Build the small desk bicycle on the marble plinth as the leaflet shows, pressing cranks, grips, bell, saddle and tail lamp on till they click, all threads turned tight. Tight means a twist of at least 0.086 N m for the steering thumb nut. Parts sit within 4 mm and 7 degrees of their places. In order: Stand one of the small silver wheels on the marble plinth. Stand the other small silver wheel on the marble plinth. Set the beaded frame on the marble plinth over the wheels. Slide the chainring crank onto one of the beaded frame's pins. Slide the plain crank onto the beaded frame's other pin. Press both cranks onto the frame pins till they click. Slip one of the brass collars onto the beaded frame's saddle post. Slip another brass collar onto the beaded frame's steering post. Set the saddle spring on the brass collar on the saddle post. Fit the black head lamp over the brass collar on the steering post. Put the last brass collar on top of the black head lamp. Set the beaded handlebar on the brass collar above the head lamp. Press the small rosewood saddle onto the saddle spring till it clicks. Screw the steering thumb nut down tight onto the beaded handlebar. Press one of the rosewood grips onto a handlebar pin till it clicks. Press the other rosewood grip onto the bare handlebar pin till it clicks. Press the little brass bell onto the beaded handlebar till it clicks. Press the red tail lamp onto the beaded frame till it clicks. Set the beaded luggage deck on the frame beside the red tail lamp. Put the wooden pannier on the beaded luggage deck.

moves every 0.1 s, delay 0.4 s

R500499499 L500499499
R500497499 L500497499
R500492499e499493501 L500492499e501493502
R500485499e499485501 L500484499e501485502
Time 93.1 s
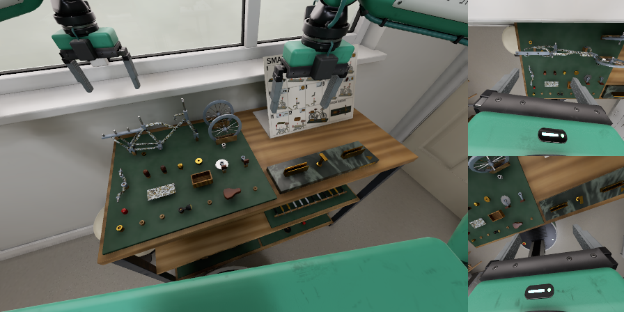C550 R535565335500600500599500515110e623525310 L417567359499600500599501515110e365526283 E492549

R500478498e499480501 L500477498e501480502
R500473498e498478501 L500473498e502479502
R500474499e498479501 L500475499e502479502
R500478499e499480501 L500478499e502480502
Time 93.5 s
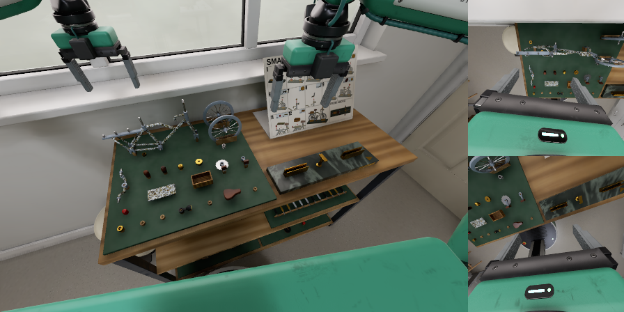C550 R535565335500600500599500515110e623526309 L417567359499600500599501515110e365527283 E492549

R500480499e499481501 L500480499e501481502
R500479499e499481501 L500479499e501481502
R500479499e499481502 L500479499e501481502
R500479499e499480502 L501479499e501480502
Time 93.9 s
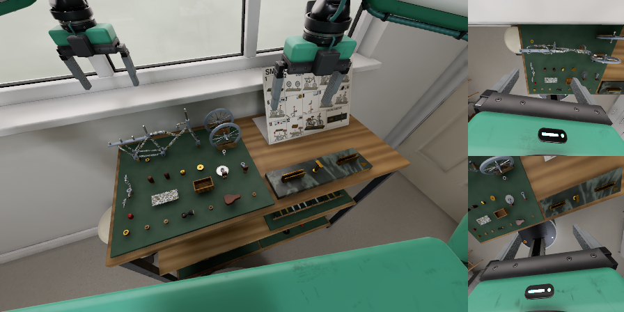C550 R535563335500600500599500515110e622526310 L417565359499600500599501515110e365526283 E492549

R500478499e499479501 L501478499e501479502
R501479499e500480501 L500479499e501480502
R501481498e500480501 L500481498e501480502
R500485498e500482502 L500485498e500482502
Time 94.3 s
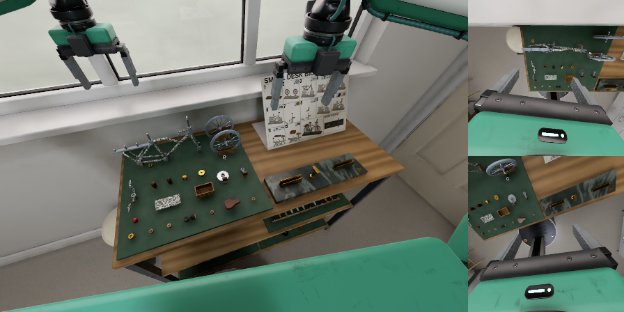C550 R535563335500600500599500515110e622526309 L417565359499600500599501515110e365527283 E492549

R500491499e499489502 L500491499e500490502
hold
hold
R500499499
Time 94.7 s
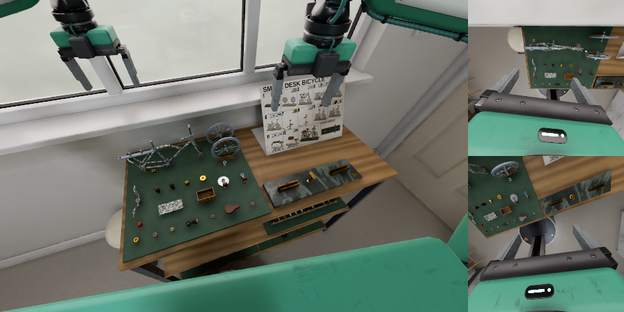C550 R535564335500600500599500515110e623526309 L418566359499600500599501515110e365527283 E492549

hold
hold
L500499498 B500496497
B498486490
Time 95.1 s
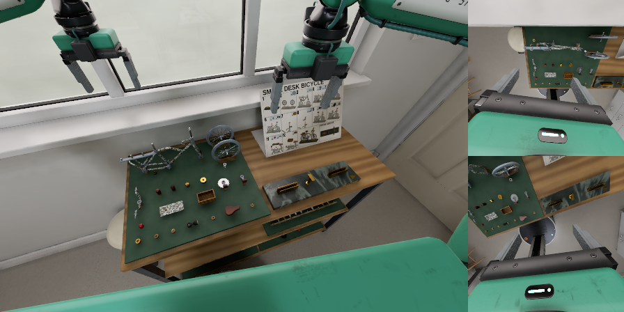C550 R535566335500600500599500515110e623526309 L417567359499600500599501515110e365526283 E492549

B496473481
R506500499 B495461472
B494452464
B492444458
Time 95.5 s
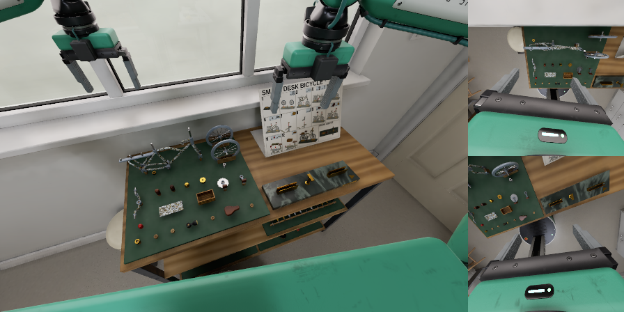C550 R535565335500600500599500515110e623526310 L418567359500600500599500515110e365526283 E492549

B490438455
B490436453
B490436453
B491439455
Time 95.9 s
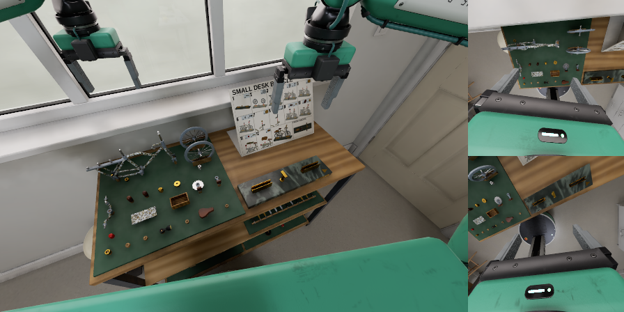C550 R535566335500600500599500515110e619526311 L418567359499600500599501515110e361526281 E492549

B492444459
B493452464
B495462472
B497475481
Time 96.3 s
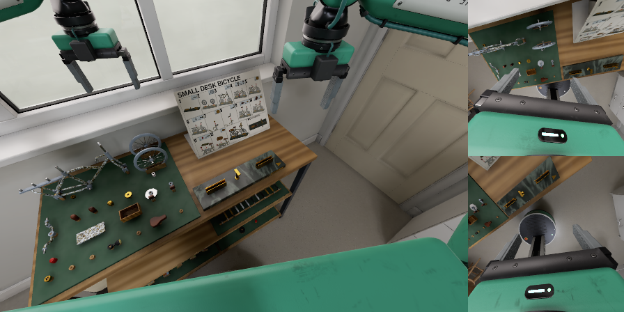C550 R535566335500600500599500515110e618525311 L417567359499600500599501515110e360526280 E492549

B498488490
hold
hold
hold
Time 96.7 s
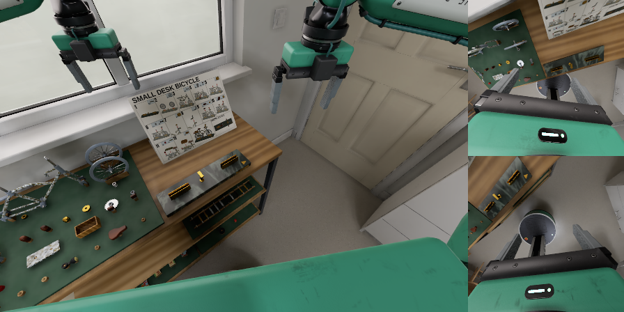C550 R534566335499600500599501515110e619525310 L417567359499600500599501515110e361526282 E491549

hold
hold
hold
hold
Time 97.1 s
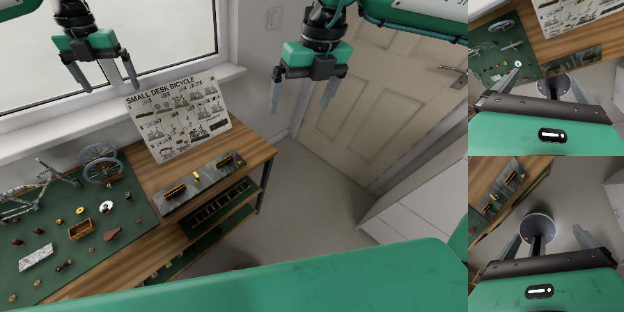C550 R534565335500600500599500515110e623525310 L417568359500600500599500515110e365527283 E492549

hold
E512501
E538503
E572506
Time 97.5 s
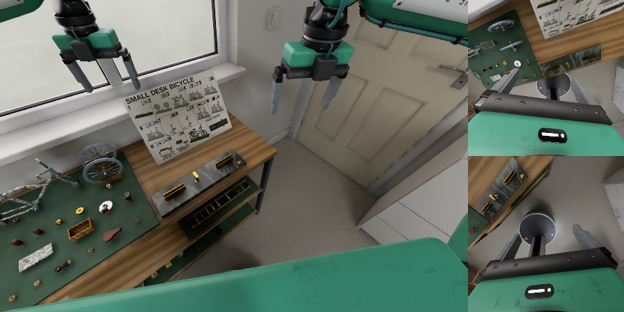C550 R535566335500600500599500515110e623525310 L417567359499600500599501515110e364526283 E492549

E602508
E618509
E616509
E597508
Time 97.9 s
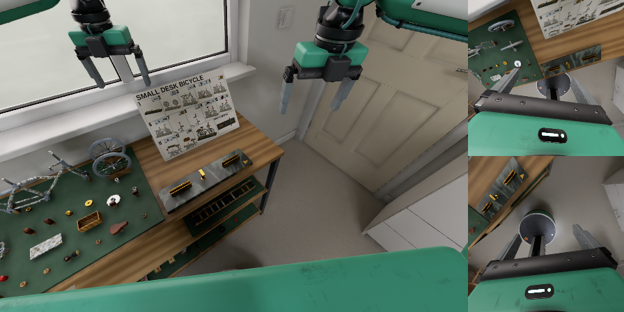C550 R543565332500600500600500507110e629525299 L428567365499600500600501507110e369526294 E496550

E563505
hold
hold
hold
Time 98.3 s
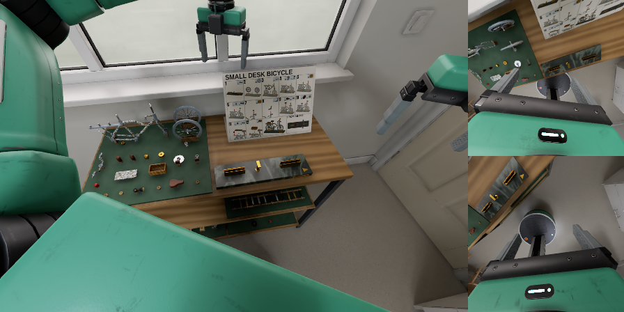C552 R585565300500600500592500461110e647525232 L499566382499600500592501461110e413525346 E523552

hold
hold
hold
R502508501500496500460 L493508502500505500460
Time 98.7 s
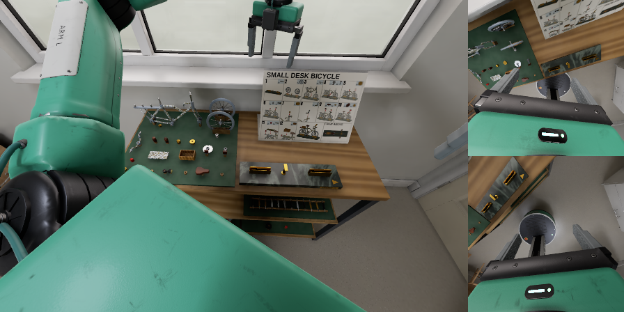C553 R596564285500600500584500446110e645524208 L523566380499600500584501447110e433525358 E533553

R505518503500492500460 L485519506500510500460
R508530506500488500460 L476532512500516500460
R510538509500484500460 L471541516500521500500
R512545510500481500460e506522505 L466547517500524500500e472526501
R514547510500479500463e505521505 L464549518500525500500e471525499
R513544509501481500500 L464549517500526500460e473525498
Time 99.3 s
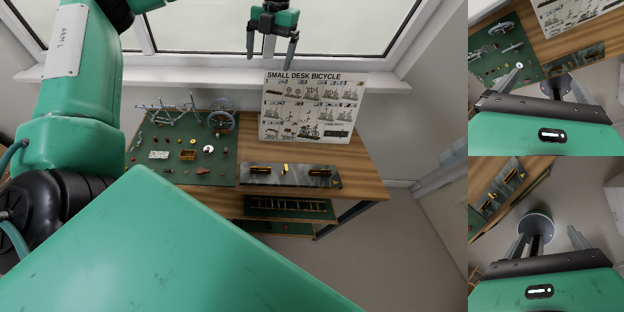C553 R597568286500600500587500451076e646527208 L520570382499600500580501441110e431528359 E533553

R510537508501484500500 L464549518501526500460e475525497
R508527505500488500500 L464550518501526500464e475524495
R505518503500492499500 L464549518500525500500e479522495
R502508501501496499500 L467545517500524500500
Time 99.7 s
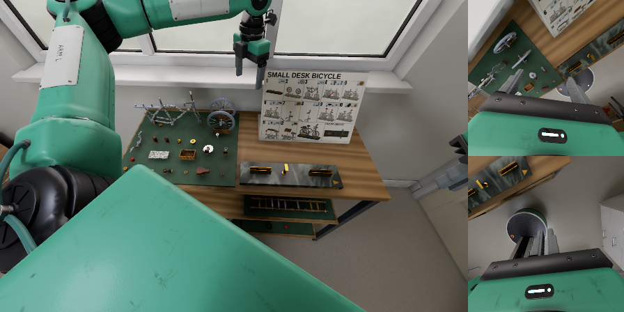C553 R602586290500600499597500476000e649535210 L507589389499600500556500417081e419538359 E533553

L470540515501521500500
R500499499 L477531511501516500500
L485519507501511500500
L493509503500506500500
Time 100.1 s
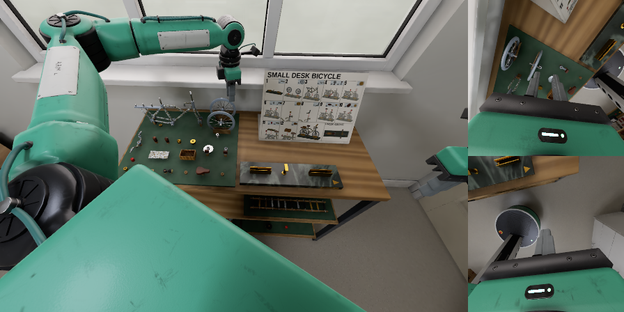C553 R606599293500600499600500495000e650541211 L492611397499600500521500402026e408549357 E533553

hold
hold
hold
hold
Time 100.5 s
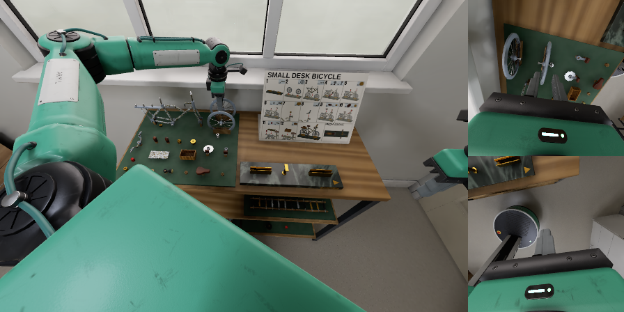C553 R606600294500600500600500496000e650542211 L482625403500600500497500400026e403555355 E533553

hold
R500499498 L500498498
R500499497 L501497497
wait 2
R500499499
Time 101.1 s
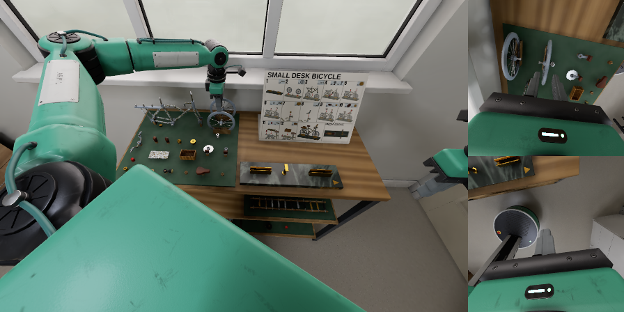C553 R606600294500600500600500496000e650542211 L482626403500600500495500400026e403555355 E533553

hold
L500504500
L499513500
L499519500
L500520500
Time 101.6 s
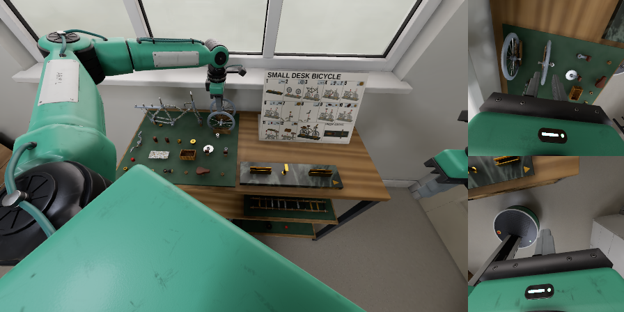C553 R606600293500600500600500496000e650542211 L482625402500600500495500400026e403555355 E533553

L500514500e506502503
L500506499
hold
hold
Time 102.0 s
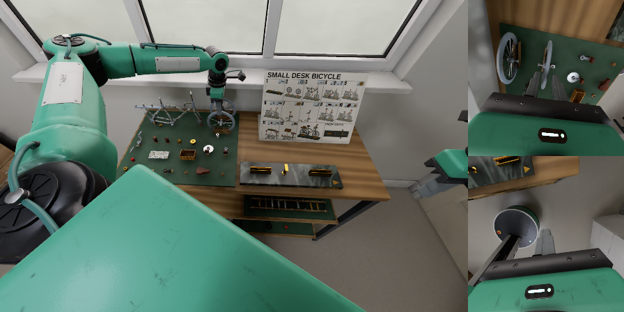C553 R606600293500600500600500496000e650542211 L482631403499600500495500400026e403557355 E533553

L499499499500500500474
hold
hold
hold
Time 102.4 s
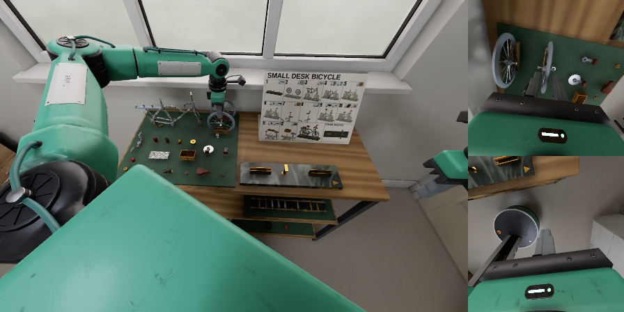C553 R606600293500600500600500496000e650542211 L482635403500600500495500400026e404558356 E533553

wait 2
L500487499
L501475498
L507471495
L515476490
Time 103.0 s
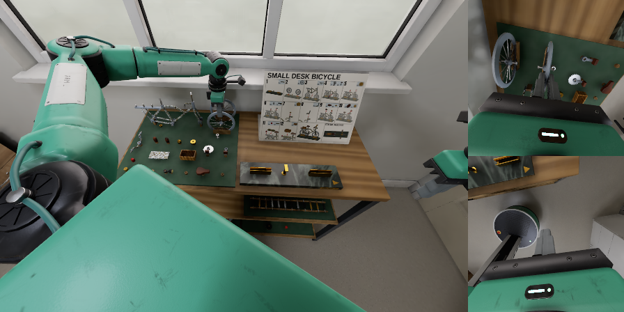C553 R606600293500600500600500496000e650542211 L482635403500600500495500400007e404558356 E533553

L528482482
L539488474e525493510
L547492470e532493512
L549495469e535494512
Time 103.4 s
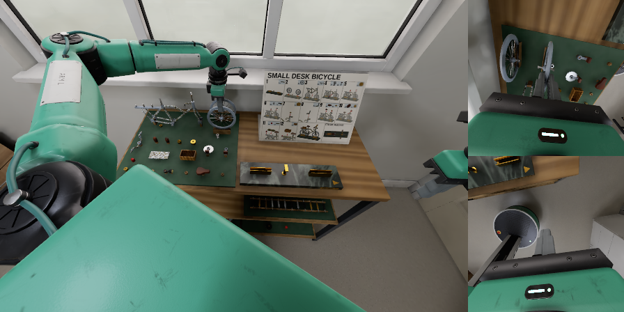C553 R606600293500600500600500496000e651542211 L484626402500600500495500400007e403556355 E533553

L548497469e536495511
L547498469500499499500e538497510
L547498469e541498509
L548497469e545499508
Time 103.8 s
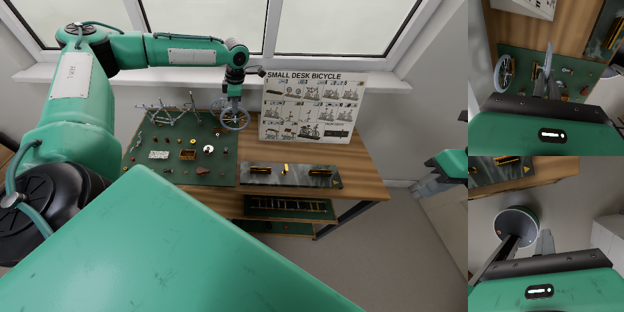C553 R606600293500600500600500496000e650542211 L501621391499600500495500400007e412552359 E533553

L548497469e546498506
L548497469e548500504
L548497469e548498501
L547497470
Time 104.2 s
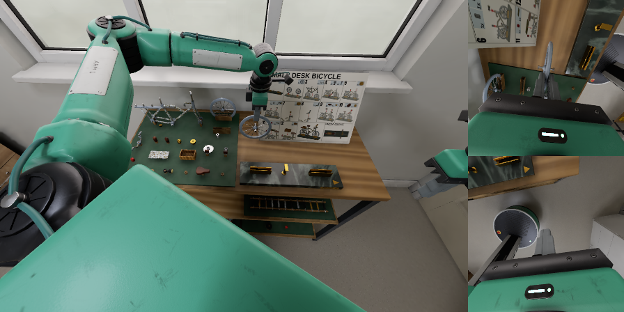C553 R606600293500600500600500496000e650542211 L521621379500600501496501400007e428550363 E533553

L547497470500500500500
L547497470
L547498469e550502492
L547498470e549501489
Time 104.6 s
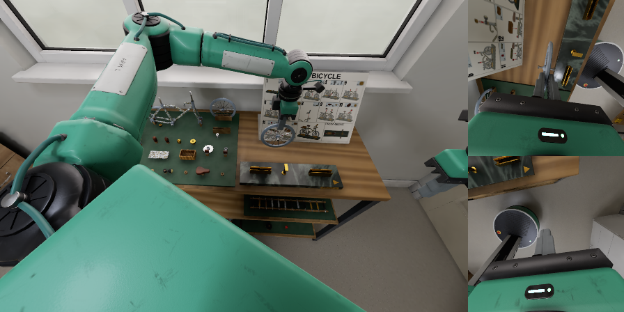C553 R606599293500600500600500496000e650541211 L542619366500600500496500400007e447548365 E533553

L545498471e549500486
L541499473e544503485
L533500478e534505487
L523503484e525507490
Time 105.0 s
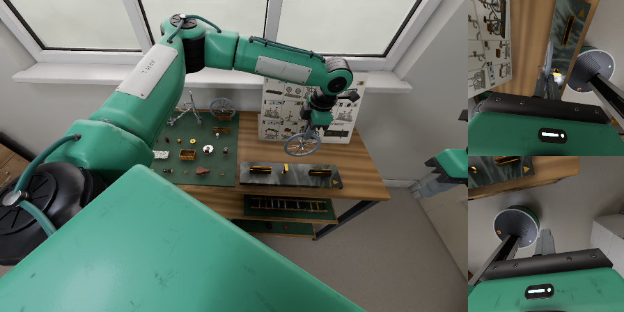C553 R606600293500600500600500496000e650542211 L562619353499600500496500400007e468550362 E533553

L514506491e517507493
L507509495e512505495
L502507498
hold
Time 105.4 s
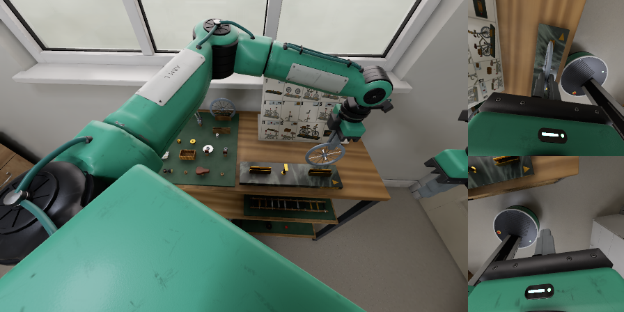C553 R606600293500600500600500496000e650542211 L578619343499600500496500400007e486550357 E533553

hold
hold
hold
hold
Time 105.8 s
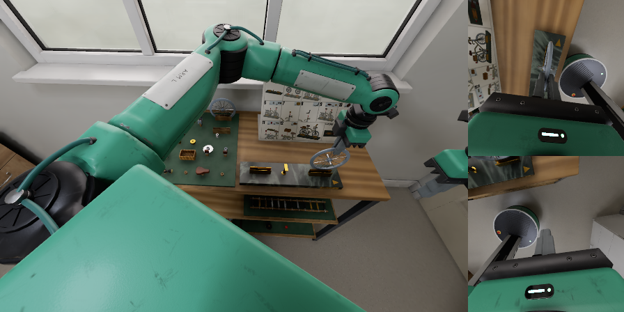C553 R606600293500600500600500496000e650542211 L582623341500600500496500400007e491551355 E533553

L497499500
hold
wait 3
L500501500
L501503499
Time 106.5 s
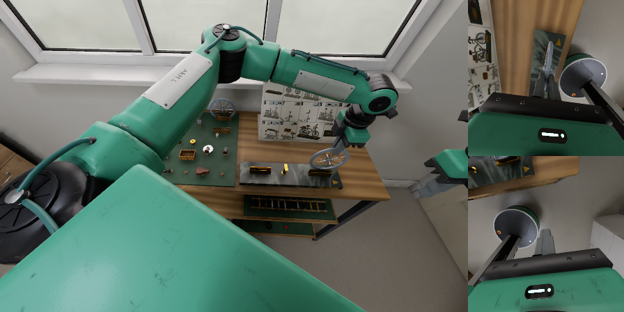C553 R606600293500600500600500496000e650542211 L582623341500600500496500400007e490551355 E533553

L500505499
L499505499
L499505500
L499505500
L498505500
L498504499
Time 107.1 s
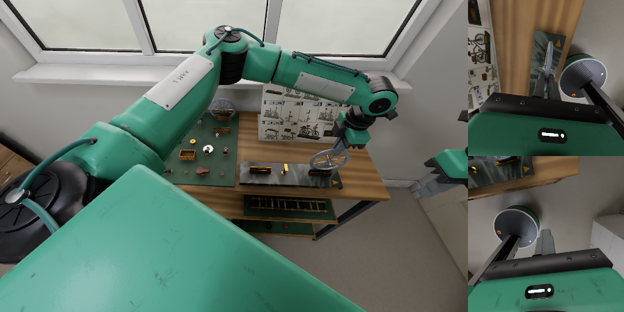C553 R606600293500600500600500496000e650542211 L582624341500600500496500400007e491552355 E533553

L498504500
L499505500
L499505500
L499505499
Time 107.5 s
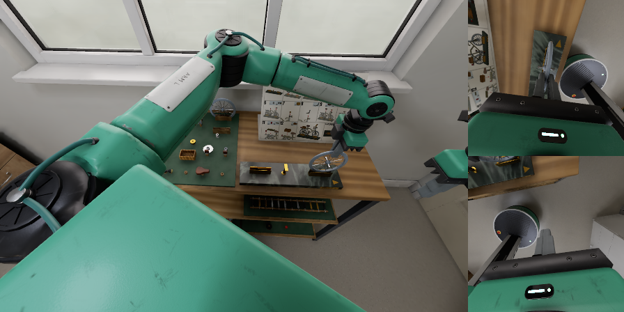C553 R606600293500600500600500496000e650542211 L582627341500600500496500400007e491554355 E533553

L499505500
L498505500
L498504500
L499502500
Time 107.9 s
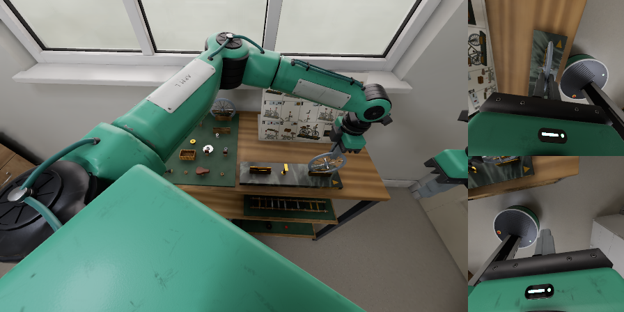C553 R606600293500600500600500496000e650542211 L582629341500600500496500400007e491555355 E533553

hold
L499501499
hold
L499499500
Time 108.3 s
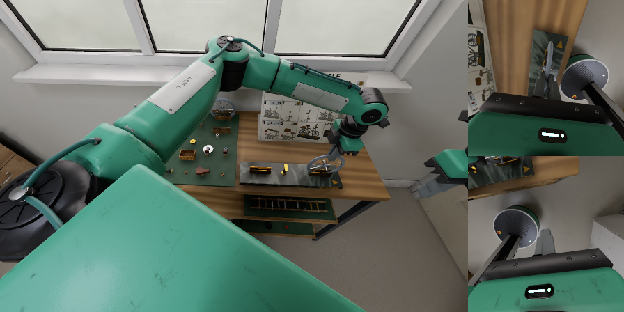C553 R606600293500600500600500496000e650542211 L582632341500600500496500400007e491557355 E533553

hold
hold
hold
hold
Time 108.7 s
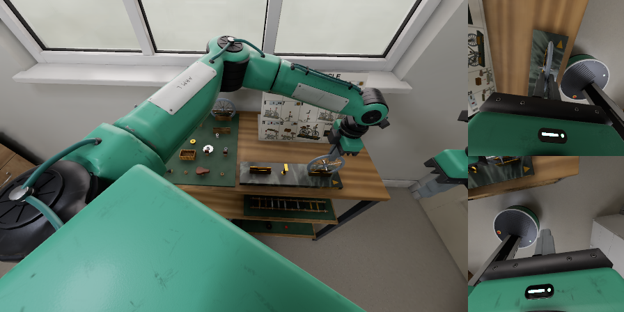C553 R606600293500600500600500496000e650542211 L582632341499600501496501400007e492557355 E533553

L499499500500500500513
hold
hold
L498499499
hold
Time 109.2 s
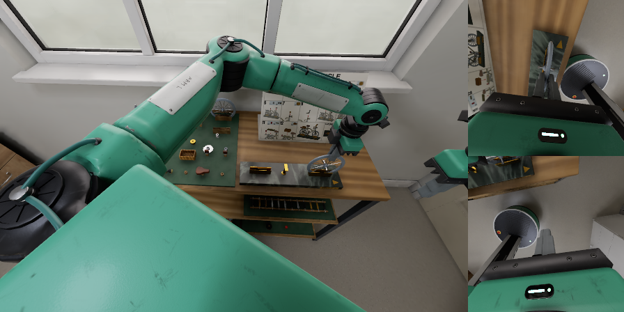C553 R606600293500600500600500496000e650542211 L582632341499600500496500400007e492557355 E533553

hold
hold
hold
L499490499
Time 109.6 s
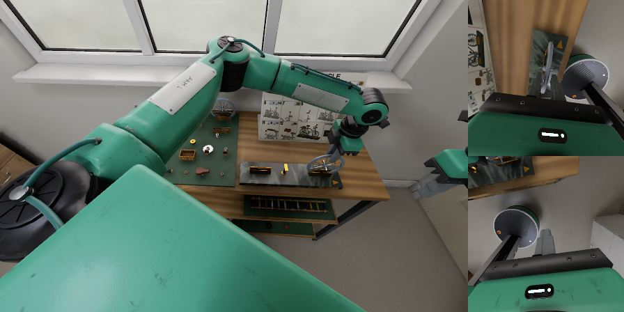C553 R606600293500600500600500496000e650542211 L582632341499600500496500400020e492557355 E533553

L498481500
L491480506
L481485514500500500506
L470491525e472495512
L461495533e461497515
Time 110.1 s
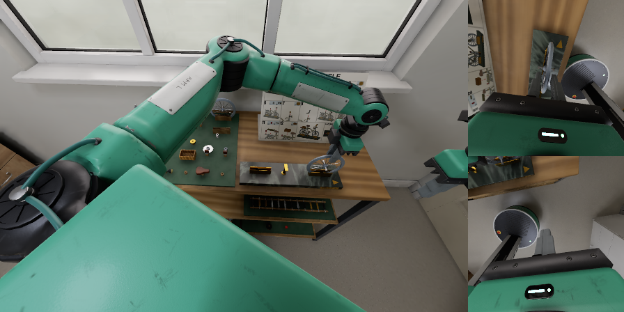C553 R606600293500600500600500496000e650542211 L582631341499600500496500400020e492556355 E533553

L457498536e459499514
L455500536e457499512
L456500536e457502510
L456499537e458503508
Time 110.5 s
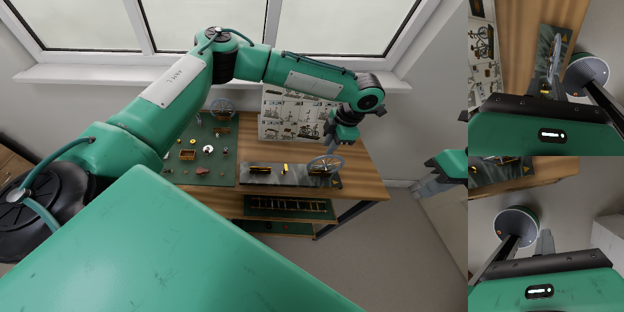C553 R606600293500600500600500496000e650542211 L575624347499600500496500400026e484553358 E533553

L456501536500501500500e461503506
L455501536e462502504
L456500536500500500500e464502502
L456500536e464501500
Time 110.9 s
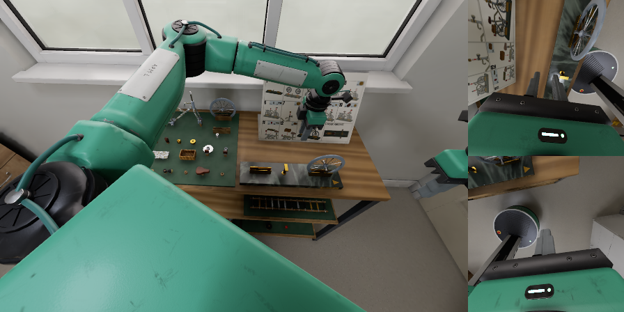C553 R606600293500600500600500496000e650542211 L557624363500600500496500400026e465552363 E533553

L456500537e467502499
L456500537e469503498
L456501537e471503497
L456500536
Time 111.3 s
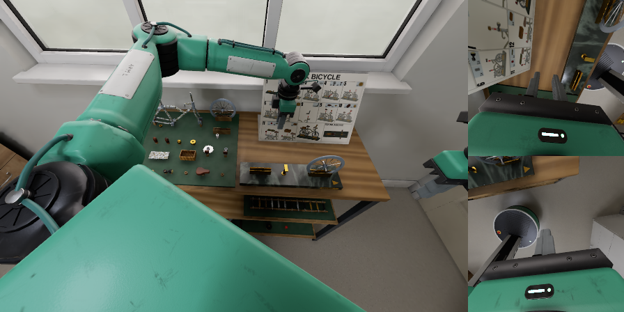C553 R606600293500600500600500496000e650542211 L539625378500600500495500400026e447553365 E533553

L457500536
L457500536
L456500537e482502496
L456500536e486501497
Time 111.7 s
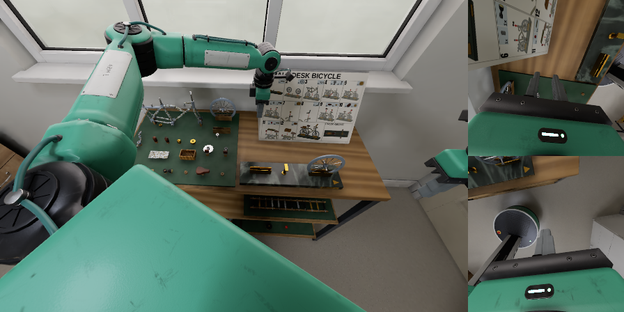C553 R606600293500600500600500496000e650542211 L520625394500600500495500400026e433553364 E533553

L458500535501500500500e488503497
L461500532e490504497
L469500525e496502499
L478499518e501502501
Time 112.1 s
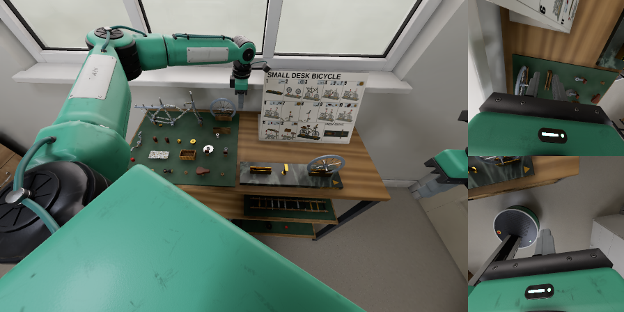C553 R606600293500600500600500496000e650542211 L502625410500600499495499400026e423555362 E533553

L489499508
hold
L500498499
hold
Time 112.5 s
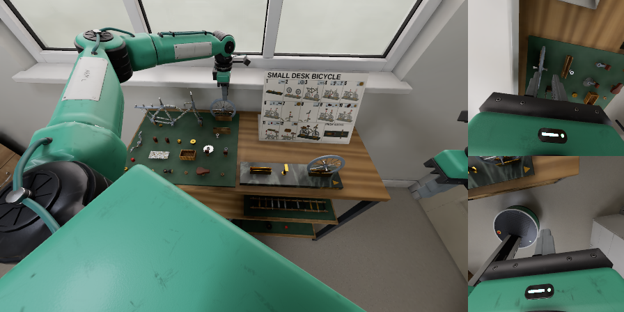C553 R606600293500600500600500496000e650542211 L487626423500600500495500400026e418556361 E533553

L500500499
L501508499
L501516500501500501500
L500518500
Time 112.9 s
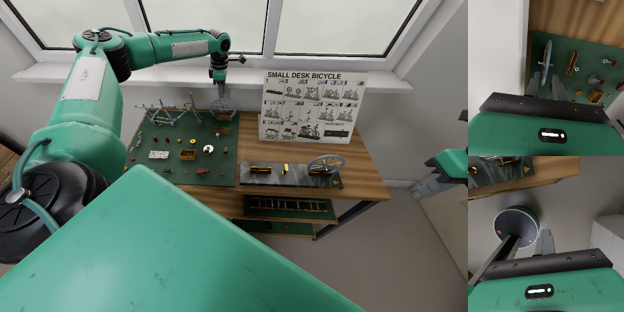C553 R606599293500600500600500496000e650542211 L483626426500600500495500400026e417556361 E533553

L500515499
L499509498
hold
L500499499
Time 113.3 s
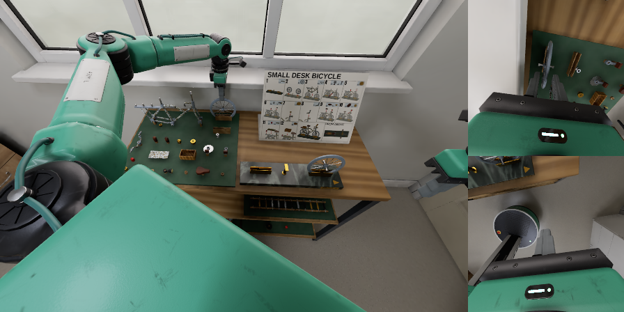C553 R606600293500600500600500496000e650542211 L483630426499600501495501400026e418557361 E533553

L500498499500500500474
hold
L500499499
hold
hold
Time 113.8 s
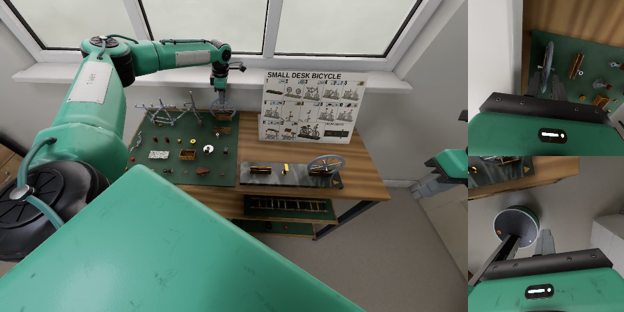C553 R606600293500600500600500496000e650542211 L483634426499600501495501400026e418559361 E533553

hold
hold
hold
L501499498
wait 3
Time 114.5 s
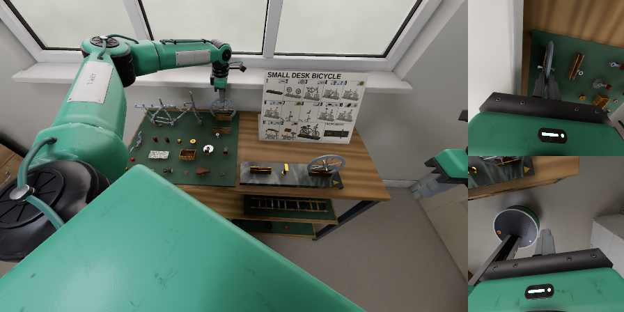C553 R606600293500600500600500496000e650542211 L483634426499600501495501400007e418559361 E533553

L500487499
L500476498
L503472492
L507475483e496488498
L514481469e495490498
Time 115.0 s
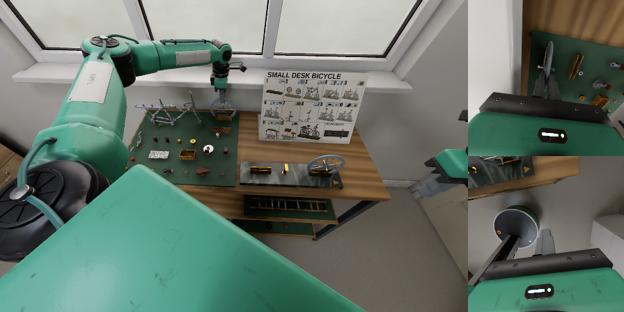C553 R606600293500600500600500496000e650542211 L484634426499600501495501400007e418559361 E533553

L520486457e493492497
L523492451499500500500e496494498
L525495448
L525497447
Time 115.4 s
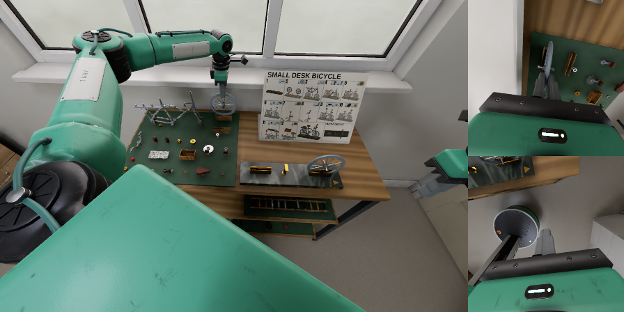C553 R606600293500600500600500496000e650542211 L485624423499600501495501400007e416556360 E533553

L524497448
L524497448
L525497447e513496504
L525498447e517495505
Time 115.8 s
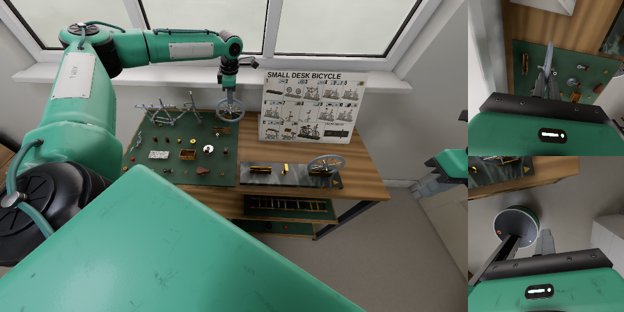C553 R606600293500600500600500496000e650542211 L494620404499600501495501400007e413552359 E533553

L525497448e517494505
L524497449e522497506
L524497449e524497506
L523498450e527497506
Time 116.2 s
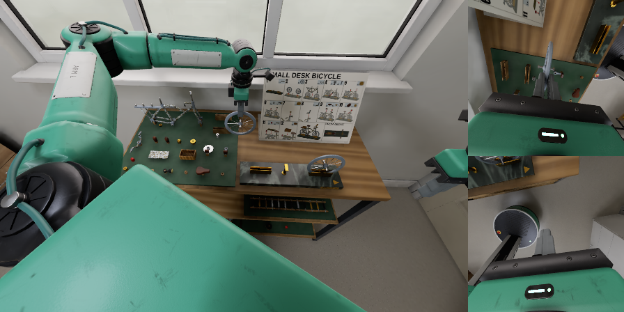C553 R606600293500600500600500496000e650542211 L505619382499600501495501400007e415552360 E533553

L521499454e529497505
L517500464
L512503474
L507506483
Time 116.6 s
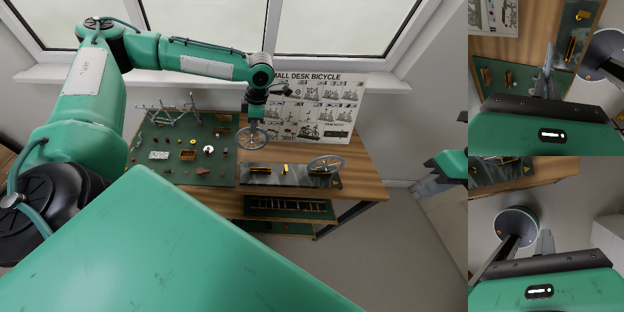C553 R606600293500600500600500496000e650542211 L515619361499600501495501400007e423550362 E533553

L503509490
L500507495
hold
hold
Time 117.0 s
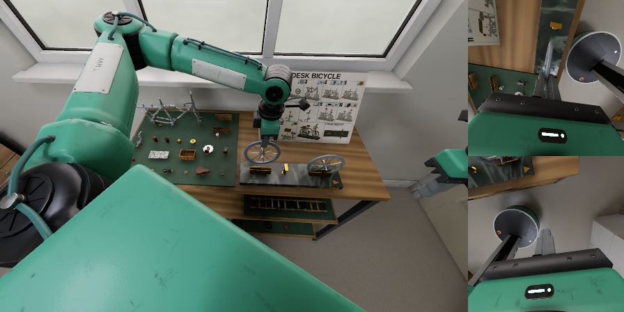C553 R606600293500600500600500496000e650542211 L523619346499600501495501400007e433548364 E533553

L500499499500499500500
hold
hold
L499499500
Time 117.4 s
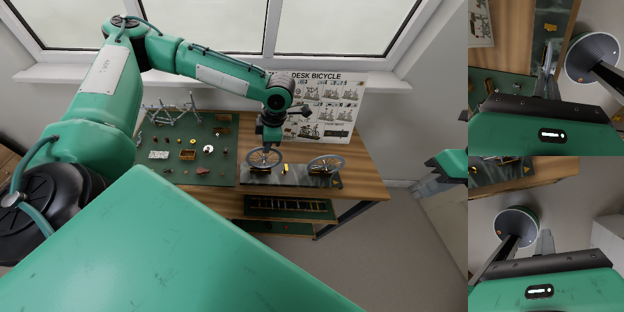C553 R606600293500600500600500496000e650542211 L524622343499600501495501400007e435550364 E533553

hold
L499499501
L498499503500501500500
L497499504
L498501503
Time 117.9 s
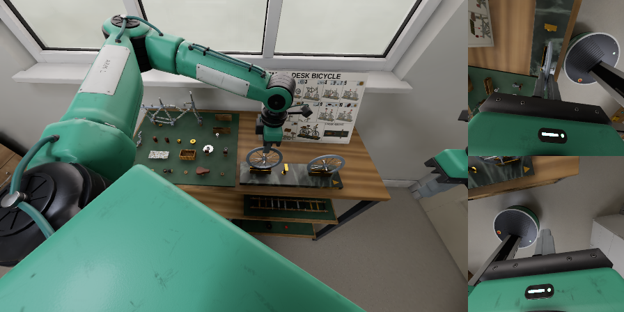C553 R606600293500600500600500496000e650542211 L524622343499600501496501400007e435550364 E533553

L499504501
L499505499
L499505499
L500505499
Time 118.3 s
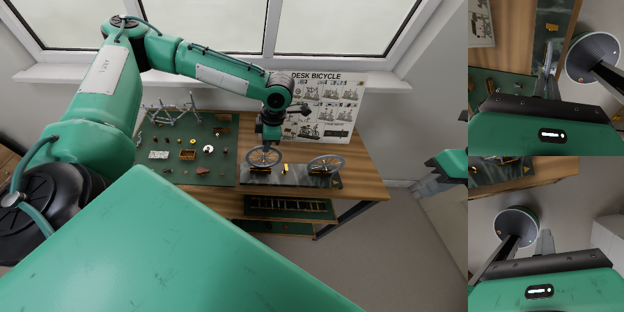C553 R606600293500600500600500496000e650542211 L524622344499600501495501400007e434550364 E533553

L500505499
L499505499
L499505499
L499505500
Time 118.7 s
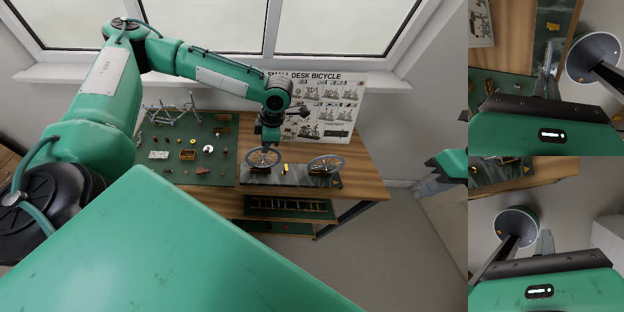C553 R606600293500600500600500496000e650542211 L524624345499600501495501400007e434551364 E533553

L499505500
L499504500500500499500
L499505500
L500505499
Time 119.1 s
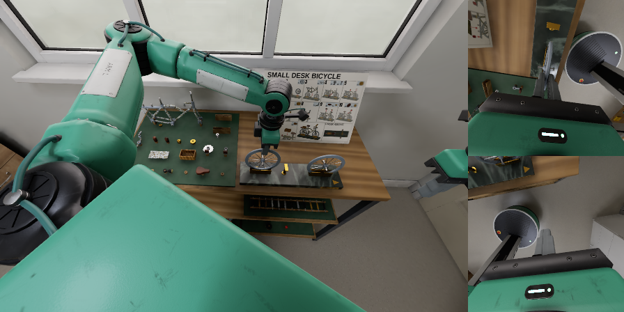C553 R606600293500600500600500496000e650542211 L524627344499600501495501400007e435553364 E533553

L500505499
L499505499
L499503499
Le503498500
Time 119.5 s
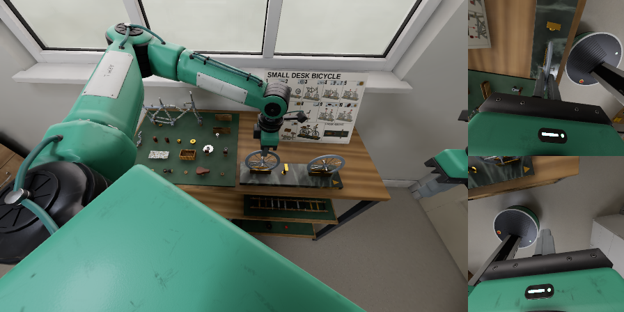C553 R606600293500600500600500496000e650542211 L524629345500600500495500400007e435554365 E533553

L499499499
hold
hold
hold
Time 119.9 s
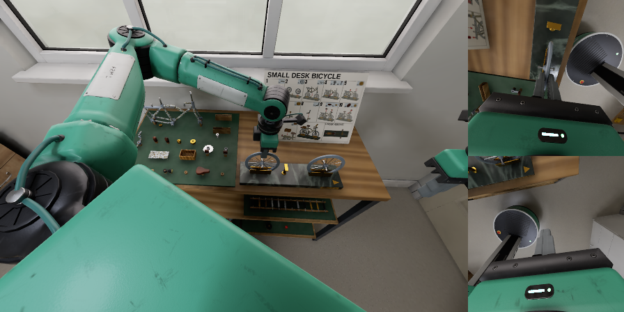C553 R606600293500600500600500496000e650542211 L524631345500600501495501400007e435555365 E533553

hold
hold
L499499500500500500513
hold
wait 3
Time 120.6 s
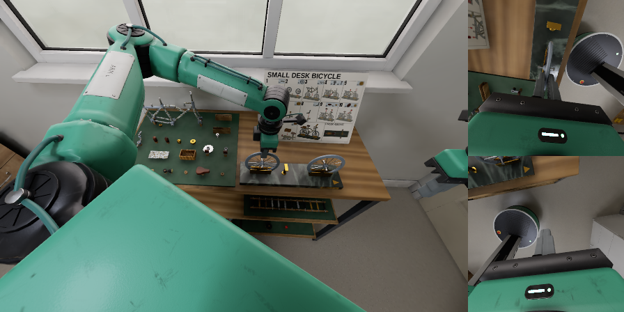C553 R606600293500600500600500496000e650542211 L524631345500600501495501400007e435554365 E533553

hold
L500490499
L498481500
L491479504
L483484511
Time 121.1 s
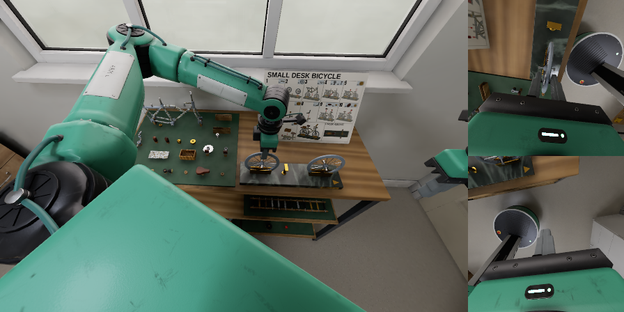C553 R606600293500600500600500496000e650542211 L524631345500600500495500400020e435554365 E533553

L471489520
L461492527
L456495530
L455497531
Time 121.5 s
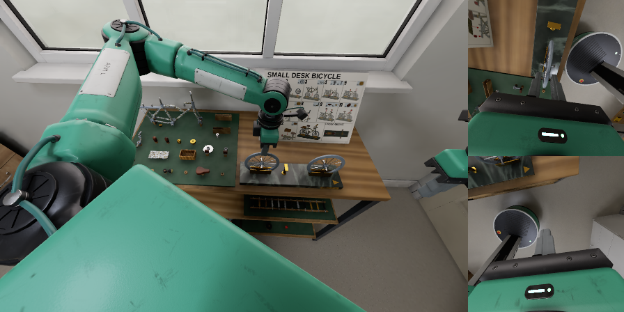C553 R606600293500600500600500496000e650542211 L522625346500600501495501400020e432552364 E533553

L455498532
L455499532e462503483
L455499531e465501482
L455498531e469502482
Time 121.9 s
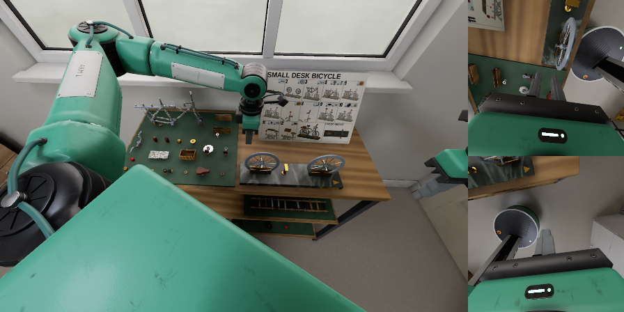C553 R606600293500600500600500496000e650542211 L508622356500600500495500400020e415552360 E533553

L455498531e471506482
L455498532e475503483
L455499531
L455499531
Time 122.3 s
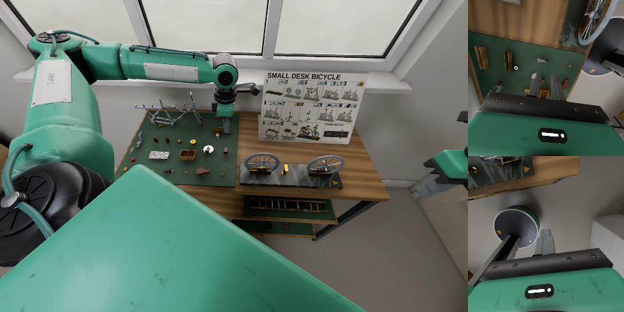C553 R606600293500600500600500496000e650542211 L489622370500600500495500400020e398554352 E533553

L455501531
L455503531500500501506
L456504531
L456505531
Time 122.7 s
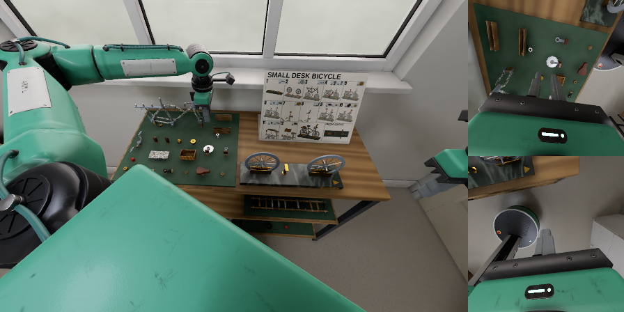C553 R606600293500600500600500496000e650542211 L469621383500600500495500400020e385555344 E533553

L456507531
L456508531
L458509529e500499498
L461510527
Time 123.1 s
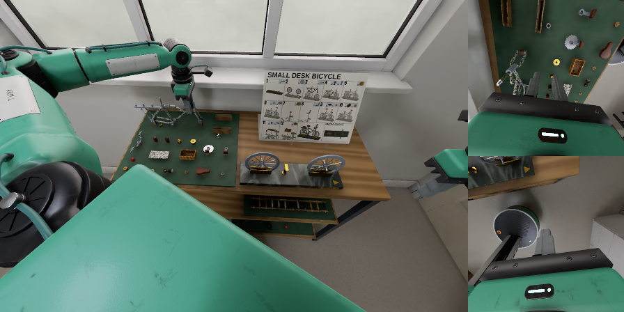C553 R607600293500600500600500496000e651542211 L450623397499600499495499400026e379558338 E533553

L470508521
L480506514
L490502506
hold
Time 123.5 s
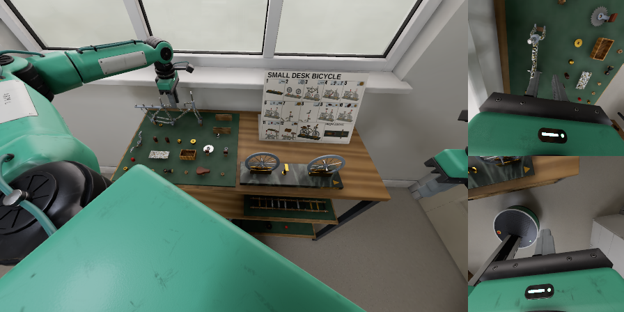C553 R607600293500600500600500496000e651542211 L432627410499600499495499400026e377559336 E533553

hold
L501499499501500500500
hold
hold
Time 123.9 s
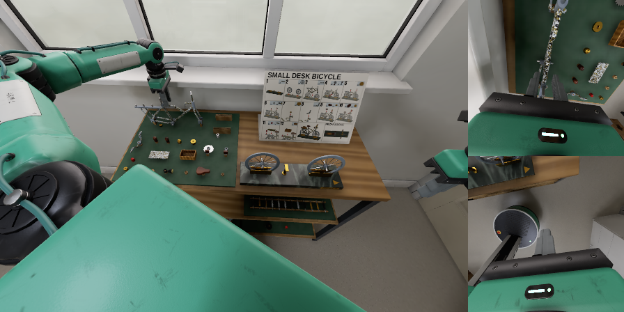C553 R607600293500600500600500496000e651542211 L422630417500600499495499400026e377560336 E533553

hold
hold
L501497498
hold
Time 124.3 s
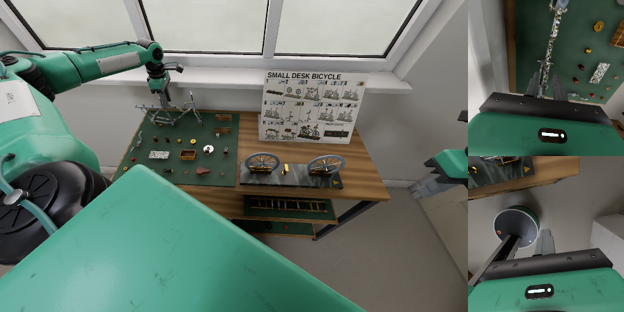C553 R607600293500600500600500496000e651542211 L422630417500600500495500400026e377560336 E533553

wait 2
L500507499
L499516499
L499519499
L500516499501500500500
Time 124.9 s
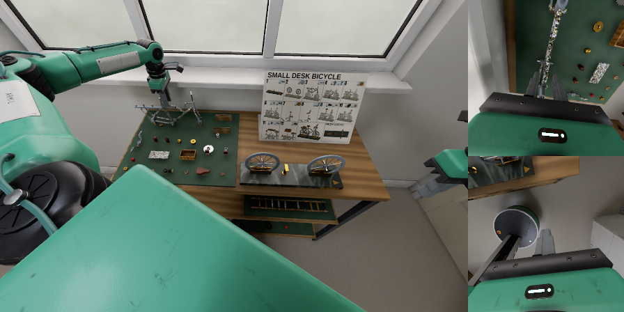C553 R607600293500600500600500496000e651542211 L422630417499600500495500400026e377560336 E533553

L501508499
hold
hold
L500498499500500500474
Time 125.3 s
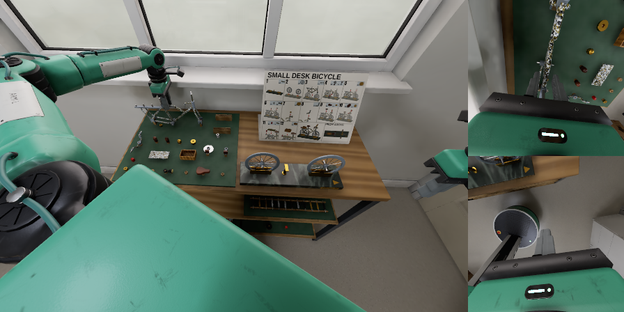C553 R607600293500600500600500496000e651542211 L422635417499600499495499400026e377561337 E533553

hold
hold
hold
hold
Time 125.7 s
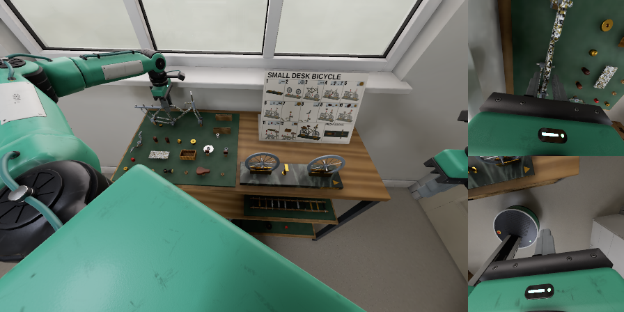C553 R607600293500600500600500496000e651542211 L422638417499600500495500400026e378561337 E533553

hold
L501487499
L502476498
L507471495
L514473490
L529474482
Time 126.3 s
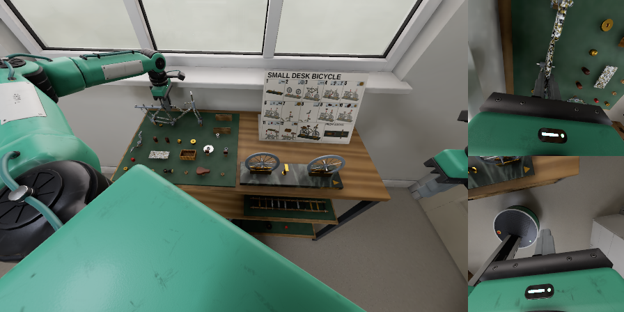C553 R607600293500600500600500496000e651542211 L422638417499600500495500400008e378561337 E533553

L542475474e505493503
L552477469e508491507
L556478467
L557479466
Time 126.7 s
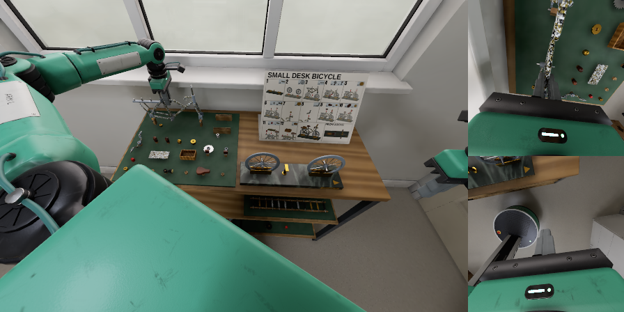C553 R607600293500600500600500496000e651542211 L425628416499600500495500400008e377560336 E533553

L557479465
L557480465
L557481465e528489521
L558483465499500500500e531488522
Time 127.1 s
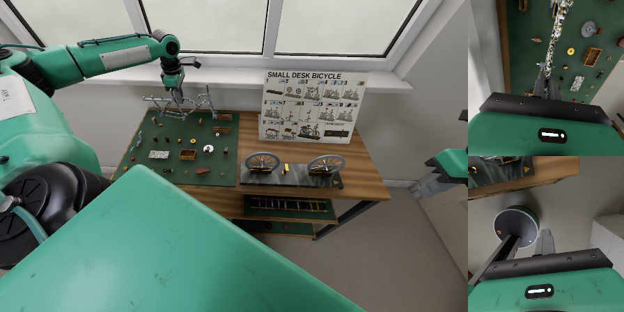C553 R607599293500600500600500496000e651542211 L445618404499600501495501400008e379557338 E533553

L558484465e536488523
L558485465e538487522
L558486465e544486522
L558488464e548487521
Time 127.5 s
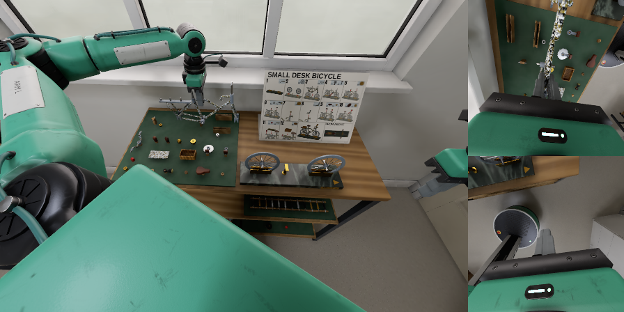C553 R607599293500600500600500496000e651542211 L466612392499600501495501400008e387553345 E533553

L558489465e551487519
L558490465e554488517
L558492465e557489514
L557493465e559492511
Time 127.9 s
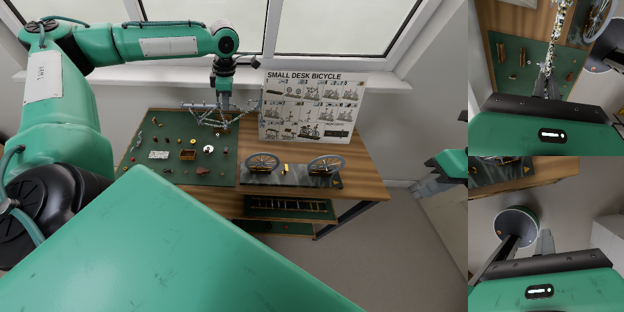C553 R606600293500600500600500496000e650542211 L493605376499600500496500400008e403548354 E533553

L556493466e560492507
L553493468e558492503
L547495471499500499500e552494500
L536497478
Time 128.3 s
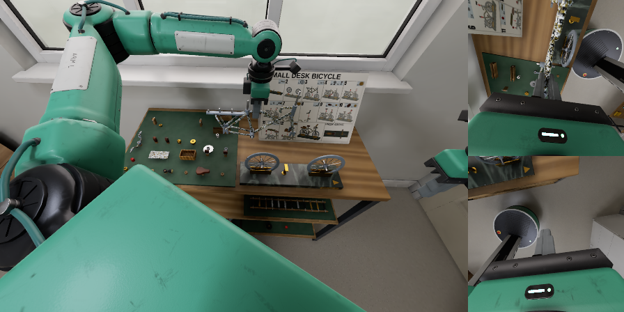C553 R606600293500600500600500496000e650542211 L518602361499600500496500400008e425543361 E533553

L525500484
L514505490
L507508495
L502506498
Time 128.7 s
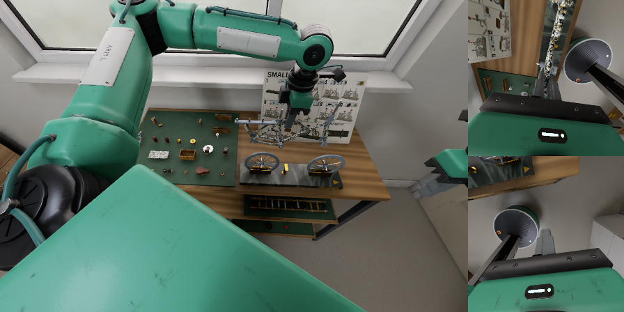C553 R606600293500600500600500496000e650542211 L540600348499600500496500400008e449539363 E533553

hold
hold
hold
hold
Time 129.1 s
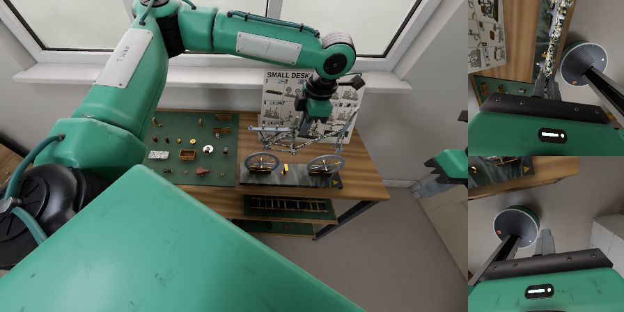C553 R606600293500600500600500496000e650542211 L549602343499600499496499400008e457540363 E533553

hold
L497499500
hold
L498499500
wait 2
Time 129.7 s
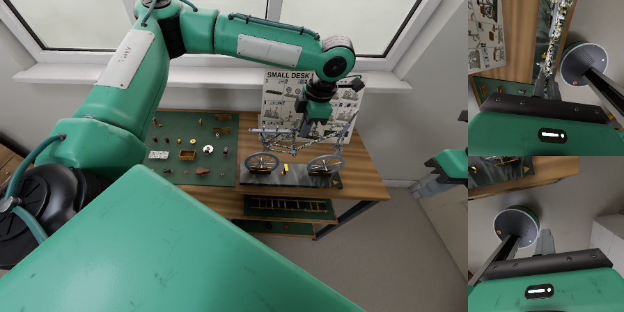C553 R606600293500600500600500496000e650542211 L549603343499600499495499400008e458541363 E533553

L499507498501500500500
L499516498
L498521498
L498521499e503509501
L499522499e504509501
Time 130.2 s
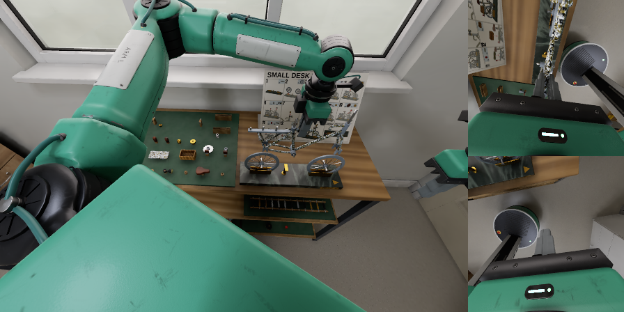C553 R606600293500600500600500496000e650542211 L548603344499600499495499400008e457541363 E533553

L499522500e504511501
L499520500
L498517500
L499509499
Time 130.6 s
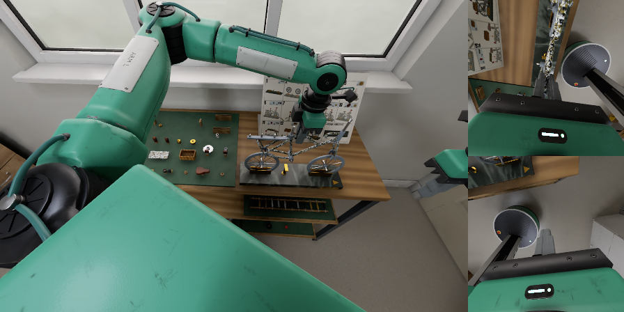C553 R606600293500600500600500496000e650542211 L548612343499600500495500400008e458544363 E533553

L499502499
hold
hold
L499499499
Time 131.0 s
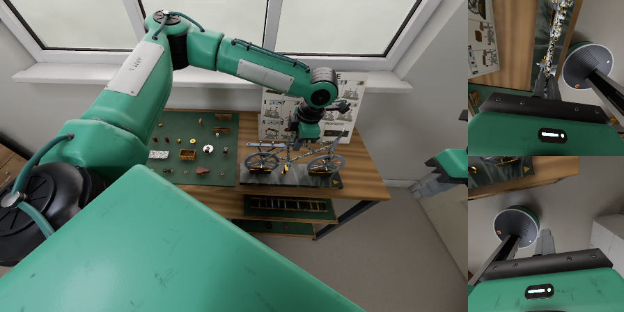C553 R606599293500600500600500496000e650542211 L548621343499600500495500400008e459548364 E533553

L499501499
L499502498501499500500
L499503498
L499504499
L499505500
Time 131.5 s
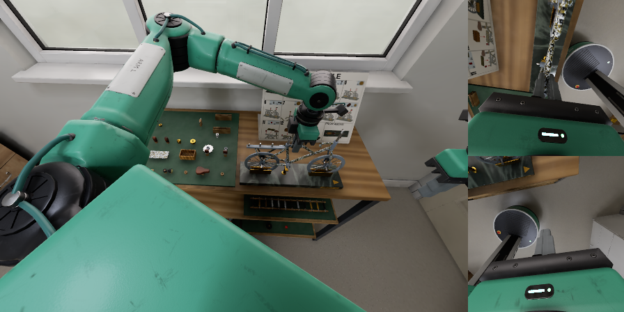C553 R606599293500600500600500496000e650542211 L548622343499600500496500400008e459549364 E533553

L498505500
L498504499
L499503499
hold
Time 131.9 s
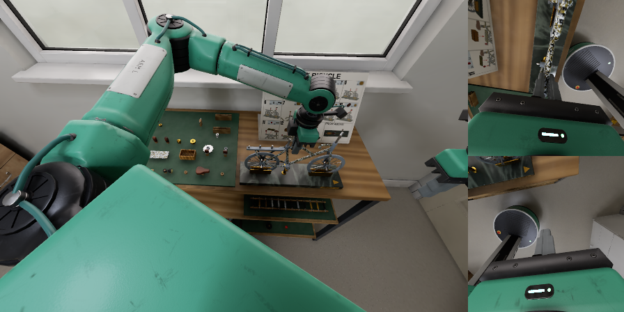C553 R606599293500600500600500496000e650542211 L548623343499600501496501400008e460550364 E533553

hold
L499501500500500500514
hold
hold
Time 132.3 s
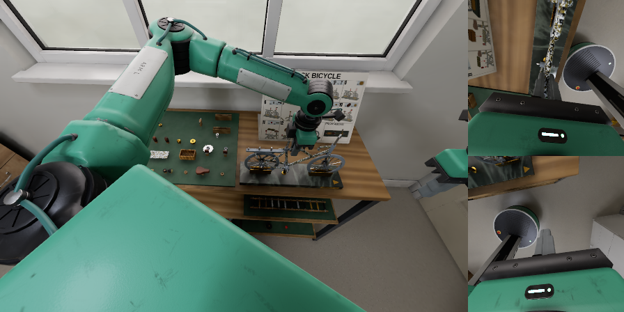C553 R606599293500600500600500496000e650542211 L548626343499600501496501400008e460551364 E533553

hold
hold
hold
L499487499
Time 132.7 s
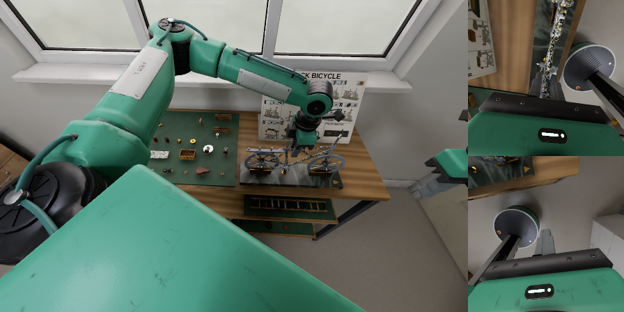C553 R606599293500600500600500496000e650542211 L548626343499600501496501400022e460551364 E533553

L499474499
L497467500500501499500e494484499
L493465501499503499500e490483499
L486461504498508498500e479486500
L479460507496512497500e471489500
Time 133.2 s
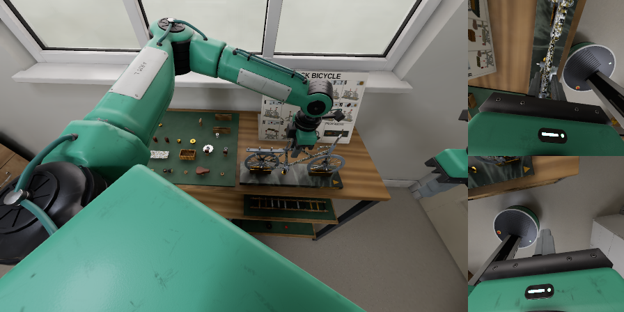C553 R606599293500600500600500496000e650542211 L548625343499600501496501400022e460551364 E533553

L478466507496511497500e470492500
L482473506497509498500e478494499
L486481504498508499500
L486484505498508498500
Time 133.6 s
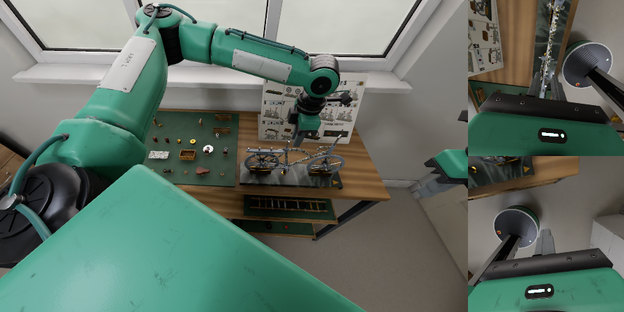C553 R606600293500600500600500496000e650542211 L546610344501600500491500400022e454544364 E533553

L477487508496513497500
L464491512495519495510
L453505516493525494500e448518495
L449520517492528493500
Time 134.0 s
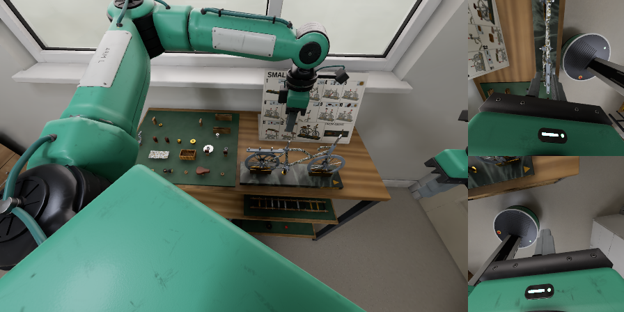C553 R606600293500600500600500496000e650542211 L538598347504600495476496403022e443541363 E533553

L450533517492528493500
L452539516493526493500
L455544515493525494500
L456546514494525495500e472521489
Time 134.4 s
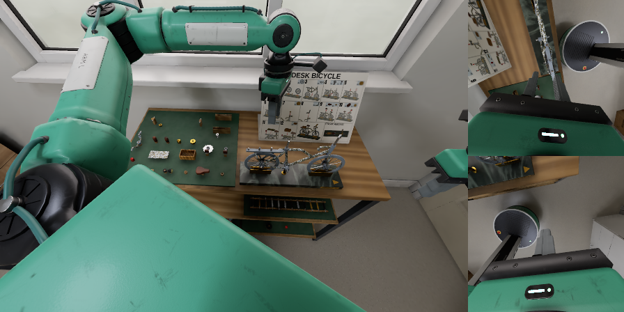C553 R606599293500600500600500496000e650542211 L524596352508599486451491413032e426545362 E533553

L456546514494524495500e476516489
L456545515494524494500
L456546515494524494500
L456545515494524494500
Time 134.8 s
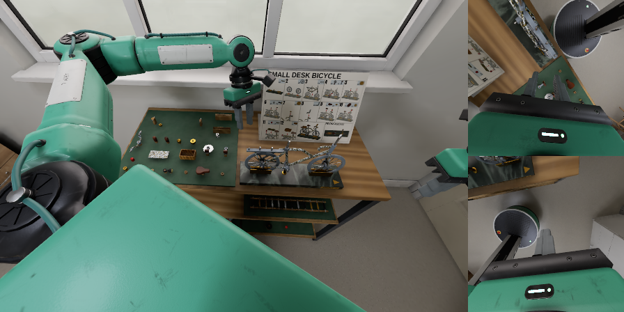C553 R606599293500600500600500496000e650542211 L504612359509595471421489440032e407558357 E533553

L459542513495522495500
L463537512495520495500
L472528509497515496500e501506500
L481518506498510498500
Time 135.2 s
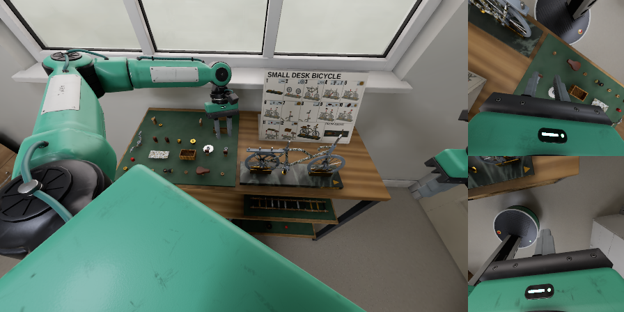C553 R606599293500600500600500496000e650542211 L486632365505591459404492472032e398565352 E533553

L491508502
L497502500500502500500
hold
hold
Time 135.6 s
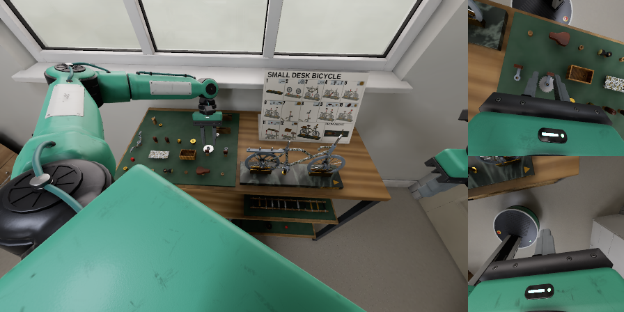C553 R606599293500600500600500496000e650542211 L470648370499587451400499501032e395570350 E533553

hold
hold
L501499498
L502499498
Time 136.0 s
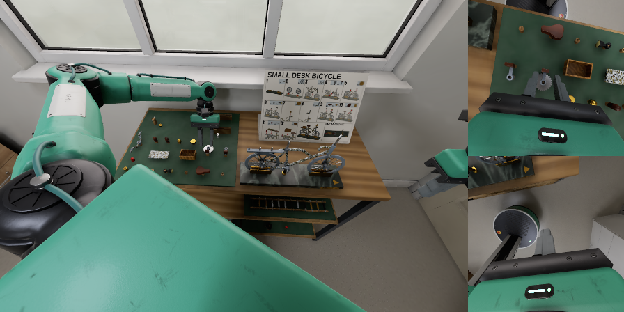C553 R606600293500600500600500496000e650542211 L468650372497587450400499505032e396571351 E533553

hold
hold
hold
L499506494
L499512489
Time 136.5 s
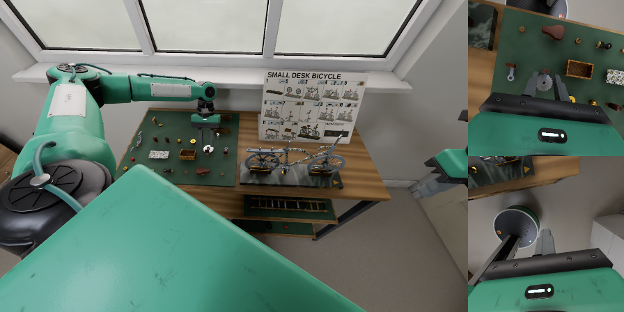C553 R606600293500600500600500496000e650542211 L468650371497587451400499505032e396571351 E533553

L499515488
L499513491
L500507494
L500502497
hold
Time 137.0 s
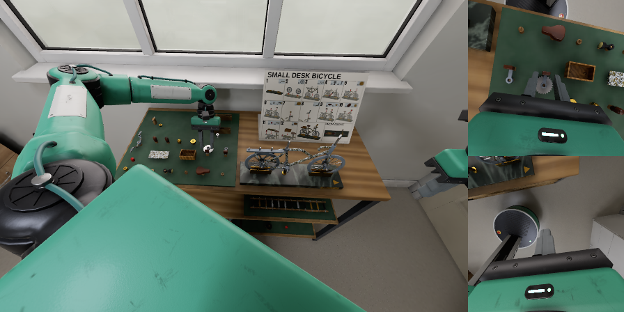C553 R606600293500600500600500496000e650542211 L468653369497587451400499505032e395572350 E533553

L500499499500500500468
hold
hold
hold
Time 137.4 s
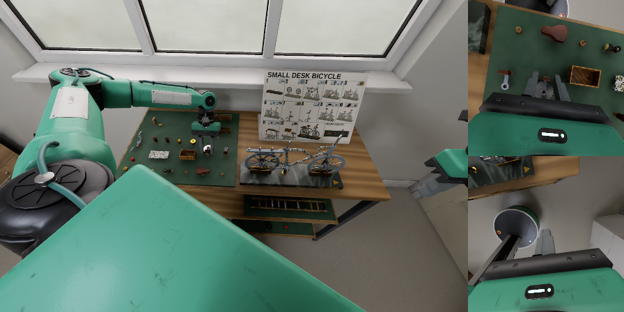C553 R606600293500600500600500496000e650542211 L468657367497587450400499505032e395573350 E533553

hold
hold
L500489499
L500480498
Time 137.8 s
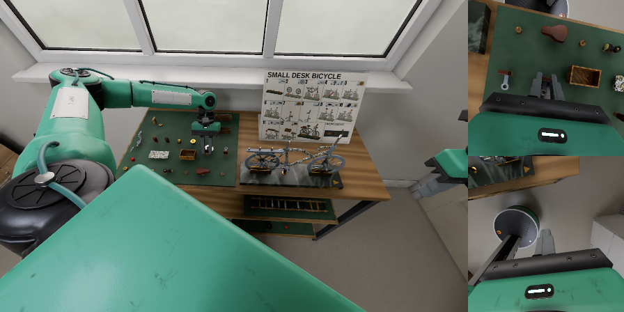C553 R606600293500600500600500496000e650542211 L468657367497587450400499505017e395573350 E533553

L505477493503500499500
L512480485506500499500
L522482474510500500500
L530483464514500500500e502493502
L535483458517500499500e507493505
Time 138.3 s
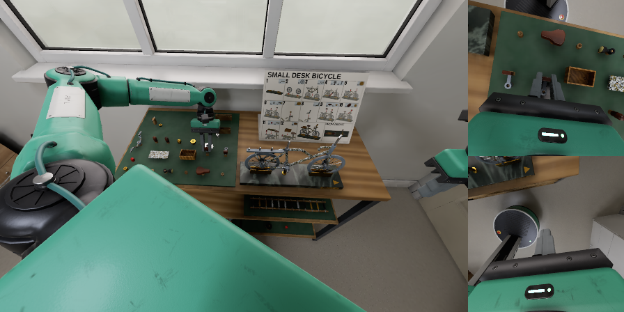C553 R606600293500600500600500496000e650542211 L468652367497587451400500505017e394572349 E533553

L537484455518500498500e514495509
L538484454518500499500e524499515
L538485455518500499500e537500520
L539486456519500499500e553501524
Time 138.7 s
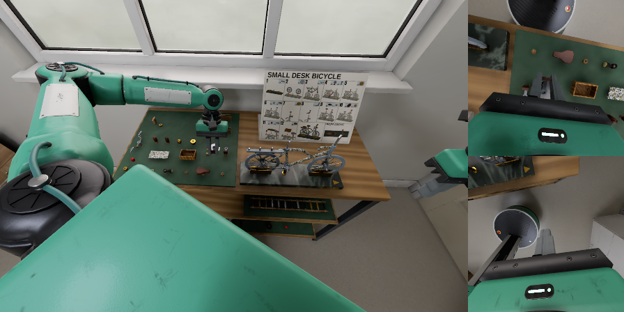C553 R606600293500600500600500496000e650542211 L479645355497594467400499505017e393569349 E533553

L541489458521500499500e568502527
L544493463523500499500e587505525
L546497468525500499500e602508518
L548505478528499499500e611512506
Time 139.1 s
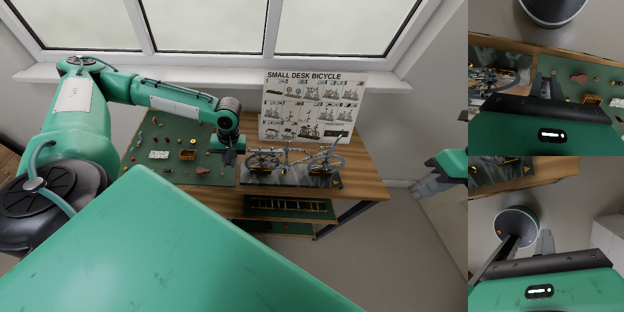C553 R607600293500600500600500496000e650542211 L495639337499600494400499505017e402568355 E533553

L550512487531499498500e612513493
L549520498532500498500e609497482
L546525508532500498500e600487473
L541526514529500498500e580495469
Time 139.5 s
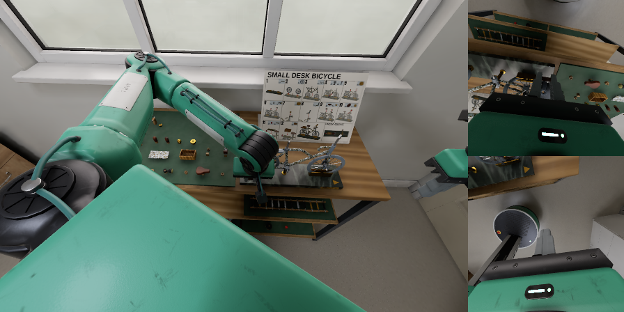C553 R606600293500600500600500496000e650542211 L511636323500597524400499505017e437570365 E533553

L536524515525500499500e557511471
L526519513519500499500
L518513511514501499500
L511509511509501499500
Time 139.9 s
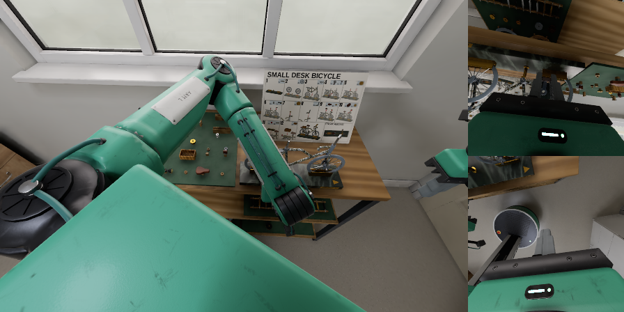C553 R606600293500600500600500496000e650542211 L532644322502576565400499503017e483569359 E533553

L507505511505500500500
L503502507
L500500503501500500500
hold
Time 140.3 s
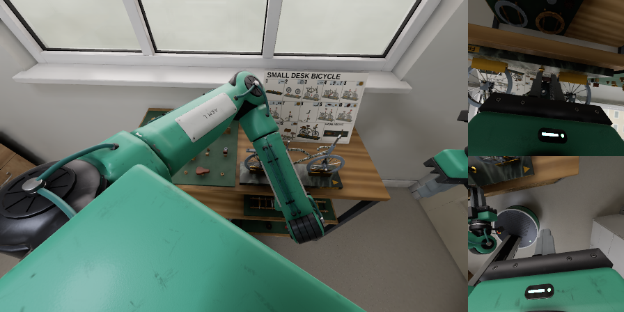C553 R606600293500600500600500496000e650542211 L545653328504552585400500504017e501575348 E533553

hold
hold
hold
L498500500
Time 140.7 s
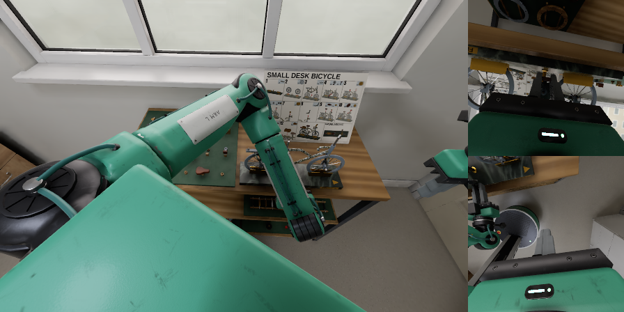C553 R606600293500600500600500496000e650542211 L547654330503549587400500504017e503575347 E533553

hold
L498500500
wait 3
L499498500
L500497501499499499500
L500498503
L500499505
L499499506
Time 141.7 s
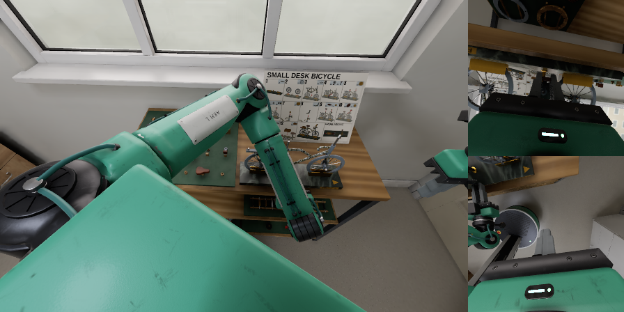C553 R606600293500600500600500496000e650542211 L547654331503549587400500504017e503576347 E533553

L499499506
L499499506
L499499506
hold
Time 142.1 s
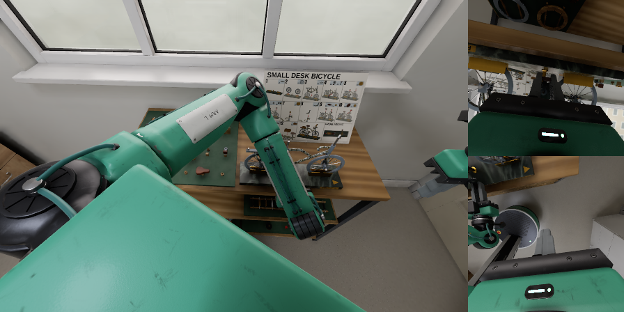C553 R606600293500600500600500496000e650542211 L547654332503550587400501503017e502575348 E533553

hold
hold
L499499500501500500510
L499499500501500500509
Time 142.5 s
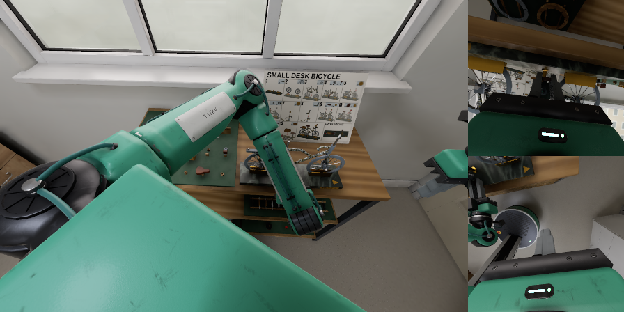C553 R606600293500600500600500496000e650542211 L547654334503550587400501503017e500574349 E533553

hold
hold
hold
hold
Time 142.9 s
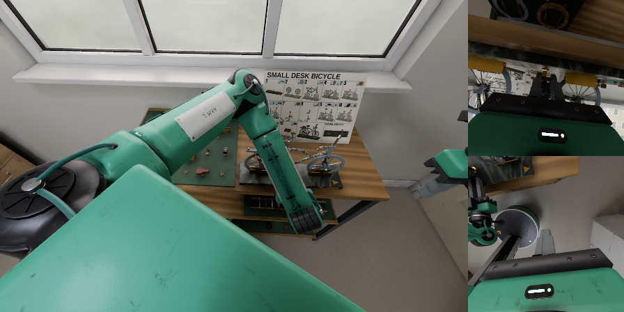C553 R606600293500600500600500496000e650542211 L547654335503549587400501503026e501574349 E533553

L498493490
L497488480
L495486478499499497500e506499496
L491487482499496493500e506493497
L484488488500492488500e504492498
L477490492500488482500e500489502
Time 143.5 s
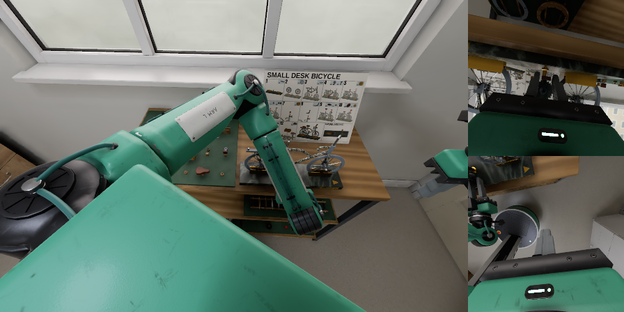C553 R606600293500600500600500496000e650542211 L547654334503549587400500503026e501574349 E533553

L472490496499485477500e497485504
L469489498498483475500e496481504
L467490498498482474500e495482504
L467490498499482473500e494486504
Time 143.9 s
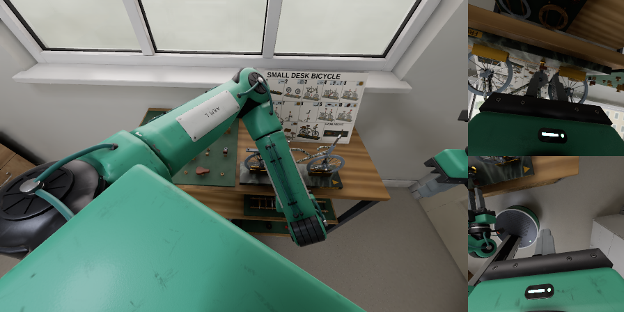C553 R606600293500600500600500496000e650542211 L543648326503549587401510497026e504572347 E533553

L468491499499482473500e493486506
L468491499499482473500e492487505
L468491500499482473500e490488506
L469492500498482473500e487489508
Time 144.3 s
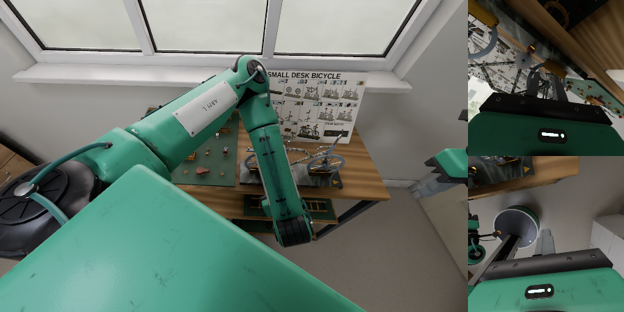C553 R606600293500600500600500496000e650542211 L531644324501551586414544475026e502565349 E533553

L471494503498482473500e482494510
L473495506499482473500e479496512
L474500509499482474500e474501514
L477501512499482474506e468503516
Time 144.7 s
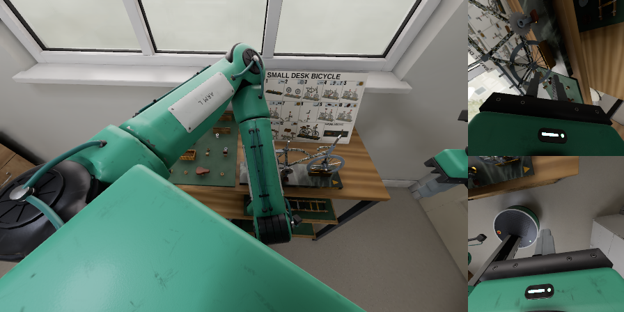C553 R606600293500600500600500496000e650542211 L518640324500552586447572456026e499559351 E533553

L479503515498482473500e460506516
L481504518498482473500e454505517
L483507521499482473500e452507516
L485508523499483473500e450506513
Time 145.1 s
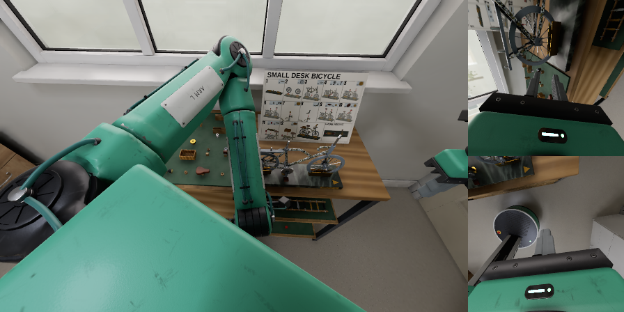C553 R606600293500600500600500496000e650542211 L507638327499554584491584446026e490558356 E533553

Re500501502 L486511525499483473500e448506510
Re500500502 L487511527499483473500e447506507
L488512528499483473500e445508504
L489512527499483473500e434520500
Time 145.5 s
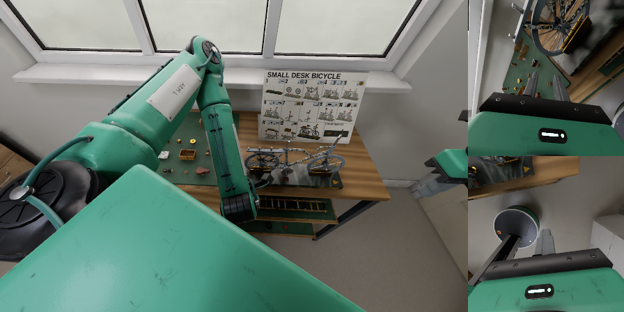C553 R606600293500600500600500496000e650542211 L499640334499556583538577448032e472561362 E533553

L490512527498483473500e423531493
L488511527499483473500e424534486
L488510526499485475500e441521485
L490509523499487478500e459509488
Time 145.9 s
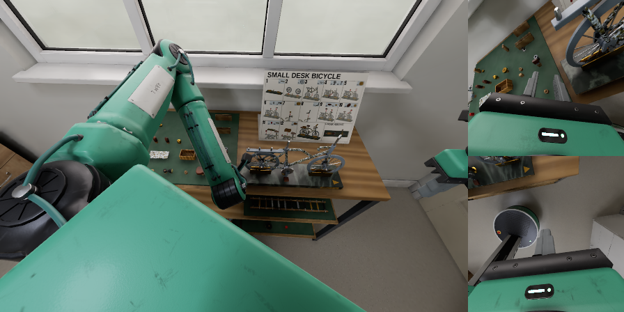C553 R606600293500600500600500496000e650542211 L494645346501557582576553462032e450564366 E533553

L495506517500490483500
L496504511500493489500
L498501505500497495500
L499500501500499498500
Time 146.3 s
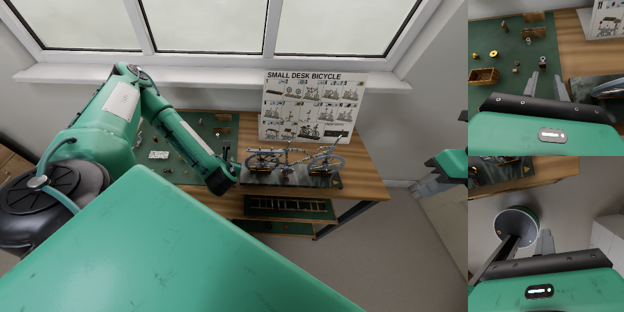C553 R606600293500600500600500496000e651542211 L490651357503558581597518484032e421576361 E533553

hold
hold
hold
hold
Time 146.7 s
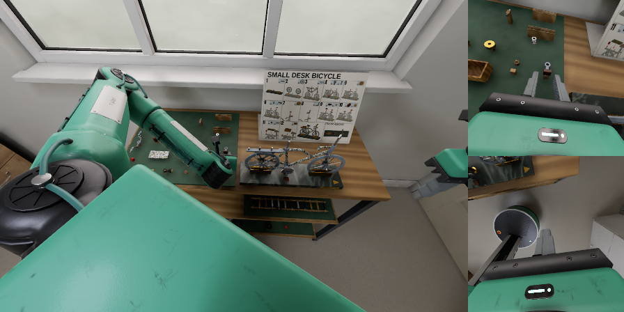C553 R606599293500600500600500496000e650542211 L487653363504558581600501494032e413577358 E533553

hold
L500499498
hold
L500499499
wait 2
L501502507501499500500
L502505514502499500500
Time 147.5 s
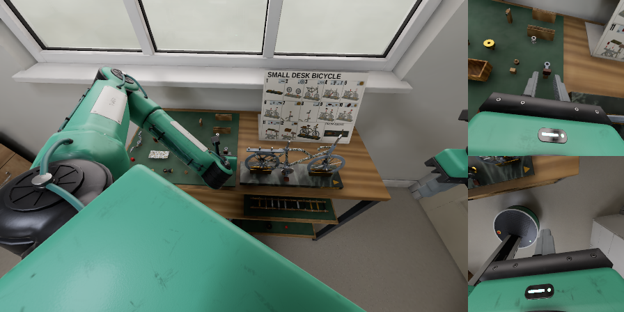C553 R606599293500600500600500496000e650542211 L488653363505558581600500494032e413577358 E533553

L501507515
L500507512
L500504507
hold
hold
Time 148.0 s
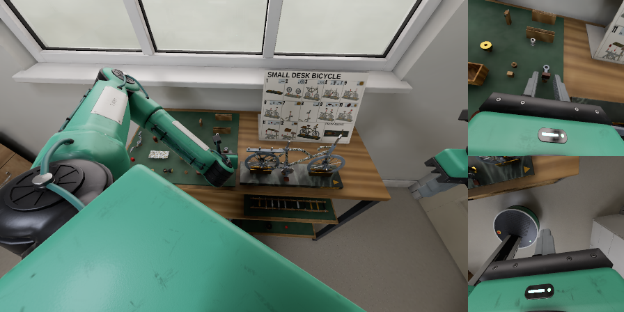C553 R606599293500600500600500496000e650542211 L488654367504557582600500495032e414578358 E533553

L499499499500500500468
hold
hold
hold
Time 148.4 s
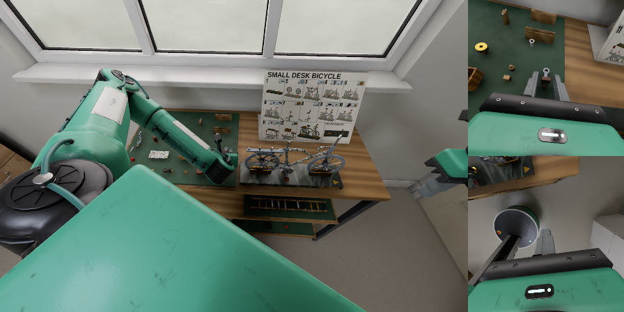C553 R606599293500600500600500496000e650542211 L489656370504557582600500495032e413578358 E533553

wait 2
R492505504501500500500 L500487499e500492501
R483513509503500500500 L500474500500499500500e496485501
R473521515505500500500 L499465503497498503500e494480500
R466527520506500500500 L499463505495498506500e494478500
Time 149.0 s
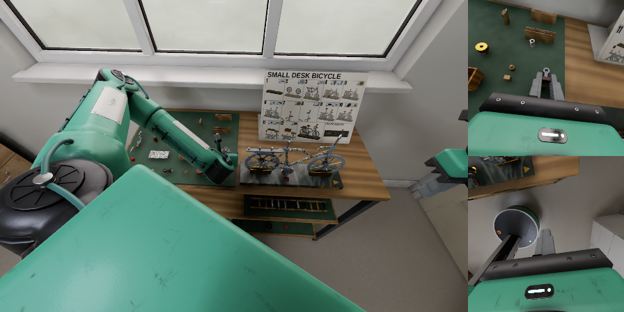C553 R606599293500600500600500496000e650542211 L488656370504557582600500495017e413578358 E533553

R460531523507500499500 L499468505495498507500e498479501
R457533525508500499500 L500476505496498506500
R456534526508500500500 L500476506495497507500
R456535526508500500500 L500473507493496508500
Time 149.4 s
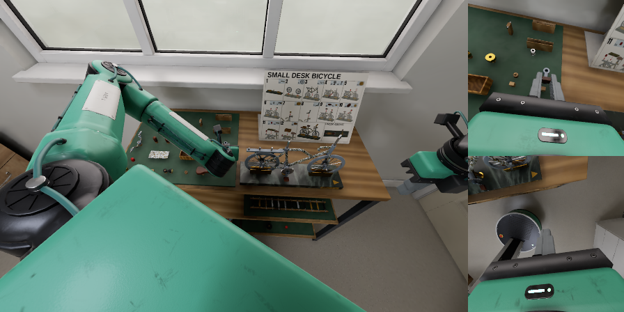C553 R598606298500600505600500495000e650543217 L488645370501559581600503497017e411572358 E533553

R456534525508500500500 L501471507491496509500
R456534525508500500500e478520545 L501473506491496509500
R456534526508500500500 L501479505491496508500e510484503
R457534526508500500500 L501484503492497507500e511486503
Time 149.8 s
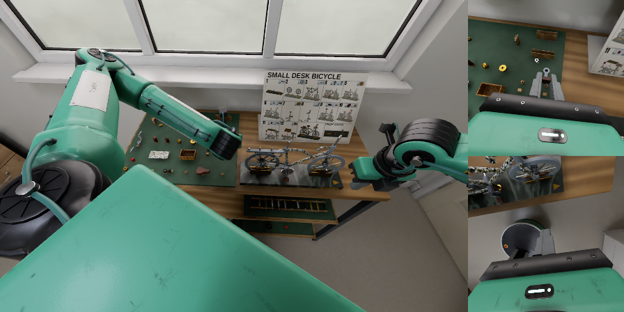C553 R580621309501599515600499495000e646549234 L488634373492565576599513500017e411565358 E533553

R461530524508500500500 L503484503490496507500e511486504
R466527520507500500500 L505483501488496507500
R475519514505500500500 L507484500489496506500
R483513509504500500500 L507489499490496505500
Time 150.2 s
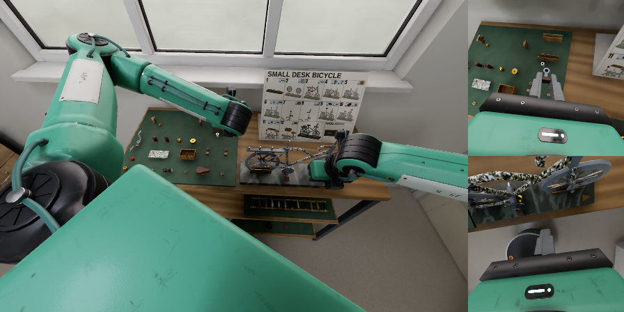C553 R562635320502597525600499495000e636557254 L489624376479573565597525503017e413557359 E533553

R492506505 L509490498488496505500
L511490496486496504500
L511492495487496503500
L511495495489497502500
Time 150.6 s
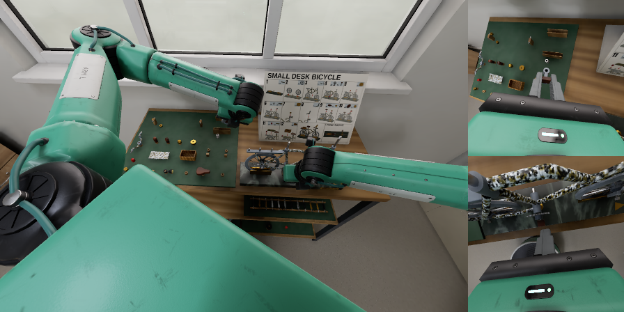C553 R549647328502594533600500495000e626567266 L491619376469580552594535503017e417554360 E533553

L514497494488497501500e519493503
L517498492486496501500e522488503
L517498492487496500500e520491502
L516499493489497499500
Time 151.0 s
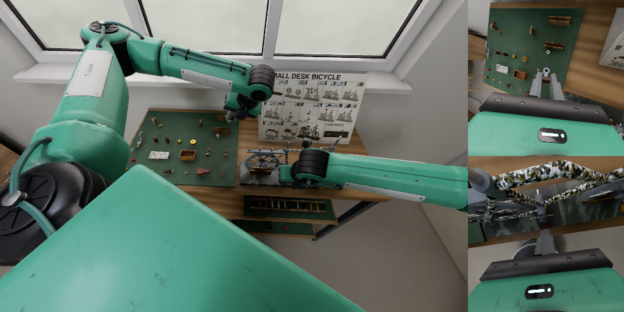C553 R547649329502594534600500495000e624569268 L495616375462586534592540501017e423552362 E533553

L518502492488497498500
L522503490486496497500
L522505490486497497500
L521505490488497496500
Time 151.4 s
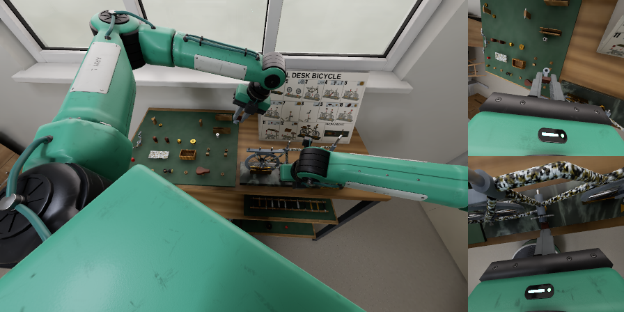C553 R547647329502594534600500495000e624568268 L501614373460590515591541498017e431547363 E533553

L520506491490497496500
L521507491490498496500
L526509490488498494500
L530511489486497493500e519514501
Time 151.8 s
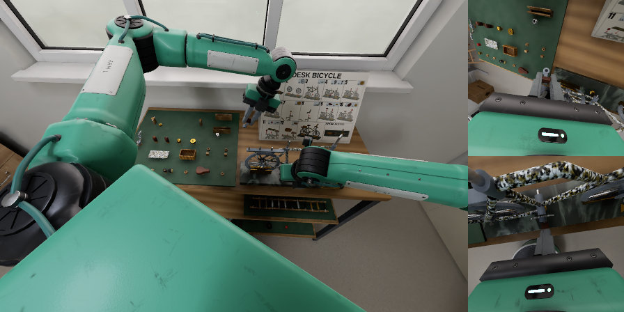C553 R547647329502594534600500495000e624568268 L510616369463593495593536495017e437550364 E533553

R500499499 L525510490489497494500
L520509493492498495500
L522511492491498494500
L528517490489497492500
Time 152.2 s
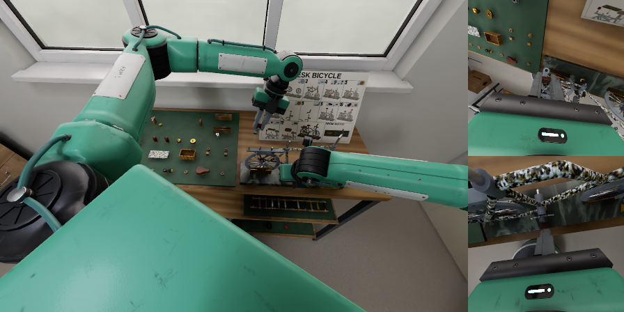C553 R547647329502594534600500495000e624568268 L521620366471593478596528493017e443555365 E533553

L530521491489497491500
L528521493490498491500
L521518494492498493500
L516514494494498495500
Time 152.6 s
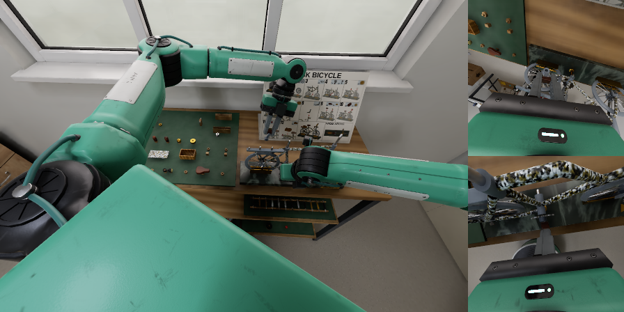C553 R547646329502594534600500495000e624567268 L531625362480591463598519492017e450561365 E533553

L516514494495498495500
L518516492494498494500
L515514490495499495500
L509509490497499497500
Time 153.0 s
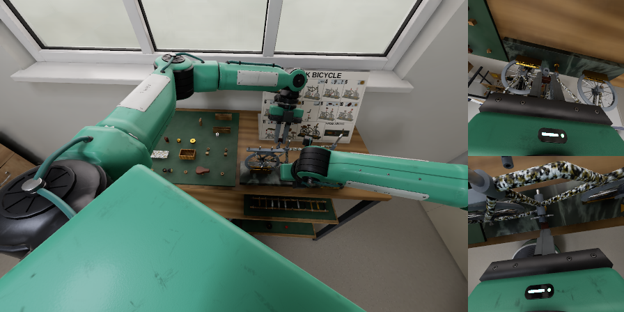C553 R547647329502594534600500495000e624567268 L540633360490586451599508494017e456570364 E533553

L504502493
L500500496
hold
hold
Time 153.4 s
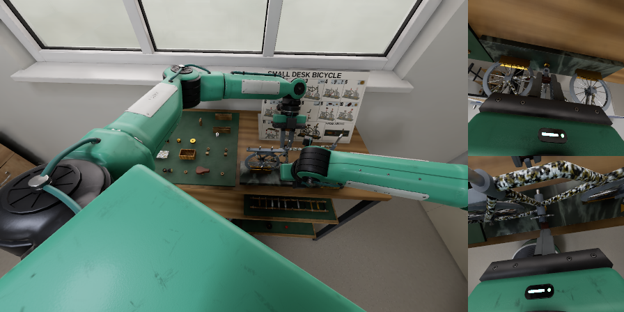C553 R547647329502594534600500495000e624567268 L548640357498582443600500496017e460577363 E533553

hold
R500499501 L500499498499501500500
R500499504 L500499497
R500499505500499500500 L500499496
R500499505 L499500497500500501500
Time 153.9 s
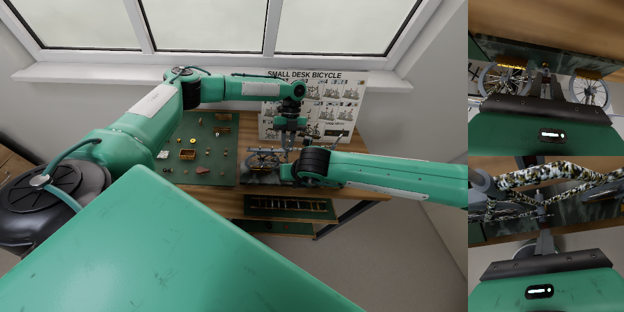C553 R547647329502594534600500495000e624567268 L548640356499582443600499496017e460578363 E533553

R500499505 L499500497499500501500
R500499505 L499500497
R500499503500500501500 L500499496
L500499494500501500500
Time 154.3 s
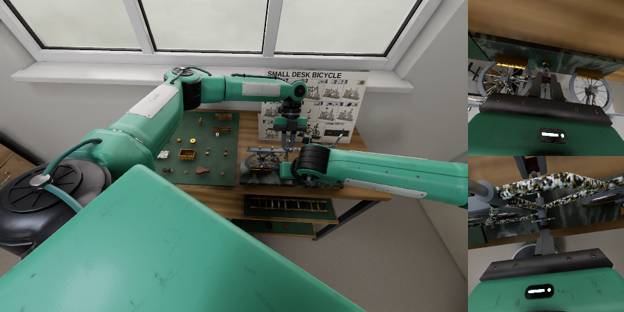C553 R547647331502594534600500496000e624567268 L548640355498581442600499495017e460579363 E533553

L500499493
L499499492
L499499493
L499499493
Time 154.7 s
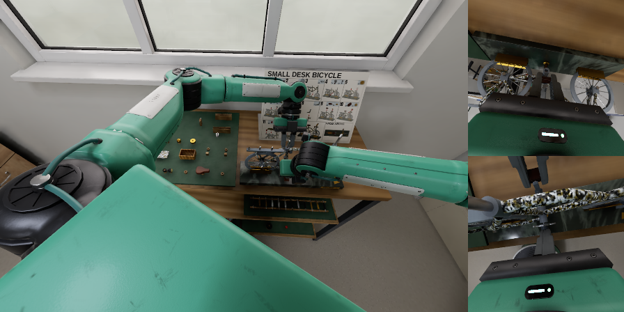C553 R547646333501594534600500496000e623567269 L548641354498581441600500495017e460579362 E533553

hold
hold
hold
hold
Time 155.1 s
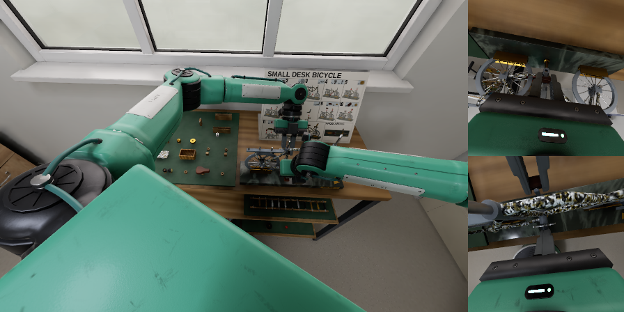C553 R547646333501594534600501496000e623567269 L548641351497581441600500494017e460579363 E533553

L500500498500500500510
L500500498500500500503
L500501500502500498500
L501504502506499495500
L502507503510498489500
L504510503512498481500
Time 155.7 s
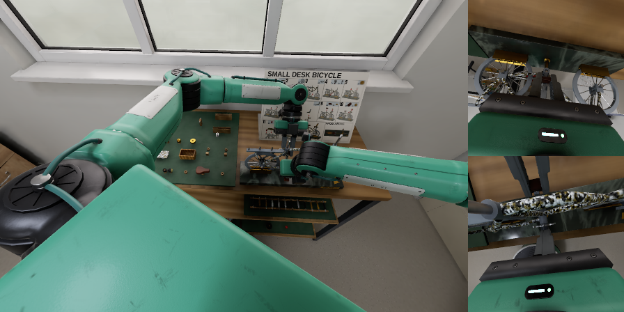C553 R547646333501594534600501496000e623567269 L548641351497581441600500494017e459579363 E533553

L506509501511498475500
L507503500509497474500
L505501499507497477500
L504500499505498482500
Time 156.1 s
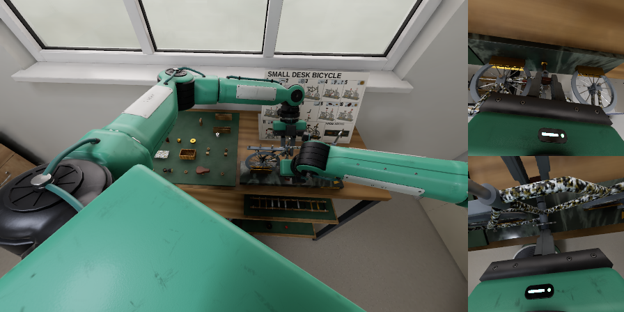C553 R547647333501594534600501496000e623568269 L549643352507586449599489495020e455579363 E533553

L503500499503499489500
hold
hold
L500499499
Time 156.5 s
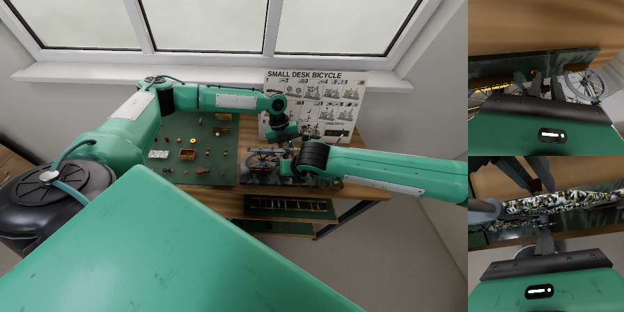C553 R547646333501594534600501496000e623568269 L551645352538583460590456495020e440585362 E533553

hold
R500499499
hold
L501499499500499499500
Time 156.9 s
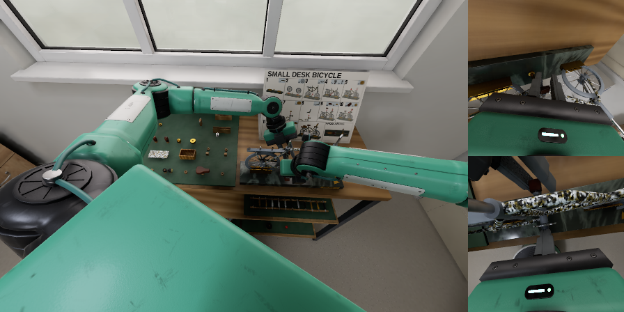C553 R547647333501594534600501496000e623568269 L552645352544581462587451495020e436587361 E533553

R500499500 L502500498
R500499501 L502500497
R500499503 L501499495
R501499504 L500499493
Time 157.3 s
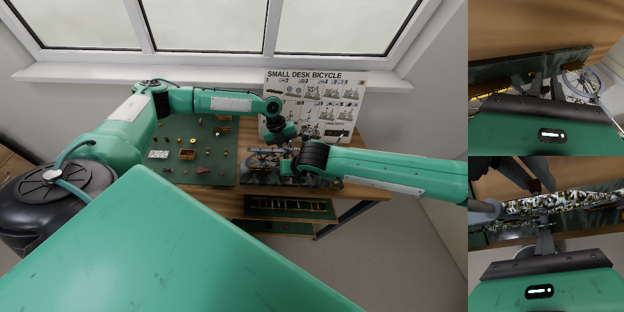C553 R547646333501594534600501496000e623568269 L552645352544581462587451495020e436587361 E533553

R501499505 L500499491
R501499505 L501499490
hold
L501500490
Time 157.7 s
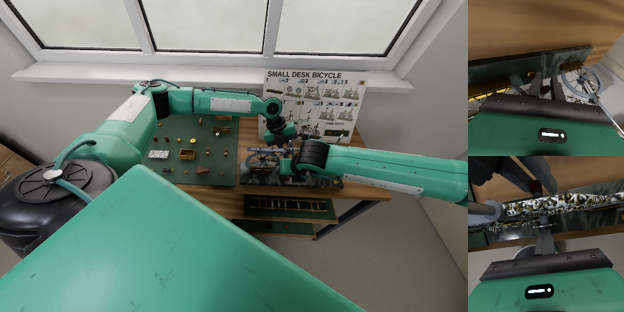C553 R547646334501594534600501496000e623567269 L552645352545581462586450496020e435587361 E533553

hold
hold
R501499506
R501499507 L501500489
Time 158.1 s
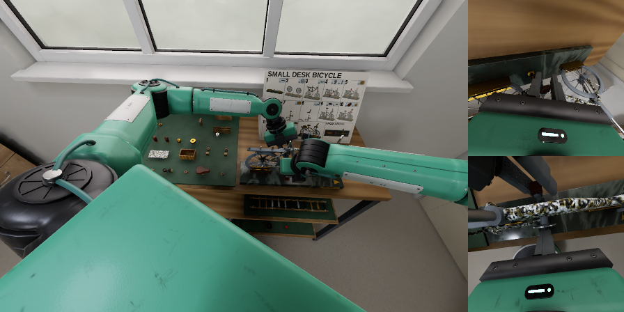C553 R548647334501595532600501496000e623567270 L552645352545581464586450496020e435587361 E533553

L501500488
hold
hold
R500498502 L501500493e505499500
R500498496 L501501497497500500506e506499500
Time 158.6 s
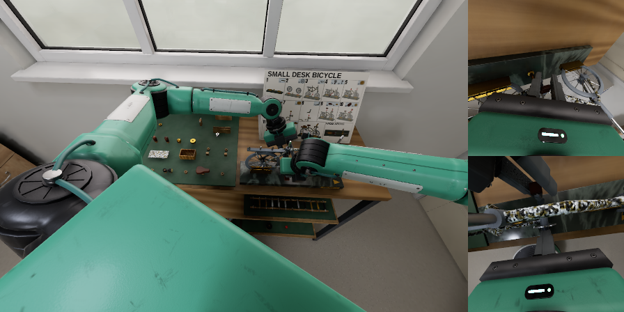C553 R548647334501595532600501496000e623567270 L552645352545582464586450495020e435587361 E533553

R500498492 L501500498e504503499
R500499488 Le502504499
R500499492
hold
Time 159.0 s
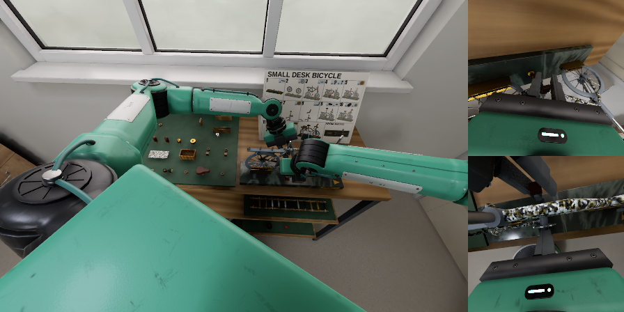C553 R548647333501595532600500496000e623568269 L552646351545581463586450495023e435587361 E533553

hold
hold
R501490495 L495491502
R503481491 L489482507
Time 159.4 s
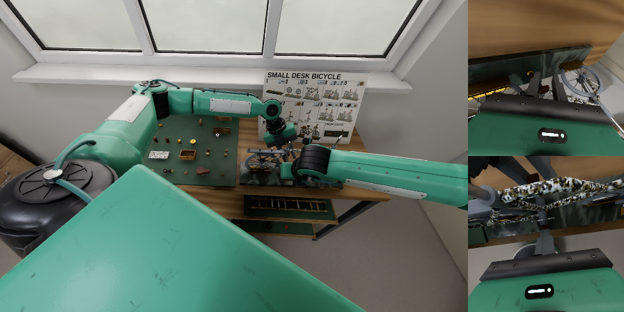C553 R548647331501594534600501496000e624568268 L552646351546581462586450496026e435587361 E533553

R511474486498500500500 L485478510501501500500
R522471481496500500500 L482482510501503501504
R535468476494500500500 L472488513503507501500
R543467472492500500500 L460496517505510501500
R547465470492500500500 L448502520507514501500e468492494
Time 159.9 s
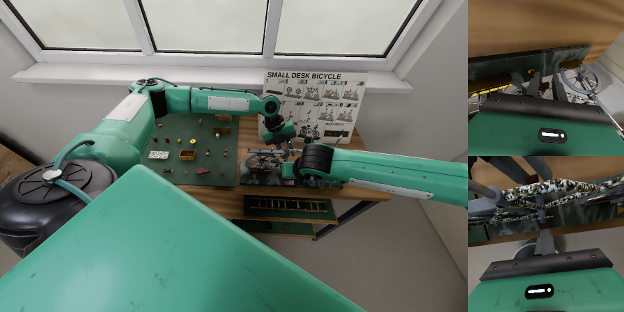C553 R548644329501594534600501496000e625566267 L550643353545581462586450497026e433586361 E533553

R548465470492500500500 L441505522508516501500e468491493
R549465470491500500500 L439506523508517501500e467492491
R549465470491501500500 L438508523508518502500e469493490
R549465470491501500500 L438508524509518502500e471493489
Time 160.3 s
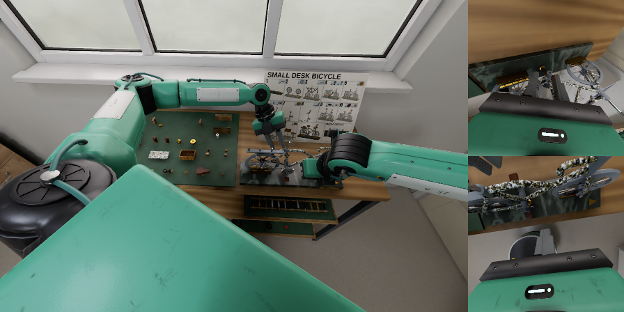C553 R561631320501596526600500496000e635556255 L538638359541583462586451487030e424582360 E533553

R548466470491500500500 L438508524509518502500e472494488
R545468471492500500500 L438508524509518502500e472493487
R541472474493500500500 L439508524509518502500e476494488
R531478481494500500500 L439507525509518502500e476492487
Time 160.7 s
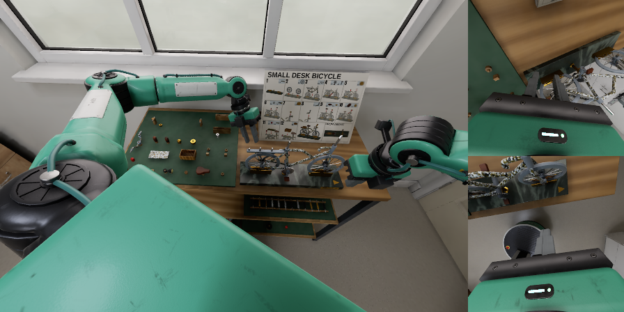C553 R582616308501599515600500496000e646547234 L512641369531588463580455460030e409578356 E533553

R521485488496500500500 L439508525509517502500e478493487
R511493494 L439507525509517502500e478493486
R504497497 L439507525509518501500e480495486
R500500498499500499500 L439507525509518501500e481495486
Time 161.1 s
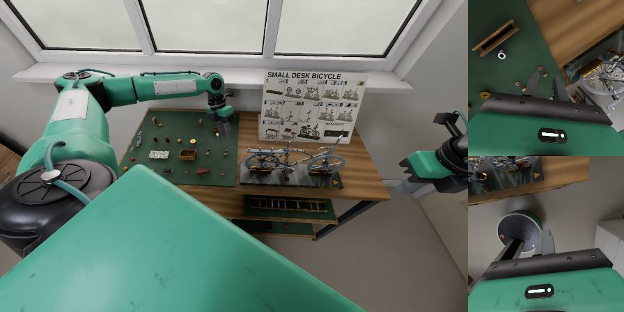C553 R601603296500600504600500496000e650542215 L486644380520593468567463435030e396575350 E533553

L439507525509518502500e483494487
R500500499 L439507525509517502500e484494487
L440506525509517502500
L439507525509518502500
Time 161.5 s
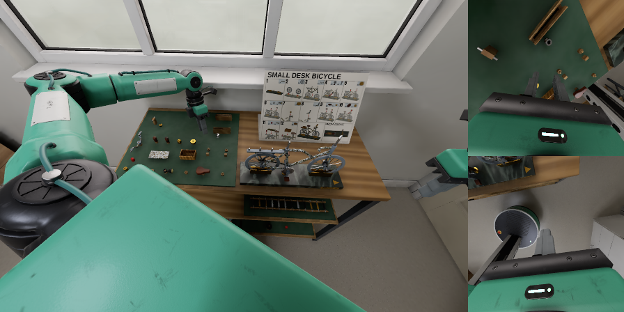C553 R606599293500600501600500496000e650541210 L460648391511596476548474417030e386572343 E533553

L441506525509518502500
L445506523508516502500
L451505520508514501500
L464503515506511501500
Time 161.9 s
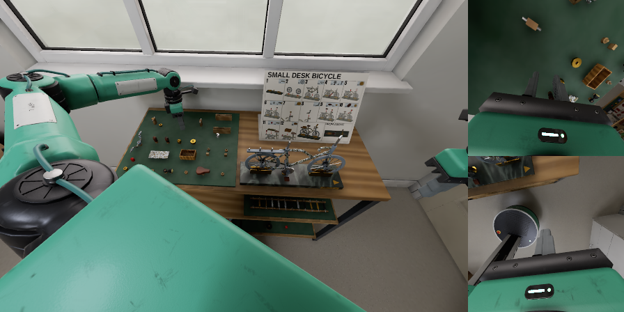C553 R606599293500600500600500496000e650541211 L434651402504599486526485404030e378569337 E533553

L476501510504507501500
L489499505
L496499501501501500500
hold
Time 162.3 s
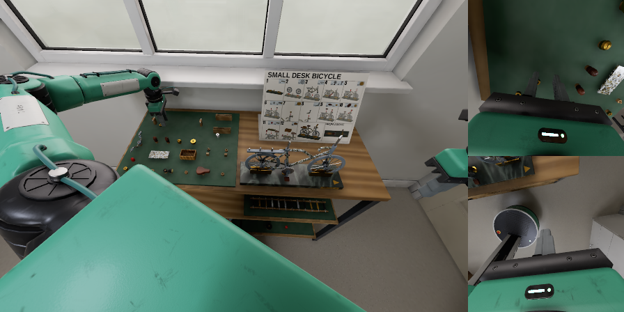C553 R606599293501600500600499496000e651541211 L411654412501600497502497400030e374568333 E533553

hold
hold
hold
L502498498
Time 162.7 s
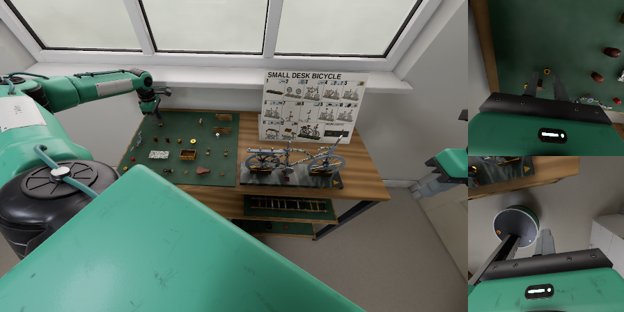C553 R606599293501600500600499496000e651541211 L404655415500600500495500400030e373568332 E533553

hold
hold
L500498499
hold
hold
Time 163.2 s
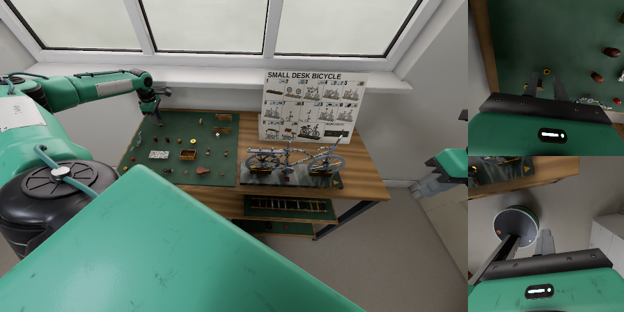C553 R606599293501600500600499496000e651541211 L405655414500600500495500400030e373568332 E533553

L501506499
L501513498
L501515498
L500512499
L500507499
hold
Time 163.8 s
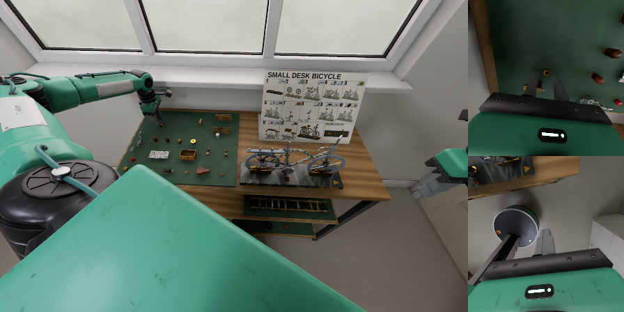C553 R606599293501600500600499496000e651541211 L405657415500600500495500400030e373568332 E533553

hold
L501498498500501500470
hold
L500498499500500500500
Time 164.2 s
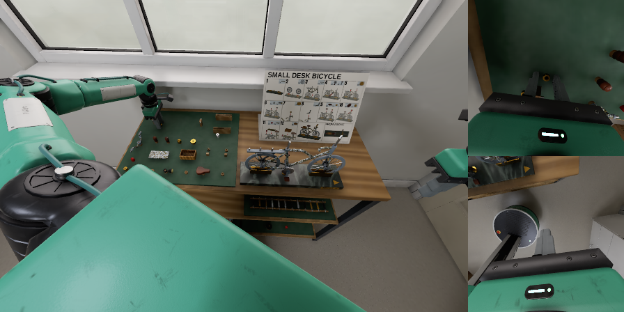C553 R606599293501600500600499496000e651541211 L405662414500600500495500400030e374570333 E533553

hold
hold
hold
L501489499
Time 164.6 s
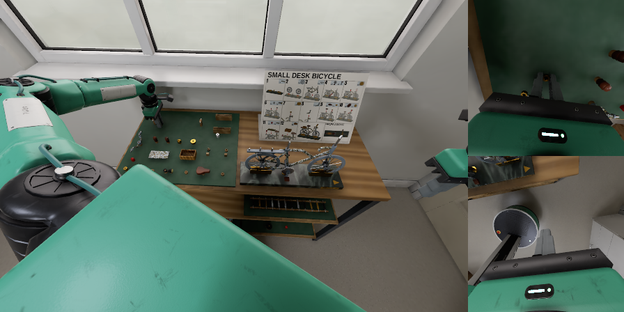C553 R606599293501600500600499496000e651541211 L405662414500600500495500400014e374570333 E533553

L502479498
L509475494
L519477488
L534477482
L546477476
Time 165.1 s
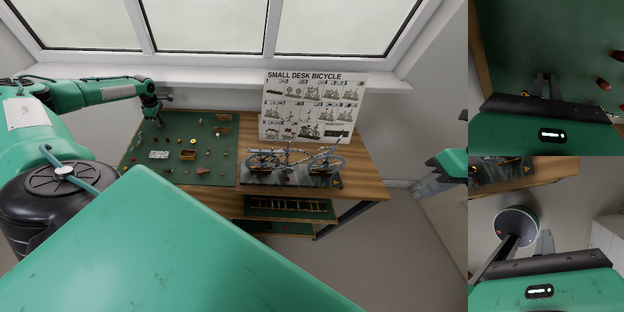C553 R606599293501600500600499496000e651541211 L405660414500600500495500400014e374569333 E533553

L552478471
L555479469e504497506
L556479470
L556479470499500500500
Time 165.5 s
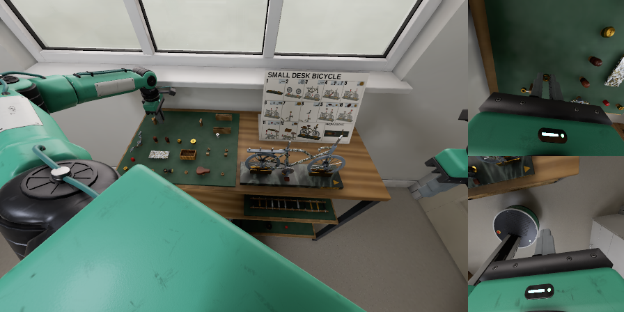C553 R606599293501600500600499496000e651541211 L413651410500600501495501400014e372567330 E533553

L556480469
R500499499 L556479469
L556479469
L556479470e526504523
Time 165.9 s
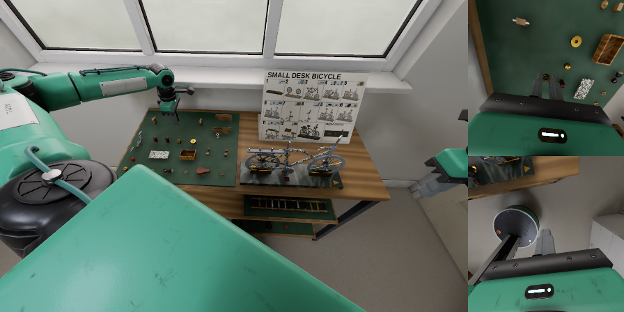C553 R606599293501600500600499496000e650541211 L435642399500600501495501400014e373566332 E533553

L556479470e530503525
L555479470e534502526
L555479470e540503527
L555479470e544500527
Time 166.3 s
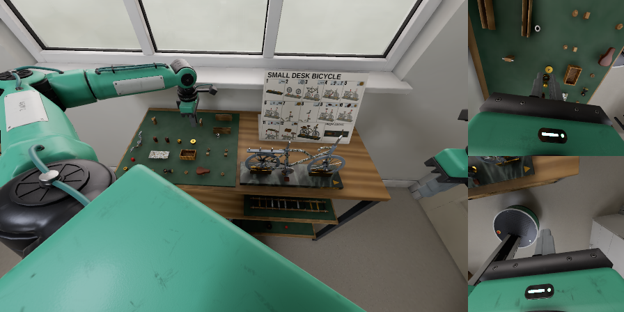C553 R606599293501600500600499496000e650541211 L459634386499600501495501400014e379568338 E533553

L555480469499500500500
L555479470
L556479470
L555480470
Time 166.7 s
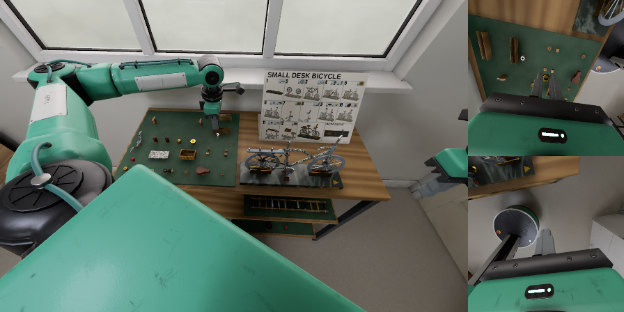C553 R606599293501600500600499496000e650541211 L483625374499600501495501400014e393569349 E533553

L555480470e561495516
L554479470e562491512
Re500503501 L550481472500500500500e558492507
L544484476e553495504
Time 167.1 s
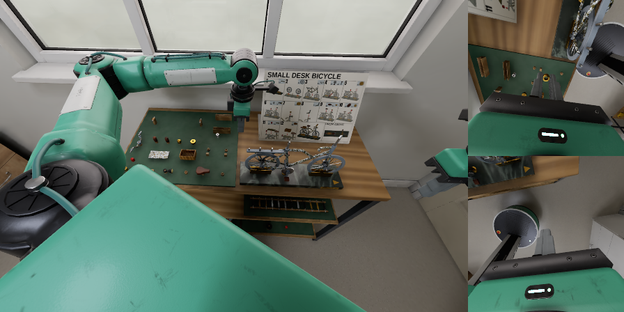C553 R606599293501600500600499496000e650541211 L503617363499600500495500400014e414568359 E533553

L534490481e541498501
L524494486e528496500
L514503491
L507506495
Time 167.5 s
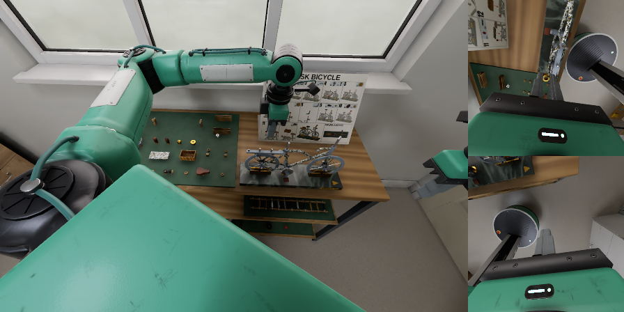C553 R606600293501600500600499496000e650542211 L529609349499600500495500400014e439566365 E533553

L503504498
hold
hold
hold
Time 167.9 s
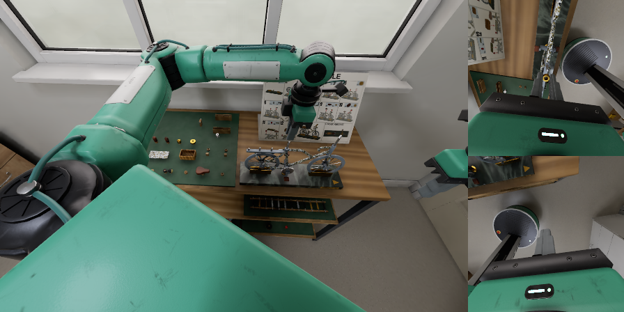C553 R606599293500600500600500496000e650541211 L541606343498600500495500400014e451564365 E533553

hold
L498500500
L497500500
L497500500
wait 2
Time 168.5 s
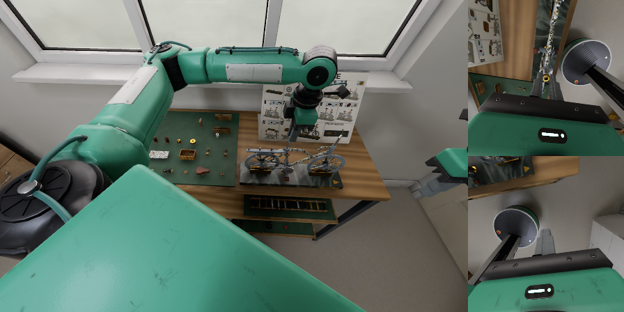C553 R606599293500600500600500496000e650541211 L542607343499600500495500400014e452565365 E533553

hold
L499501499
L499503499501500500500
L500505498
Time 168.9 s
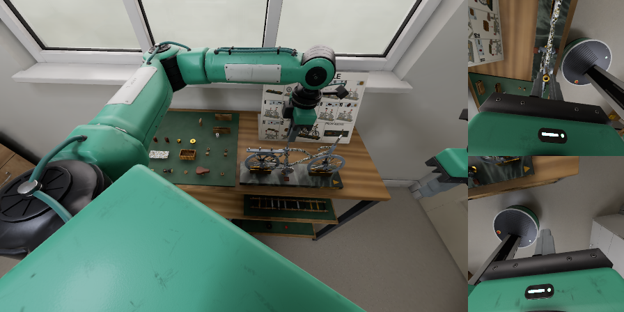C553 R606599293500600500600500496000e650541211 L541607343499600500495500400014e452565365 E533553

L500505498
L499505499
L499505500
L499505500
L499505499
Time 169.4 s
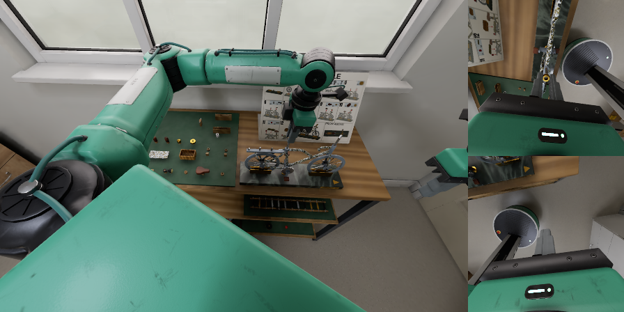C553 R606599293500600500600500496000e650541211 L541609343499600501495501400014e452565365 E533553

L499505499
L499505499
L499505500
L499505500
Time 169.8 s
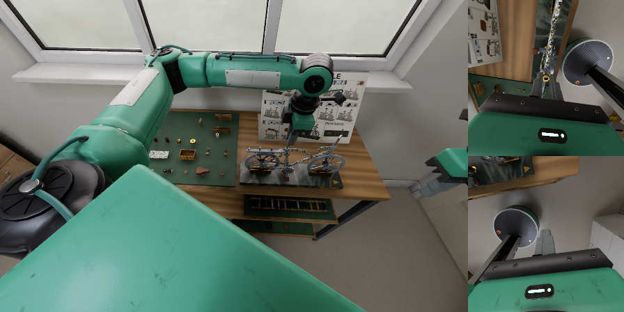C553 R606599293500600500600500496000e650541211 L541611343499600501495501400014e452567365 E533553

L499505499
L499505499
L499505499
L499505500
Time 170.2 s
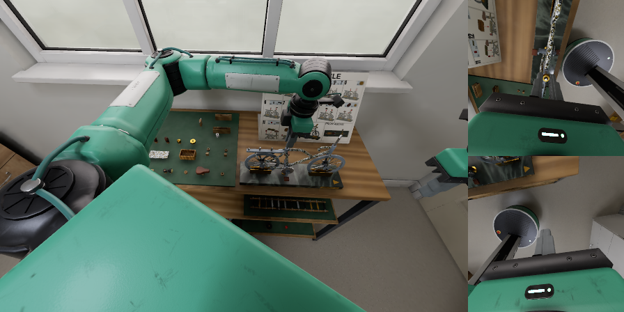C553 R606599293500600500600500496000e650541211 L541614343499600501495501400014e452568365 E533553

L499505500
L499505499
L499505499
hold
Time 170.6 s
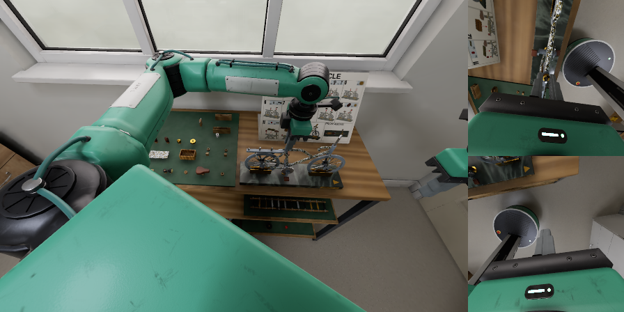C553 R606599293500600500600500496000e650541211 L541616343499600501495501400014e452569365 E533553

hold
L499500500500500500510
hold
hold
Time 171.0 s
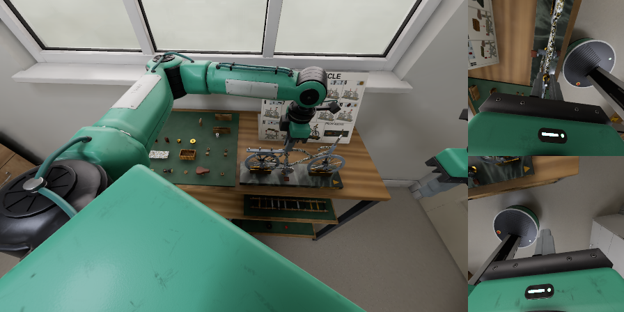C553 R606599293500600500600500496000e650541211 L541619343499600501495501400014e452571365 E533553

hold
L499499499
hold
hold
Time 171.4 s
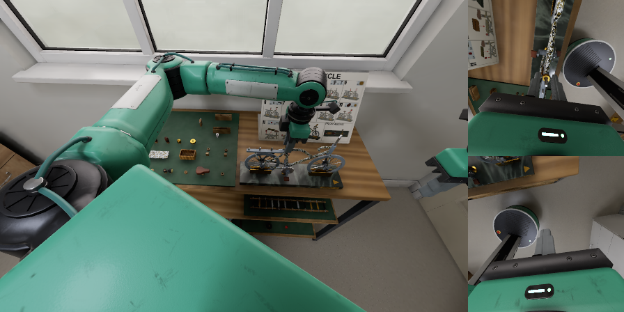C553 R606599293500600500600500496000e650541211 L541619343499600501495501400024e451571365 E533553

L500488499
L499477499
L498474500501499499500
L494478502501497500500
L483487508500493500500
L471496515501489499500e469497500
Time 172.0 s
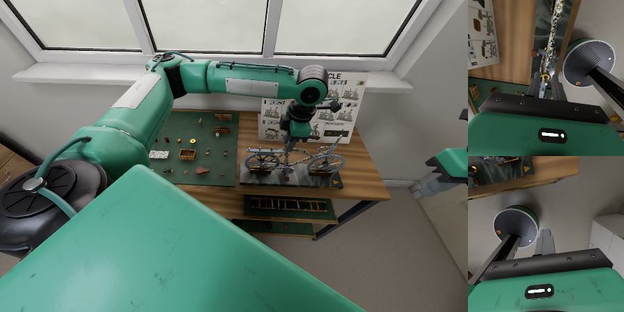C553 R606599293500600500600500496000e650541211 L542616343499600501495501400024e452570365 E533553

L457504523501485498500e452500498
L448509528502481498500e442503495
L444513530502479499500e439505491
L444512530502479499500
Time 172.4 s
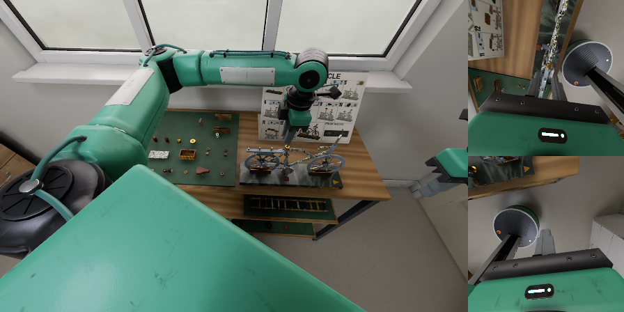C553 R606599293500600500600500496000e650541211 L537609345499600502503502400024e449566366 E533553

L445513530502479498500
L444515530502479499500
L444514531502479499500
L444513530502478499500e451496475
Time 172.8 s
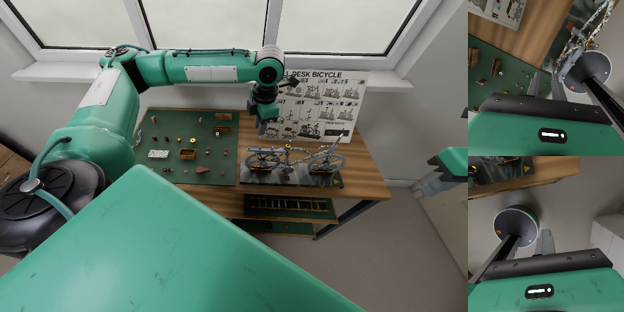C553 R606598293500600500600500496000e650541211 L516612357501600505530504405024e426566363 E533553

L444513530502478498500
L445513530503479498500
L444514530503479499500
L444513530502479499500
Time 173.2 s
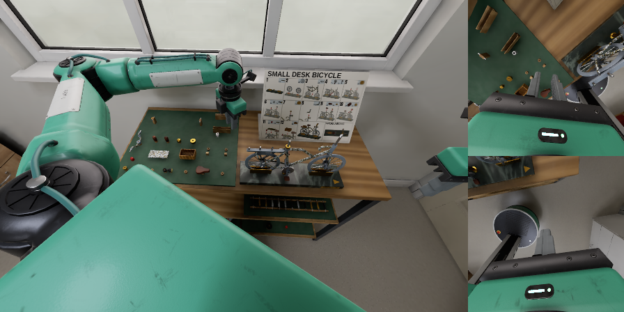C553 R606598293500600500600500496000e650541211 L492619370501600508558505419024e401568354 E533553

L444514530502479499500
L444514530503479499500
L445515530503478499500
L445516530502479498500
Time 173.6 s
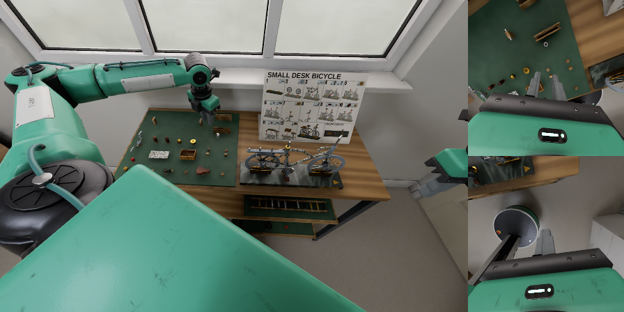C553 R606599293500600500600500496000e650542211 L468626384501599511581506441024e383567342 E533553

L445517530502479498500
L445518529503479499506
L446519528503479499500
L446521528503480499500
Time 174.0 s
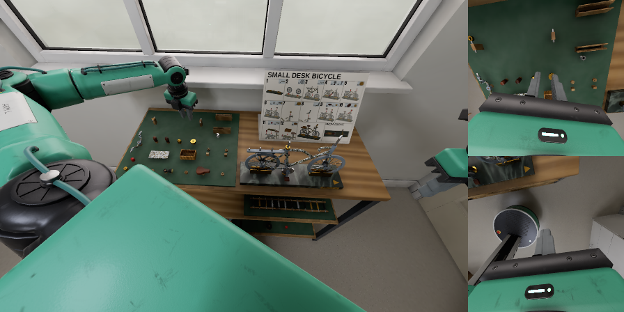C553 R606599293500600500600500496000e650541211 L445633397499599514595505470024e373565332 E533553

L447522529503480499500
L448523528502480499500
L452522526502481499500
L458520522502484499500
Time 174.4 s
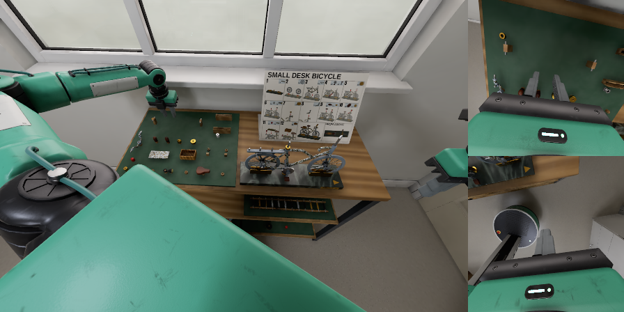C553 R606599293501600500600499496000e651541211 L421641409497599516600503500030e369564327 E533553

L469515516502488499500e507504508
L480510511502492500500e507502508
L491503506502496500500
hold
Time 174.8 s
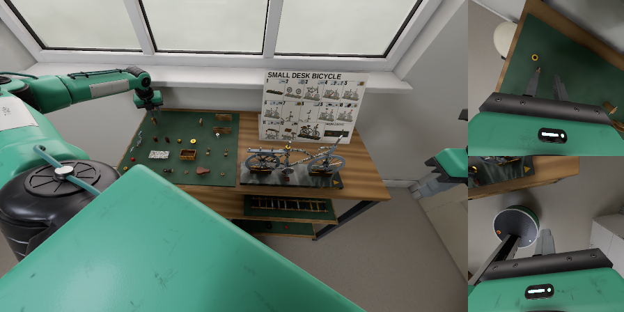C553 R606599293501600500600499496000e651541211 L400652421494598517596501528030e370566328 E533553

L501498499500500500500
hold
L501499499
hold
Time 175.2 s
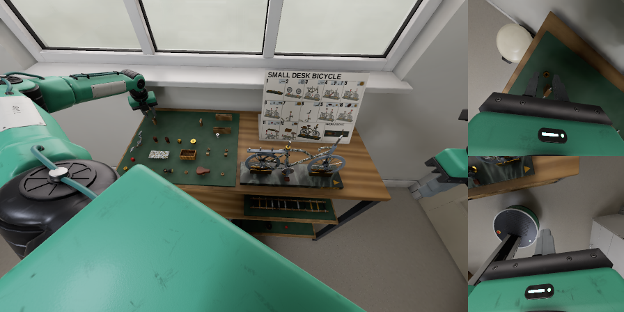C553 R606599293501600500600499496000e651542211 L392656425493598519593499538030e372567331 E533553

hold
L502498498
hold
L502498498
hold
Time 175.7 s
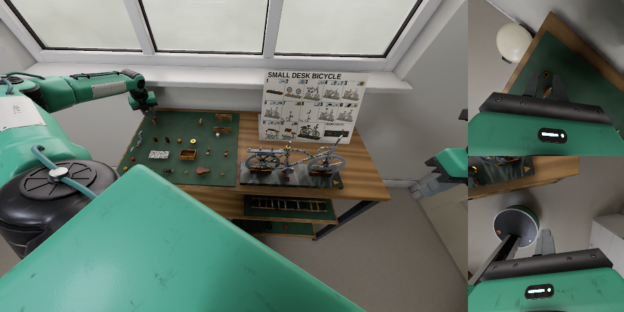C553 R606599293501600500600499496000e651541211 L392656425493598518593500538030e372567331 E533553

hold
hold
L499504500
L498510501501500501500
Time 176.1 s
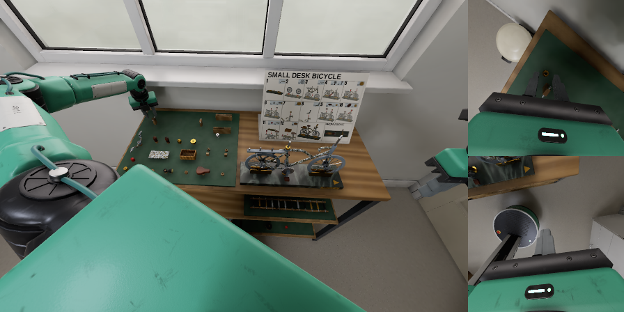C553 R606599293501600500600499496000e651541211 L393656425493598518593500538030e372567331 E533553

L499513501
L500510500
L499505500
hold
hold
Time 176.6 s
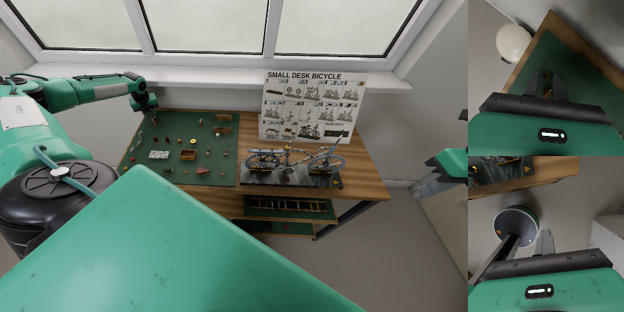C553 R606599293501600500600499496000e651541211 L392659426492598519593500538030e373568332 E533553

L501498498500500500470
hold
hold
hold
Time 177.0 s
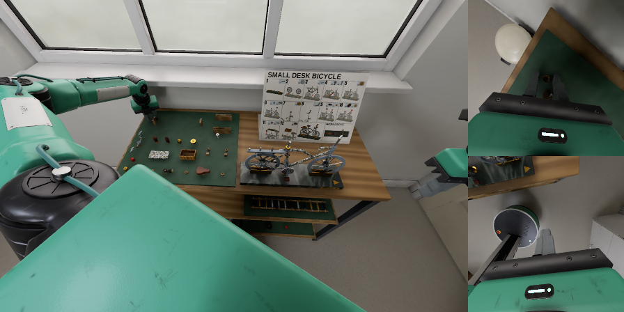C553 R606599293501600500600499496000e651541211 L392661426492598519593500538030e374569333 E533553

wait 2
L500488499
L502479498
L511475494500503500500
L522477489500507500500
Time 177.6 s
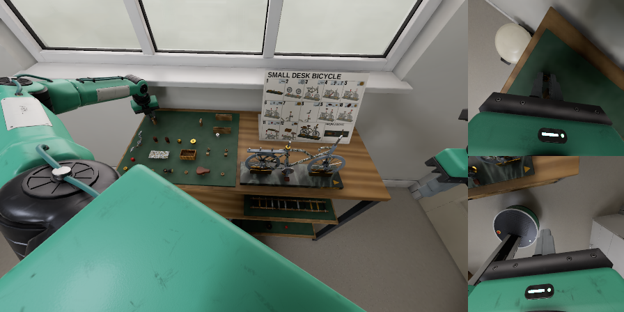C553 R606599293501600500600499496000e651541211 L392661426492598519593500538014e374569333 E533553

L537478483500511500500
L550478477500515500500
L558479474500517500500
L560480473500518500500
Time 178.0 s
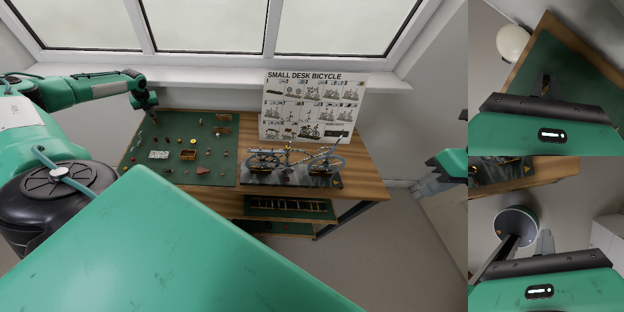C553 R606599293501600500600499496000e651541211 L395654425493598519594500535014e372567331 E533553

L560481472499519500500
L561480472499519499500
L561480471499518499500
L561480471500518500500
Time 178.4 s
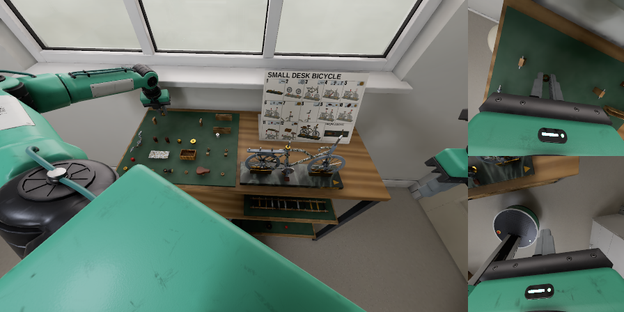C553 R606599293501600500600499496000e651541211 L416645416496598521599501514014e369565328 E533553

L561481471500519500500e516502518
L560481472499519500500
L560480472499518500500
L560481471500518500500
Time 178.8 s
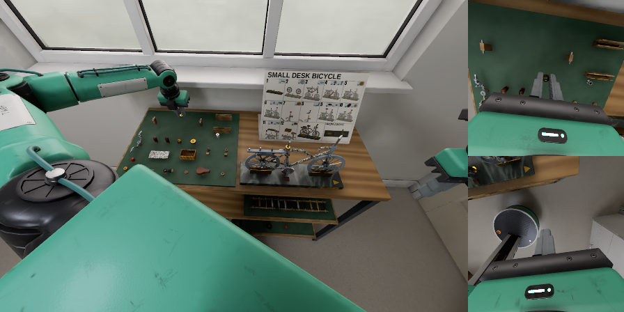C553 R606599293501600500600499496000e650541211 L441637404502598520599500486014e371565330 E533553

L560480472500519500500
L560480472500519500500e534501527
L560480472500518499500
L560481471500518499500
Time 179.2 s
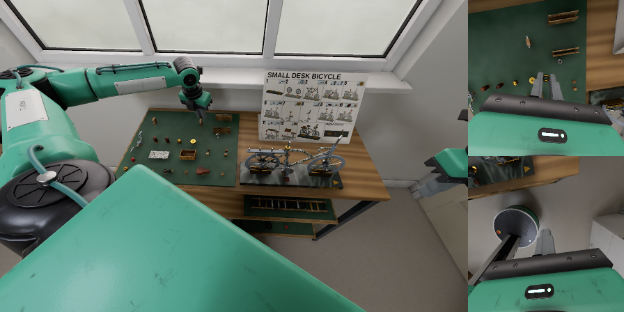C553 R606599293501600500600499496000e650542211 L467629393507598519592501460014e379567338 E533553

L560481471499518500500
L559481472500518500500
L559480472500519500500e552498522
L559480471500519500500e557494520
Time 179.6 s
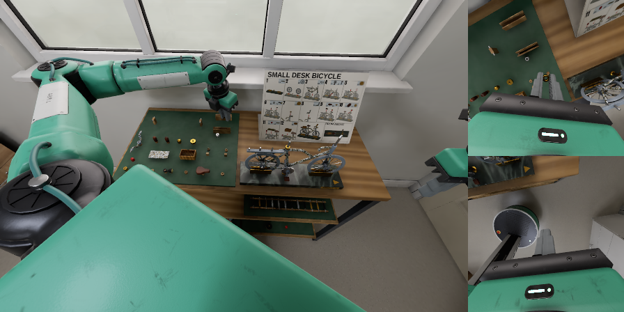C553 R606599293501600500600499496000e650541211 L493621381512598516577501437014e392568349 E533553

L559480471500518500500e559493516
L559481471500518499500e561496512
L559480472500518499500e561493509
Re500505501 L558482472500518499500e562493504
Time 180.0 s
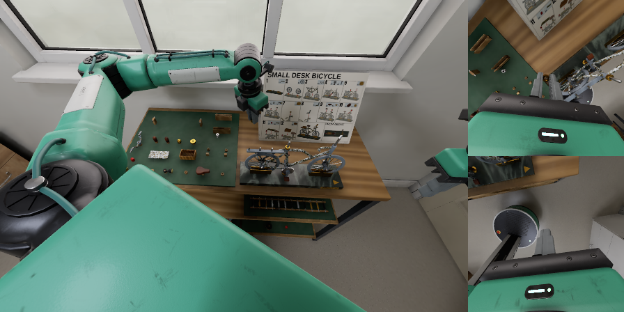C553 R606599293501600500600499496000e650541211 L518613369516598512557501418014e413568359 E533553

L559479472500519500500e562490501
L558479471500519499500
L553484473500517499500
L548485477500515499500
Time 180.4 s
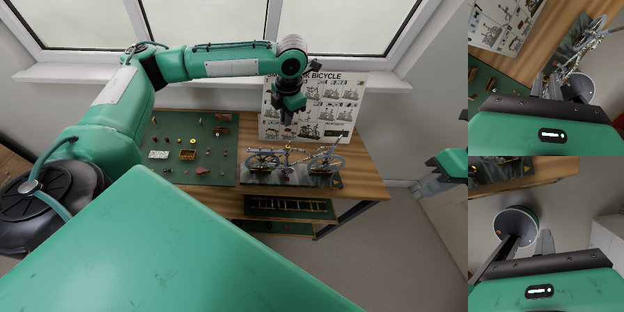C553 R606598293500600500600500496000e650540211 L543604358518598507534501406014e438564365 E533553

L537490482501511499500
L526495486501508499500
L515501492500505499500
L508506496500503500500
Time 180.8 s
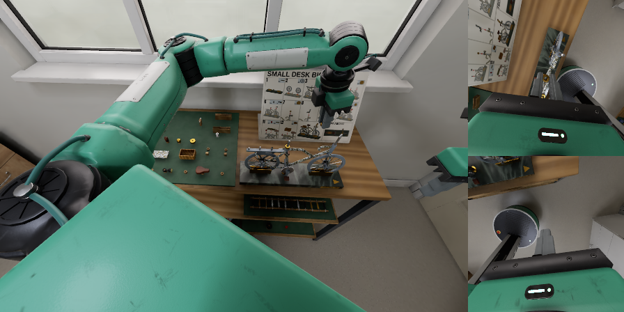C553 R606598293500600500600500496000e650541211 L567597346519598501508500400014e463560364 E533553

L503506498
hold
hold
hold
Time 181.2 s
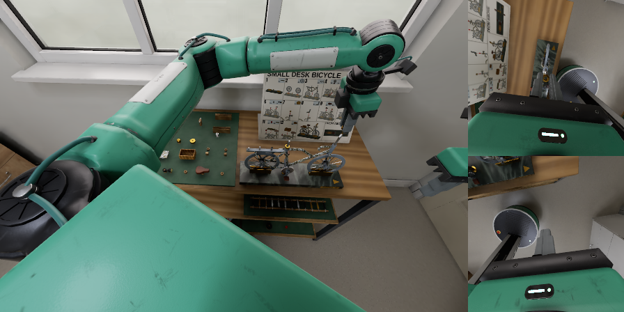C553 R606598293500600500600500496000e650541211 L578596342520598500497500400014e476559361 E533553

hold
L498499500
L497499501
L496499501
L496499501
hold
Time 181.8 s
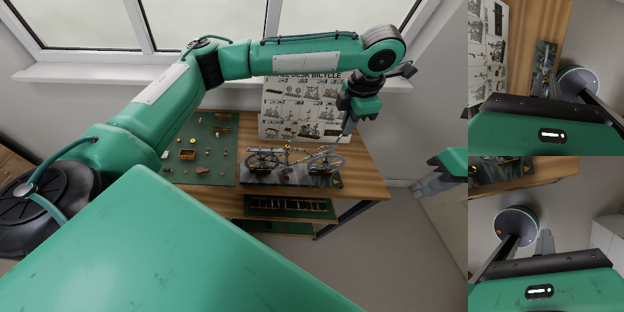C553 R606598293500600500600500496000e650541211 L579597341520598500496501400014e478560361 E533553

hold
hold
L499500499e500498500
L500502498
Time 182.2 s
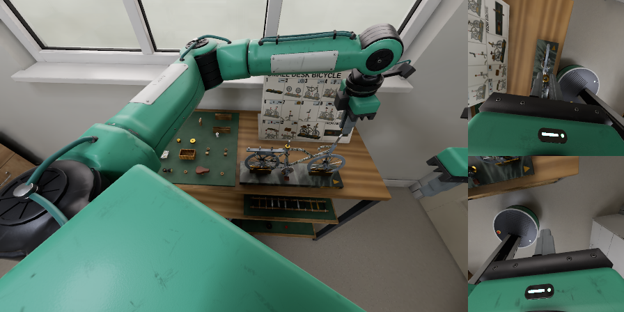C553 R606598293500600500600500496000e650541211 L578597342520598500496501400014e477560361 E533553

L500504497500501499500
L500505498
L499504499
L499505499
L498505499
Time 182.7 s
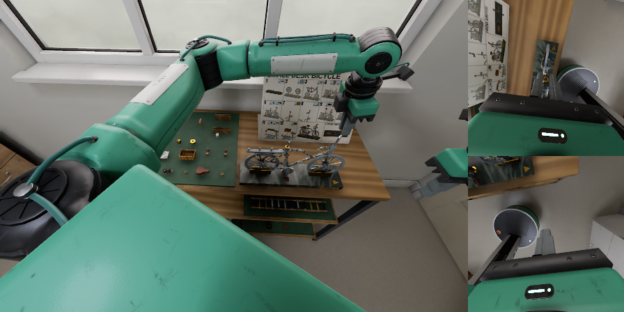C553 R606599293500600500600500496000e650542211 L578599341520598500496501400014e477560361 E533553

L498505500
L499505500
L499505500
L499505499
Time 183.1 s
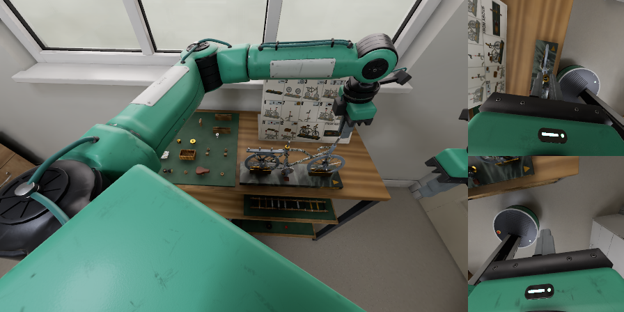C553 R606599293500600500600500496000e650542211 L578601341520598500495501400014e477562361 E533553

L498505499
L498505499
L499505500
L499505500
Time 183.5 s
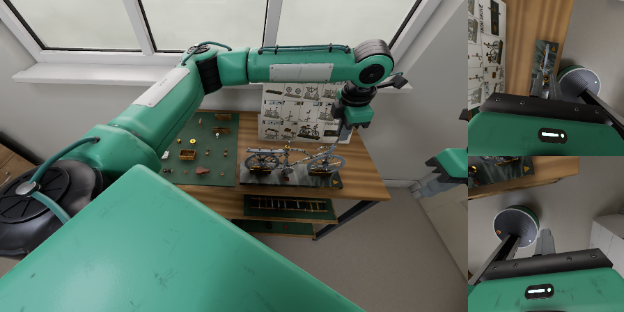C553 R606599293500600500600500496000e650542211 L578604341520598500495501400014e476563361 E533553

L499505499
L498505499
L498505500
L499505500
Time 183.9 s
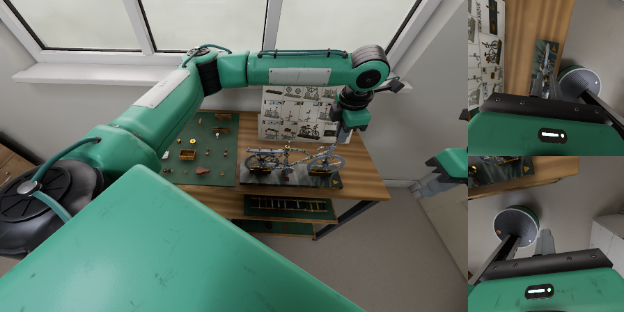C553 R606599293500600500600500496000e650542211 L578606341520598500495501400014e476565361 E533553

L499504500
L499504499
L498505499
L498505499
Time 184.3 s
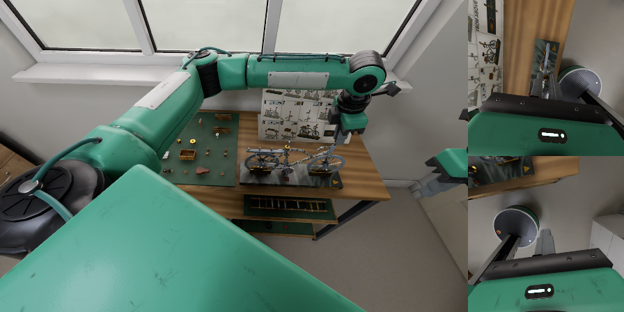C553 R606599293500600500600500496000e650542211 L578609341520598500495501400014e476566361 E533553

L499505500
L499505500
hold
hold
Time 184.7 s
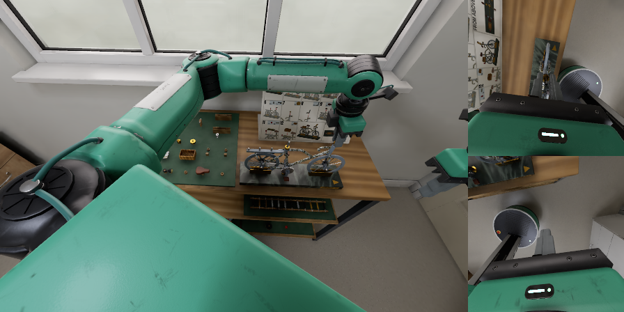C553 R606599293500600500600500496000e650542211 L578611341520598500495501400014e476568361 E533553

hold
hold
hold
L499499499
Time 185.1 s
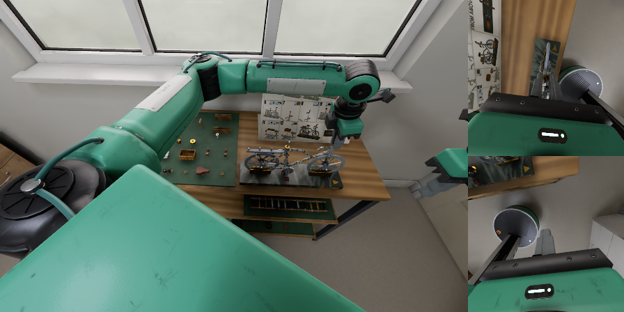C553 R606599293500600500600500496000e650542211 L578613341520598500495501400014e476569361 E533553

L500499499
hold
hold
L499499500500500500510
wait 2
L498499499
hold
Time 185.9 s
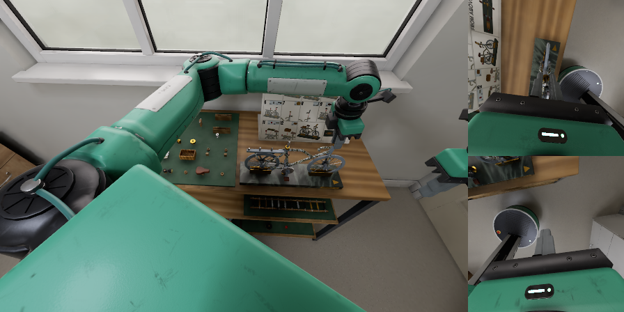C553 R606599293500600500600500496000e650542211 L578613341520598500495501400014e476569361 E533553

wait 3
L496488500
L494477500e496487502
L493470500
L491471500500499500500
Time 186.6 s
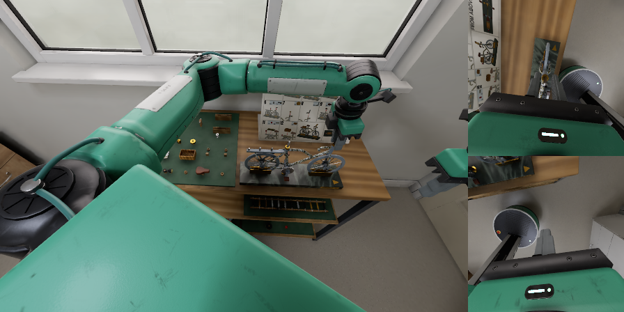C553 R606599293500600500600500496000e650542211 L578613341520598500495501400024e476569361 E533553

L487480503499497500500
L481492509499493501507
L470506516498488502500
L460515521498483502500
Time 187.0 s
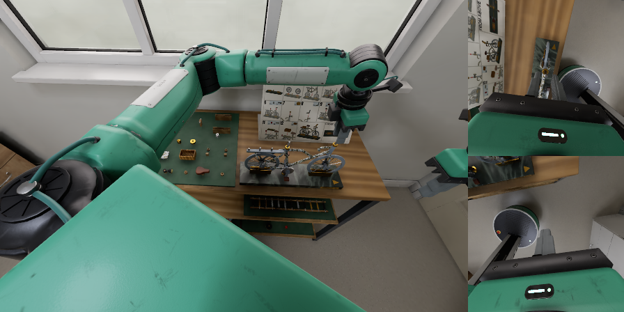C553 R606599293500600500600500496000e650542211 L577604341520598500495501400024e475564361 E533553

L453522525498480502500e455511507
L450526527498478502500e452510505
L449528527497478503500
L449528527497478503500
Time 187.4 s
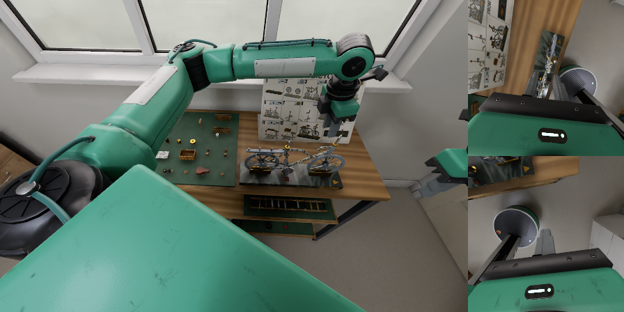C553 R606599293500600500600500496000e650542211 L567603346519598500509499400031e468563363 E533553

L450528528497477503500
L450528528498477503500
L450528528498478503500
L450528527498478503500e458508491
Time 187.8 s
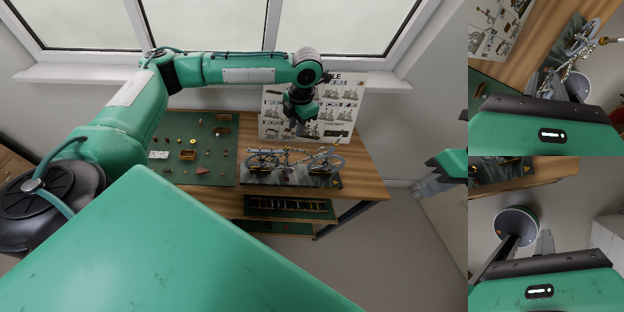C553 R606599293500600500600500496000e650542211 L546614357515599502540496408031e448568365 E533553

L450528527498477503500e460505490
L450528527498477503500e463505489
L450528527497478503500e466507488
L450527528498478503500e470505488
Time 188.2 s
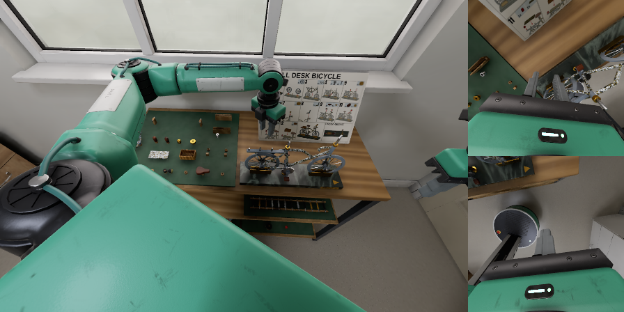C553 R606599293500600500600500496000e650542211 L525626369510599503568495427031e428574363 E533553

L450528527498477503500e472503488
L451528526498477502500
L455525524498479502500
L460522522498482502500
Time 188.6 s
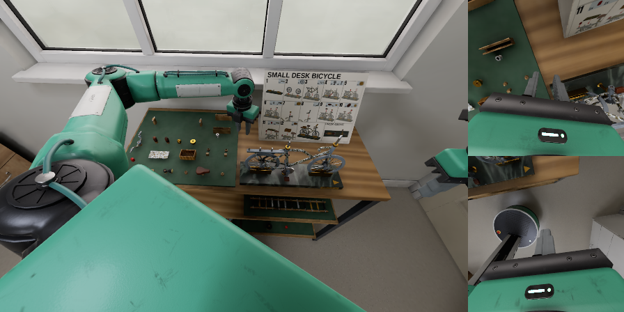C553 R606599293500600500600500496000e650542211 L504639381505600502588496453031e412576358 E533553

L470516516499487502500
L479510510500491502500
L490504505
L497501501500499500500
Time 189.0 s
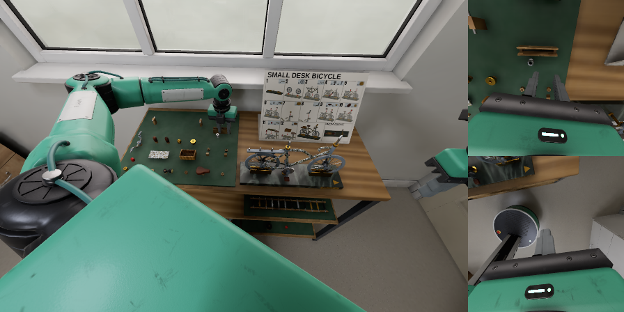C553 R606599293500600500600500496000e650542211 L484650392502600500599498484031e401577353 E533553

hold
hold
hold
hold
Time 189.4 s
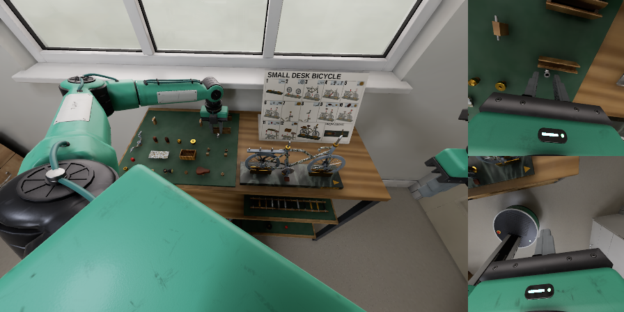C553 R606599293501600500600499496000e650542211 L477655396500600499600500495031e398578351 E533553

L501498498
L502498498
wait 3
L500506499501500500500
L500514498501500501500
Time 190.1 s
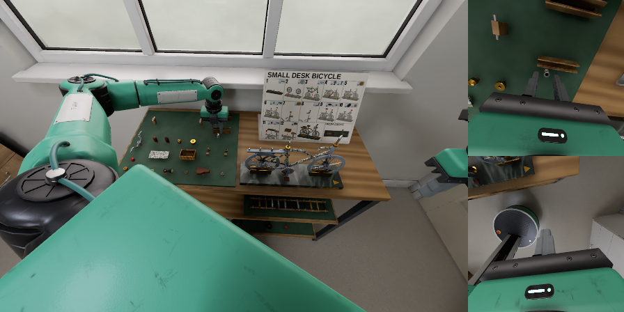C553 R606599293501600500600499496000e650542211 L477655396500600499600500495031e398578351 E533553

L500516498501500501500
L500513499
L499507499
hold
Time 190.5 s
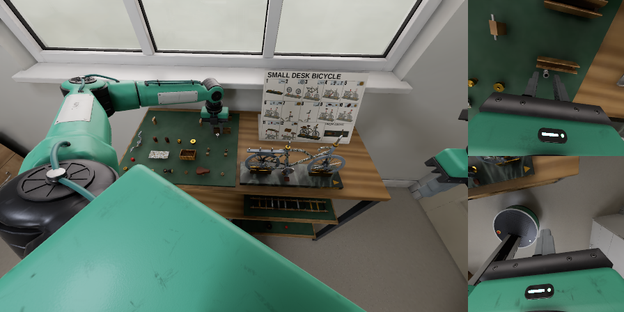C553 R606599293501600500600499496000e650542211 L477657396500600499600500495031e398579351 E533553

L500499499
L500499499500500500469
hold
hold
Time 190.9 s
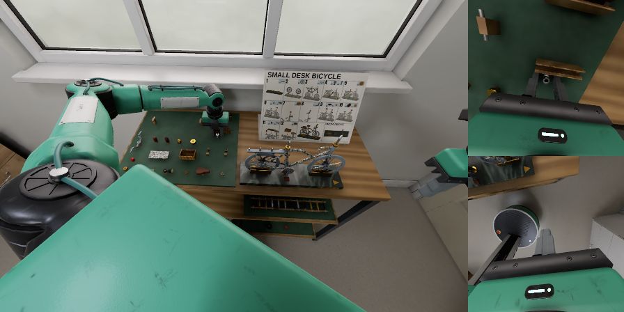C553 R606599293500600500600500496000e650542211 L477662396500600500600500495031e399581351 E533553

hold
hold
hold
L500488499e501494502
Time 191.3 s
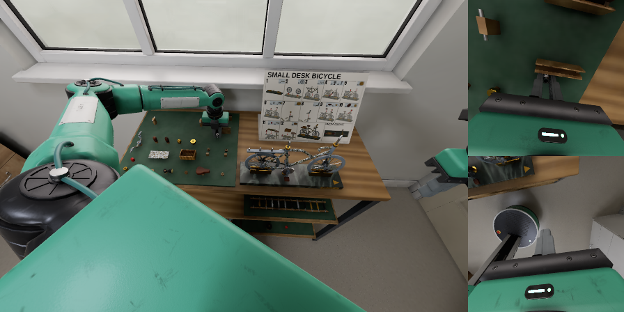C553 R606599293500600500600500496000e650542211 L477662396499600500600500495013e399581351 E533553

L502478498
L508472492500505500500
L517471484500512500500
L529468475500520500500
L538465468500526500500
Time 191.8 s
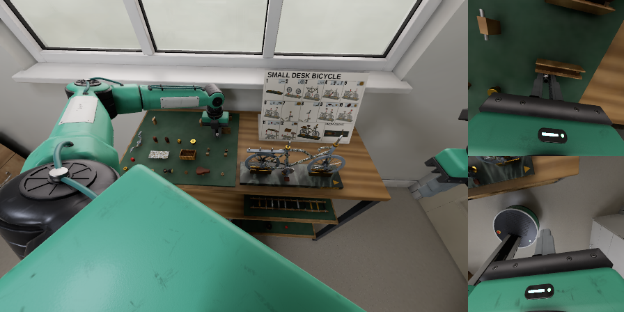C553 R606599293500600500600499496000e650542211 L477660396499600500600501495013e399580351 E533553

L542464463500530500500e524492513
L544464462499531500500e530490515
L544465462499531501500
L544465462499531500500
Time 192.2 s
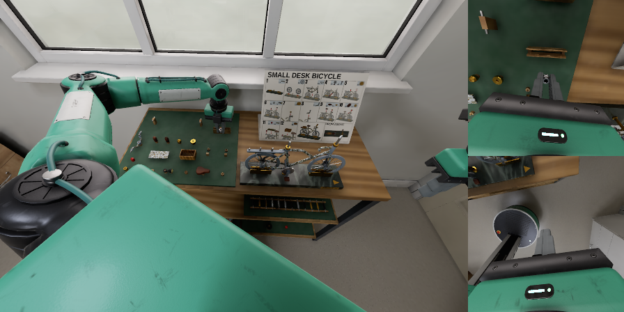C553 R606599293501600500600499496000e650542211 L484648390500600500598500479013e400577352 E533553

L544465462500531500500
L544465462500531500500
L544465461500531500500e547486512
L543465462499531500500
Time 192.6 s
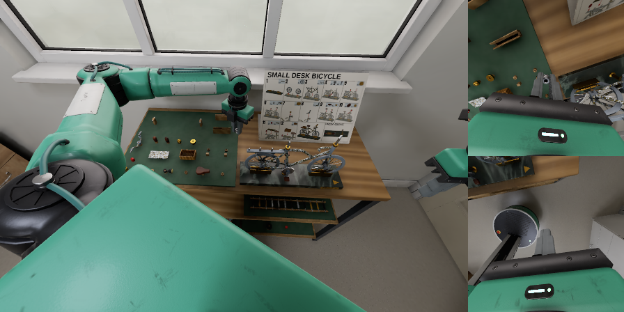C553 R606599293501600500600499496000e650542211 L503633375499600500579501438013e411573358 E533553

L541467464499529500500
L537471468500526500500
L529479475500521500500
L521487481500516500500
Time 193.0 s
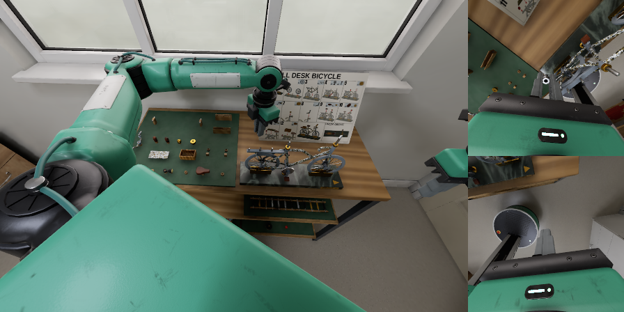C553 R606599293501600500600499496000e650542211 L522618359499600500543501410013e429569363 E533553

L512497488500509499500
L506504494500505499500
L501505497
hold
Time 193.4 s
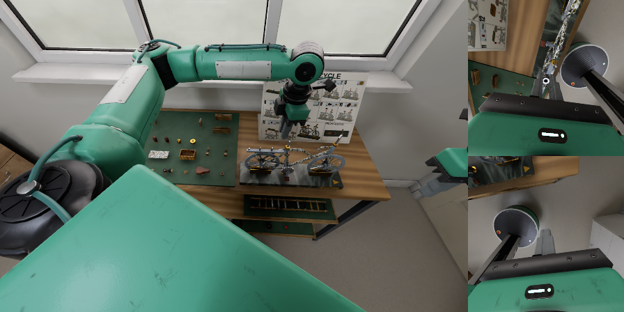C553 R606599293500600500600500496000e650542211 L537606346498600500505500400013e447563366 E533553

hold
hold
hold
hold
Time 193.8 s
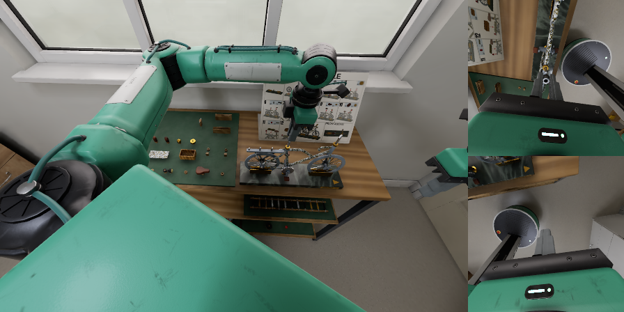C553 R606599293500600500600500496000e650542211 L541607343499600500496500400013e452564365 E533553

L498500500
hold
hold
L499499500
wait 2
L500501499
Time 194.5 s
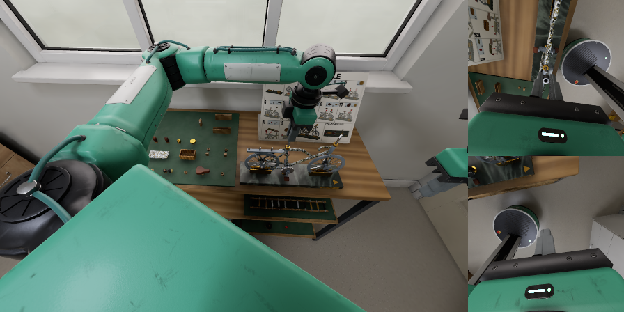C553 R606599293500600500600500496000e650542211 L541607343499600500496500400013e452564365 E533553

L500504499
L500505500
L500505500500500499500
L500505500
L500505499
L499505499
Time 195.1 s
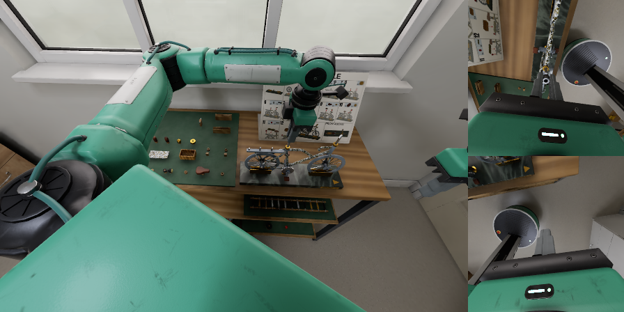C553 R606599293500600500600500496000e650542211 L541608343499600500496500400013e452565365 E533553

L499505499
L499505500
L499505500
L499505499
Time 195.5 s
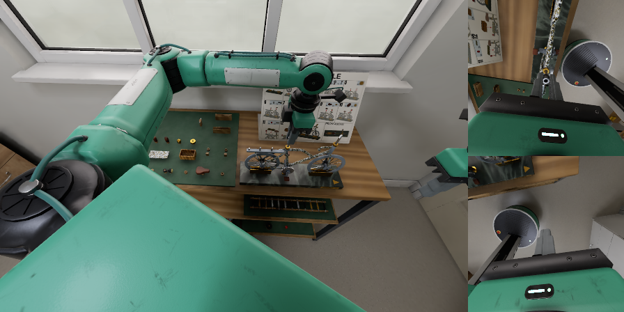C553 R606599293500600500600500496000e650542211 L542610343500600500496500400013e452566365 E533553

L499505499
L499505499
L499505499
L499505499
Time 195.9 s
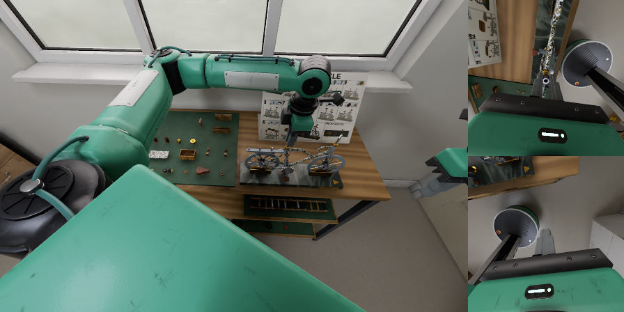C553 R606599293500600500600500496000e650542211 L542613343500600500496500400013e451567365 E533553

L499505500
L499504500
hold
L499500499
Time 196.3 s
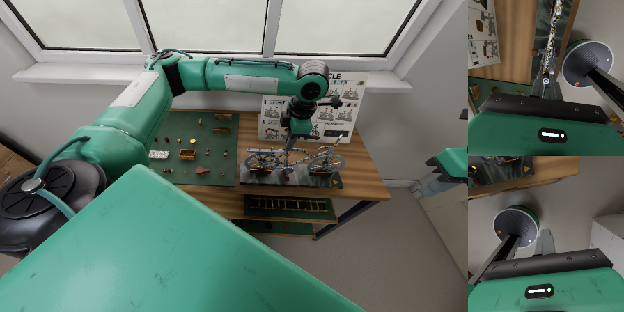C553 R606599293500600500600500496000e650542211 L542615343500600500496500400013e451569365 E533553

hold
hold
hold
L499500499500500500511
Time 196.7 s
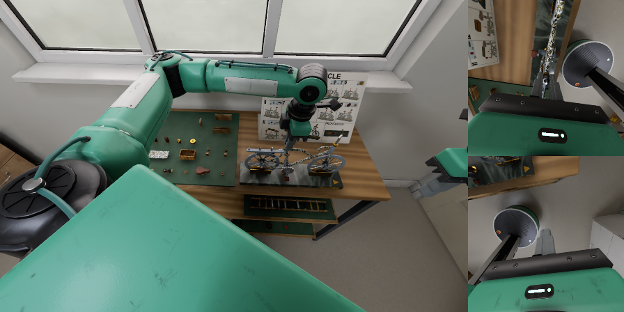C553 R606599293500600500600500496000e650542211 L542617343500600500496500400013e451570365 E533553

Le501497500
hold
hold
L499500500
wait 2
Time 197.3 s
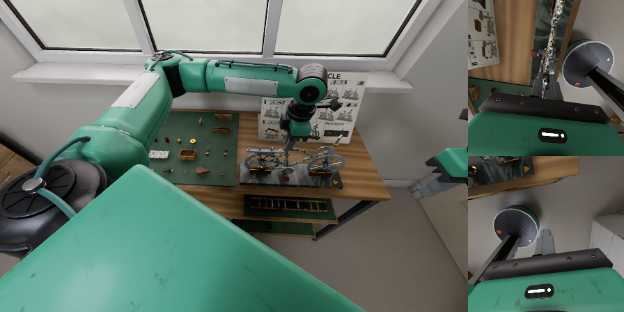C553 R606599293500600500600500496000e650542211 L542617343500600500496500400013e451569365 E533553

hold
hold
hold
hold
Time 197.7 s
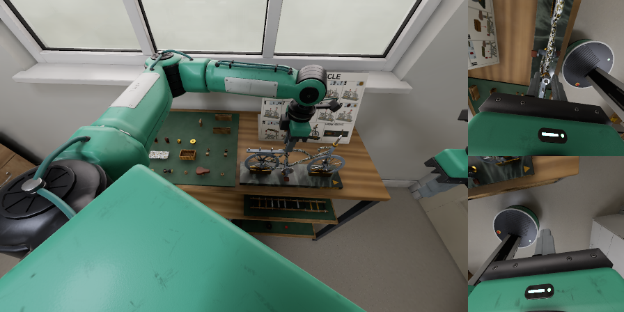C553 R606599293500600500600500496000e650542211 L541618343500600500496500400024e451569365 E533553

hold
L499488499
L498478499
L495477499
L489485500
L475493500
L462501501
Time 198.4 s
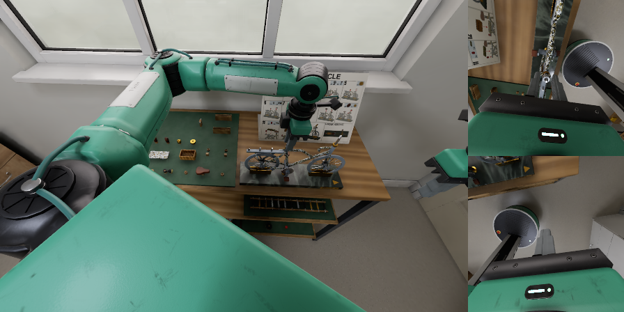C553 R606599293500600500600500496000e650542211 L541615343500600500496500400024e451569365 E533553

L452508501
L448512501
L447514500
L447515500e446503487
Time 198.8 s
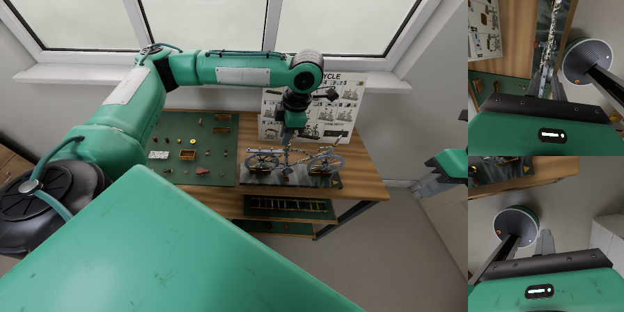C553 R606599293500600500600500496000e650542211 L534610343500600500496500400024e446566365 E533553

L448516500e445500484
L448517501
L449518501499501501500
L449519500499501501508
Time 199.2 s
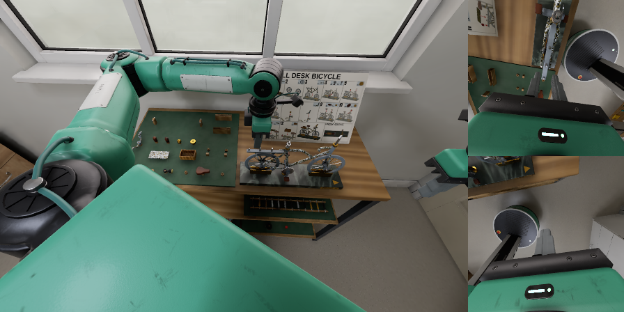C553 R606599293500600500600500496000e650542211 L513615344500600501496501400024e425568363 E533553

L450520500
L450521500
L451522501
L452523500
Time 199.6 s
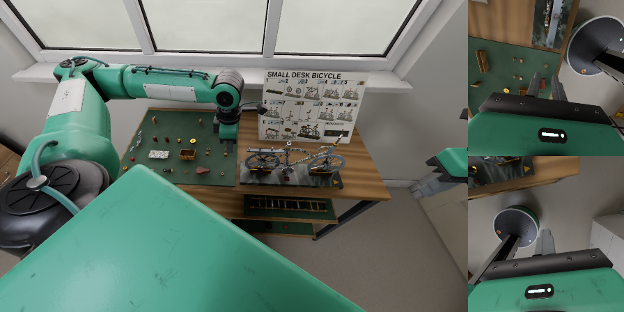C553 R606599293500600500600500496000e650542211 L491622344500600500495500400024e401568354 E533553

L452524500
L452524500
L452525501
L453525501
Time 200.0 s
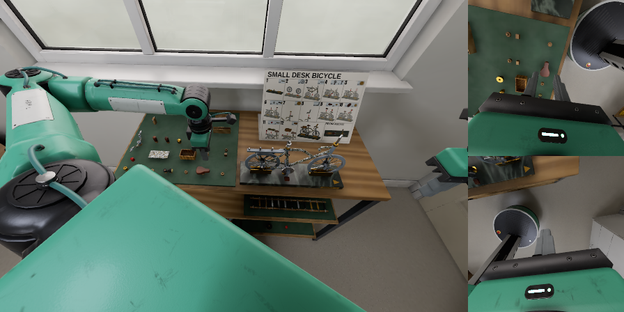C553 R606599293500600500600500496000e650542211 L470632345499600500495500400032e380568340 E533553

L455524500
L459522500
L467517500
L477512500
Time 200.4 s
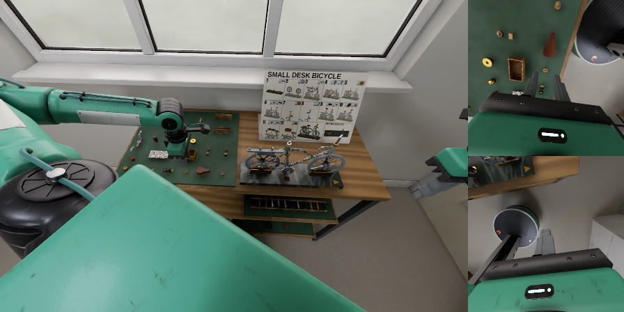C553 R606599293500600500600500496000e651542211 L453642345499600499495499400032e366563323 E533553

L489505500
L497501499
hold
hold
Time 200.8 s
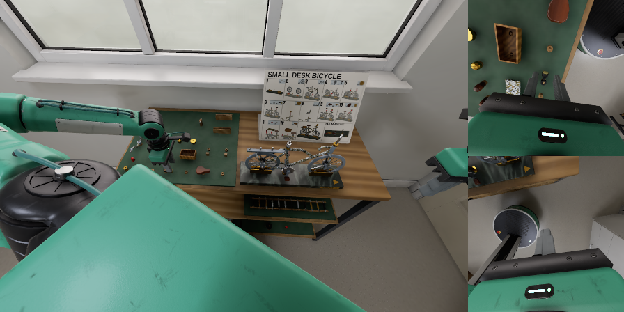C553 R606599293501600500600499496000e651542212 L434652346499600499495499400032e359557311 E533553

hold
hold
L501499499
hold
L501498499
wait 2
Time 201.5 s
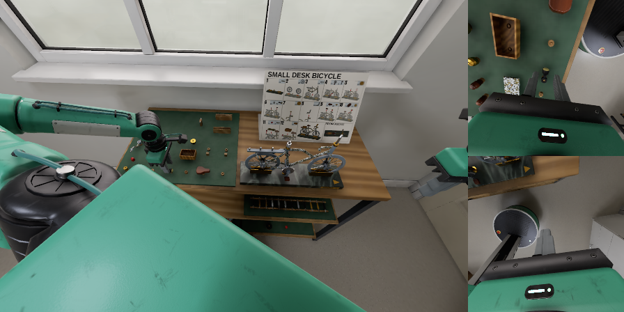C553 R606599293501600500600499496000e651542212 L432653346499600499495499400032e358556310 E533553

hold
L500508499501500500500
L500517499502500499500
L500520500
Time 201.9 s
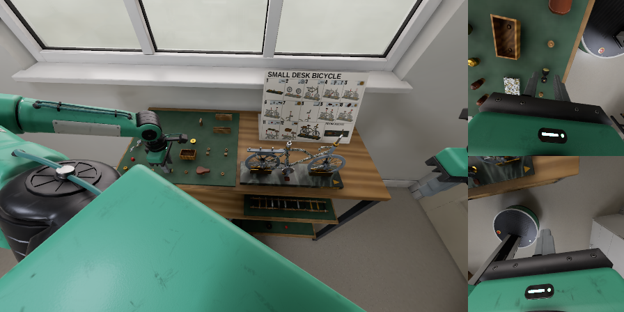C553 R606599293501600500600499496000e651542212 L433653346499600499495499400032e358556310 E533553

L500516500
L500509499
hold
hold
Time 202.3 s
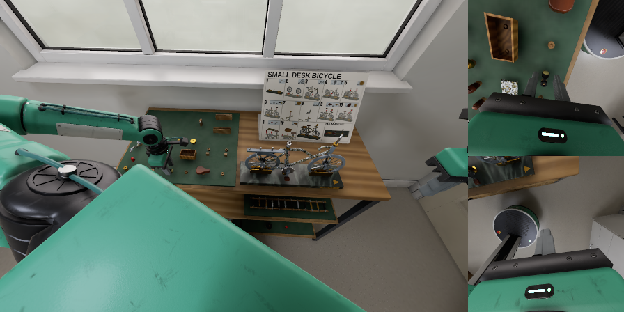C553 R606599293501600500600499496000e651542212 L433658346500600501495501400032e359556311 E533553

L500498499500500500468
hold
L500499499
hold
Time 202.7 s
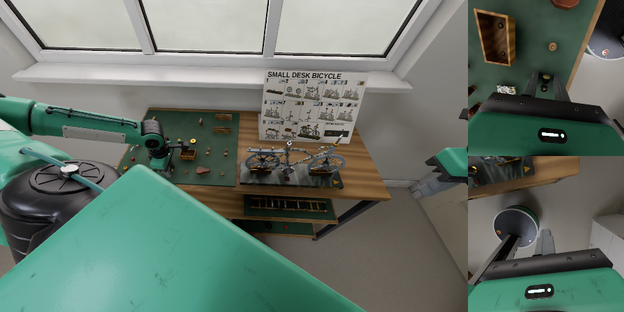C553 R606599293501600500600499496000e651542212 L433661346500600501495501400032e360558313 E533553

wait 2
L500489499
L502479499
L510474499
L521473498
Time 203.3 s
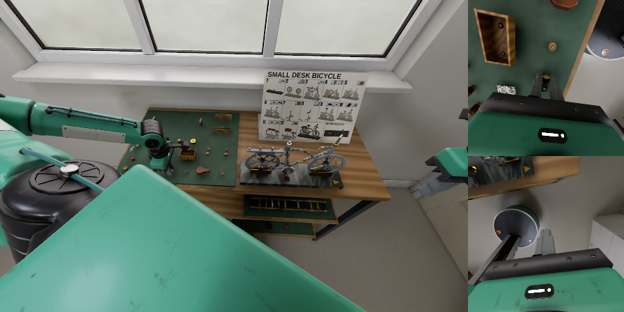C553 R606599293501600500600499496000e651542212 L433661346500600501495501400015e360558313 E533553

L536470498
L547467498
L554466497
L556467497e534519546
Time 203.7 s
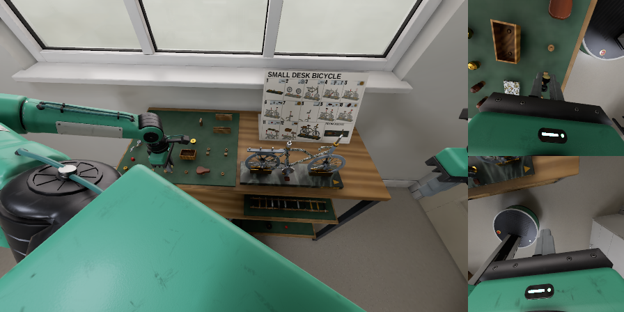C553 R606599293501600500600499496000e651542212 L436653346500600501495501400015e359556312 E533553

L557467497e542514549
L558467497
L558468497
L558468497
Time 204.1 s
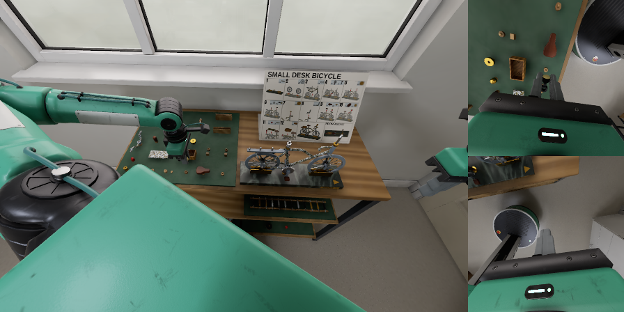C553 R606599293501600500600499496000e650542212 L456639345500600501495501400015e365562323 E533553

L558469497500499500500
L559471497
L560473497500500500500e568496531
L561475497e567491526
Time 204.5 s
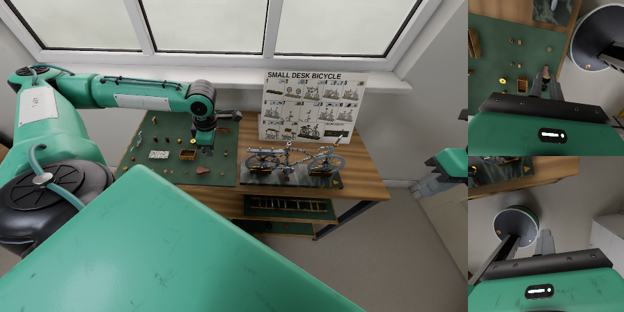C553 R606599293501600500600499496000e650542211 L480626344500600501495501400015e384568343 E533553

L562478497
L562480497
L563481497
L563484498
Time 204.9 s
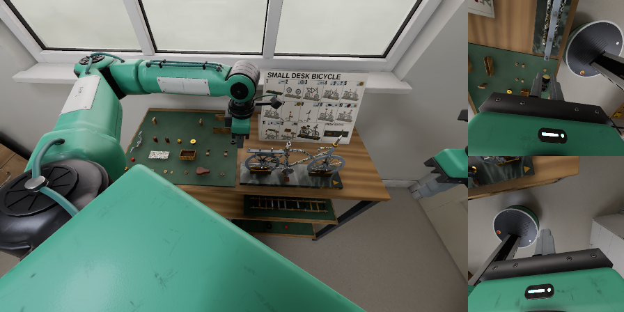C553 R606599293501600500600499496000e650542211 L502615344499600501496501400015e411568358 E533553

L564486498
L564487498e564490495
L564488498e563490490
L563488498e562489486
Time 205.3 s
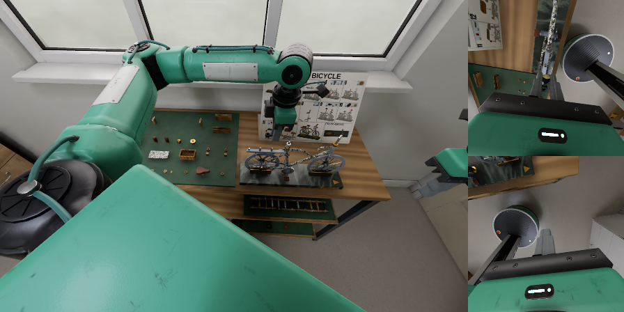C553 R606599293501600500600499496000e650542211 L532605343499600500496500400015e440564365 E533553

L558490498
L551492499
L539496500
L527499500501499499500
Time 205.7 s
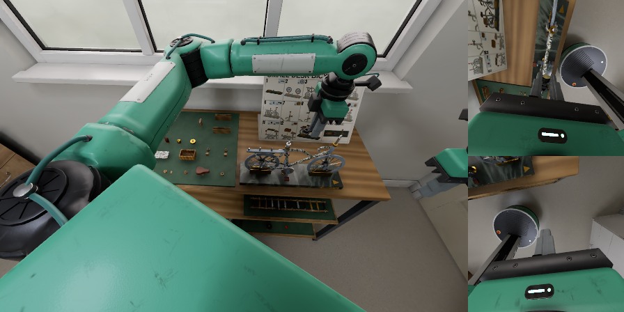C553 R606599293500600500600500496000e650542211 L556601342499600500496500400015e467560363 E533553

L515504501
L508508501
hold
L500502500
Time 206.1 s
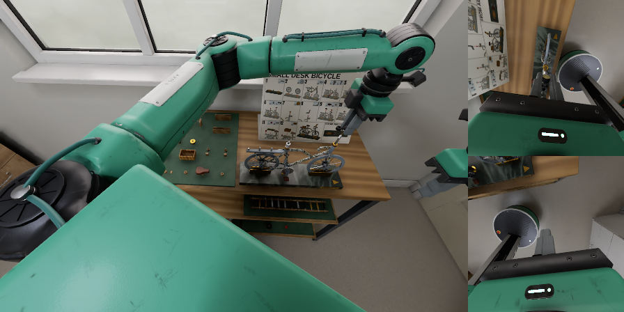C553 R606599293500600500600500496000e649542211 L580598341499600500496500400015e488557357 E533553

hold
hold
hold
hold
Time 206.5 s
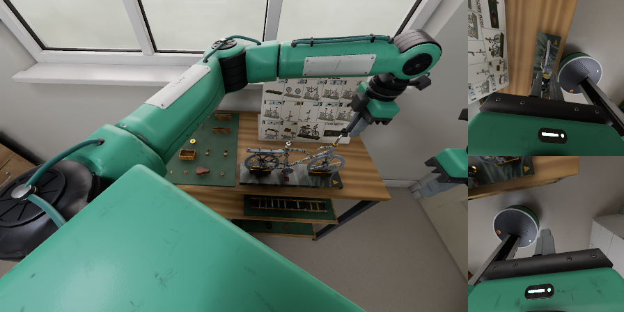C553 R606599293500600500600500496000e650542211 L584600341499600501496501400015e492558354 E533553

L497499500
L496499501
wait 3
L499500499
L499502498499500500500
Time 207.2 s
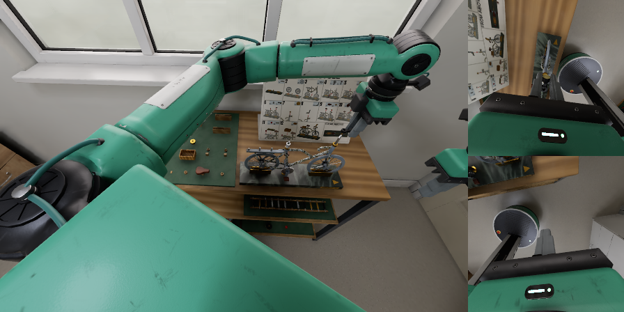C553 R606599293500600500600500496000e650542211 L583600341499600501496501400015e492558355 E533553

L499503498
L500504498
L499505499
L499505499
L498505499
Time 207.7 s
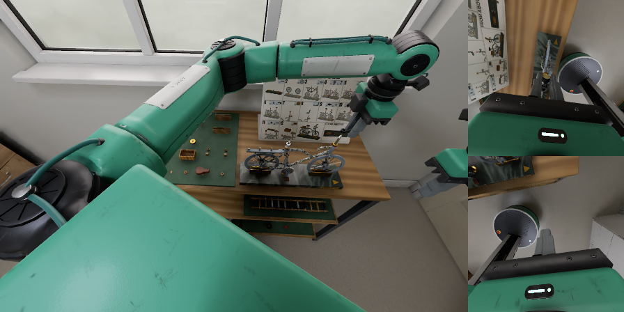C553 R606599293500600500600500496000e650542211 L583601341499600500496500400015e492559355 E533553

L498505499
L498505500
L499504500
L499505500
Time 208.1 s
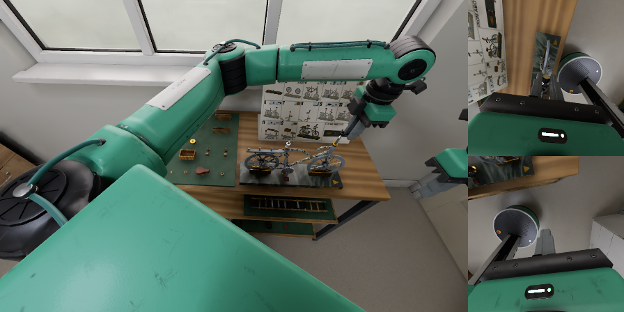C553 R606599293500600500600500496000e650542211 L584603341499600500496500400015e492560355 E533553

L499505499
L498505500
L498505500
L499505500e499500500
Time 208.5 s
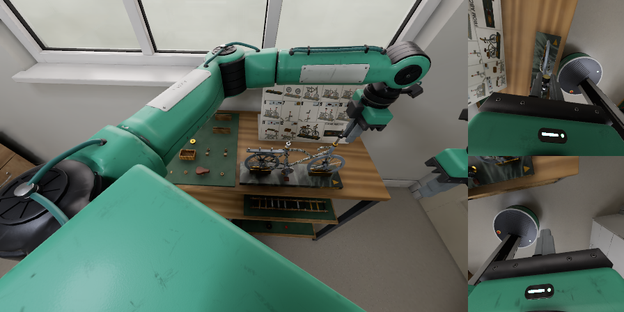C553 R606599293500600500600500496000e650542211 L583606341499600500496500400015e492562355 E533553

L499505499
L499504500
L498505499
L498505500
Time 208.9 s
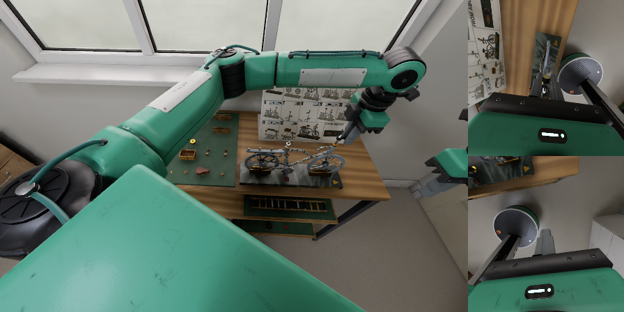C553 R606599293500600500600500496000e650542211 L583608341499600500496500400015e492563355 E533553

L499505500
L499505500
L499505499
L498503499
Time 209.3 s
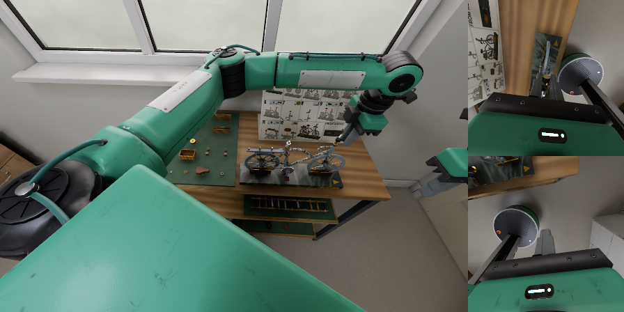C553 R606599293500600500600500496000e650541211 L584610341499600500496500400015e492563355 E533553

L498501499
hold
hold
L499500500499500500512
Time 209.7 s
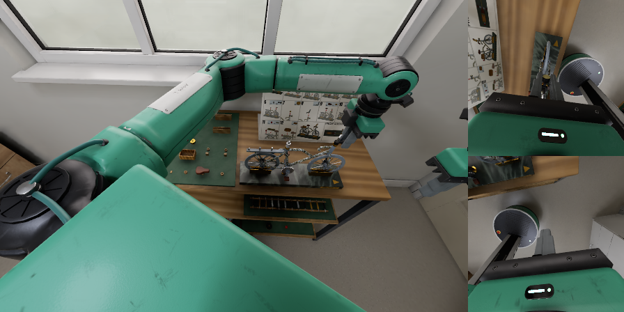C553 R606599293500600500600500496000e650541211 L584613341499600500496500400015e492564355 E533553

hold
L498500500500500499500
hold
hold
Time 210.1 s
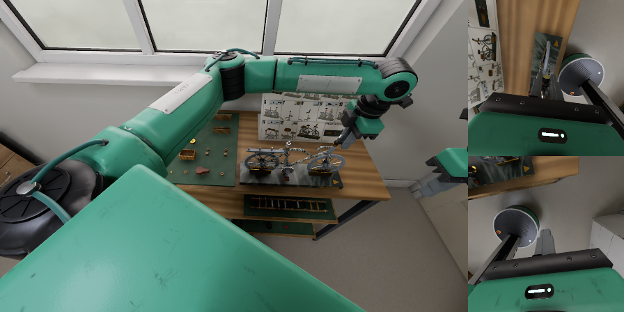C553 R606599293500600500600500496000e650541211 L584613341499600500496500400015e492564355 E533553

hold
hold
hold
L499487499
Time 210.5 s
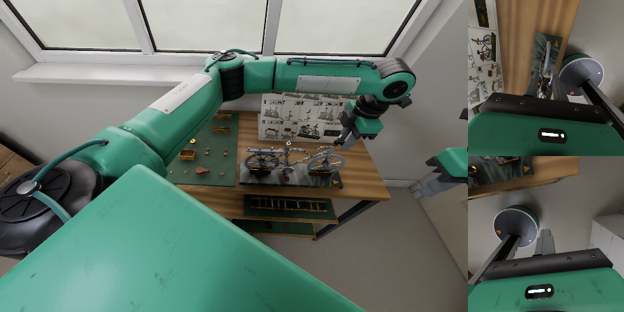C553 R606599293500600500600500496000e650541211 L583613341500600500496500400027e491565355 E533553

L499475499
L498470500
L495474500
L482482501
L468490501
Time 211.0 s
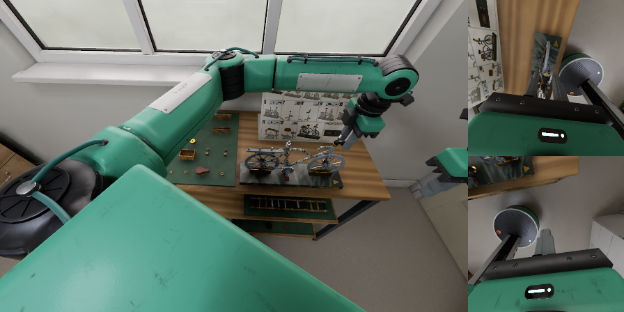C553 R606599293500600500600500496000e650541211 L584610341500600500496500400027e491564355 E533553

L451497502e459501517
L440502502e449502518
L434506502
L432508501499501501500
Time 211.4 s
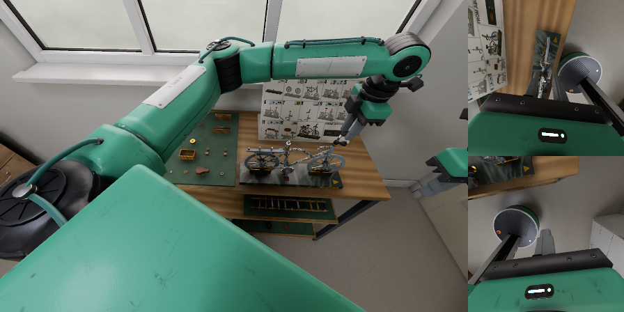C553 R606599293500600500600500496000e649541211 L579601341500600500496500400027e489559356 E533553

L432508502
L432508502
L432508502
L432507502e433504495
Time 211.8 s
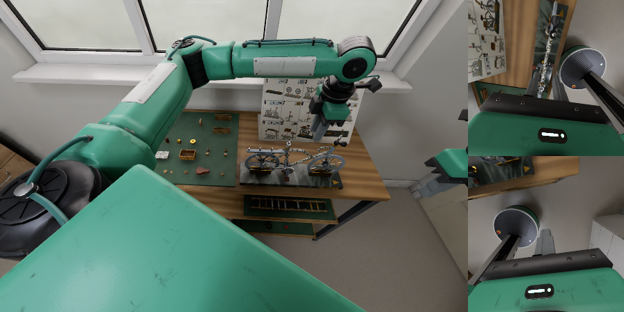C553 R606599293500600500600500496000e650542211 L558602342500600500496500400027e468561363 E533553

L433508501e433501490
L433509501e433502484
L434511502e431504478
L434513502e429503472
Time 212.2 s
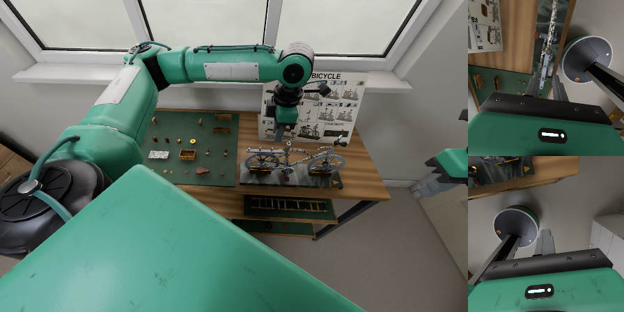C553 R606599293500600500600500496000e650542211 L527606343500600500496500400027e440565365 E533553

L434515502e431500466
L435515502500500501503
L436516502
L437519501
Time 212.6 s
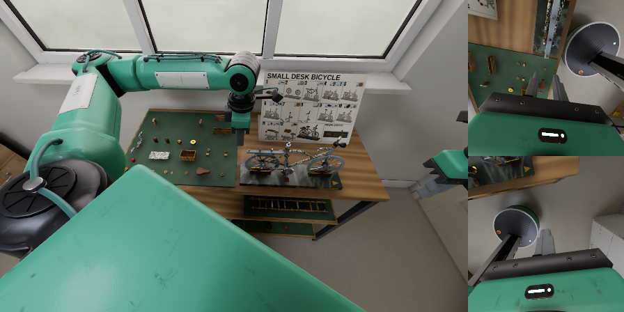C553 R606600293500600500600500496000e650542211 L499612344500600500496500400027e411567358 E533553

L438521501
L438522501
L439524502
L439524502501500500500
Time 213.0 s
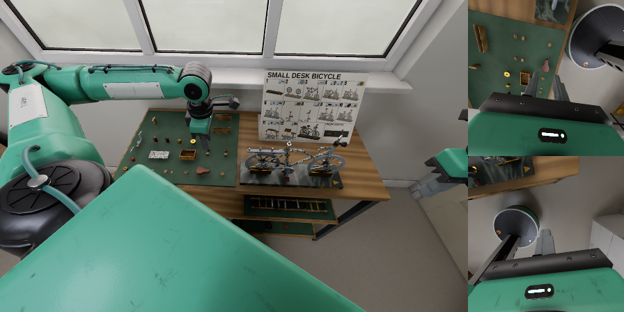C553 R606599293500600500600500496000e650542211 L471618345499600500495500400030e382565341 E533553

L439525502e472484445
L439524502
L440524502
L439525501
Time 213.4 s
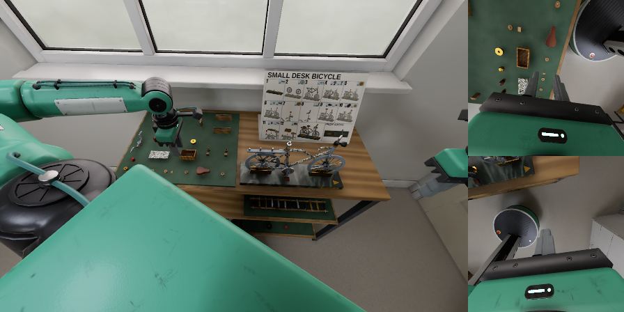C553 R606599293500600500600500496000e651542212 L445629346499600499495499400030e361559317 E533553

L439525502e493487468
L440524502e494491472
L443522501
L449519501
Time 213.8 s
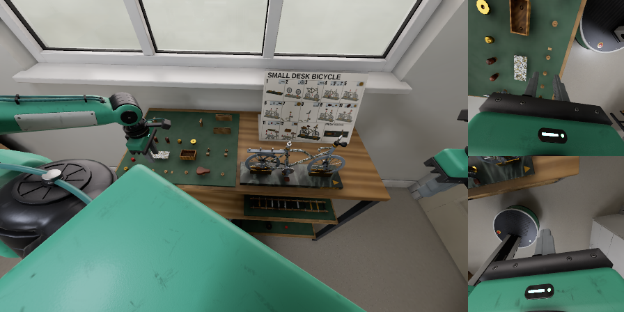C553 R606599293500600500600500496000e651542212 L419640348499600500495500400030e352552295 E533553

L462515501
L475509500
L488504499
L496500499
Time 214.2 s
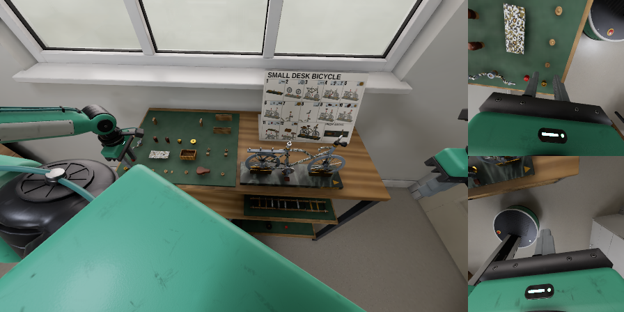C553 R607599293501600500600499496000e651542212 L397649348500600500495500400030e350547283 E533553

hold
hold
hold
hold
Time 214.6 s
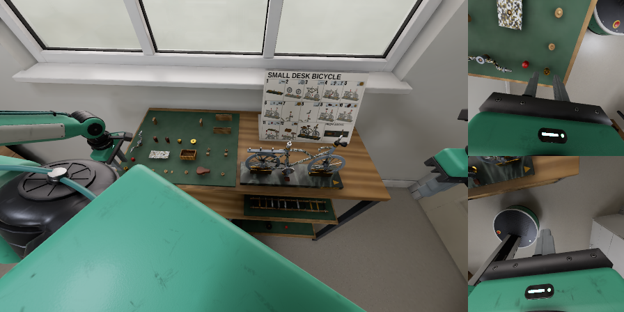C553 R607599293501600500600499496000e651542212 L385654349500600500495499400030e350546281 E533553

L501499499
L503499498
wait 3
L500505498
L500512498501501499500
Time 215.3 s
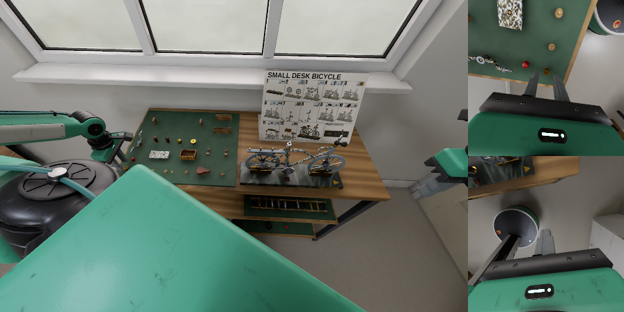C553 R607599293501600500600499496000e651542212 L386654349499600500495500400030e350546281 E533553

L500514498e500506505
L500511499
L500506499
hold
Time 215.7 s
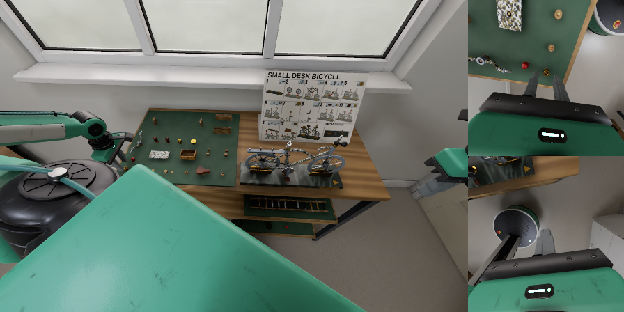C553 R607599293501600500600499496000e651542212 L386655348499600500495500400030e350546281 E533553

hold
L500498499500500500470
hold
hold
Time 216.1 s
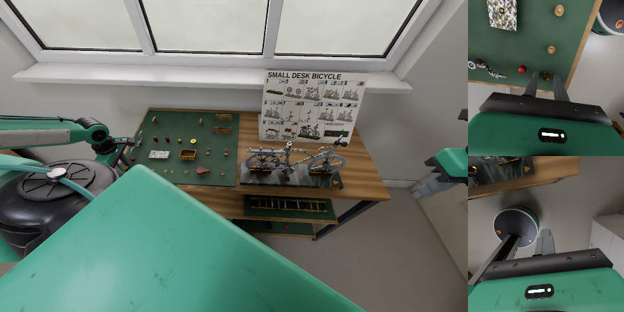C553 R607599293501600500600499496000e651542212 L386660348500600500494500400030e350547283 E533553

hold
hold
hold
L500489499
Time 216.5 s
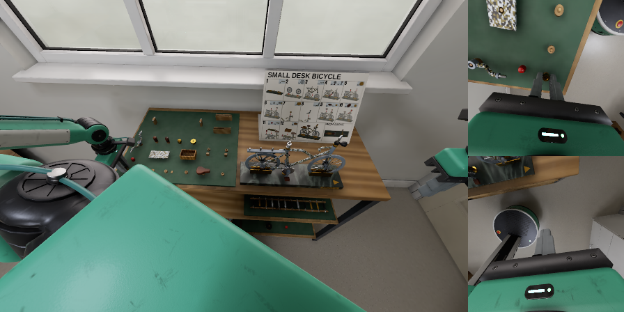C553 R607599293501600500600499496000e651542212 L386660348500600500494500400014e350547283 E533553

L502480499
L510477498
L521478498
L537479498e501504507
L550479497e502508515
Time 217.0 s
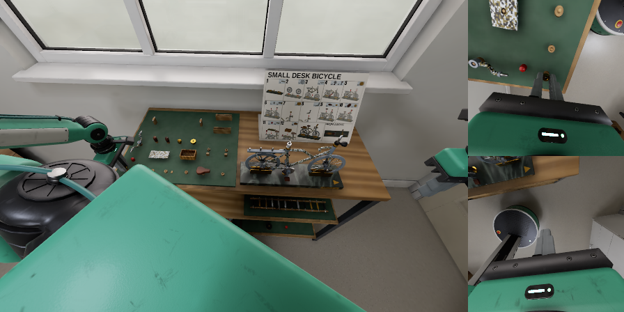C553 R607599293501600500600499496000e651542212 L386657348500600500494500400014e350547282 E533553

L558480497e503511523
L561481496e505514530
L562481496
L563481496
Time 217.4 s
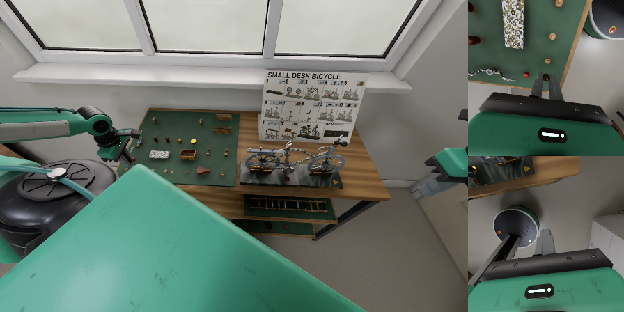C553 R607599294501600500600499496000e651542212 L397648348500600500494500400014e350546281 E533553

L563481496499500500500
L562481497
L562481497
L562482496
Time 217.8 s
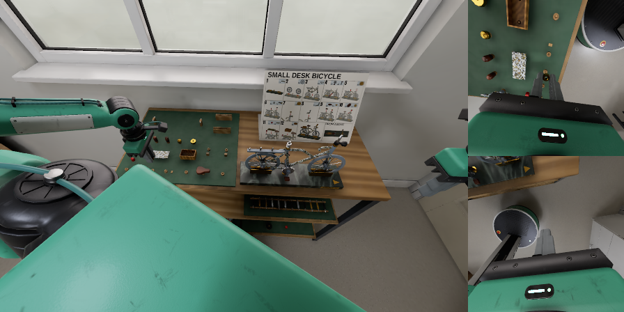C553 R606599293501600500600499496000e651542212 L423640347500600501494501400014e352551293 E533553

L562482496
L562481496e548516558
L562481497500499500500e554511556
L561481497
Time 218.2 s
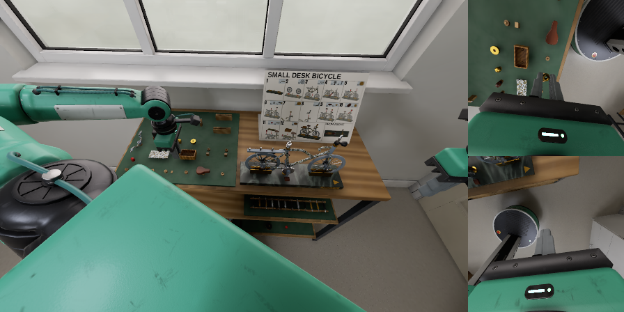C553 R606599293501600500600499496000e651542212 L449632346499600500495500400014e360559315 E533553

L561481496
L562481496
L562481497
L562481497e567497529
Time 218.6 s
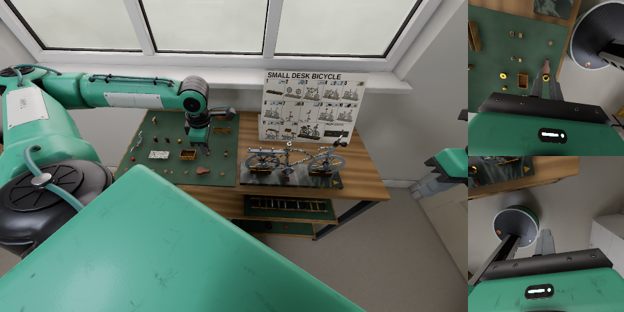C553 R606599293501600500600499496000e650542211 L476625345499600500496500400014e380566339 E533553

L562481497
L561481496500500500500
L561481497
L561482497
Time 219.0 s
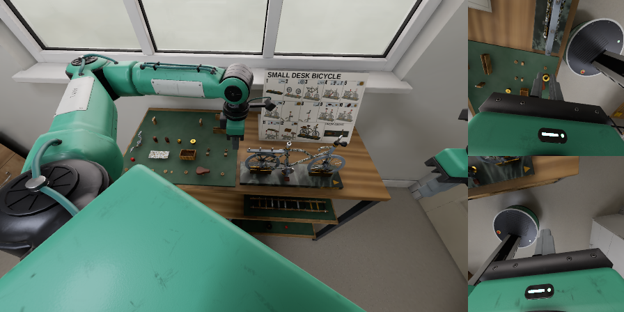C553 R606599293501600500600499496000e650542211 L502616344499600500496500400014e407568357 E533553

L562481497
L562481497e563487498
L561481497
L560481498
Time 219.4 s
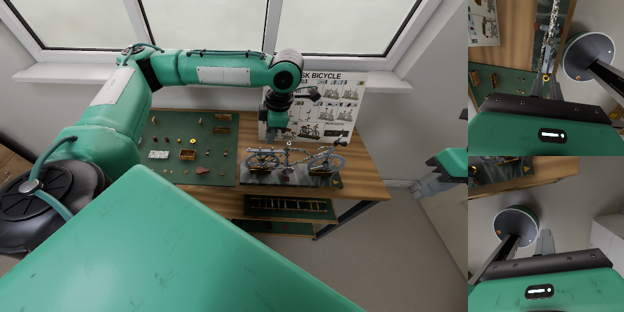C553 R606599293501600500600499496000e650542211 L528608343499600500496500400014e435565365 E533553

L555483498
L548486498
L537491499
L526496500
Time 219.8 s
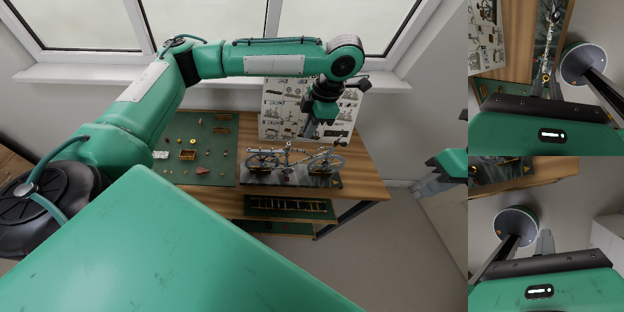C553 R606599293500600500600500496000e650542211 L555601342498600499496499400014e462561364 E533553

L514503501
L507507501
L502505500
hold
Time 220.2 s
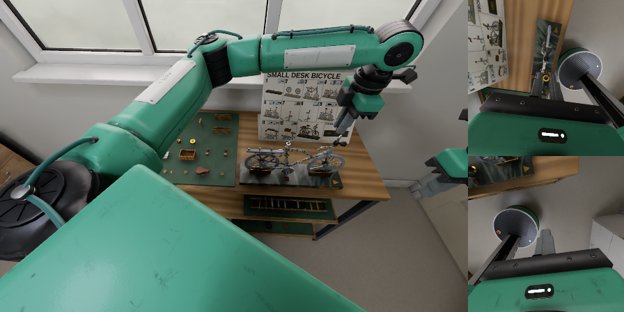C553 R606599293500600500600500496000e650542211 L574596341498600499496499400014e482557359 E533553

hold
hold
hold
L497500501
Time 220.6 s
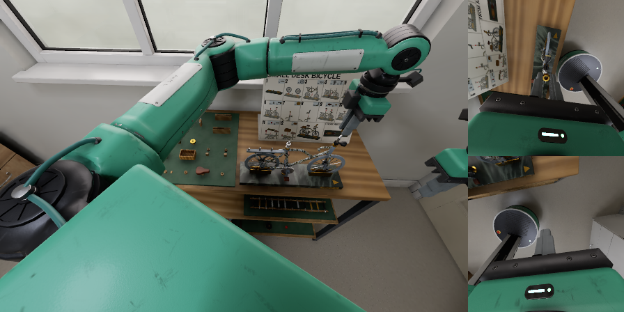C553 R606599293500600500600500496000e650542211 L577598341499600500496500400014e487558357 E533553

L496500501
hold
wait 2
L499500499
L500502499501499500500
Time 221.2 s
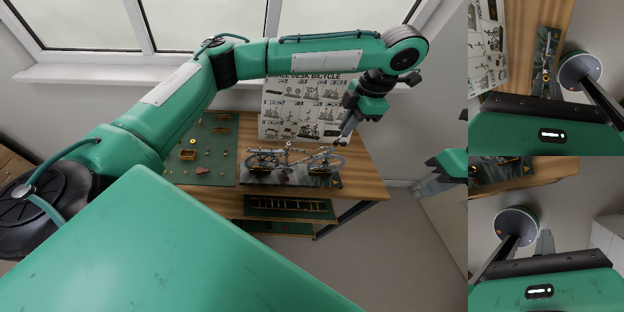C553 R606599293500600500600500496000e650542211 L577598341499600500496500400014e486558357 E533553

L500504499e502499499
L500504499
L500504499
L499505499
L498505500
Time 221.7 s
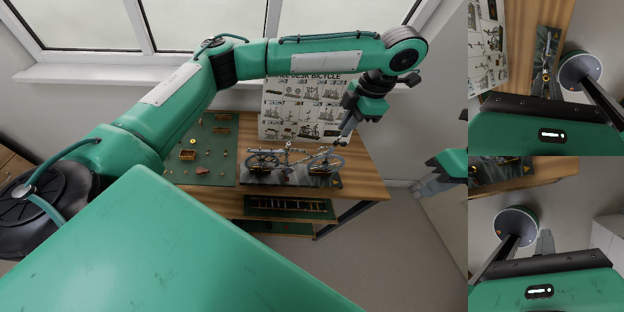C553 R606599293500600500600500496000e650542211 L577599341499600500496500400014e486558357 E533553

L498505500
L499505500
L499505500
L499505500
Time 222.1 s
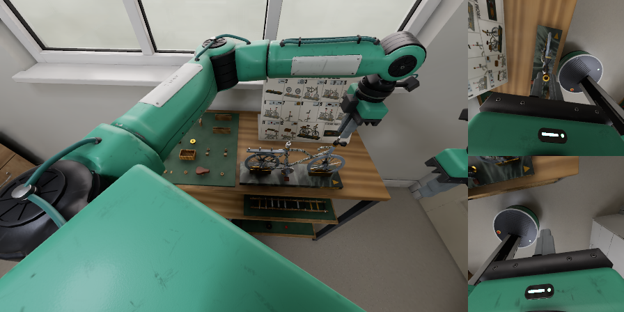C553 R606599293500600500600500496000e650542211 L578601341499600501496501400014e487559357 E533553

L498505499
L498505499
L498505500
L499504500
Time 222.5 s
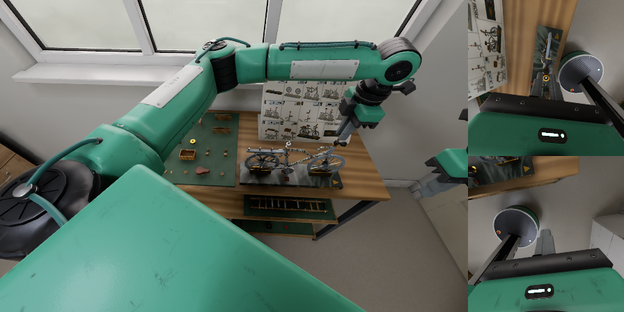C553 R606599293500600500600500496000e650542211 L578604341499600501496501400014e487560357 E533553

L499504500
L499505499
L498505499
L498505500
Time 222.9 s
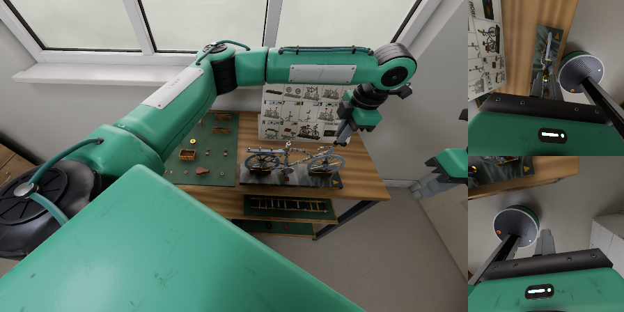C553 R606599293500600500600500496000e650542211 L578606341499600501496501400014e486561357 E533553

L498503500
hold
hold
L499500500500500500510
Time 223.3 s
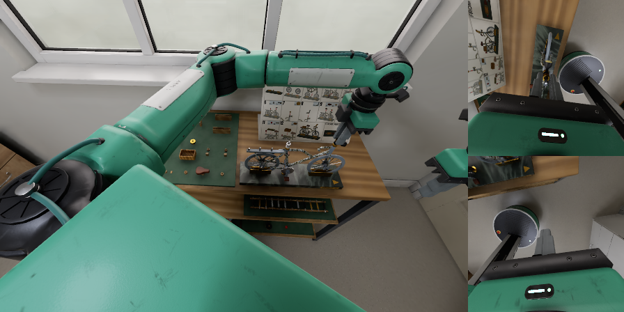C553 R606599293500600500600500496000e650542211 L578609341499600501496501400014e486563357 E533553

hold
hold
hold
hold
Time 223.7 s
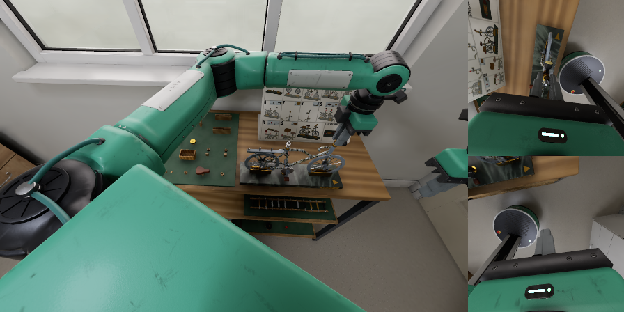C553 R606599293500600500600500496000e650542211 L578610341499600501496501400014e486563357 E533553

hold
hold
hold
hold
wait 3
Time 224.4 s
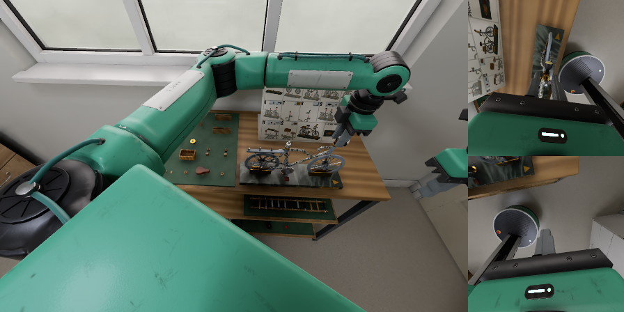C553 R606599293500600500600500496000e650542211 L578610341499600501496501400024e486563357 E533553

hold
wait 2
L498487499
L498477499
L497474500
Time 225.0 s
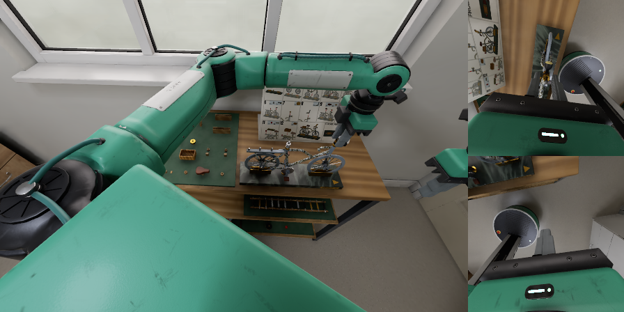C553 R606599293500600500600500496000e650542211 L578610341499600501496501400024e486563357 E533553

L492480501500498500500
L480488505500494500500e483494507
L466498508500490500503e471500511
L453507512500486500500e456506515
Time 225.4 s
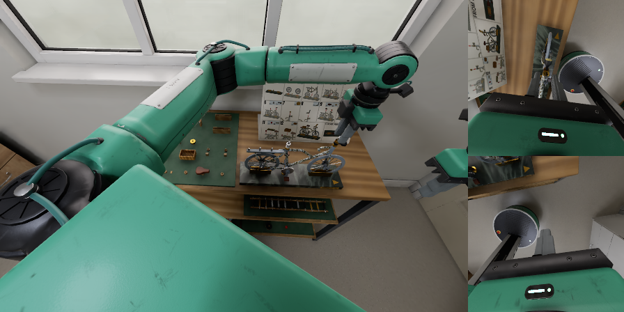C553 R606599293500600500600500496000e650542211 L577604341499600501496501400024e486561357 E533553

L443513514499483500500e447510515
L439513515499482500500
L438516515500481500500
L439515515500481500500
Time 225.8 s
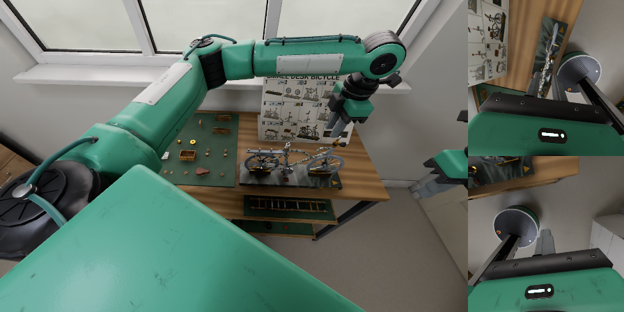C553 R606599293500600500600500496000e650541211 L568601344499600501507501400027e479558360 E533553

L438516515499481501500
L438515515499481501500
L439516515500482500500e438506491
L439516515500482500500e437504487
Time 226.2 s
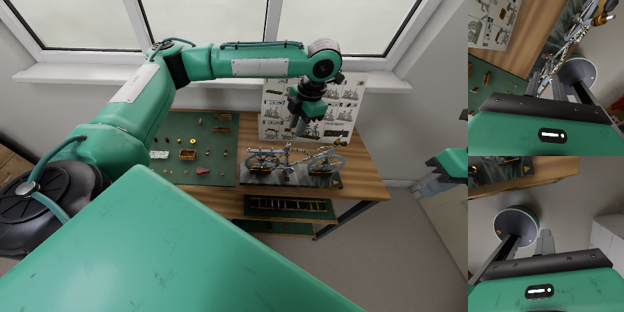C553 R606599293500600500600500496000e650542211 L543607350500600501534501406027e455563365 E533553

L439516515500481501500e439504483
L439516515500481501500e441505479
L440515515500481500500e442501475
L439516515499481500500e445499472
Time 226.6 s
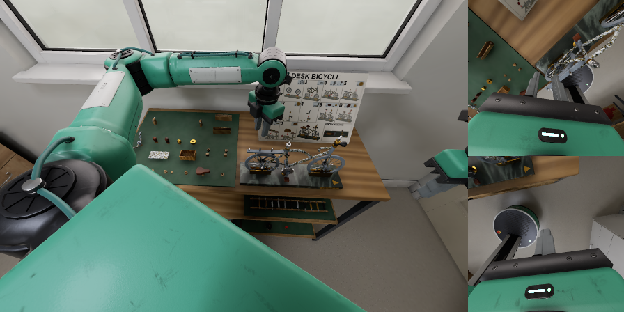C553 R606600293500600500600500496000e650542211 L517615357500600500558500418027e427568363 E533553

L439515516500482500500
L440515515500482500500
L440516514500481501500
L440515515500481501500
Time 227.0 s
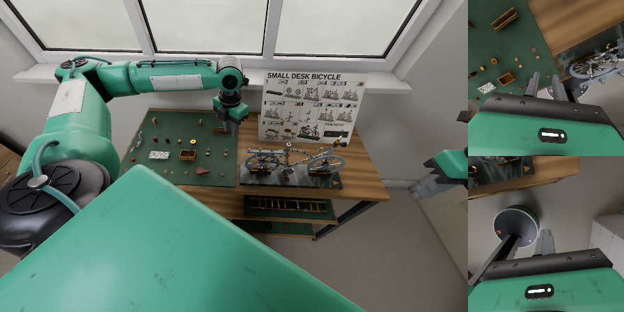C553 R606600293500600500600500496000e650542211 L491622364500600500578500438027e401569354 E533553

L440515515500481500500
L439516515500481500500
L439516515500482500500
L440515515500482500500
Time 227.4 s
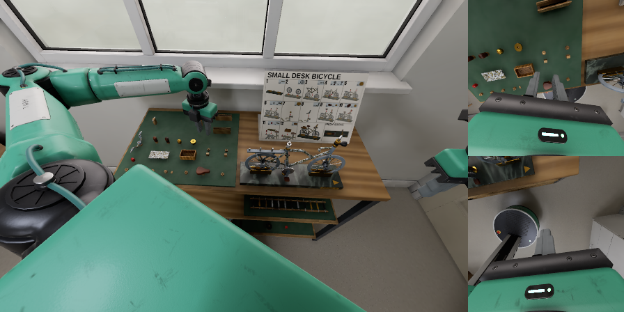C553 R606599293500600500600500496000e651542211 L466629370500600499592500461027e380567340 E533553

L440515515501481500500
L440515515501481501500
L440515515500481501500e488496482
L440515516500481500500
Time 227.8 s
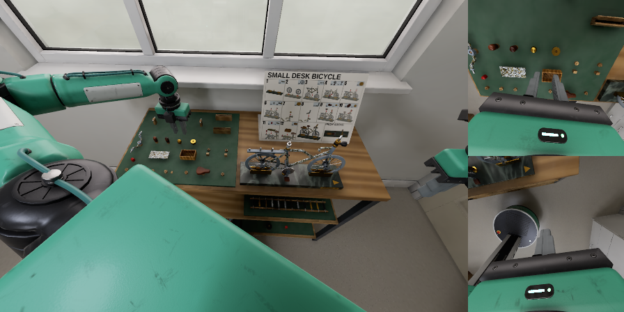C553 R606599293500600500600500496000e651542211 L440636377501600499599499488027e367563325 E533553

L441515516501482500500
L444514513501483501500
L451512511500485500500
L463508509500489500500
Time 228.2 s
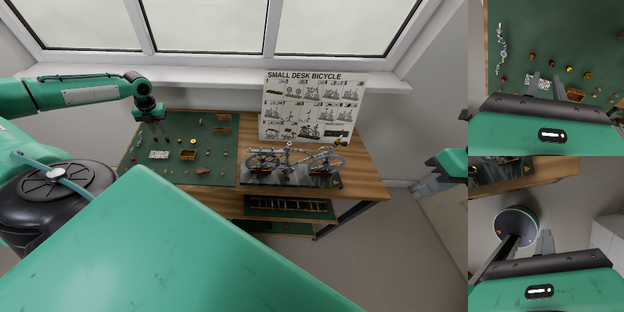C553 R606599293500600500600500496000e651541212 L414643384500600499599500516027e360558315 E533553

L476505506501493501500
L488502502501496501500
hold
hold
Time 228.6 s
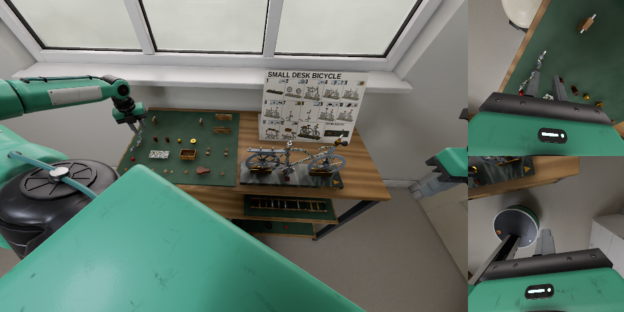C553 R606599293501600500600499496000e651542211 L392649390501600499592499539027e358557311 E533553

hold
hold
hold
L503498498
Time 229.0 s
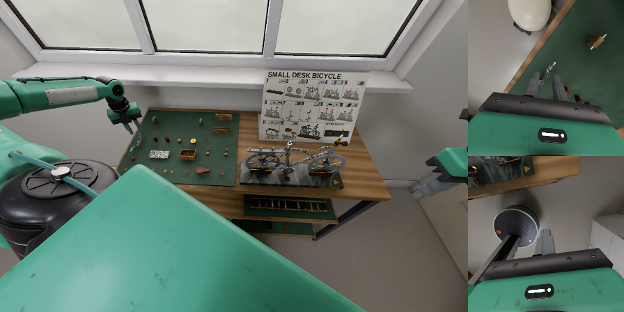C553 R607599293501600500600499496000e651542211 L387650391501600500590500544027e358556310 E533553

hold
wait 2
L501506498
L502513498
L502517499
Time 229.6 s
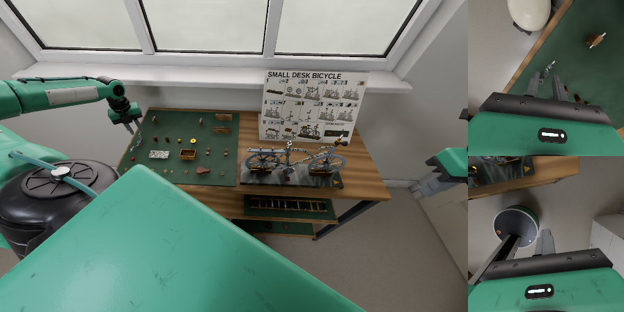C553 R606599293501600500600499496000e651542211 L388650391500600500590500543027e358556310 E533553

L501517499
L500515499
L500512498500500501500
hold
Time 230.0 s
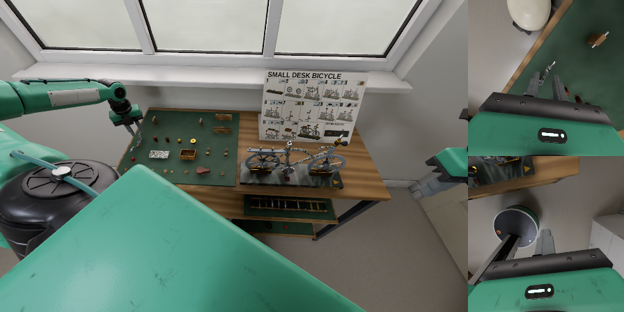C553 R606599293501600500600499496000e651542212 L388653391500600500590500543027e359557312 E533553

L501501499
hold
L500498499501500500473
L500498499
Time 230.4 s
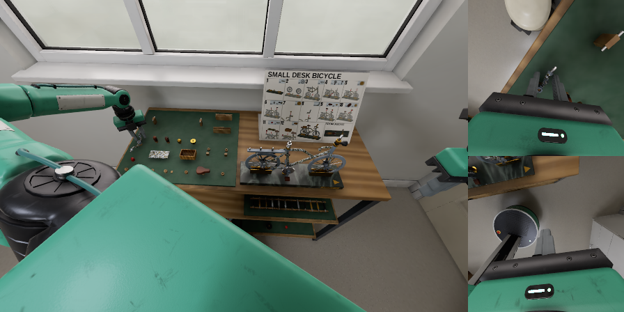C553 R606599293501600500600499496000e651542211 L388660391500600499590500543027e360558314 E533553

hold
hold
hold
hold
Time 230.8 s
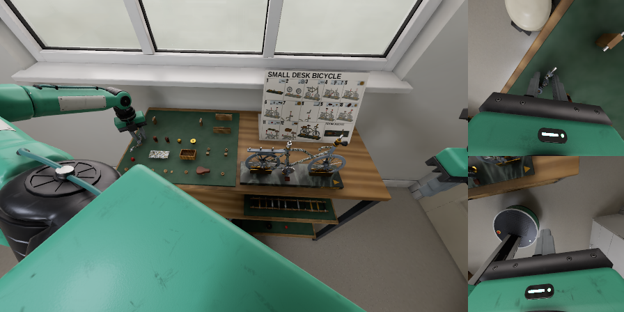C553 R606599293501600500600499496000e651542211 L388660391500600500590500543026e360558314 E533553

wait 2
L500489499
L502479499
L510476497
L521478494
L536478491499500500500
L549478488
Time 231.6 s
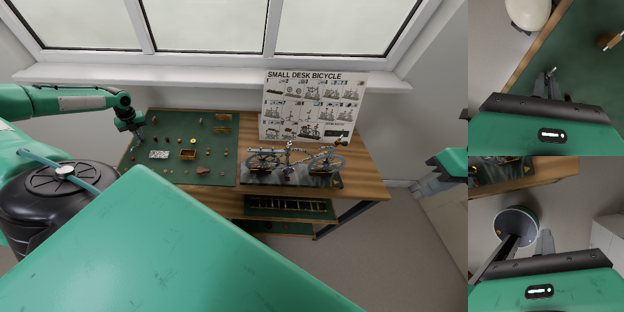C553 R606599293501600500600499496000e651542211 L388659390500600500590500543009e360558314 E533553

L557480486
L561481485
L562481485
L561480485
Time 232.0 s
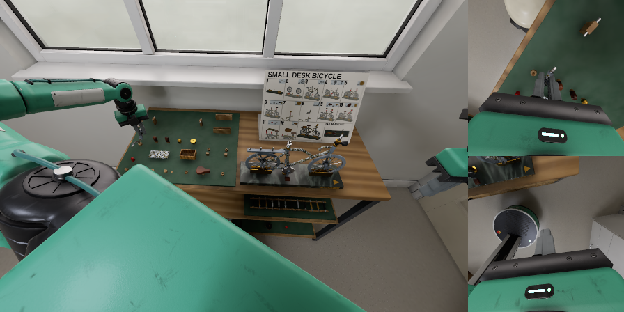C553 R607599293501600500600499496000e651542211 L397649389500600500590500544009e359557312 E533553

L562480485
L562481485e519511529
L561482485e524509532
L561481485500500499500e528508534
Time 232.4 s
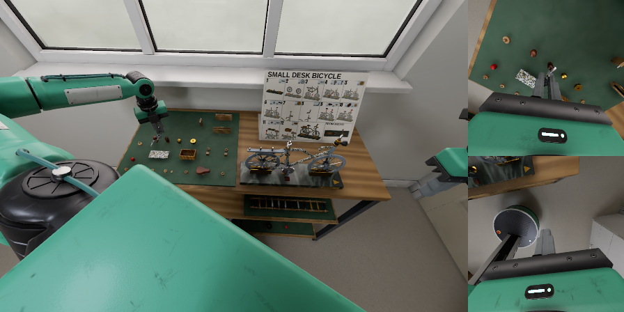C553 R606599293501600500600499496000e651542211 L422642383499600500590501544009e362559317 E533553

L561481485e532507535
L561480485e537507536
L561481485
L561482485
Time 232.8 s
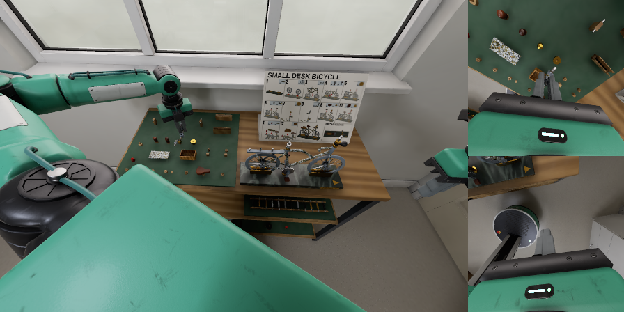C553 R606600293501600500600499496000e651542212 L448635378500600500590500544009e370564328 E533553

L561481485
L561481485
L561481485
L561480485e559498525
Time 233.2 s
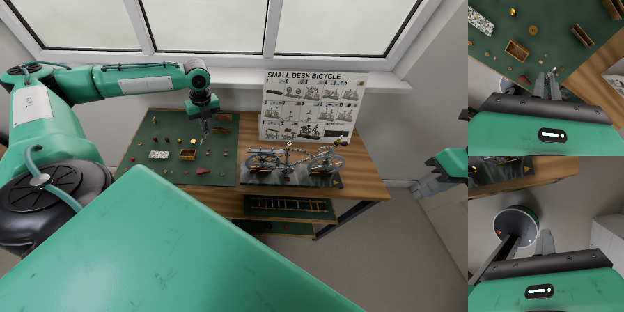C553 R606599293501600500600499496000e650542211 L474626372500600500590500544009e385567343 E533553

L560481485e561495521
L561481485e563493518
L561482485e564493513
L560480486
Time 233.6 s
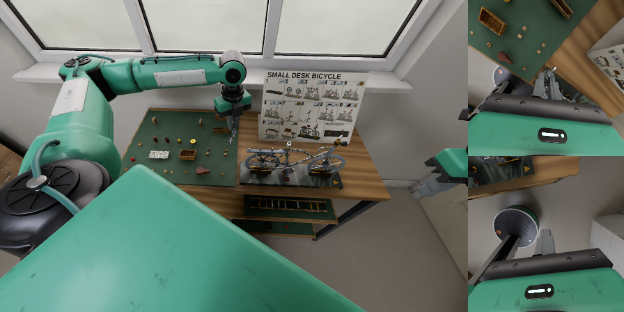C553 R606599293501600500600499496000e650542211 L500619366500600500590500544009e407568357 E533553

L560479486500499499500
L559483485
L561481486e563488496
L560481486
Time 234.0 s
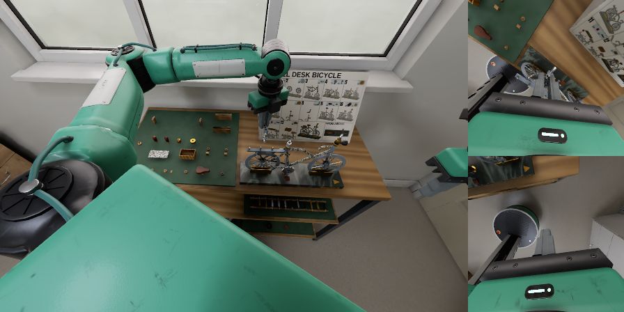C553 R606599293500600500600500496000e650542211 L526611360500600500590500544009e433565364 E533553

L555482487
L547485489
L536491492
L525496494
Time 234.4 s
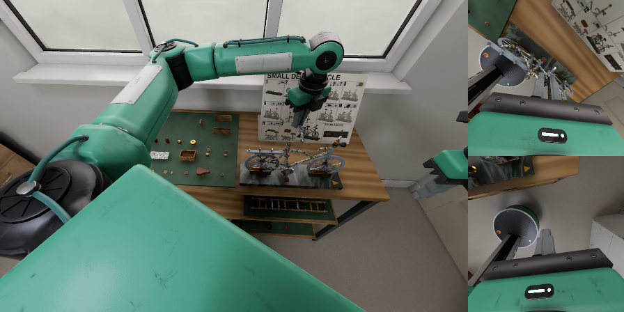C553 R606600293501600500600499496000e650542211 L552604354500600499590500545009e459562365 E533553

L515502496
L507507498
L502506500
hold
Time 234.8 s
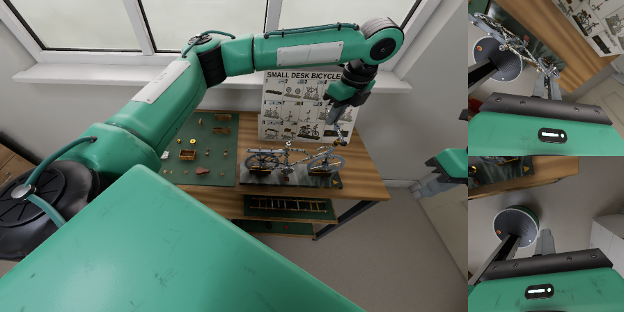C553 R606599293500600500600500496000e650542211 L571598350500600499590501545009e480558360 E533553

hold
hold
hold
hold
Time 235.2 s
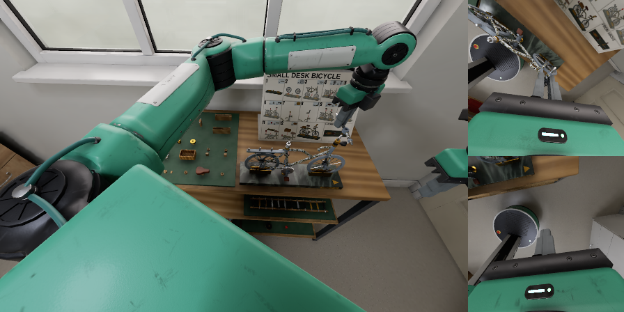C553 R606599293500600500600500496000e650542211 L577599349500600500590500544009e485559358 E533553

L497499500
L496499500
hold
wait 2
L499500500
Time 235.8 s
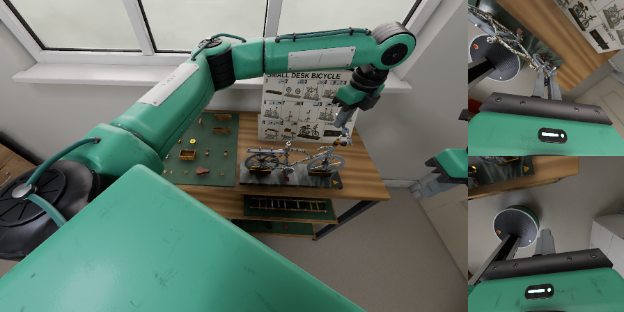C553 R606599293500600500600500496000e650542211 L577599349500600500590500544009e484559358 E533553

L499502500500501500500
L499504500501501501500
L499505500501501501500
L499505499
L499505499
L498505500
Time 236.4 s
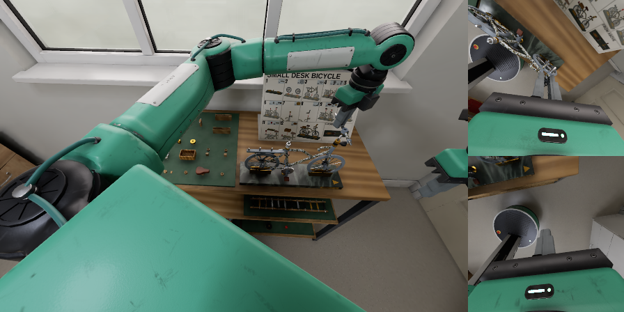C553 R606599293500600500600500496000e650542211 L577600349500600500590500544009e484559358 E533553

L498505500
L498504500e500501501
L499504499e501500500
L499504499
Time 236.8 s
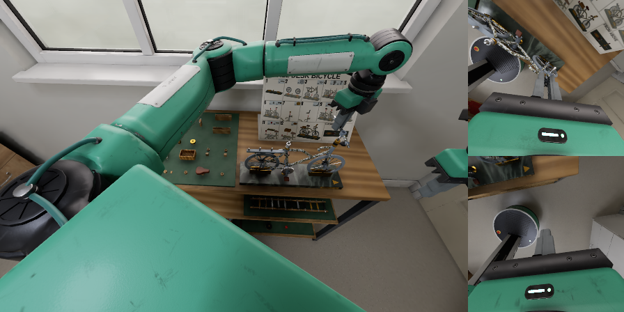C553 R606599293500600500600500496000e650542211 L577602349499600501590500543009e485560358 E533553

L498505499
L498505500
L498505500
L499505500
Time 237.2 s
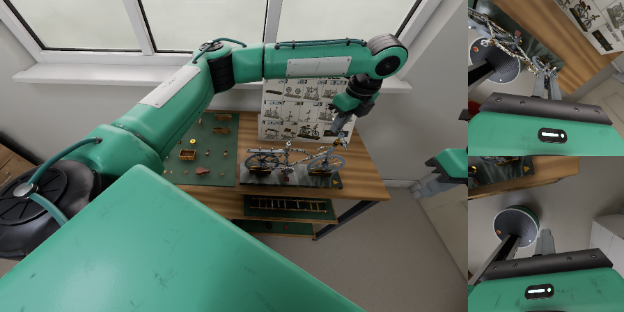C553 R606599293500600500600500496000e650542211 L577605349499600501590500543009e484561358 E533553

L499504500
L498502500
hold
hold
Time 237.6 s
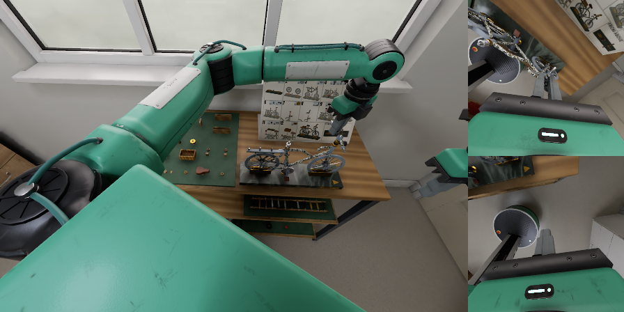C553 R606599293500600500600500496000e650542211 L577607349499600500590500543009e484562358 E533553

L499500500500501500513
hold
hold
hold
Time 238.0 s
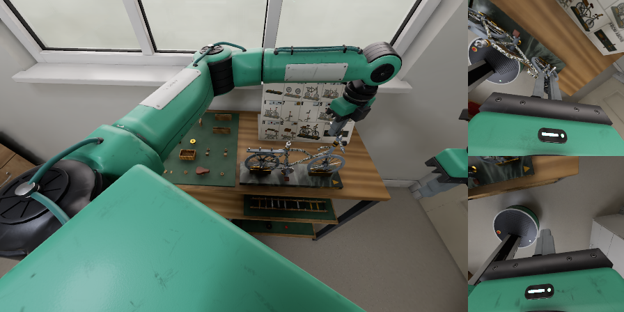C553 R606599293500600500600500496000e650542211 L577608349499600500590500543009e484563358 E533553

L498499499
hold
hold
L499497500
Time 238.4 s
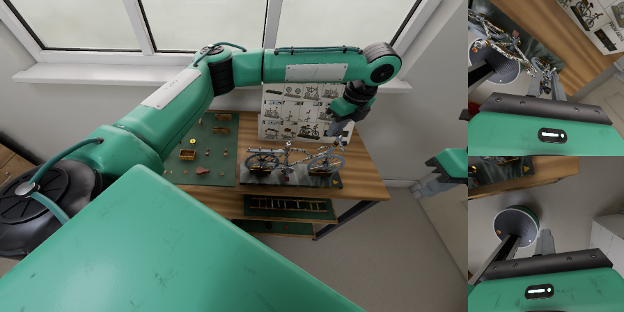C553 R606599293500600500600500496000e650542211 L577609349499600500591501542022e484563358 E533553

L499488500
L498478499
L492474496500503500500
L485474492500507500500
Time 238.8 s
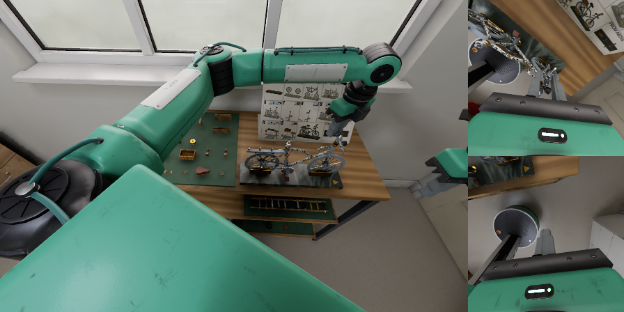C553 R606599293500600500600500496000e650542211 L577609349499600500591501542022e484563358 E533553

L475476488500513500500
L468479485500516500500e476490508
L471485486500514500500
L478490489499511500500
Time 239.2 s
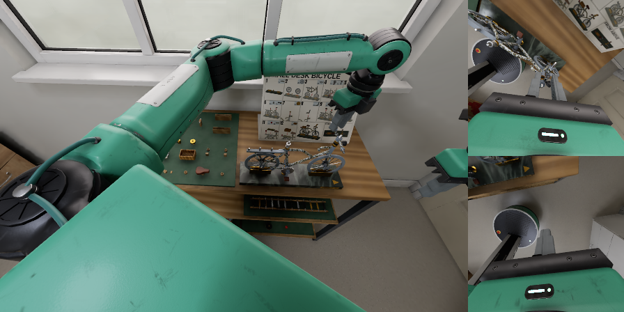C553 R606599293500600500600500496000e650542211 L575600348499600500592501540022e484560358 E533553

L480494490499511500500
L474495490500513500500
L461501489500520501500
L450507490499526501524
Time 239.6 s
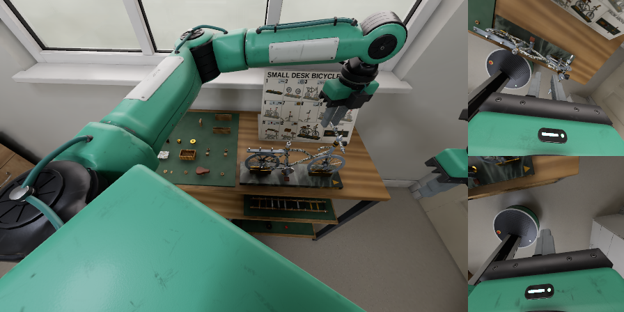C553 R606599293500600500600500496000e650542211 L564593343500600501598500520022e475556361 E533553

L443517493499529500500
L441525497499530500500
L441533500499530501500e441518501
L444536502499529501500e441518497
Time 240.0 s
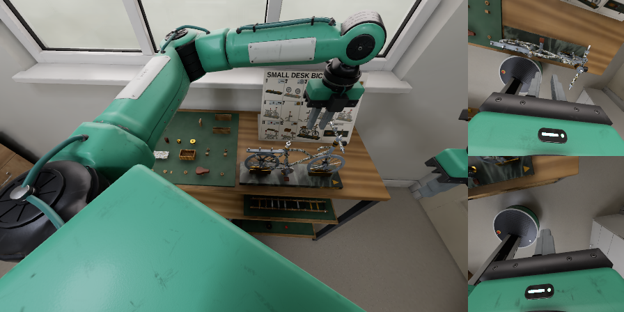C553 R606599293500600500600500496000e650542211 L551593338500600501600501496022e466556364 E533553

L445538504500528500500
L446539504500528500500
L447539504499528500500
L447539504499527501500
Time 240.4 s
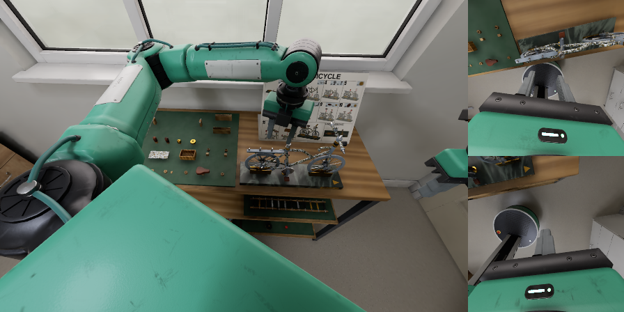C553 R606599293500600500600500496000e650542211 L527604338500600500589500454046e443564365 E533553

L447539505500527501500
L448539505500527500500
L448538505500528500500
L448538505500527500500
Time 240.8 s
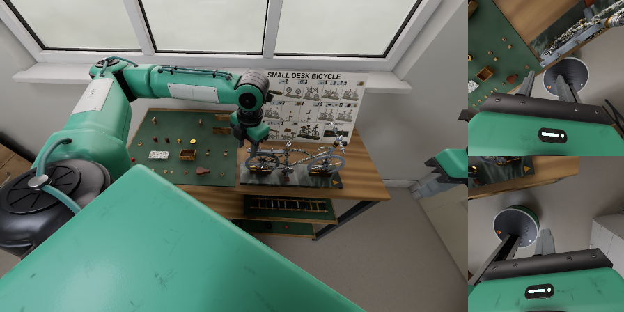C553 R606599293500600500600500496000e650542211 L505621340500600499563499422046e417571360 E533553

L452535504500525500500
L457531503500523500500
L468523502500517500500
L479515502500511500500
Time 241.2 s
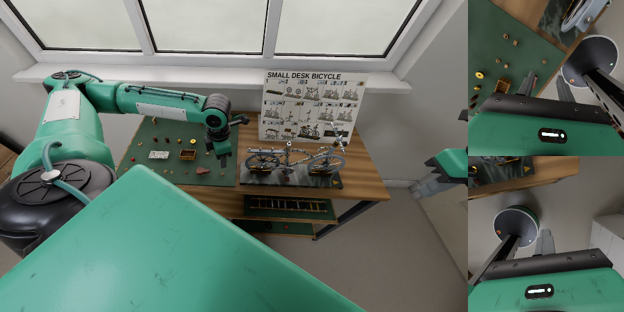C553 R606599293500600500600500496000e650542211 L483638342499600499527500404046e393574349 E533553

L489507501501506500500
hold
hold
hold
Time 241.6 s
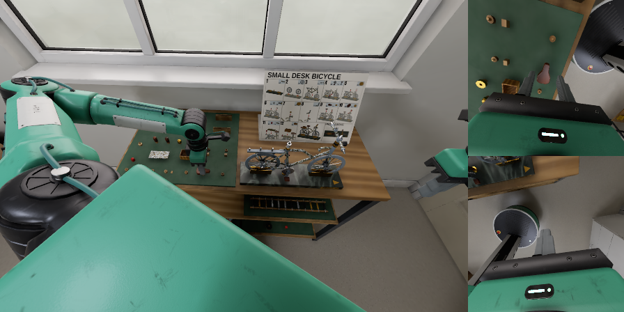C553 R606599293500600500600500496000e651542211 L467650344499600499498499400046e378572337 E533553

hold
hold
L501499499
L502499499
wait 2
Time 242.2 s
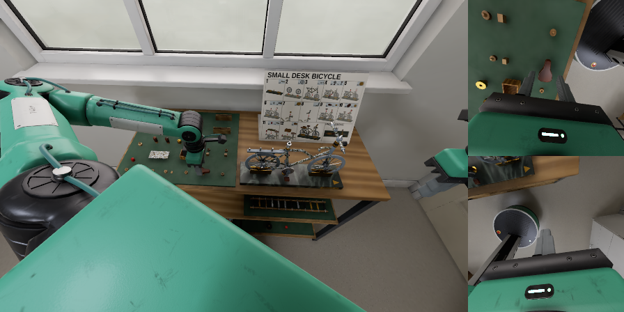C553 R606599293500600500600500496000e650542211 L465652344499600500495500400046e376571335 E533553

hold
L501509498
L502518498500501499500
L502520499
L500517500
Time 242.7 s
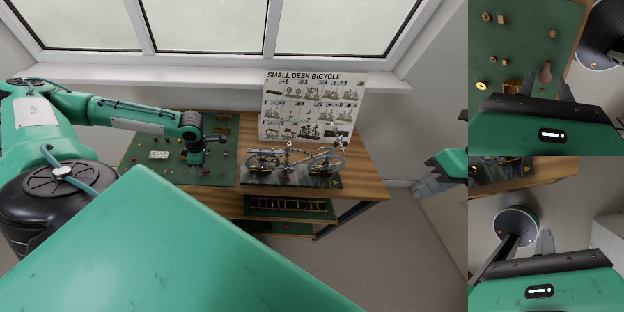C553 R606599293500600500600500496000e650542211 L466652344499600500495500400046e377571336 E533553

L500510499e504501504
hold
L500499499
L499499498500499500460
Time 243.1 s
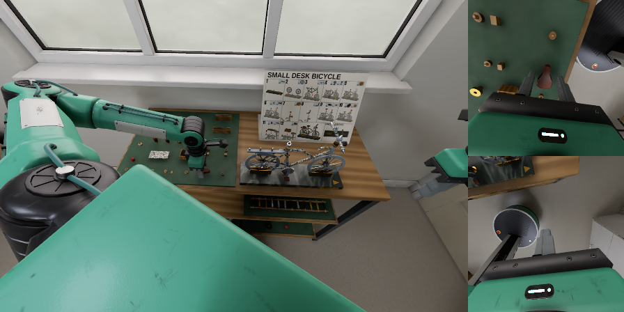C553 R606599293500600500600500496000e650542211 L466658344500600500494500400046e378573337 E533553

L499499499500499500460
L500499499500500500462
hold
L500499499
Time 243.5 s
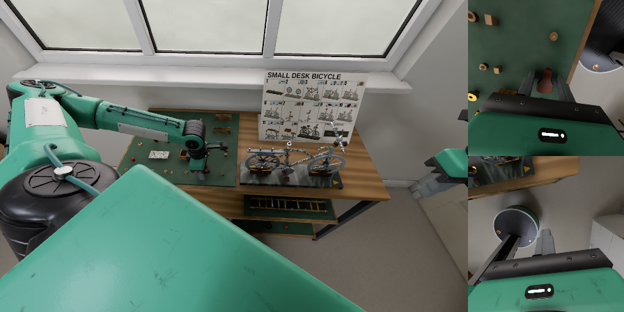C553 R606599293500600500600500496000e650542211 L466660344500600500494500400046e379573337 E533553

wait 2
L500489499
L501478499
L508470499
L517467499
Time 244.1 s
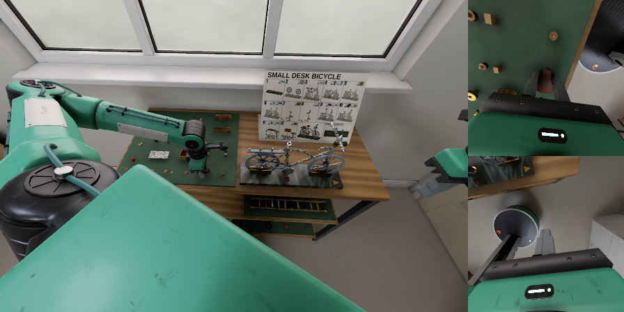C553 R606599293500600500600500496000e650542211 L466660344500600499494499400031e379573337 E533553

L527464499
L533461499
L536459499
L538460498e537495527
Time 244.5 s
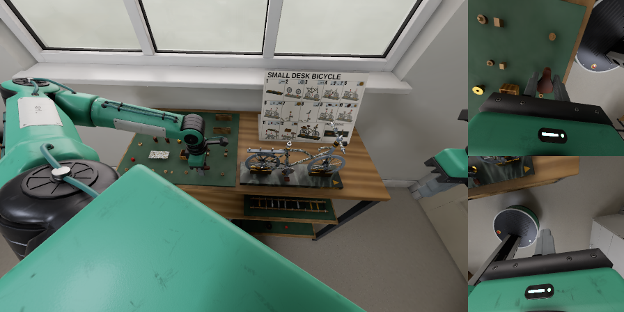C553 R606599293501600500600499496000e651542212 L468653344500600500495500400031e378572337 E533553

L539461498e541494527
L540462498
L541465498500499501500
L543467499
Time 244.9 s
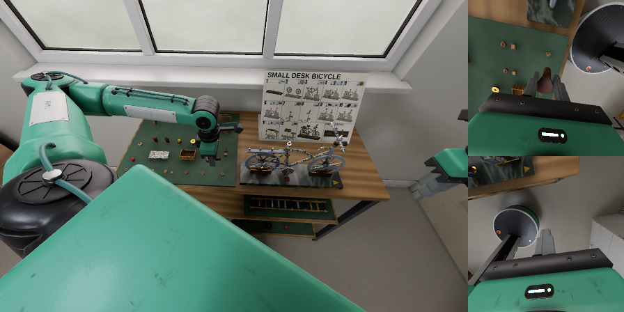C553 R606599293501600500600499496000e650542211 L480637344500600500495500400031e388572345 E533553

L545470499
L547473498
L549478498e553490514
L550482498
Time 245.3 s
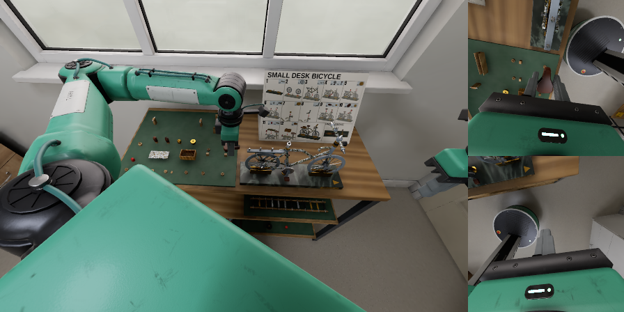C553 R606599293501600500600499496000e650542211 L497621343499600500495500400031e405569356 E533553

L549485498500500500500
L546488498
L536493499
L526498499
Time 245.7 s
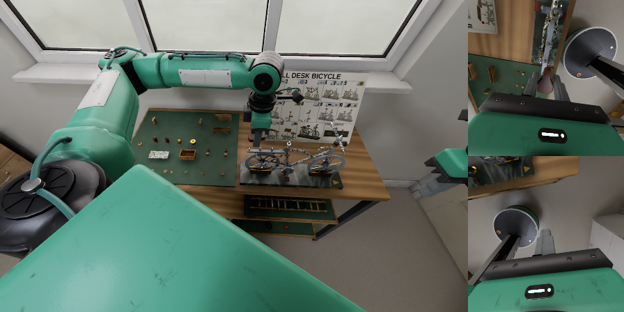C553 R606599293501600500600499496000e650542211 L517610343499600499495499400031e428566363 E533553

L515503499
L508507499
L503506500
L500502500
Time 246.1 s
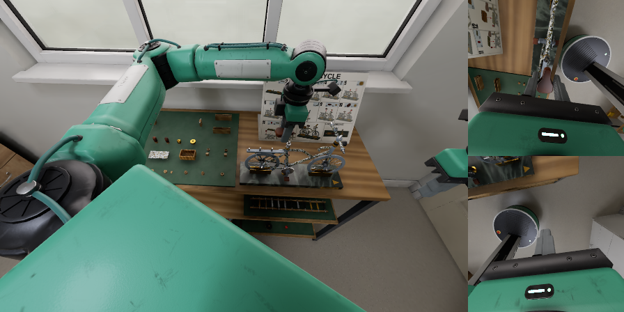C553 R606599293500600500600500496000e650542211 L536605343498600499495499400031e448563365 E533553

hold
hold
hold
hold
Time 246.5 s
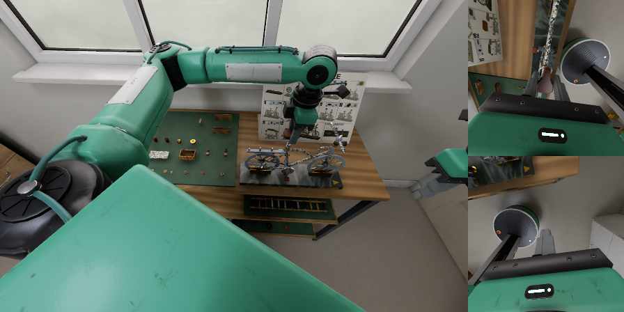C553 R606599293500600500600500496000e650542211 L542607342499600499495499400031e452565365 E533553

L498499500
hold
L498499499
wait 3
L501499500
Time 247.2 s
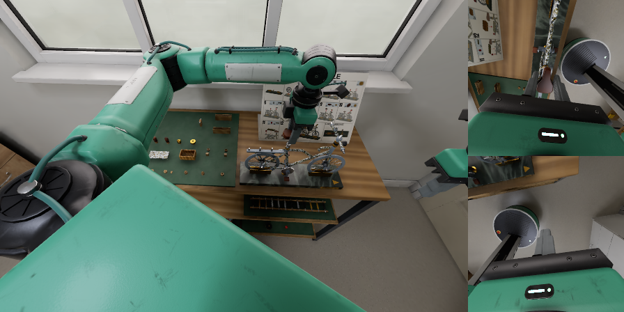C553 R606599293500600500600500496000e650542211 L541607343499600499496499400031e452565365 E533553

L503500500501500499500
L502502500
L500504499
L499505500
L499505500
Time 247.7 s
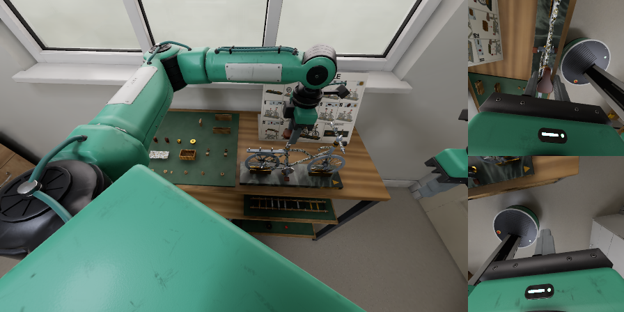C553 R606599293500600500600500496000e650542211 L542607343499600499495499400031e452565365 E533553

L499505500
L499505499
L499505499
L499504499
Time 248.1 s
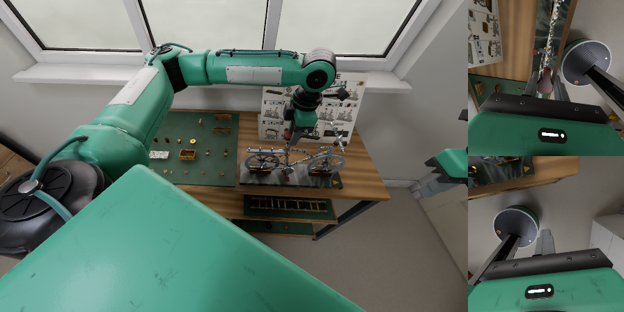C553 R606599293500600500600500496000e650542211 L542609343499600500495500400031e453566365 E533553

L499505499
L499505500
L499505500
hold
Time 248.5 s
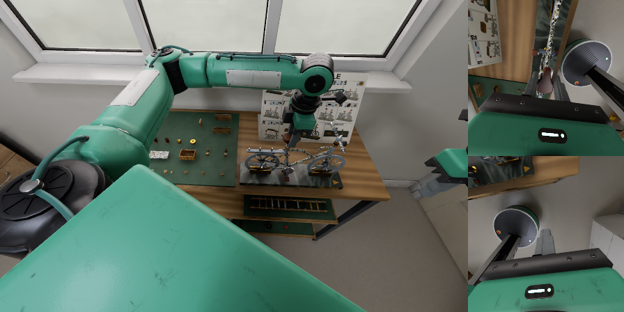C553 R606599293500600500600500496000e650542211 L542612343499600500495500400031e452567365 E533553

hold
hold
L499503499
L499505499
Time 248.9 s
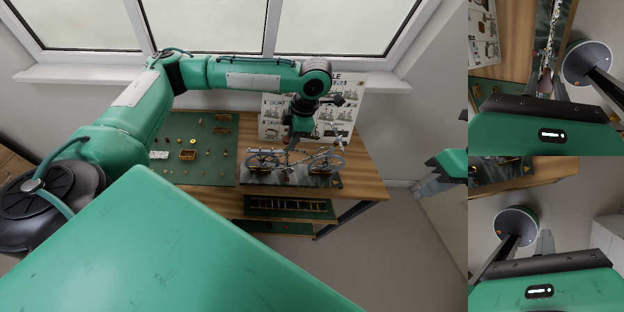C553 R606599293500600500600500496000e650542211 L542613343499600500495500400031e452568365 E533553

L499507499e500501500
L499510500
hold
L499509499
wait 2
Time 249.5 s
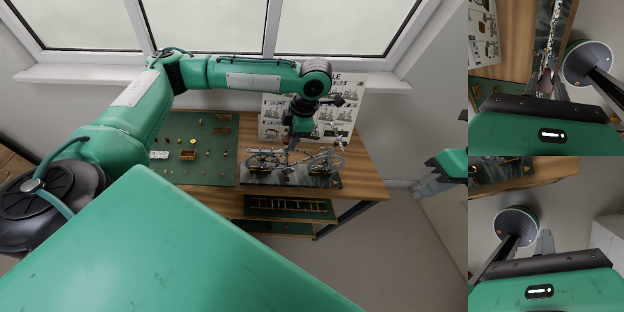C553 R606599293500600500600500496000e650542212 L542614343499600501495501400031e453568366 E533553

L499504499
L499500499499500500511
hold
hold
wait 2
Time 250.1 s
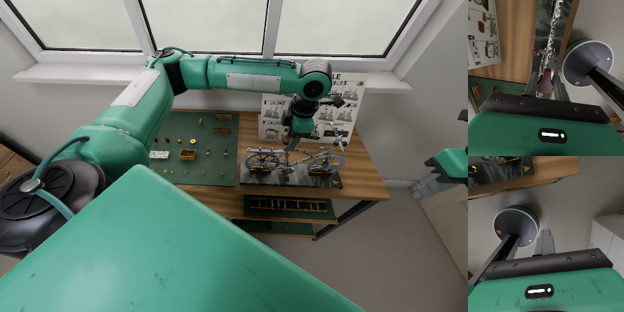C553 R606599293500600500600500496000e650542212 L542614343499600501495501400031e453568365 E533553

hold
L499499500
hold
hold
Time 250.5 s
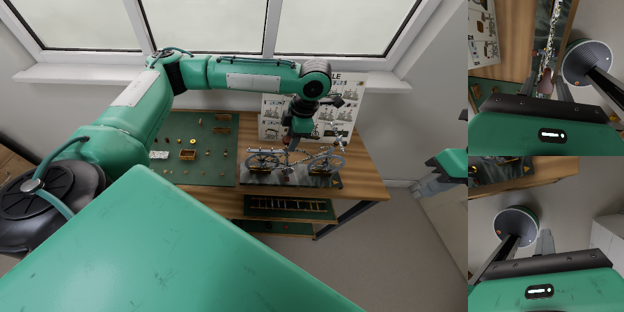C553 R606599293500600500600500496000e650542211 L542614343499600500495500400042e452568365 E533553

L499499499
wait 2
L499489499
L498479500
L493475502501497500500
L486479505501493500500
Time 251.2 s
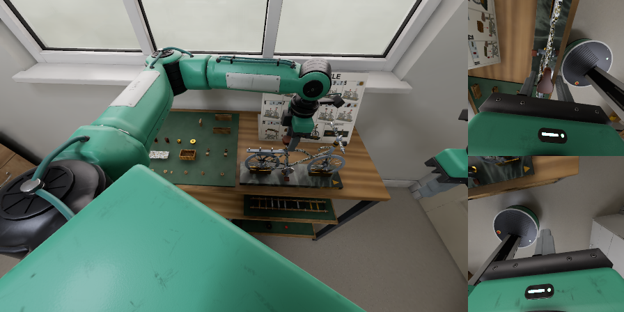C553 R606599293500600500600500496000e650542211 L542614343499600500496500400042e452568365 E533553

L477485509500489500500
L471490512499487500500
L475494511500489500500
L481498508500491500500
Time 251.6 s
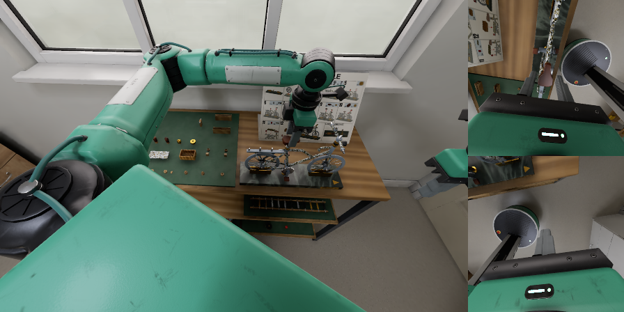C553 R606599293500600500600500496000e650542211 L541607343499600500497500400042e451565365 E533553

L480501508500490500500
L472504512500487500500e469499497
L461511517500482500500
L452518521500478500497
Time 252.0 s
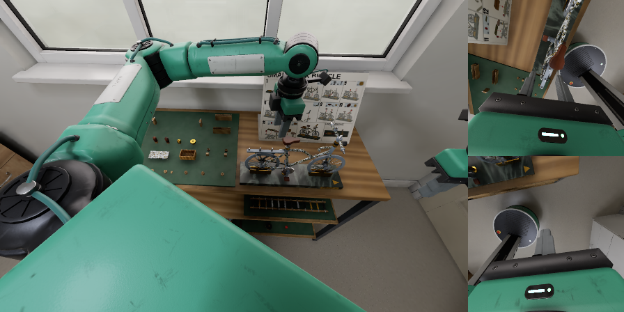C553 R606599293500600500600500496000e650542211 L531603348499600500513500401042e441563365 E533553

L448524522500476500500
L449529522500475500500
L450532521500476500500
L451533521500477500500e454506478
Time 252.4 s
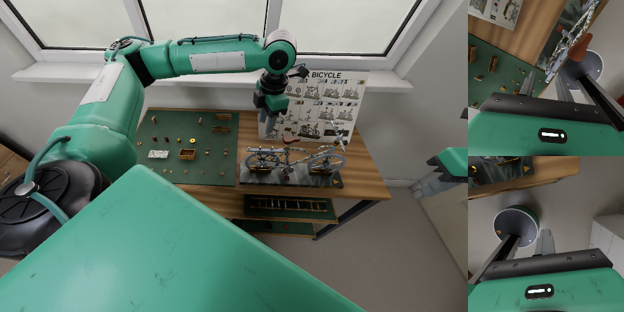C553 R606598293500600500600500496000e650541211 L520604353500600500533500405042e428562364 E533553

L452534521500477501500e458502478
L452535521500477501500
L452536521500477500500
L452534522500477500500
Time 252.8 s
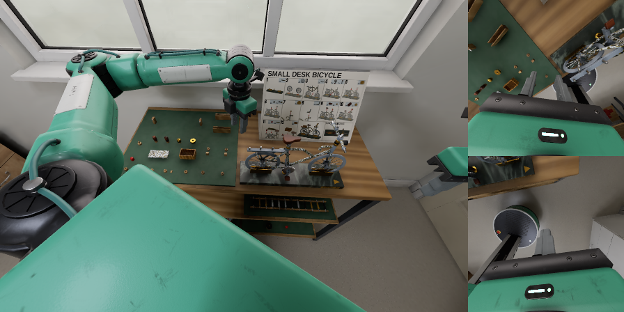C553 R606598293500600500600500496000e650541211 L501614361500600500560500420039e405567356 E533553

L453534521501477500500
L453534520501477500500
L456532519500479500500
L462527517500482500500
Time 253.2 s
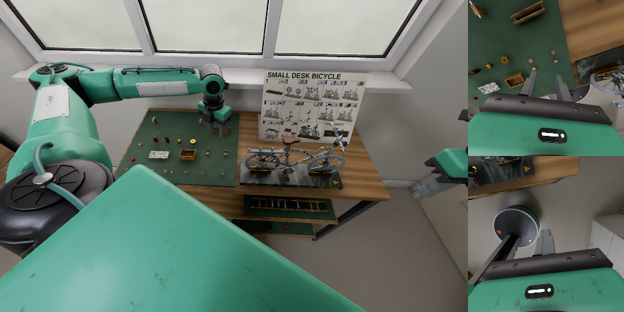C553 R606599293500600500600500496000e650542211 L478633372500600499586500449039e389570346 E533553

L472520512501486500500
L481513508501490500500
L491506503
hold
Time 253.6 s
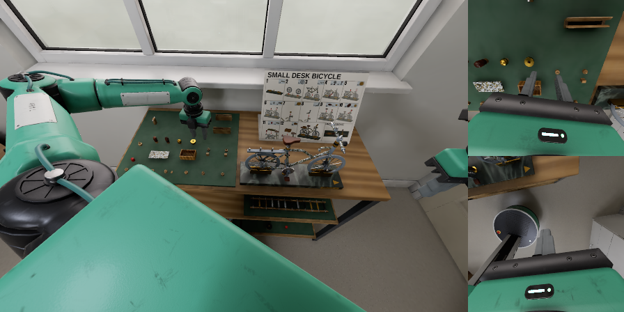C553 R606599293500600500600500496000e650542211 L458648381500600499598500480039e379570338 E533553

hold
L500498499
hold
hold
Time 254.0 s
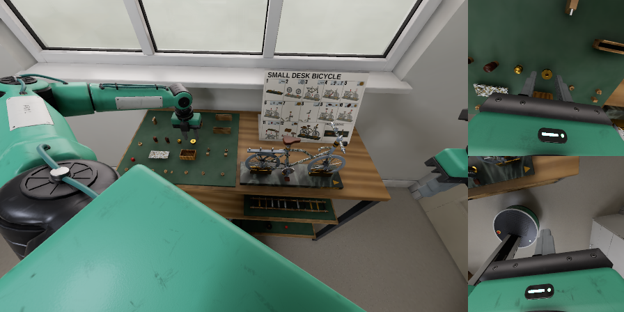C553 R606599293501600500600499496000e651542211 L450654385501600499600499495039e376570335 E533553

hold
L502498499
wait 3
L500506497500499501500
L501512496
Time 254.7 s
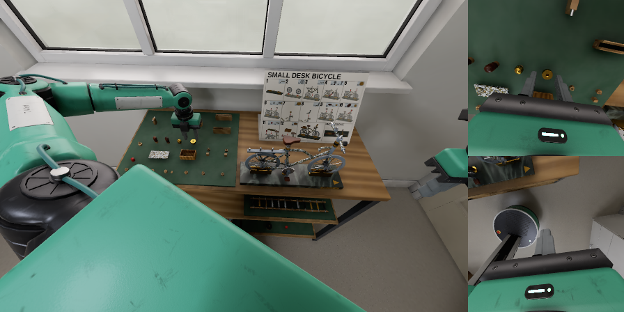C553 R606599293501600500600499496000e650542211 L450654385500600500600500494039e376570335 E533553

L501515497
L501512499
L500507499501500500500
hold
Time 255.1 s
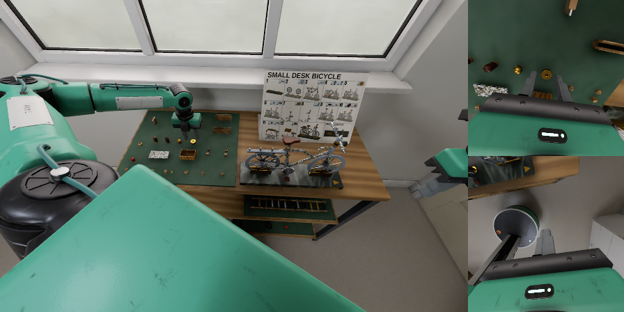C553 R606599293501600500600499496000e650542211 L450655385500600500600500495039e376570335 E533553

hold
L500498499500500500461
hold
hold
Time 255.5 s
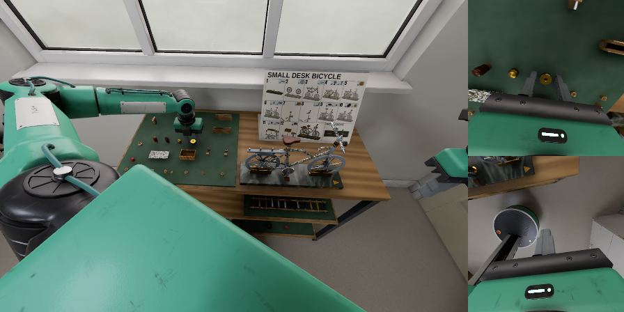C553 R606599293501600500600499496000e650542211 L450660385500600500600500495039e377572336 E533553

hold
hold
hold
L500489499
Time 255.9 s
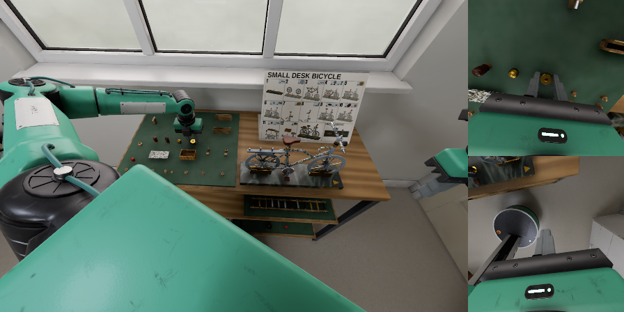C553 R606599293501600500600499496000e650542211 L450660384500600500600500495024e377572336 E533553

L502479498
L509474496500499500500
L520474492500498500500e508496508
L535472487500498500500
L547470484500497500500
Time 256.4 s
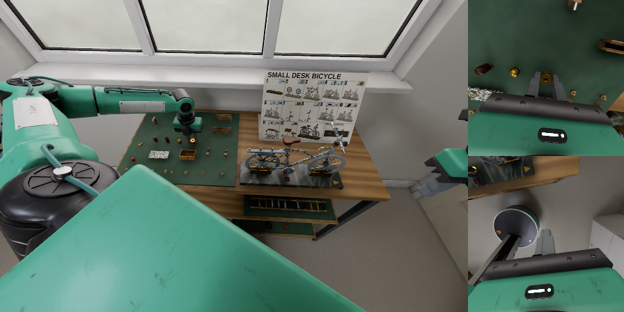C553 R606599293501600500600499496000e650542211 L450658384499600500600501495024e377571336 E533553

L553470481500496500500
L555470480500496500500
L555470480500496500500
L556470480499496500500e544500528
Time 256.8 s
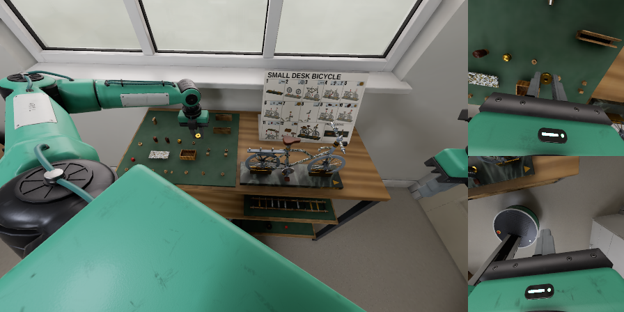C553 R606599293501600500600499496000e651542211 L461647381500600500600500498024e379570338 E533553

L556471480499496500500
L556470480500496500500
L556471480500496500500
L556471480500496499500
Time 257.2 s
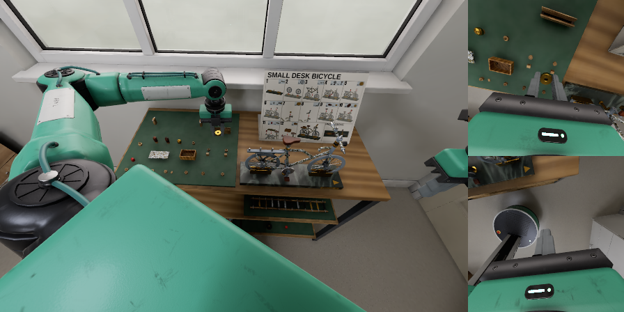C553 R606599293501600500600499496000e650542211 L484634373499600500600501504024e392572348 E533553

L556471480500496499500e558491517
L555471480500495500500
L556471480500493500500
L556473480500491499500
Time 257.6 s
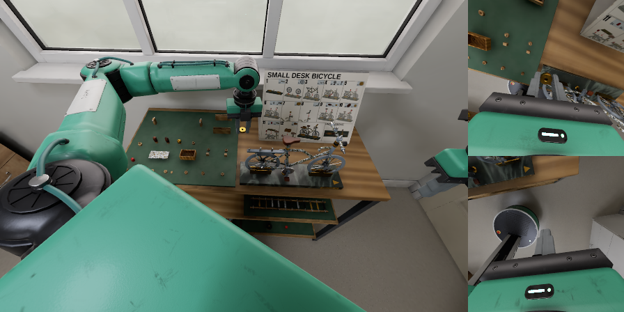C553 R606599293501600500600499496000e650542211 L508622365499600500599501510024e412571359 E533553

L557474480501488499500
L557476480501484499500e561486498
L558478480500479499500
L557482480500474499500
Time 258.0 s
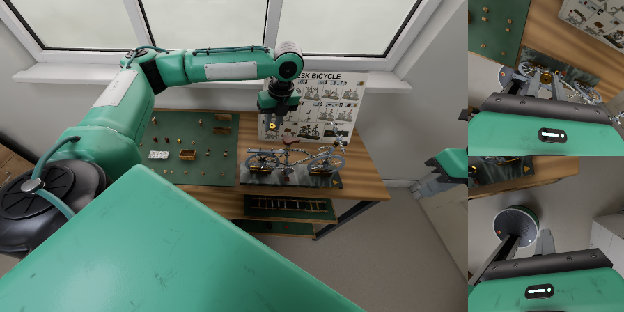C553 R606599293501600500600499496000e650542211 L532610357499600500598501519024e437567365 E533553

L552486481500472499500
L545490484501472499500
L534494488501476499500
L525499491500482499500
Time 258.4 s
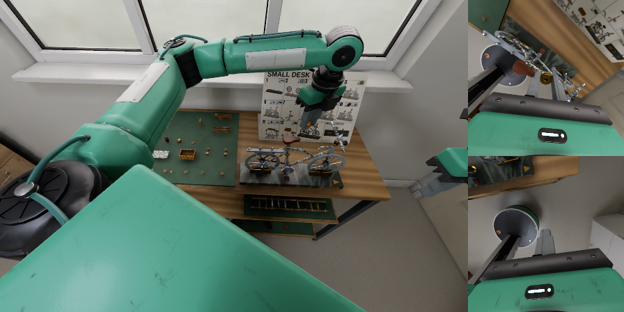C553 R606598293500600500600500496000e650541211 L557600349499600499590501545024e463561364 E533553

L515504495500489498500
L507508497500494499500
L501506499
hold
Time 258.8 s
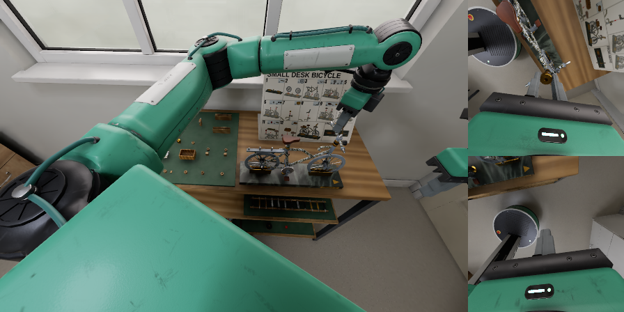C553 R606599293500600500600500496000e649541211 L575596342500600500567500574024e483558359 E533553

hold
hold
hold
hold
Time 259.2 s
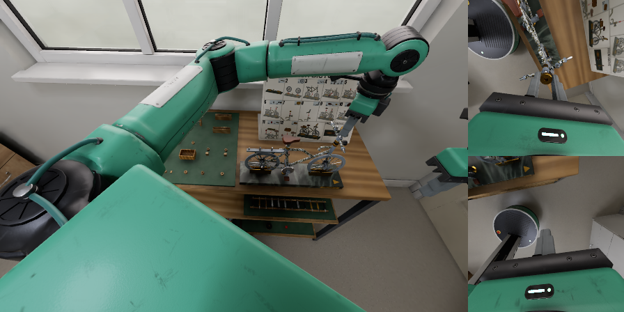C553 R606598293500600500600500496000e650541211 L578599341501600500561500579024e487560357 E533553

L497500500
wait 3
L498500500
L498502499501499500500
L498504499501499501500e502499499
L499505499e503499499
L499505499
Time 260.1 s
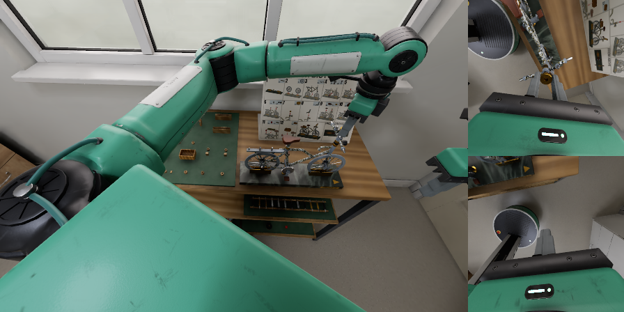C553 R606598293500600500600500496000e650541211 L578599341501600500561500579024e486560357 E533553

L498506499
L498505500
L498504500
L498504500
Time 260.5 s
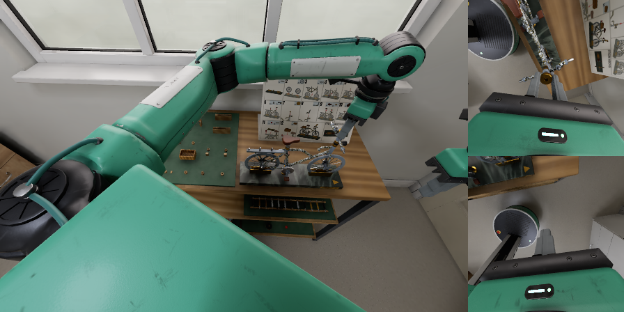C553 R606599293500600500600500496000e650542211 L578602341500600501560500580024e487560357 E533553

hold
L498501500
hold
hold
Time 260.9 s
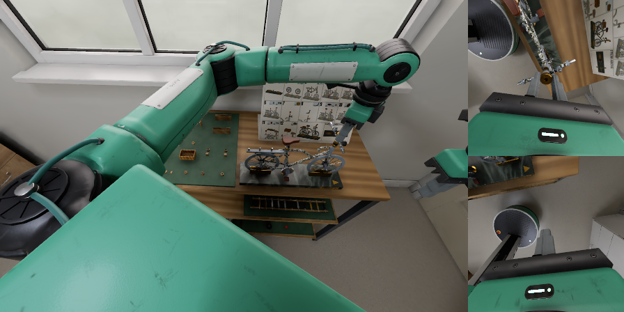C553 R606599293500600500600500496000e650542211 L578604341500600501560500580024e487562357 E533553

L498501500500525500500
L498501499500550500500
L497501499500560500500e500500500
L497501499500561500500
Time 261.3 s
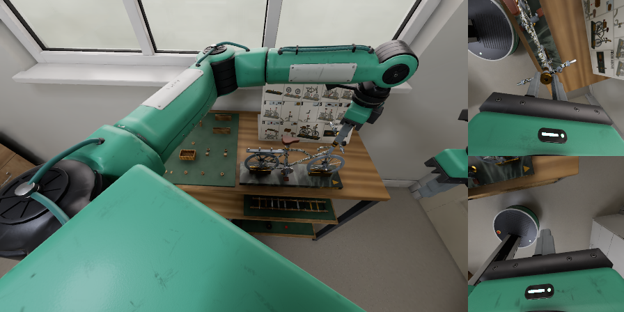C553 R606599293500600500600500496000e650542211 L578605341500600501560500580024e486562357 E533553

L497501500500561499500
L497501500500561499500e498500501
L497501500500561500500
L497501500501561500500
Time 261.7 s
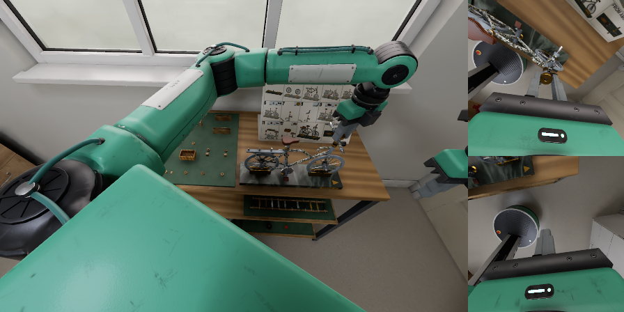C553 R606600293500600500600500496000e650542211 L578605341500600501597500525024e486563357 E533553

L497501500500561500500e499498501
L497501500500562500500
L497501501500562500500
L497501501500561500500
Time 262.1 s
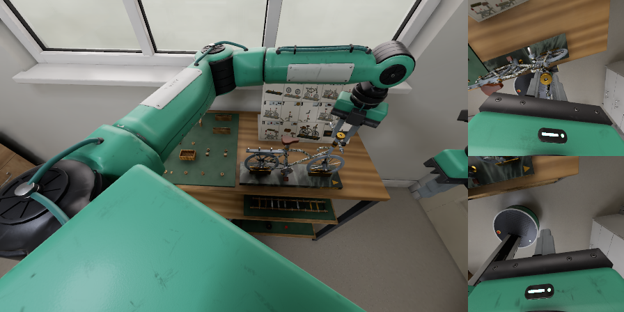C553 R606600293500600500600500496000e650542211 L577605341501600500580500440024e485562358 E533553

L498501501501561500500e500499500
L498501501501561500500
L498501501500561500500
L498501501500561500500
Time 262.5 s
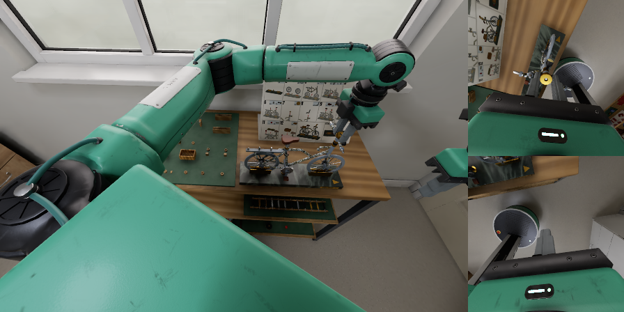C553 R606599293500600500600500496000e650542211 L577605341501600499503499400024e485561358 E533553

L498501501501562500500e502499500
L499501501501562499500
L499501501501561499500
L499501500500559500500e503500499
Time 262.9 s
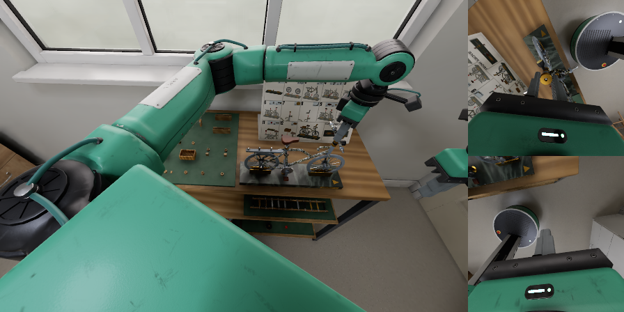C553 R606599293500600500600500496000e650542211 L577605342500600498425499434024e485561358 E533553

L499501500500550500500
L499501500500539500510
L498501500501522500500
hold
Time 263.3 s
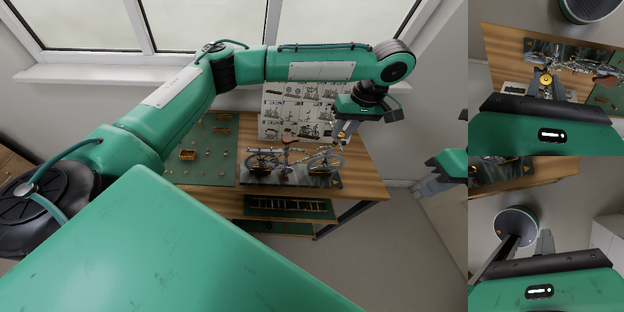C553 R606599293500600500600500496000e650542211 L577605342499600499402500518024e486561358 E533553

hold
L499497499500498500500
L499492499500485500500
Re500502502 L499487500500470499500e501493500
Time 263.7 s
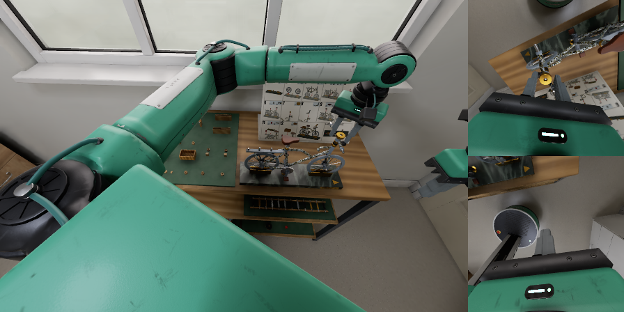C553 R606599293500600500600500496000e650542211 L578606342499600500420499559034e486561357 E533553

L498489500500455499500e500492500
L497493500499445500500
L497496499499440500500
L498496500500439500500
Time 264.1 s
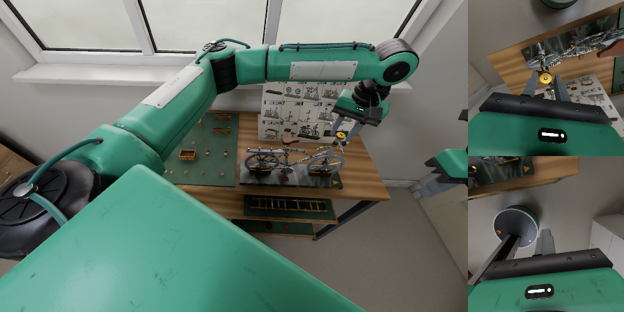C553 R606599293500600500600500496000e650542211 L578604342499600500412499548034e486560357 E533553

L498498499500440500500e500499500
L498498498500440500500
L498499498500439500500
L498500499499439500500e500501500
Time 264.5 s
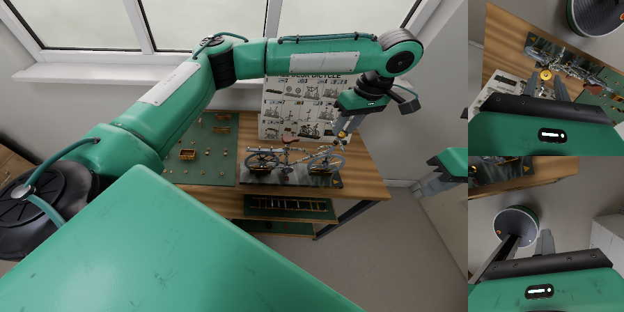C553 R606598293500600500600500496000e650542211 L577600342500600499405500470034e486558358 E533553

L498499499499439500500
L499499499500439500500
L499499498500439500500e503501499
L499499498499440500500
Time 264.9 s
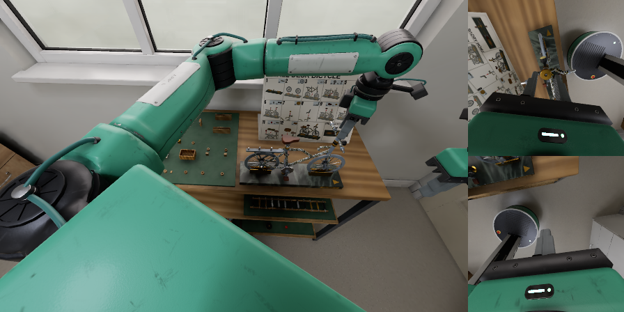C553 R606599293500600500600500496000e650542211 L577600341501600500464500407034e485558358 E533553

L499499499499440500500e503498499
L499500499500439500500
L500500499500439500500
L499503499500439500500e502502499
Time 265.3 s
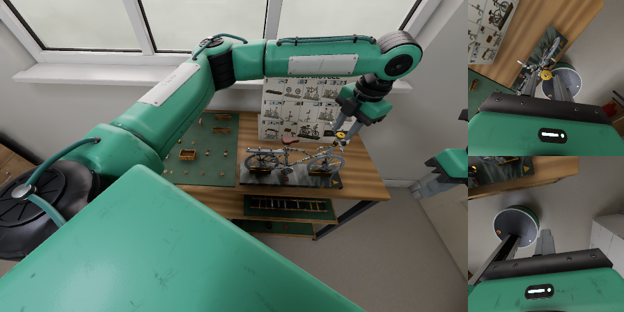C553 R606599293500600500600500496000e650542211 L577601341501600500550500413034e485559358 E533553

L499505501500439500500
L499505501500439500500
L500505500500441500500e502504499
L499506500500445500500e502502499
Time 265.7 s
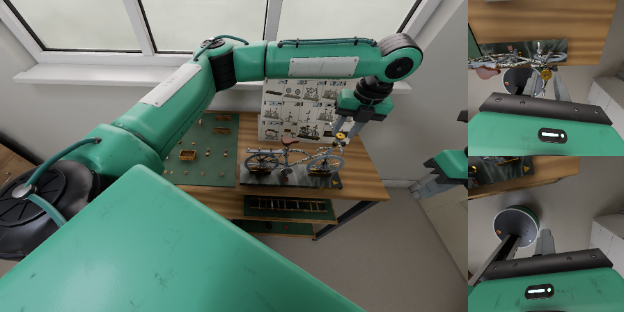C553 R606600293500600500600500496000e650542211 L577602341500600501599500484034e486559358 E533553

L499504500500465500500
L498500500500487499466
hold
L498499499
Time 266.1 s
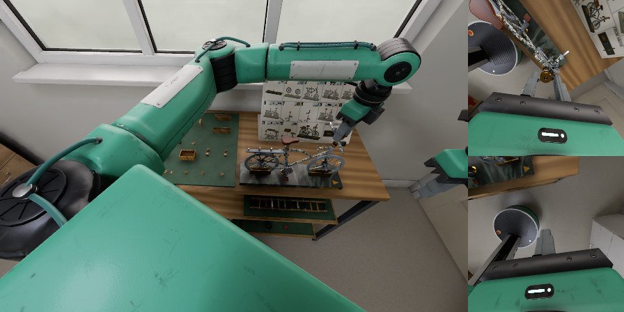C553 R606600293500600500600500496000e650542211 L578604341499600501576500566034e486560357 E533553

hold
hold
hold
L498499500500525500500
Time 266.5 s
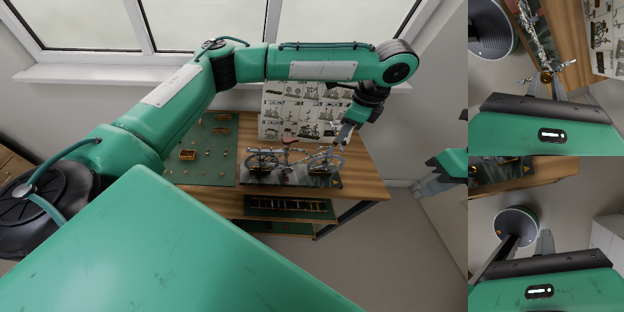C553 R606599293500600500600500496000e650542211 L578604341500600501560499580024e486559357 E533553

L498499499500550500500
L498499499500560500500e499500500
L497499499500560500500
L497499500500560500500
L497499500500561500500e500499500
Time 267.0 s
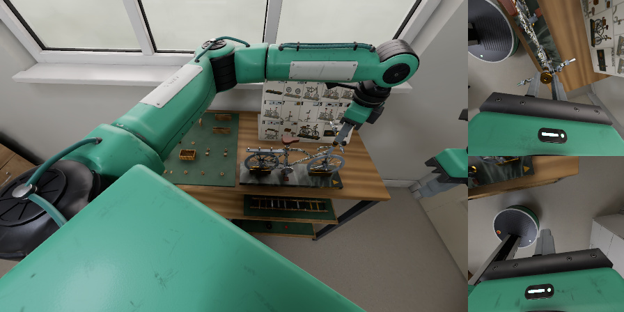C553 R606599293500600500600500496000e650542211 L578604341500600501563499578024e486560357 E533553

L498500500500561500500
L498500500501561500500
L498500500501561500500e499500500
L497499500500561500500
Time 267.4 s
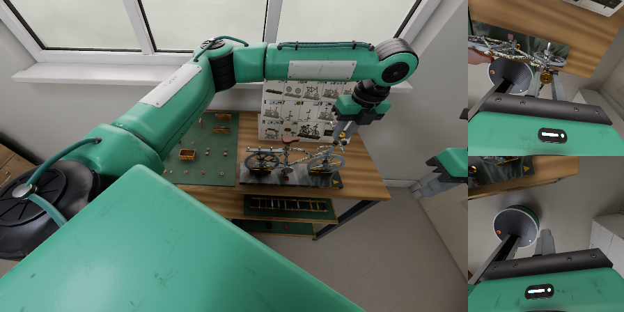C553 R606599293500600500600500496000e650542211 L577604341501600501600499491024e485560358 E533553

L497499501500560500500
L498500501500560500500
L499500501500561500500e502501499
L499500500500561500500
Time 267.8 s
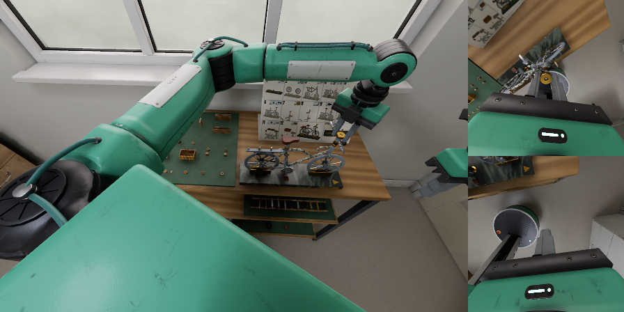C553 R606599293500600500600500496000e650542211 L577604341501600500555500417024e485559358 E533553

L498499500500561499500e501499500
L498499500500561499500
L499499501500561499500
Re499501502 L499500500501560500500e504499498
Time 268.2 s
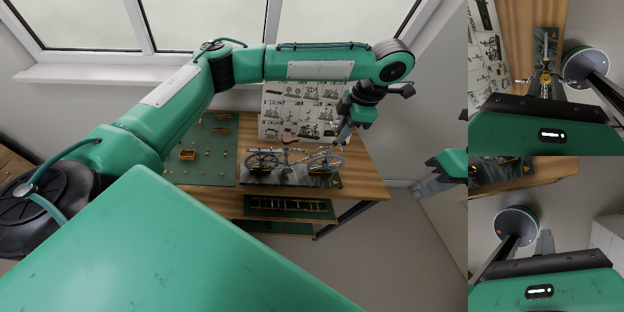C553 R606599293500600500600500496000e650542211 L577605342500600499470499405024e485560358 E533553

L499500500501560500500
L499500500500559499500
L499499500500550499500
L499499500500538500510e501498499
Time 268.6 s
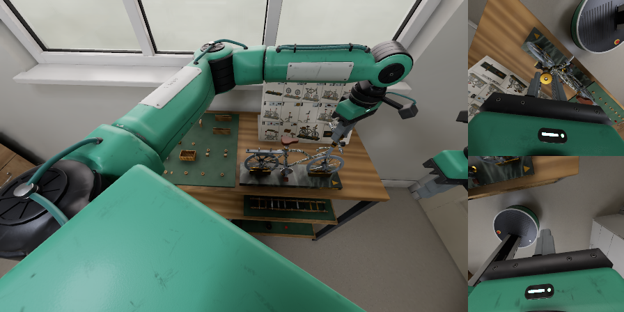C553 R606600293500600500600500496000e650542211 L577606342500600498407499464024e485561358 E533553

L499500499500522500500
hold
hold
L498498500500497499500
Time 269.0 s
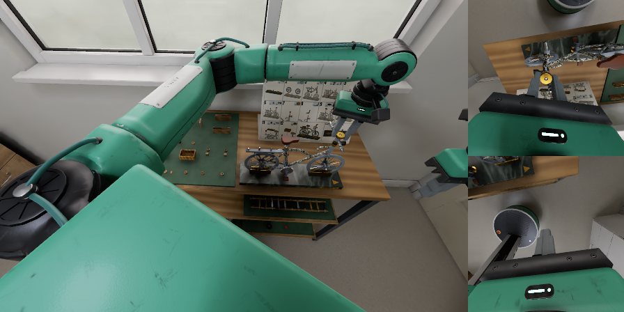C553 R606599293500600500600500496000e650541211 L577605342499600499407499537024e486560358 E533553

L498494500500485500500
L498490500500470500500
L498490500500455500500
L498493500500444500500e500497500
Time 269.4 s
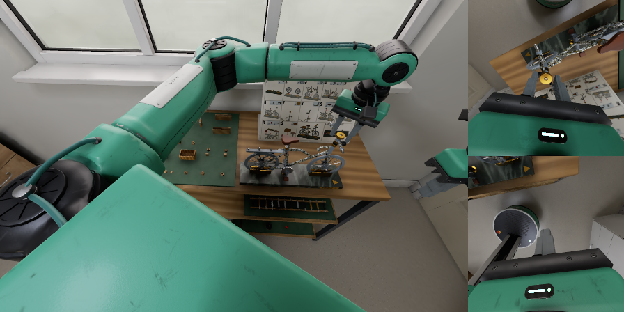C553 R606599293500600500600500496000e650541211 L578605342499600499420499561034e486559357 E533553

L498496499500440500500e500497500
L498497499500439500500e500498500
L498498499500439500500
L498498499500440500500
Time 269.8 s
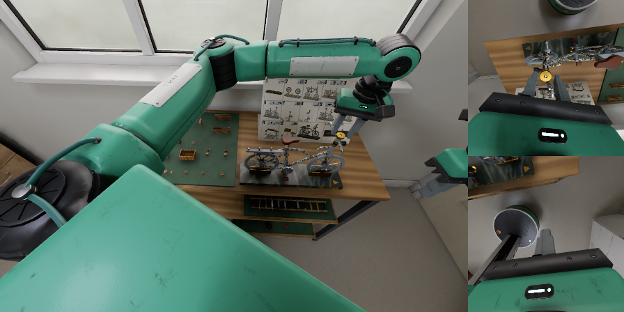C553 R606599293500600500600500496000e650541211 L577602342499600499403499524034e486559358 E533553

L498499499500440500500e500500500
L498499499499439500500
L498499498499439500500e500499500
L498500498500439501500
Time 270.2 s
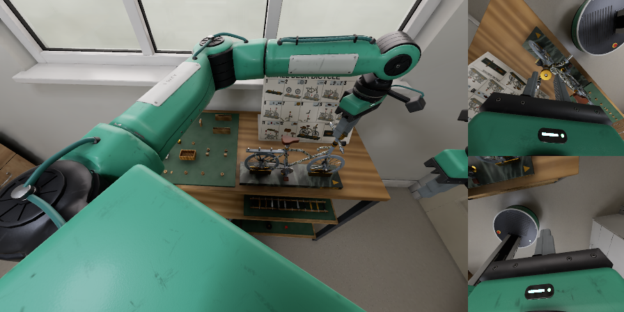C553 R606599293500600500600500496000e650541211 L577601342500600499420500440034e485558358 E533553

L499499499500439501500e501497499
L499499499500440500500
L499498499500440500500
L499499499500439500500
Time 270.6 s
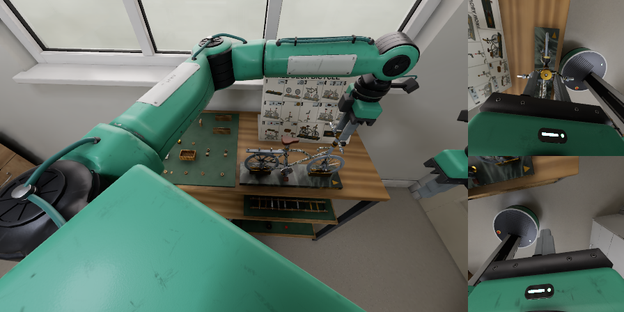C553 R606600293500600500600500496000e650542211 L577602341501600499496499400034e485558358 E533553

L500501499500439500500e502501499
L500503500500439499500
L500504500500439499500e502499499
L499506500499440500500
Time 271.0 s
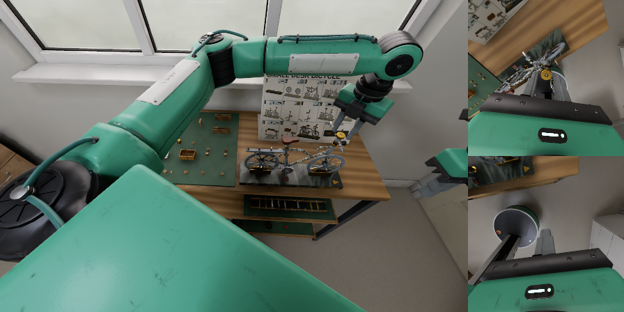C553 R606599293500600500600500496000e650541211 L577601341500600501575500434034e485556358 E533553

L499505500500441500500
L499505500500445500500
L499503499500465500500
L499501500500487500466
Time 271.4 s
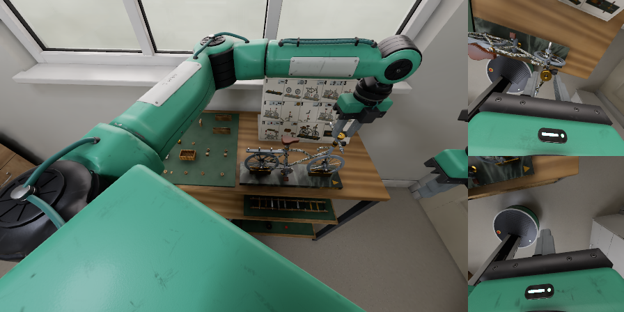C553 R606600293500600500600500496000e650542211 L578602341500600501600500507034e486557358 E533553

L498499500
hold
hold
hold
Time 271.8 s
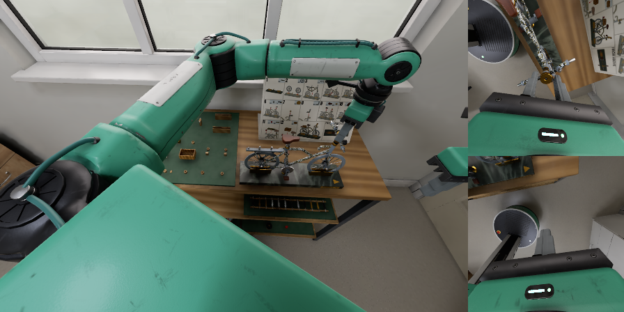C553 R606598293500600500600500496000e650541211 L578604341499600501562500579034e486557357 E533553

hold
L498499499500525500500
L498499499500550500500
L498499499500560500500e500502500
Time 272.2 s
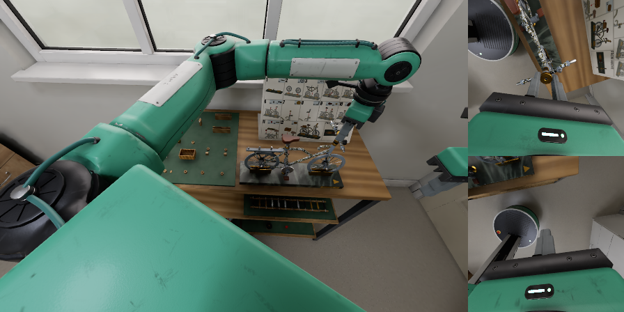C553 R606598293500600500600500496000e650541211 L578604341499600501560500580024e486557357 E533553

L498499499500560499500
L497499499500560499500e498501501
L498499500500560500500
L498500500500561500500
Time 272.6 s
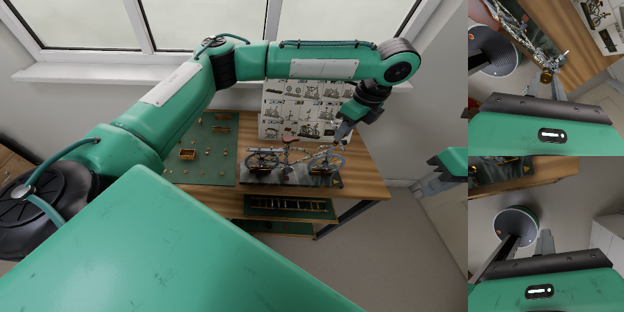C553 R606598293500600500600500496000e650541211 L578604341500600501590500544024e486558357 E533553

L498499500500561500500e499501500
L497499500500561499500
L498499500500561499500
L498500500500561500500e502500499
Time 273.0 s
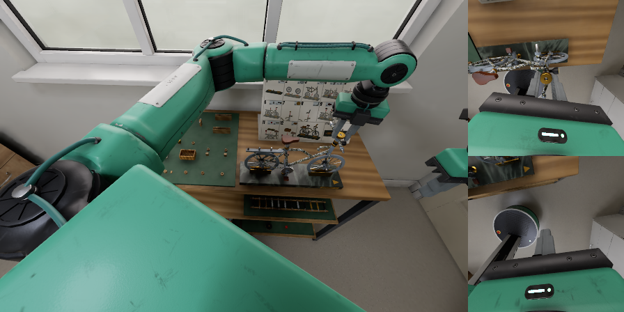C553 R606599293500600500600500496000e650541211 L577604341501600501595500469024e485559358 E533553

L498500500500560500500
L498499501500560500500
L498499501500561499500e501501500
L499499501500561499500
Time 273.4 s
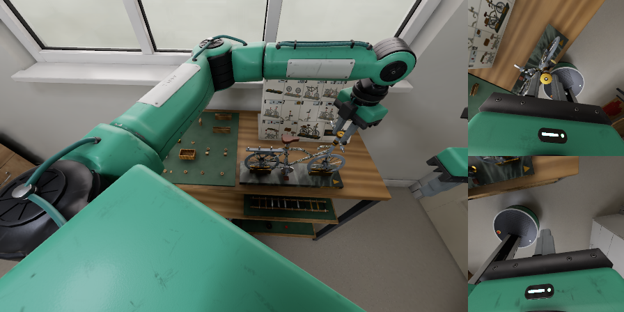C553 R606598293500600500600500496000e650541211 L577604341501600500525500403024e485559358 E533553

L499500500501561500500
L499500500501561500500e505499498
L499500500500561500500
L499499500500561499500
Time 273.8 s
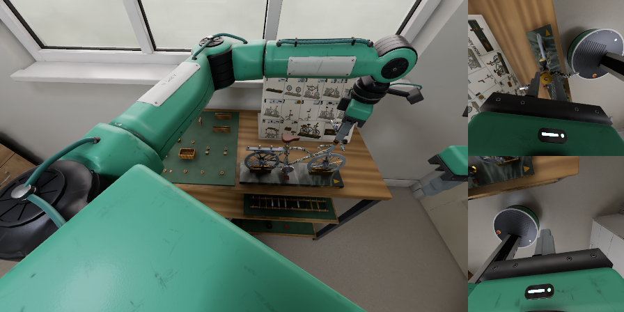C553 R606598293500600500600500496000e649541211 L577604342500600499440499420024e485559358 E533553

L499499500500559499500e503500499
L499499500500550499500
L499499500500538499500
L499500500500521500500
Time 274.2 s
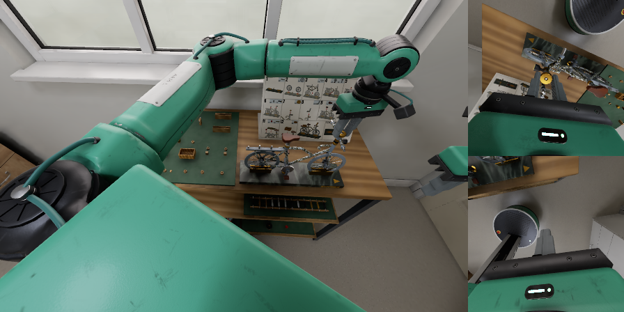C553 R606597293500600500600500496000e649541211 L577603342499600499400499496024e485558358 E533553

hold
hold
L498499499500500499500
hold
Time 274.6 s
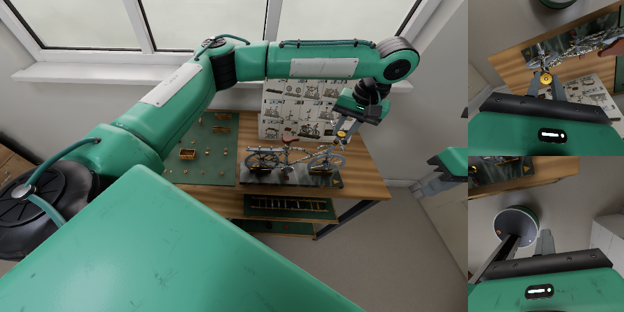C553 R606598293500600500600500496000e650541211 L578604342499600499419499558024e486558357 E533553

hold
L499499500500500500510
hold
hold
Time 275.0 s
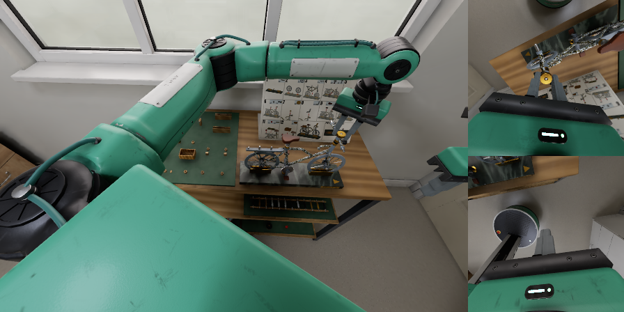C553 R606598293500600500600500496000e650541211 L578604342499600500420499560024e486558357 E533553

hold
L498498500500497499500
L498495500500485499500
L498491500500470500500
L498491499500455500500e502493499
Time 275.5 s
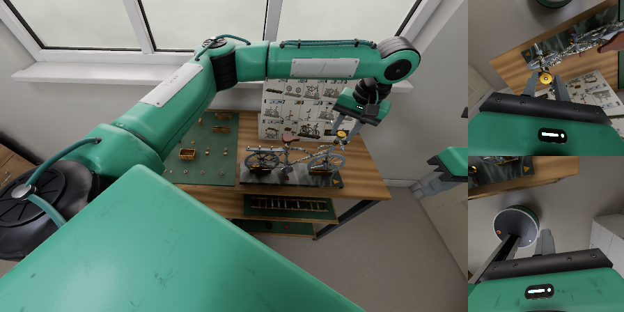C553 R606598293500600500600500496000e650541211 L578604342499600500420499560034e486558357 E533553

L498493499500445500500
L497495499500440500500
L497496499500439500500
L498498499499440500500e501498500
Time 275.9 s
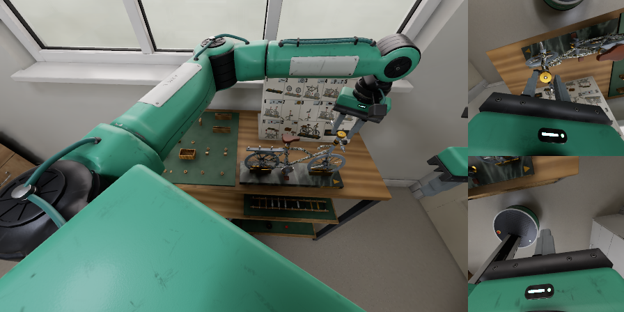C553 R606598293500600500600500496000e650541211 L577602342499600499409500541034e486558357 E533553

L498499499499439500500
L498500499500439500500
L498500498500440500500e500501500
L499499498499439500500
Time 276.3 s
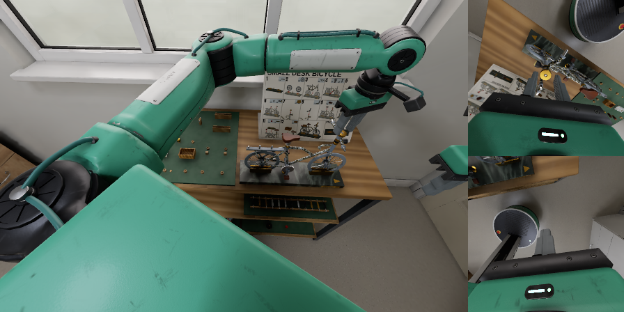C553 R606597293500600500600500496000e649540211 L577599342500600500409500459034e485556358 E533553

L499499499499439500500e502497499
L499499499500439500500
L499498499500439500500
L499498499499440500500
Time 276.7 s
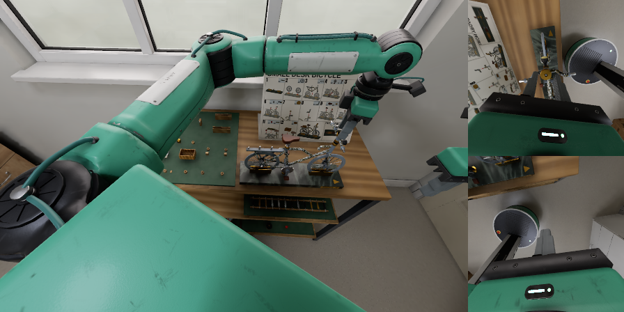C553 R606598293500600500600500496000e650541211 L577600341501600500474500403034e485556358 E533553

L499500499499440500500e503498499
L499501499500439500500
L500503499500439500500
L499505500500439500500
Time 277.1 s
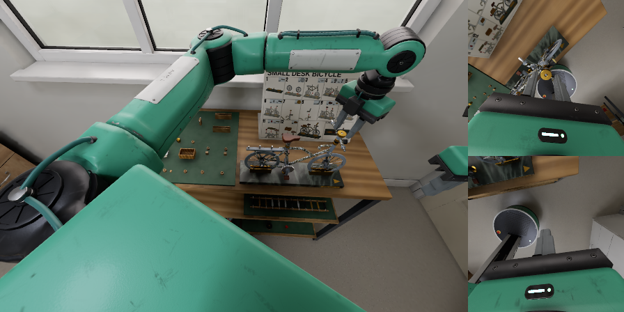C553 R606597293500600500600500496000e649541211 L577599341501600501559500419034e485554358 E533553

L499505500500439500500e503502499
L499505500500440500500e502499499
L499505500500445500500e502500499
L499503500500466500500
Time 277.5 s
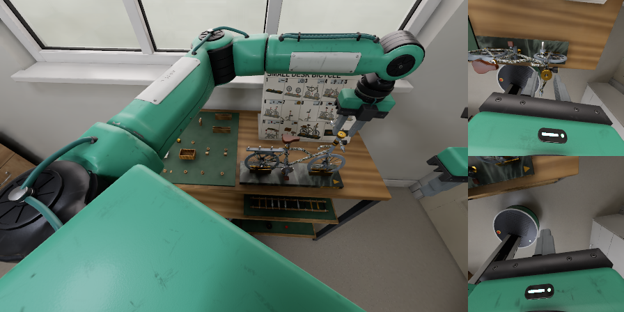C553 R606598293500600500600500496000e650541211 L577601341500600501600500495034e485555358 E533553

L499500500500488499466
L498499500500498499500
L498499500
hold
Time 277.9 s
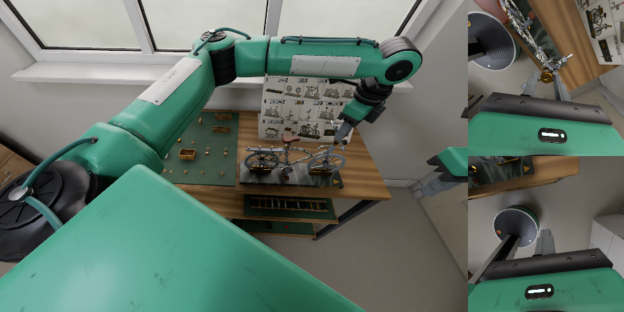C553 R606598293500600500600500496000e650541211 L578603341499600501575500566034e486555357 E533553

hold
hold
L498499499500525500500
L498499499500550500500
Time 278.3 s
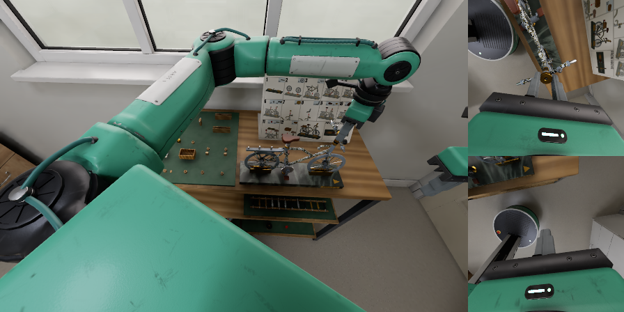C553 R606598293500600500600500496000e650541211 L578603341500600501560499580024e486555358 E533553

L497499499500560500500e501503500
L497499499500560500500
L497500499500560500500e500500500
L498500500500561500500
L498500500500561500500
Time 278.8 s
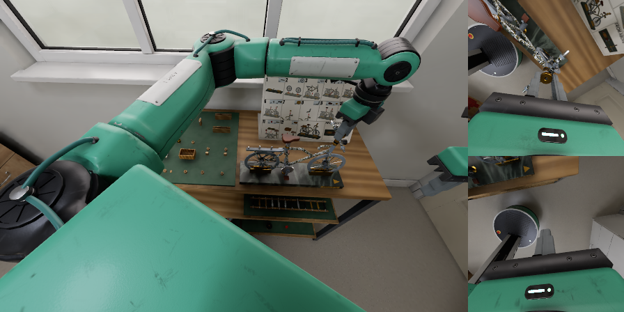C553 R606598293500600500600500496000e650541211 L578604341500600501590500544024e486556357 E533553

L497500500500561499500e501501500
L497500500500561499500
L498500501500560499500
L498500501500560500500
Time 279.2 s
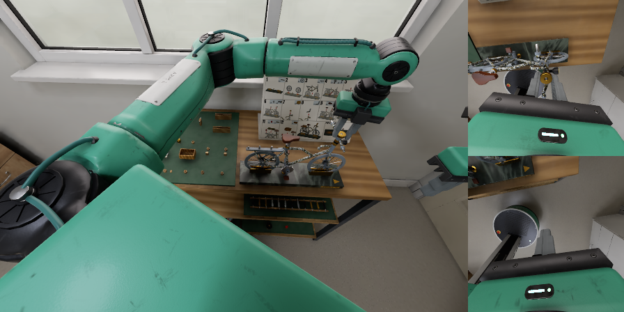C553 R606598293500600500600500496000e650541211 L577603341500600500591500458024e485556358 E533553

L498500501500561500500e500502500
L498500500501561500500
L498500500501561499500
Re499502502 L499500500500561500500e502501499
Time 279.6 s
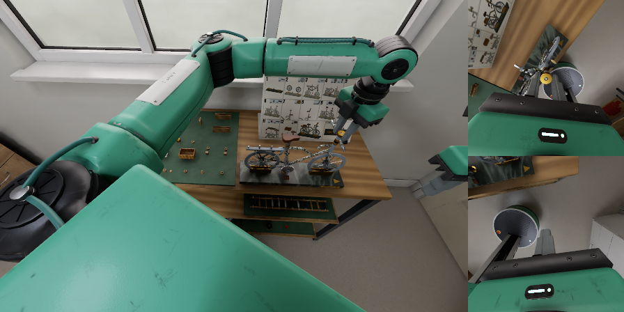C553 R606597293500600500600500496000e650541211 L577603341501600499525499403024e485556358 E533553

L499500501500561500500
L499500501501560500500
L499500500500560499500e503501499
L499500500500561499500
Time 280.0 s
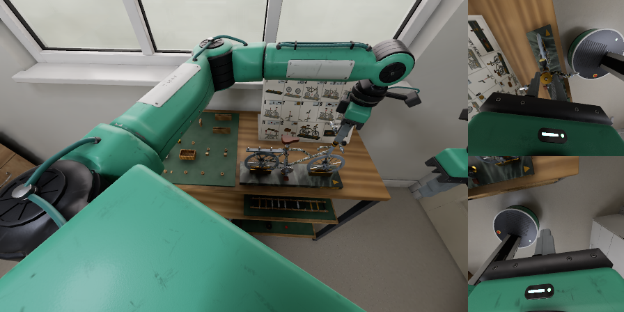C553 R606599293500600500600500496000e650541211 L577605341501600499440500420024e485559358 E533553

L499500500500559499500
L499500500501550499500e503501499
L499500500501538499500
L498499500500521500500
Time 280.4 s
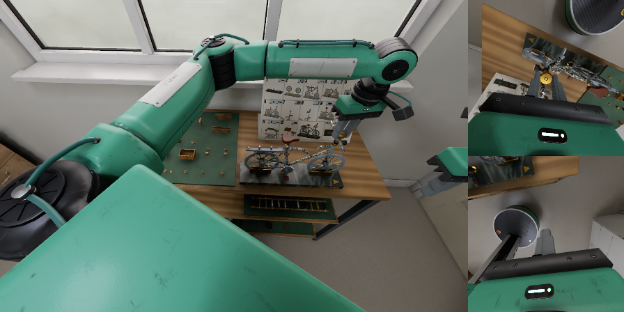C553 R606598293500600500600500496000e649541211 L577604342499600499400499496024e486558358 E533553

L498499500500508500500
hold
hold
L498500500500500500510
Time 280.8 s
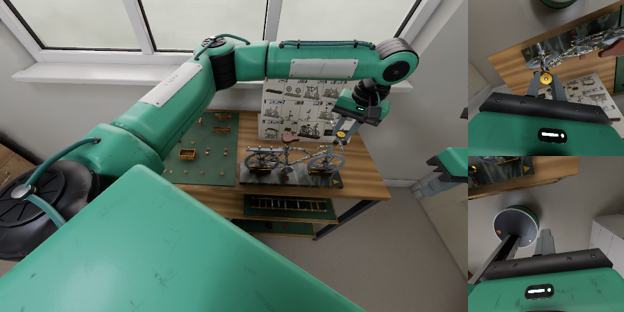C553 R606598293500600500600500496000e649540211 L578604342499600500419499558024e486558358 E533553

hold
hold
hold
L499498499500497500500
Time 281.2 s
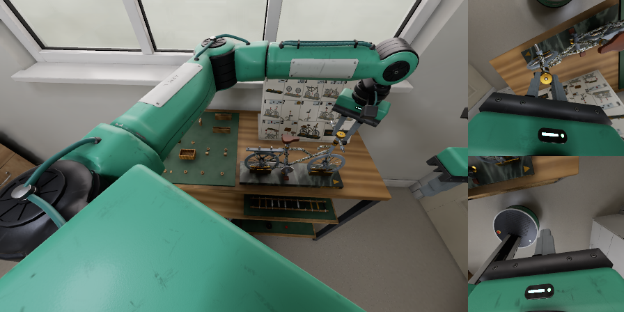C553 R606598293500600500600500496000e649540211 L578604342499600500420499561024e486558358 E533553

L499494499500485500500
L498490500500470500500e502493499
L498490500500455500500
L497493500500444500500
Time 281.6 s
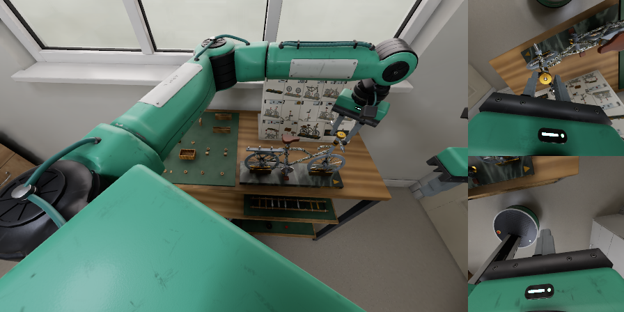C553 R606598293500600500600500496000e650540211 L578604342499600500420499560034e486558357 E533553

L497495499500440500500
L497497499500439500500e500497500
L498498499500439500500
L498499499500440500500
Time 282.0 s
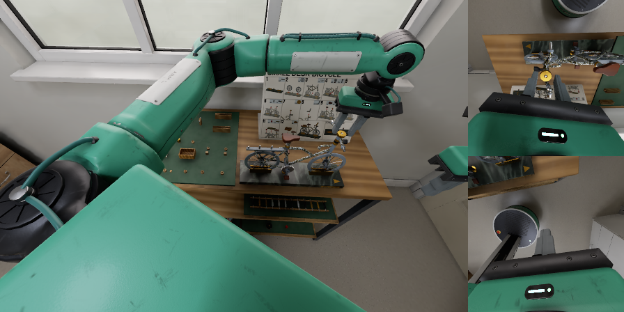C553 R606597293500600500600500496000e649540211 L577600342499600499401499514034e486555357 E533553

L499499498500440500500e500500500
L499499499500439500500
L499499499499439500500e499497500
L498500498499439500500
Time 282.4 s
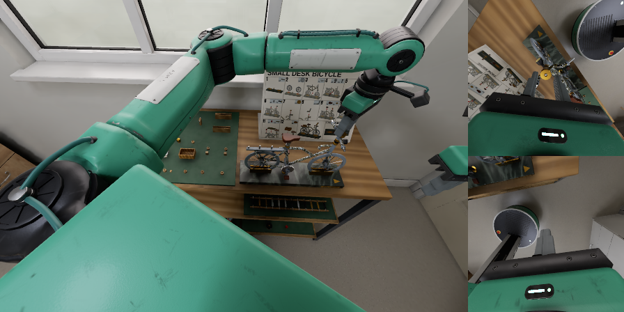C553 R606597293500600500600500496000e649540211 L577599342500600499427500432034e485554358 E533553

L498500498500439500500
L499499499500439500500
L499499499500440500500e502498499
L499499499499440500500
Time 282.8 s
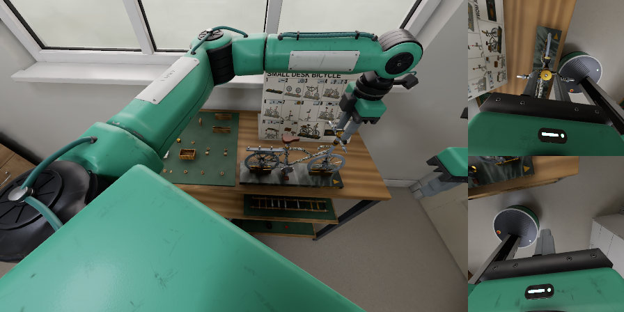C553 R606598293500600500600500496000e650540211 L577600341501600499507499400034e485554358 E533553

L500500499500439500500
L500503500500439500500e502500499
L499505500500439500500
L499505500500439500500e502499499
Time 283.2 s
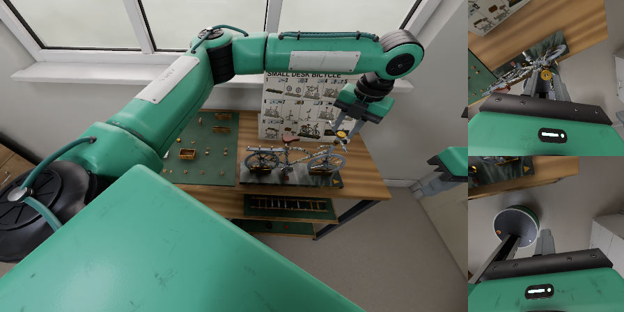C553 R606598293500600500600500496000e649540211 L577600341501600501582500443034e485554358 E533553

L499506500500440500500e502501499
L499505500500446499500e501502500
L499503500500466499500
L499500500500487500466
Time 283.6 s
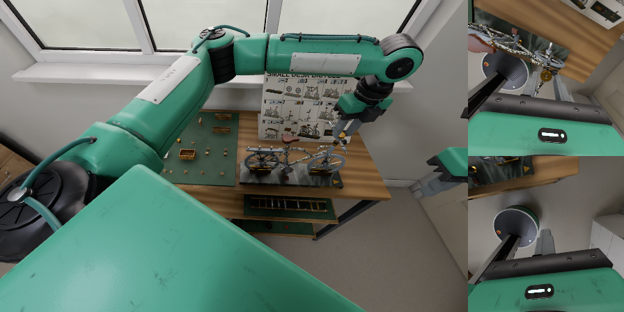C553 R606598293500600500600500496000e649540211 L577602341500600501596500528034e485554357 E533553

hold
hold
hold
L498499500
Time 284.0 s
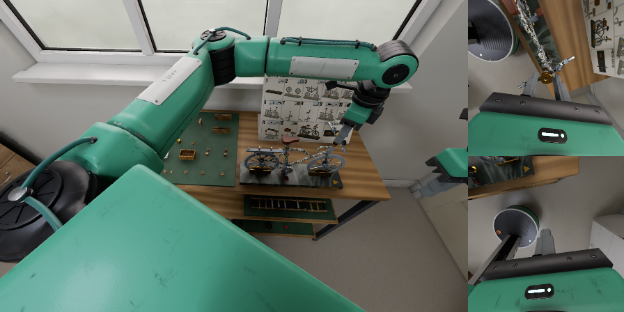C553 R606599293500600500600500496000e650541211 L578605341500600501561499580034e486554357 E533553

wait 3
L498499499500525500500
L498499499500549500500
L497499499500560500500e500502500
L497499499500561499500
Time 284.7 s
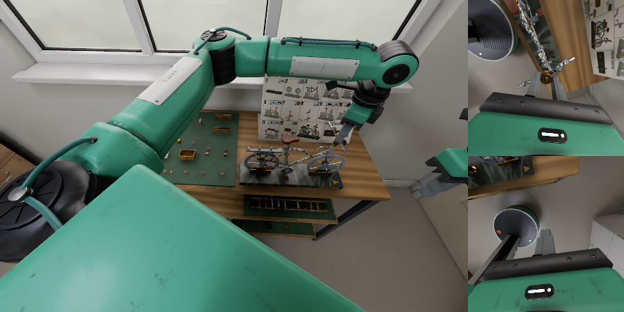C553 R606599293500600500600500496000e650541211 L578605341499600501560500580024e486554357 E533553

L499499500500492500500
hold
hold
hold
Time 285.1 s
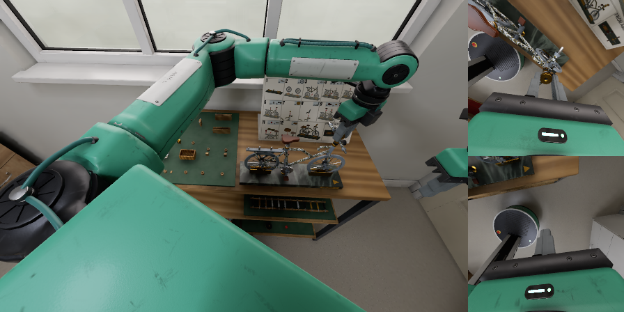C553 R606599293500600500600500496000e649541211 L578605341500600501594500535024e486555358 E533553

hold
L498499499500506500500
L498499499500510500500
L498499500500508500500
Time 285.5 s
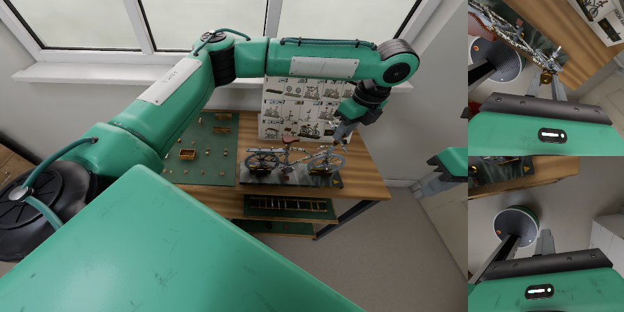C553 R606598293500600500600500496000e649540211 L578604341500600501591500541024e486555357 E533553

hold
hold
hold
L499499499500508500500
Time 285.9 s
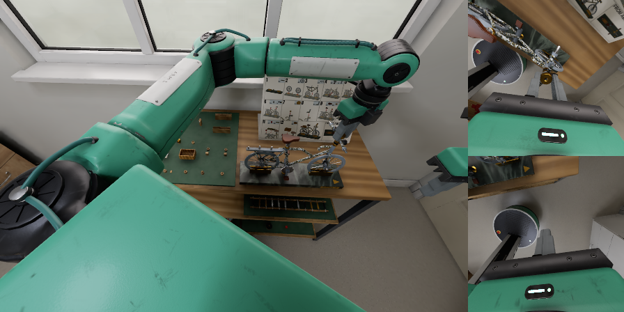C553 R606598293500600500600500496000e649540211 L578604341500600501594500535024e486555357 E533553

L498499499500514500500
L498499499500511500500
hold
hold
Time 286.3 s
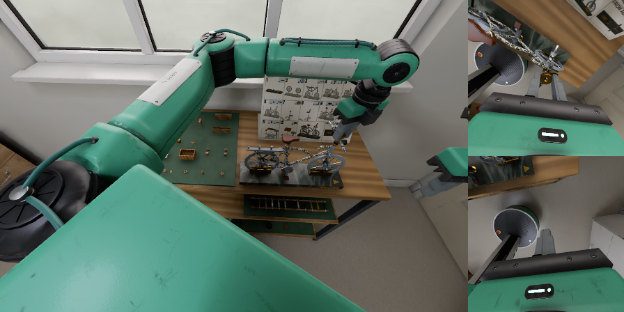C553 R606598293500600500600500496000e649540211 L578604341500600501595500532024e486556358 E533553

L499499500500501500510
L499499500500501500505
hold
hold
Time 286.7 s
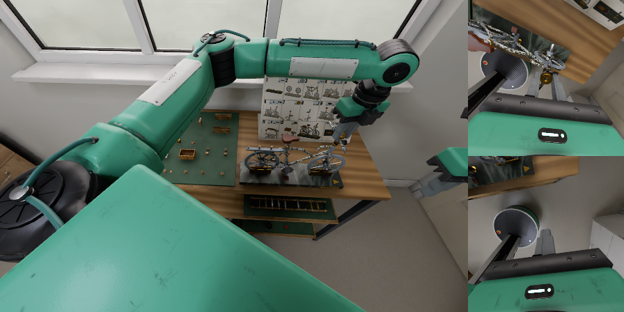C553 R606598293500600500600500496000e649540211 L577604341500600501598500519024e486556358 E533553

hold
hold
hold
hold
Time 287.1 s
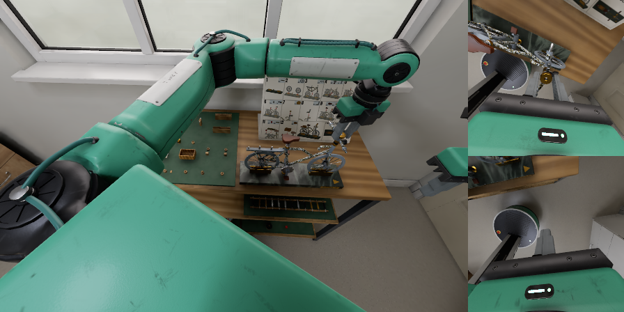C553 R606598293500600500600500496000e649540211 L578604341500600501598500518029e486556357 E533553

L498499499500500499471
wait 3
L499499500500492500500e503498499
L499499500500478500500
L499499500500467500500
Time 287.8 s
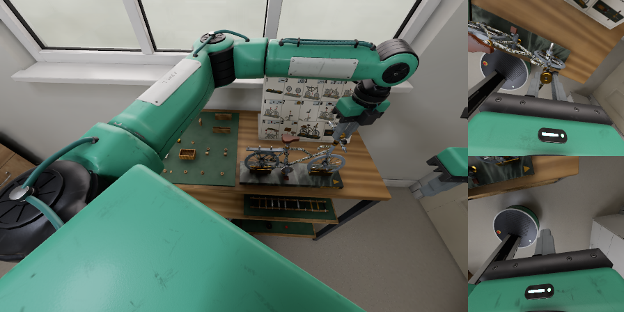C553 R606598293500600500600500496000e650540211 L578604341500600501598500518024e485556358 E533553

L499499500500462500500
L498499500500461500500e502497499
L498499500500462500500
L498499500500469501500
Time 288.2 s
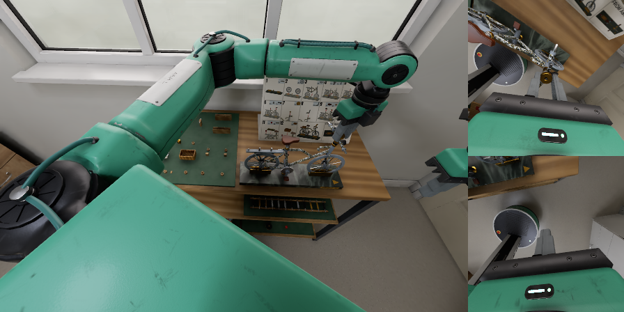C553 R606599293500600500600500496000e650541211 L578605341500600501592500538024e486556358 E533553

L498500500500484501500
hold
hold
L498499499500500500510
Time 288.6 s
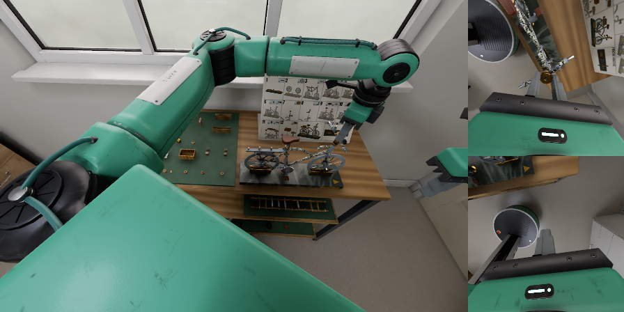C553 R606598293500600500600500496000e649541211 L578604341500600501563499577024e486555357 E533553

L498499500500500500505
hold
hold
L499499499
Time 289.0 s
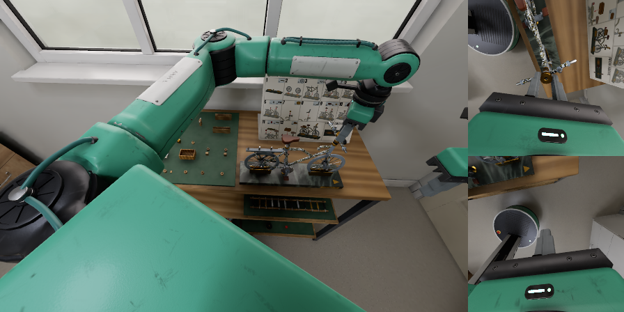C553 R606598293500600500600500496000e649541211 L578604341499600501552500586024e486555357 E533553

hold
hold
hold
hold
L498488500
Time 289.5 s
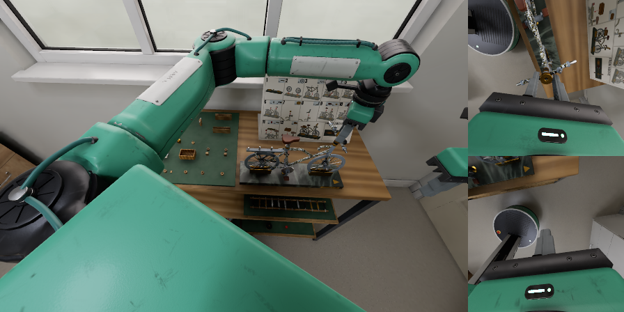C553 R606598293500600500600500496000e650541211 L578604341499600501552500586029e486555357 E533553

L499479500500501500500
L500478499500506499500
L500484499500512500500
L500488500500519500500
L501490500500525500500e503494498
L502493500500530500500
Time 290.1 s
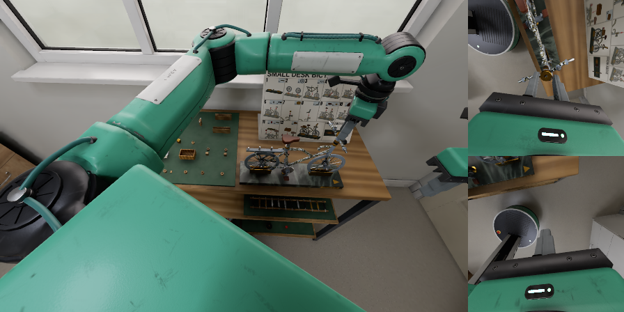C553 R606598293500600500600500496000e649541211 L578600341499600501552500585029e486553357 E533553

L503494499500533500500
L502496499500533500500
L502495500500533500500
L502496500500533500500
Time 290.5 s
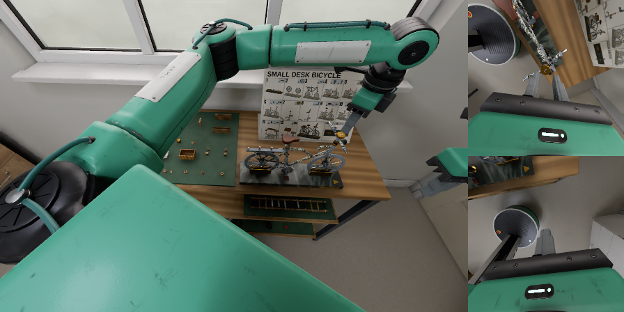C553 R606598293500600500600500496000e650541211 L579595341499600501573500569029e487550356 E533553

L502497500500533500500e503500498
L501499500500533500500
L501499500500533500506
L501501499500534500500
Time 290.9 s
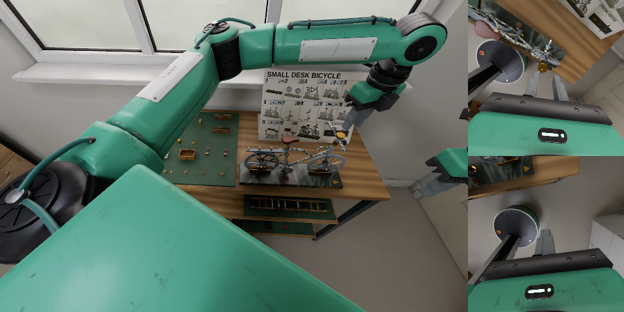C553 R606599293500600500600500496000e649541211 L580593341499600501596500527029e489551356 E533553

L501502499500533500500e502503499
L501503500500533500500
L500504500500533500500
L500505499500533500500
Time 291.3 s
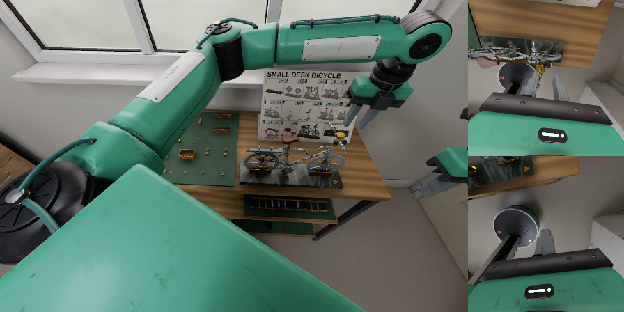C553 R606599293500600500600500496000e650541211 L581593341499600501598501479035e490551355 E533553

L500506499500533500500e502503499
L500507500500533500500
L499506500500533500500
L499506500500531500500
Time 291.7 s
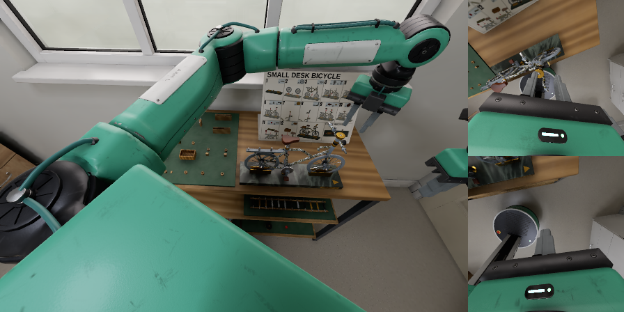C553 R606599293500600500600500496000e650541211 L582595341499600501576501435035e491553355 E533553

L499506499500528500500
L500504499500521500500
L499502500500514500500
L499500500500507500500
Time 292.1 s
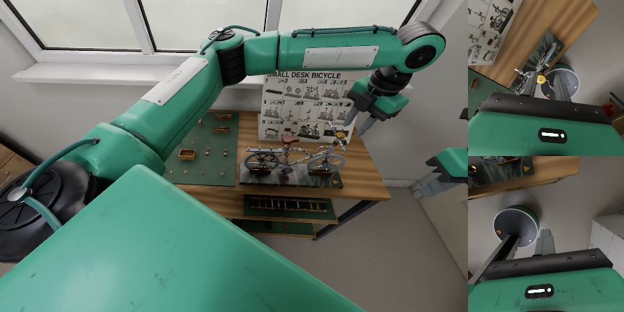C553 R606599293500600500600500496000e649541211 L583597341499600501537501407035e491554355 E533553

hold
hold
hold
L498508500
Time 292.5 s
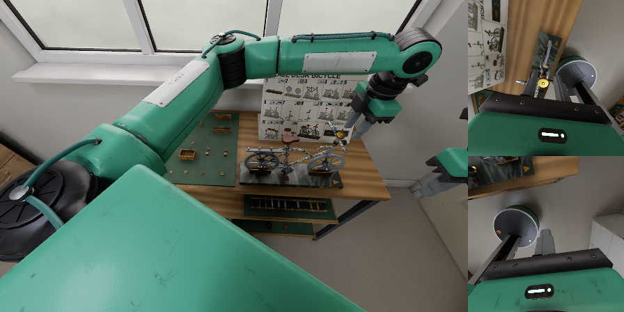C553 R606599293500600500600500496000e649541211 L583600341499600500505500400035e492556355 E533553

L498517500500499499500e499507501
L498522500
L498521500
L498519500
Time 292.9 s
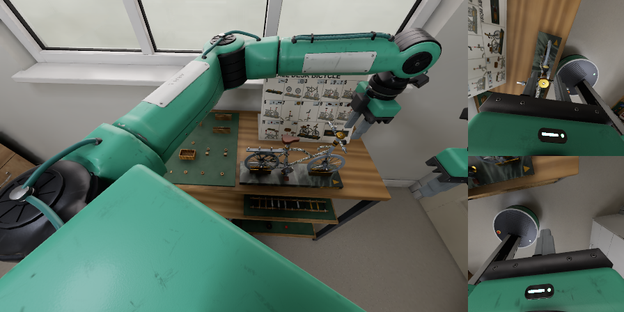C553 R606599293500600500600500496000e649541211 L583600341499600500503500400035e492556355 E533553

L499516500
L499509500
hold
L498499499
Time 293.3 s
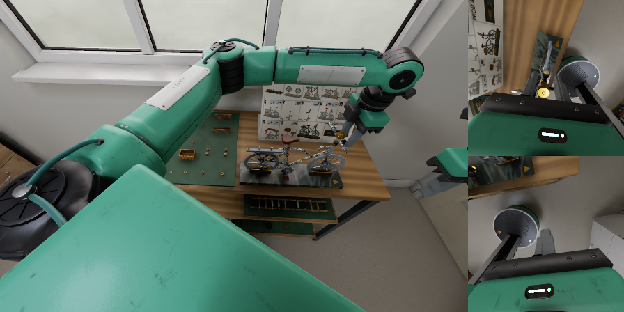C553 R606599293500600500600500496000e649541211 L583609341500600500504500400035e491559355 E533553

L498499499500500500465
hold
hold
hold
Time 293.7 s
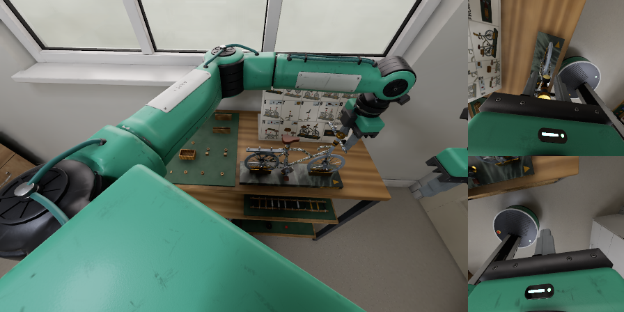C553 R606599293500600500600500496000e649541211 L583613342500600500504500400035e491562355 E533553

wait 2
L499499499500504500500
L499499498500508500500
L499499498500507500500
hold
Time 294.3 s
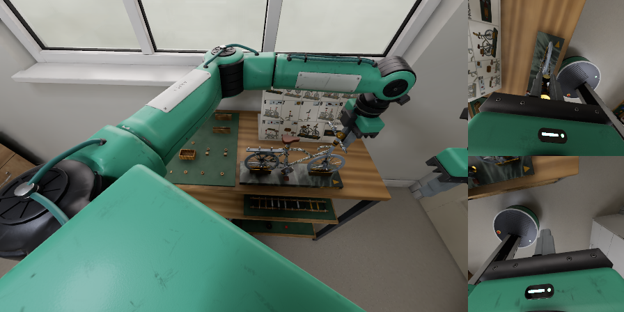C553 R606599293500600500600500496000e650541211 L583613341500600500504500400015e491562355 E533553

hold
L498499500500500500512
hold
hold
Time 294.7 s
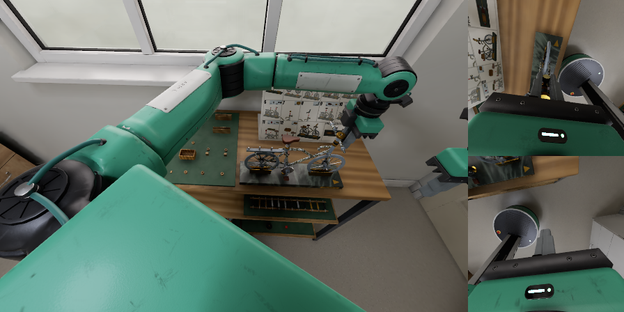C553 R606599293500600500600500496000e650541211 L583613341500600500496500400015e491562355 E533553

hold
hold
hold
L499487499
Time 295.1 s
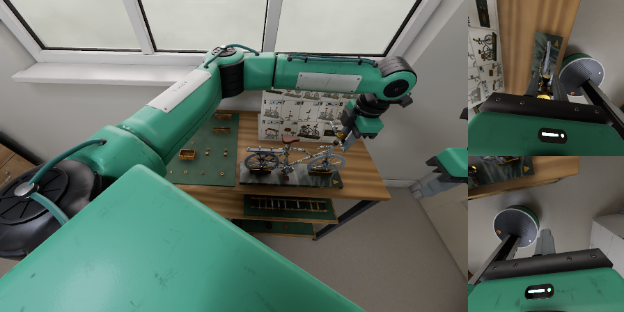C553 R606599293500600500600500496000e650541211 L583613341499600500496500400027e491562355 E533553

L499476499
L499469499500499499500
L498471500500497500500e503484498
L498477500500491500500e503485498
L498484500500485500500
L498488500500478500500
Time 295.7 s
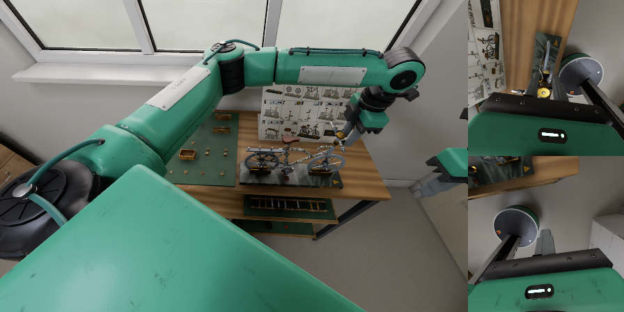C553 R606599293500600500600500496000e649541211 L583606341500600500496500400027e491560355 E533553

L497491500500472500500
L498491499500469500500
L498492499500469499500
L497492500500469499500
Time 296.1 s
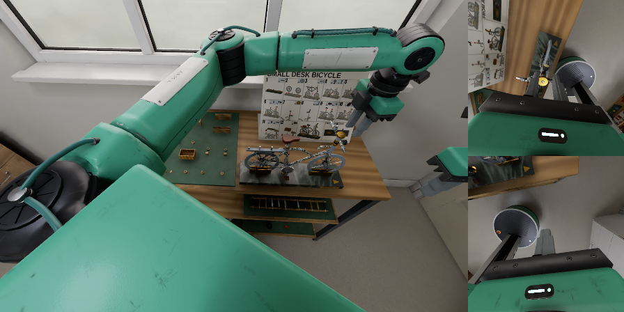C553 R606598293500600500600500496000e649540211 L583597341500600500512500401027e491554355 E533553

L497493500500468500500e499495500
L497494500500468500500e502493499
L497495500500468500500
L496497500500468500500
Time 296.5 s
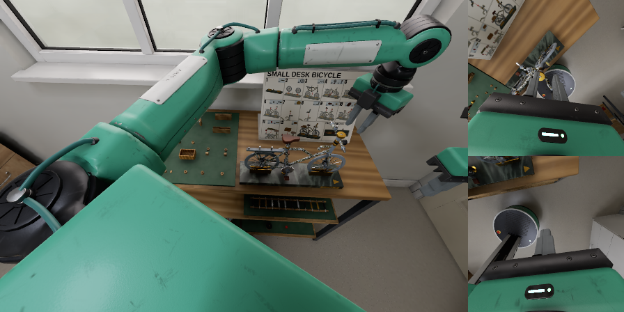C553 R606598293500600500600500496000e649540211 L583594341500600500554500416027e491552355 E533553

L496498499500468500516
L496499499500468500500
L496500500500468500500e497500501
L495502500500468500500e498499501
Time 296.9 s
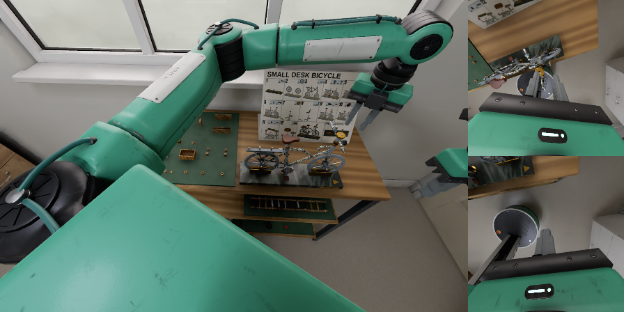C553 R606599293500600500600500496000e649541211 L582593341500600501587500450027e490551355 E533553

L495503500500469499500e498499501
L495504499500468499500
L495504500500468500500
L495505500500468500500
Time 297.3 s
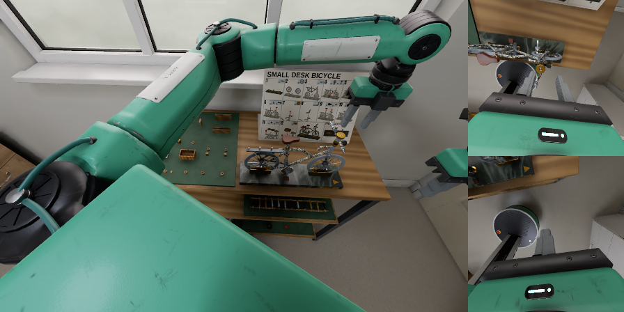C553 R606599293500600500600500496000e649541211 L581593341499600501600501495043e490551355 E533553

L495506500500469500500
L495505499500471500500
L496504499500474500500
L496502500500481500500
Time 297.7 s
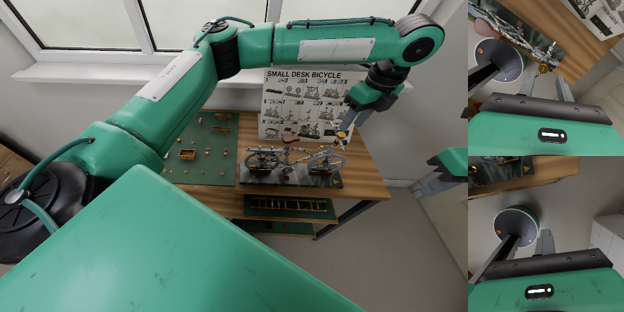C553 R606598293500600500600500496000e649540211 L579594341500600501591500541043e488550356 E533553

L497501500500487499500e498499501
L498500500500493499500
hold
hold
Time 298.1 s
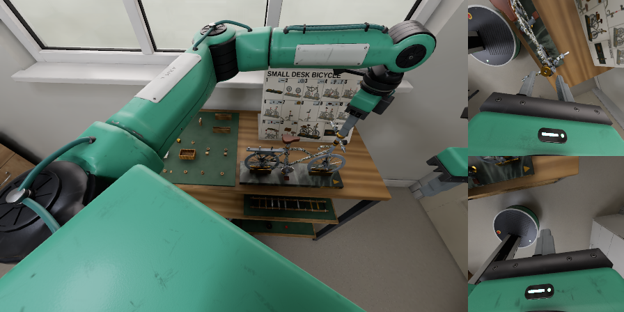C553 R606598293500600500600500496000e650540211 L578597341499600501567500574043e487552357 E533553

hold
L498505499
L498511499500501501500
L498513499
L498511500
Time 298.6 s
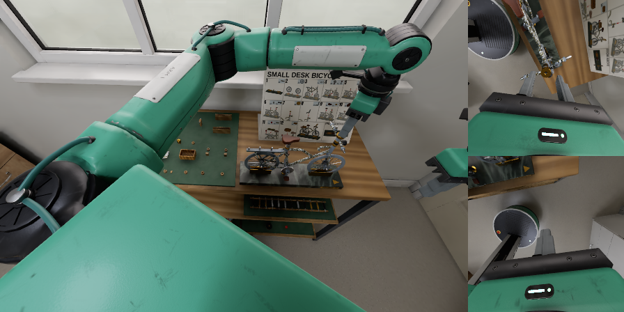C553 R606599293500600500600500496000e650541211 L578598341500600501561500580043e486552357 E533553

L498506500
hold
hold
L499499499500500499460
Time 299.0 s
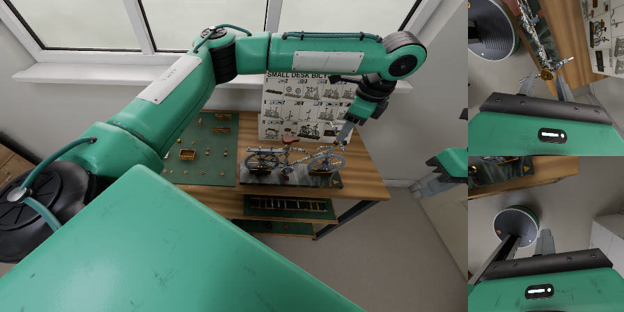C553 R606599293500600500600500496000e650541211 L578602341499600500561500579043e486554357 E533553

L499499499500500499460
L498499500500500500460
L498499500500500500476
hold
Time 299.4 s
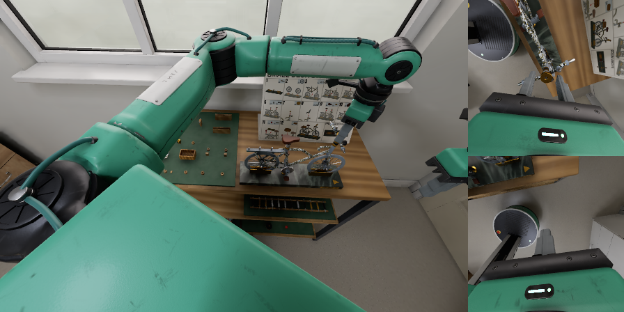C553 R606599293500600500600500496000e650541211 L578603341499600501561500579043e486555357 E533553

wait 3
L498499499500525500500
L498499499500549500500e500502500
L498499499500560500500
L498500499500561500500
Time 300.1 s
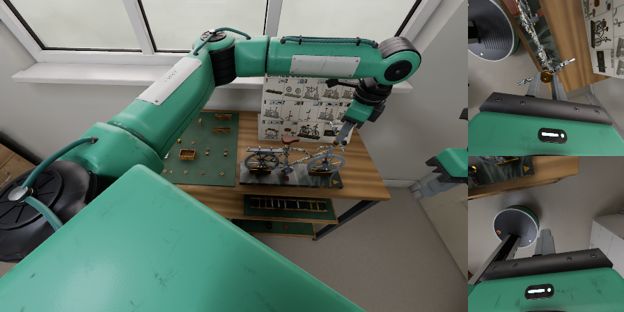C553 R606599293500600500600500496000e650541211 L578603341500600500561500579023e486555357 E533553

L498500500500561500500e499502500
L499499500500490500500
hold
hold
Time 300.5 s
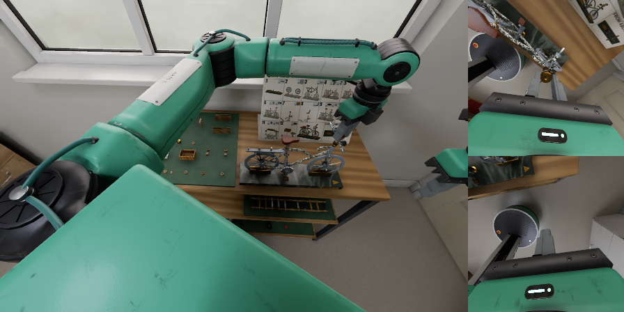C553 R606599293500600500600500496000e650541211 L578604341500600500594500534024e486556357 E533553

hold
hold
L498499499500514500500
L498499499500525500500
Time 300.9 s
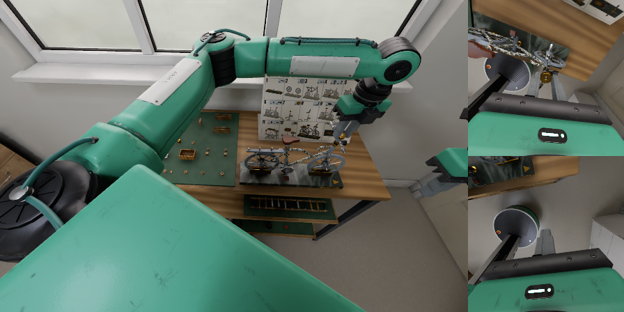C553 R606599293500600500600500496000e650541211 L578603341500600500598500517024e486556357 E533553

L498499500500520500500
L498499500
hold
hold
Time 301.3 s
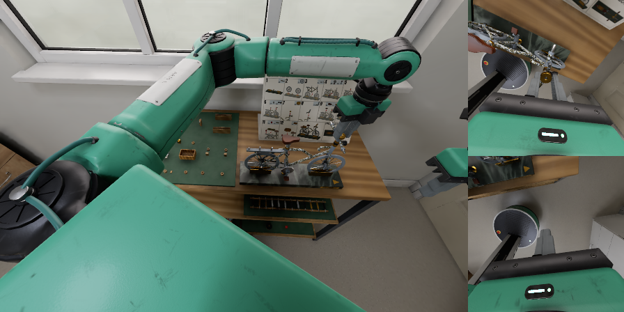C553 R606599293500600500600500496000e650541211 L578603341500600500599500513024e486556357 E533553

L498499499500508500500
L498499499500514500500
L498499499500511500500
hold
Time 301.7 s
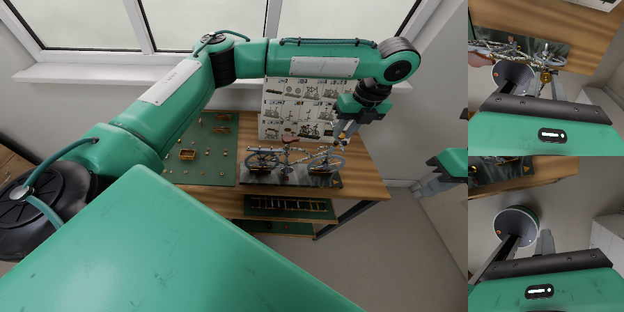C553 R606599293500600500600500496000e649541211 L578603341500600500600500496024e486556357 E533553

hold
L498499500500501500510
L498499500500501500505
hold
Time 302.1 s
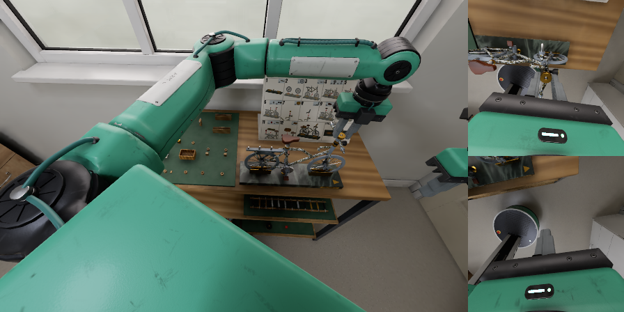C553 R606599293500600500600500496000e649541211 L577603341500600500599500484024e486556358 E533553

hold
hold
hold
L499489499
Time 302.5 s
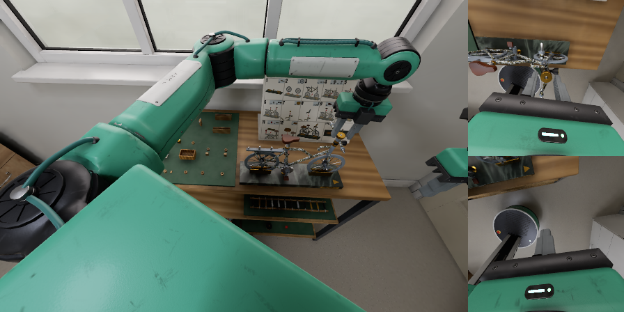C553 R606599293500600500600500496000e650541211 L577603341500600500598500483029e486557358 E533553

L497480500
L490481501500503501500
L478488504499507503500e490491504
L463495508498512507500
L448501511497516510500e468497511
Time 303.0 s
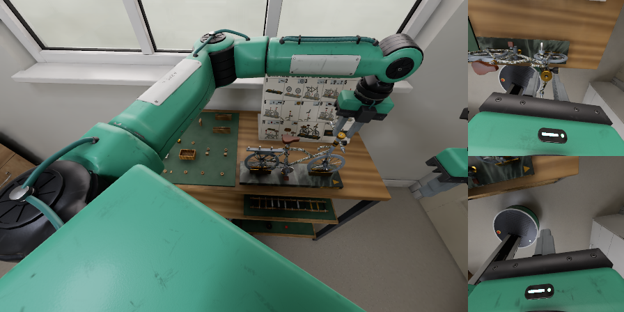C553 R606599293500600500600500496000e650541211 L577601341500600500598500482029e486556357 E533553

L439506513497519511500e462490511
L434508514496521512500e459482509
L433509514496522513500e458478506
L432508514496523513500e459477503
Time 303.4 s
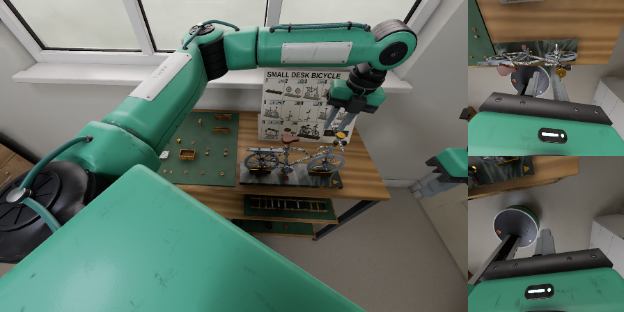C553 R606599293500600500600500496000e649541211 L566597343493600499595507470029e480552359 E533553

L432508515496522513500e461475500
L432508515496522513500e462481499
L433509516496522513500e463481497
L433509516497523513500e462486496
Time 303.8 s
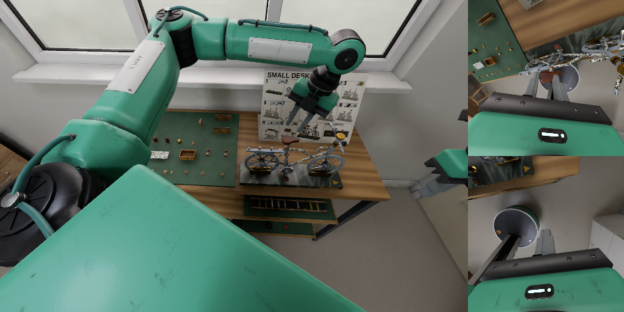C553 R606599293500600500600500496000e650541211 L540601349475597499579520442029e463546363 E533553

L434508516497523513500e463485494
L433508516496522513500e462491493
L434508516496522513500e459498493
L434510516497522513500e457506493
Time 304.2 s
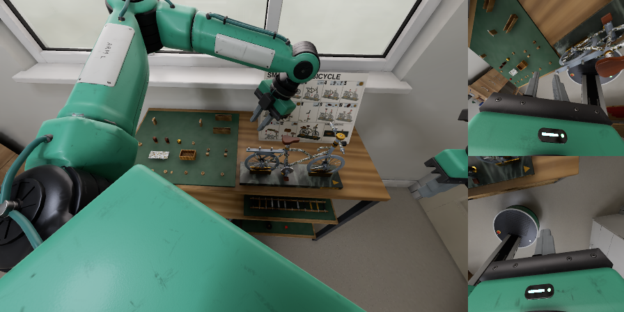C553 R606599293500600500600500496000e650541211 L512605356458591505551528419029e445538363 E533553

L435512517497522513500e456509491
L436515516497522513500e455511489
L438518516497522513500e453519487
L440521516497522512500e453521484
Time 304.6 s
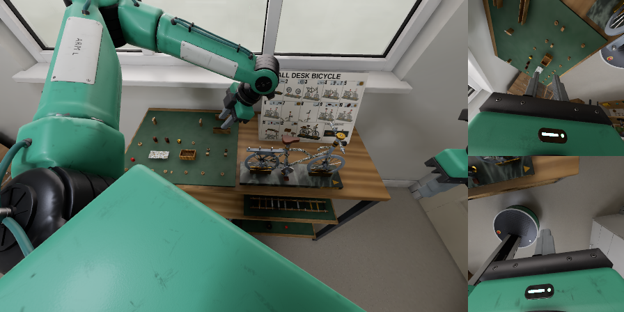C553 R606599293500600500600500496000e650541211 L484609363446583516517529406029e427534360 E533553

L442527515497521512500
L444530515498520511500e454529478
L447534514498520510500e451542472
L449536514498519510500e452544468
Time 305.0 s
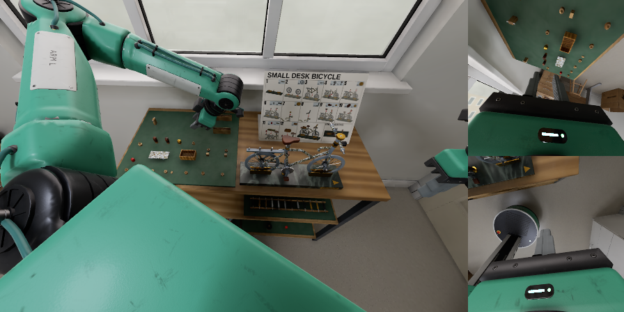C553 R606599293500600500600500496000e650541211 L458616370439573530482524405029e407539355 E533553

Re500502502 L450539513498518510500e459537467
Re500501502 L453540513498517510500e467527468
L457539511498516509500e475518472
L462535510499514508500e482510479
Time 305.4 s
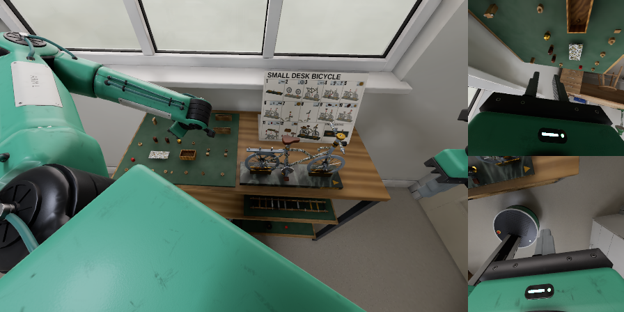C553 R606599293500600500600500496000e650541211 L435630376439565545452515413029e387552345 E533553

L472526508499511506500
L481517505499508504500
L491508501
L497502499
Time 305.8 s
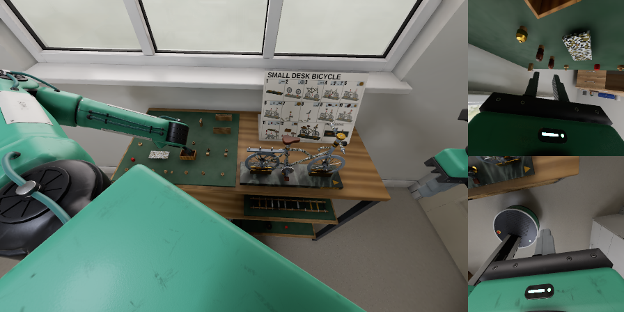C553 R606599293500600500600500496000e651541211 L416647382442559556433504426029e372564331 E533553

hold
hold
hold
hold
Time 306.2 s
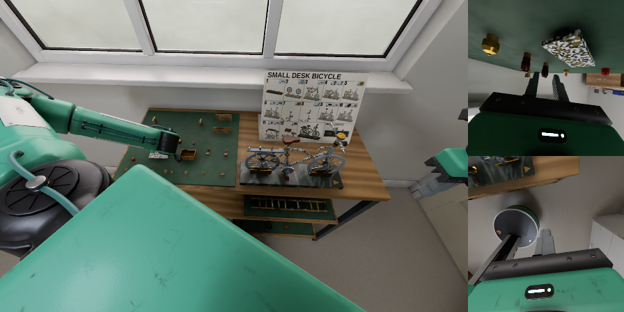C553 R606599293501600500600499496000e651541211 L409653384444557560426499433029e369565327 E533553

L502499499
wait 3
L495502504501500500500
L490506510
L489508512501500499500
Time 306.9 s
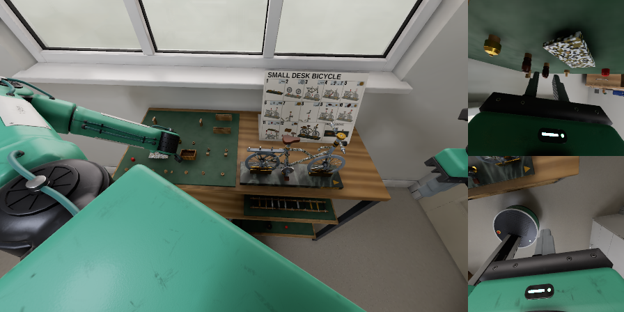C553 R606599293501600500600499496000e650541211 L410653384445557561426499433029e369565328 E533553

L491507510
L495504505
hold
hold
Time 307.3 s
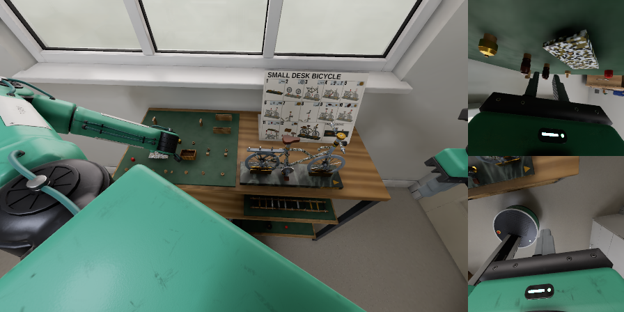C553 R606599293501600500600499496000e650541212 L408655386444557561426500433029e369565328 E533553

L500498499500500500471
hold
hold
hold
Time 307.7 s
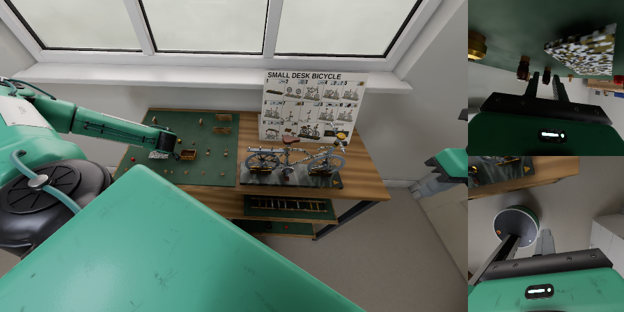C553 R606599293501600500600499496000e650541211 L405657389445557561426501433029e369566328 E533553

hold
hold
R502496508500506500500 L500489499
R505493520500513500500 L501480498
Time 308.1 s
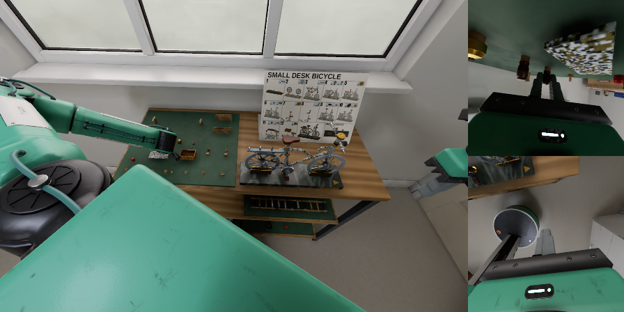C553 R606599293501600500600499496000e650541211 L405657389445557561426501433015e369566328 E533553

R507489532500521500500e493490528 L508478494501497498500
R509487541500528500500e490488535 L519480489503494494500
R510485547501532499500e487488540 L533481481504490490500
R511484550501533499500e485489541 L544482474505486486500
R512483551501533499500e482490543 L552483469506483484500
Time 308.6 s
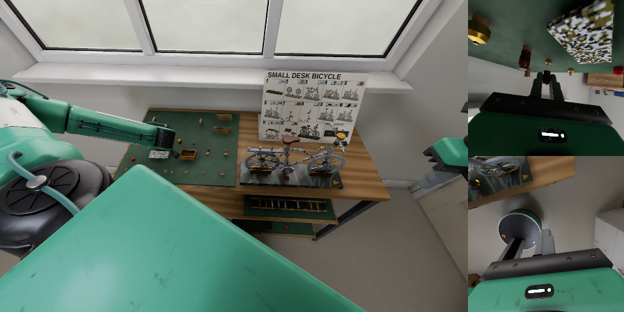C553 R608597299500600500599500483000e650540215 L406652389445557561426501432015e367565325 E533553

R511483550501533500500e480491542 L555485467507482483500
R511483550501534500500 L557486466507482482500
R510483548501534499500 L557486466506481482500
R507487545501534499500 L557485466506481482500
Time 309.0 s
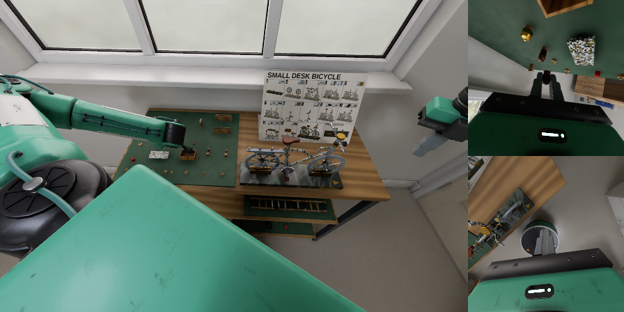C553 R612591320501600499580499441000e645536230 L421645380446563556440518422015e370565329 E533553

R503490541501533499500 L557485467506482482500
R498494536501533499500 L557486467507482482500
R494496531501534499500 L558486467507481481500e555498531
R489501525501534499500 L559486466506482481500e563483531
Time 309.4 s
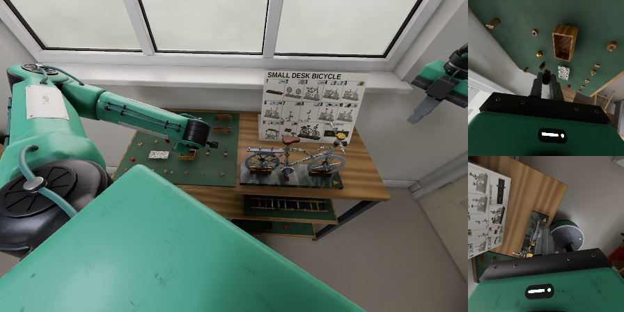C553 R616584341500600499542499409000e635532248 L445639366449571549469538413015e383566341 E533553

R485504520501533499500 L559484467506482482500
R481509514501533500500 L558485467506482482500
R476512510501534500500e485501514 L558486467506481482500e576455518
R471515506501534499500 L558485468506481481500e583428510
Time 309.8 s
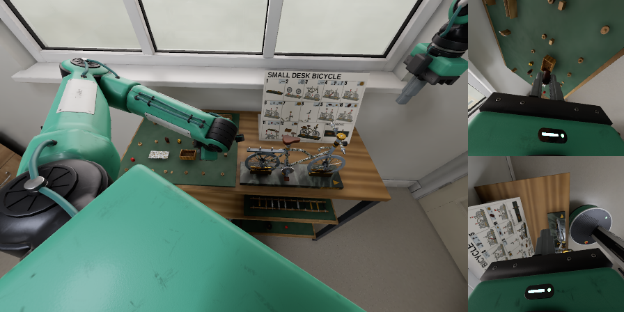C553 R614582356500600498494498400000e624531262 L469633353458579545505551414015e402569354 E533553

R469516502501533499500 L561482468507480481500e578443503
R468518499501533500500 L561483468506481481500e569468495
R466518500501534500500 L560485472506482482500e561483493
R465518501500534500500 L561485475507482481500e558491490
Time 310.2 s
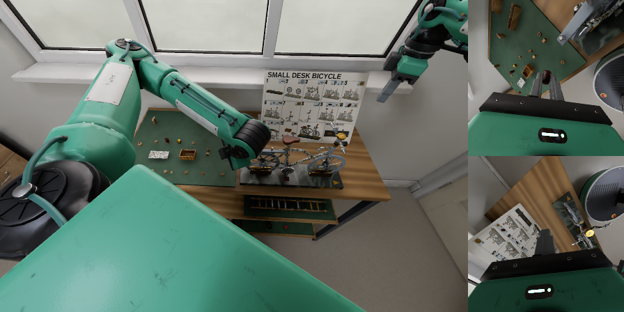C553 R605587362500600499447499415000e617532269 L493627340468584543538553424015e430562363 E533553

R467519501500533500500 L561485476507482481500e554497488
R469518500501531500500 L562484479507482481500
R472515500501528500500 L564484482507483481500e550487480
R479510499500522500500 L565484486507483482500e549480475
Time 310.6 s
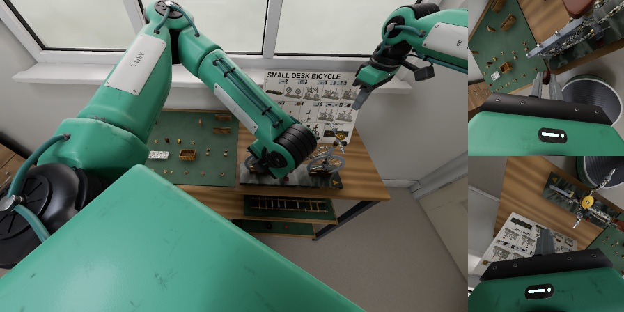C553 R591595363500600499413500450000e613531272 L518620328480587544570545445015e460544363 E533553

R486507499500515501500 L564484489507483482500e545486475
R493503499 L560485492506484483500e538496478
R497501500500502500500 L553487494506487485500e532499480
R499499500 L540490497505490488500
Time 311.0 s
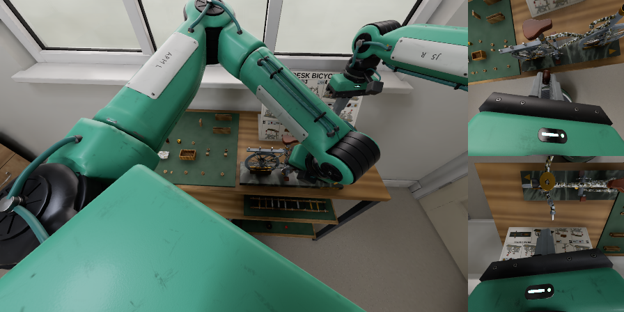C553 R580602364500600500401500487000e608532276 L541615320490587549590529467015e484540356 E533553

L528492500503493491500
L518494504502496494500
R499499499 L510496507501497497500
L504498505501499498500
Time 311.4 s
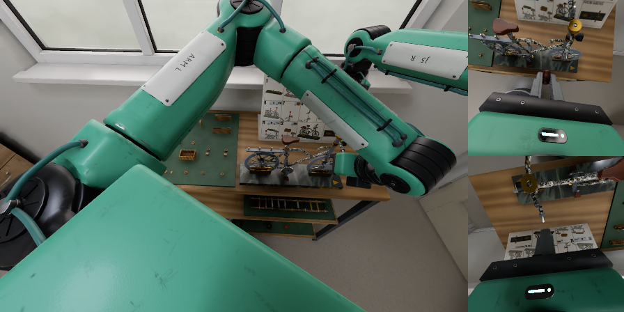C553 R575604364499600499400499501000e606532278 L568608316498583556599507493015e501536346 E533553

L501499502
hold
hold
hold
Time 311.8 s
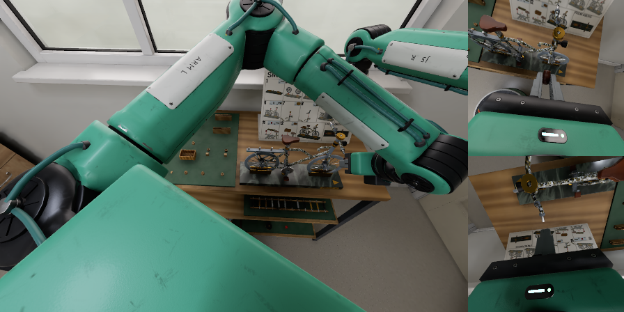C553 R576604364499600499400499501000e606532278 L575606318500582558600500499015e505537343 E533553

hold
hold
R498499500 L498500499
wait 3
R500499498
R499500496 L499499500
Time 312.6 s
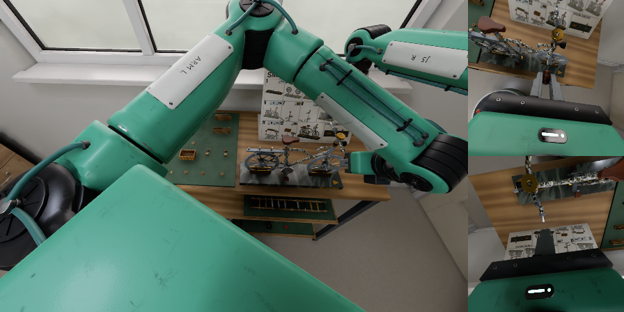C553 R576604364499600499400499501000e606532278 L575607319501581558600499499015e505537343 E533553

R499501495501500500500 L499498501
R499502494 L499498502
R499502494
R499502494500501500500 L499499502
R499502494 L499499502
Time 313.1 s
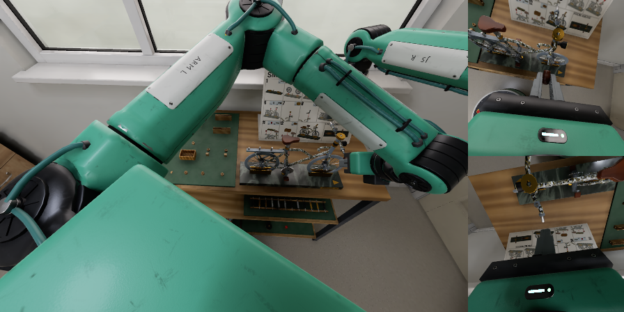C553 R575604364499600499400499501000e606532278 L575607319501581558600500499015e505537343 E533553

R499502494 L499499502
R499502494501501500500 L499498502
L499498503
L500499504
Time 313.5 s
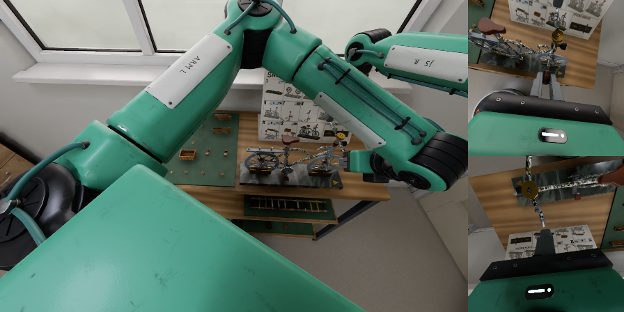C553 R575605362499600500400499501000e608531276 L575606320501581558600500499015e504537344 E533553

R499499499 L500500505
L499499505
L499499505500501500500
L499499505
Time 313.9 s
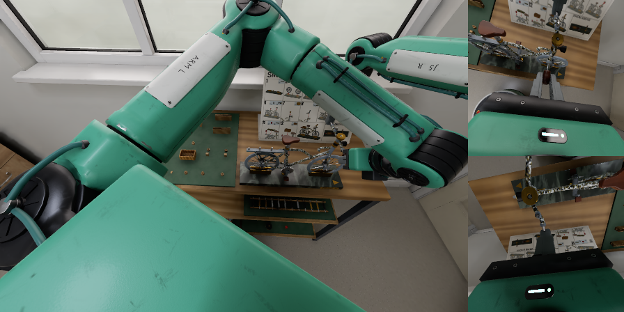C553 R575606360499600501400499503000e610531275 L575606321501581558600500499015e503537344 E533553

L499499504500500500500
hold
hold
hold
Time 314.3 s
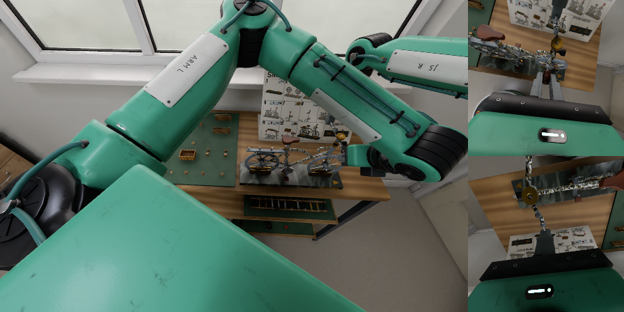C553 R575606360499600501400499503000e610531275 L575606323501582558600500498015e502537345 E533553

R499499497 L500499501
R499499496 L500499504
R499499495 L499499505
hold
L499499505
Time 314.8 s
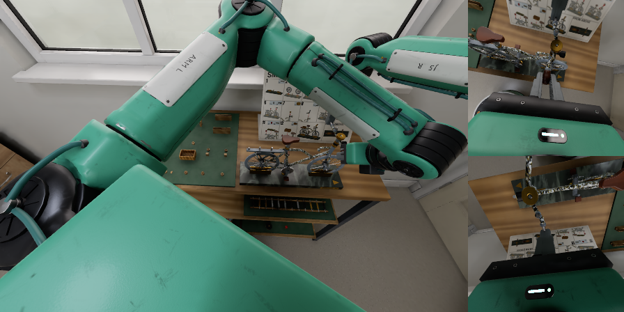C553 R575606360499600501400499503000e610531275 L575606324501582558600500498015e501537346 E533553

hold
hold
R499499500 L499499502
R500499505 L499499499501500500513
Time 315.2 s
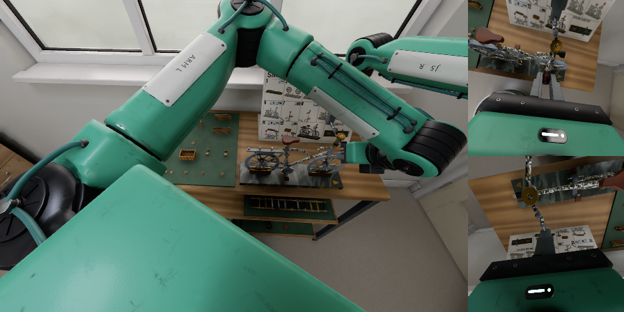C553 R575606360499600502400499503000e610531274 L575606324501582557600500498015e501537346 E533553

R500499508
R499500508
R499500505
hold
hold
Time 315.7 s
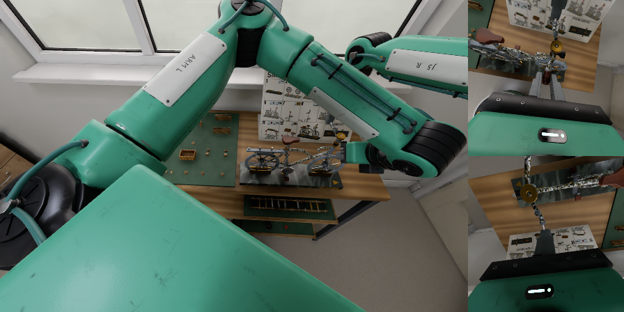C553 R576606361499600501400499503000e609531275 L575606325501582557600500498028e501537346 E533553

hold
hold
hold
L499491493
L497483489500500501500e502489495
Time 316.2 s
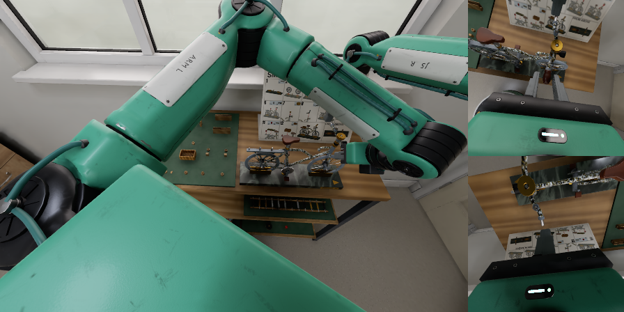C553 R576607363499600501400499503000e608533277 L575606324501582558600500498028e501537346 E533553

L489480491499503504500
L479481498498507507500
L463482508497513513500
L449482516496518518500
L440485521495521521500e449480518
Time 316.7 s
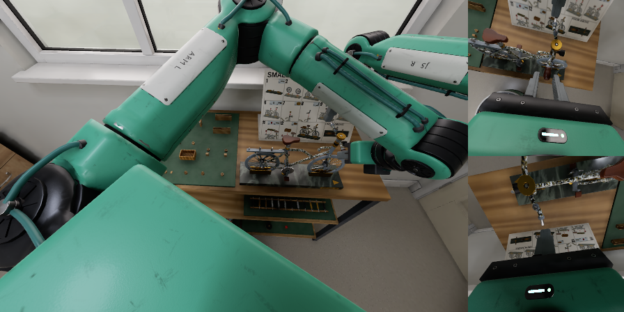C553 R576607363499600501400499503000e608533277 L574602322501582557600501497028e502535345 E533553

L436489523495522523500e445472512
L435497524495522524500e445481512
L436506524495522524503e447497514
L437514524495522523500e449507514
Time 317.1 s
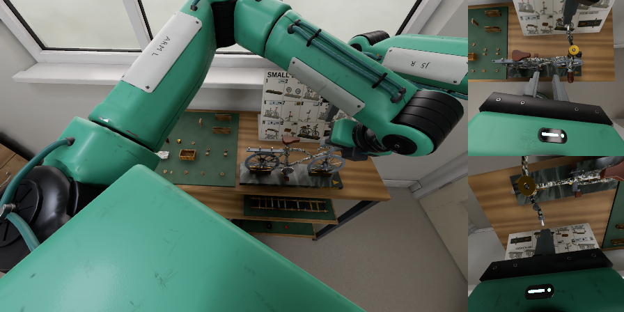C553 R576607363499600501400499503000e608533277 L558595326495584554595521476028e490529350 E533553

L438520524495522523500e451511512
L439524523495522523500e454513510
L441528522495521522500e456515508
L442530521495520521500e457516505
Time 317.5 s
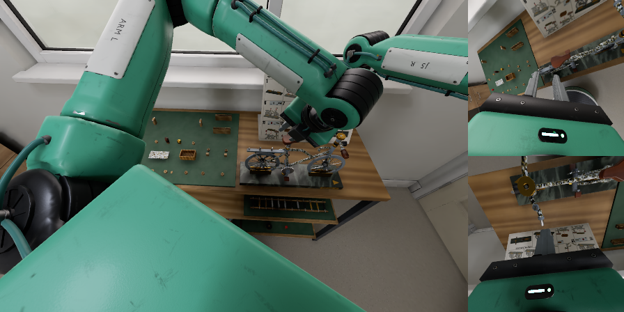C553 R576607363499600501400499503000e608533277 L534594335485585551574544449029e467522355 E533553

L443531521495520521500e458517503
L444530522496521521500e461515500
L444530522496521521500e461514498
L444530522496520521500
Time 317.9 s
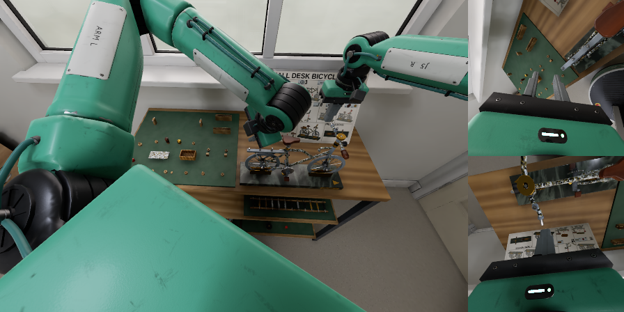C553 R576607363499600501400499503000e608533277 L506606347473581552533558425031e446527359 E533553

L445531522496520521500e451528496
L445531522496521521500e442543491
L444531522496521521500e435551483
L445530523496520520500e436546475
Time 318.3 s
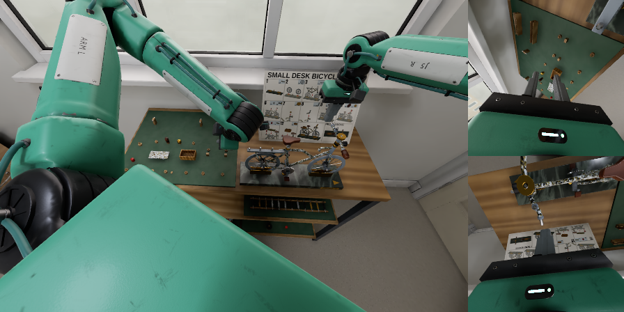C553 R576607363499600501400499503000e608533277 L482619357465576555491556418031e428533359 E533553

L445530523496520520500e438542467
Re499504502 L446530523496521521500e442536462
L446530523497521521500e450528459
L449527522497520519500e459518461
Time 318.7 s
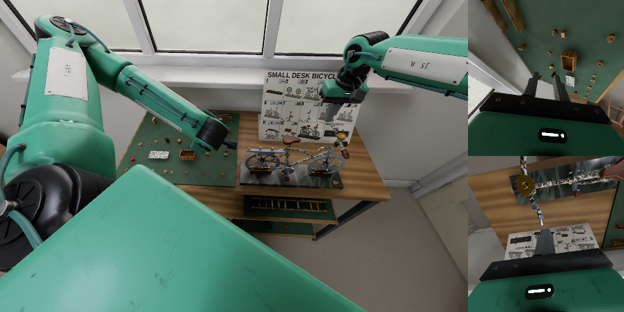C553 R576607363499600501400499503000e608533277 L459633366461569561452541423031e404548354 E533553

L454524519497518517500e468511466
L465518515498514513500e480505477
L476512510499509509500e489502487
L488505505500504505500
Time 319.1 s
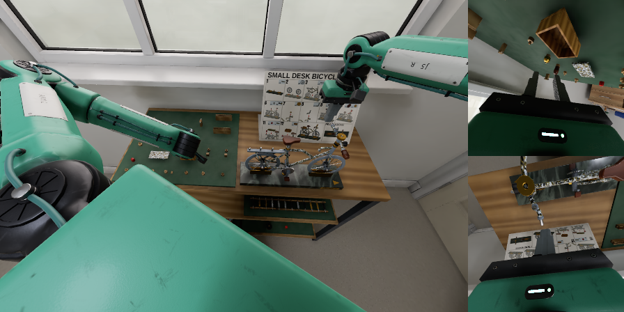C553 R576607363499600501400499503000e609533277 L436646376460561568422517439031e380564339 E533553

hold
L500499499500501500500
hold
hold
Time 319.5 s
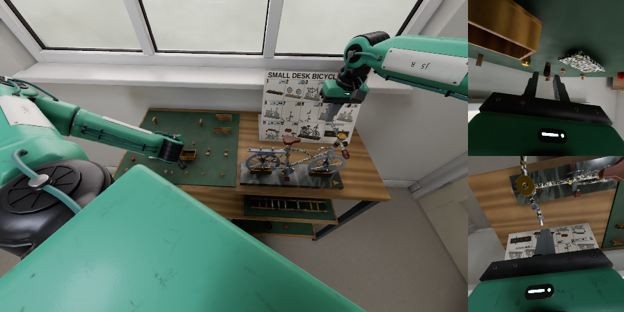C553 R576607363499600501400499503000e609533277 L423653382462557573411501454031e370566328 E533553

hold
hold
L501498499
hold
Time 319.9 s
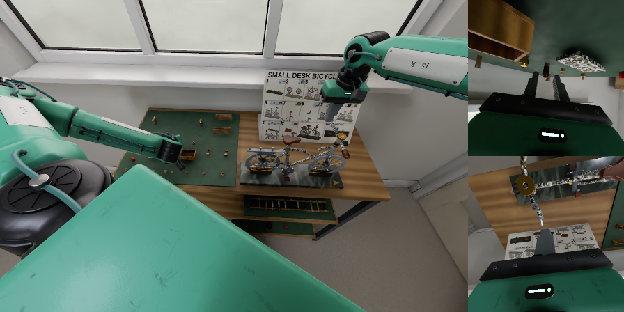C553 R576607363499600501400499503000e609533277 L423653382463557573411500455031e370566328 E533553

hold
L501499499
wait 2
L496502505500499500500
L493506512
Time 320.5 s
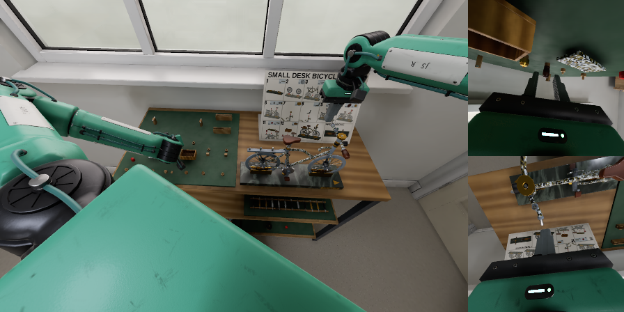C553 R576607363499600501400499503000e609533277 L423653382463557573411500455031e370566328 E533553

L492508514
L494508511
L497504506
hold
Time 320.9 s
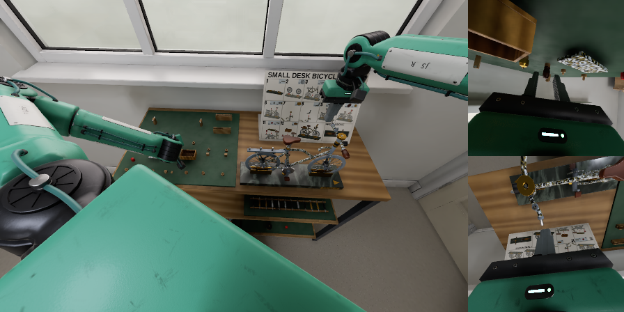C553 R576607363499600501400499503000e609533277 L422654384462557573411500454031e370566328 E533553

hold
L500498498500500500469
hold
hold
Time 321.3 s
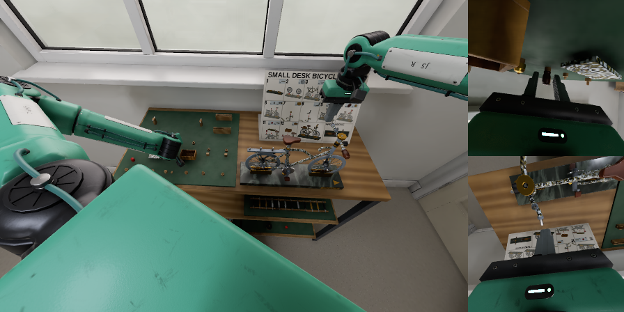C553 R576607363499600501400499503000e609533277 L420657388462557573411500454031e371566329 E533553

hold
hold
hold
R500488498500498499500 L500489499
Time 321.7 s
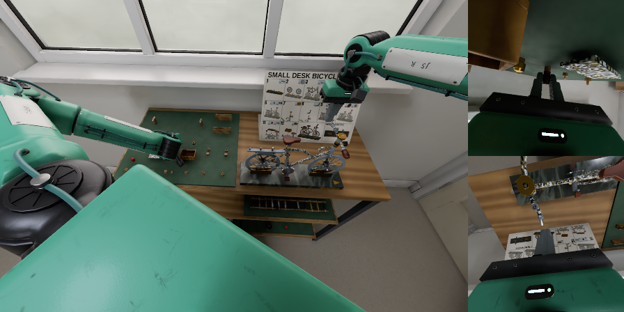C553 R576607363499600501400499503000e609533277 L420657388462557573411500454015e371566329 E533553

R500478497500496499500 L502480499
R500474493500490500500 L511476498498501499500
R500478488500483501500 L522479496495502499500
R501481485500476500500 L539481495490503498500
R501482483500470500500 L552482493485503497500
R499483481500467500500 L560482492483504496500
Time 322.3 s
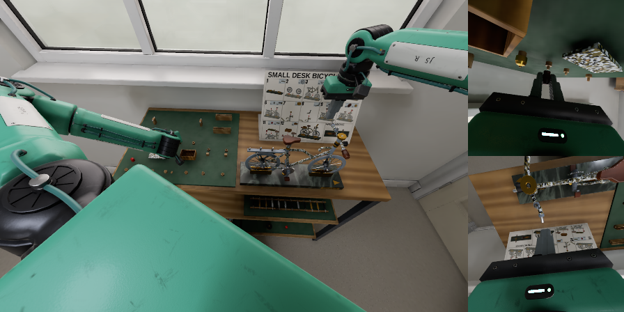C553 R576602363500600501400500500000e608531276 L420653388462557573411500454015e369565326 E533553

R499483480500467500500e510493489 L563483491482505496500
R499482480499467500500e508493490 L565483490482505496500
R499482481499467500500 L565483490482504496500
R500483481500468500500 L564484490482504495500
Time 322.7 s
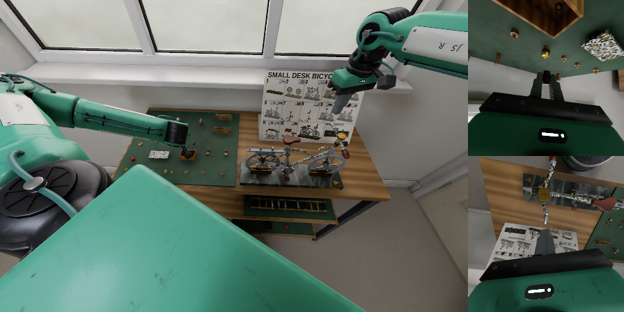C553 R576594358500600501406500467000e613527272 L435645387467568565410497457015e372565331 E533553

R500483481500467500500 L564483490482505495500
R500482480500467500500 L564482489482505496500
R499483481500467500500 L564482489482505496500
R499483481499467500500 L564482489482504495500
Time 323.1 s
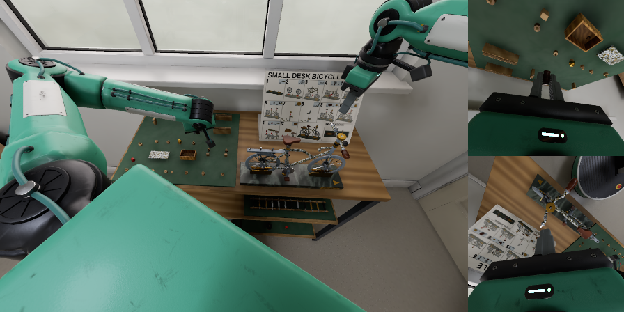C553 R576587350500600500432500426000e617525266 L462639383475585547407492465015e387563345 E533553

R499483481499467500500e506496491 L564482490482504495500
R499483481500467500500 L564482490482505496500
R499485480500467500500 L564481489482505496500
R500491480500467500500 L564481488482504495500
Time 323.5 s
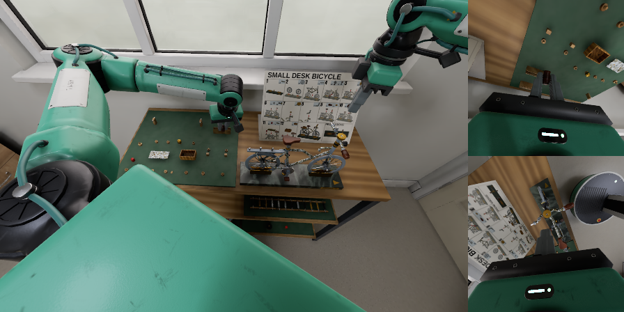C553 R575580343500600501475501403000e622524261 L489632379483596524404489474015e407561357 E533553

R500497481500468500500 L564481489483504495500e558503506
R500504481499468500500 L563481490483504496500e562501503
R499510480499467499500e510511493 L564480490483505496500e565503498
R499518480500467500500e511513494 L563479490482505495500e566506493
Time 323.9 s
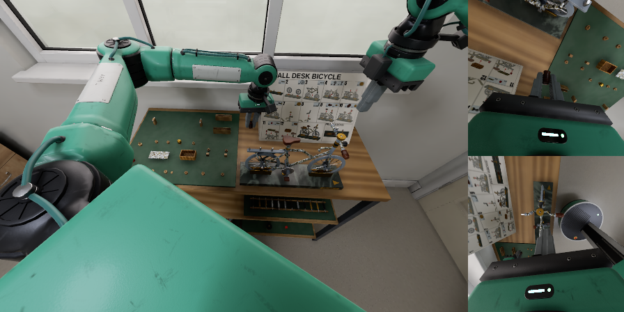C553 R575573335500600501523501403000e625522256 L516624375490599498402490484015e429561364 E533553

R499525481500467500500 L562479489483504495500e567507488
R499534481500467500500 L557482489484503496500e568504484
R499539481500467500500 L550485490486503497500
R499543482499469500500 L537487492490503497500
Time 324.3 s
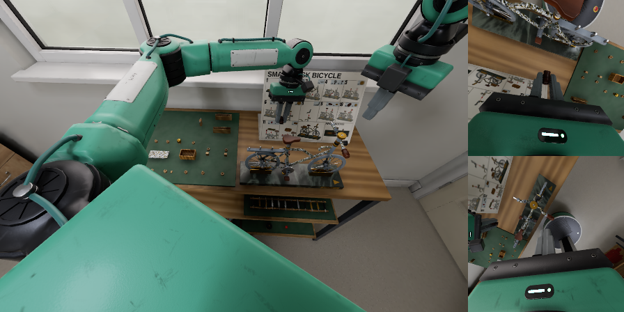C553 R575574327500600500566500425000e629525252 L543616371495596472401492493015e455561365 E533553

R498541484500473500500e509523497 L526490492493502497500
R497533487500480500500 L515494491496501498500
R498522491500486499500 L508496490497500499500
R499512496500493500500 L503498493499500500500
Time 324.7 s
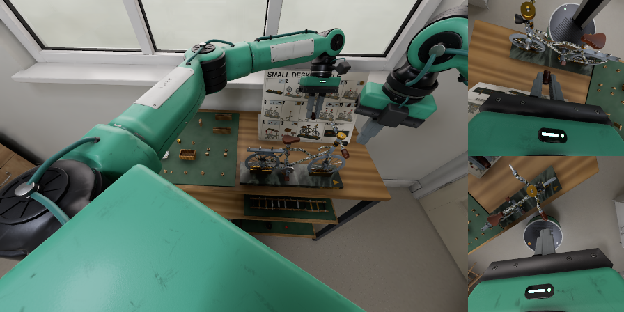C553 R574588320500600501594500465000e635534249 L567608367498586450400497500015e482562359 E533553

R499503499500498500500
hold
L498499499
hold
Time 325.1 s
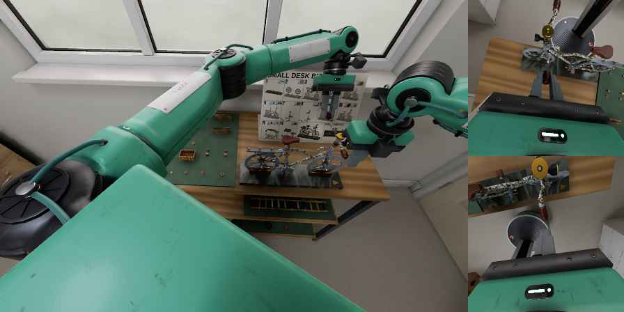C553 R574603315500600501600500496000e638543248 L576606364499582443400500502015e491564355 E533553

R499500501 L498499498
R500501503 L498500497
R501502505 L498500497
R501502505 L498500497
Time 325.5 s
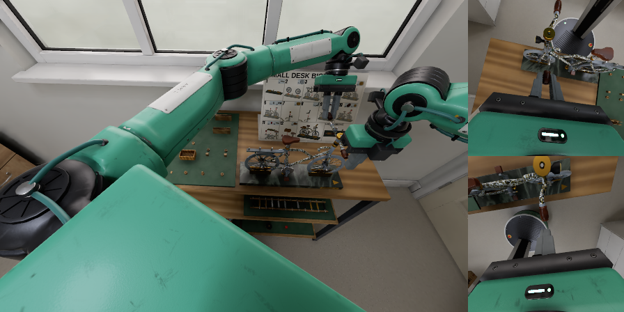C553 R574604314500600501600500498000e638543247 L576606363499582443400500502015e492564354 E533553

R500502504 L499500497
R500502504 L499500496499501500500
R500502504 L498499496
R501502504500501501500 L498499497
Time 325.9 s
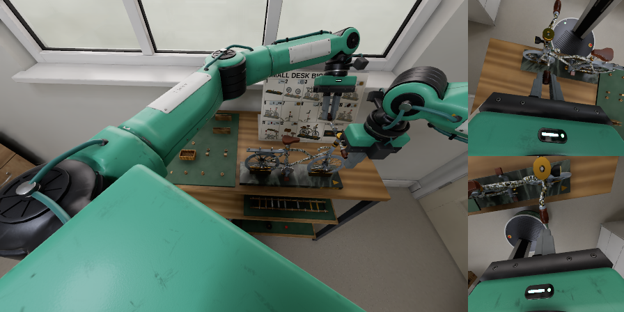C553 R574605316500600500600500498000e638544248 L576606363499582443400500502015e491564355 E533553

R500501503 L498500496
R499500501500500500500 L499500494
R499499500 L499499493
L498498493
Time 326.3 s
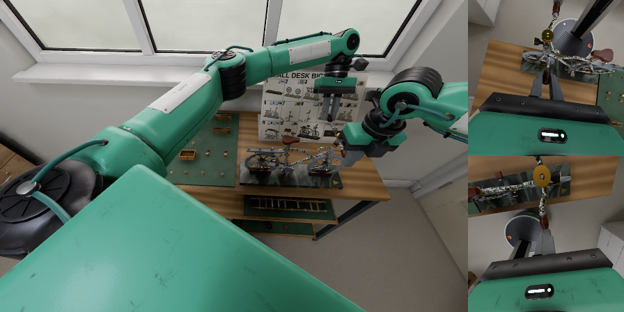C553 R575606318500600500600500498000e637545249 L576606361498582442400500503015e491564355 E533553

L498499494
L499499494
L499499493
L498499494
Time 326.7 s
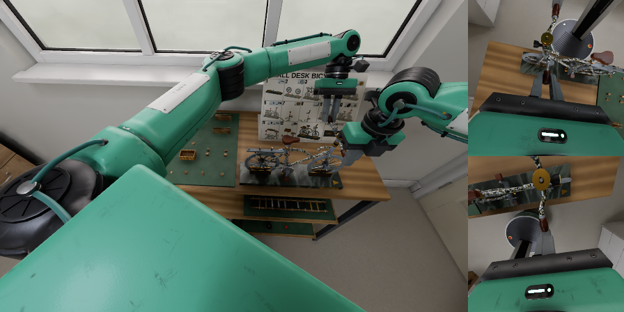C553 R575607319500600500600500497000e637545250 L576606360498582442400500503015e490565355 E533553

hold
hold
hold
R499499501 L499500497
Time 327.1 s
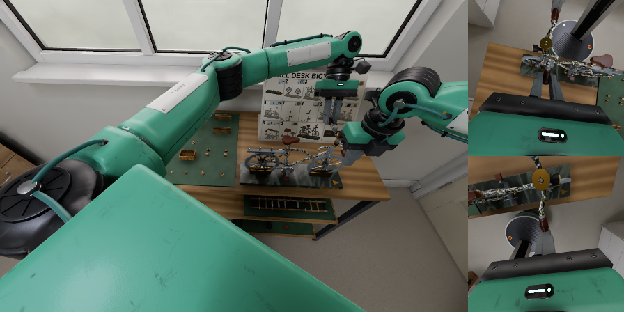C553 R575607319500600500600500497000e637545250 L576606357498582442400500503015e489565356 E533553

R499499502 L499500494
R499499503 L499500493
L499500493
hold
hold
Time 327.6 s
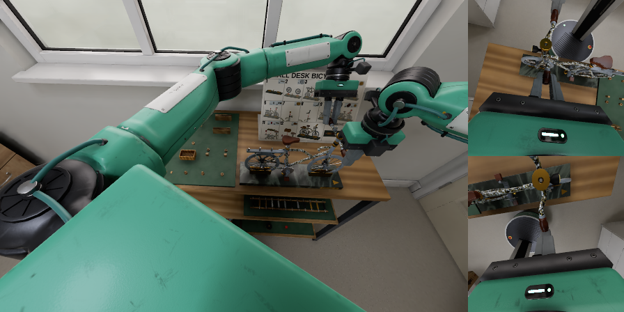C553 R575607319500600500600500497000e637545250 L575606357498582443400500503015e488565356 E533553

R499499499 L500500496
R499499494 L500500498499501500513
R499499490 L499499499
R499499489 L499499500
hold
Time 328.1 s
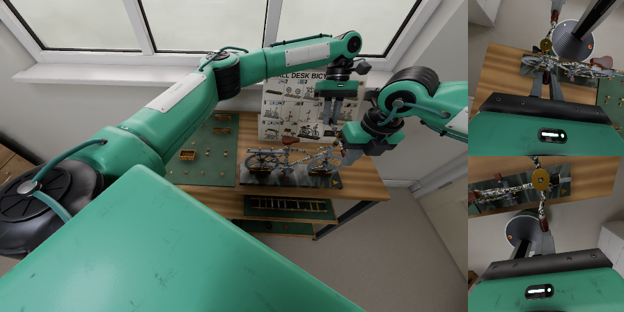C553 R575607319500600499600500497000e637545250 L575606357499582443400500502015e488565356 E533553

hold
R499499499
hold
hold
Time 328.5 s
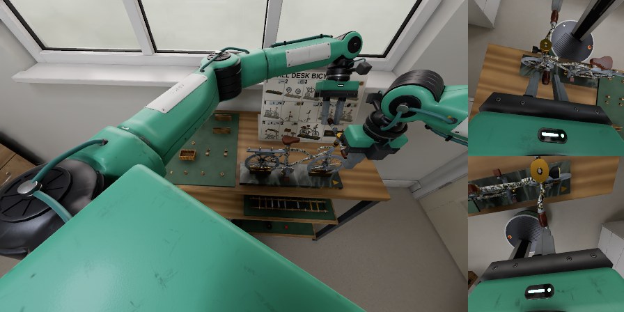C553 R575607316500600500600500497000e638545248 L576606357498582442400500503028e488566356 E533553

hold
L498499499
L497499499
hold
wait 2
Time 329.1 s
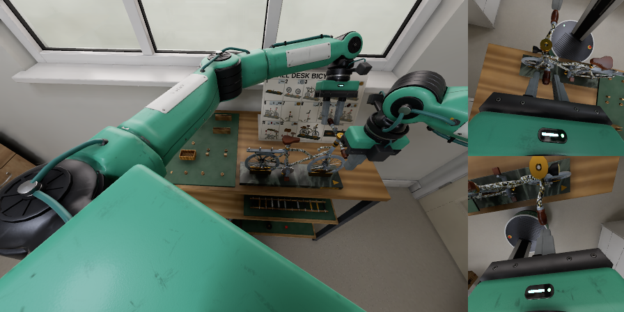C553 R575606315500600500600500497000e638545247 L576606357498582442400500503028e489566356 E533553

R500490499 L499491504
R502482498 L498483510500499500500
R511482490 L492483511500495501500
R522487481e512495474 L484489510500490503500e484494506
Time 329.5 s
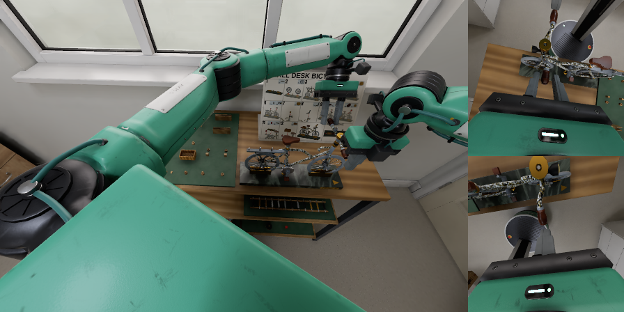C553 R575606315500600500600500497000e638545247 L575606357498582442400500503028e488566356 E533553

R536492471500501500500e519498458 L474495509500482506500e466498514
R545496464 L465499507499476507500e451503517
R547499462500501499500 L458504506498472508500e440507516
R543499465500501499500 L456507506498470509500e438506512
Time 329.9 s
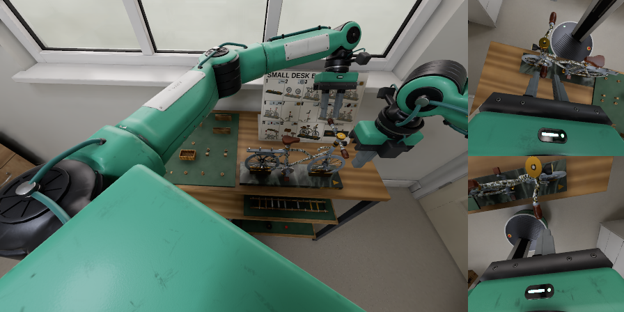C553 R578601313500600500600500497000e639543245 L573601361500582442400499498028e488563356 E533553

R533499473 L455508507498469510500e439502508
R522500482499501500500 L454511507498469510500
R511499491 L455512508498469510500
L455513508498469510506
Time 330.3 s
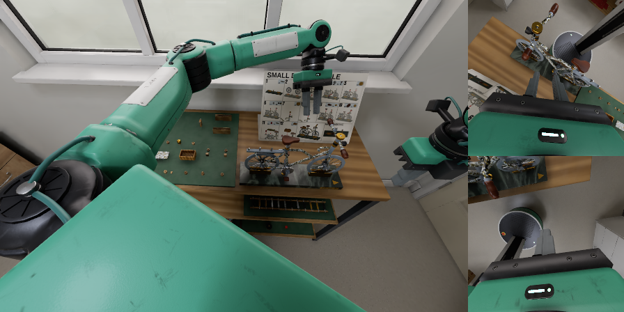C553 R595600301500600501600500496000e648544224 L561602364510582443406490468028e467564363 E533553

L454515507498469509500
L454516508498469509500e447498490
L454518508498470510500e452497488
L455518508498470510500e455499486
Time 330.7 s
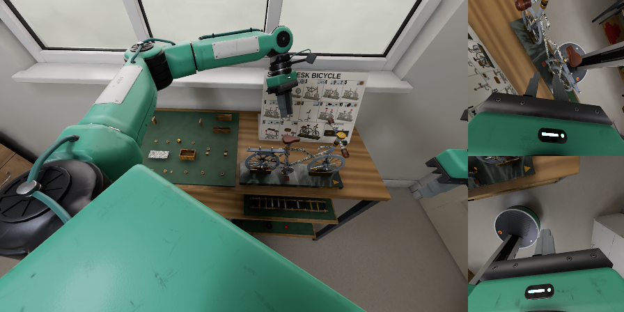C553 R606599292500600500600500495000e651545211 L540606367525583450437475427028e440564365 E533553

L454520507498469510500e457501484
L454520508498469510500e458499482
L454520508498470510500e461499481
L454519508499470510500e463497480
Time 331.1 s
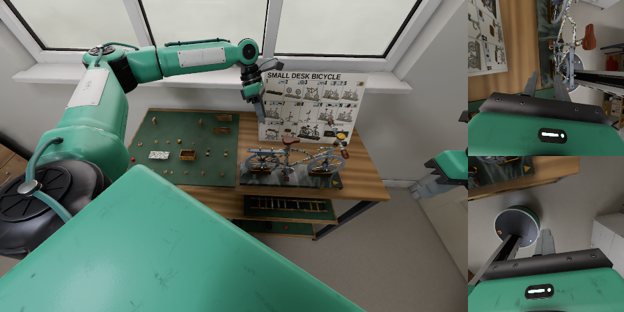C553 R606600292500600500600500495000e651546211 L521615371533586462479467408034e417564361 E533553

L453520507499469510500
L453520507498469510500
L453520508498470510500
L453519508499470510500
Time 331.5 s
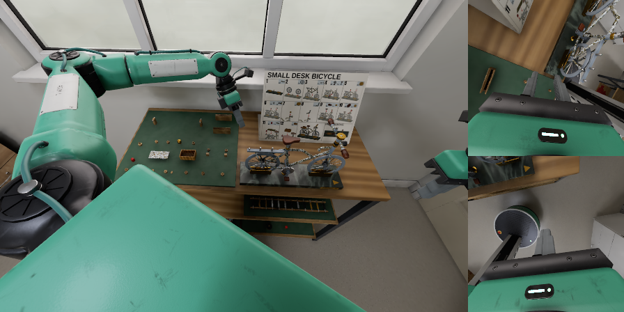C553 R606600292500600500600500495000e651545211 L502623375535590475527465410034e399564353 E533553

L452519507499469510500
L452519507499469510500
L452520507499470510500
L452520507498470510500
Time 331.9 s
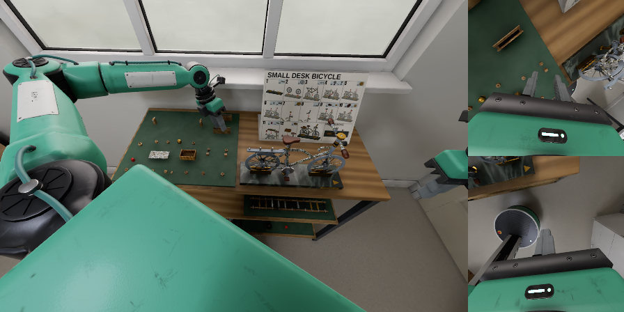C553 R606600293500600500600500495000e651545211 L482632379530595488568470433034e385564344 E533553

L452519506498469510500
L452519506499469510500
L456518505499472509500
L460515504499475508500
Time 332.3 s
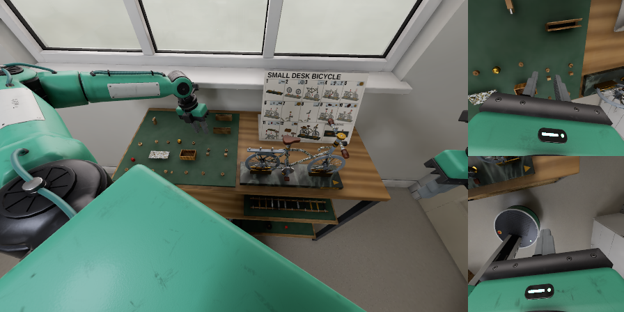C553 R606600293500600500600500495000e651546211 L461641382519598498594481471034e375564335 E533553

L470511503500481506500
L480507501500487504500
L491503501500494503500
L497500500
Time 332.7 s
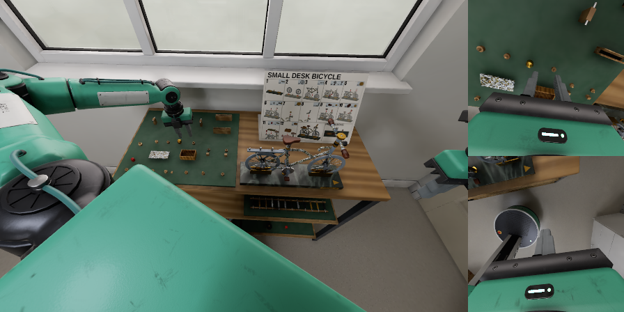C553 R606600293500600500600500495000e651546211 L442649385506600501599494514034e370564329 E533553

L500499499500500500500
hold
hold
L501498499
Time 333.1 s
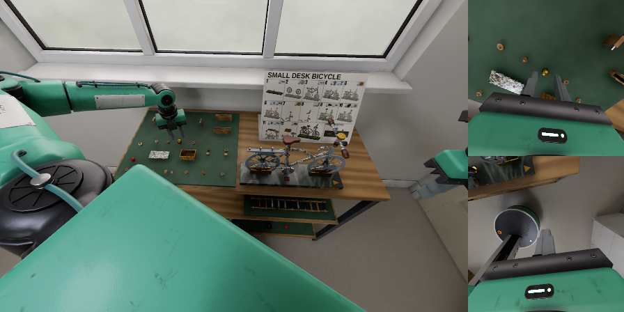C553 R606600293500600500600500495000e651546211 L434653386500600501596500530034e369564327 E533553

L502498499
R501500498 L503498499
L502498499
hold
hold
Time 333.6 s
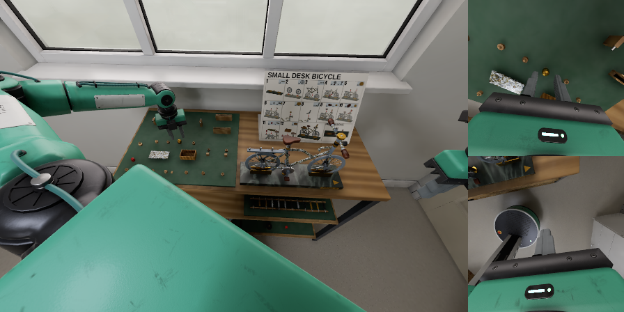C553 R606600293500600500600500495000e651546211 L434652386500600501595500530034e369564327 E533553

R500499499 L498508498
L497518498500500501500
L498521498
L499518499
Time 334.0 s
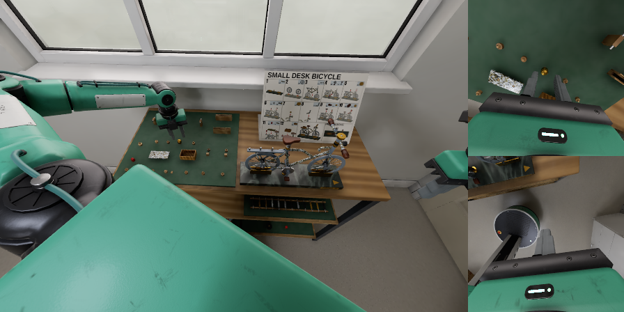C553 R606600292500600500600500495000e651546211 L435652386500600501596500530034e369564327 E533553

L499510499
L500502499500500500500
hold
L500499499500500500466
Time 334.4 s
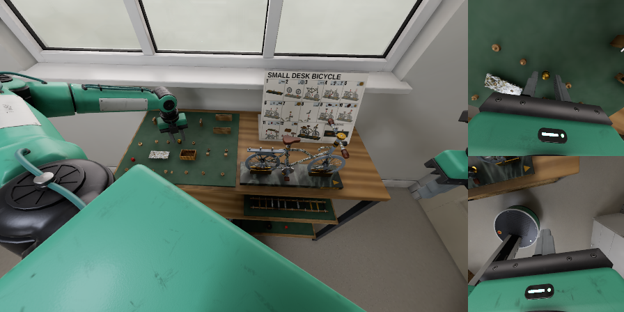C553 R606600293500600500600500495000e651546211 L434658386499600501596500530034e370565329 E533553

hold
hold
hold
hold
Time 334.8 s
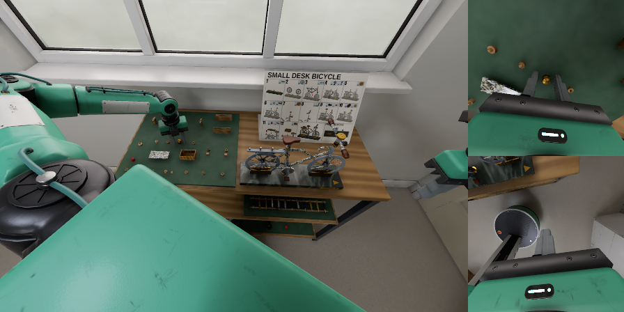C553 R606600293500600500600500495000e651546211 L434661386499600500596501530034e371565330 E533553

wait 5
L499489498
L501479498
L509475496
L520476494
L535476490500499500500e511498514
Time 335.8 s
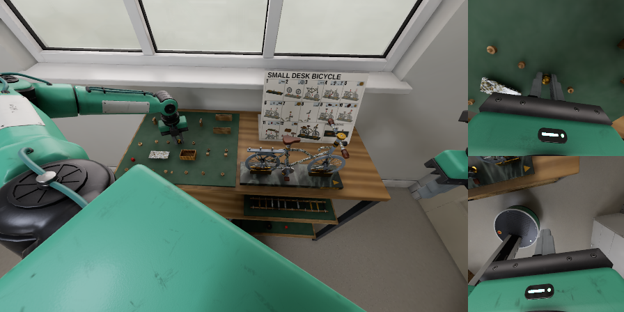C553 R606600293500600500600500495000e651546211 L434661386499600500596501530017e371565330 E533553

L547475487500498500500e518498521
L555474485500498500500e524498526
L558475484499498500500
L559475483499498500500
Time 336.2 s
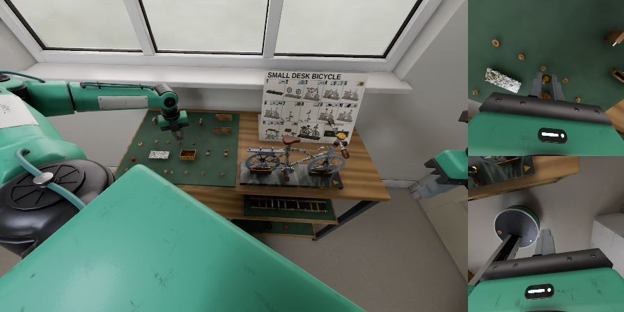C553 R606600293500600500600500495000e651546211 L438652384499600501595500530017e370564329 E533553

L559476483
L558476483500498500500
L558476483e544494530
L559476483500498499500
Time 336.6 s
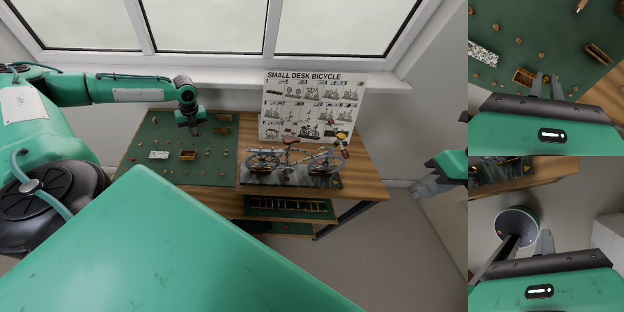C553 R606600293500600500600500495000e651546211 L460642379499600500595501533017e379564338 E533553

L559475484500498499500
R500499499 L558475484500498500500
L558476484500498500500
L558476484500498500500e557489517
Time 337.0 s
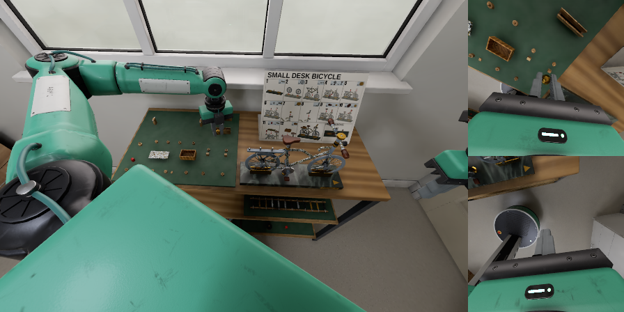C553 R606599292500600500600500495000e651545211 L485632372499600500594501535017e395562351 E533553

L558476484500498499500e558487513
L558476484500498499500e560487509
L558476484500498499500
L558475484500498500500
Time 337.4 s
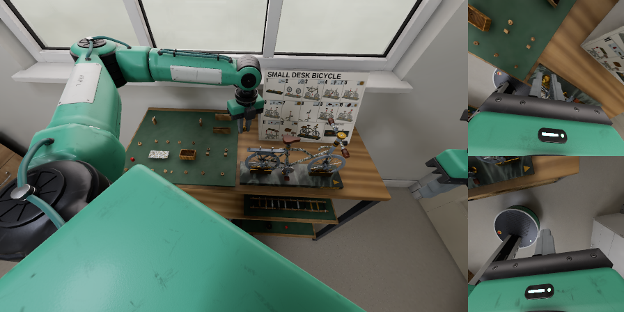C553 R606599292500600500600500495000e651545211 L509622366499600500592501538017e417559361 E533553

L558475484500498500500
L557476484501498499500
L556476484501498499500e557487490
L552478485500498499500e555486487
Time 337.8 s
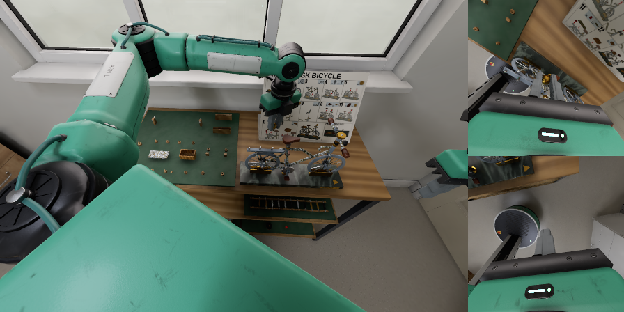C553 R606599292500600500600500495000e651545211 L534612359499600500591501541017e441554365 E533553

L546481487500498499500
L535488490
L525494494
L514501496
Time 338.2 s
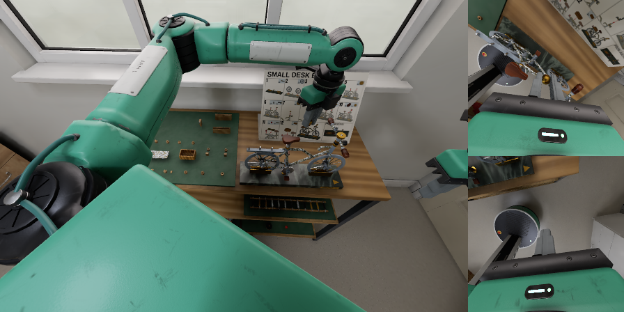C553 R606599292500600500600500495000e651545211 L559602353499600500590501544017e466549363 E533553

L507505497
L502505499500499500500
hold
hold
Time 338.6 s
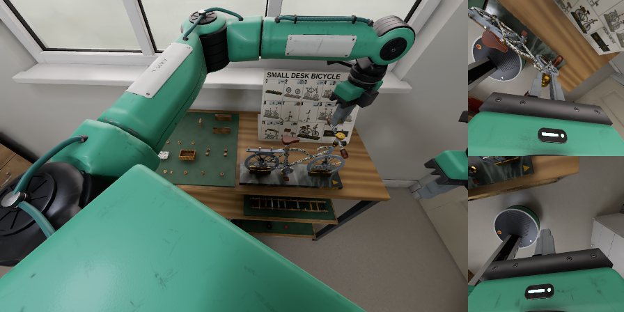C553 R606600292500600500600500495000e650546211 L575597348499600500589501545017e482546358 E533553

hold
hold
hold
L497499500
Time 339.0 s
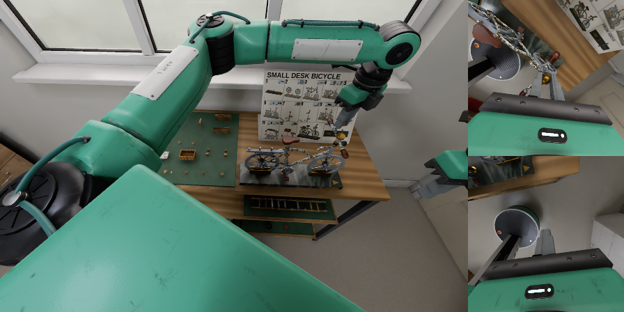C553 R606600292500600500600500495000e650546211 L578599348499600500589501546017e485547357 E533553

hold
L497499500
hold
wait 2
L498501500
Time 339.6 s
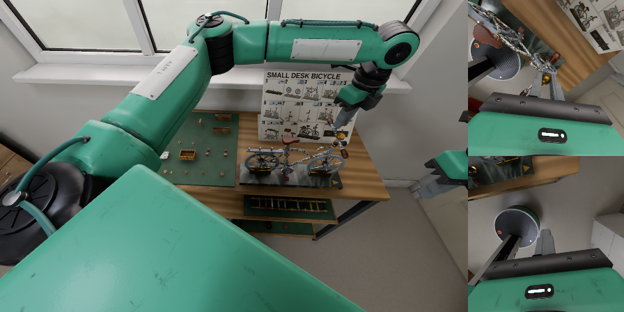C553 R606600292500600500600500495000e650546211 L577599348499600500589501546017e484547357 E533553

L498504501
L498505502501500499500
L497504502
L497504501
L498505500
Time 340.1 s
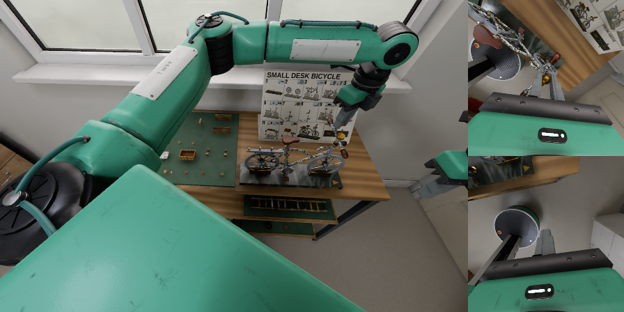C553 R606600292500600500600500495000e650546211 L577599348499600500589501546017e484548357 E533553

L499505500
L499505500
L498505500
L498504500
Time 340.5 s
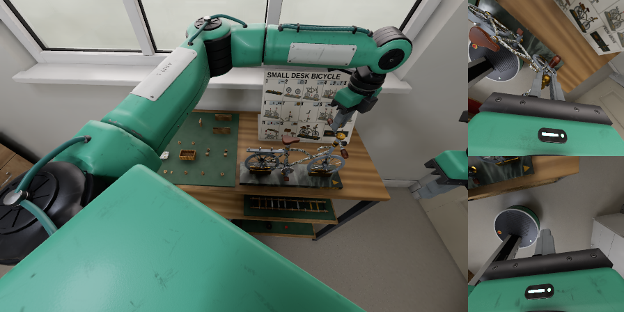C553 R606600292500600500600500495000e650546211 L577601349500600500589500546017e483549358 E533553

hold
hold
hold
L498503499
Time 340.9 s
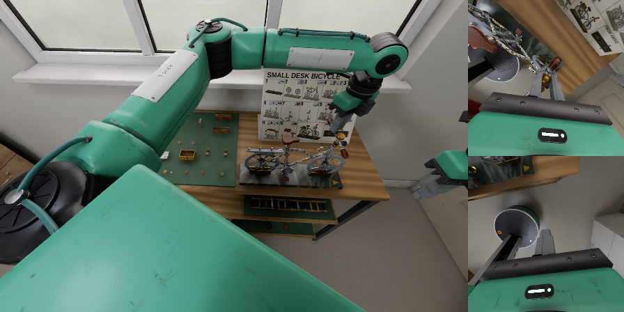C553 R606600292500600500600500495000e650546211 L577604349500600501589500546017e483550358 E533553

L498505499
L498507500
L498509500
hold
L498508499
L498508499
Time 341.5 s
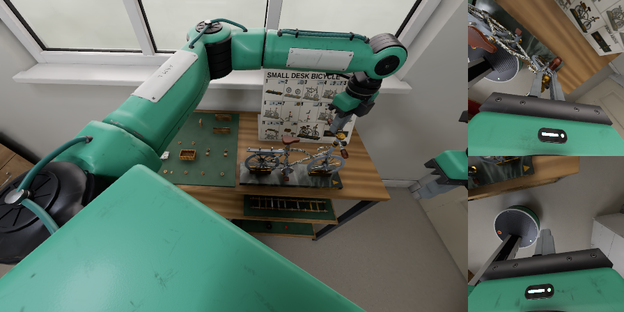C553 R606600292500600500600500495000e651546211 L577604349500600501589499546017e483551358 E533553

hold
L498507500
L498504500
L498501500499501500510
L498501500500501500509
L498499500500500500500
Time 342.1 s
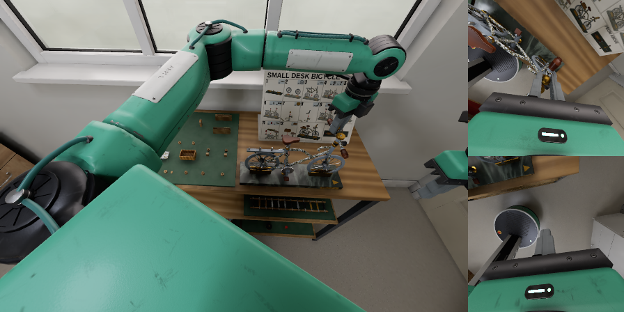C553 R606600293500600500600500495000e651546211 L577605349500600501589499546017e484551358 E533553

hold
hold
L499499499
hold
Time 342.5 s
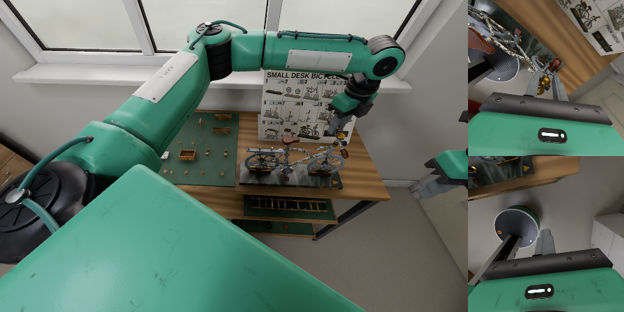C553 R606600292500600500600500495000e650546211 L577606349500600500589500545026e483552358 E533553

hold
L498498500
L498489500e500493499
L498479500e501488498
L492478501e497489500
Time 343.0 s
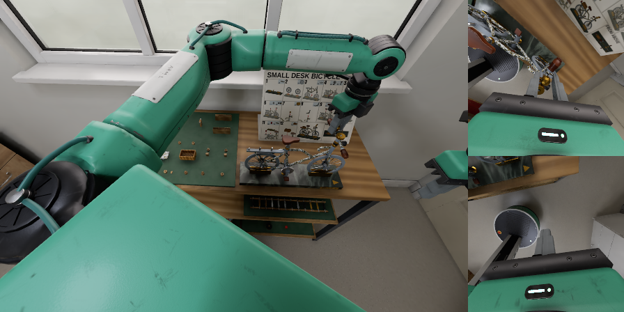C553 R606600292500600500600500495000e650546211 L577605349500600500589500546026e483551358 E533553

L484484504500501500500
L469492510500502500500
L455499514500504500500
L443505517500505500500e447505514
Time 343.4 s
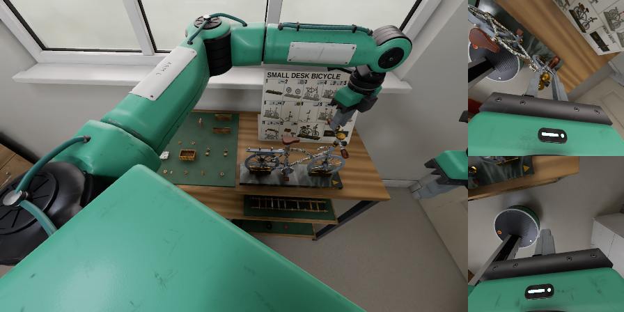C553 R606600292500600500600500495000e650545211 L577600349500600500589500545026e483548358 E533553

L438508518500505500500e440507512
L436510517499505500500e440507508
L436512515499505501500
L435515512500505501500
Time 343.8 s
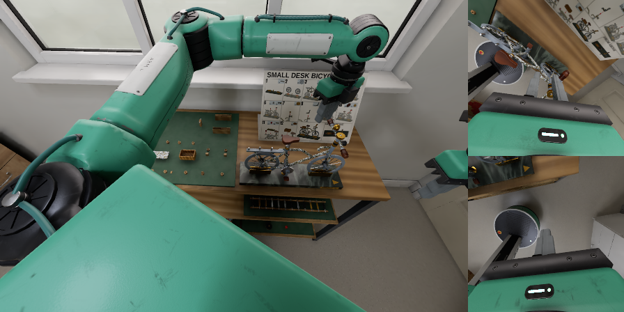C553 R606600292500600500600500495000e650545211 L565597353500600501590500543026e471547361 E533553

L435517509500505501504
L435518505500505500500
L436518503500505500500e441511487
L437520501500505501500e442510483
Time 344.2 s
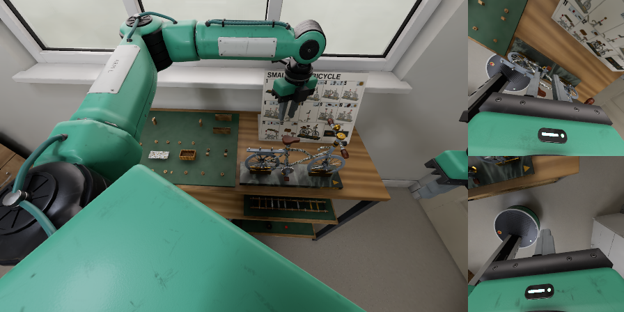C553 R606600292500600500600500495000e651546211 L539602360500600500593500536026e445550365 E533553

L438521500500505501500e444509479
L437522498499505501500e444511474
L438521498500505500500e443509469
L437522497500505500500e446509465
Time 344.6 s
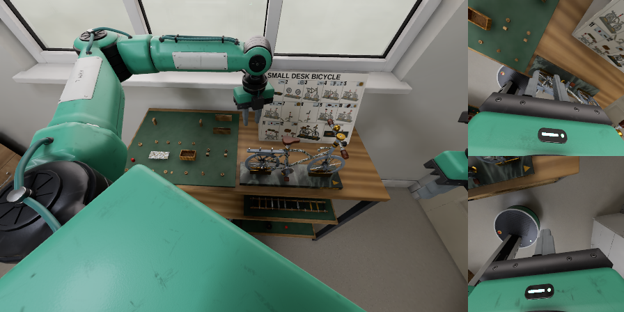C553 R606600292500600500600500495000e651546211 L509611363500600501596499528030e418556361 E533553

L438521497500504500500
L438521497500504501500
L438521498500505501500
L438521498500505501500
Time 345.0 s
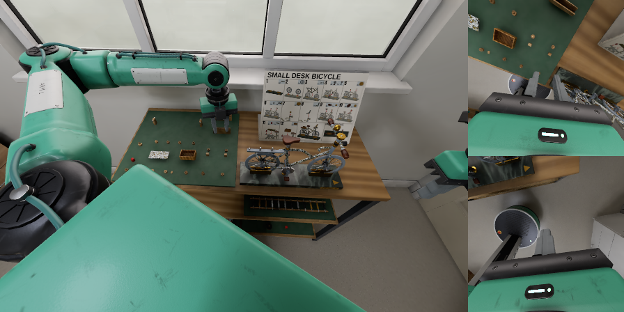C553 R606600292500600500600500495000e651546211 L482620363500600501598500520030e393559349 E533553

L438522497500505500500
L438522497500505500500
L438521498500505500500e474497455
L438521498501505501500e478498457
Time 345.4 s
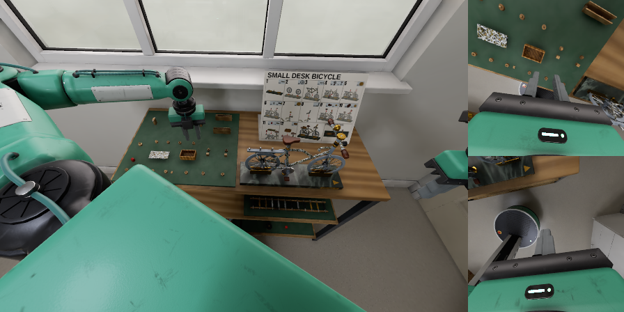C553 R606600293500600500600500495000e651546211 L456630363500600500599500514030e372562331 E533553

L438521498501504501500e482498460
L438521498500504500500e486496463
L439521497500505500500e489496467
L442520497501505501500
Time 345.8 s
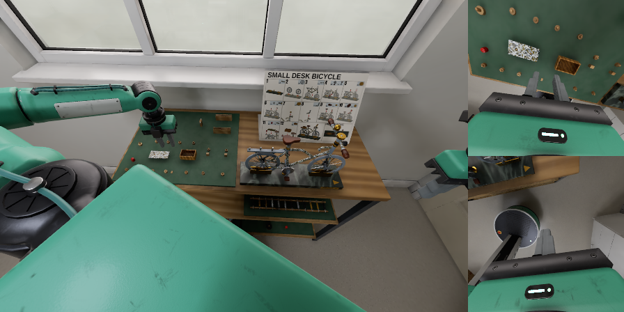C553 R606599293500600500600500495000e651545211 L429639362500600500600500506030e358560310 E533553

L449517498501504501500
L461513498500503501500
L474508498
L487503499
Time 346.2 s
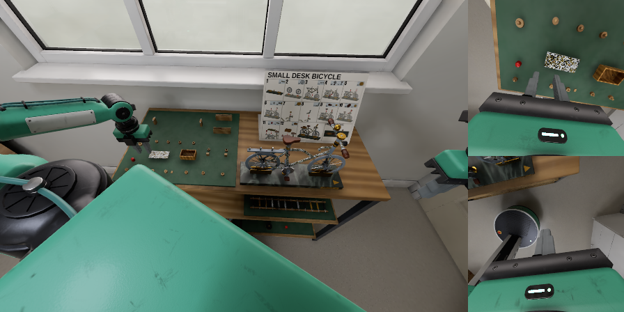C553 R606600293500600500600500495000e651546211 L403649361500600500600500499030e351559293 E533553

hold
hold
hold
hold
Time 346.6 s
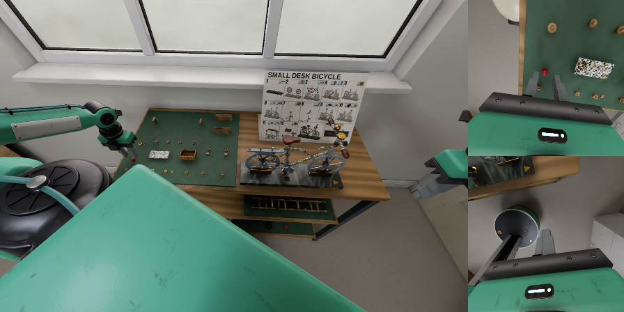C553 R606599293500600500600500495000e651546211 L388654361499600500600501495030e350557287 E533553

L501499499
L502499498
L503499498
hold
hold
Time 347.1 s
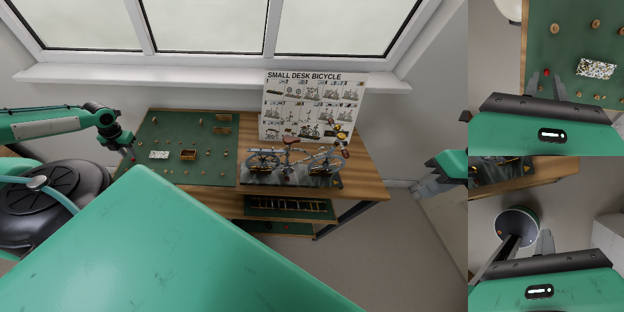C553 R606600293500600500600500495000e651546211 L388654361499600500600501495030e350557287 E533553

hold
L499506499501501500500
L498514499501501499500
L498517499
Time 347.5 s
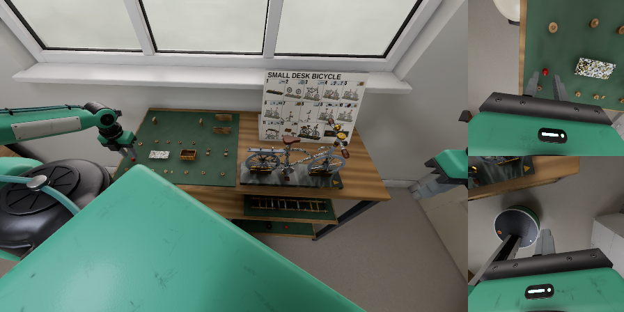C553 R606599293500600500600500495000e651546211 L389655361499600500600501496030e350557287 E533553

L499514499e502505508
L500507499
L500501499
hold
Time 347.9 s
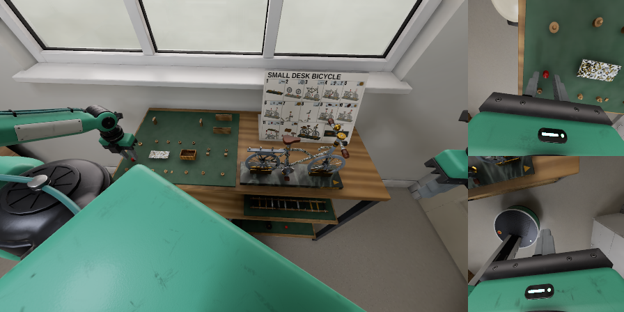C553 R606599293500600500600500495000e651546211 L388659361500600501600500495030e350557288 E533553

L500499498500500500470
hold
hold
hold
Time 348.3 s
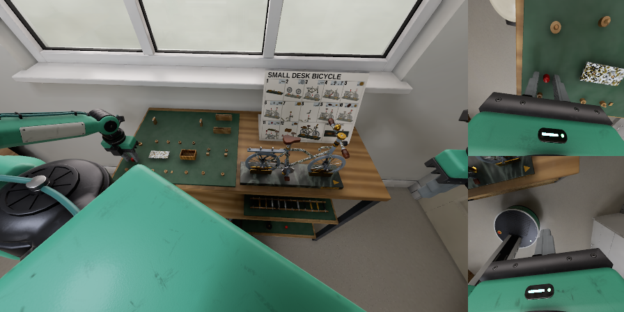C553 R606599293500600500600500495000e651546211 L388662361500600501600500495030e350558290 E533553

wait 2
R495499509 L501489499
R488499521 L502479499
R481499533 L510476498
R477498541 L522478497
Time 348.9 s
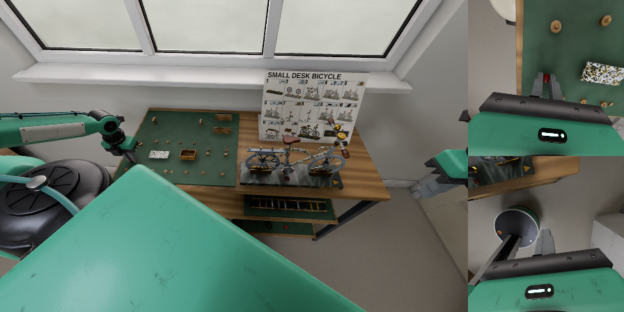C553 R606599293500600500600500495000e651546211 L388662361500600501600500495013e350558290 E533553

R474498546e483493552 L535478495e500503506
R474498546e480494552 L546479493e504505511
R474498546e477495550 L551480491e505504519
R474498546 L553481491e507504525
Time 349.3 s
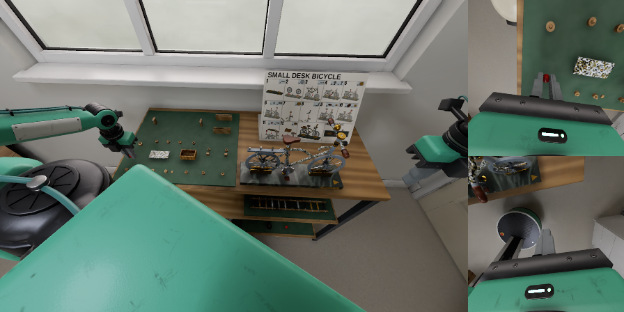C553 R600599304500600500600500495000e650545222 L391654360500600501600500495013e350557287 E533553

R475498545 L553482491e509505528
R476498542 L553482492
R482499532 L553482491
R488498521 L553481491
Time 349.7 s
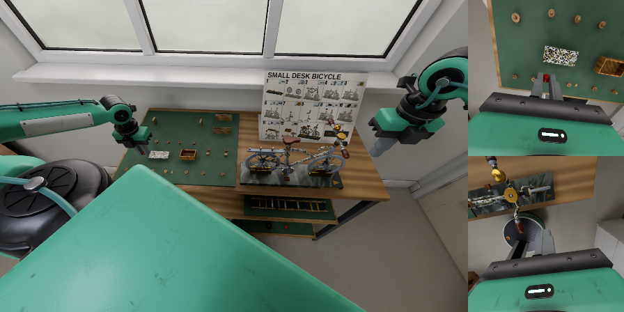C553 R589599324500600499600500495000e641543243 L410646358499600501600501495013e351558291 E533553

R495498509 L553481490
R499499502 L554482491
R500499499 L553482491
L553482492
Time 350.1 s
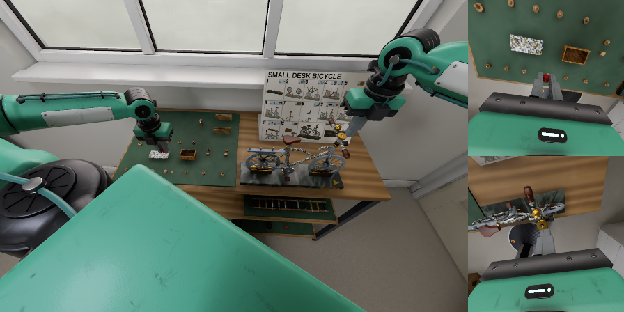C553 R580598339500600499600500495000e630542260 L433638354500600501600501495013e355560303 E533553

L553482492e538500548
L552482491e542496547
L552482491
L552482491
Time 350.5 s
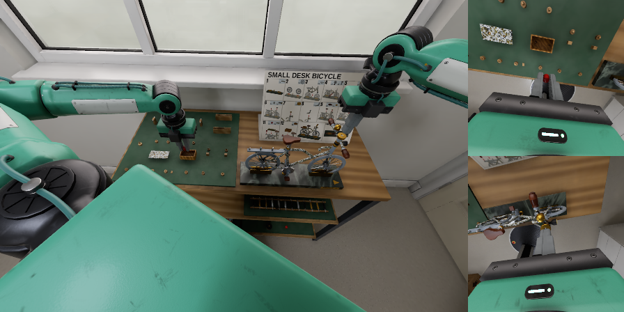C553 R579598341500600500600500495000e628542262 L455631351500600501600501495013e365562322 E533553

L553482492
L553482492
L551484492
L547485492500499500500e551492524
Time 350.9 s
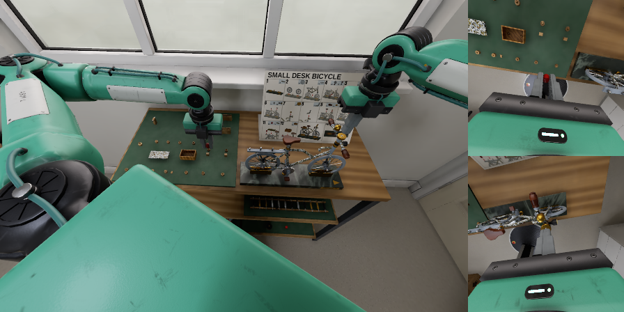C553 R579598341500600500600500495000e628542262 L477624348500600501600500495013e382561341 E533553

Re499500501 L538489493e542492517
L528495495e530496511
L517502496e520501506
L510505498e510503504
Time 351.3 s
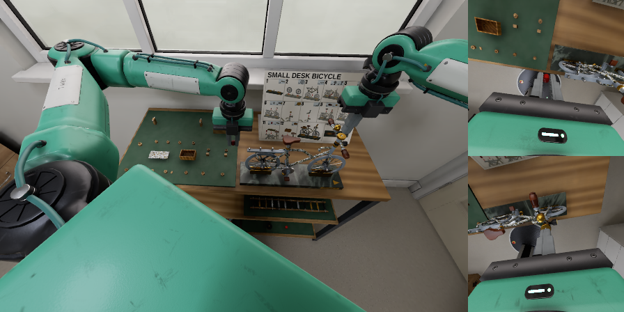C553 R579598341500600500600500495000e628542262 L499617345500600501600500495013e404560355 E533553

Le504505502
Re500503501 L501501499
Le502499500
Re499503501
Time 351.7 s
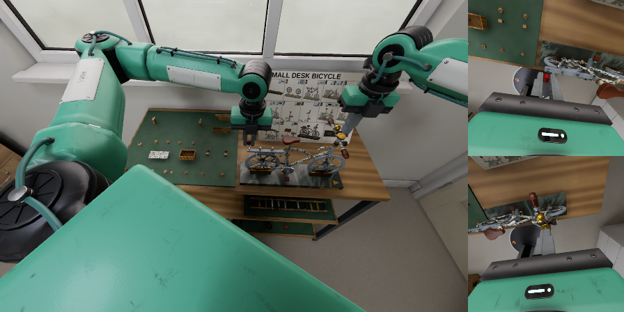C553 R578598341500600500600500495000e628541262 L510616344500600501600500496013e418557361 E533553

Le502498500
hold
hold
hold
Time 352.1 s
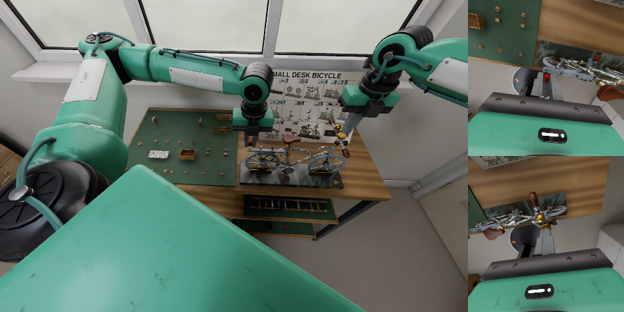C553 R579597341500600500600500495000e628542262 L511616344500600501600500496013e419557361 E533553

hold
hold
L499500499
hold
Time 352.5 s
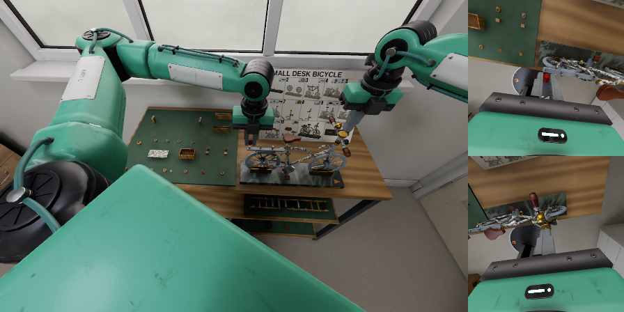C553 R579596341500600500600500495000e628541262 L511615344500600501600500496013e419556361 E533553

hold
hold
R500501499 L501500498
R500503499 L501502499
R500505499 L501503499
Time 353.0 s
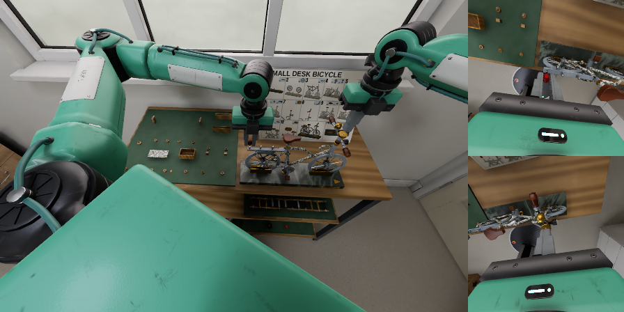C553 R579596341500600500600500495000e628541262 L510615344500600501600500496013e419556361 E533553

R500505498 L500503499500501500500
R500505498 L500503499
R500505499 L500504499
R500504499 L501504499
R500502499 L501504499
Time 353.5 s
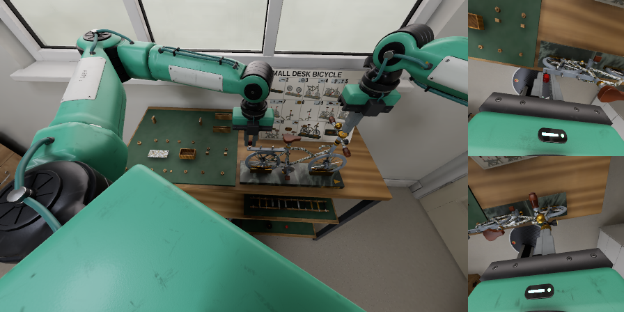C553 R578598341500600500600500495000e628542262 L511616344500600501600500496013e419556361 E533553

L500504499
L500505499
L500505499
L500504499
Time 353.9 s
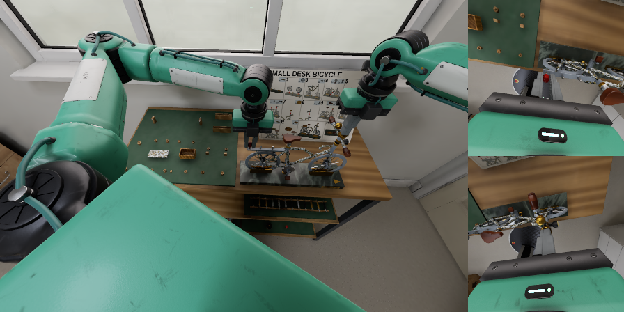C553 R578600341500600500600500495000e628543262 L511618344500600501600500495013e419557361 E533553

L500502499
hold
hold
L500500498
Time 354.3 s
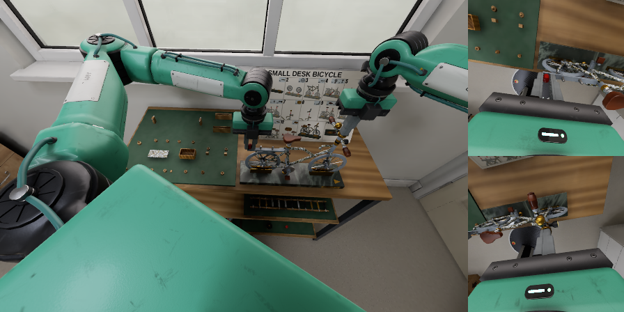C553 R578600341500600500600500495000e628543262 L511620344500600501600500495013e419558361 E533553

R500500498 L500502498
R500501498 L500504499
R501502499 L500505499
R501502499 L500507499
hold
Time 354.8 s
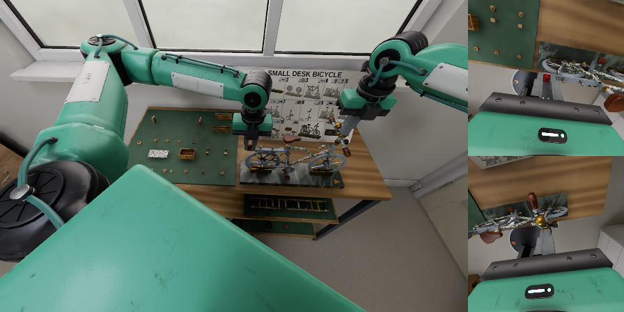C553 R578600341500600500600500495000e628543262 L511621344500600501600500495013e419559361 E533553

hold
R501497499 L500502499
R501493499 L500500499499500500511
R500493499 L500499499
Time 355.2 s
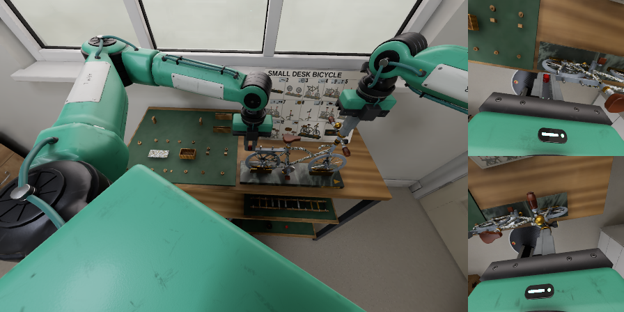C553 R579601342500600500600500495000e628543263 L511622344500600502600500495013e420559362 E533553

hold
hold
hold
R500499499
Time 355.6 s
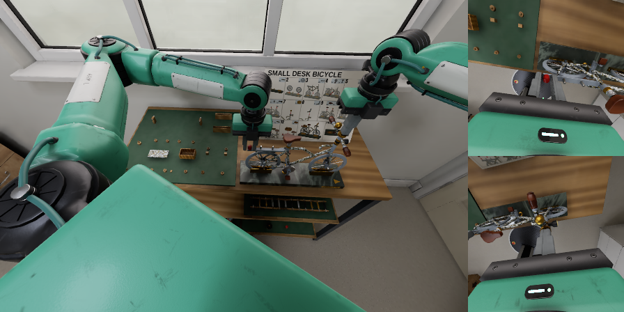C553 R579599341500600500600500495000e628543262 L510622344500600501600500495024e419559361 E533553

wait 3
R500491498 L500489499
R501484497 L499479499
R505483490501500499500 L490479501
R511488480 L481486503
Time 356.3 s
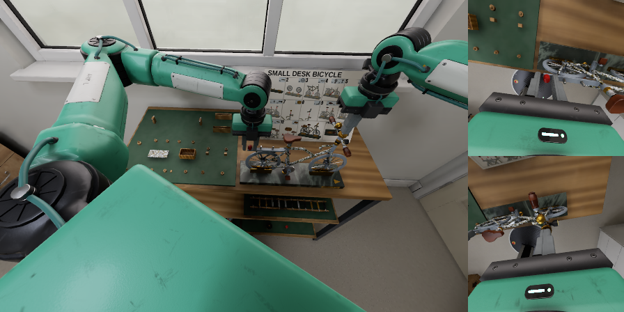C553 R578599341500600500600500495000e628542262 L511622344500600501600500495024e419559361 E533553

R518494467500500500500 L474492504501501500500
R523499457 L473498504e473497489
R527503450e528501454 L477501504500502500500
R529505446 L480502504500503501500
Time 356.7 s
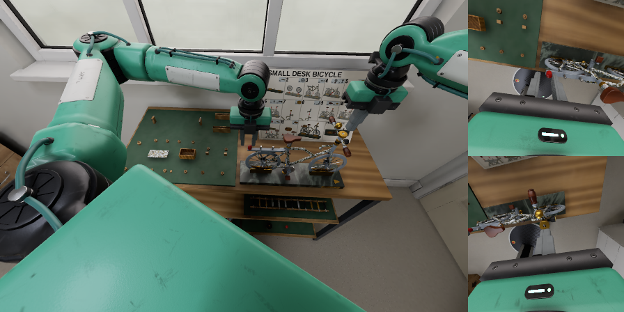C553 R580593339501600501600499495000e628540260 L508615345500600501600500495024e417557360 E533553

R530506445 L473506506500506501500
R529508446 L462511508500511500530
R526506451 L451517510500519500500
R522504457 L444521512500525500500
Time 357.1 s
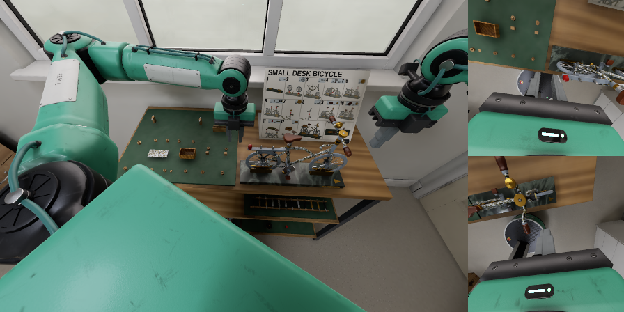C553 R590593321501600501600500495000e639540245 L497614347501600501600500492024e405556356 E533553

R516503468e508504465 L442525513500529500500
R511502478 L443527513500531500500
R506501489 L445528512501532500500
L446527512501533500500
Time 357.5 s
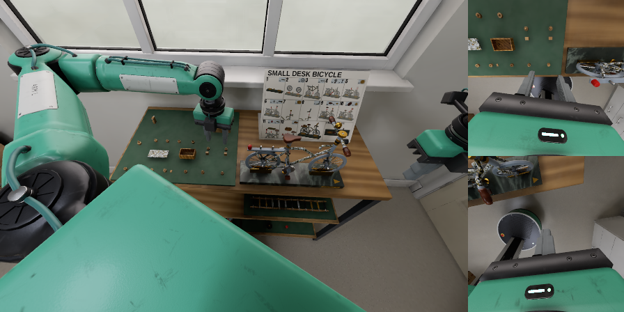C553 R602596300500600501600500495000e648543222 L480621352500600501596500472054e389559347 E533553

L447527512501533501500
L448527512501533501500
L448526511500533500500
L448526511500533500500
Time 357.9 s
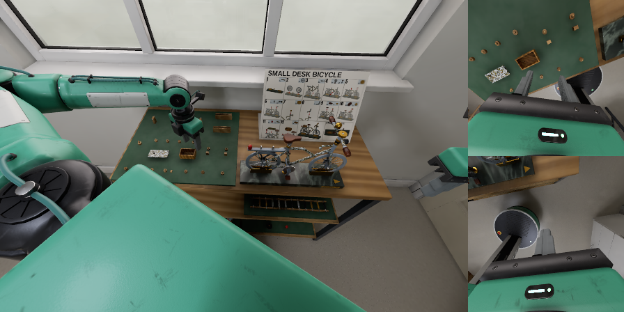C553 R606597293500600501600500495000e651545211 L459631357501600500578500437054e370562329 E533553

Re500500501 L451524511501531501500e488500478
L457521510501527501500
L468516507501520500500
L478511504501514500500
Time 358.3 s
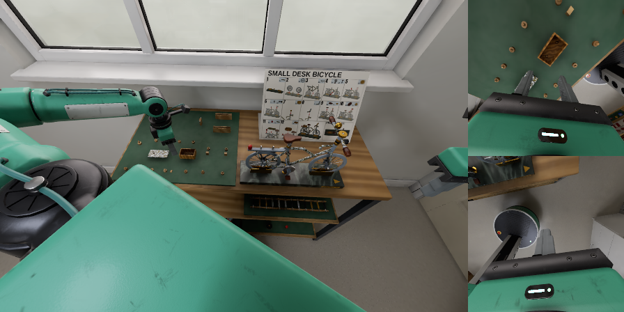C553 R606597293501600500600499495000e651545211 L434644362501600499534499406054e360561314 E533553

L489504501
L497500500500502501500
L500499499
hold
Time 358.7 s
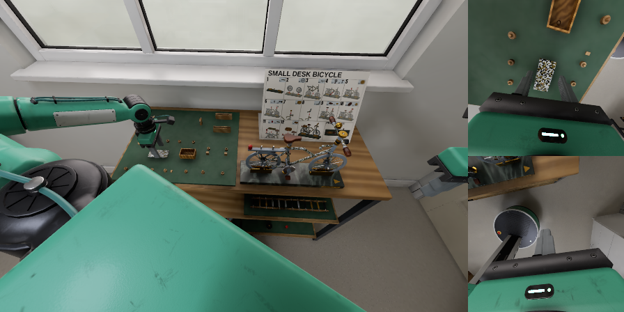C553 R606597293501600500600499495000e651545211 L417653366500600500499500400054e356561306 E533553

Re500497502 Le501494504
L500505499
L500511499
L500513499
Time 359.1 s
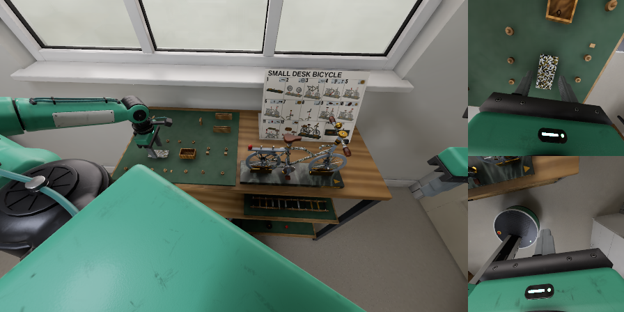C553 R606597293501600500600499495000e651545211 L415654367500600500495500400054e356560306 E533553

L500510499
L500506498
hold
hold
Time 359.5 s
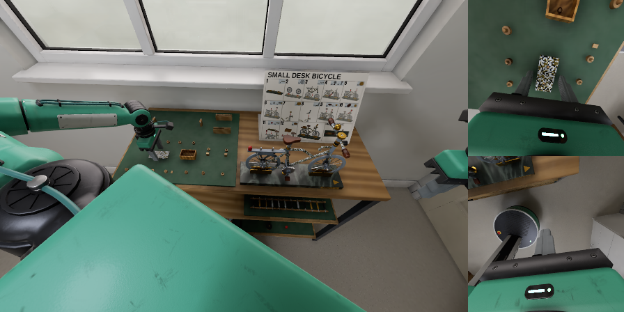C553 R606599293501600500600499495000e651546211 L415659367499600500495500400054e357560308 E533553

L500498499501500500460
L500499499501500500460
L500499499500500500460
L501499499500500500490
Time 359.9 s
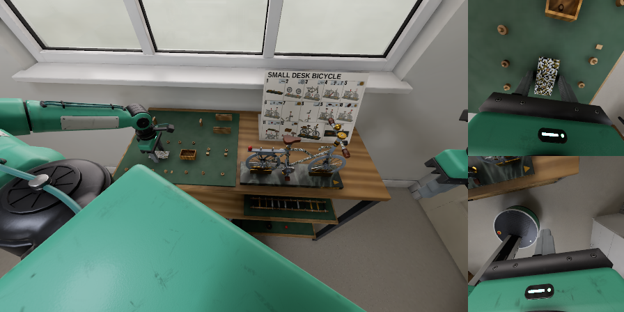C553 R606599293501600500600499495000e651546211 L415661367499600500495500400054e357561309 E533553

L501499499500500500490
L500499499500500500490
hold
hold
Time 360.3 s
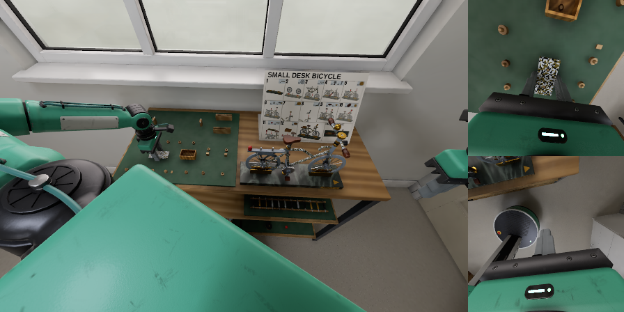C553 R606599293501600500600499495000e651546211 L415661367499600500495500400037e357561309 E533553

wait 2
L500489499
L502478499
L511472497
L521470494
L534469492
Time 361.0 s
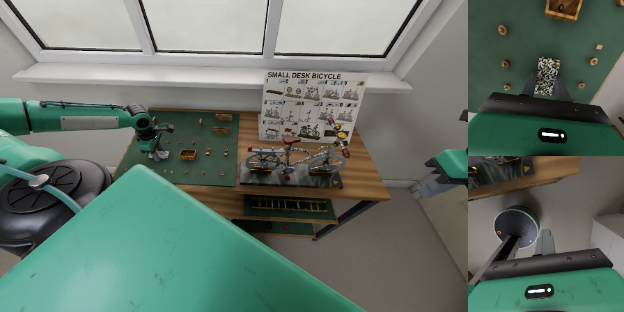C553 R606599293501600500600499495000e651546211 L415661367499600500495500400037e357561309 E533553

L542468491
L546468490
L547469489
L548470489
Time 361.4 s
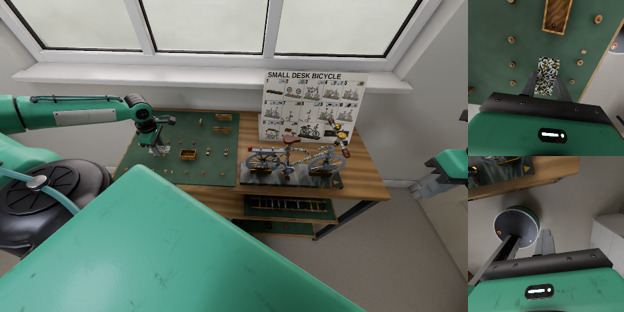C553 R606599293501600500600499495000e651546211 L421649365499600501496501400037e356560307 E533553

L548471488
L549472488
L550474489
Re500501501 L551476489e535496541
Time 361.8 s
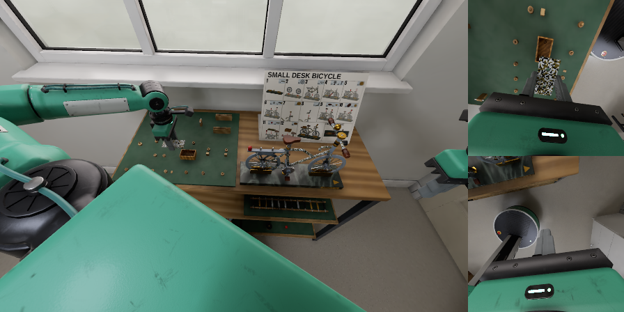C553 R606599293501600500600499495000e651546211 L441636362499600501495501400037e360561315 E533553

L552478488e540493541
L552480488e544493540
L553484488e547494538
L554487488
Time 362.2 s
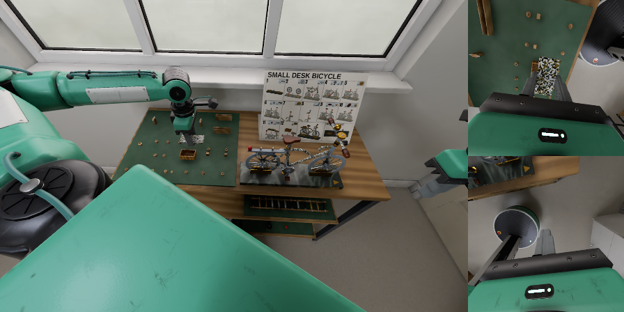C553 R606599293501600500600499495000e651546211 L462625357499600501496501400037e371562330 E533553

L554490488
L554492487
L554494487
L553495488
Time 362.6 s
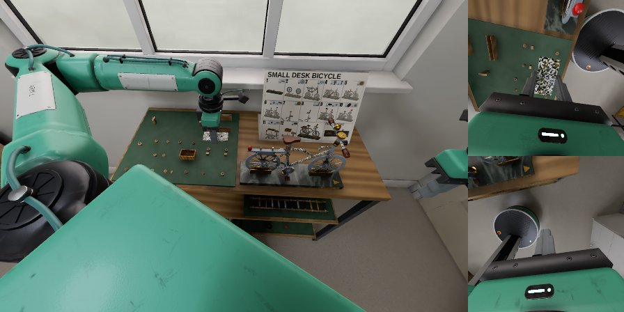C553 R606599293501600500600499495000e651545211 L484617353499600501496501400037e388559346 E533553

L549496489e555495515
Re500498501 L539498491
L528501493
L517505496
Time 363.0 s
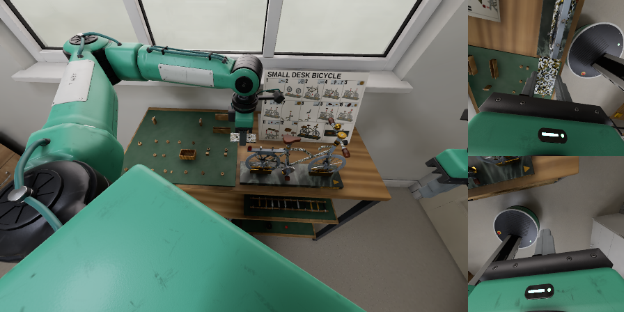C553 R606599292501600500600499495000e651546211 L507614348499600501495501400037e412557359 E533553

L508510497
L503506499
L501502499
hold
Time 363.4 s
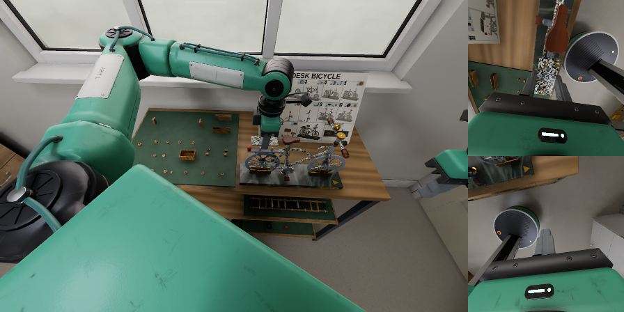C553 R606599292501600500600499495000e651545211 L523615344499600501495501400037e431555364 E533553

L499499499
hold
hold
hold
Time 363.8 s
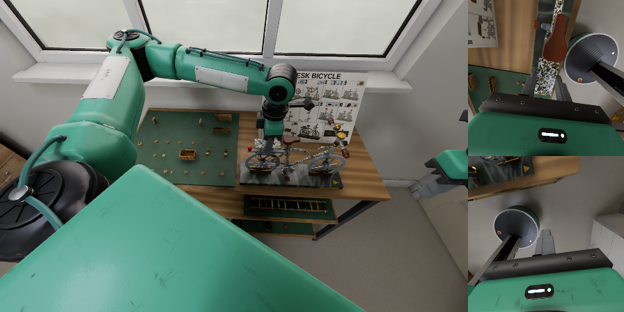C553 R606599292501600500600500495000e651545211 L525617344500600501495501400037e434557364 E533553

L498498500
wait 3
L500500499
L500502499
L500504499
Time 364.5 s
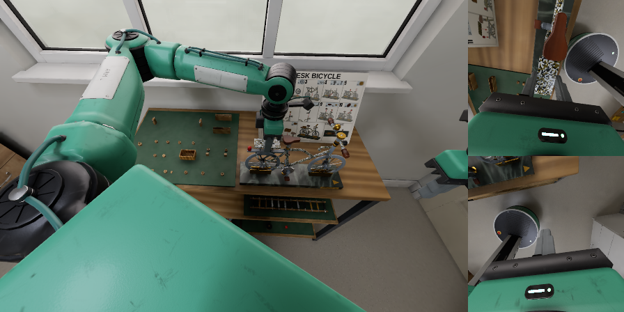C553 R606599292500600500600500495000e651545211 L524617344500600501496501400037e433557364 E533553

L500505498500499500500
L500505498
L499505498
L499505499
L499505500
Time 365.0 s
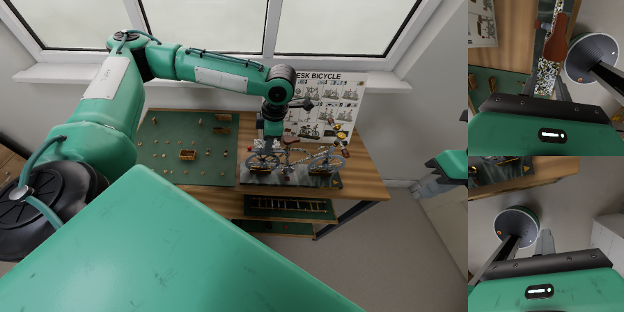C553 R606599292500600500600500495000e651545211 L524618344500600501495501400037e433558365 E533553

L499505500
L499505499
L499505499
L499505499
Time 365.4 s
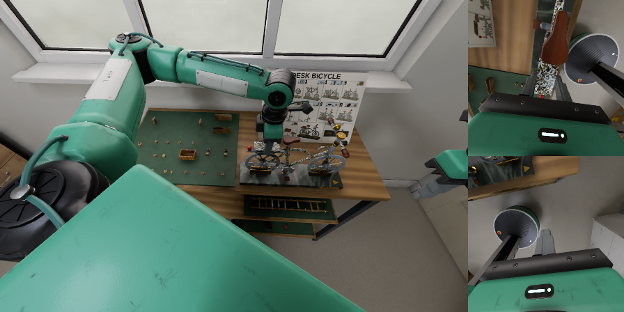C553 R606599292500600500600500495000e651545211 L525621344500600501496501400037e434559365 E533553

L499505499
L499504499
hold
hold
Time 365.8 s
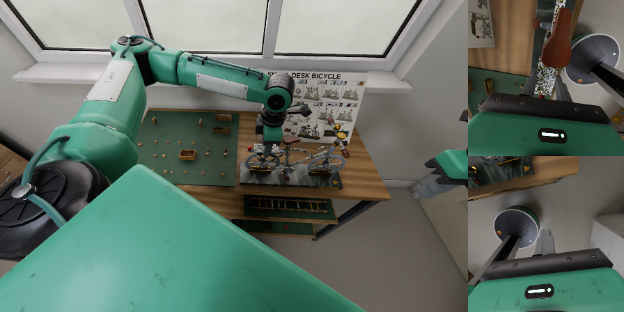C553 R606599292501600500600500495000e651545211 L525623344500600501496501400037e434560365 E533553

L500500499500500500511
hold
hold
L499500500
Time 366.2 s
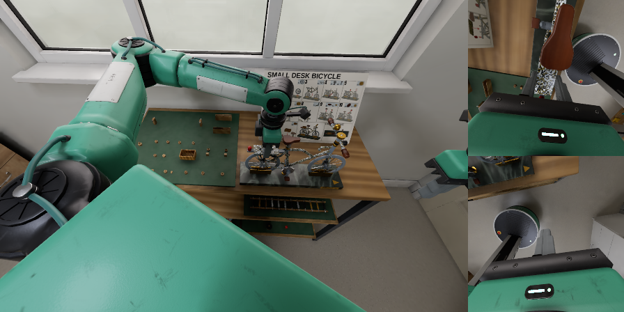C553 R606599292501600500600500495000e651545211 L524625344500600501496501400037e434561365 E533553

hold
hold
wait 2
L499488499
L498477500
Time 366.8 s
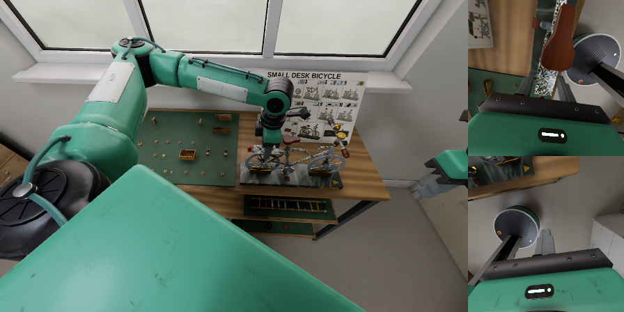C553 R606599292500600500600500495000e651545211 L524625344500600501496501400048e434561365 E533553

L489474502
L479477504
L476483505
L478489506
L479494506
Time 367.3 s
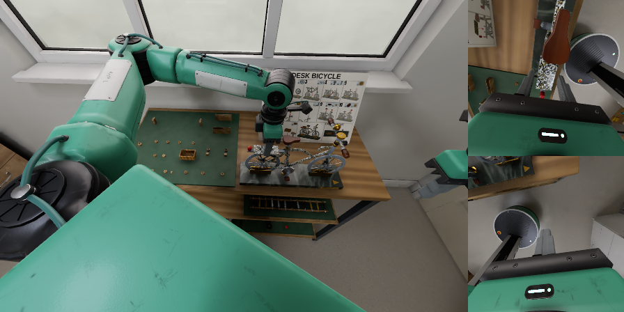C553 R606599292500600500600500495000e651545211 L524619344500600501496501400048e433559365 E533553

L476498506
L465505508
L456513511499500500506
L451519512e453508480
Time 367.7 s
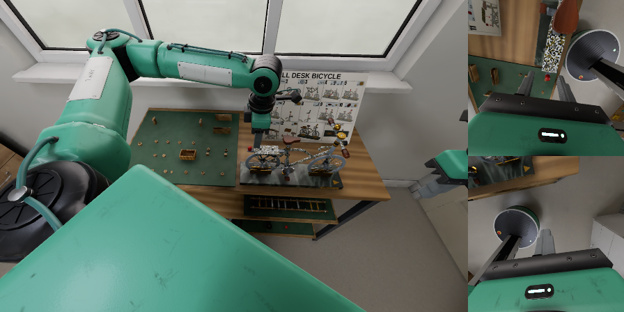C553 R606599292501600500600500495000e651545211 L515613347500600501496501400048e424557363 E533553

L451523512500501500500e454507477
L453527512e456507476
L455529512
L455529512
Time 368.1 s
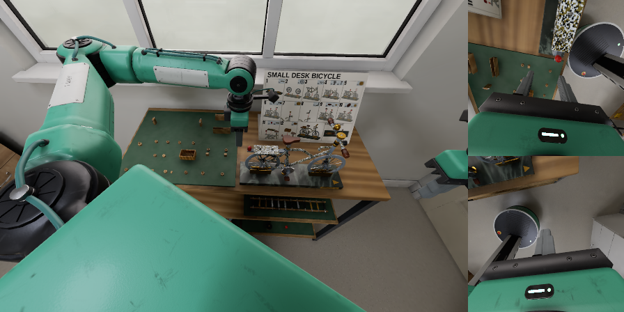C553 R606599292500600500600500495000e651546211 L499617351500600500496500400054e408559358 E533553

L454530511
L455530511
L456530511
L457530511
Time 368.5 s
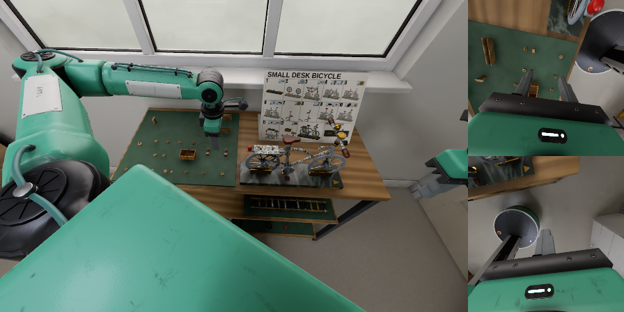C553 R606599292500600500600500495000e651545211 L479628356500600500495500400054e389561347 E533553

L460527510
L468521508
L478514505
L489506503
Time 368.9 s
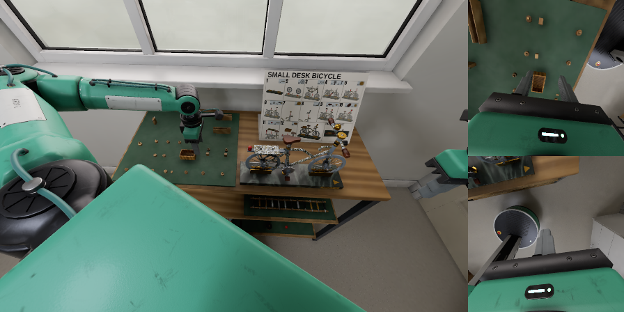C553 R606599293501600500600499495000e651545211 L460642362500600500495500400054e375564335 E533553

L497501500
hold
hold
hold
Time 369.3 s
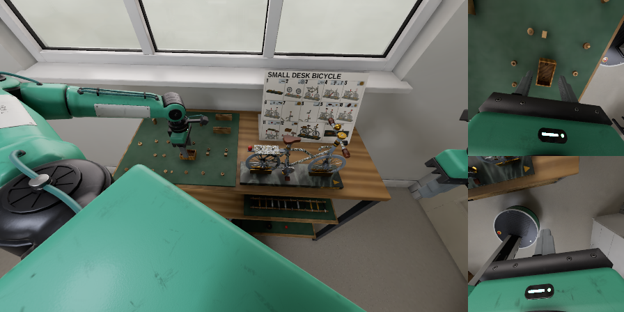C553 R606599293501600500600499495000e651545211 L448650365500600500495500400054e369564327 E533553

hold
L501499498
hold
L501499499
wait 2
L499508499501500500500
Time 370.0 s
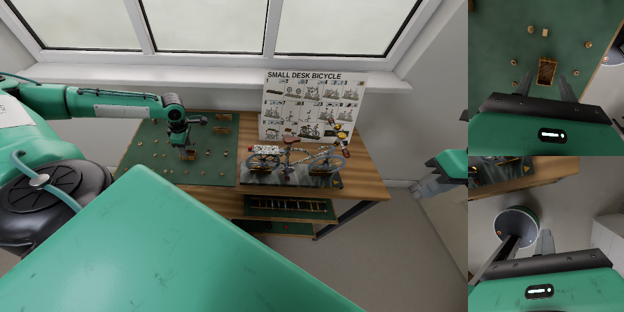C553 R606599293501600500600499495000e651545211 L448650365500600500495500400054e369564327 E533553

L498517499
L498519499
L499516499
L500509499
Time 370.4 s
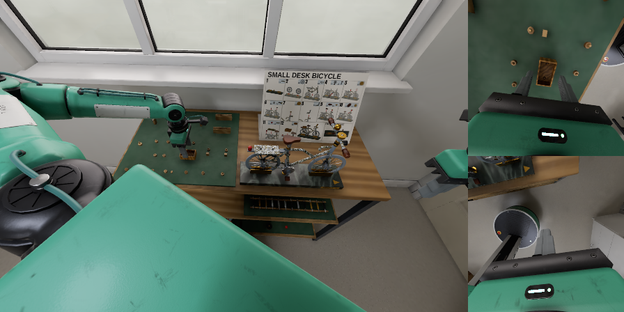C553 R606599293501600500600499495000e651545211 L448651365500600500495500400054e369564327 E533553

L500503499
hold
L500499499500500500460
L500499499500500500460
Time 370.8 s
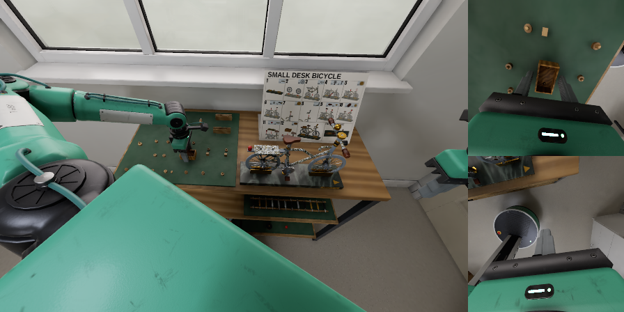C553 R606599293501600500600499495000e651545211 L448659365500600500495500400054e370565329 E533553

L500499499500500500460
L500499499500500500490
L500498499500500500490
L500498499501500500490
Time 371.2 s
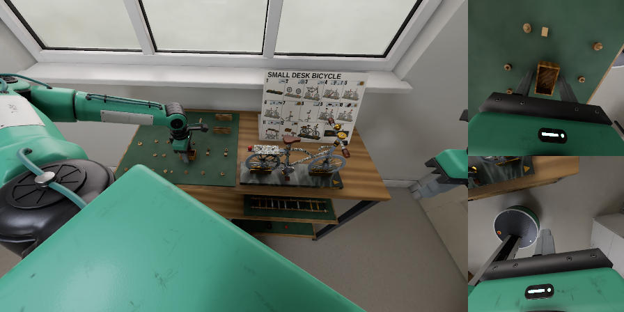C553 R606599293501600500600499495000e651545211 L448659365500600500495500400042e370565329 E533553

hold
hold
hold
hold
L500489499
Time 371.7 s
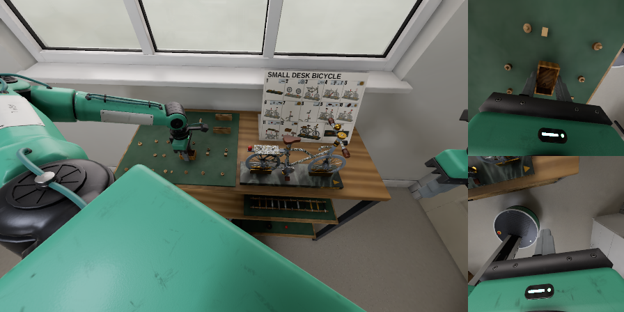C553 R606599293501600500600499495000e651545211 L448659365500600500495500400037e370565329 E533553

L502479499
L510473499
L520472498
L534470497e517498521
L543469496
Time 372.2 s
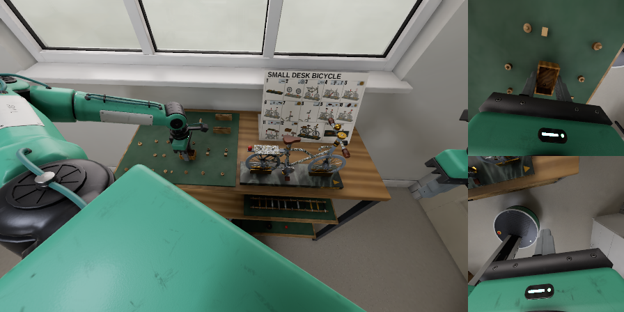C553 R606599293501600500600499495000e651545211 L448657365500600501495501400037e370565328 E533553

L547468496499500500500
L547470496
L548470496
L548471495
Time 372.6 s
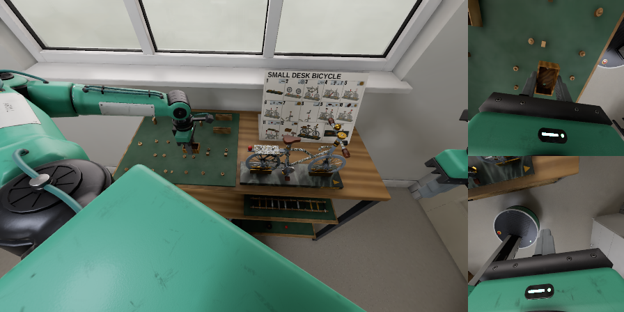C553 R606599293501600500600499495000e651545211 L456646365500600501495501400037e372564332 E533553

L548471495e542492529
L548471494e544490527
L548471492e546490524
L548473489e548491522
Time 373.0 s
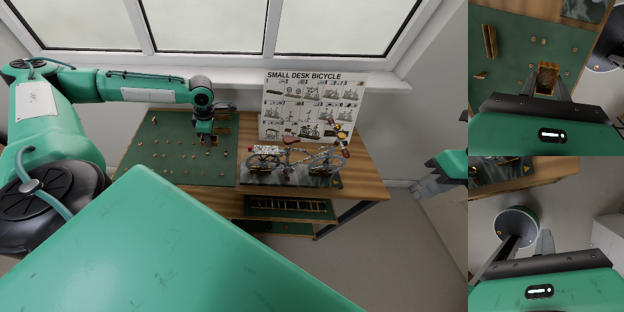C553 R606599293501600500600499495000e651545211 L476633363500600500495500400037e386564344 E533553

L547476485e548491519
L543479483e545490515
L532486482
L523491484500499499500
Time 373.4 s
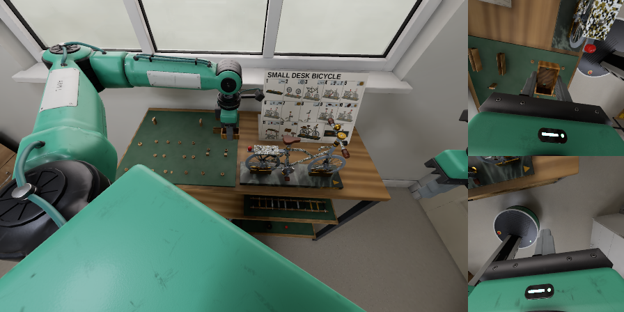C553 R606599292501600500600499495000e651545211 L497621361500600500495500400037e403560355 E533553

L516495484
L514498483
L515499482
L516501482
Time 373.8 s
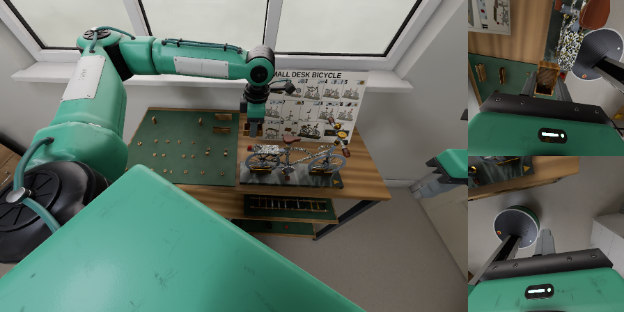C553 R606598292500600500600500495000e651545211 L514612355500600501495501400037e421555362 E533553

L512505486
L507509491
L502507495
hold
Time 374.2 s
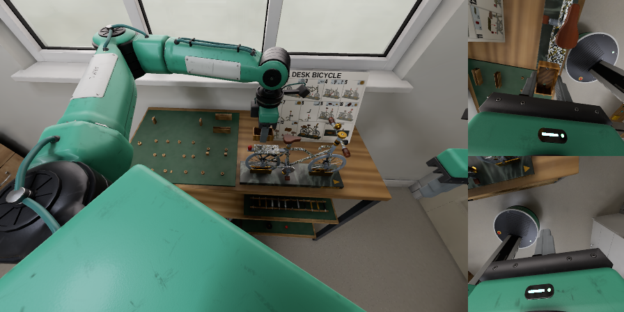C553 R606598292501600500600499495000e651545211 L521611348500600501496501400037e429555364 E533553

hold
hold
hold
hold
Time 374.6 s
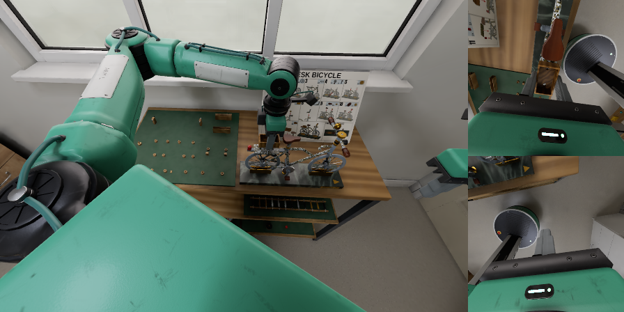C553 R606598292500600500600500495000e651545211 L525614344501600501496501400037e434556365 E533553

L499499500
L498500500
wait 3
L500500499
L499502499500500501500
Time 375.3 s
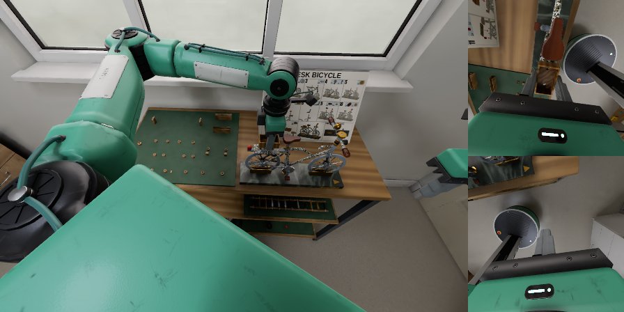C553 R606598292500600500600500495000e651545211 L525614344501600501496501400037e433556365 E533553

L499504500
L499505500
L499506500
L499505499
L499505499
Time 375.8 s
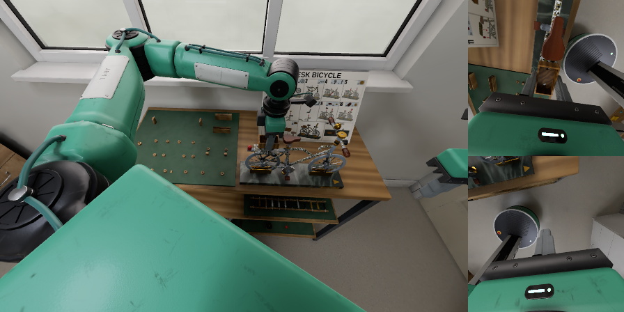C553 R606598292500600500600500495000e651545211 L525615344500600500496500400037e434556365 E533553

L499505499
L499505499
L499505499
L499505499e503501500
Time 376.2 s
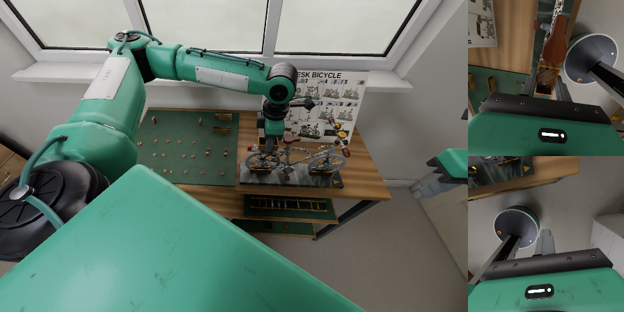C553 R606598292500600500600500495000e651545211 L525617344500600500496500400037e434558365 E533553

Le502498500
hold
hold
hold
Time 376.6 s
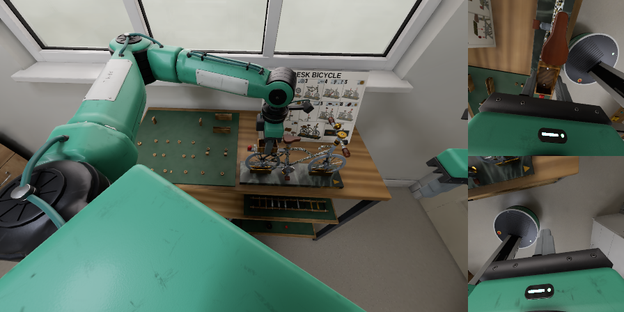C553 R606598292500600500600500495000e651545211 L525620344500600500496500400037e434559365 E533553

L499499500500500500511
hold
hold
hold
hold
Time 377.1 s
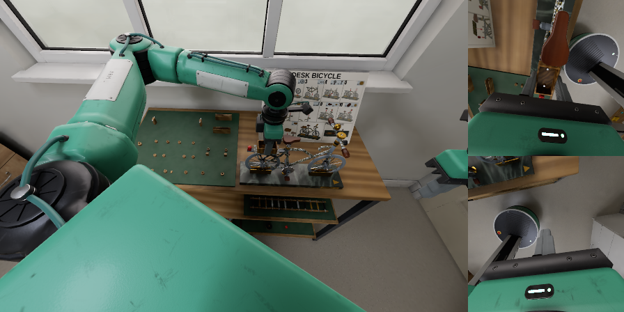C553 R606599292500600500600500495000e651545211 L525621344500600500496500400037e434559365 E533553

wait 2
R499499499500500500540 L499489499
R499499499500500500540 L499479498
R499499499500500500540 L494473494500498500500
R499499499500500500528 L486472490500495500512
L477468484500491500500
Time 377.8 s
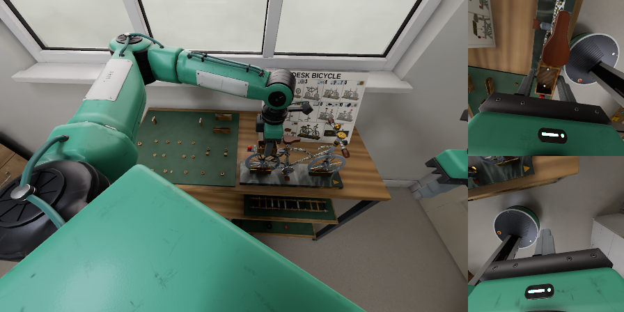C553 R606599292501600500600500495000e651545211 L525621344500600500496500400048e434559365 E533553

L470465479500488500500
L467465476499487500500
L466466476499486500500e473482491
L467468476499486500500
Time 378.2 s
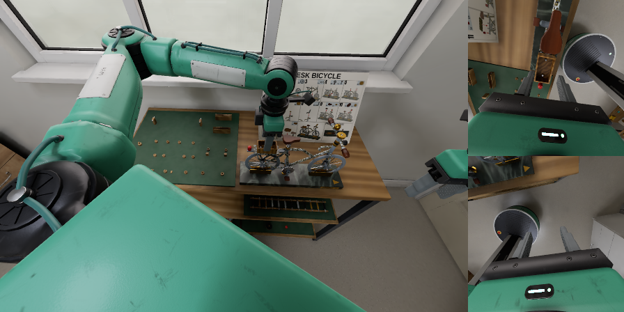C553 R606599292500600500600500495060e651545211 L522611342500600500500500400049e431555364 E533553

L469470477500488500500
L476477482500490500500
L483484488499493501500
L491492494
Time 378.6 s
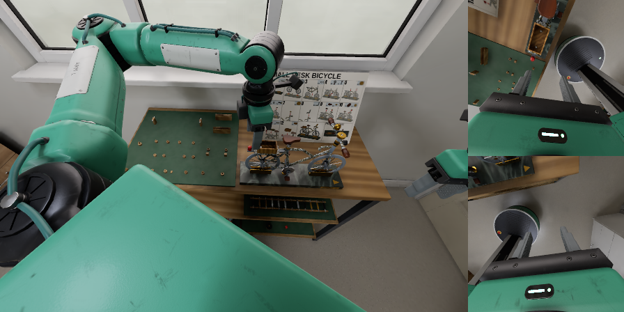C553 R606599292500600500600500495060e651545211 L509597333500600500518500402060e420548361 E533553

hold
L500499499500500500500
hold
hold
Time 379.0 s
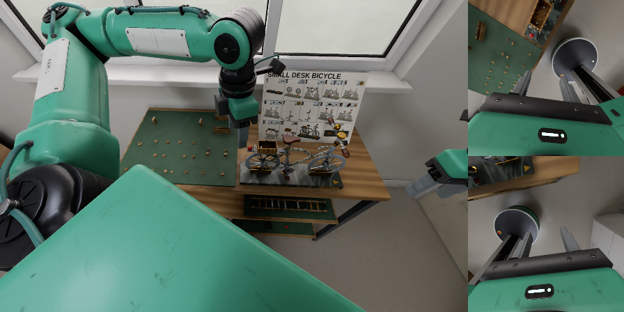C553 R606599292500600500600500495060e651545211 L499587326501600500533500405060e412543358 E533553

hold
hold
hold
hold
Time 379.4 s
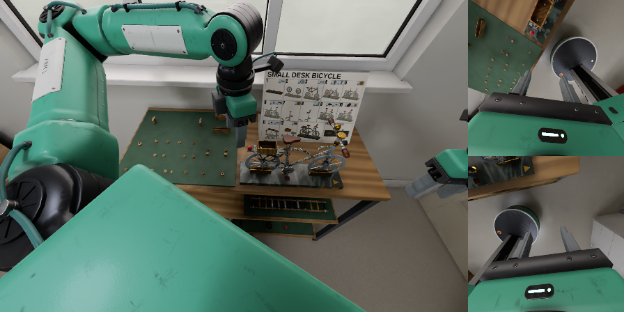C553 R606599292500600500600500495060e651545211 L498586325500600500533500406060e411543357 E533553

hold
hold
hold
hold
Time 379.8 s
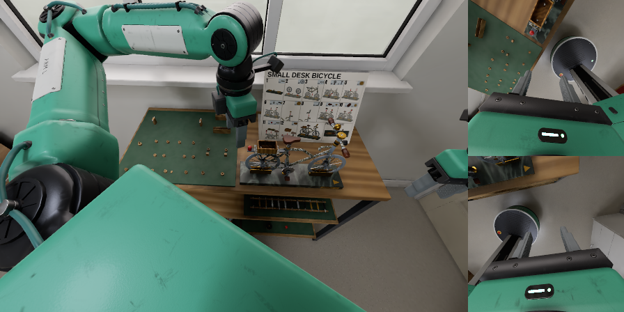C553 R606599292500600500600500495060e651545211 L498586325500600500533500406060e411543357 E533553

done
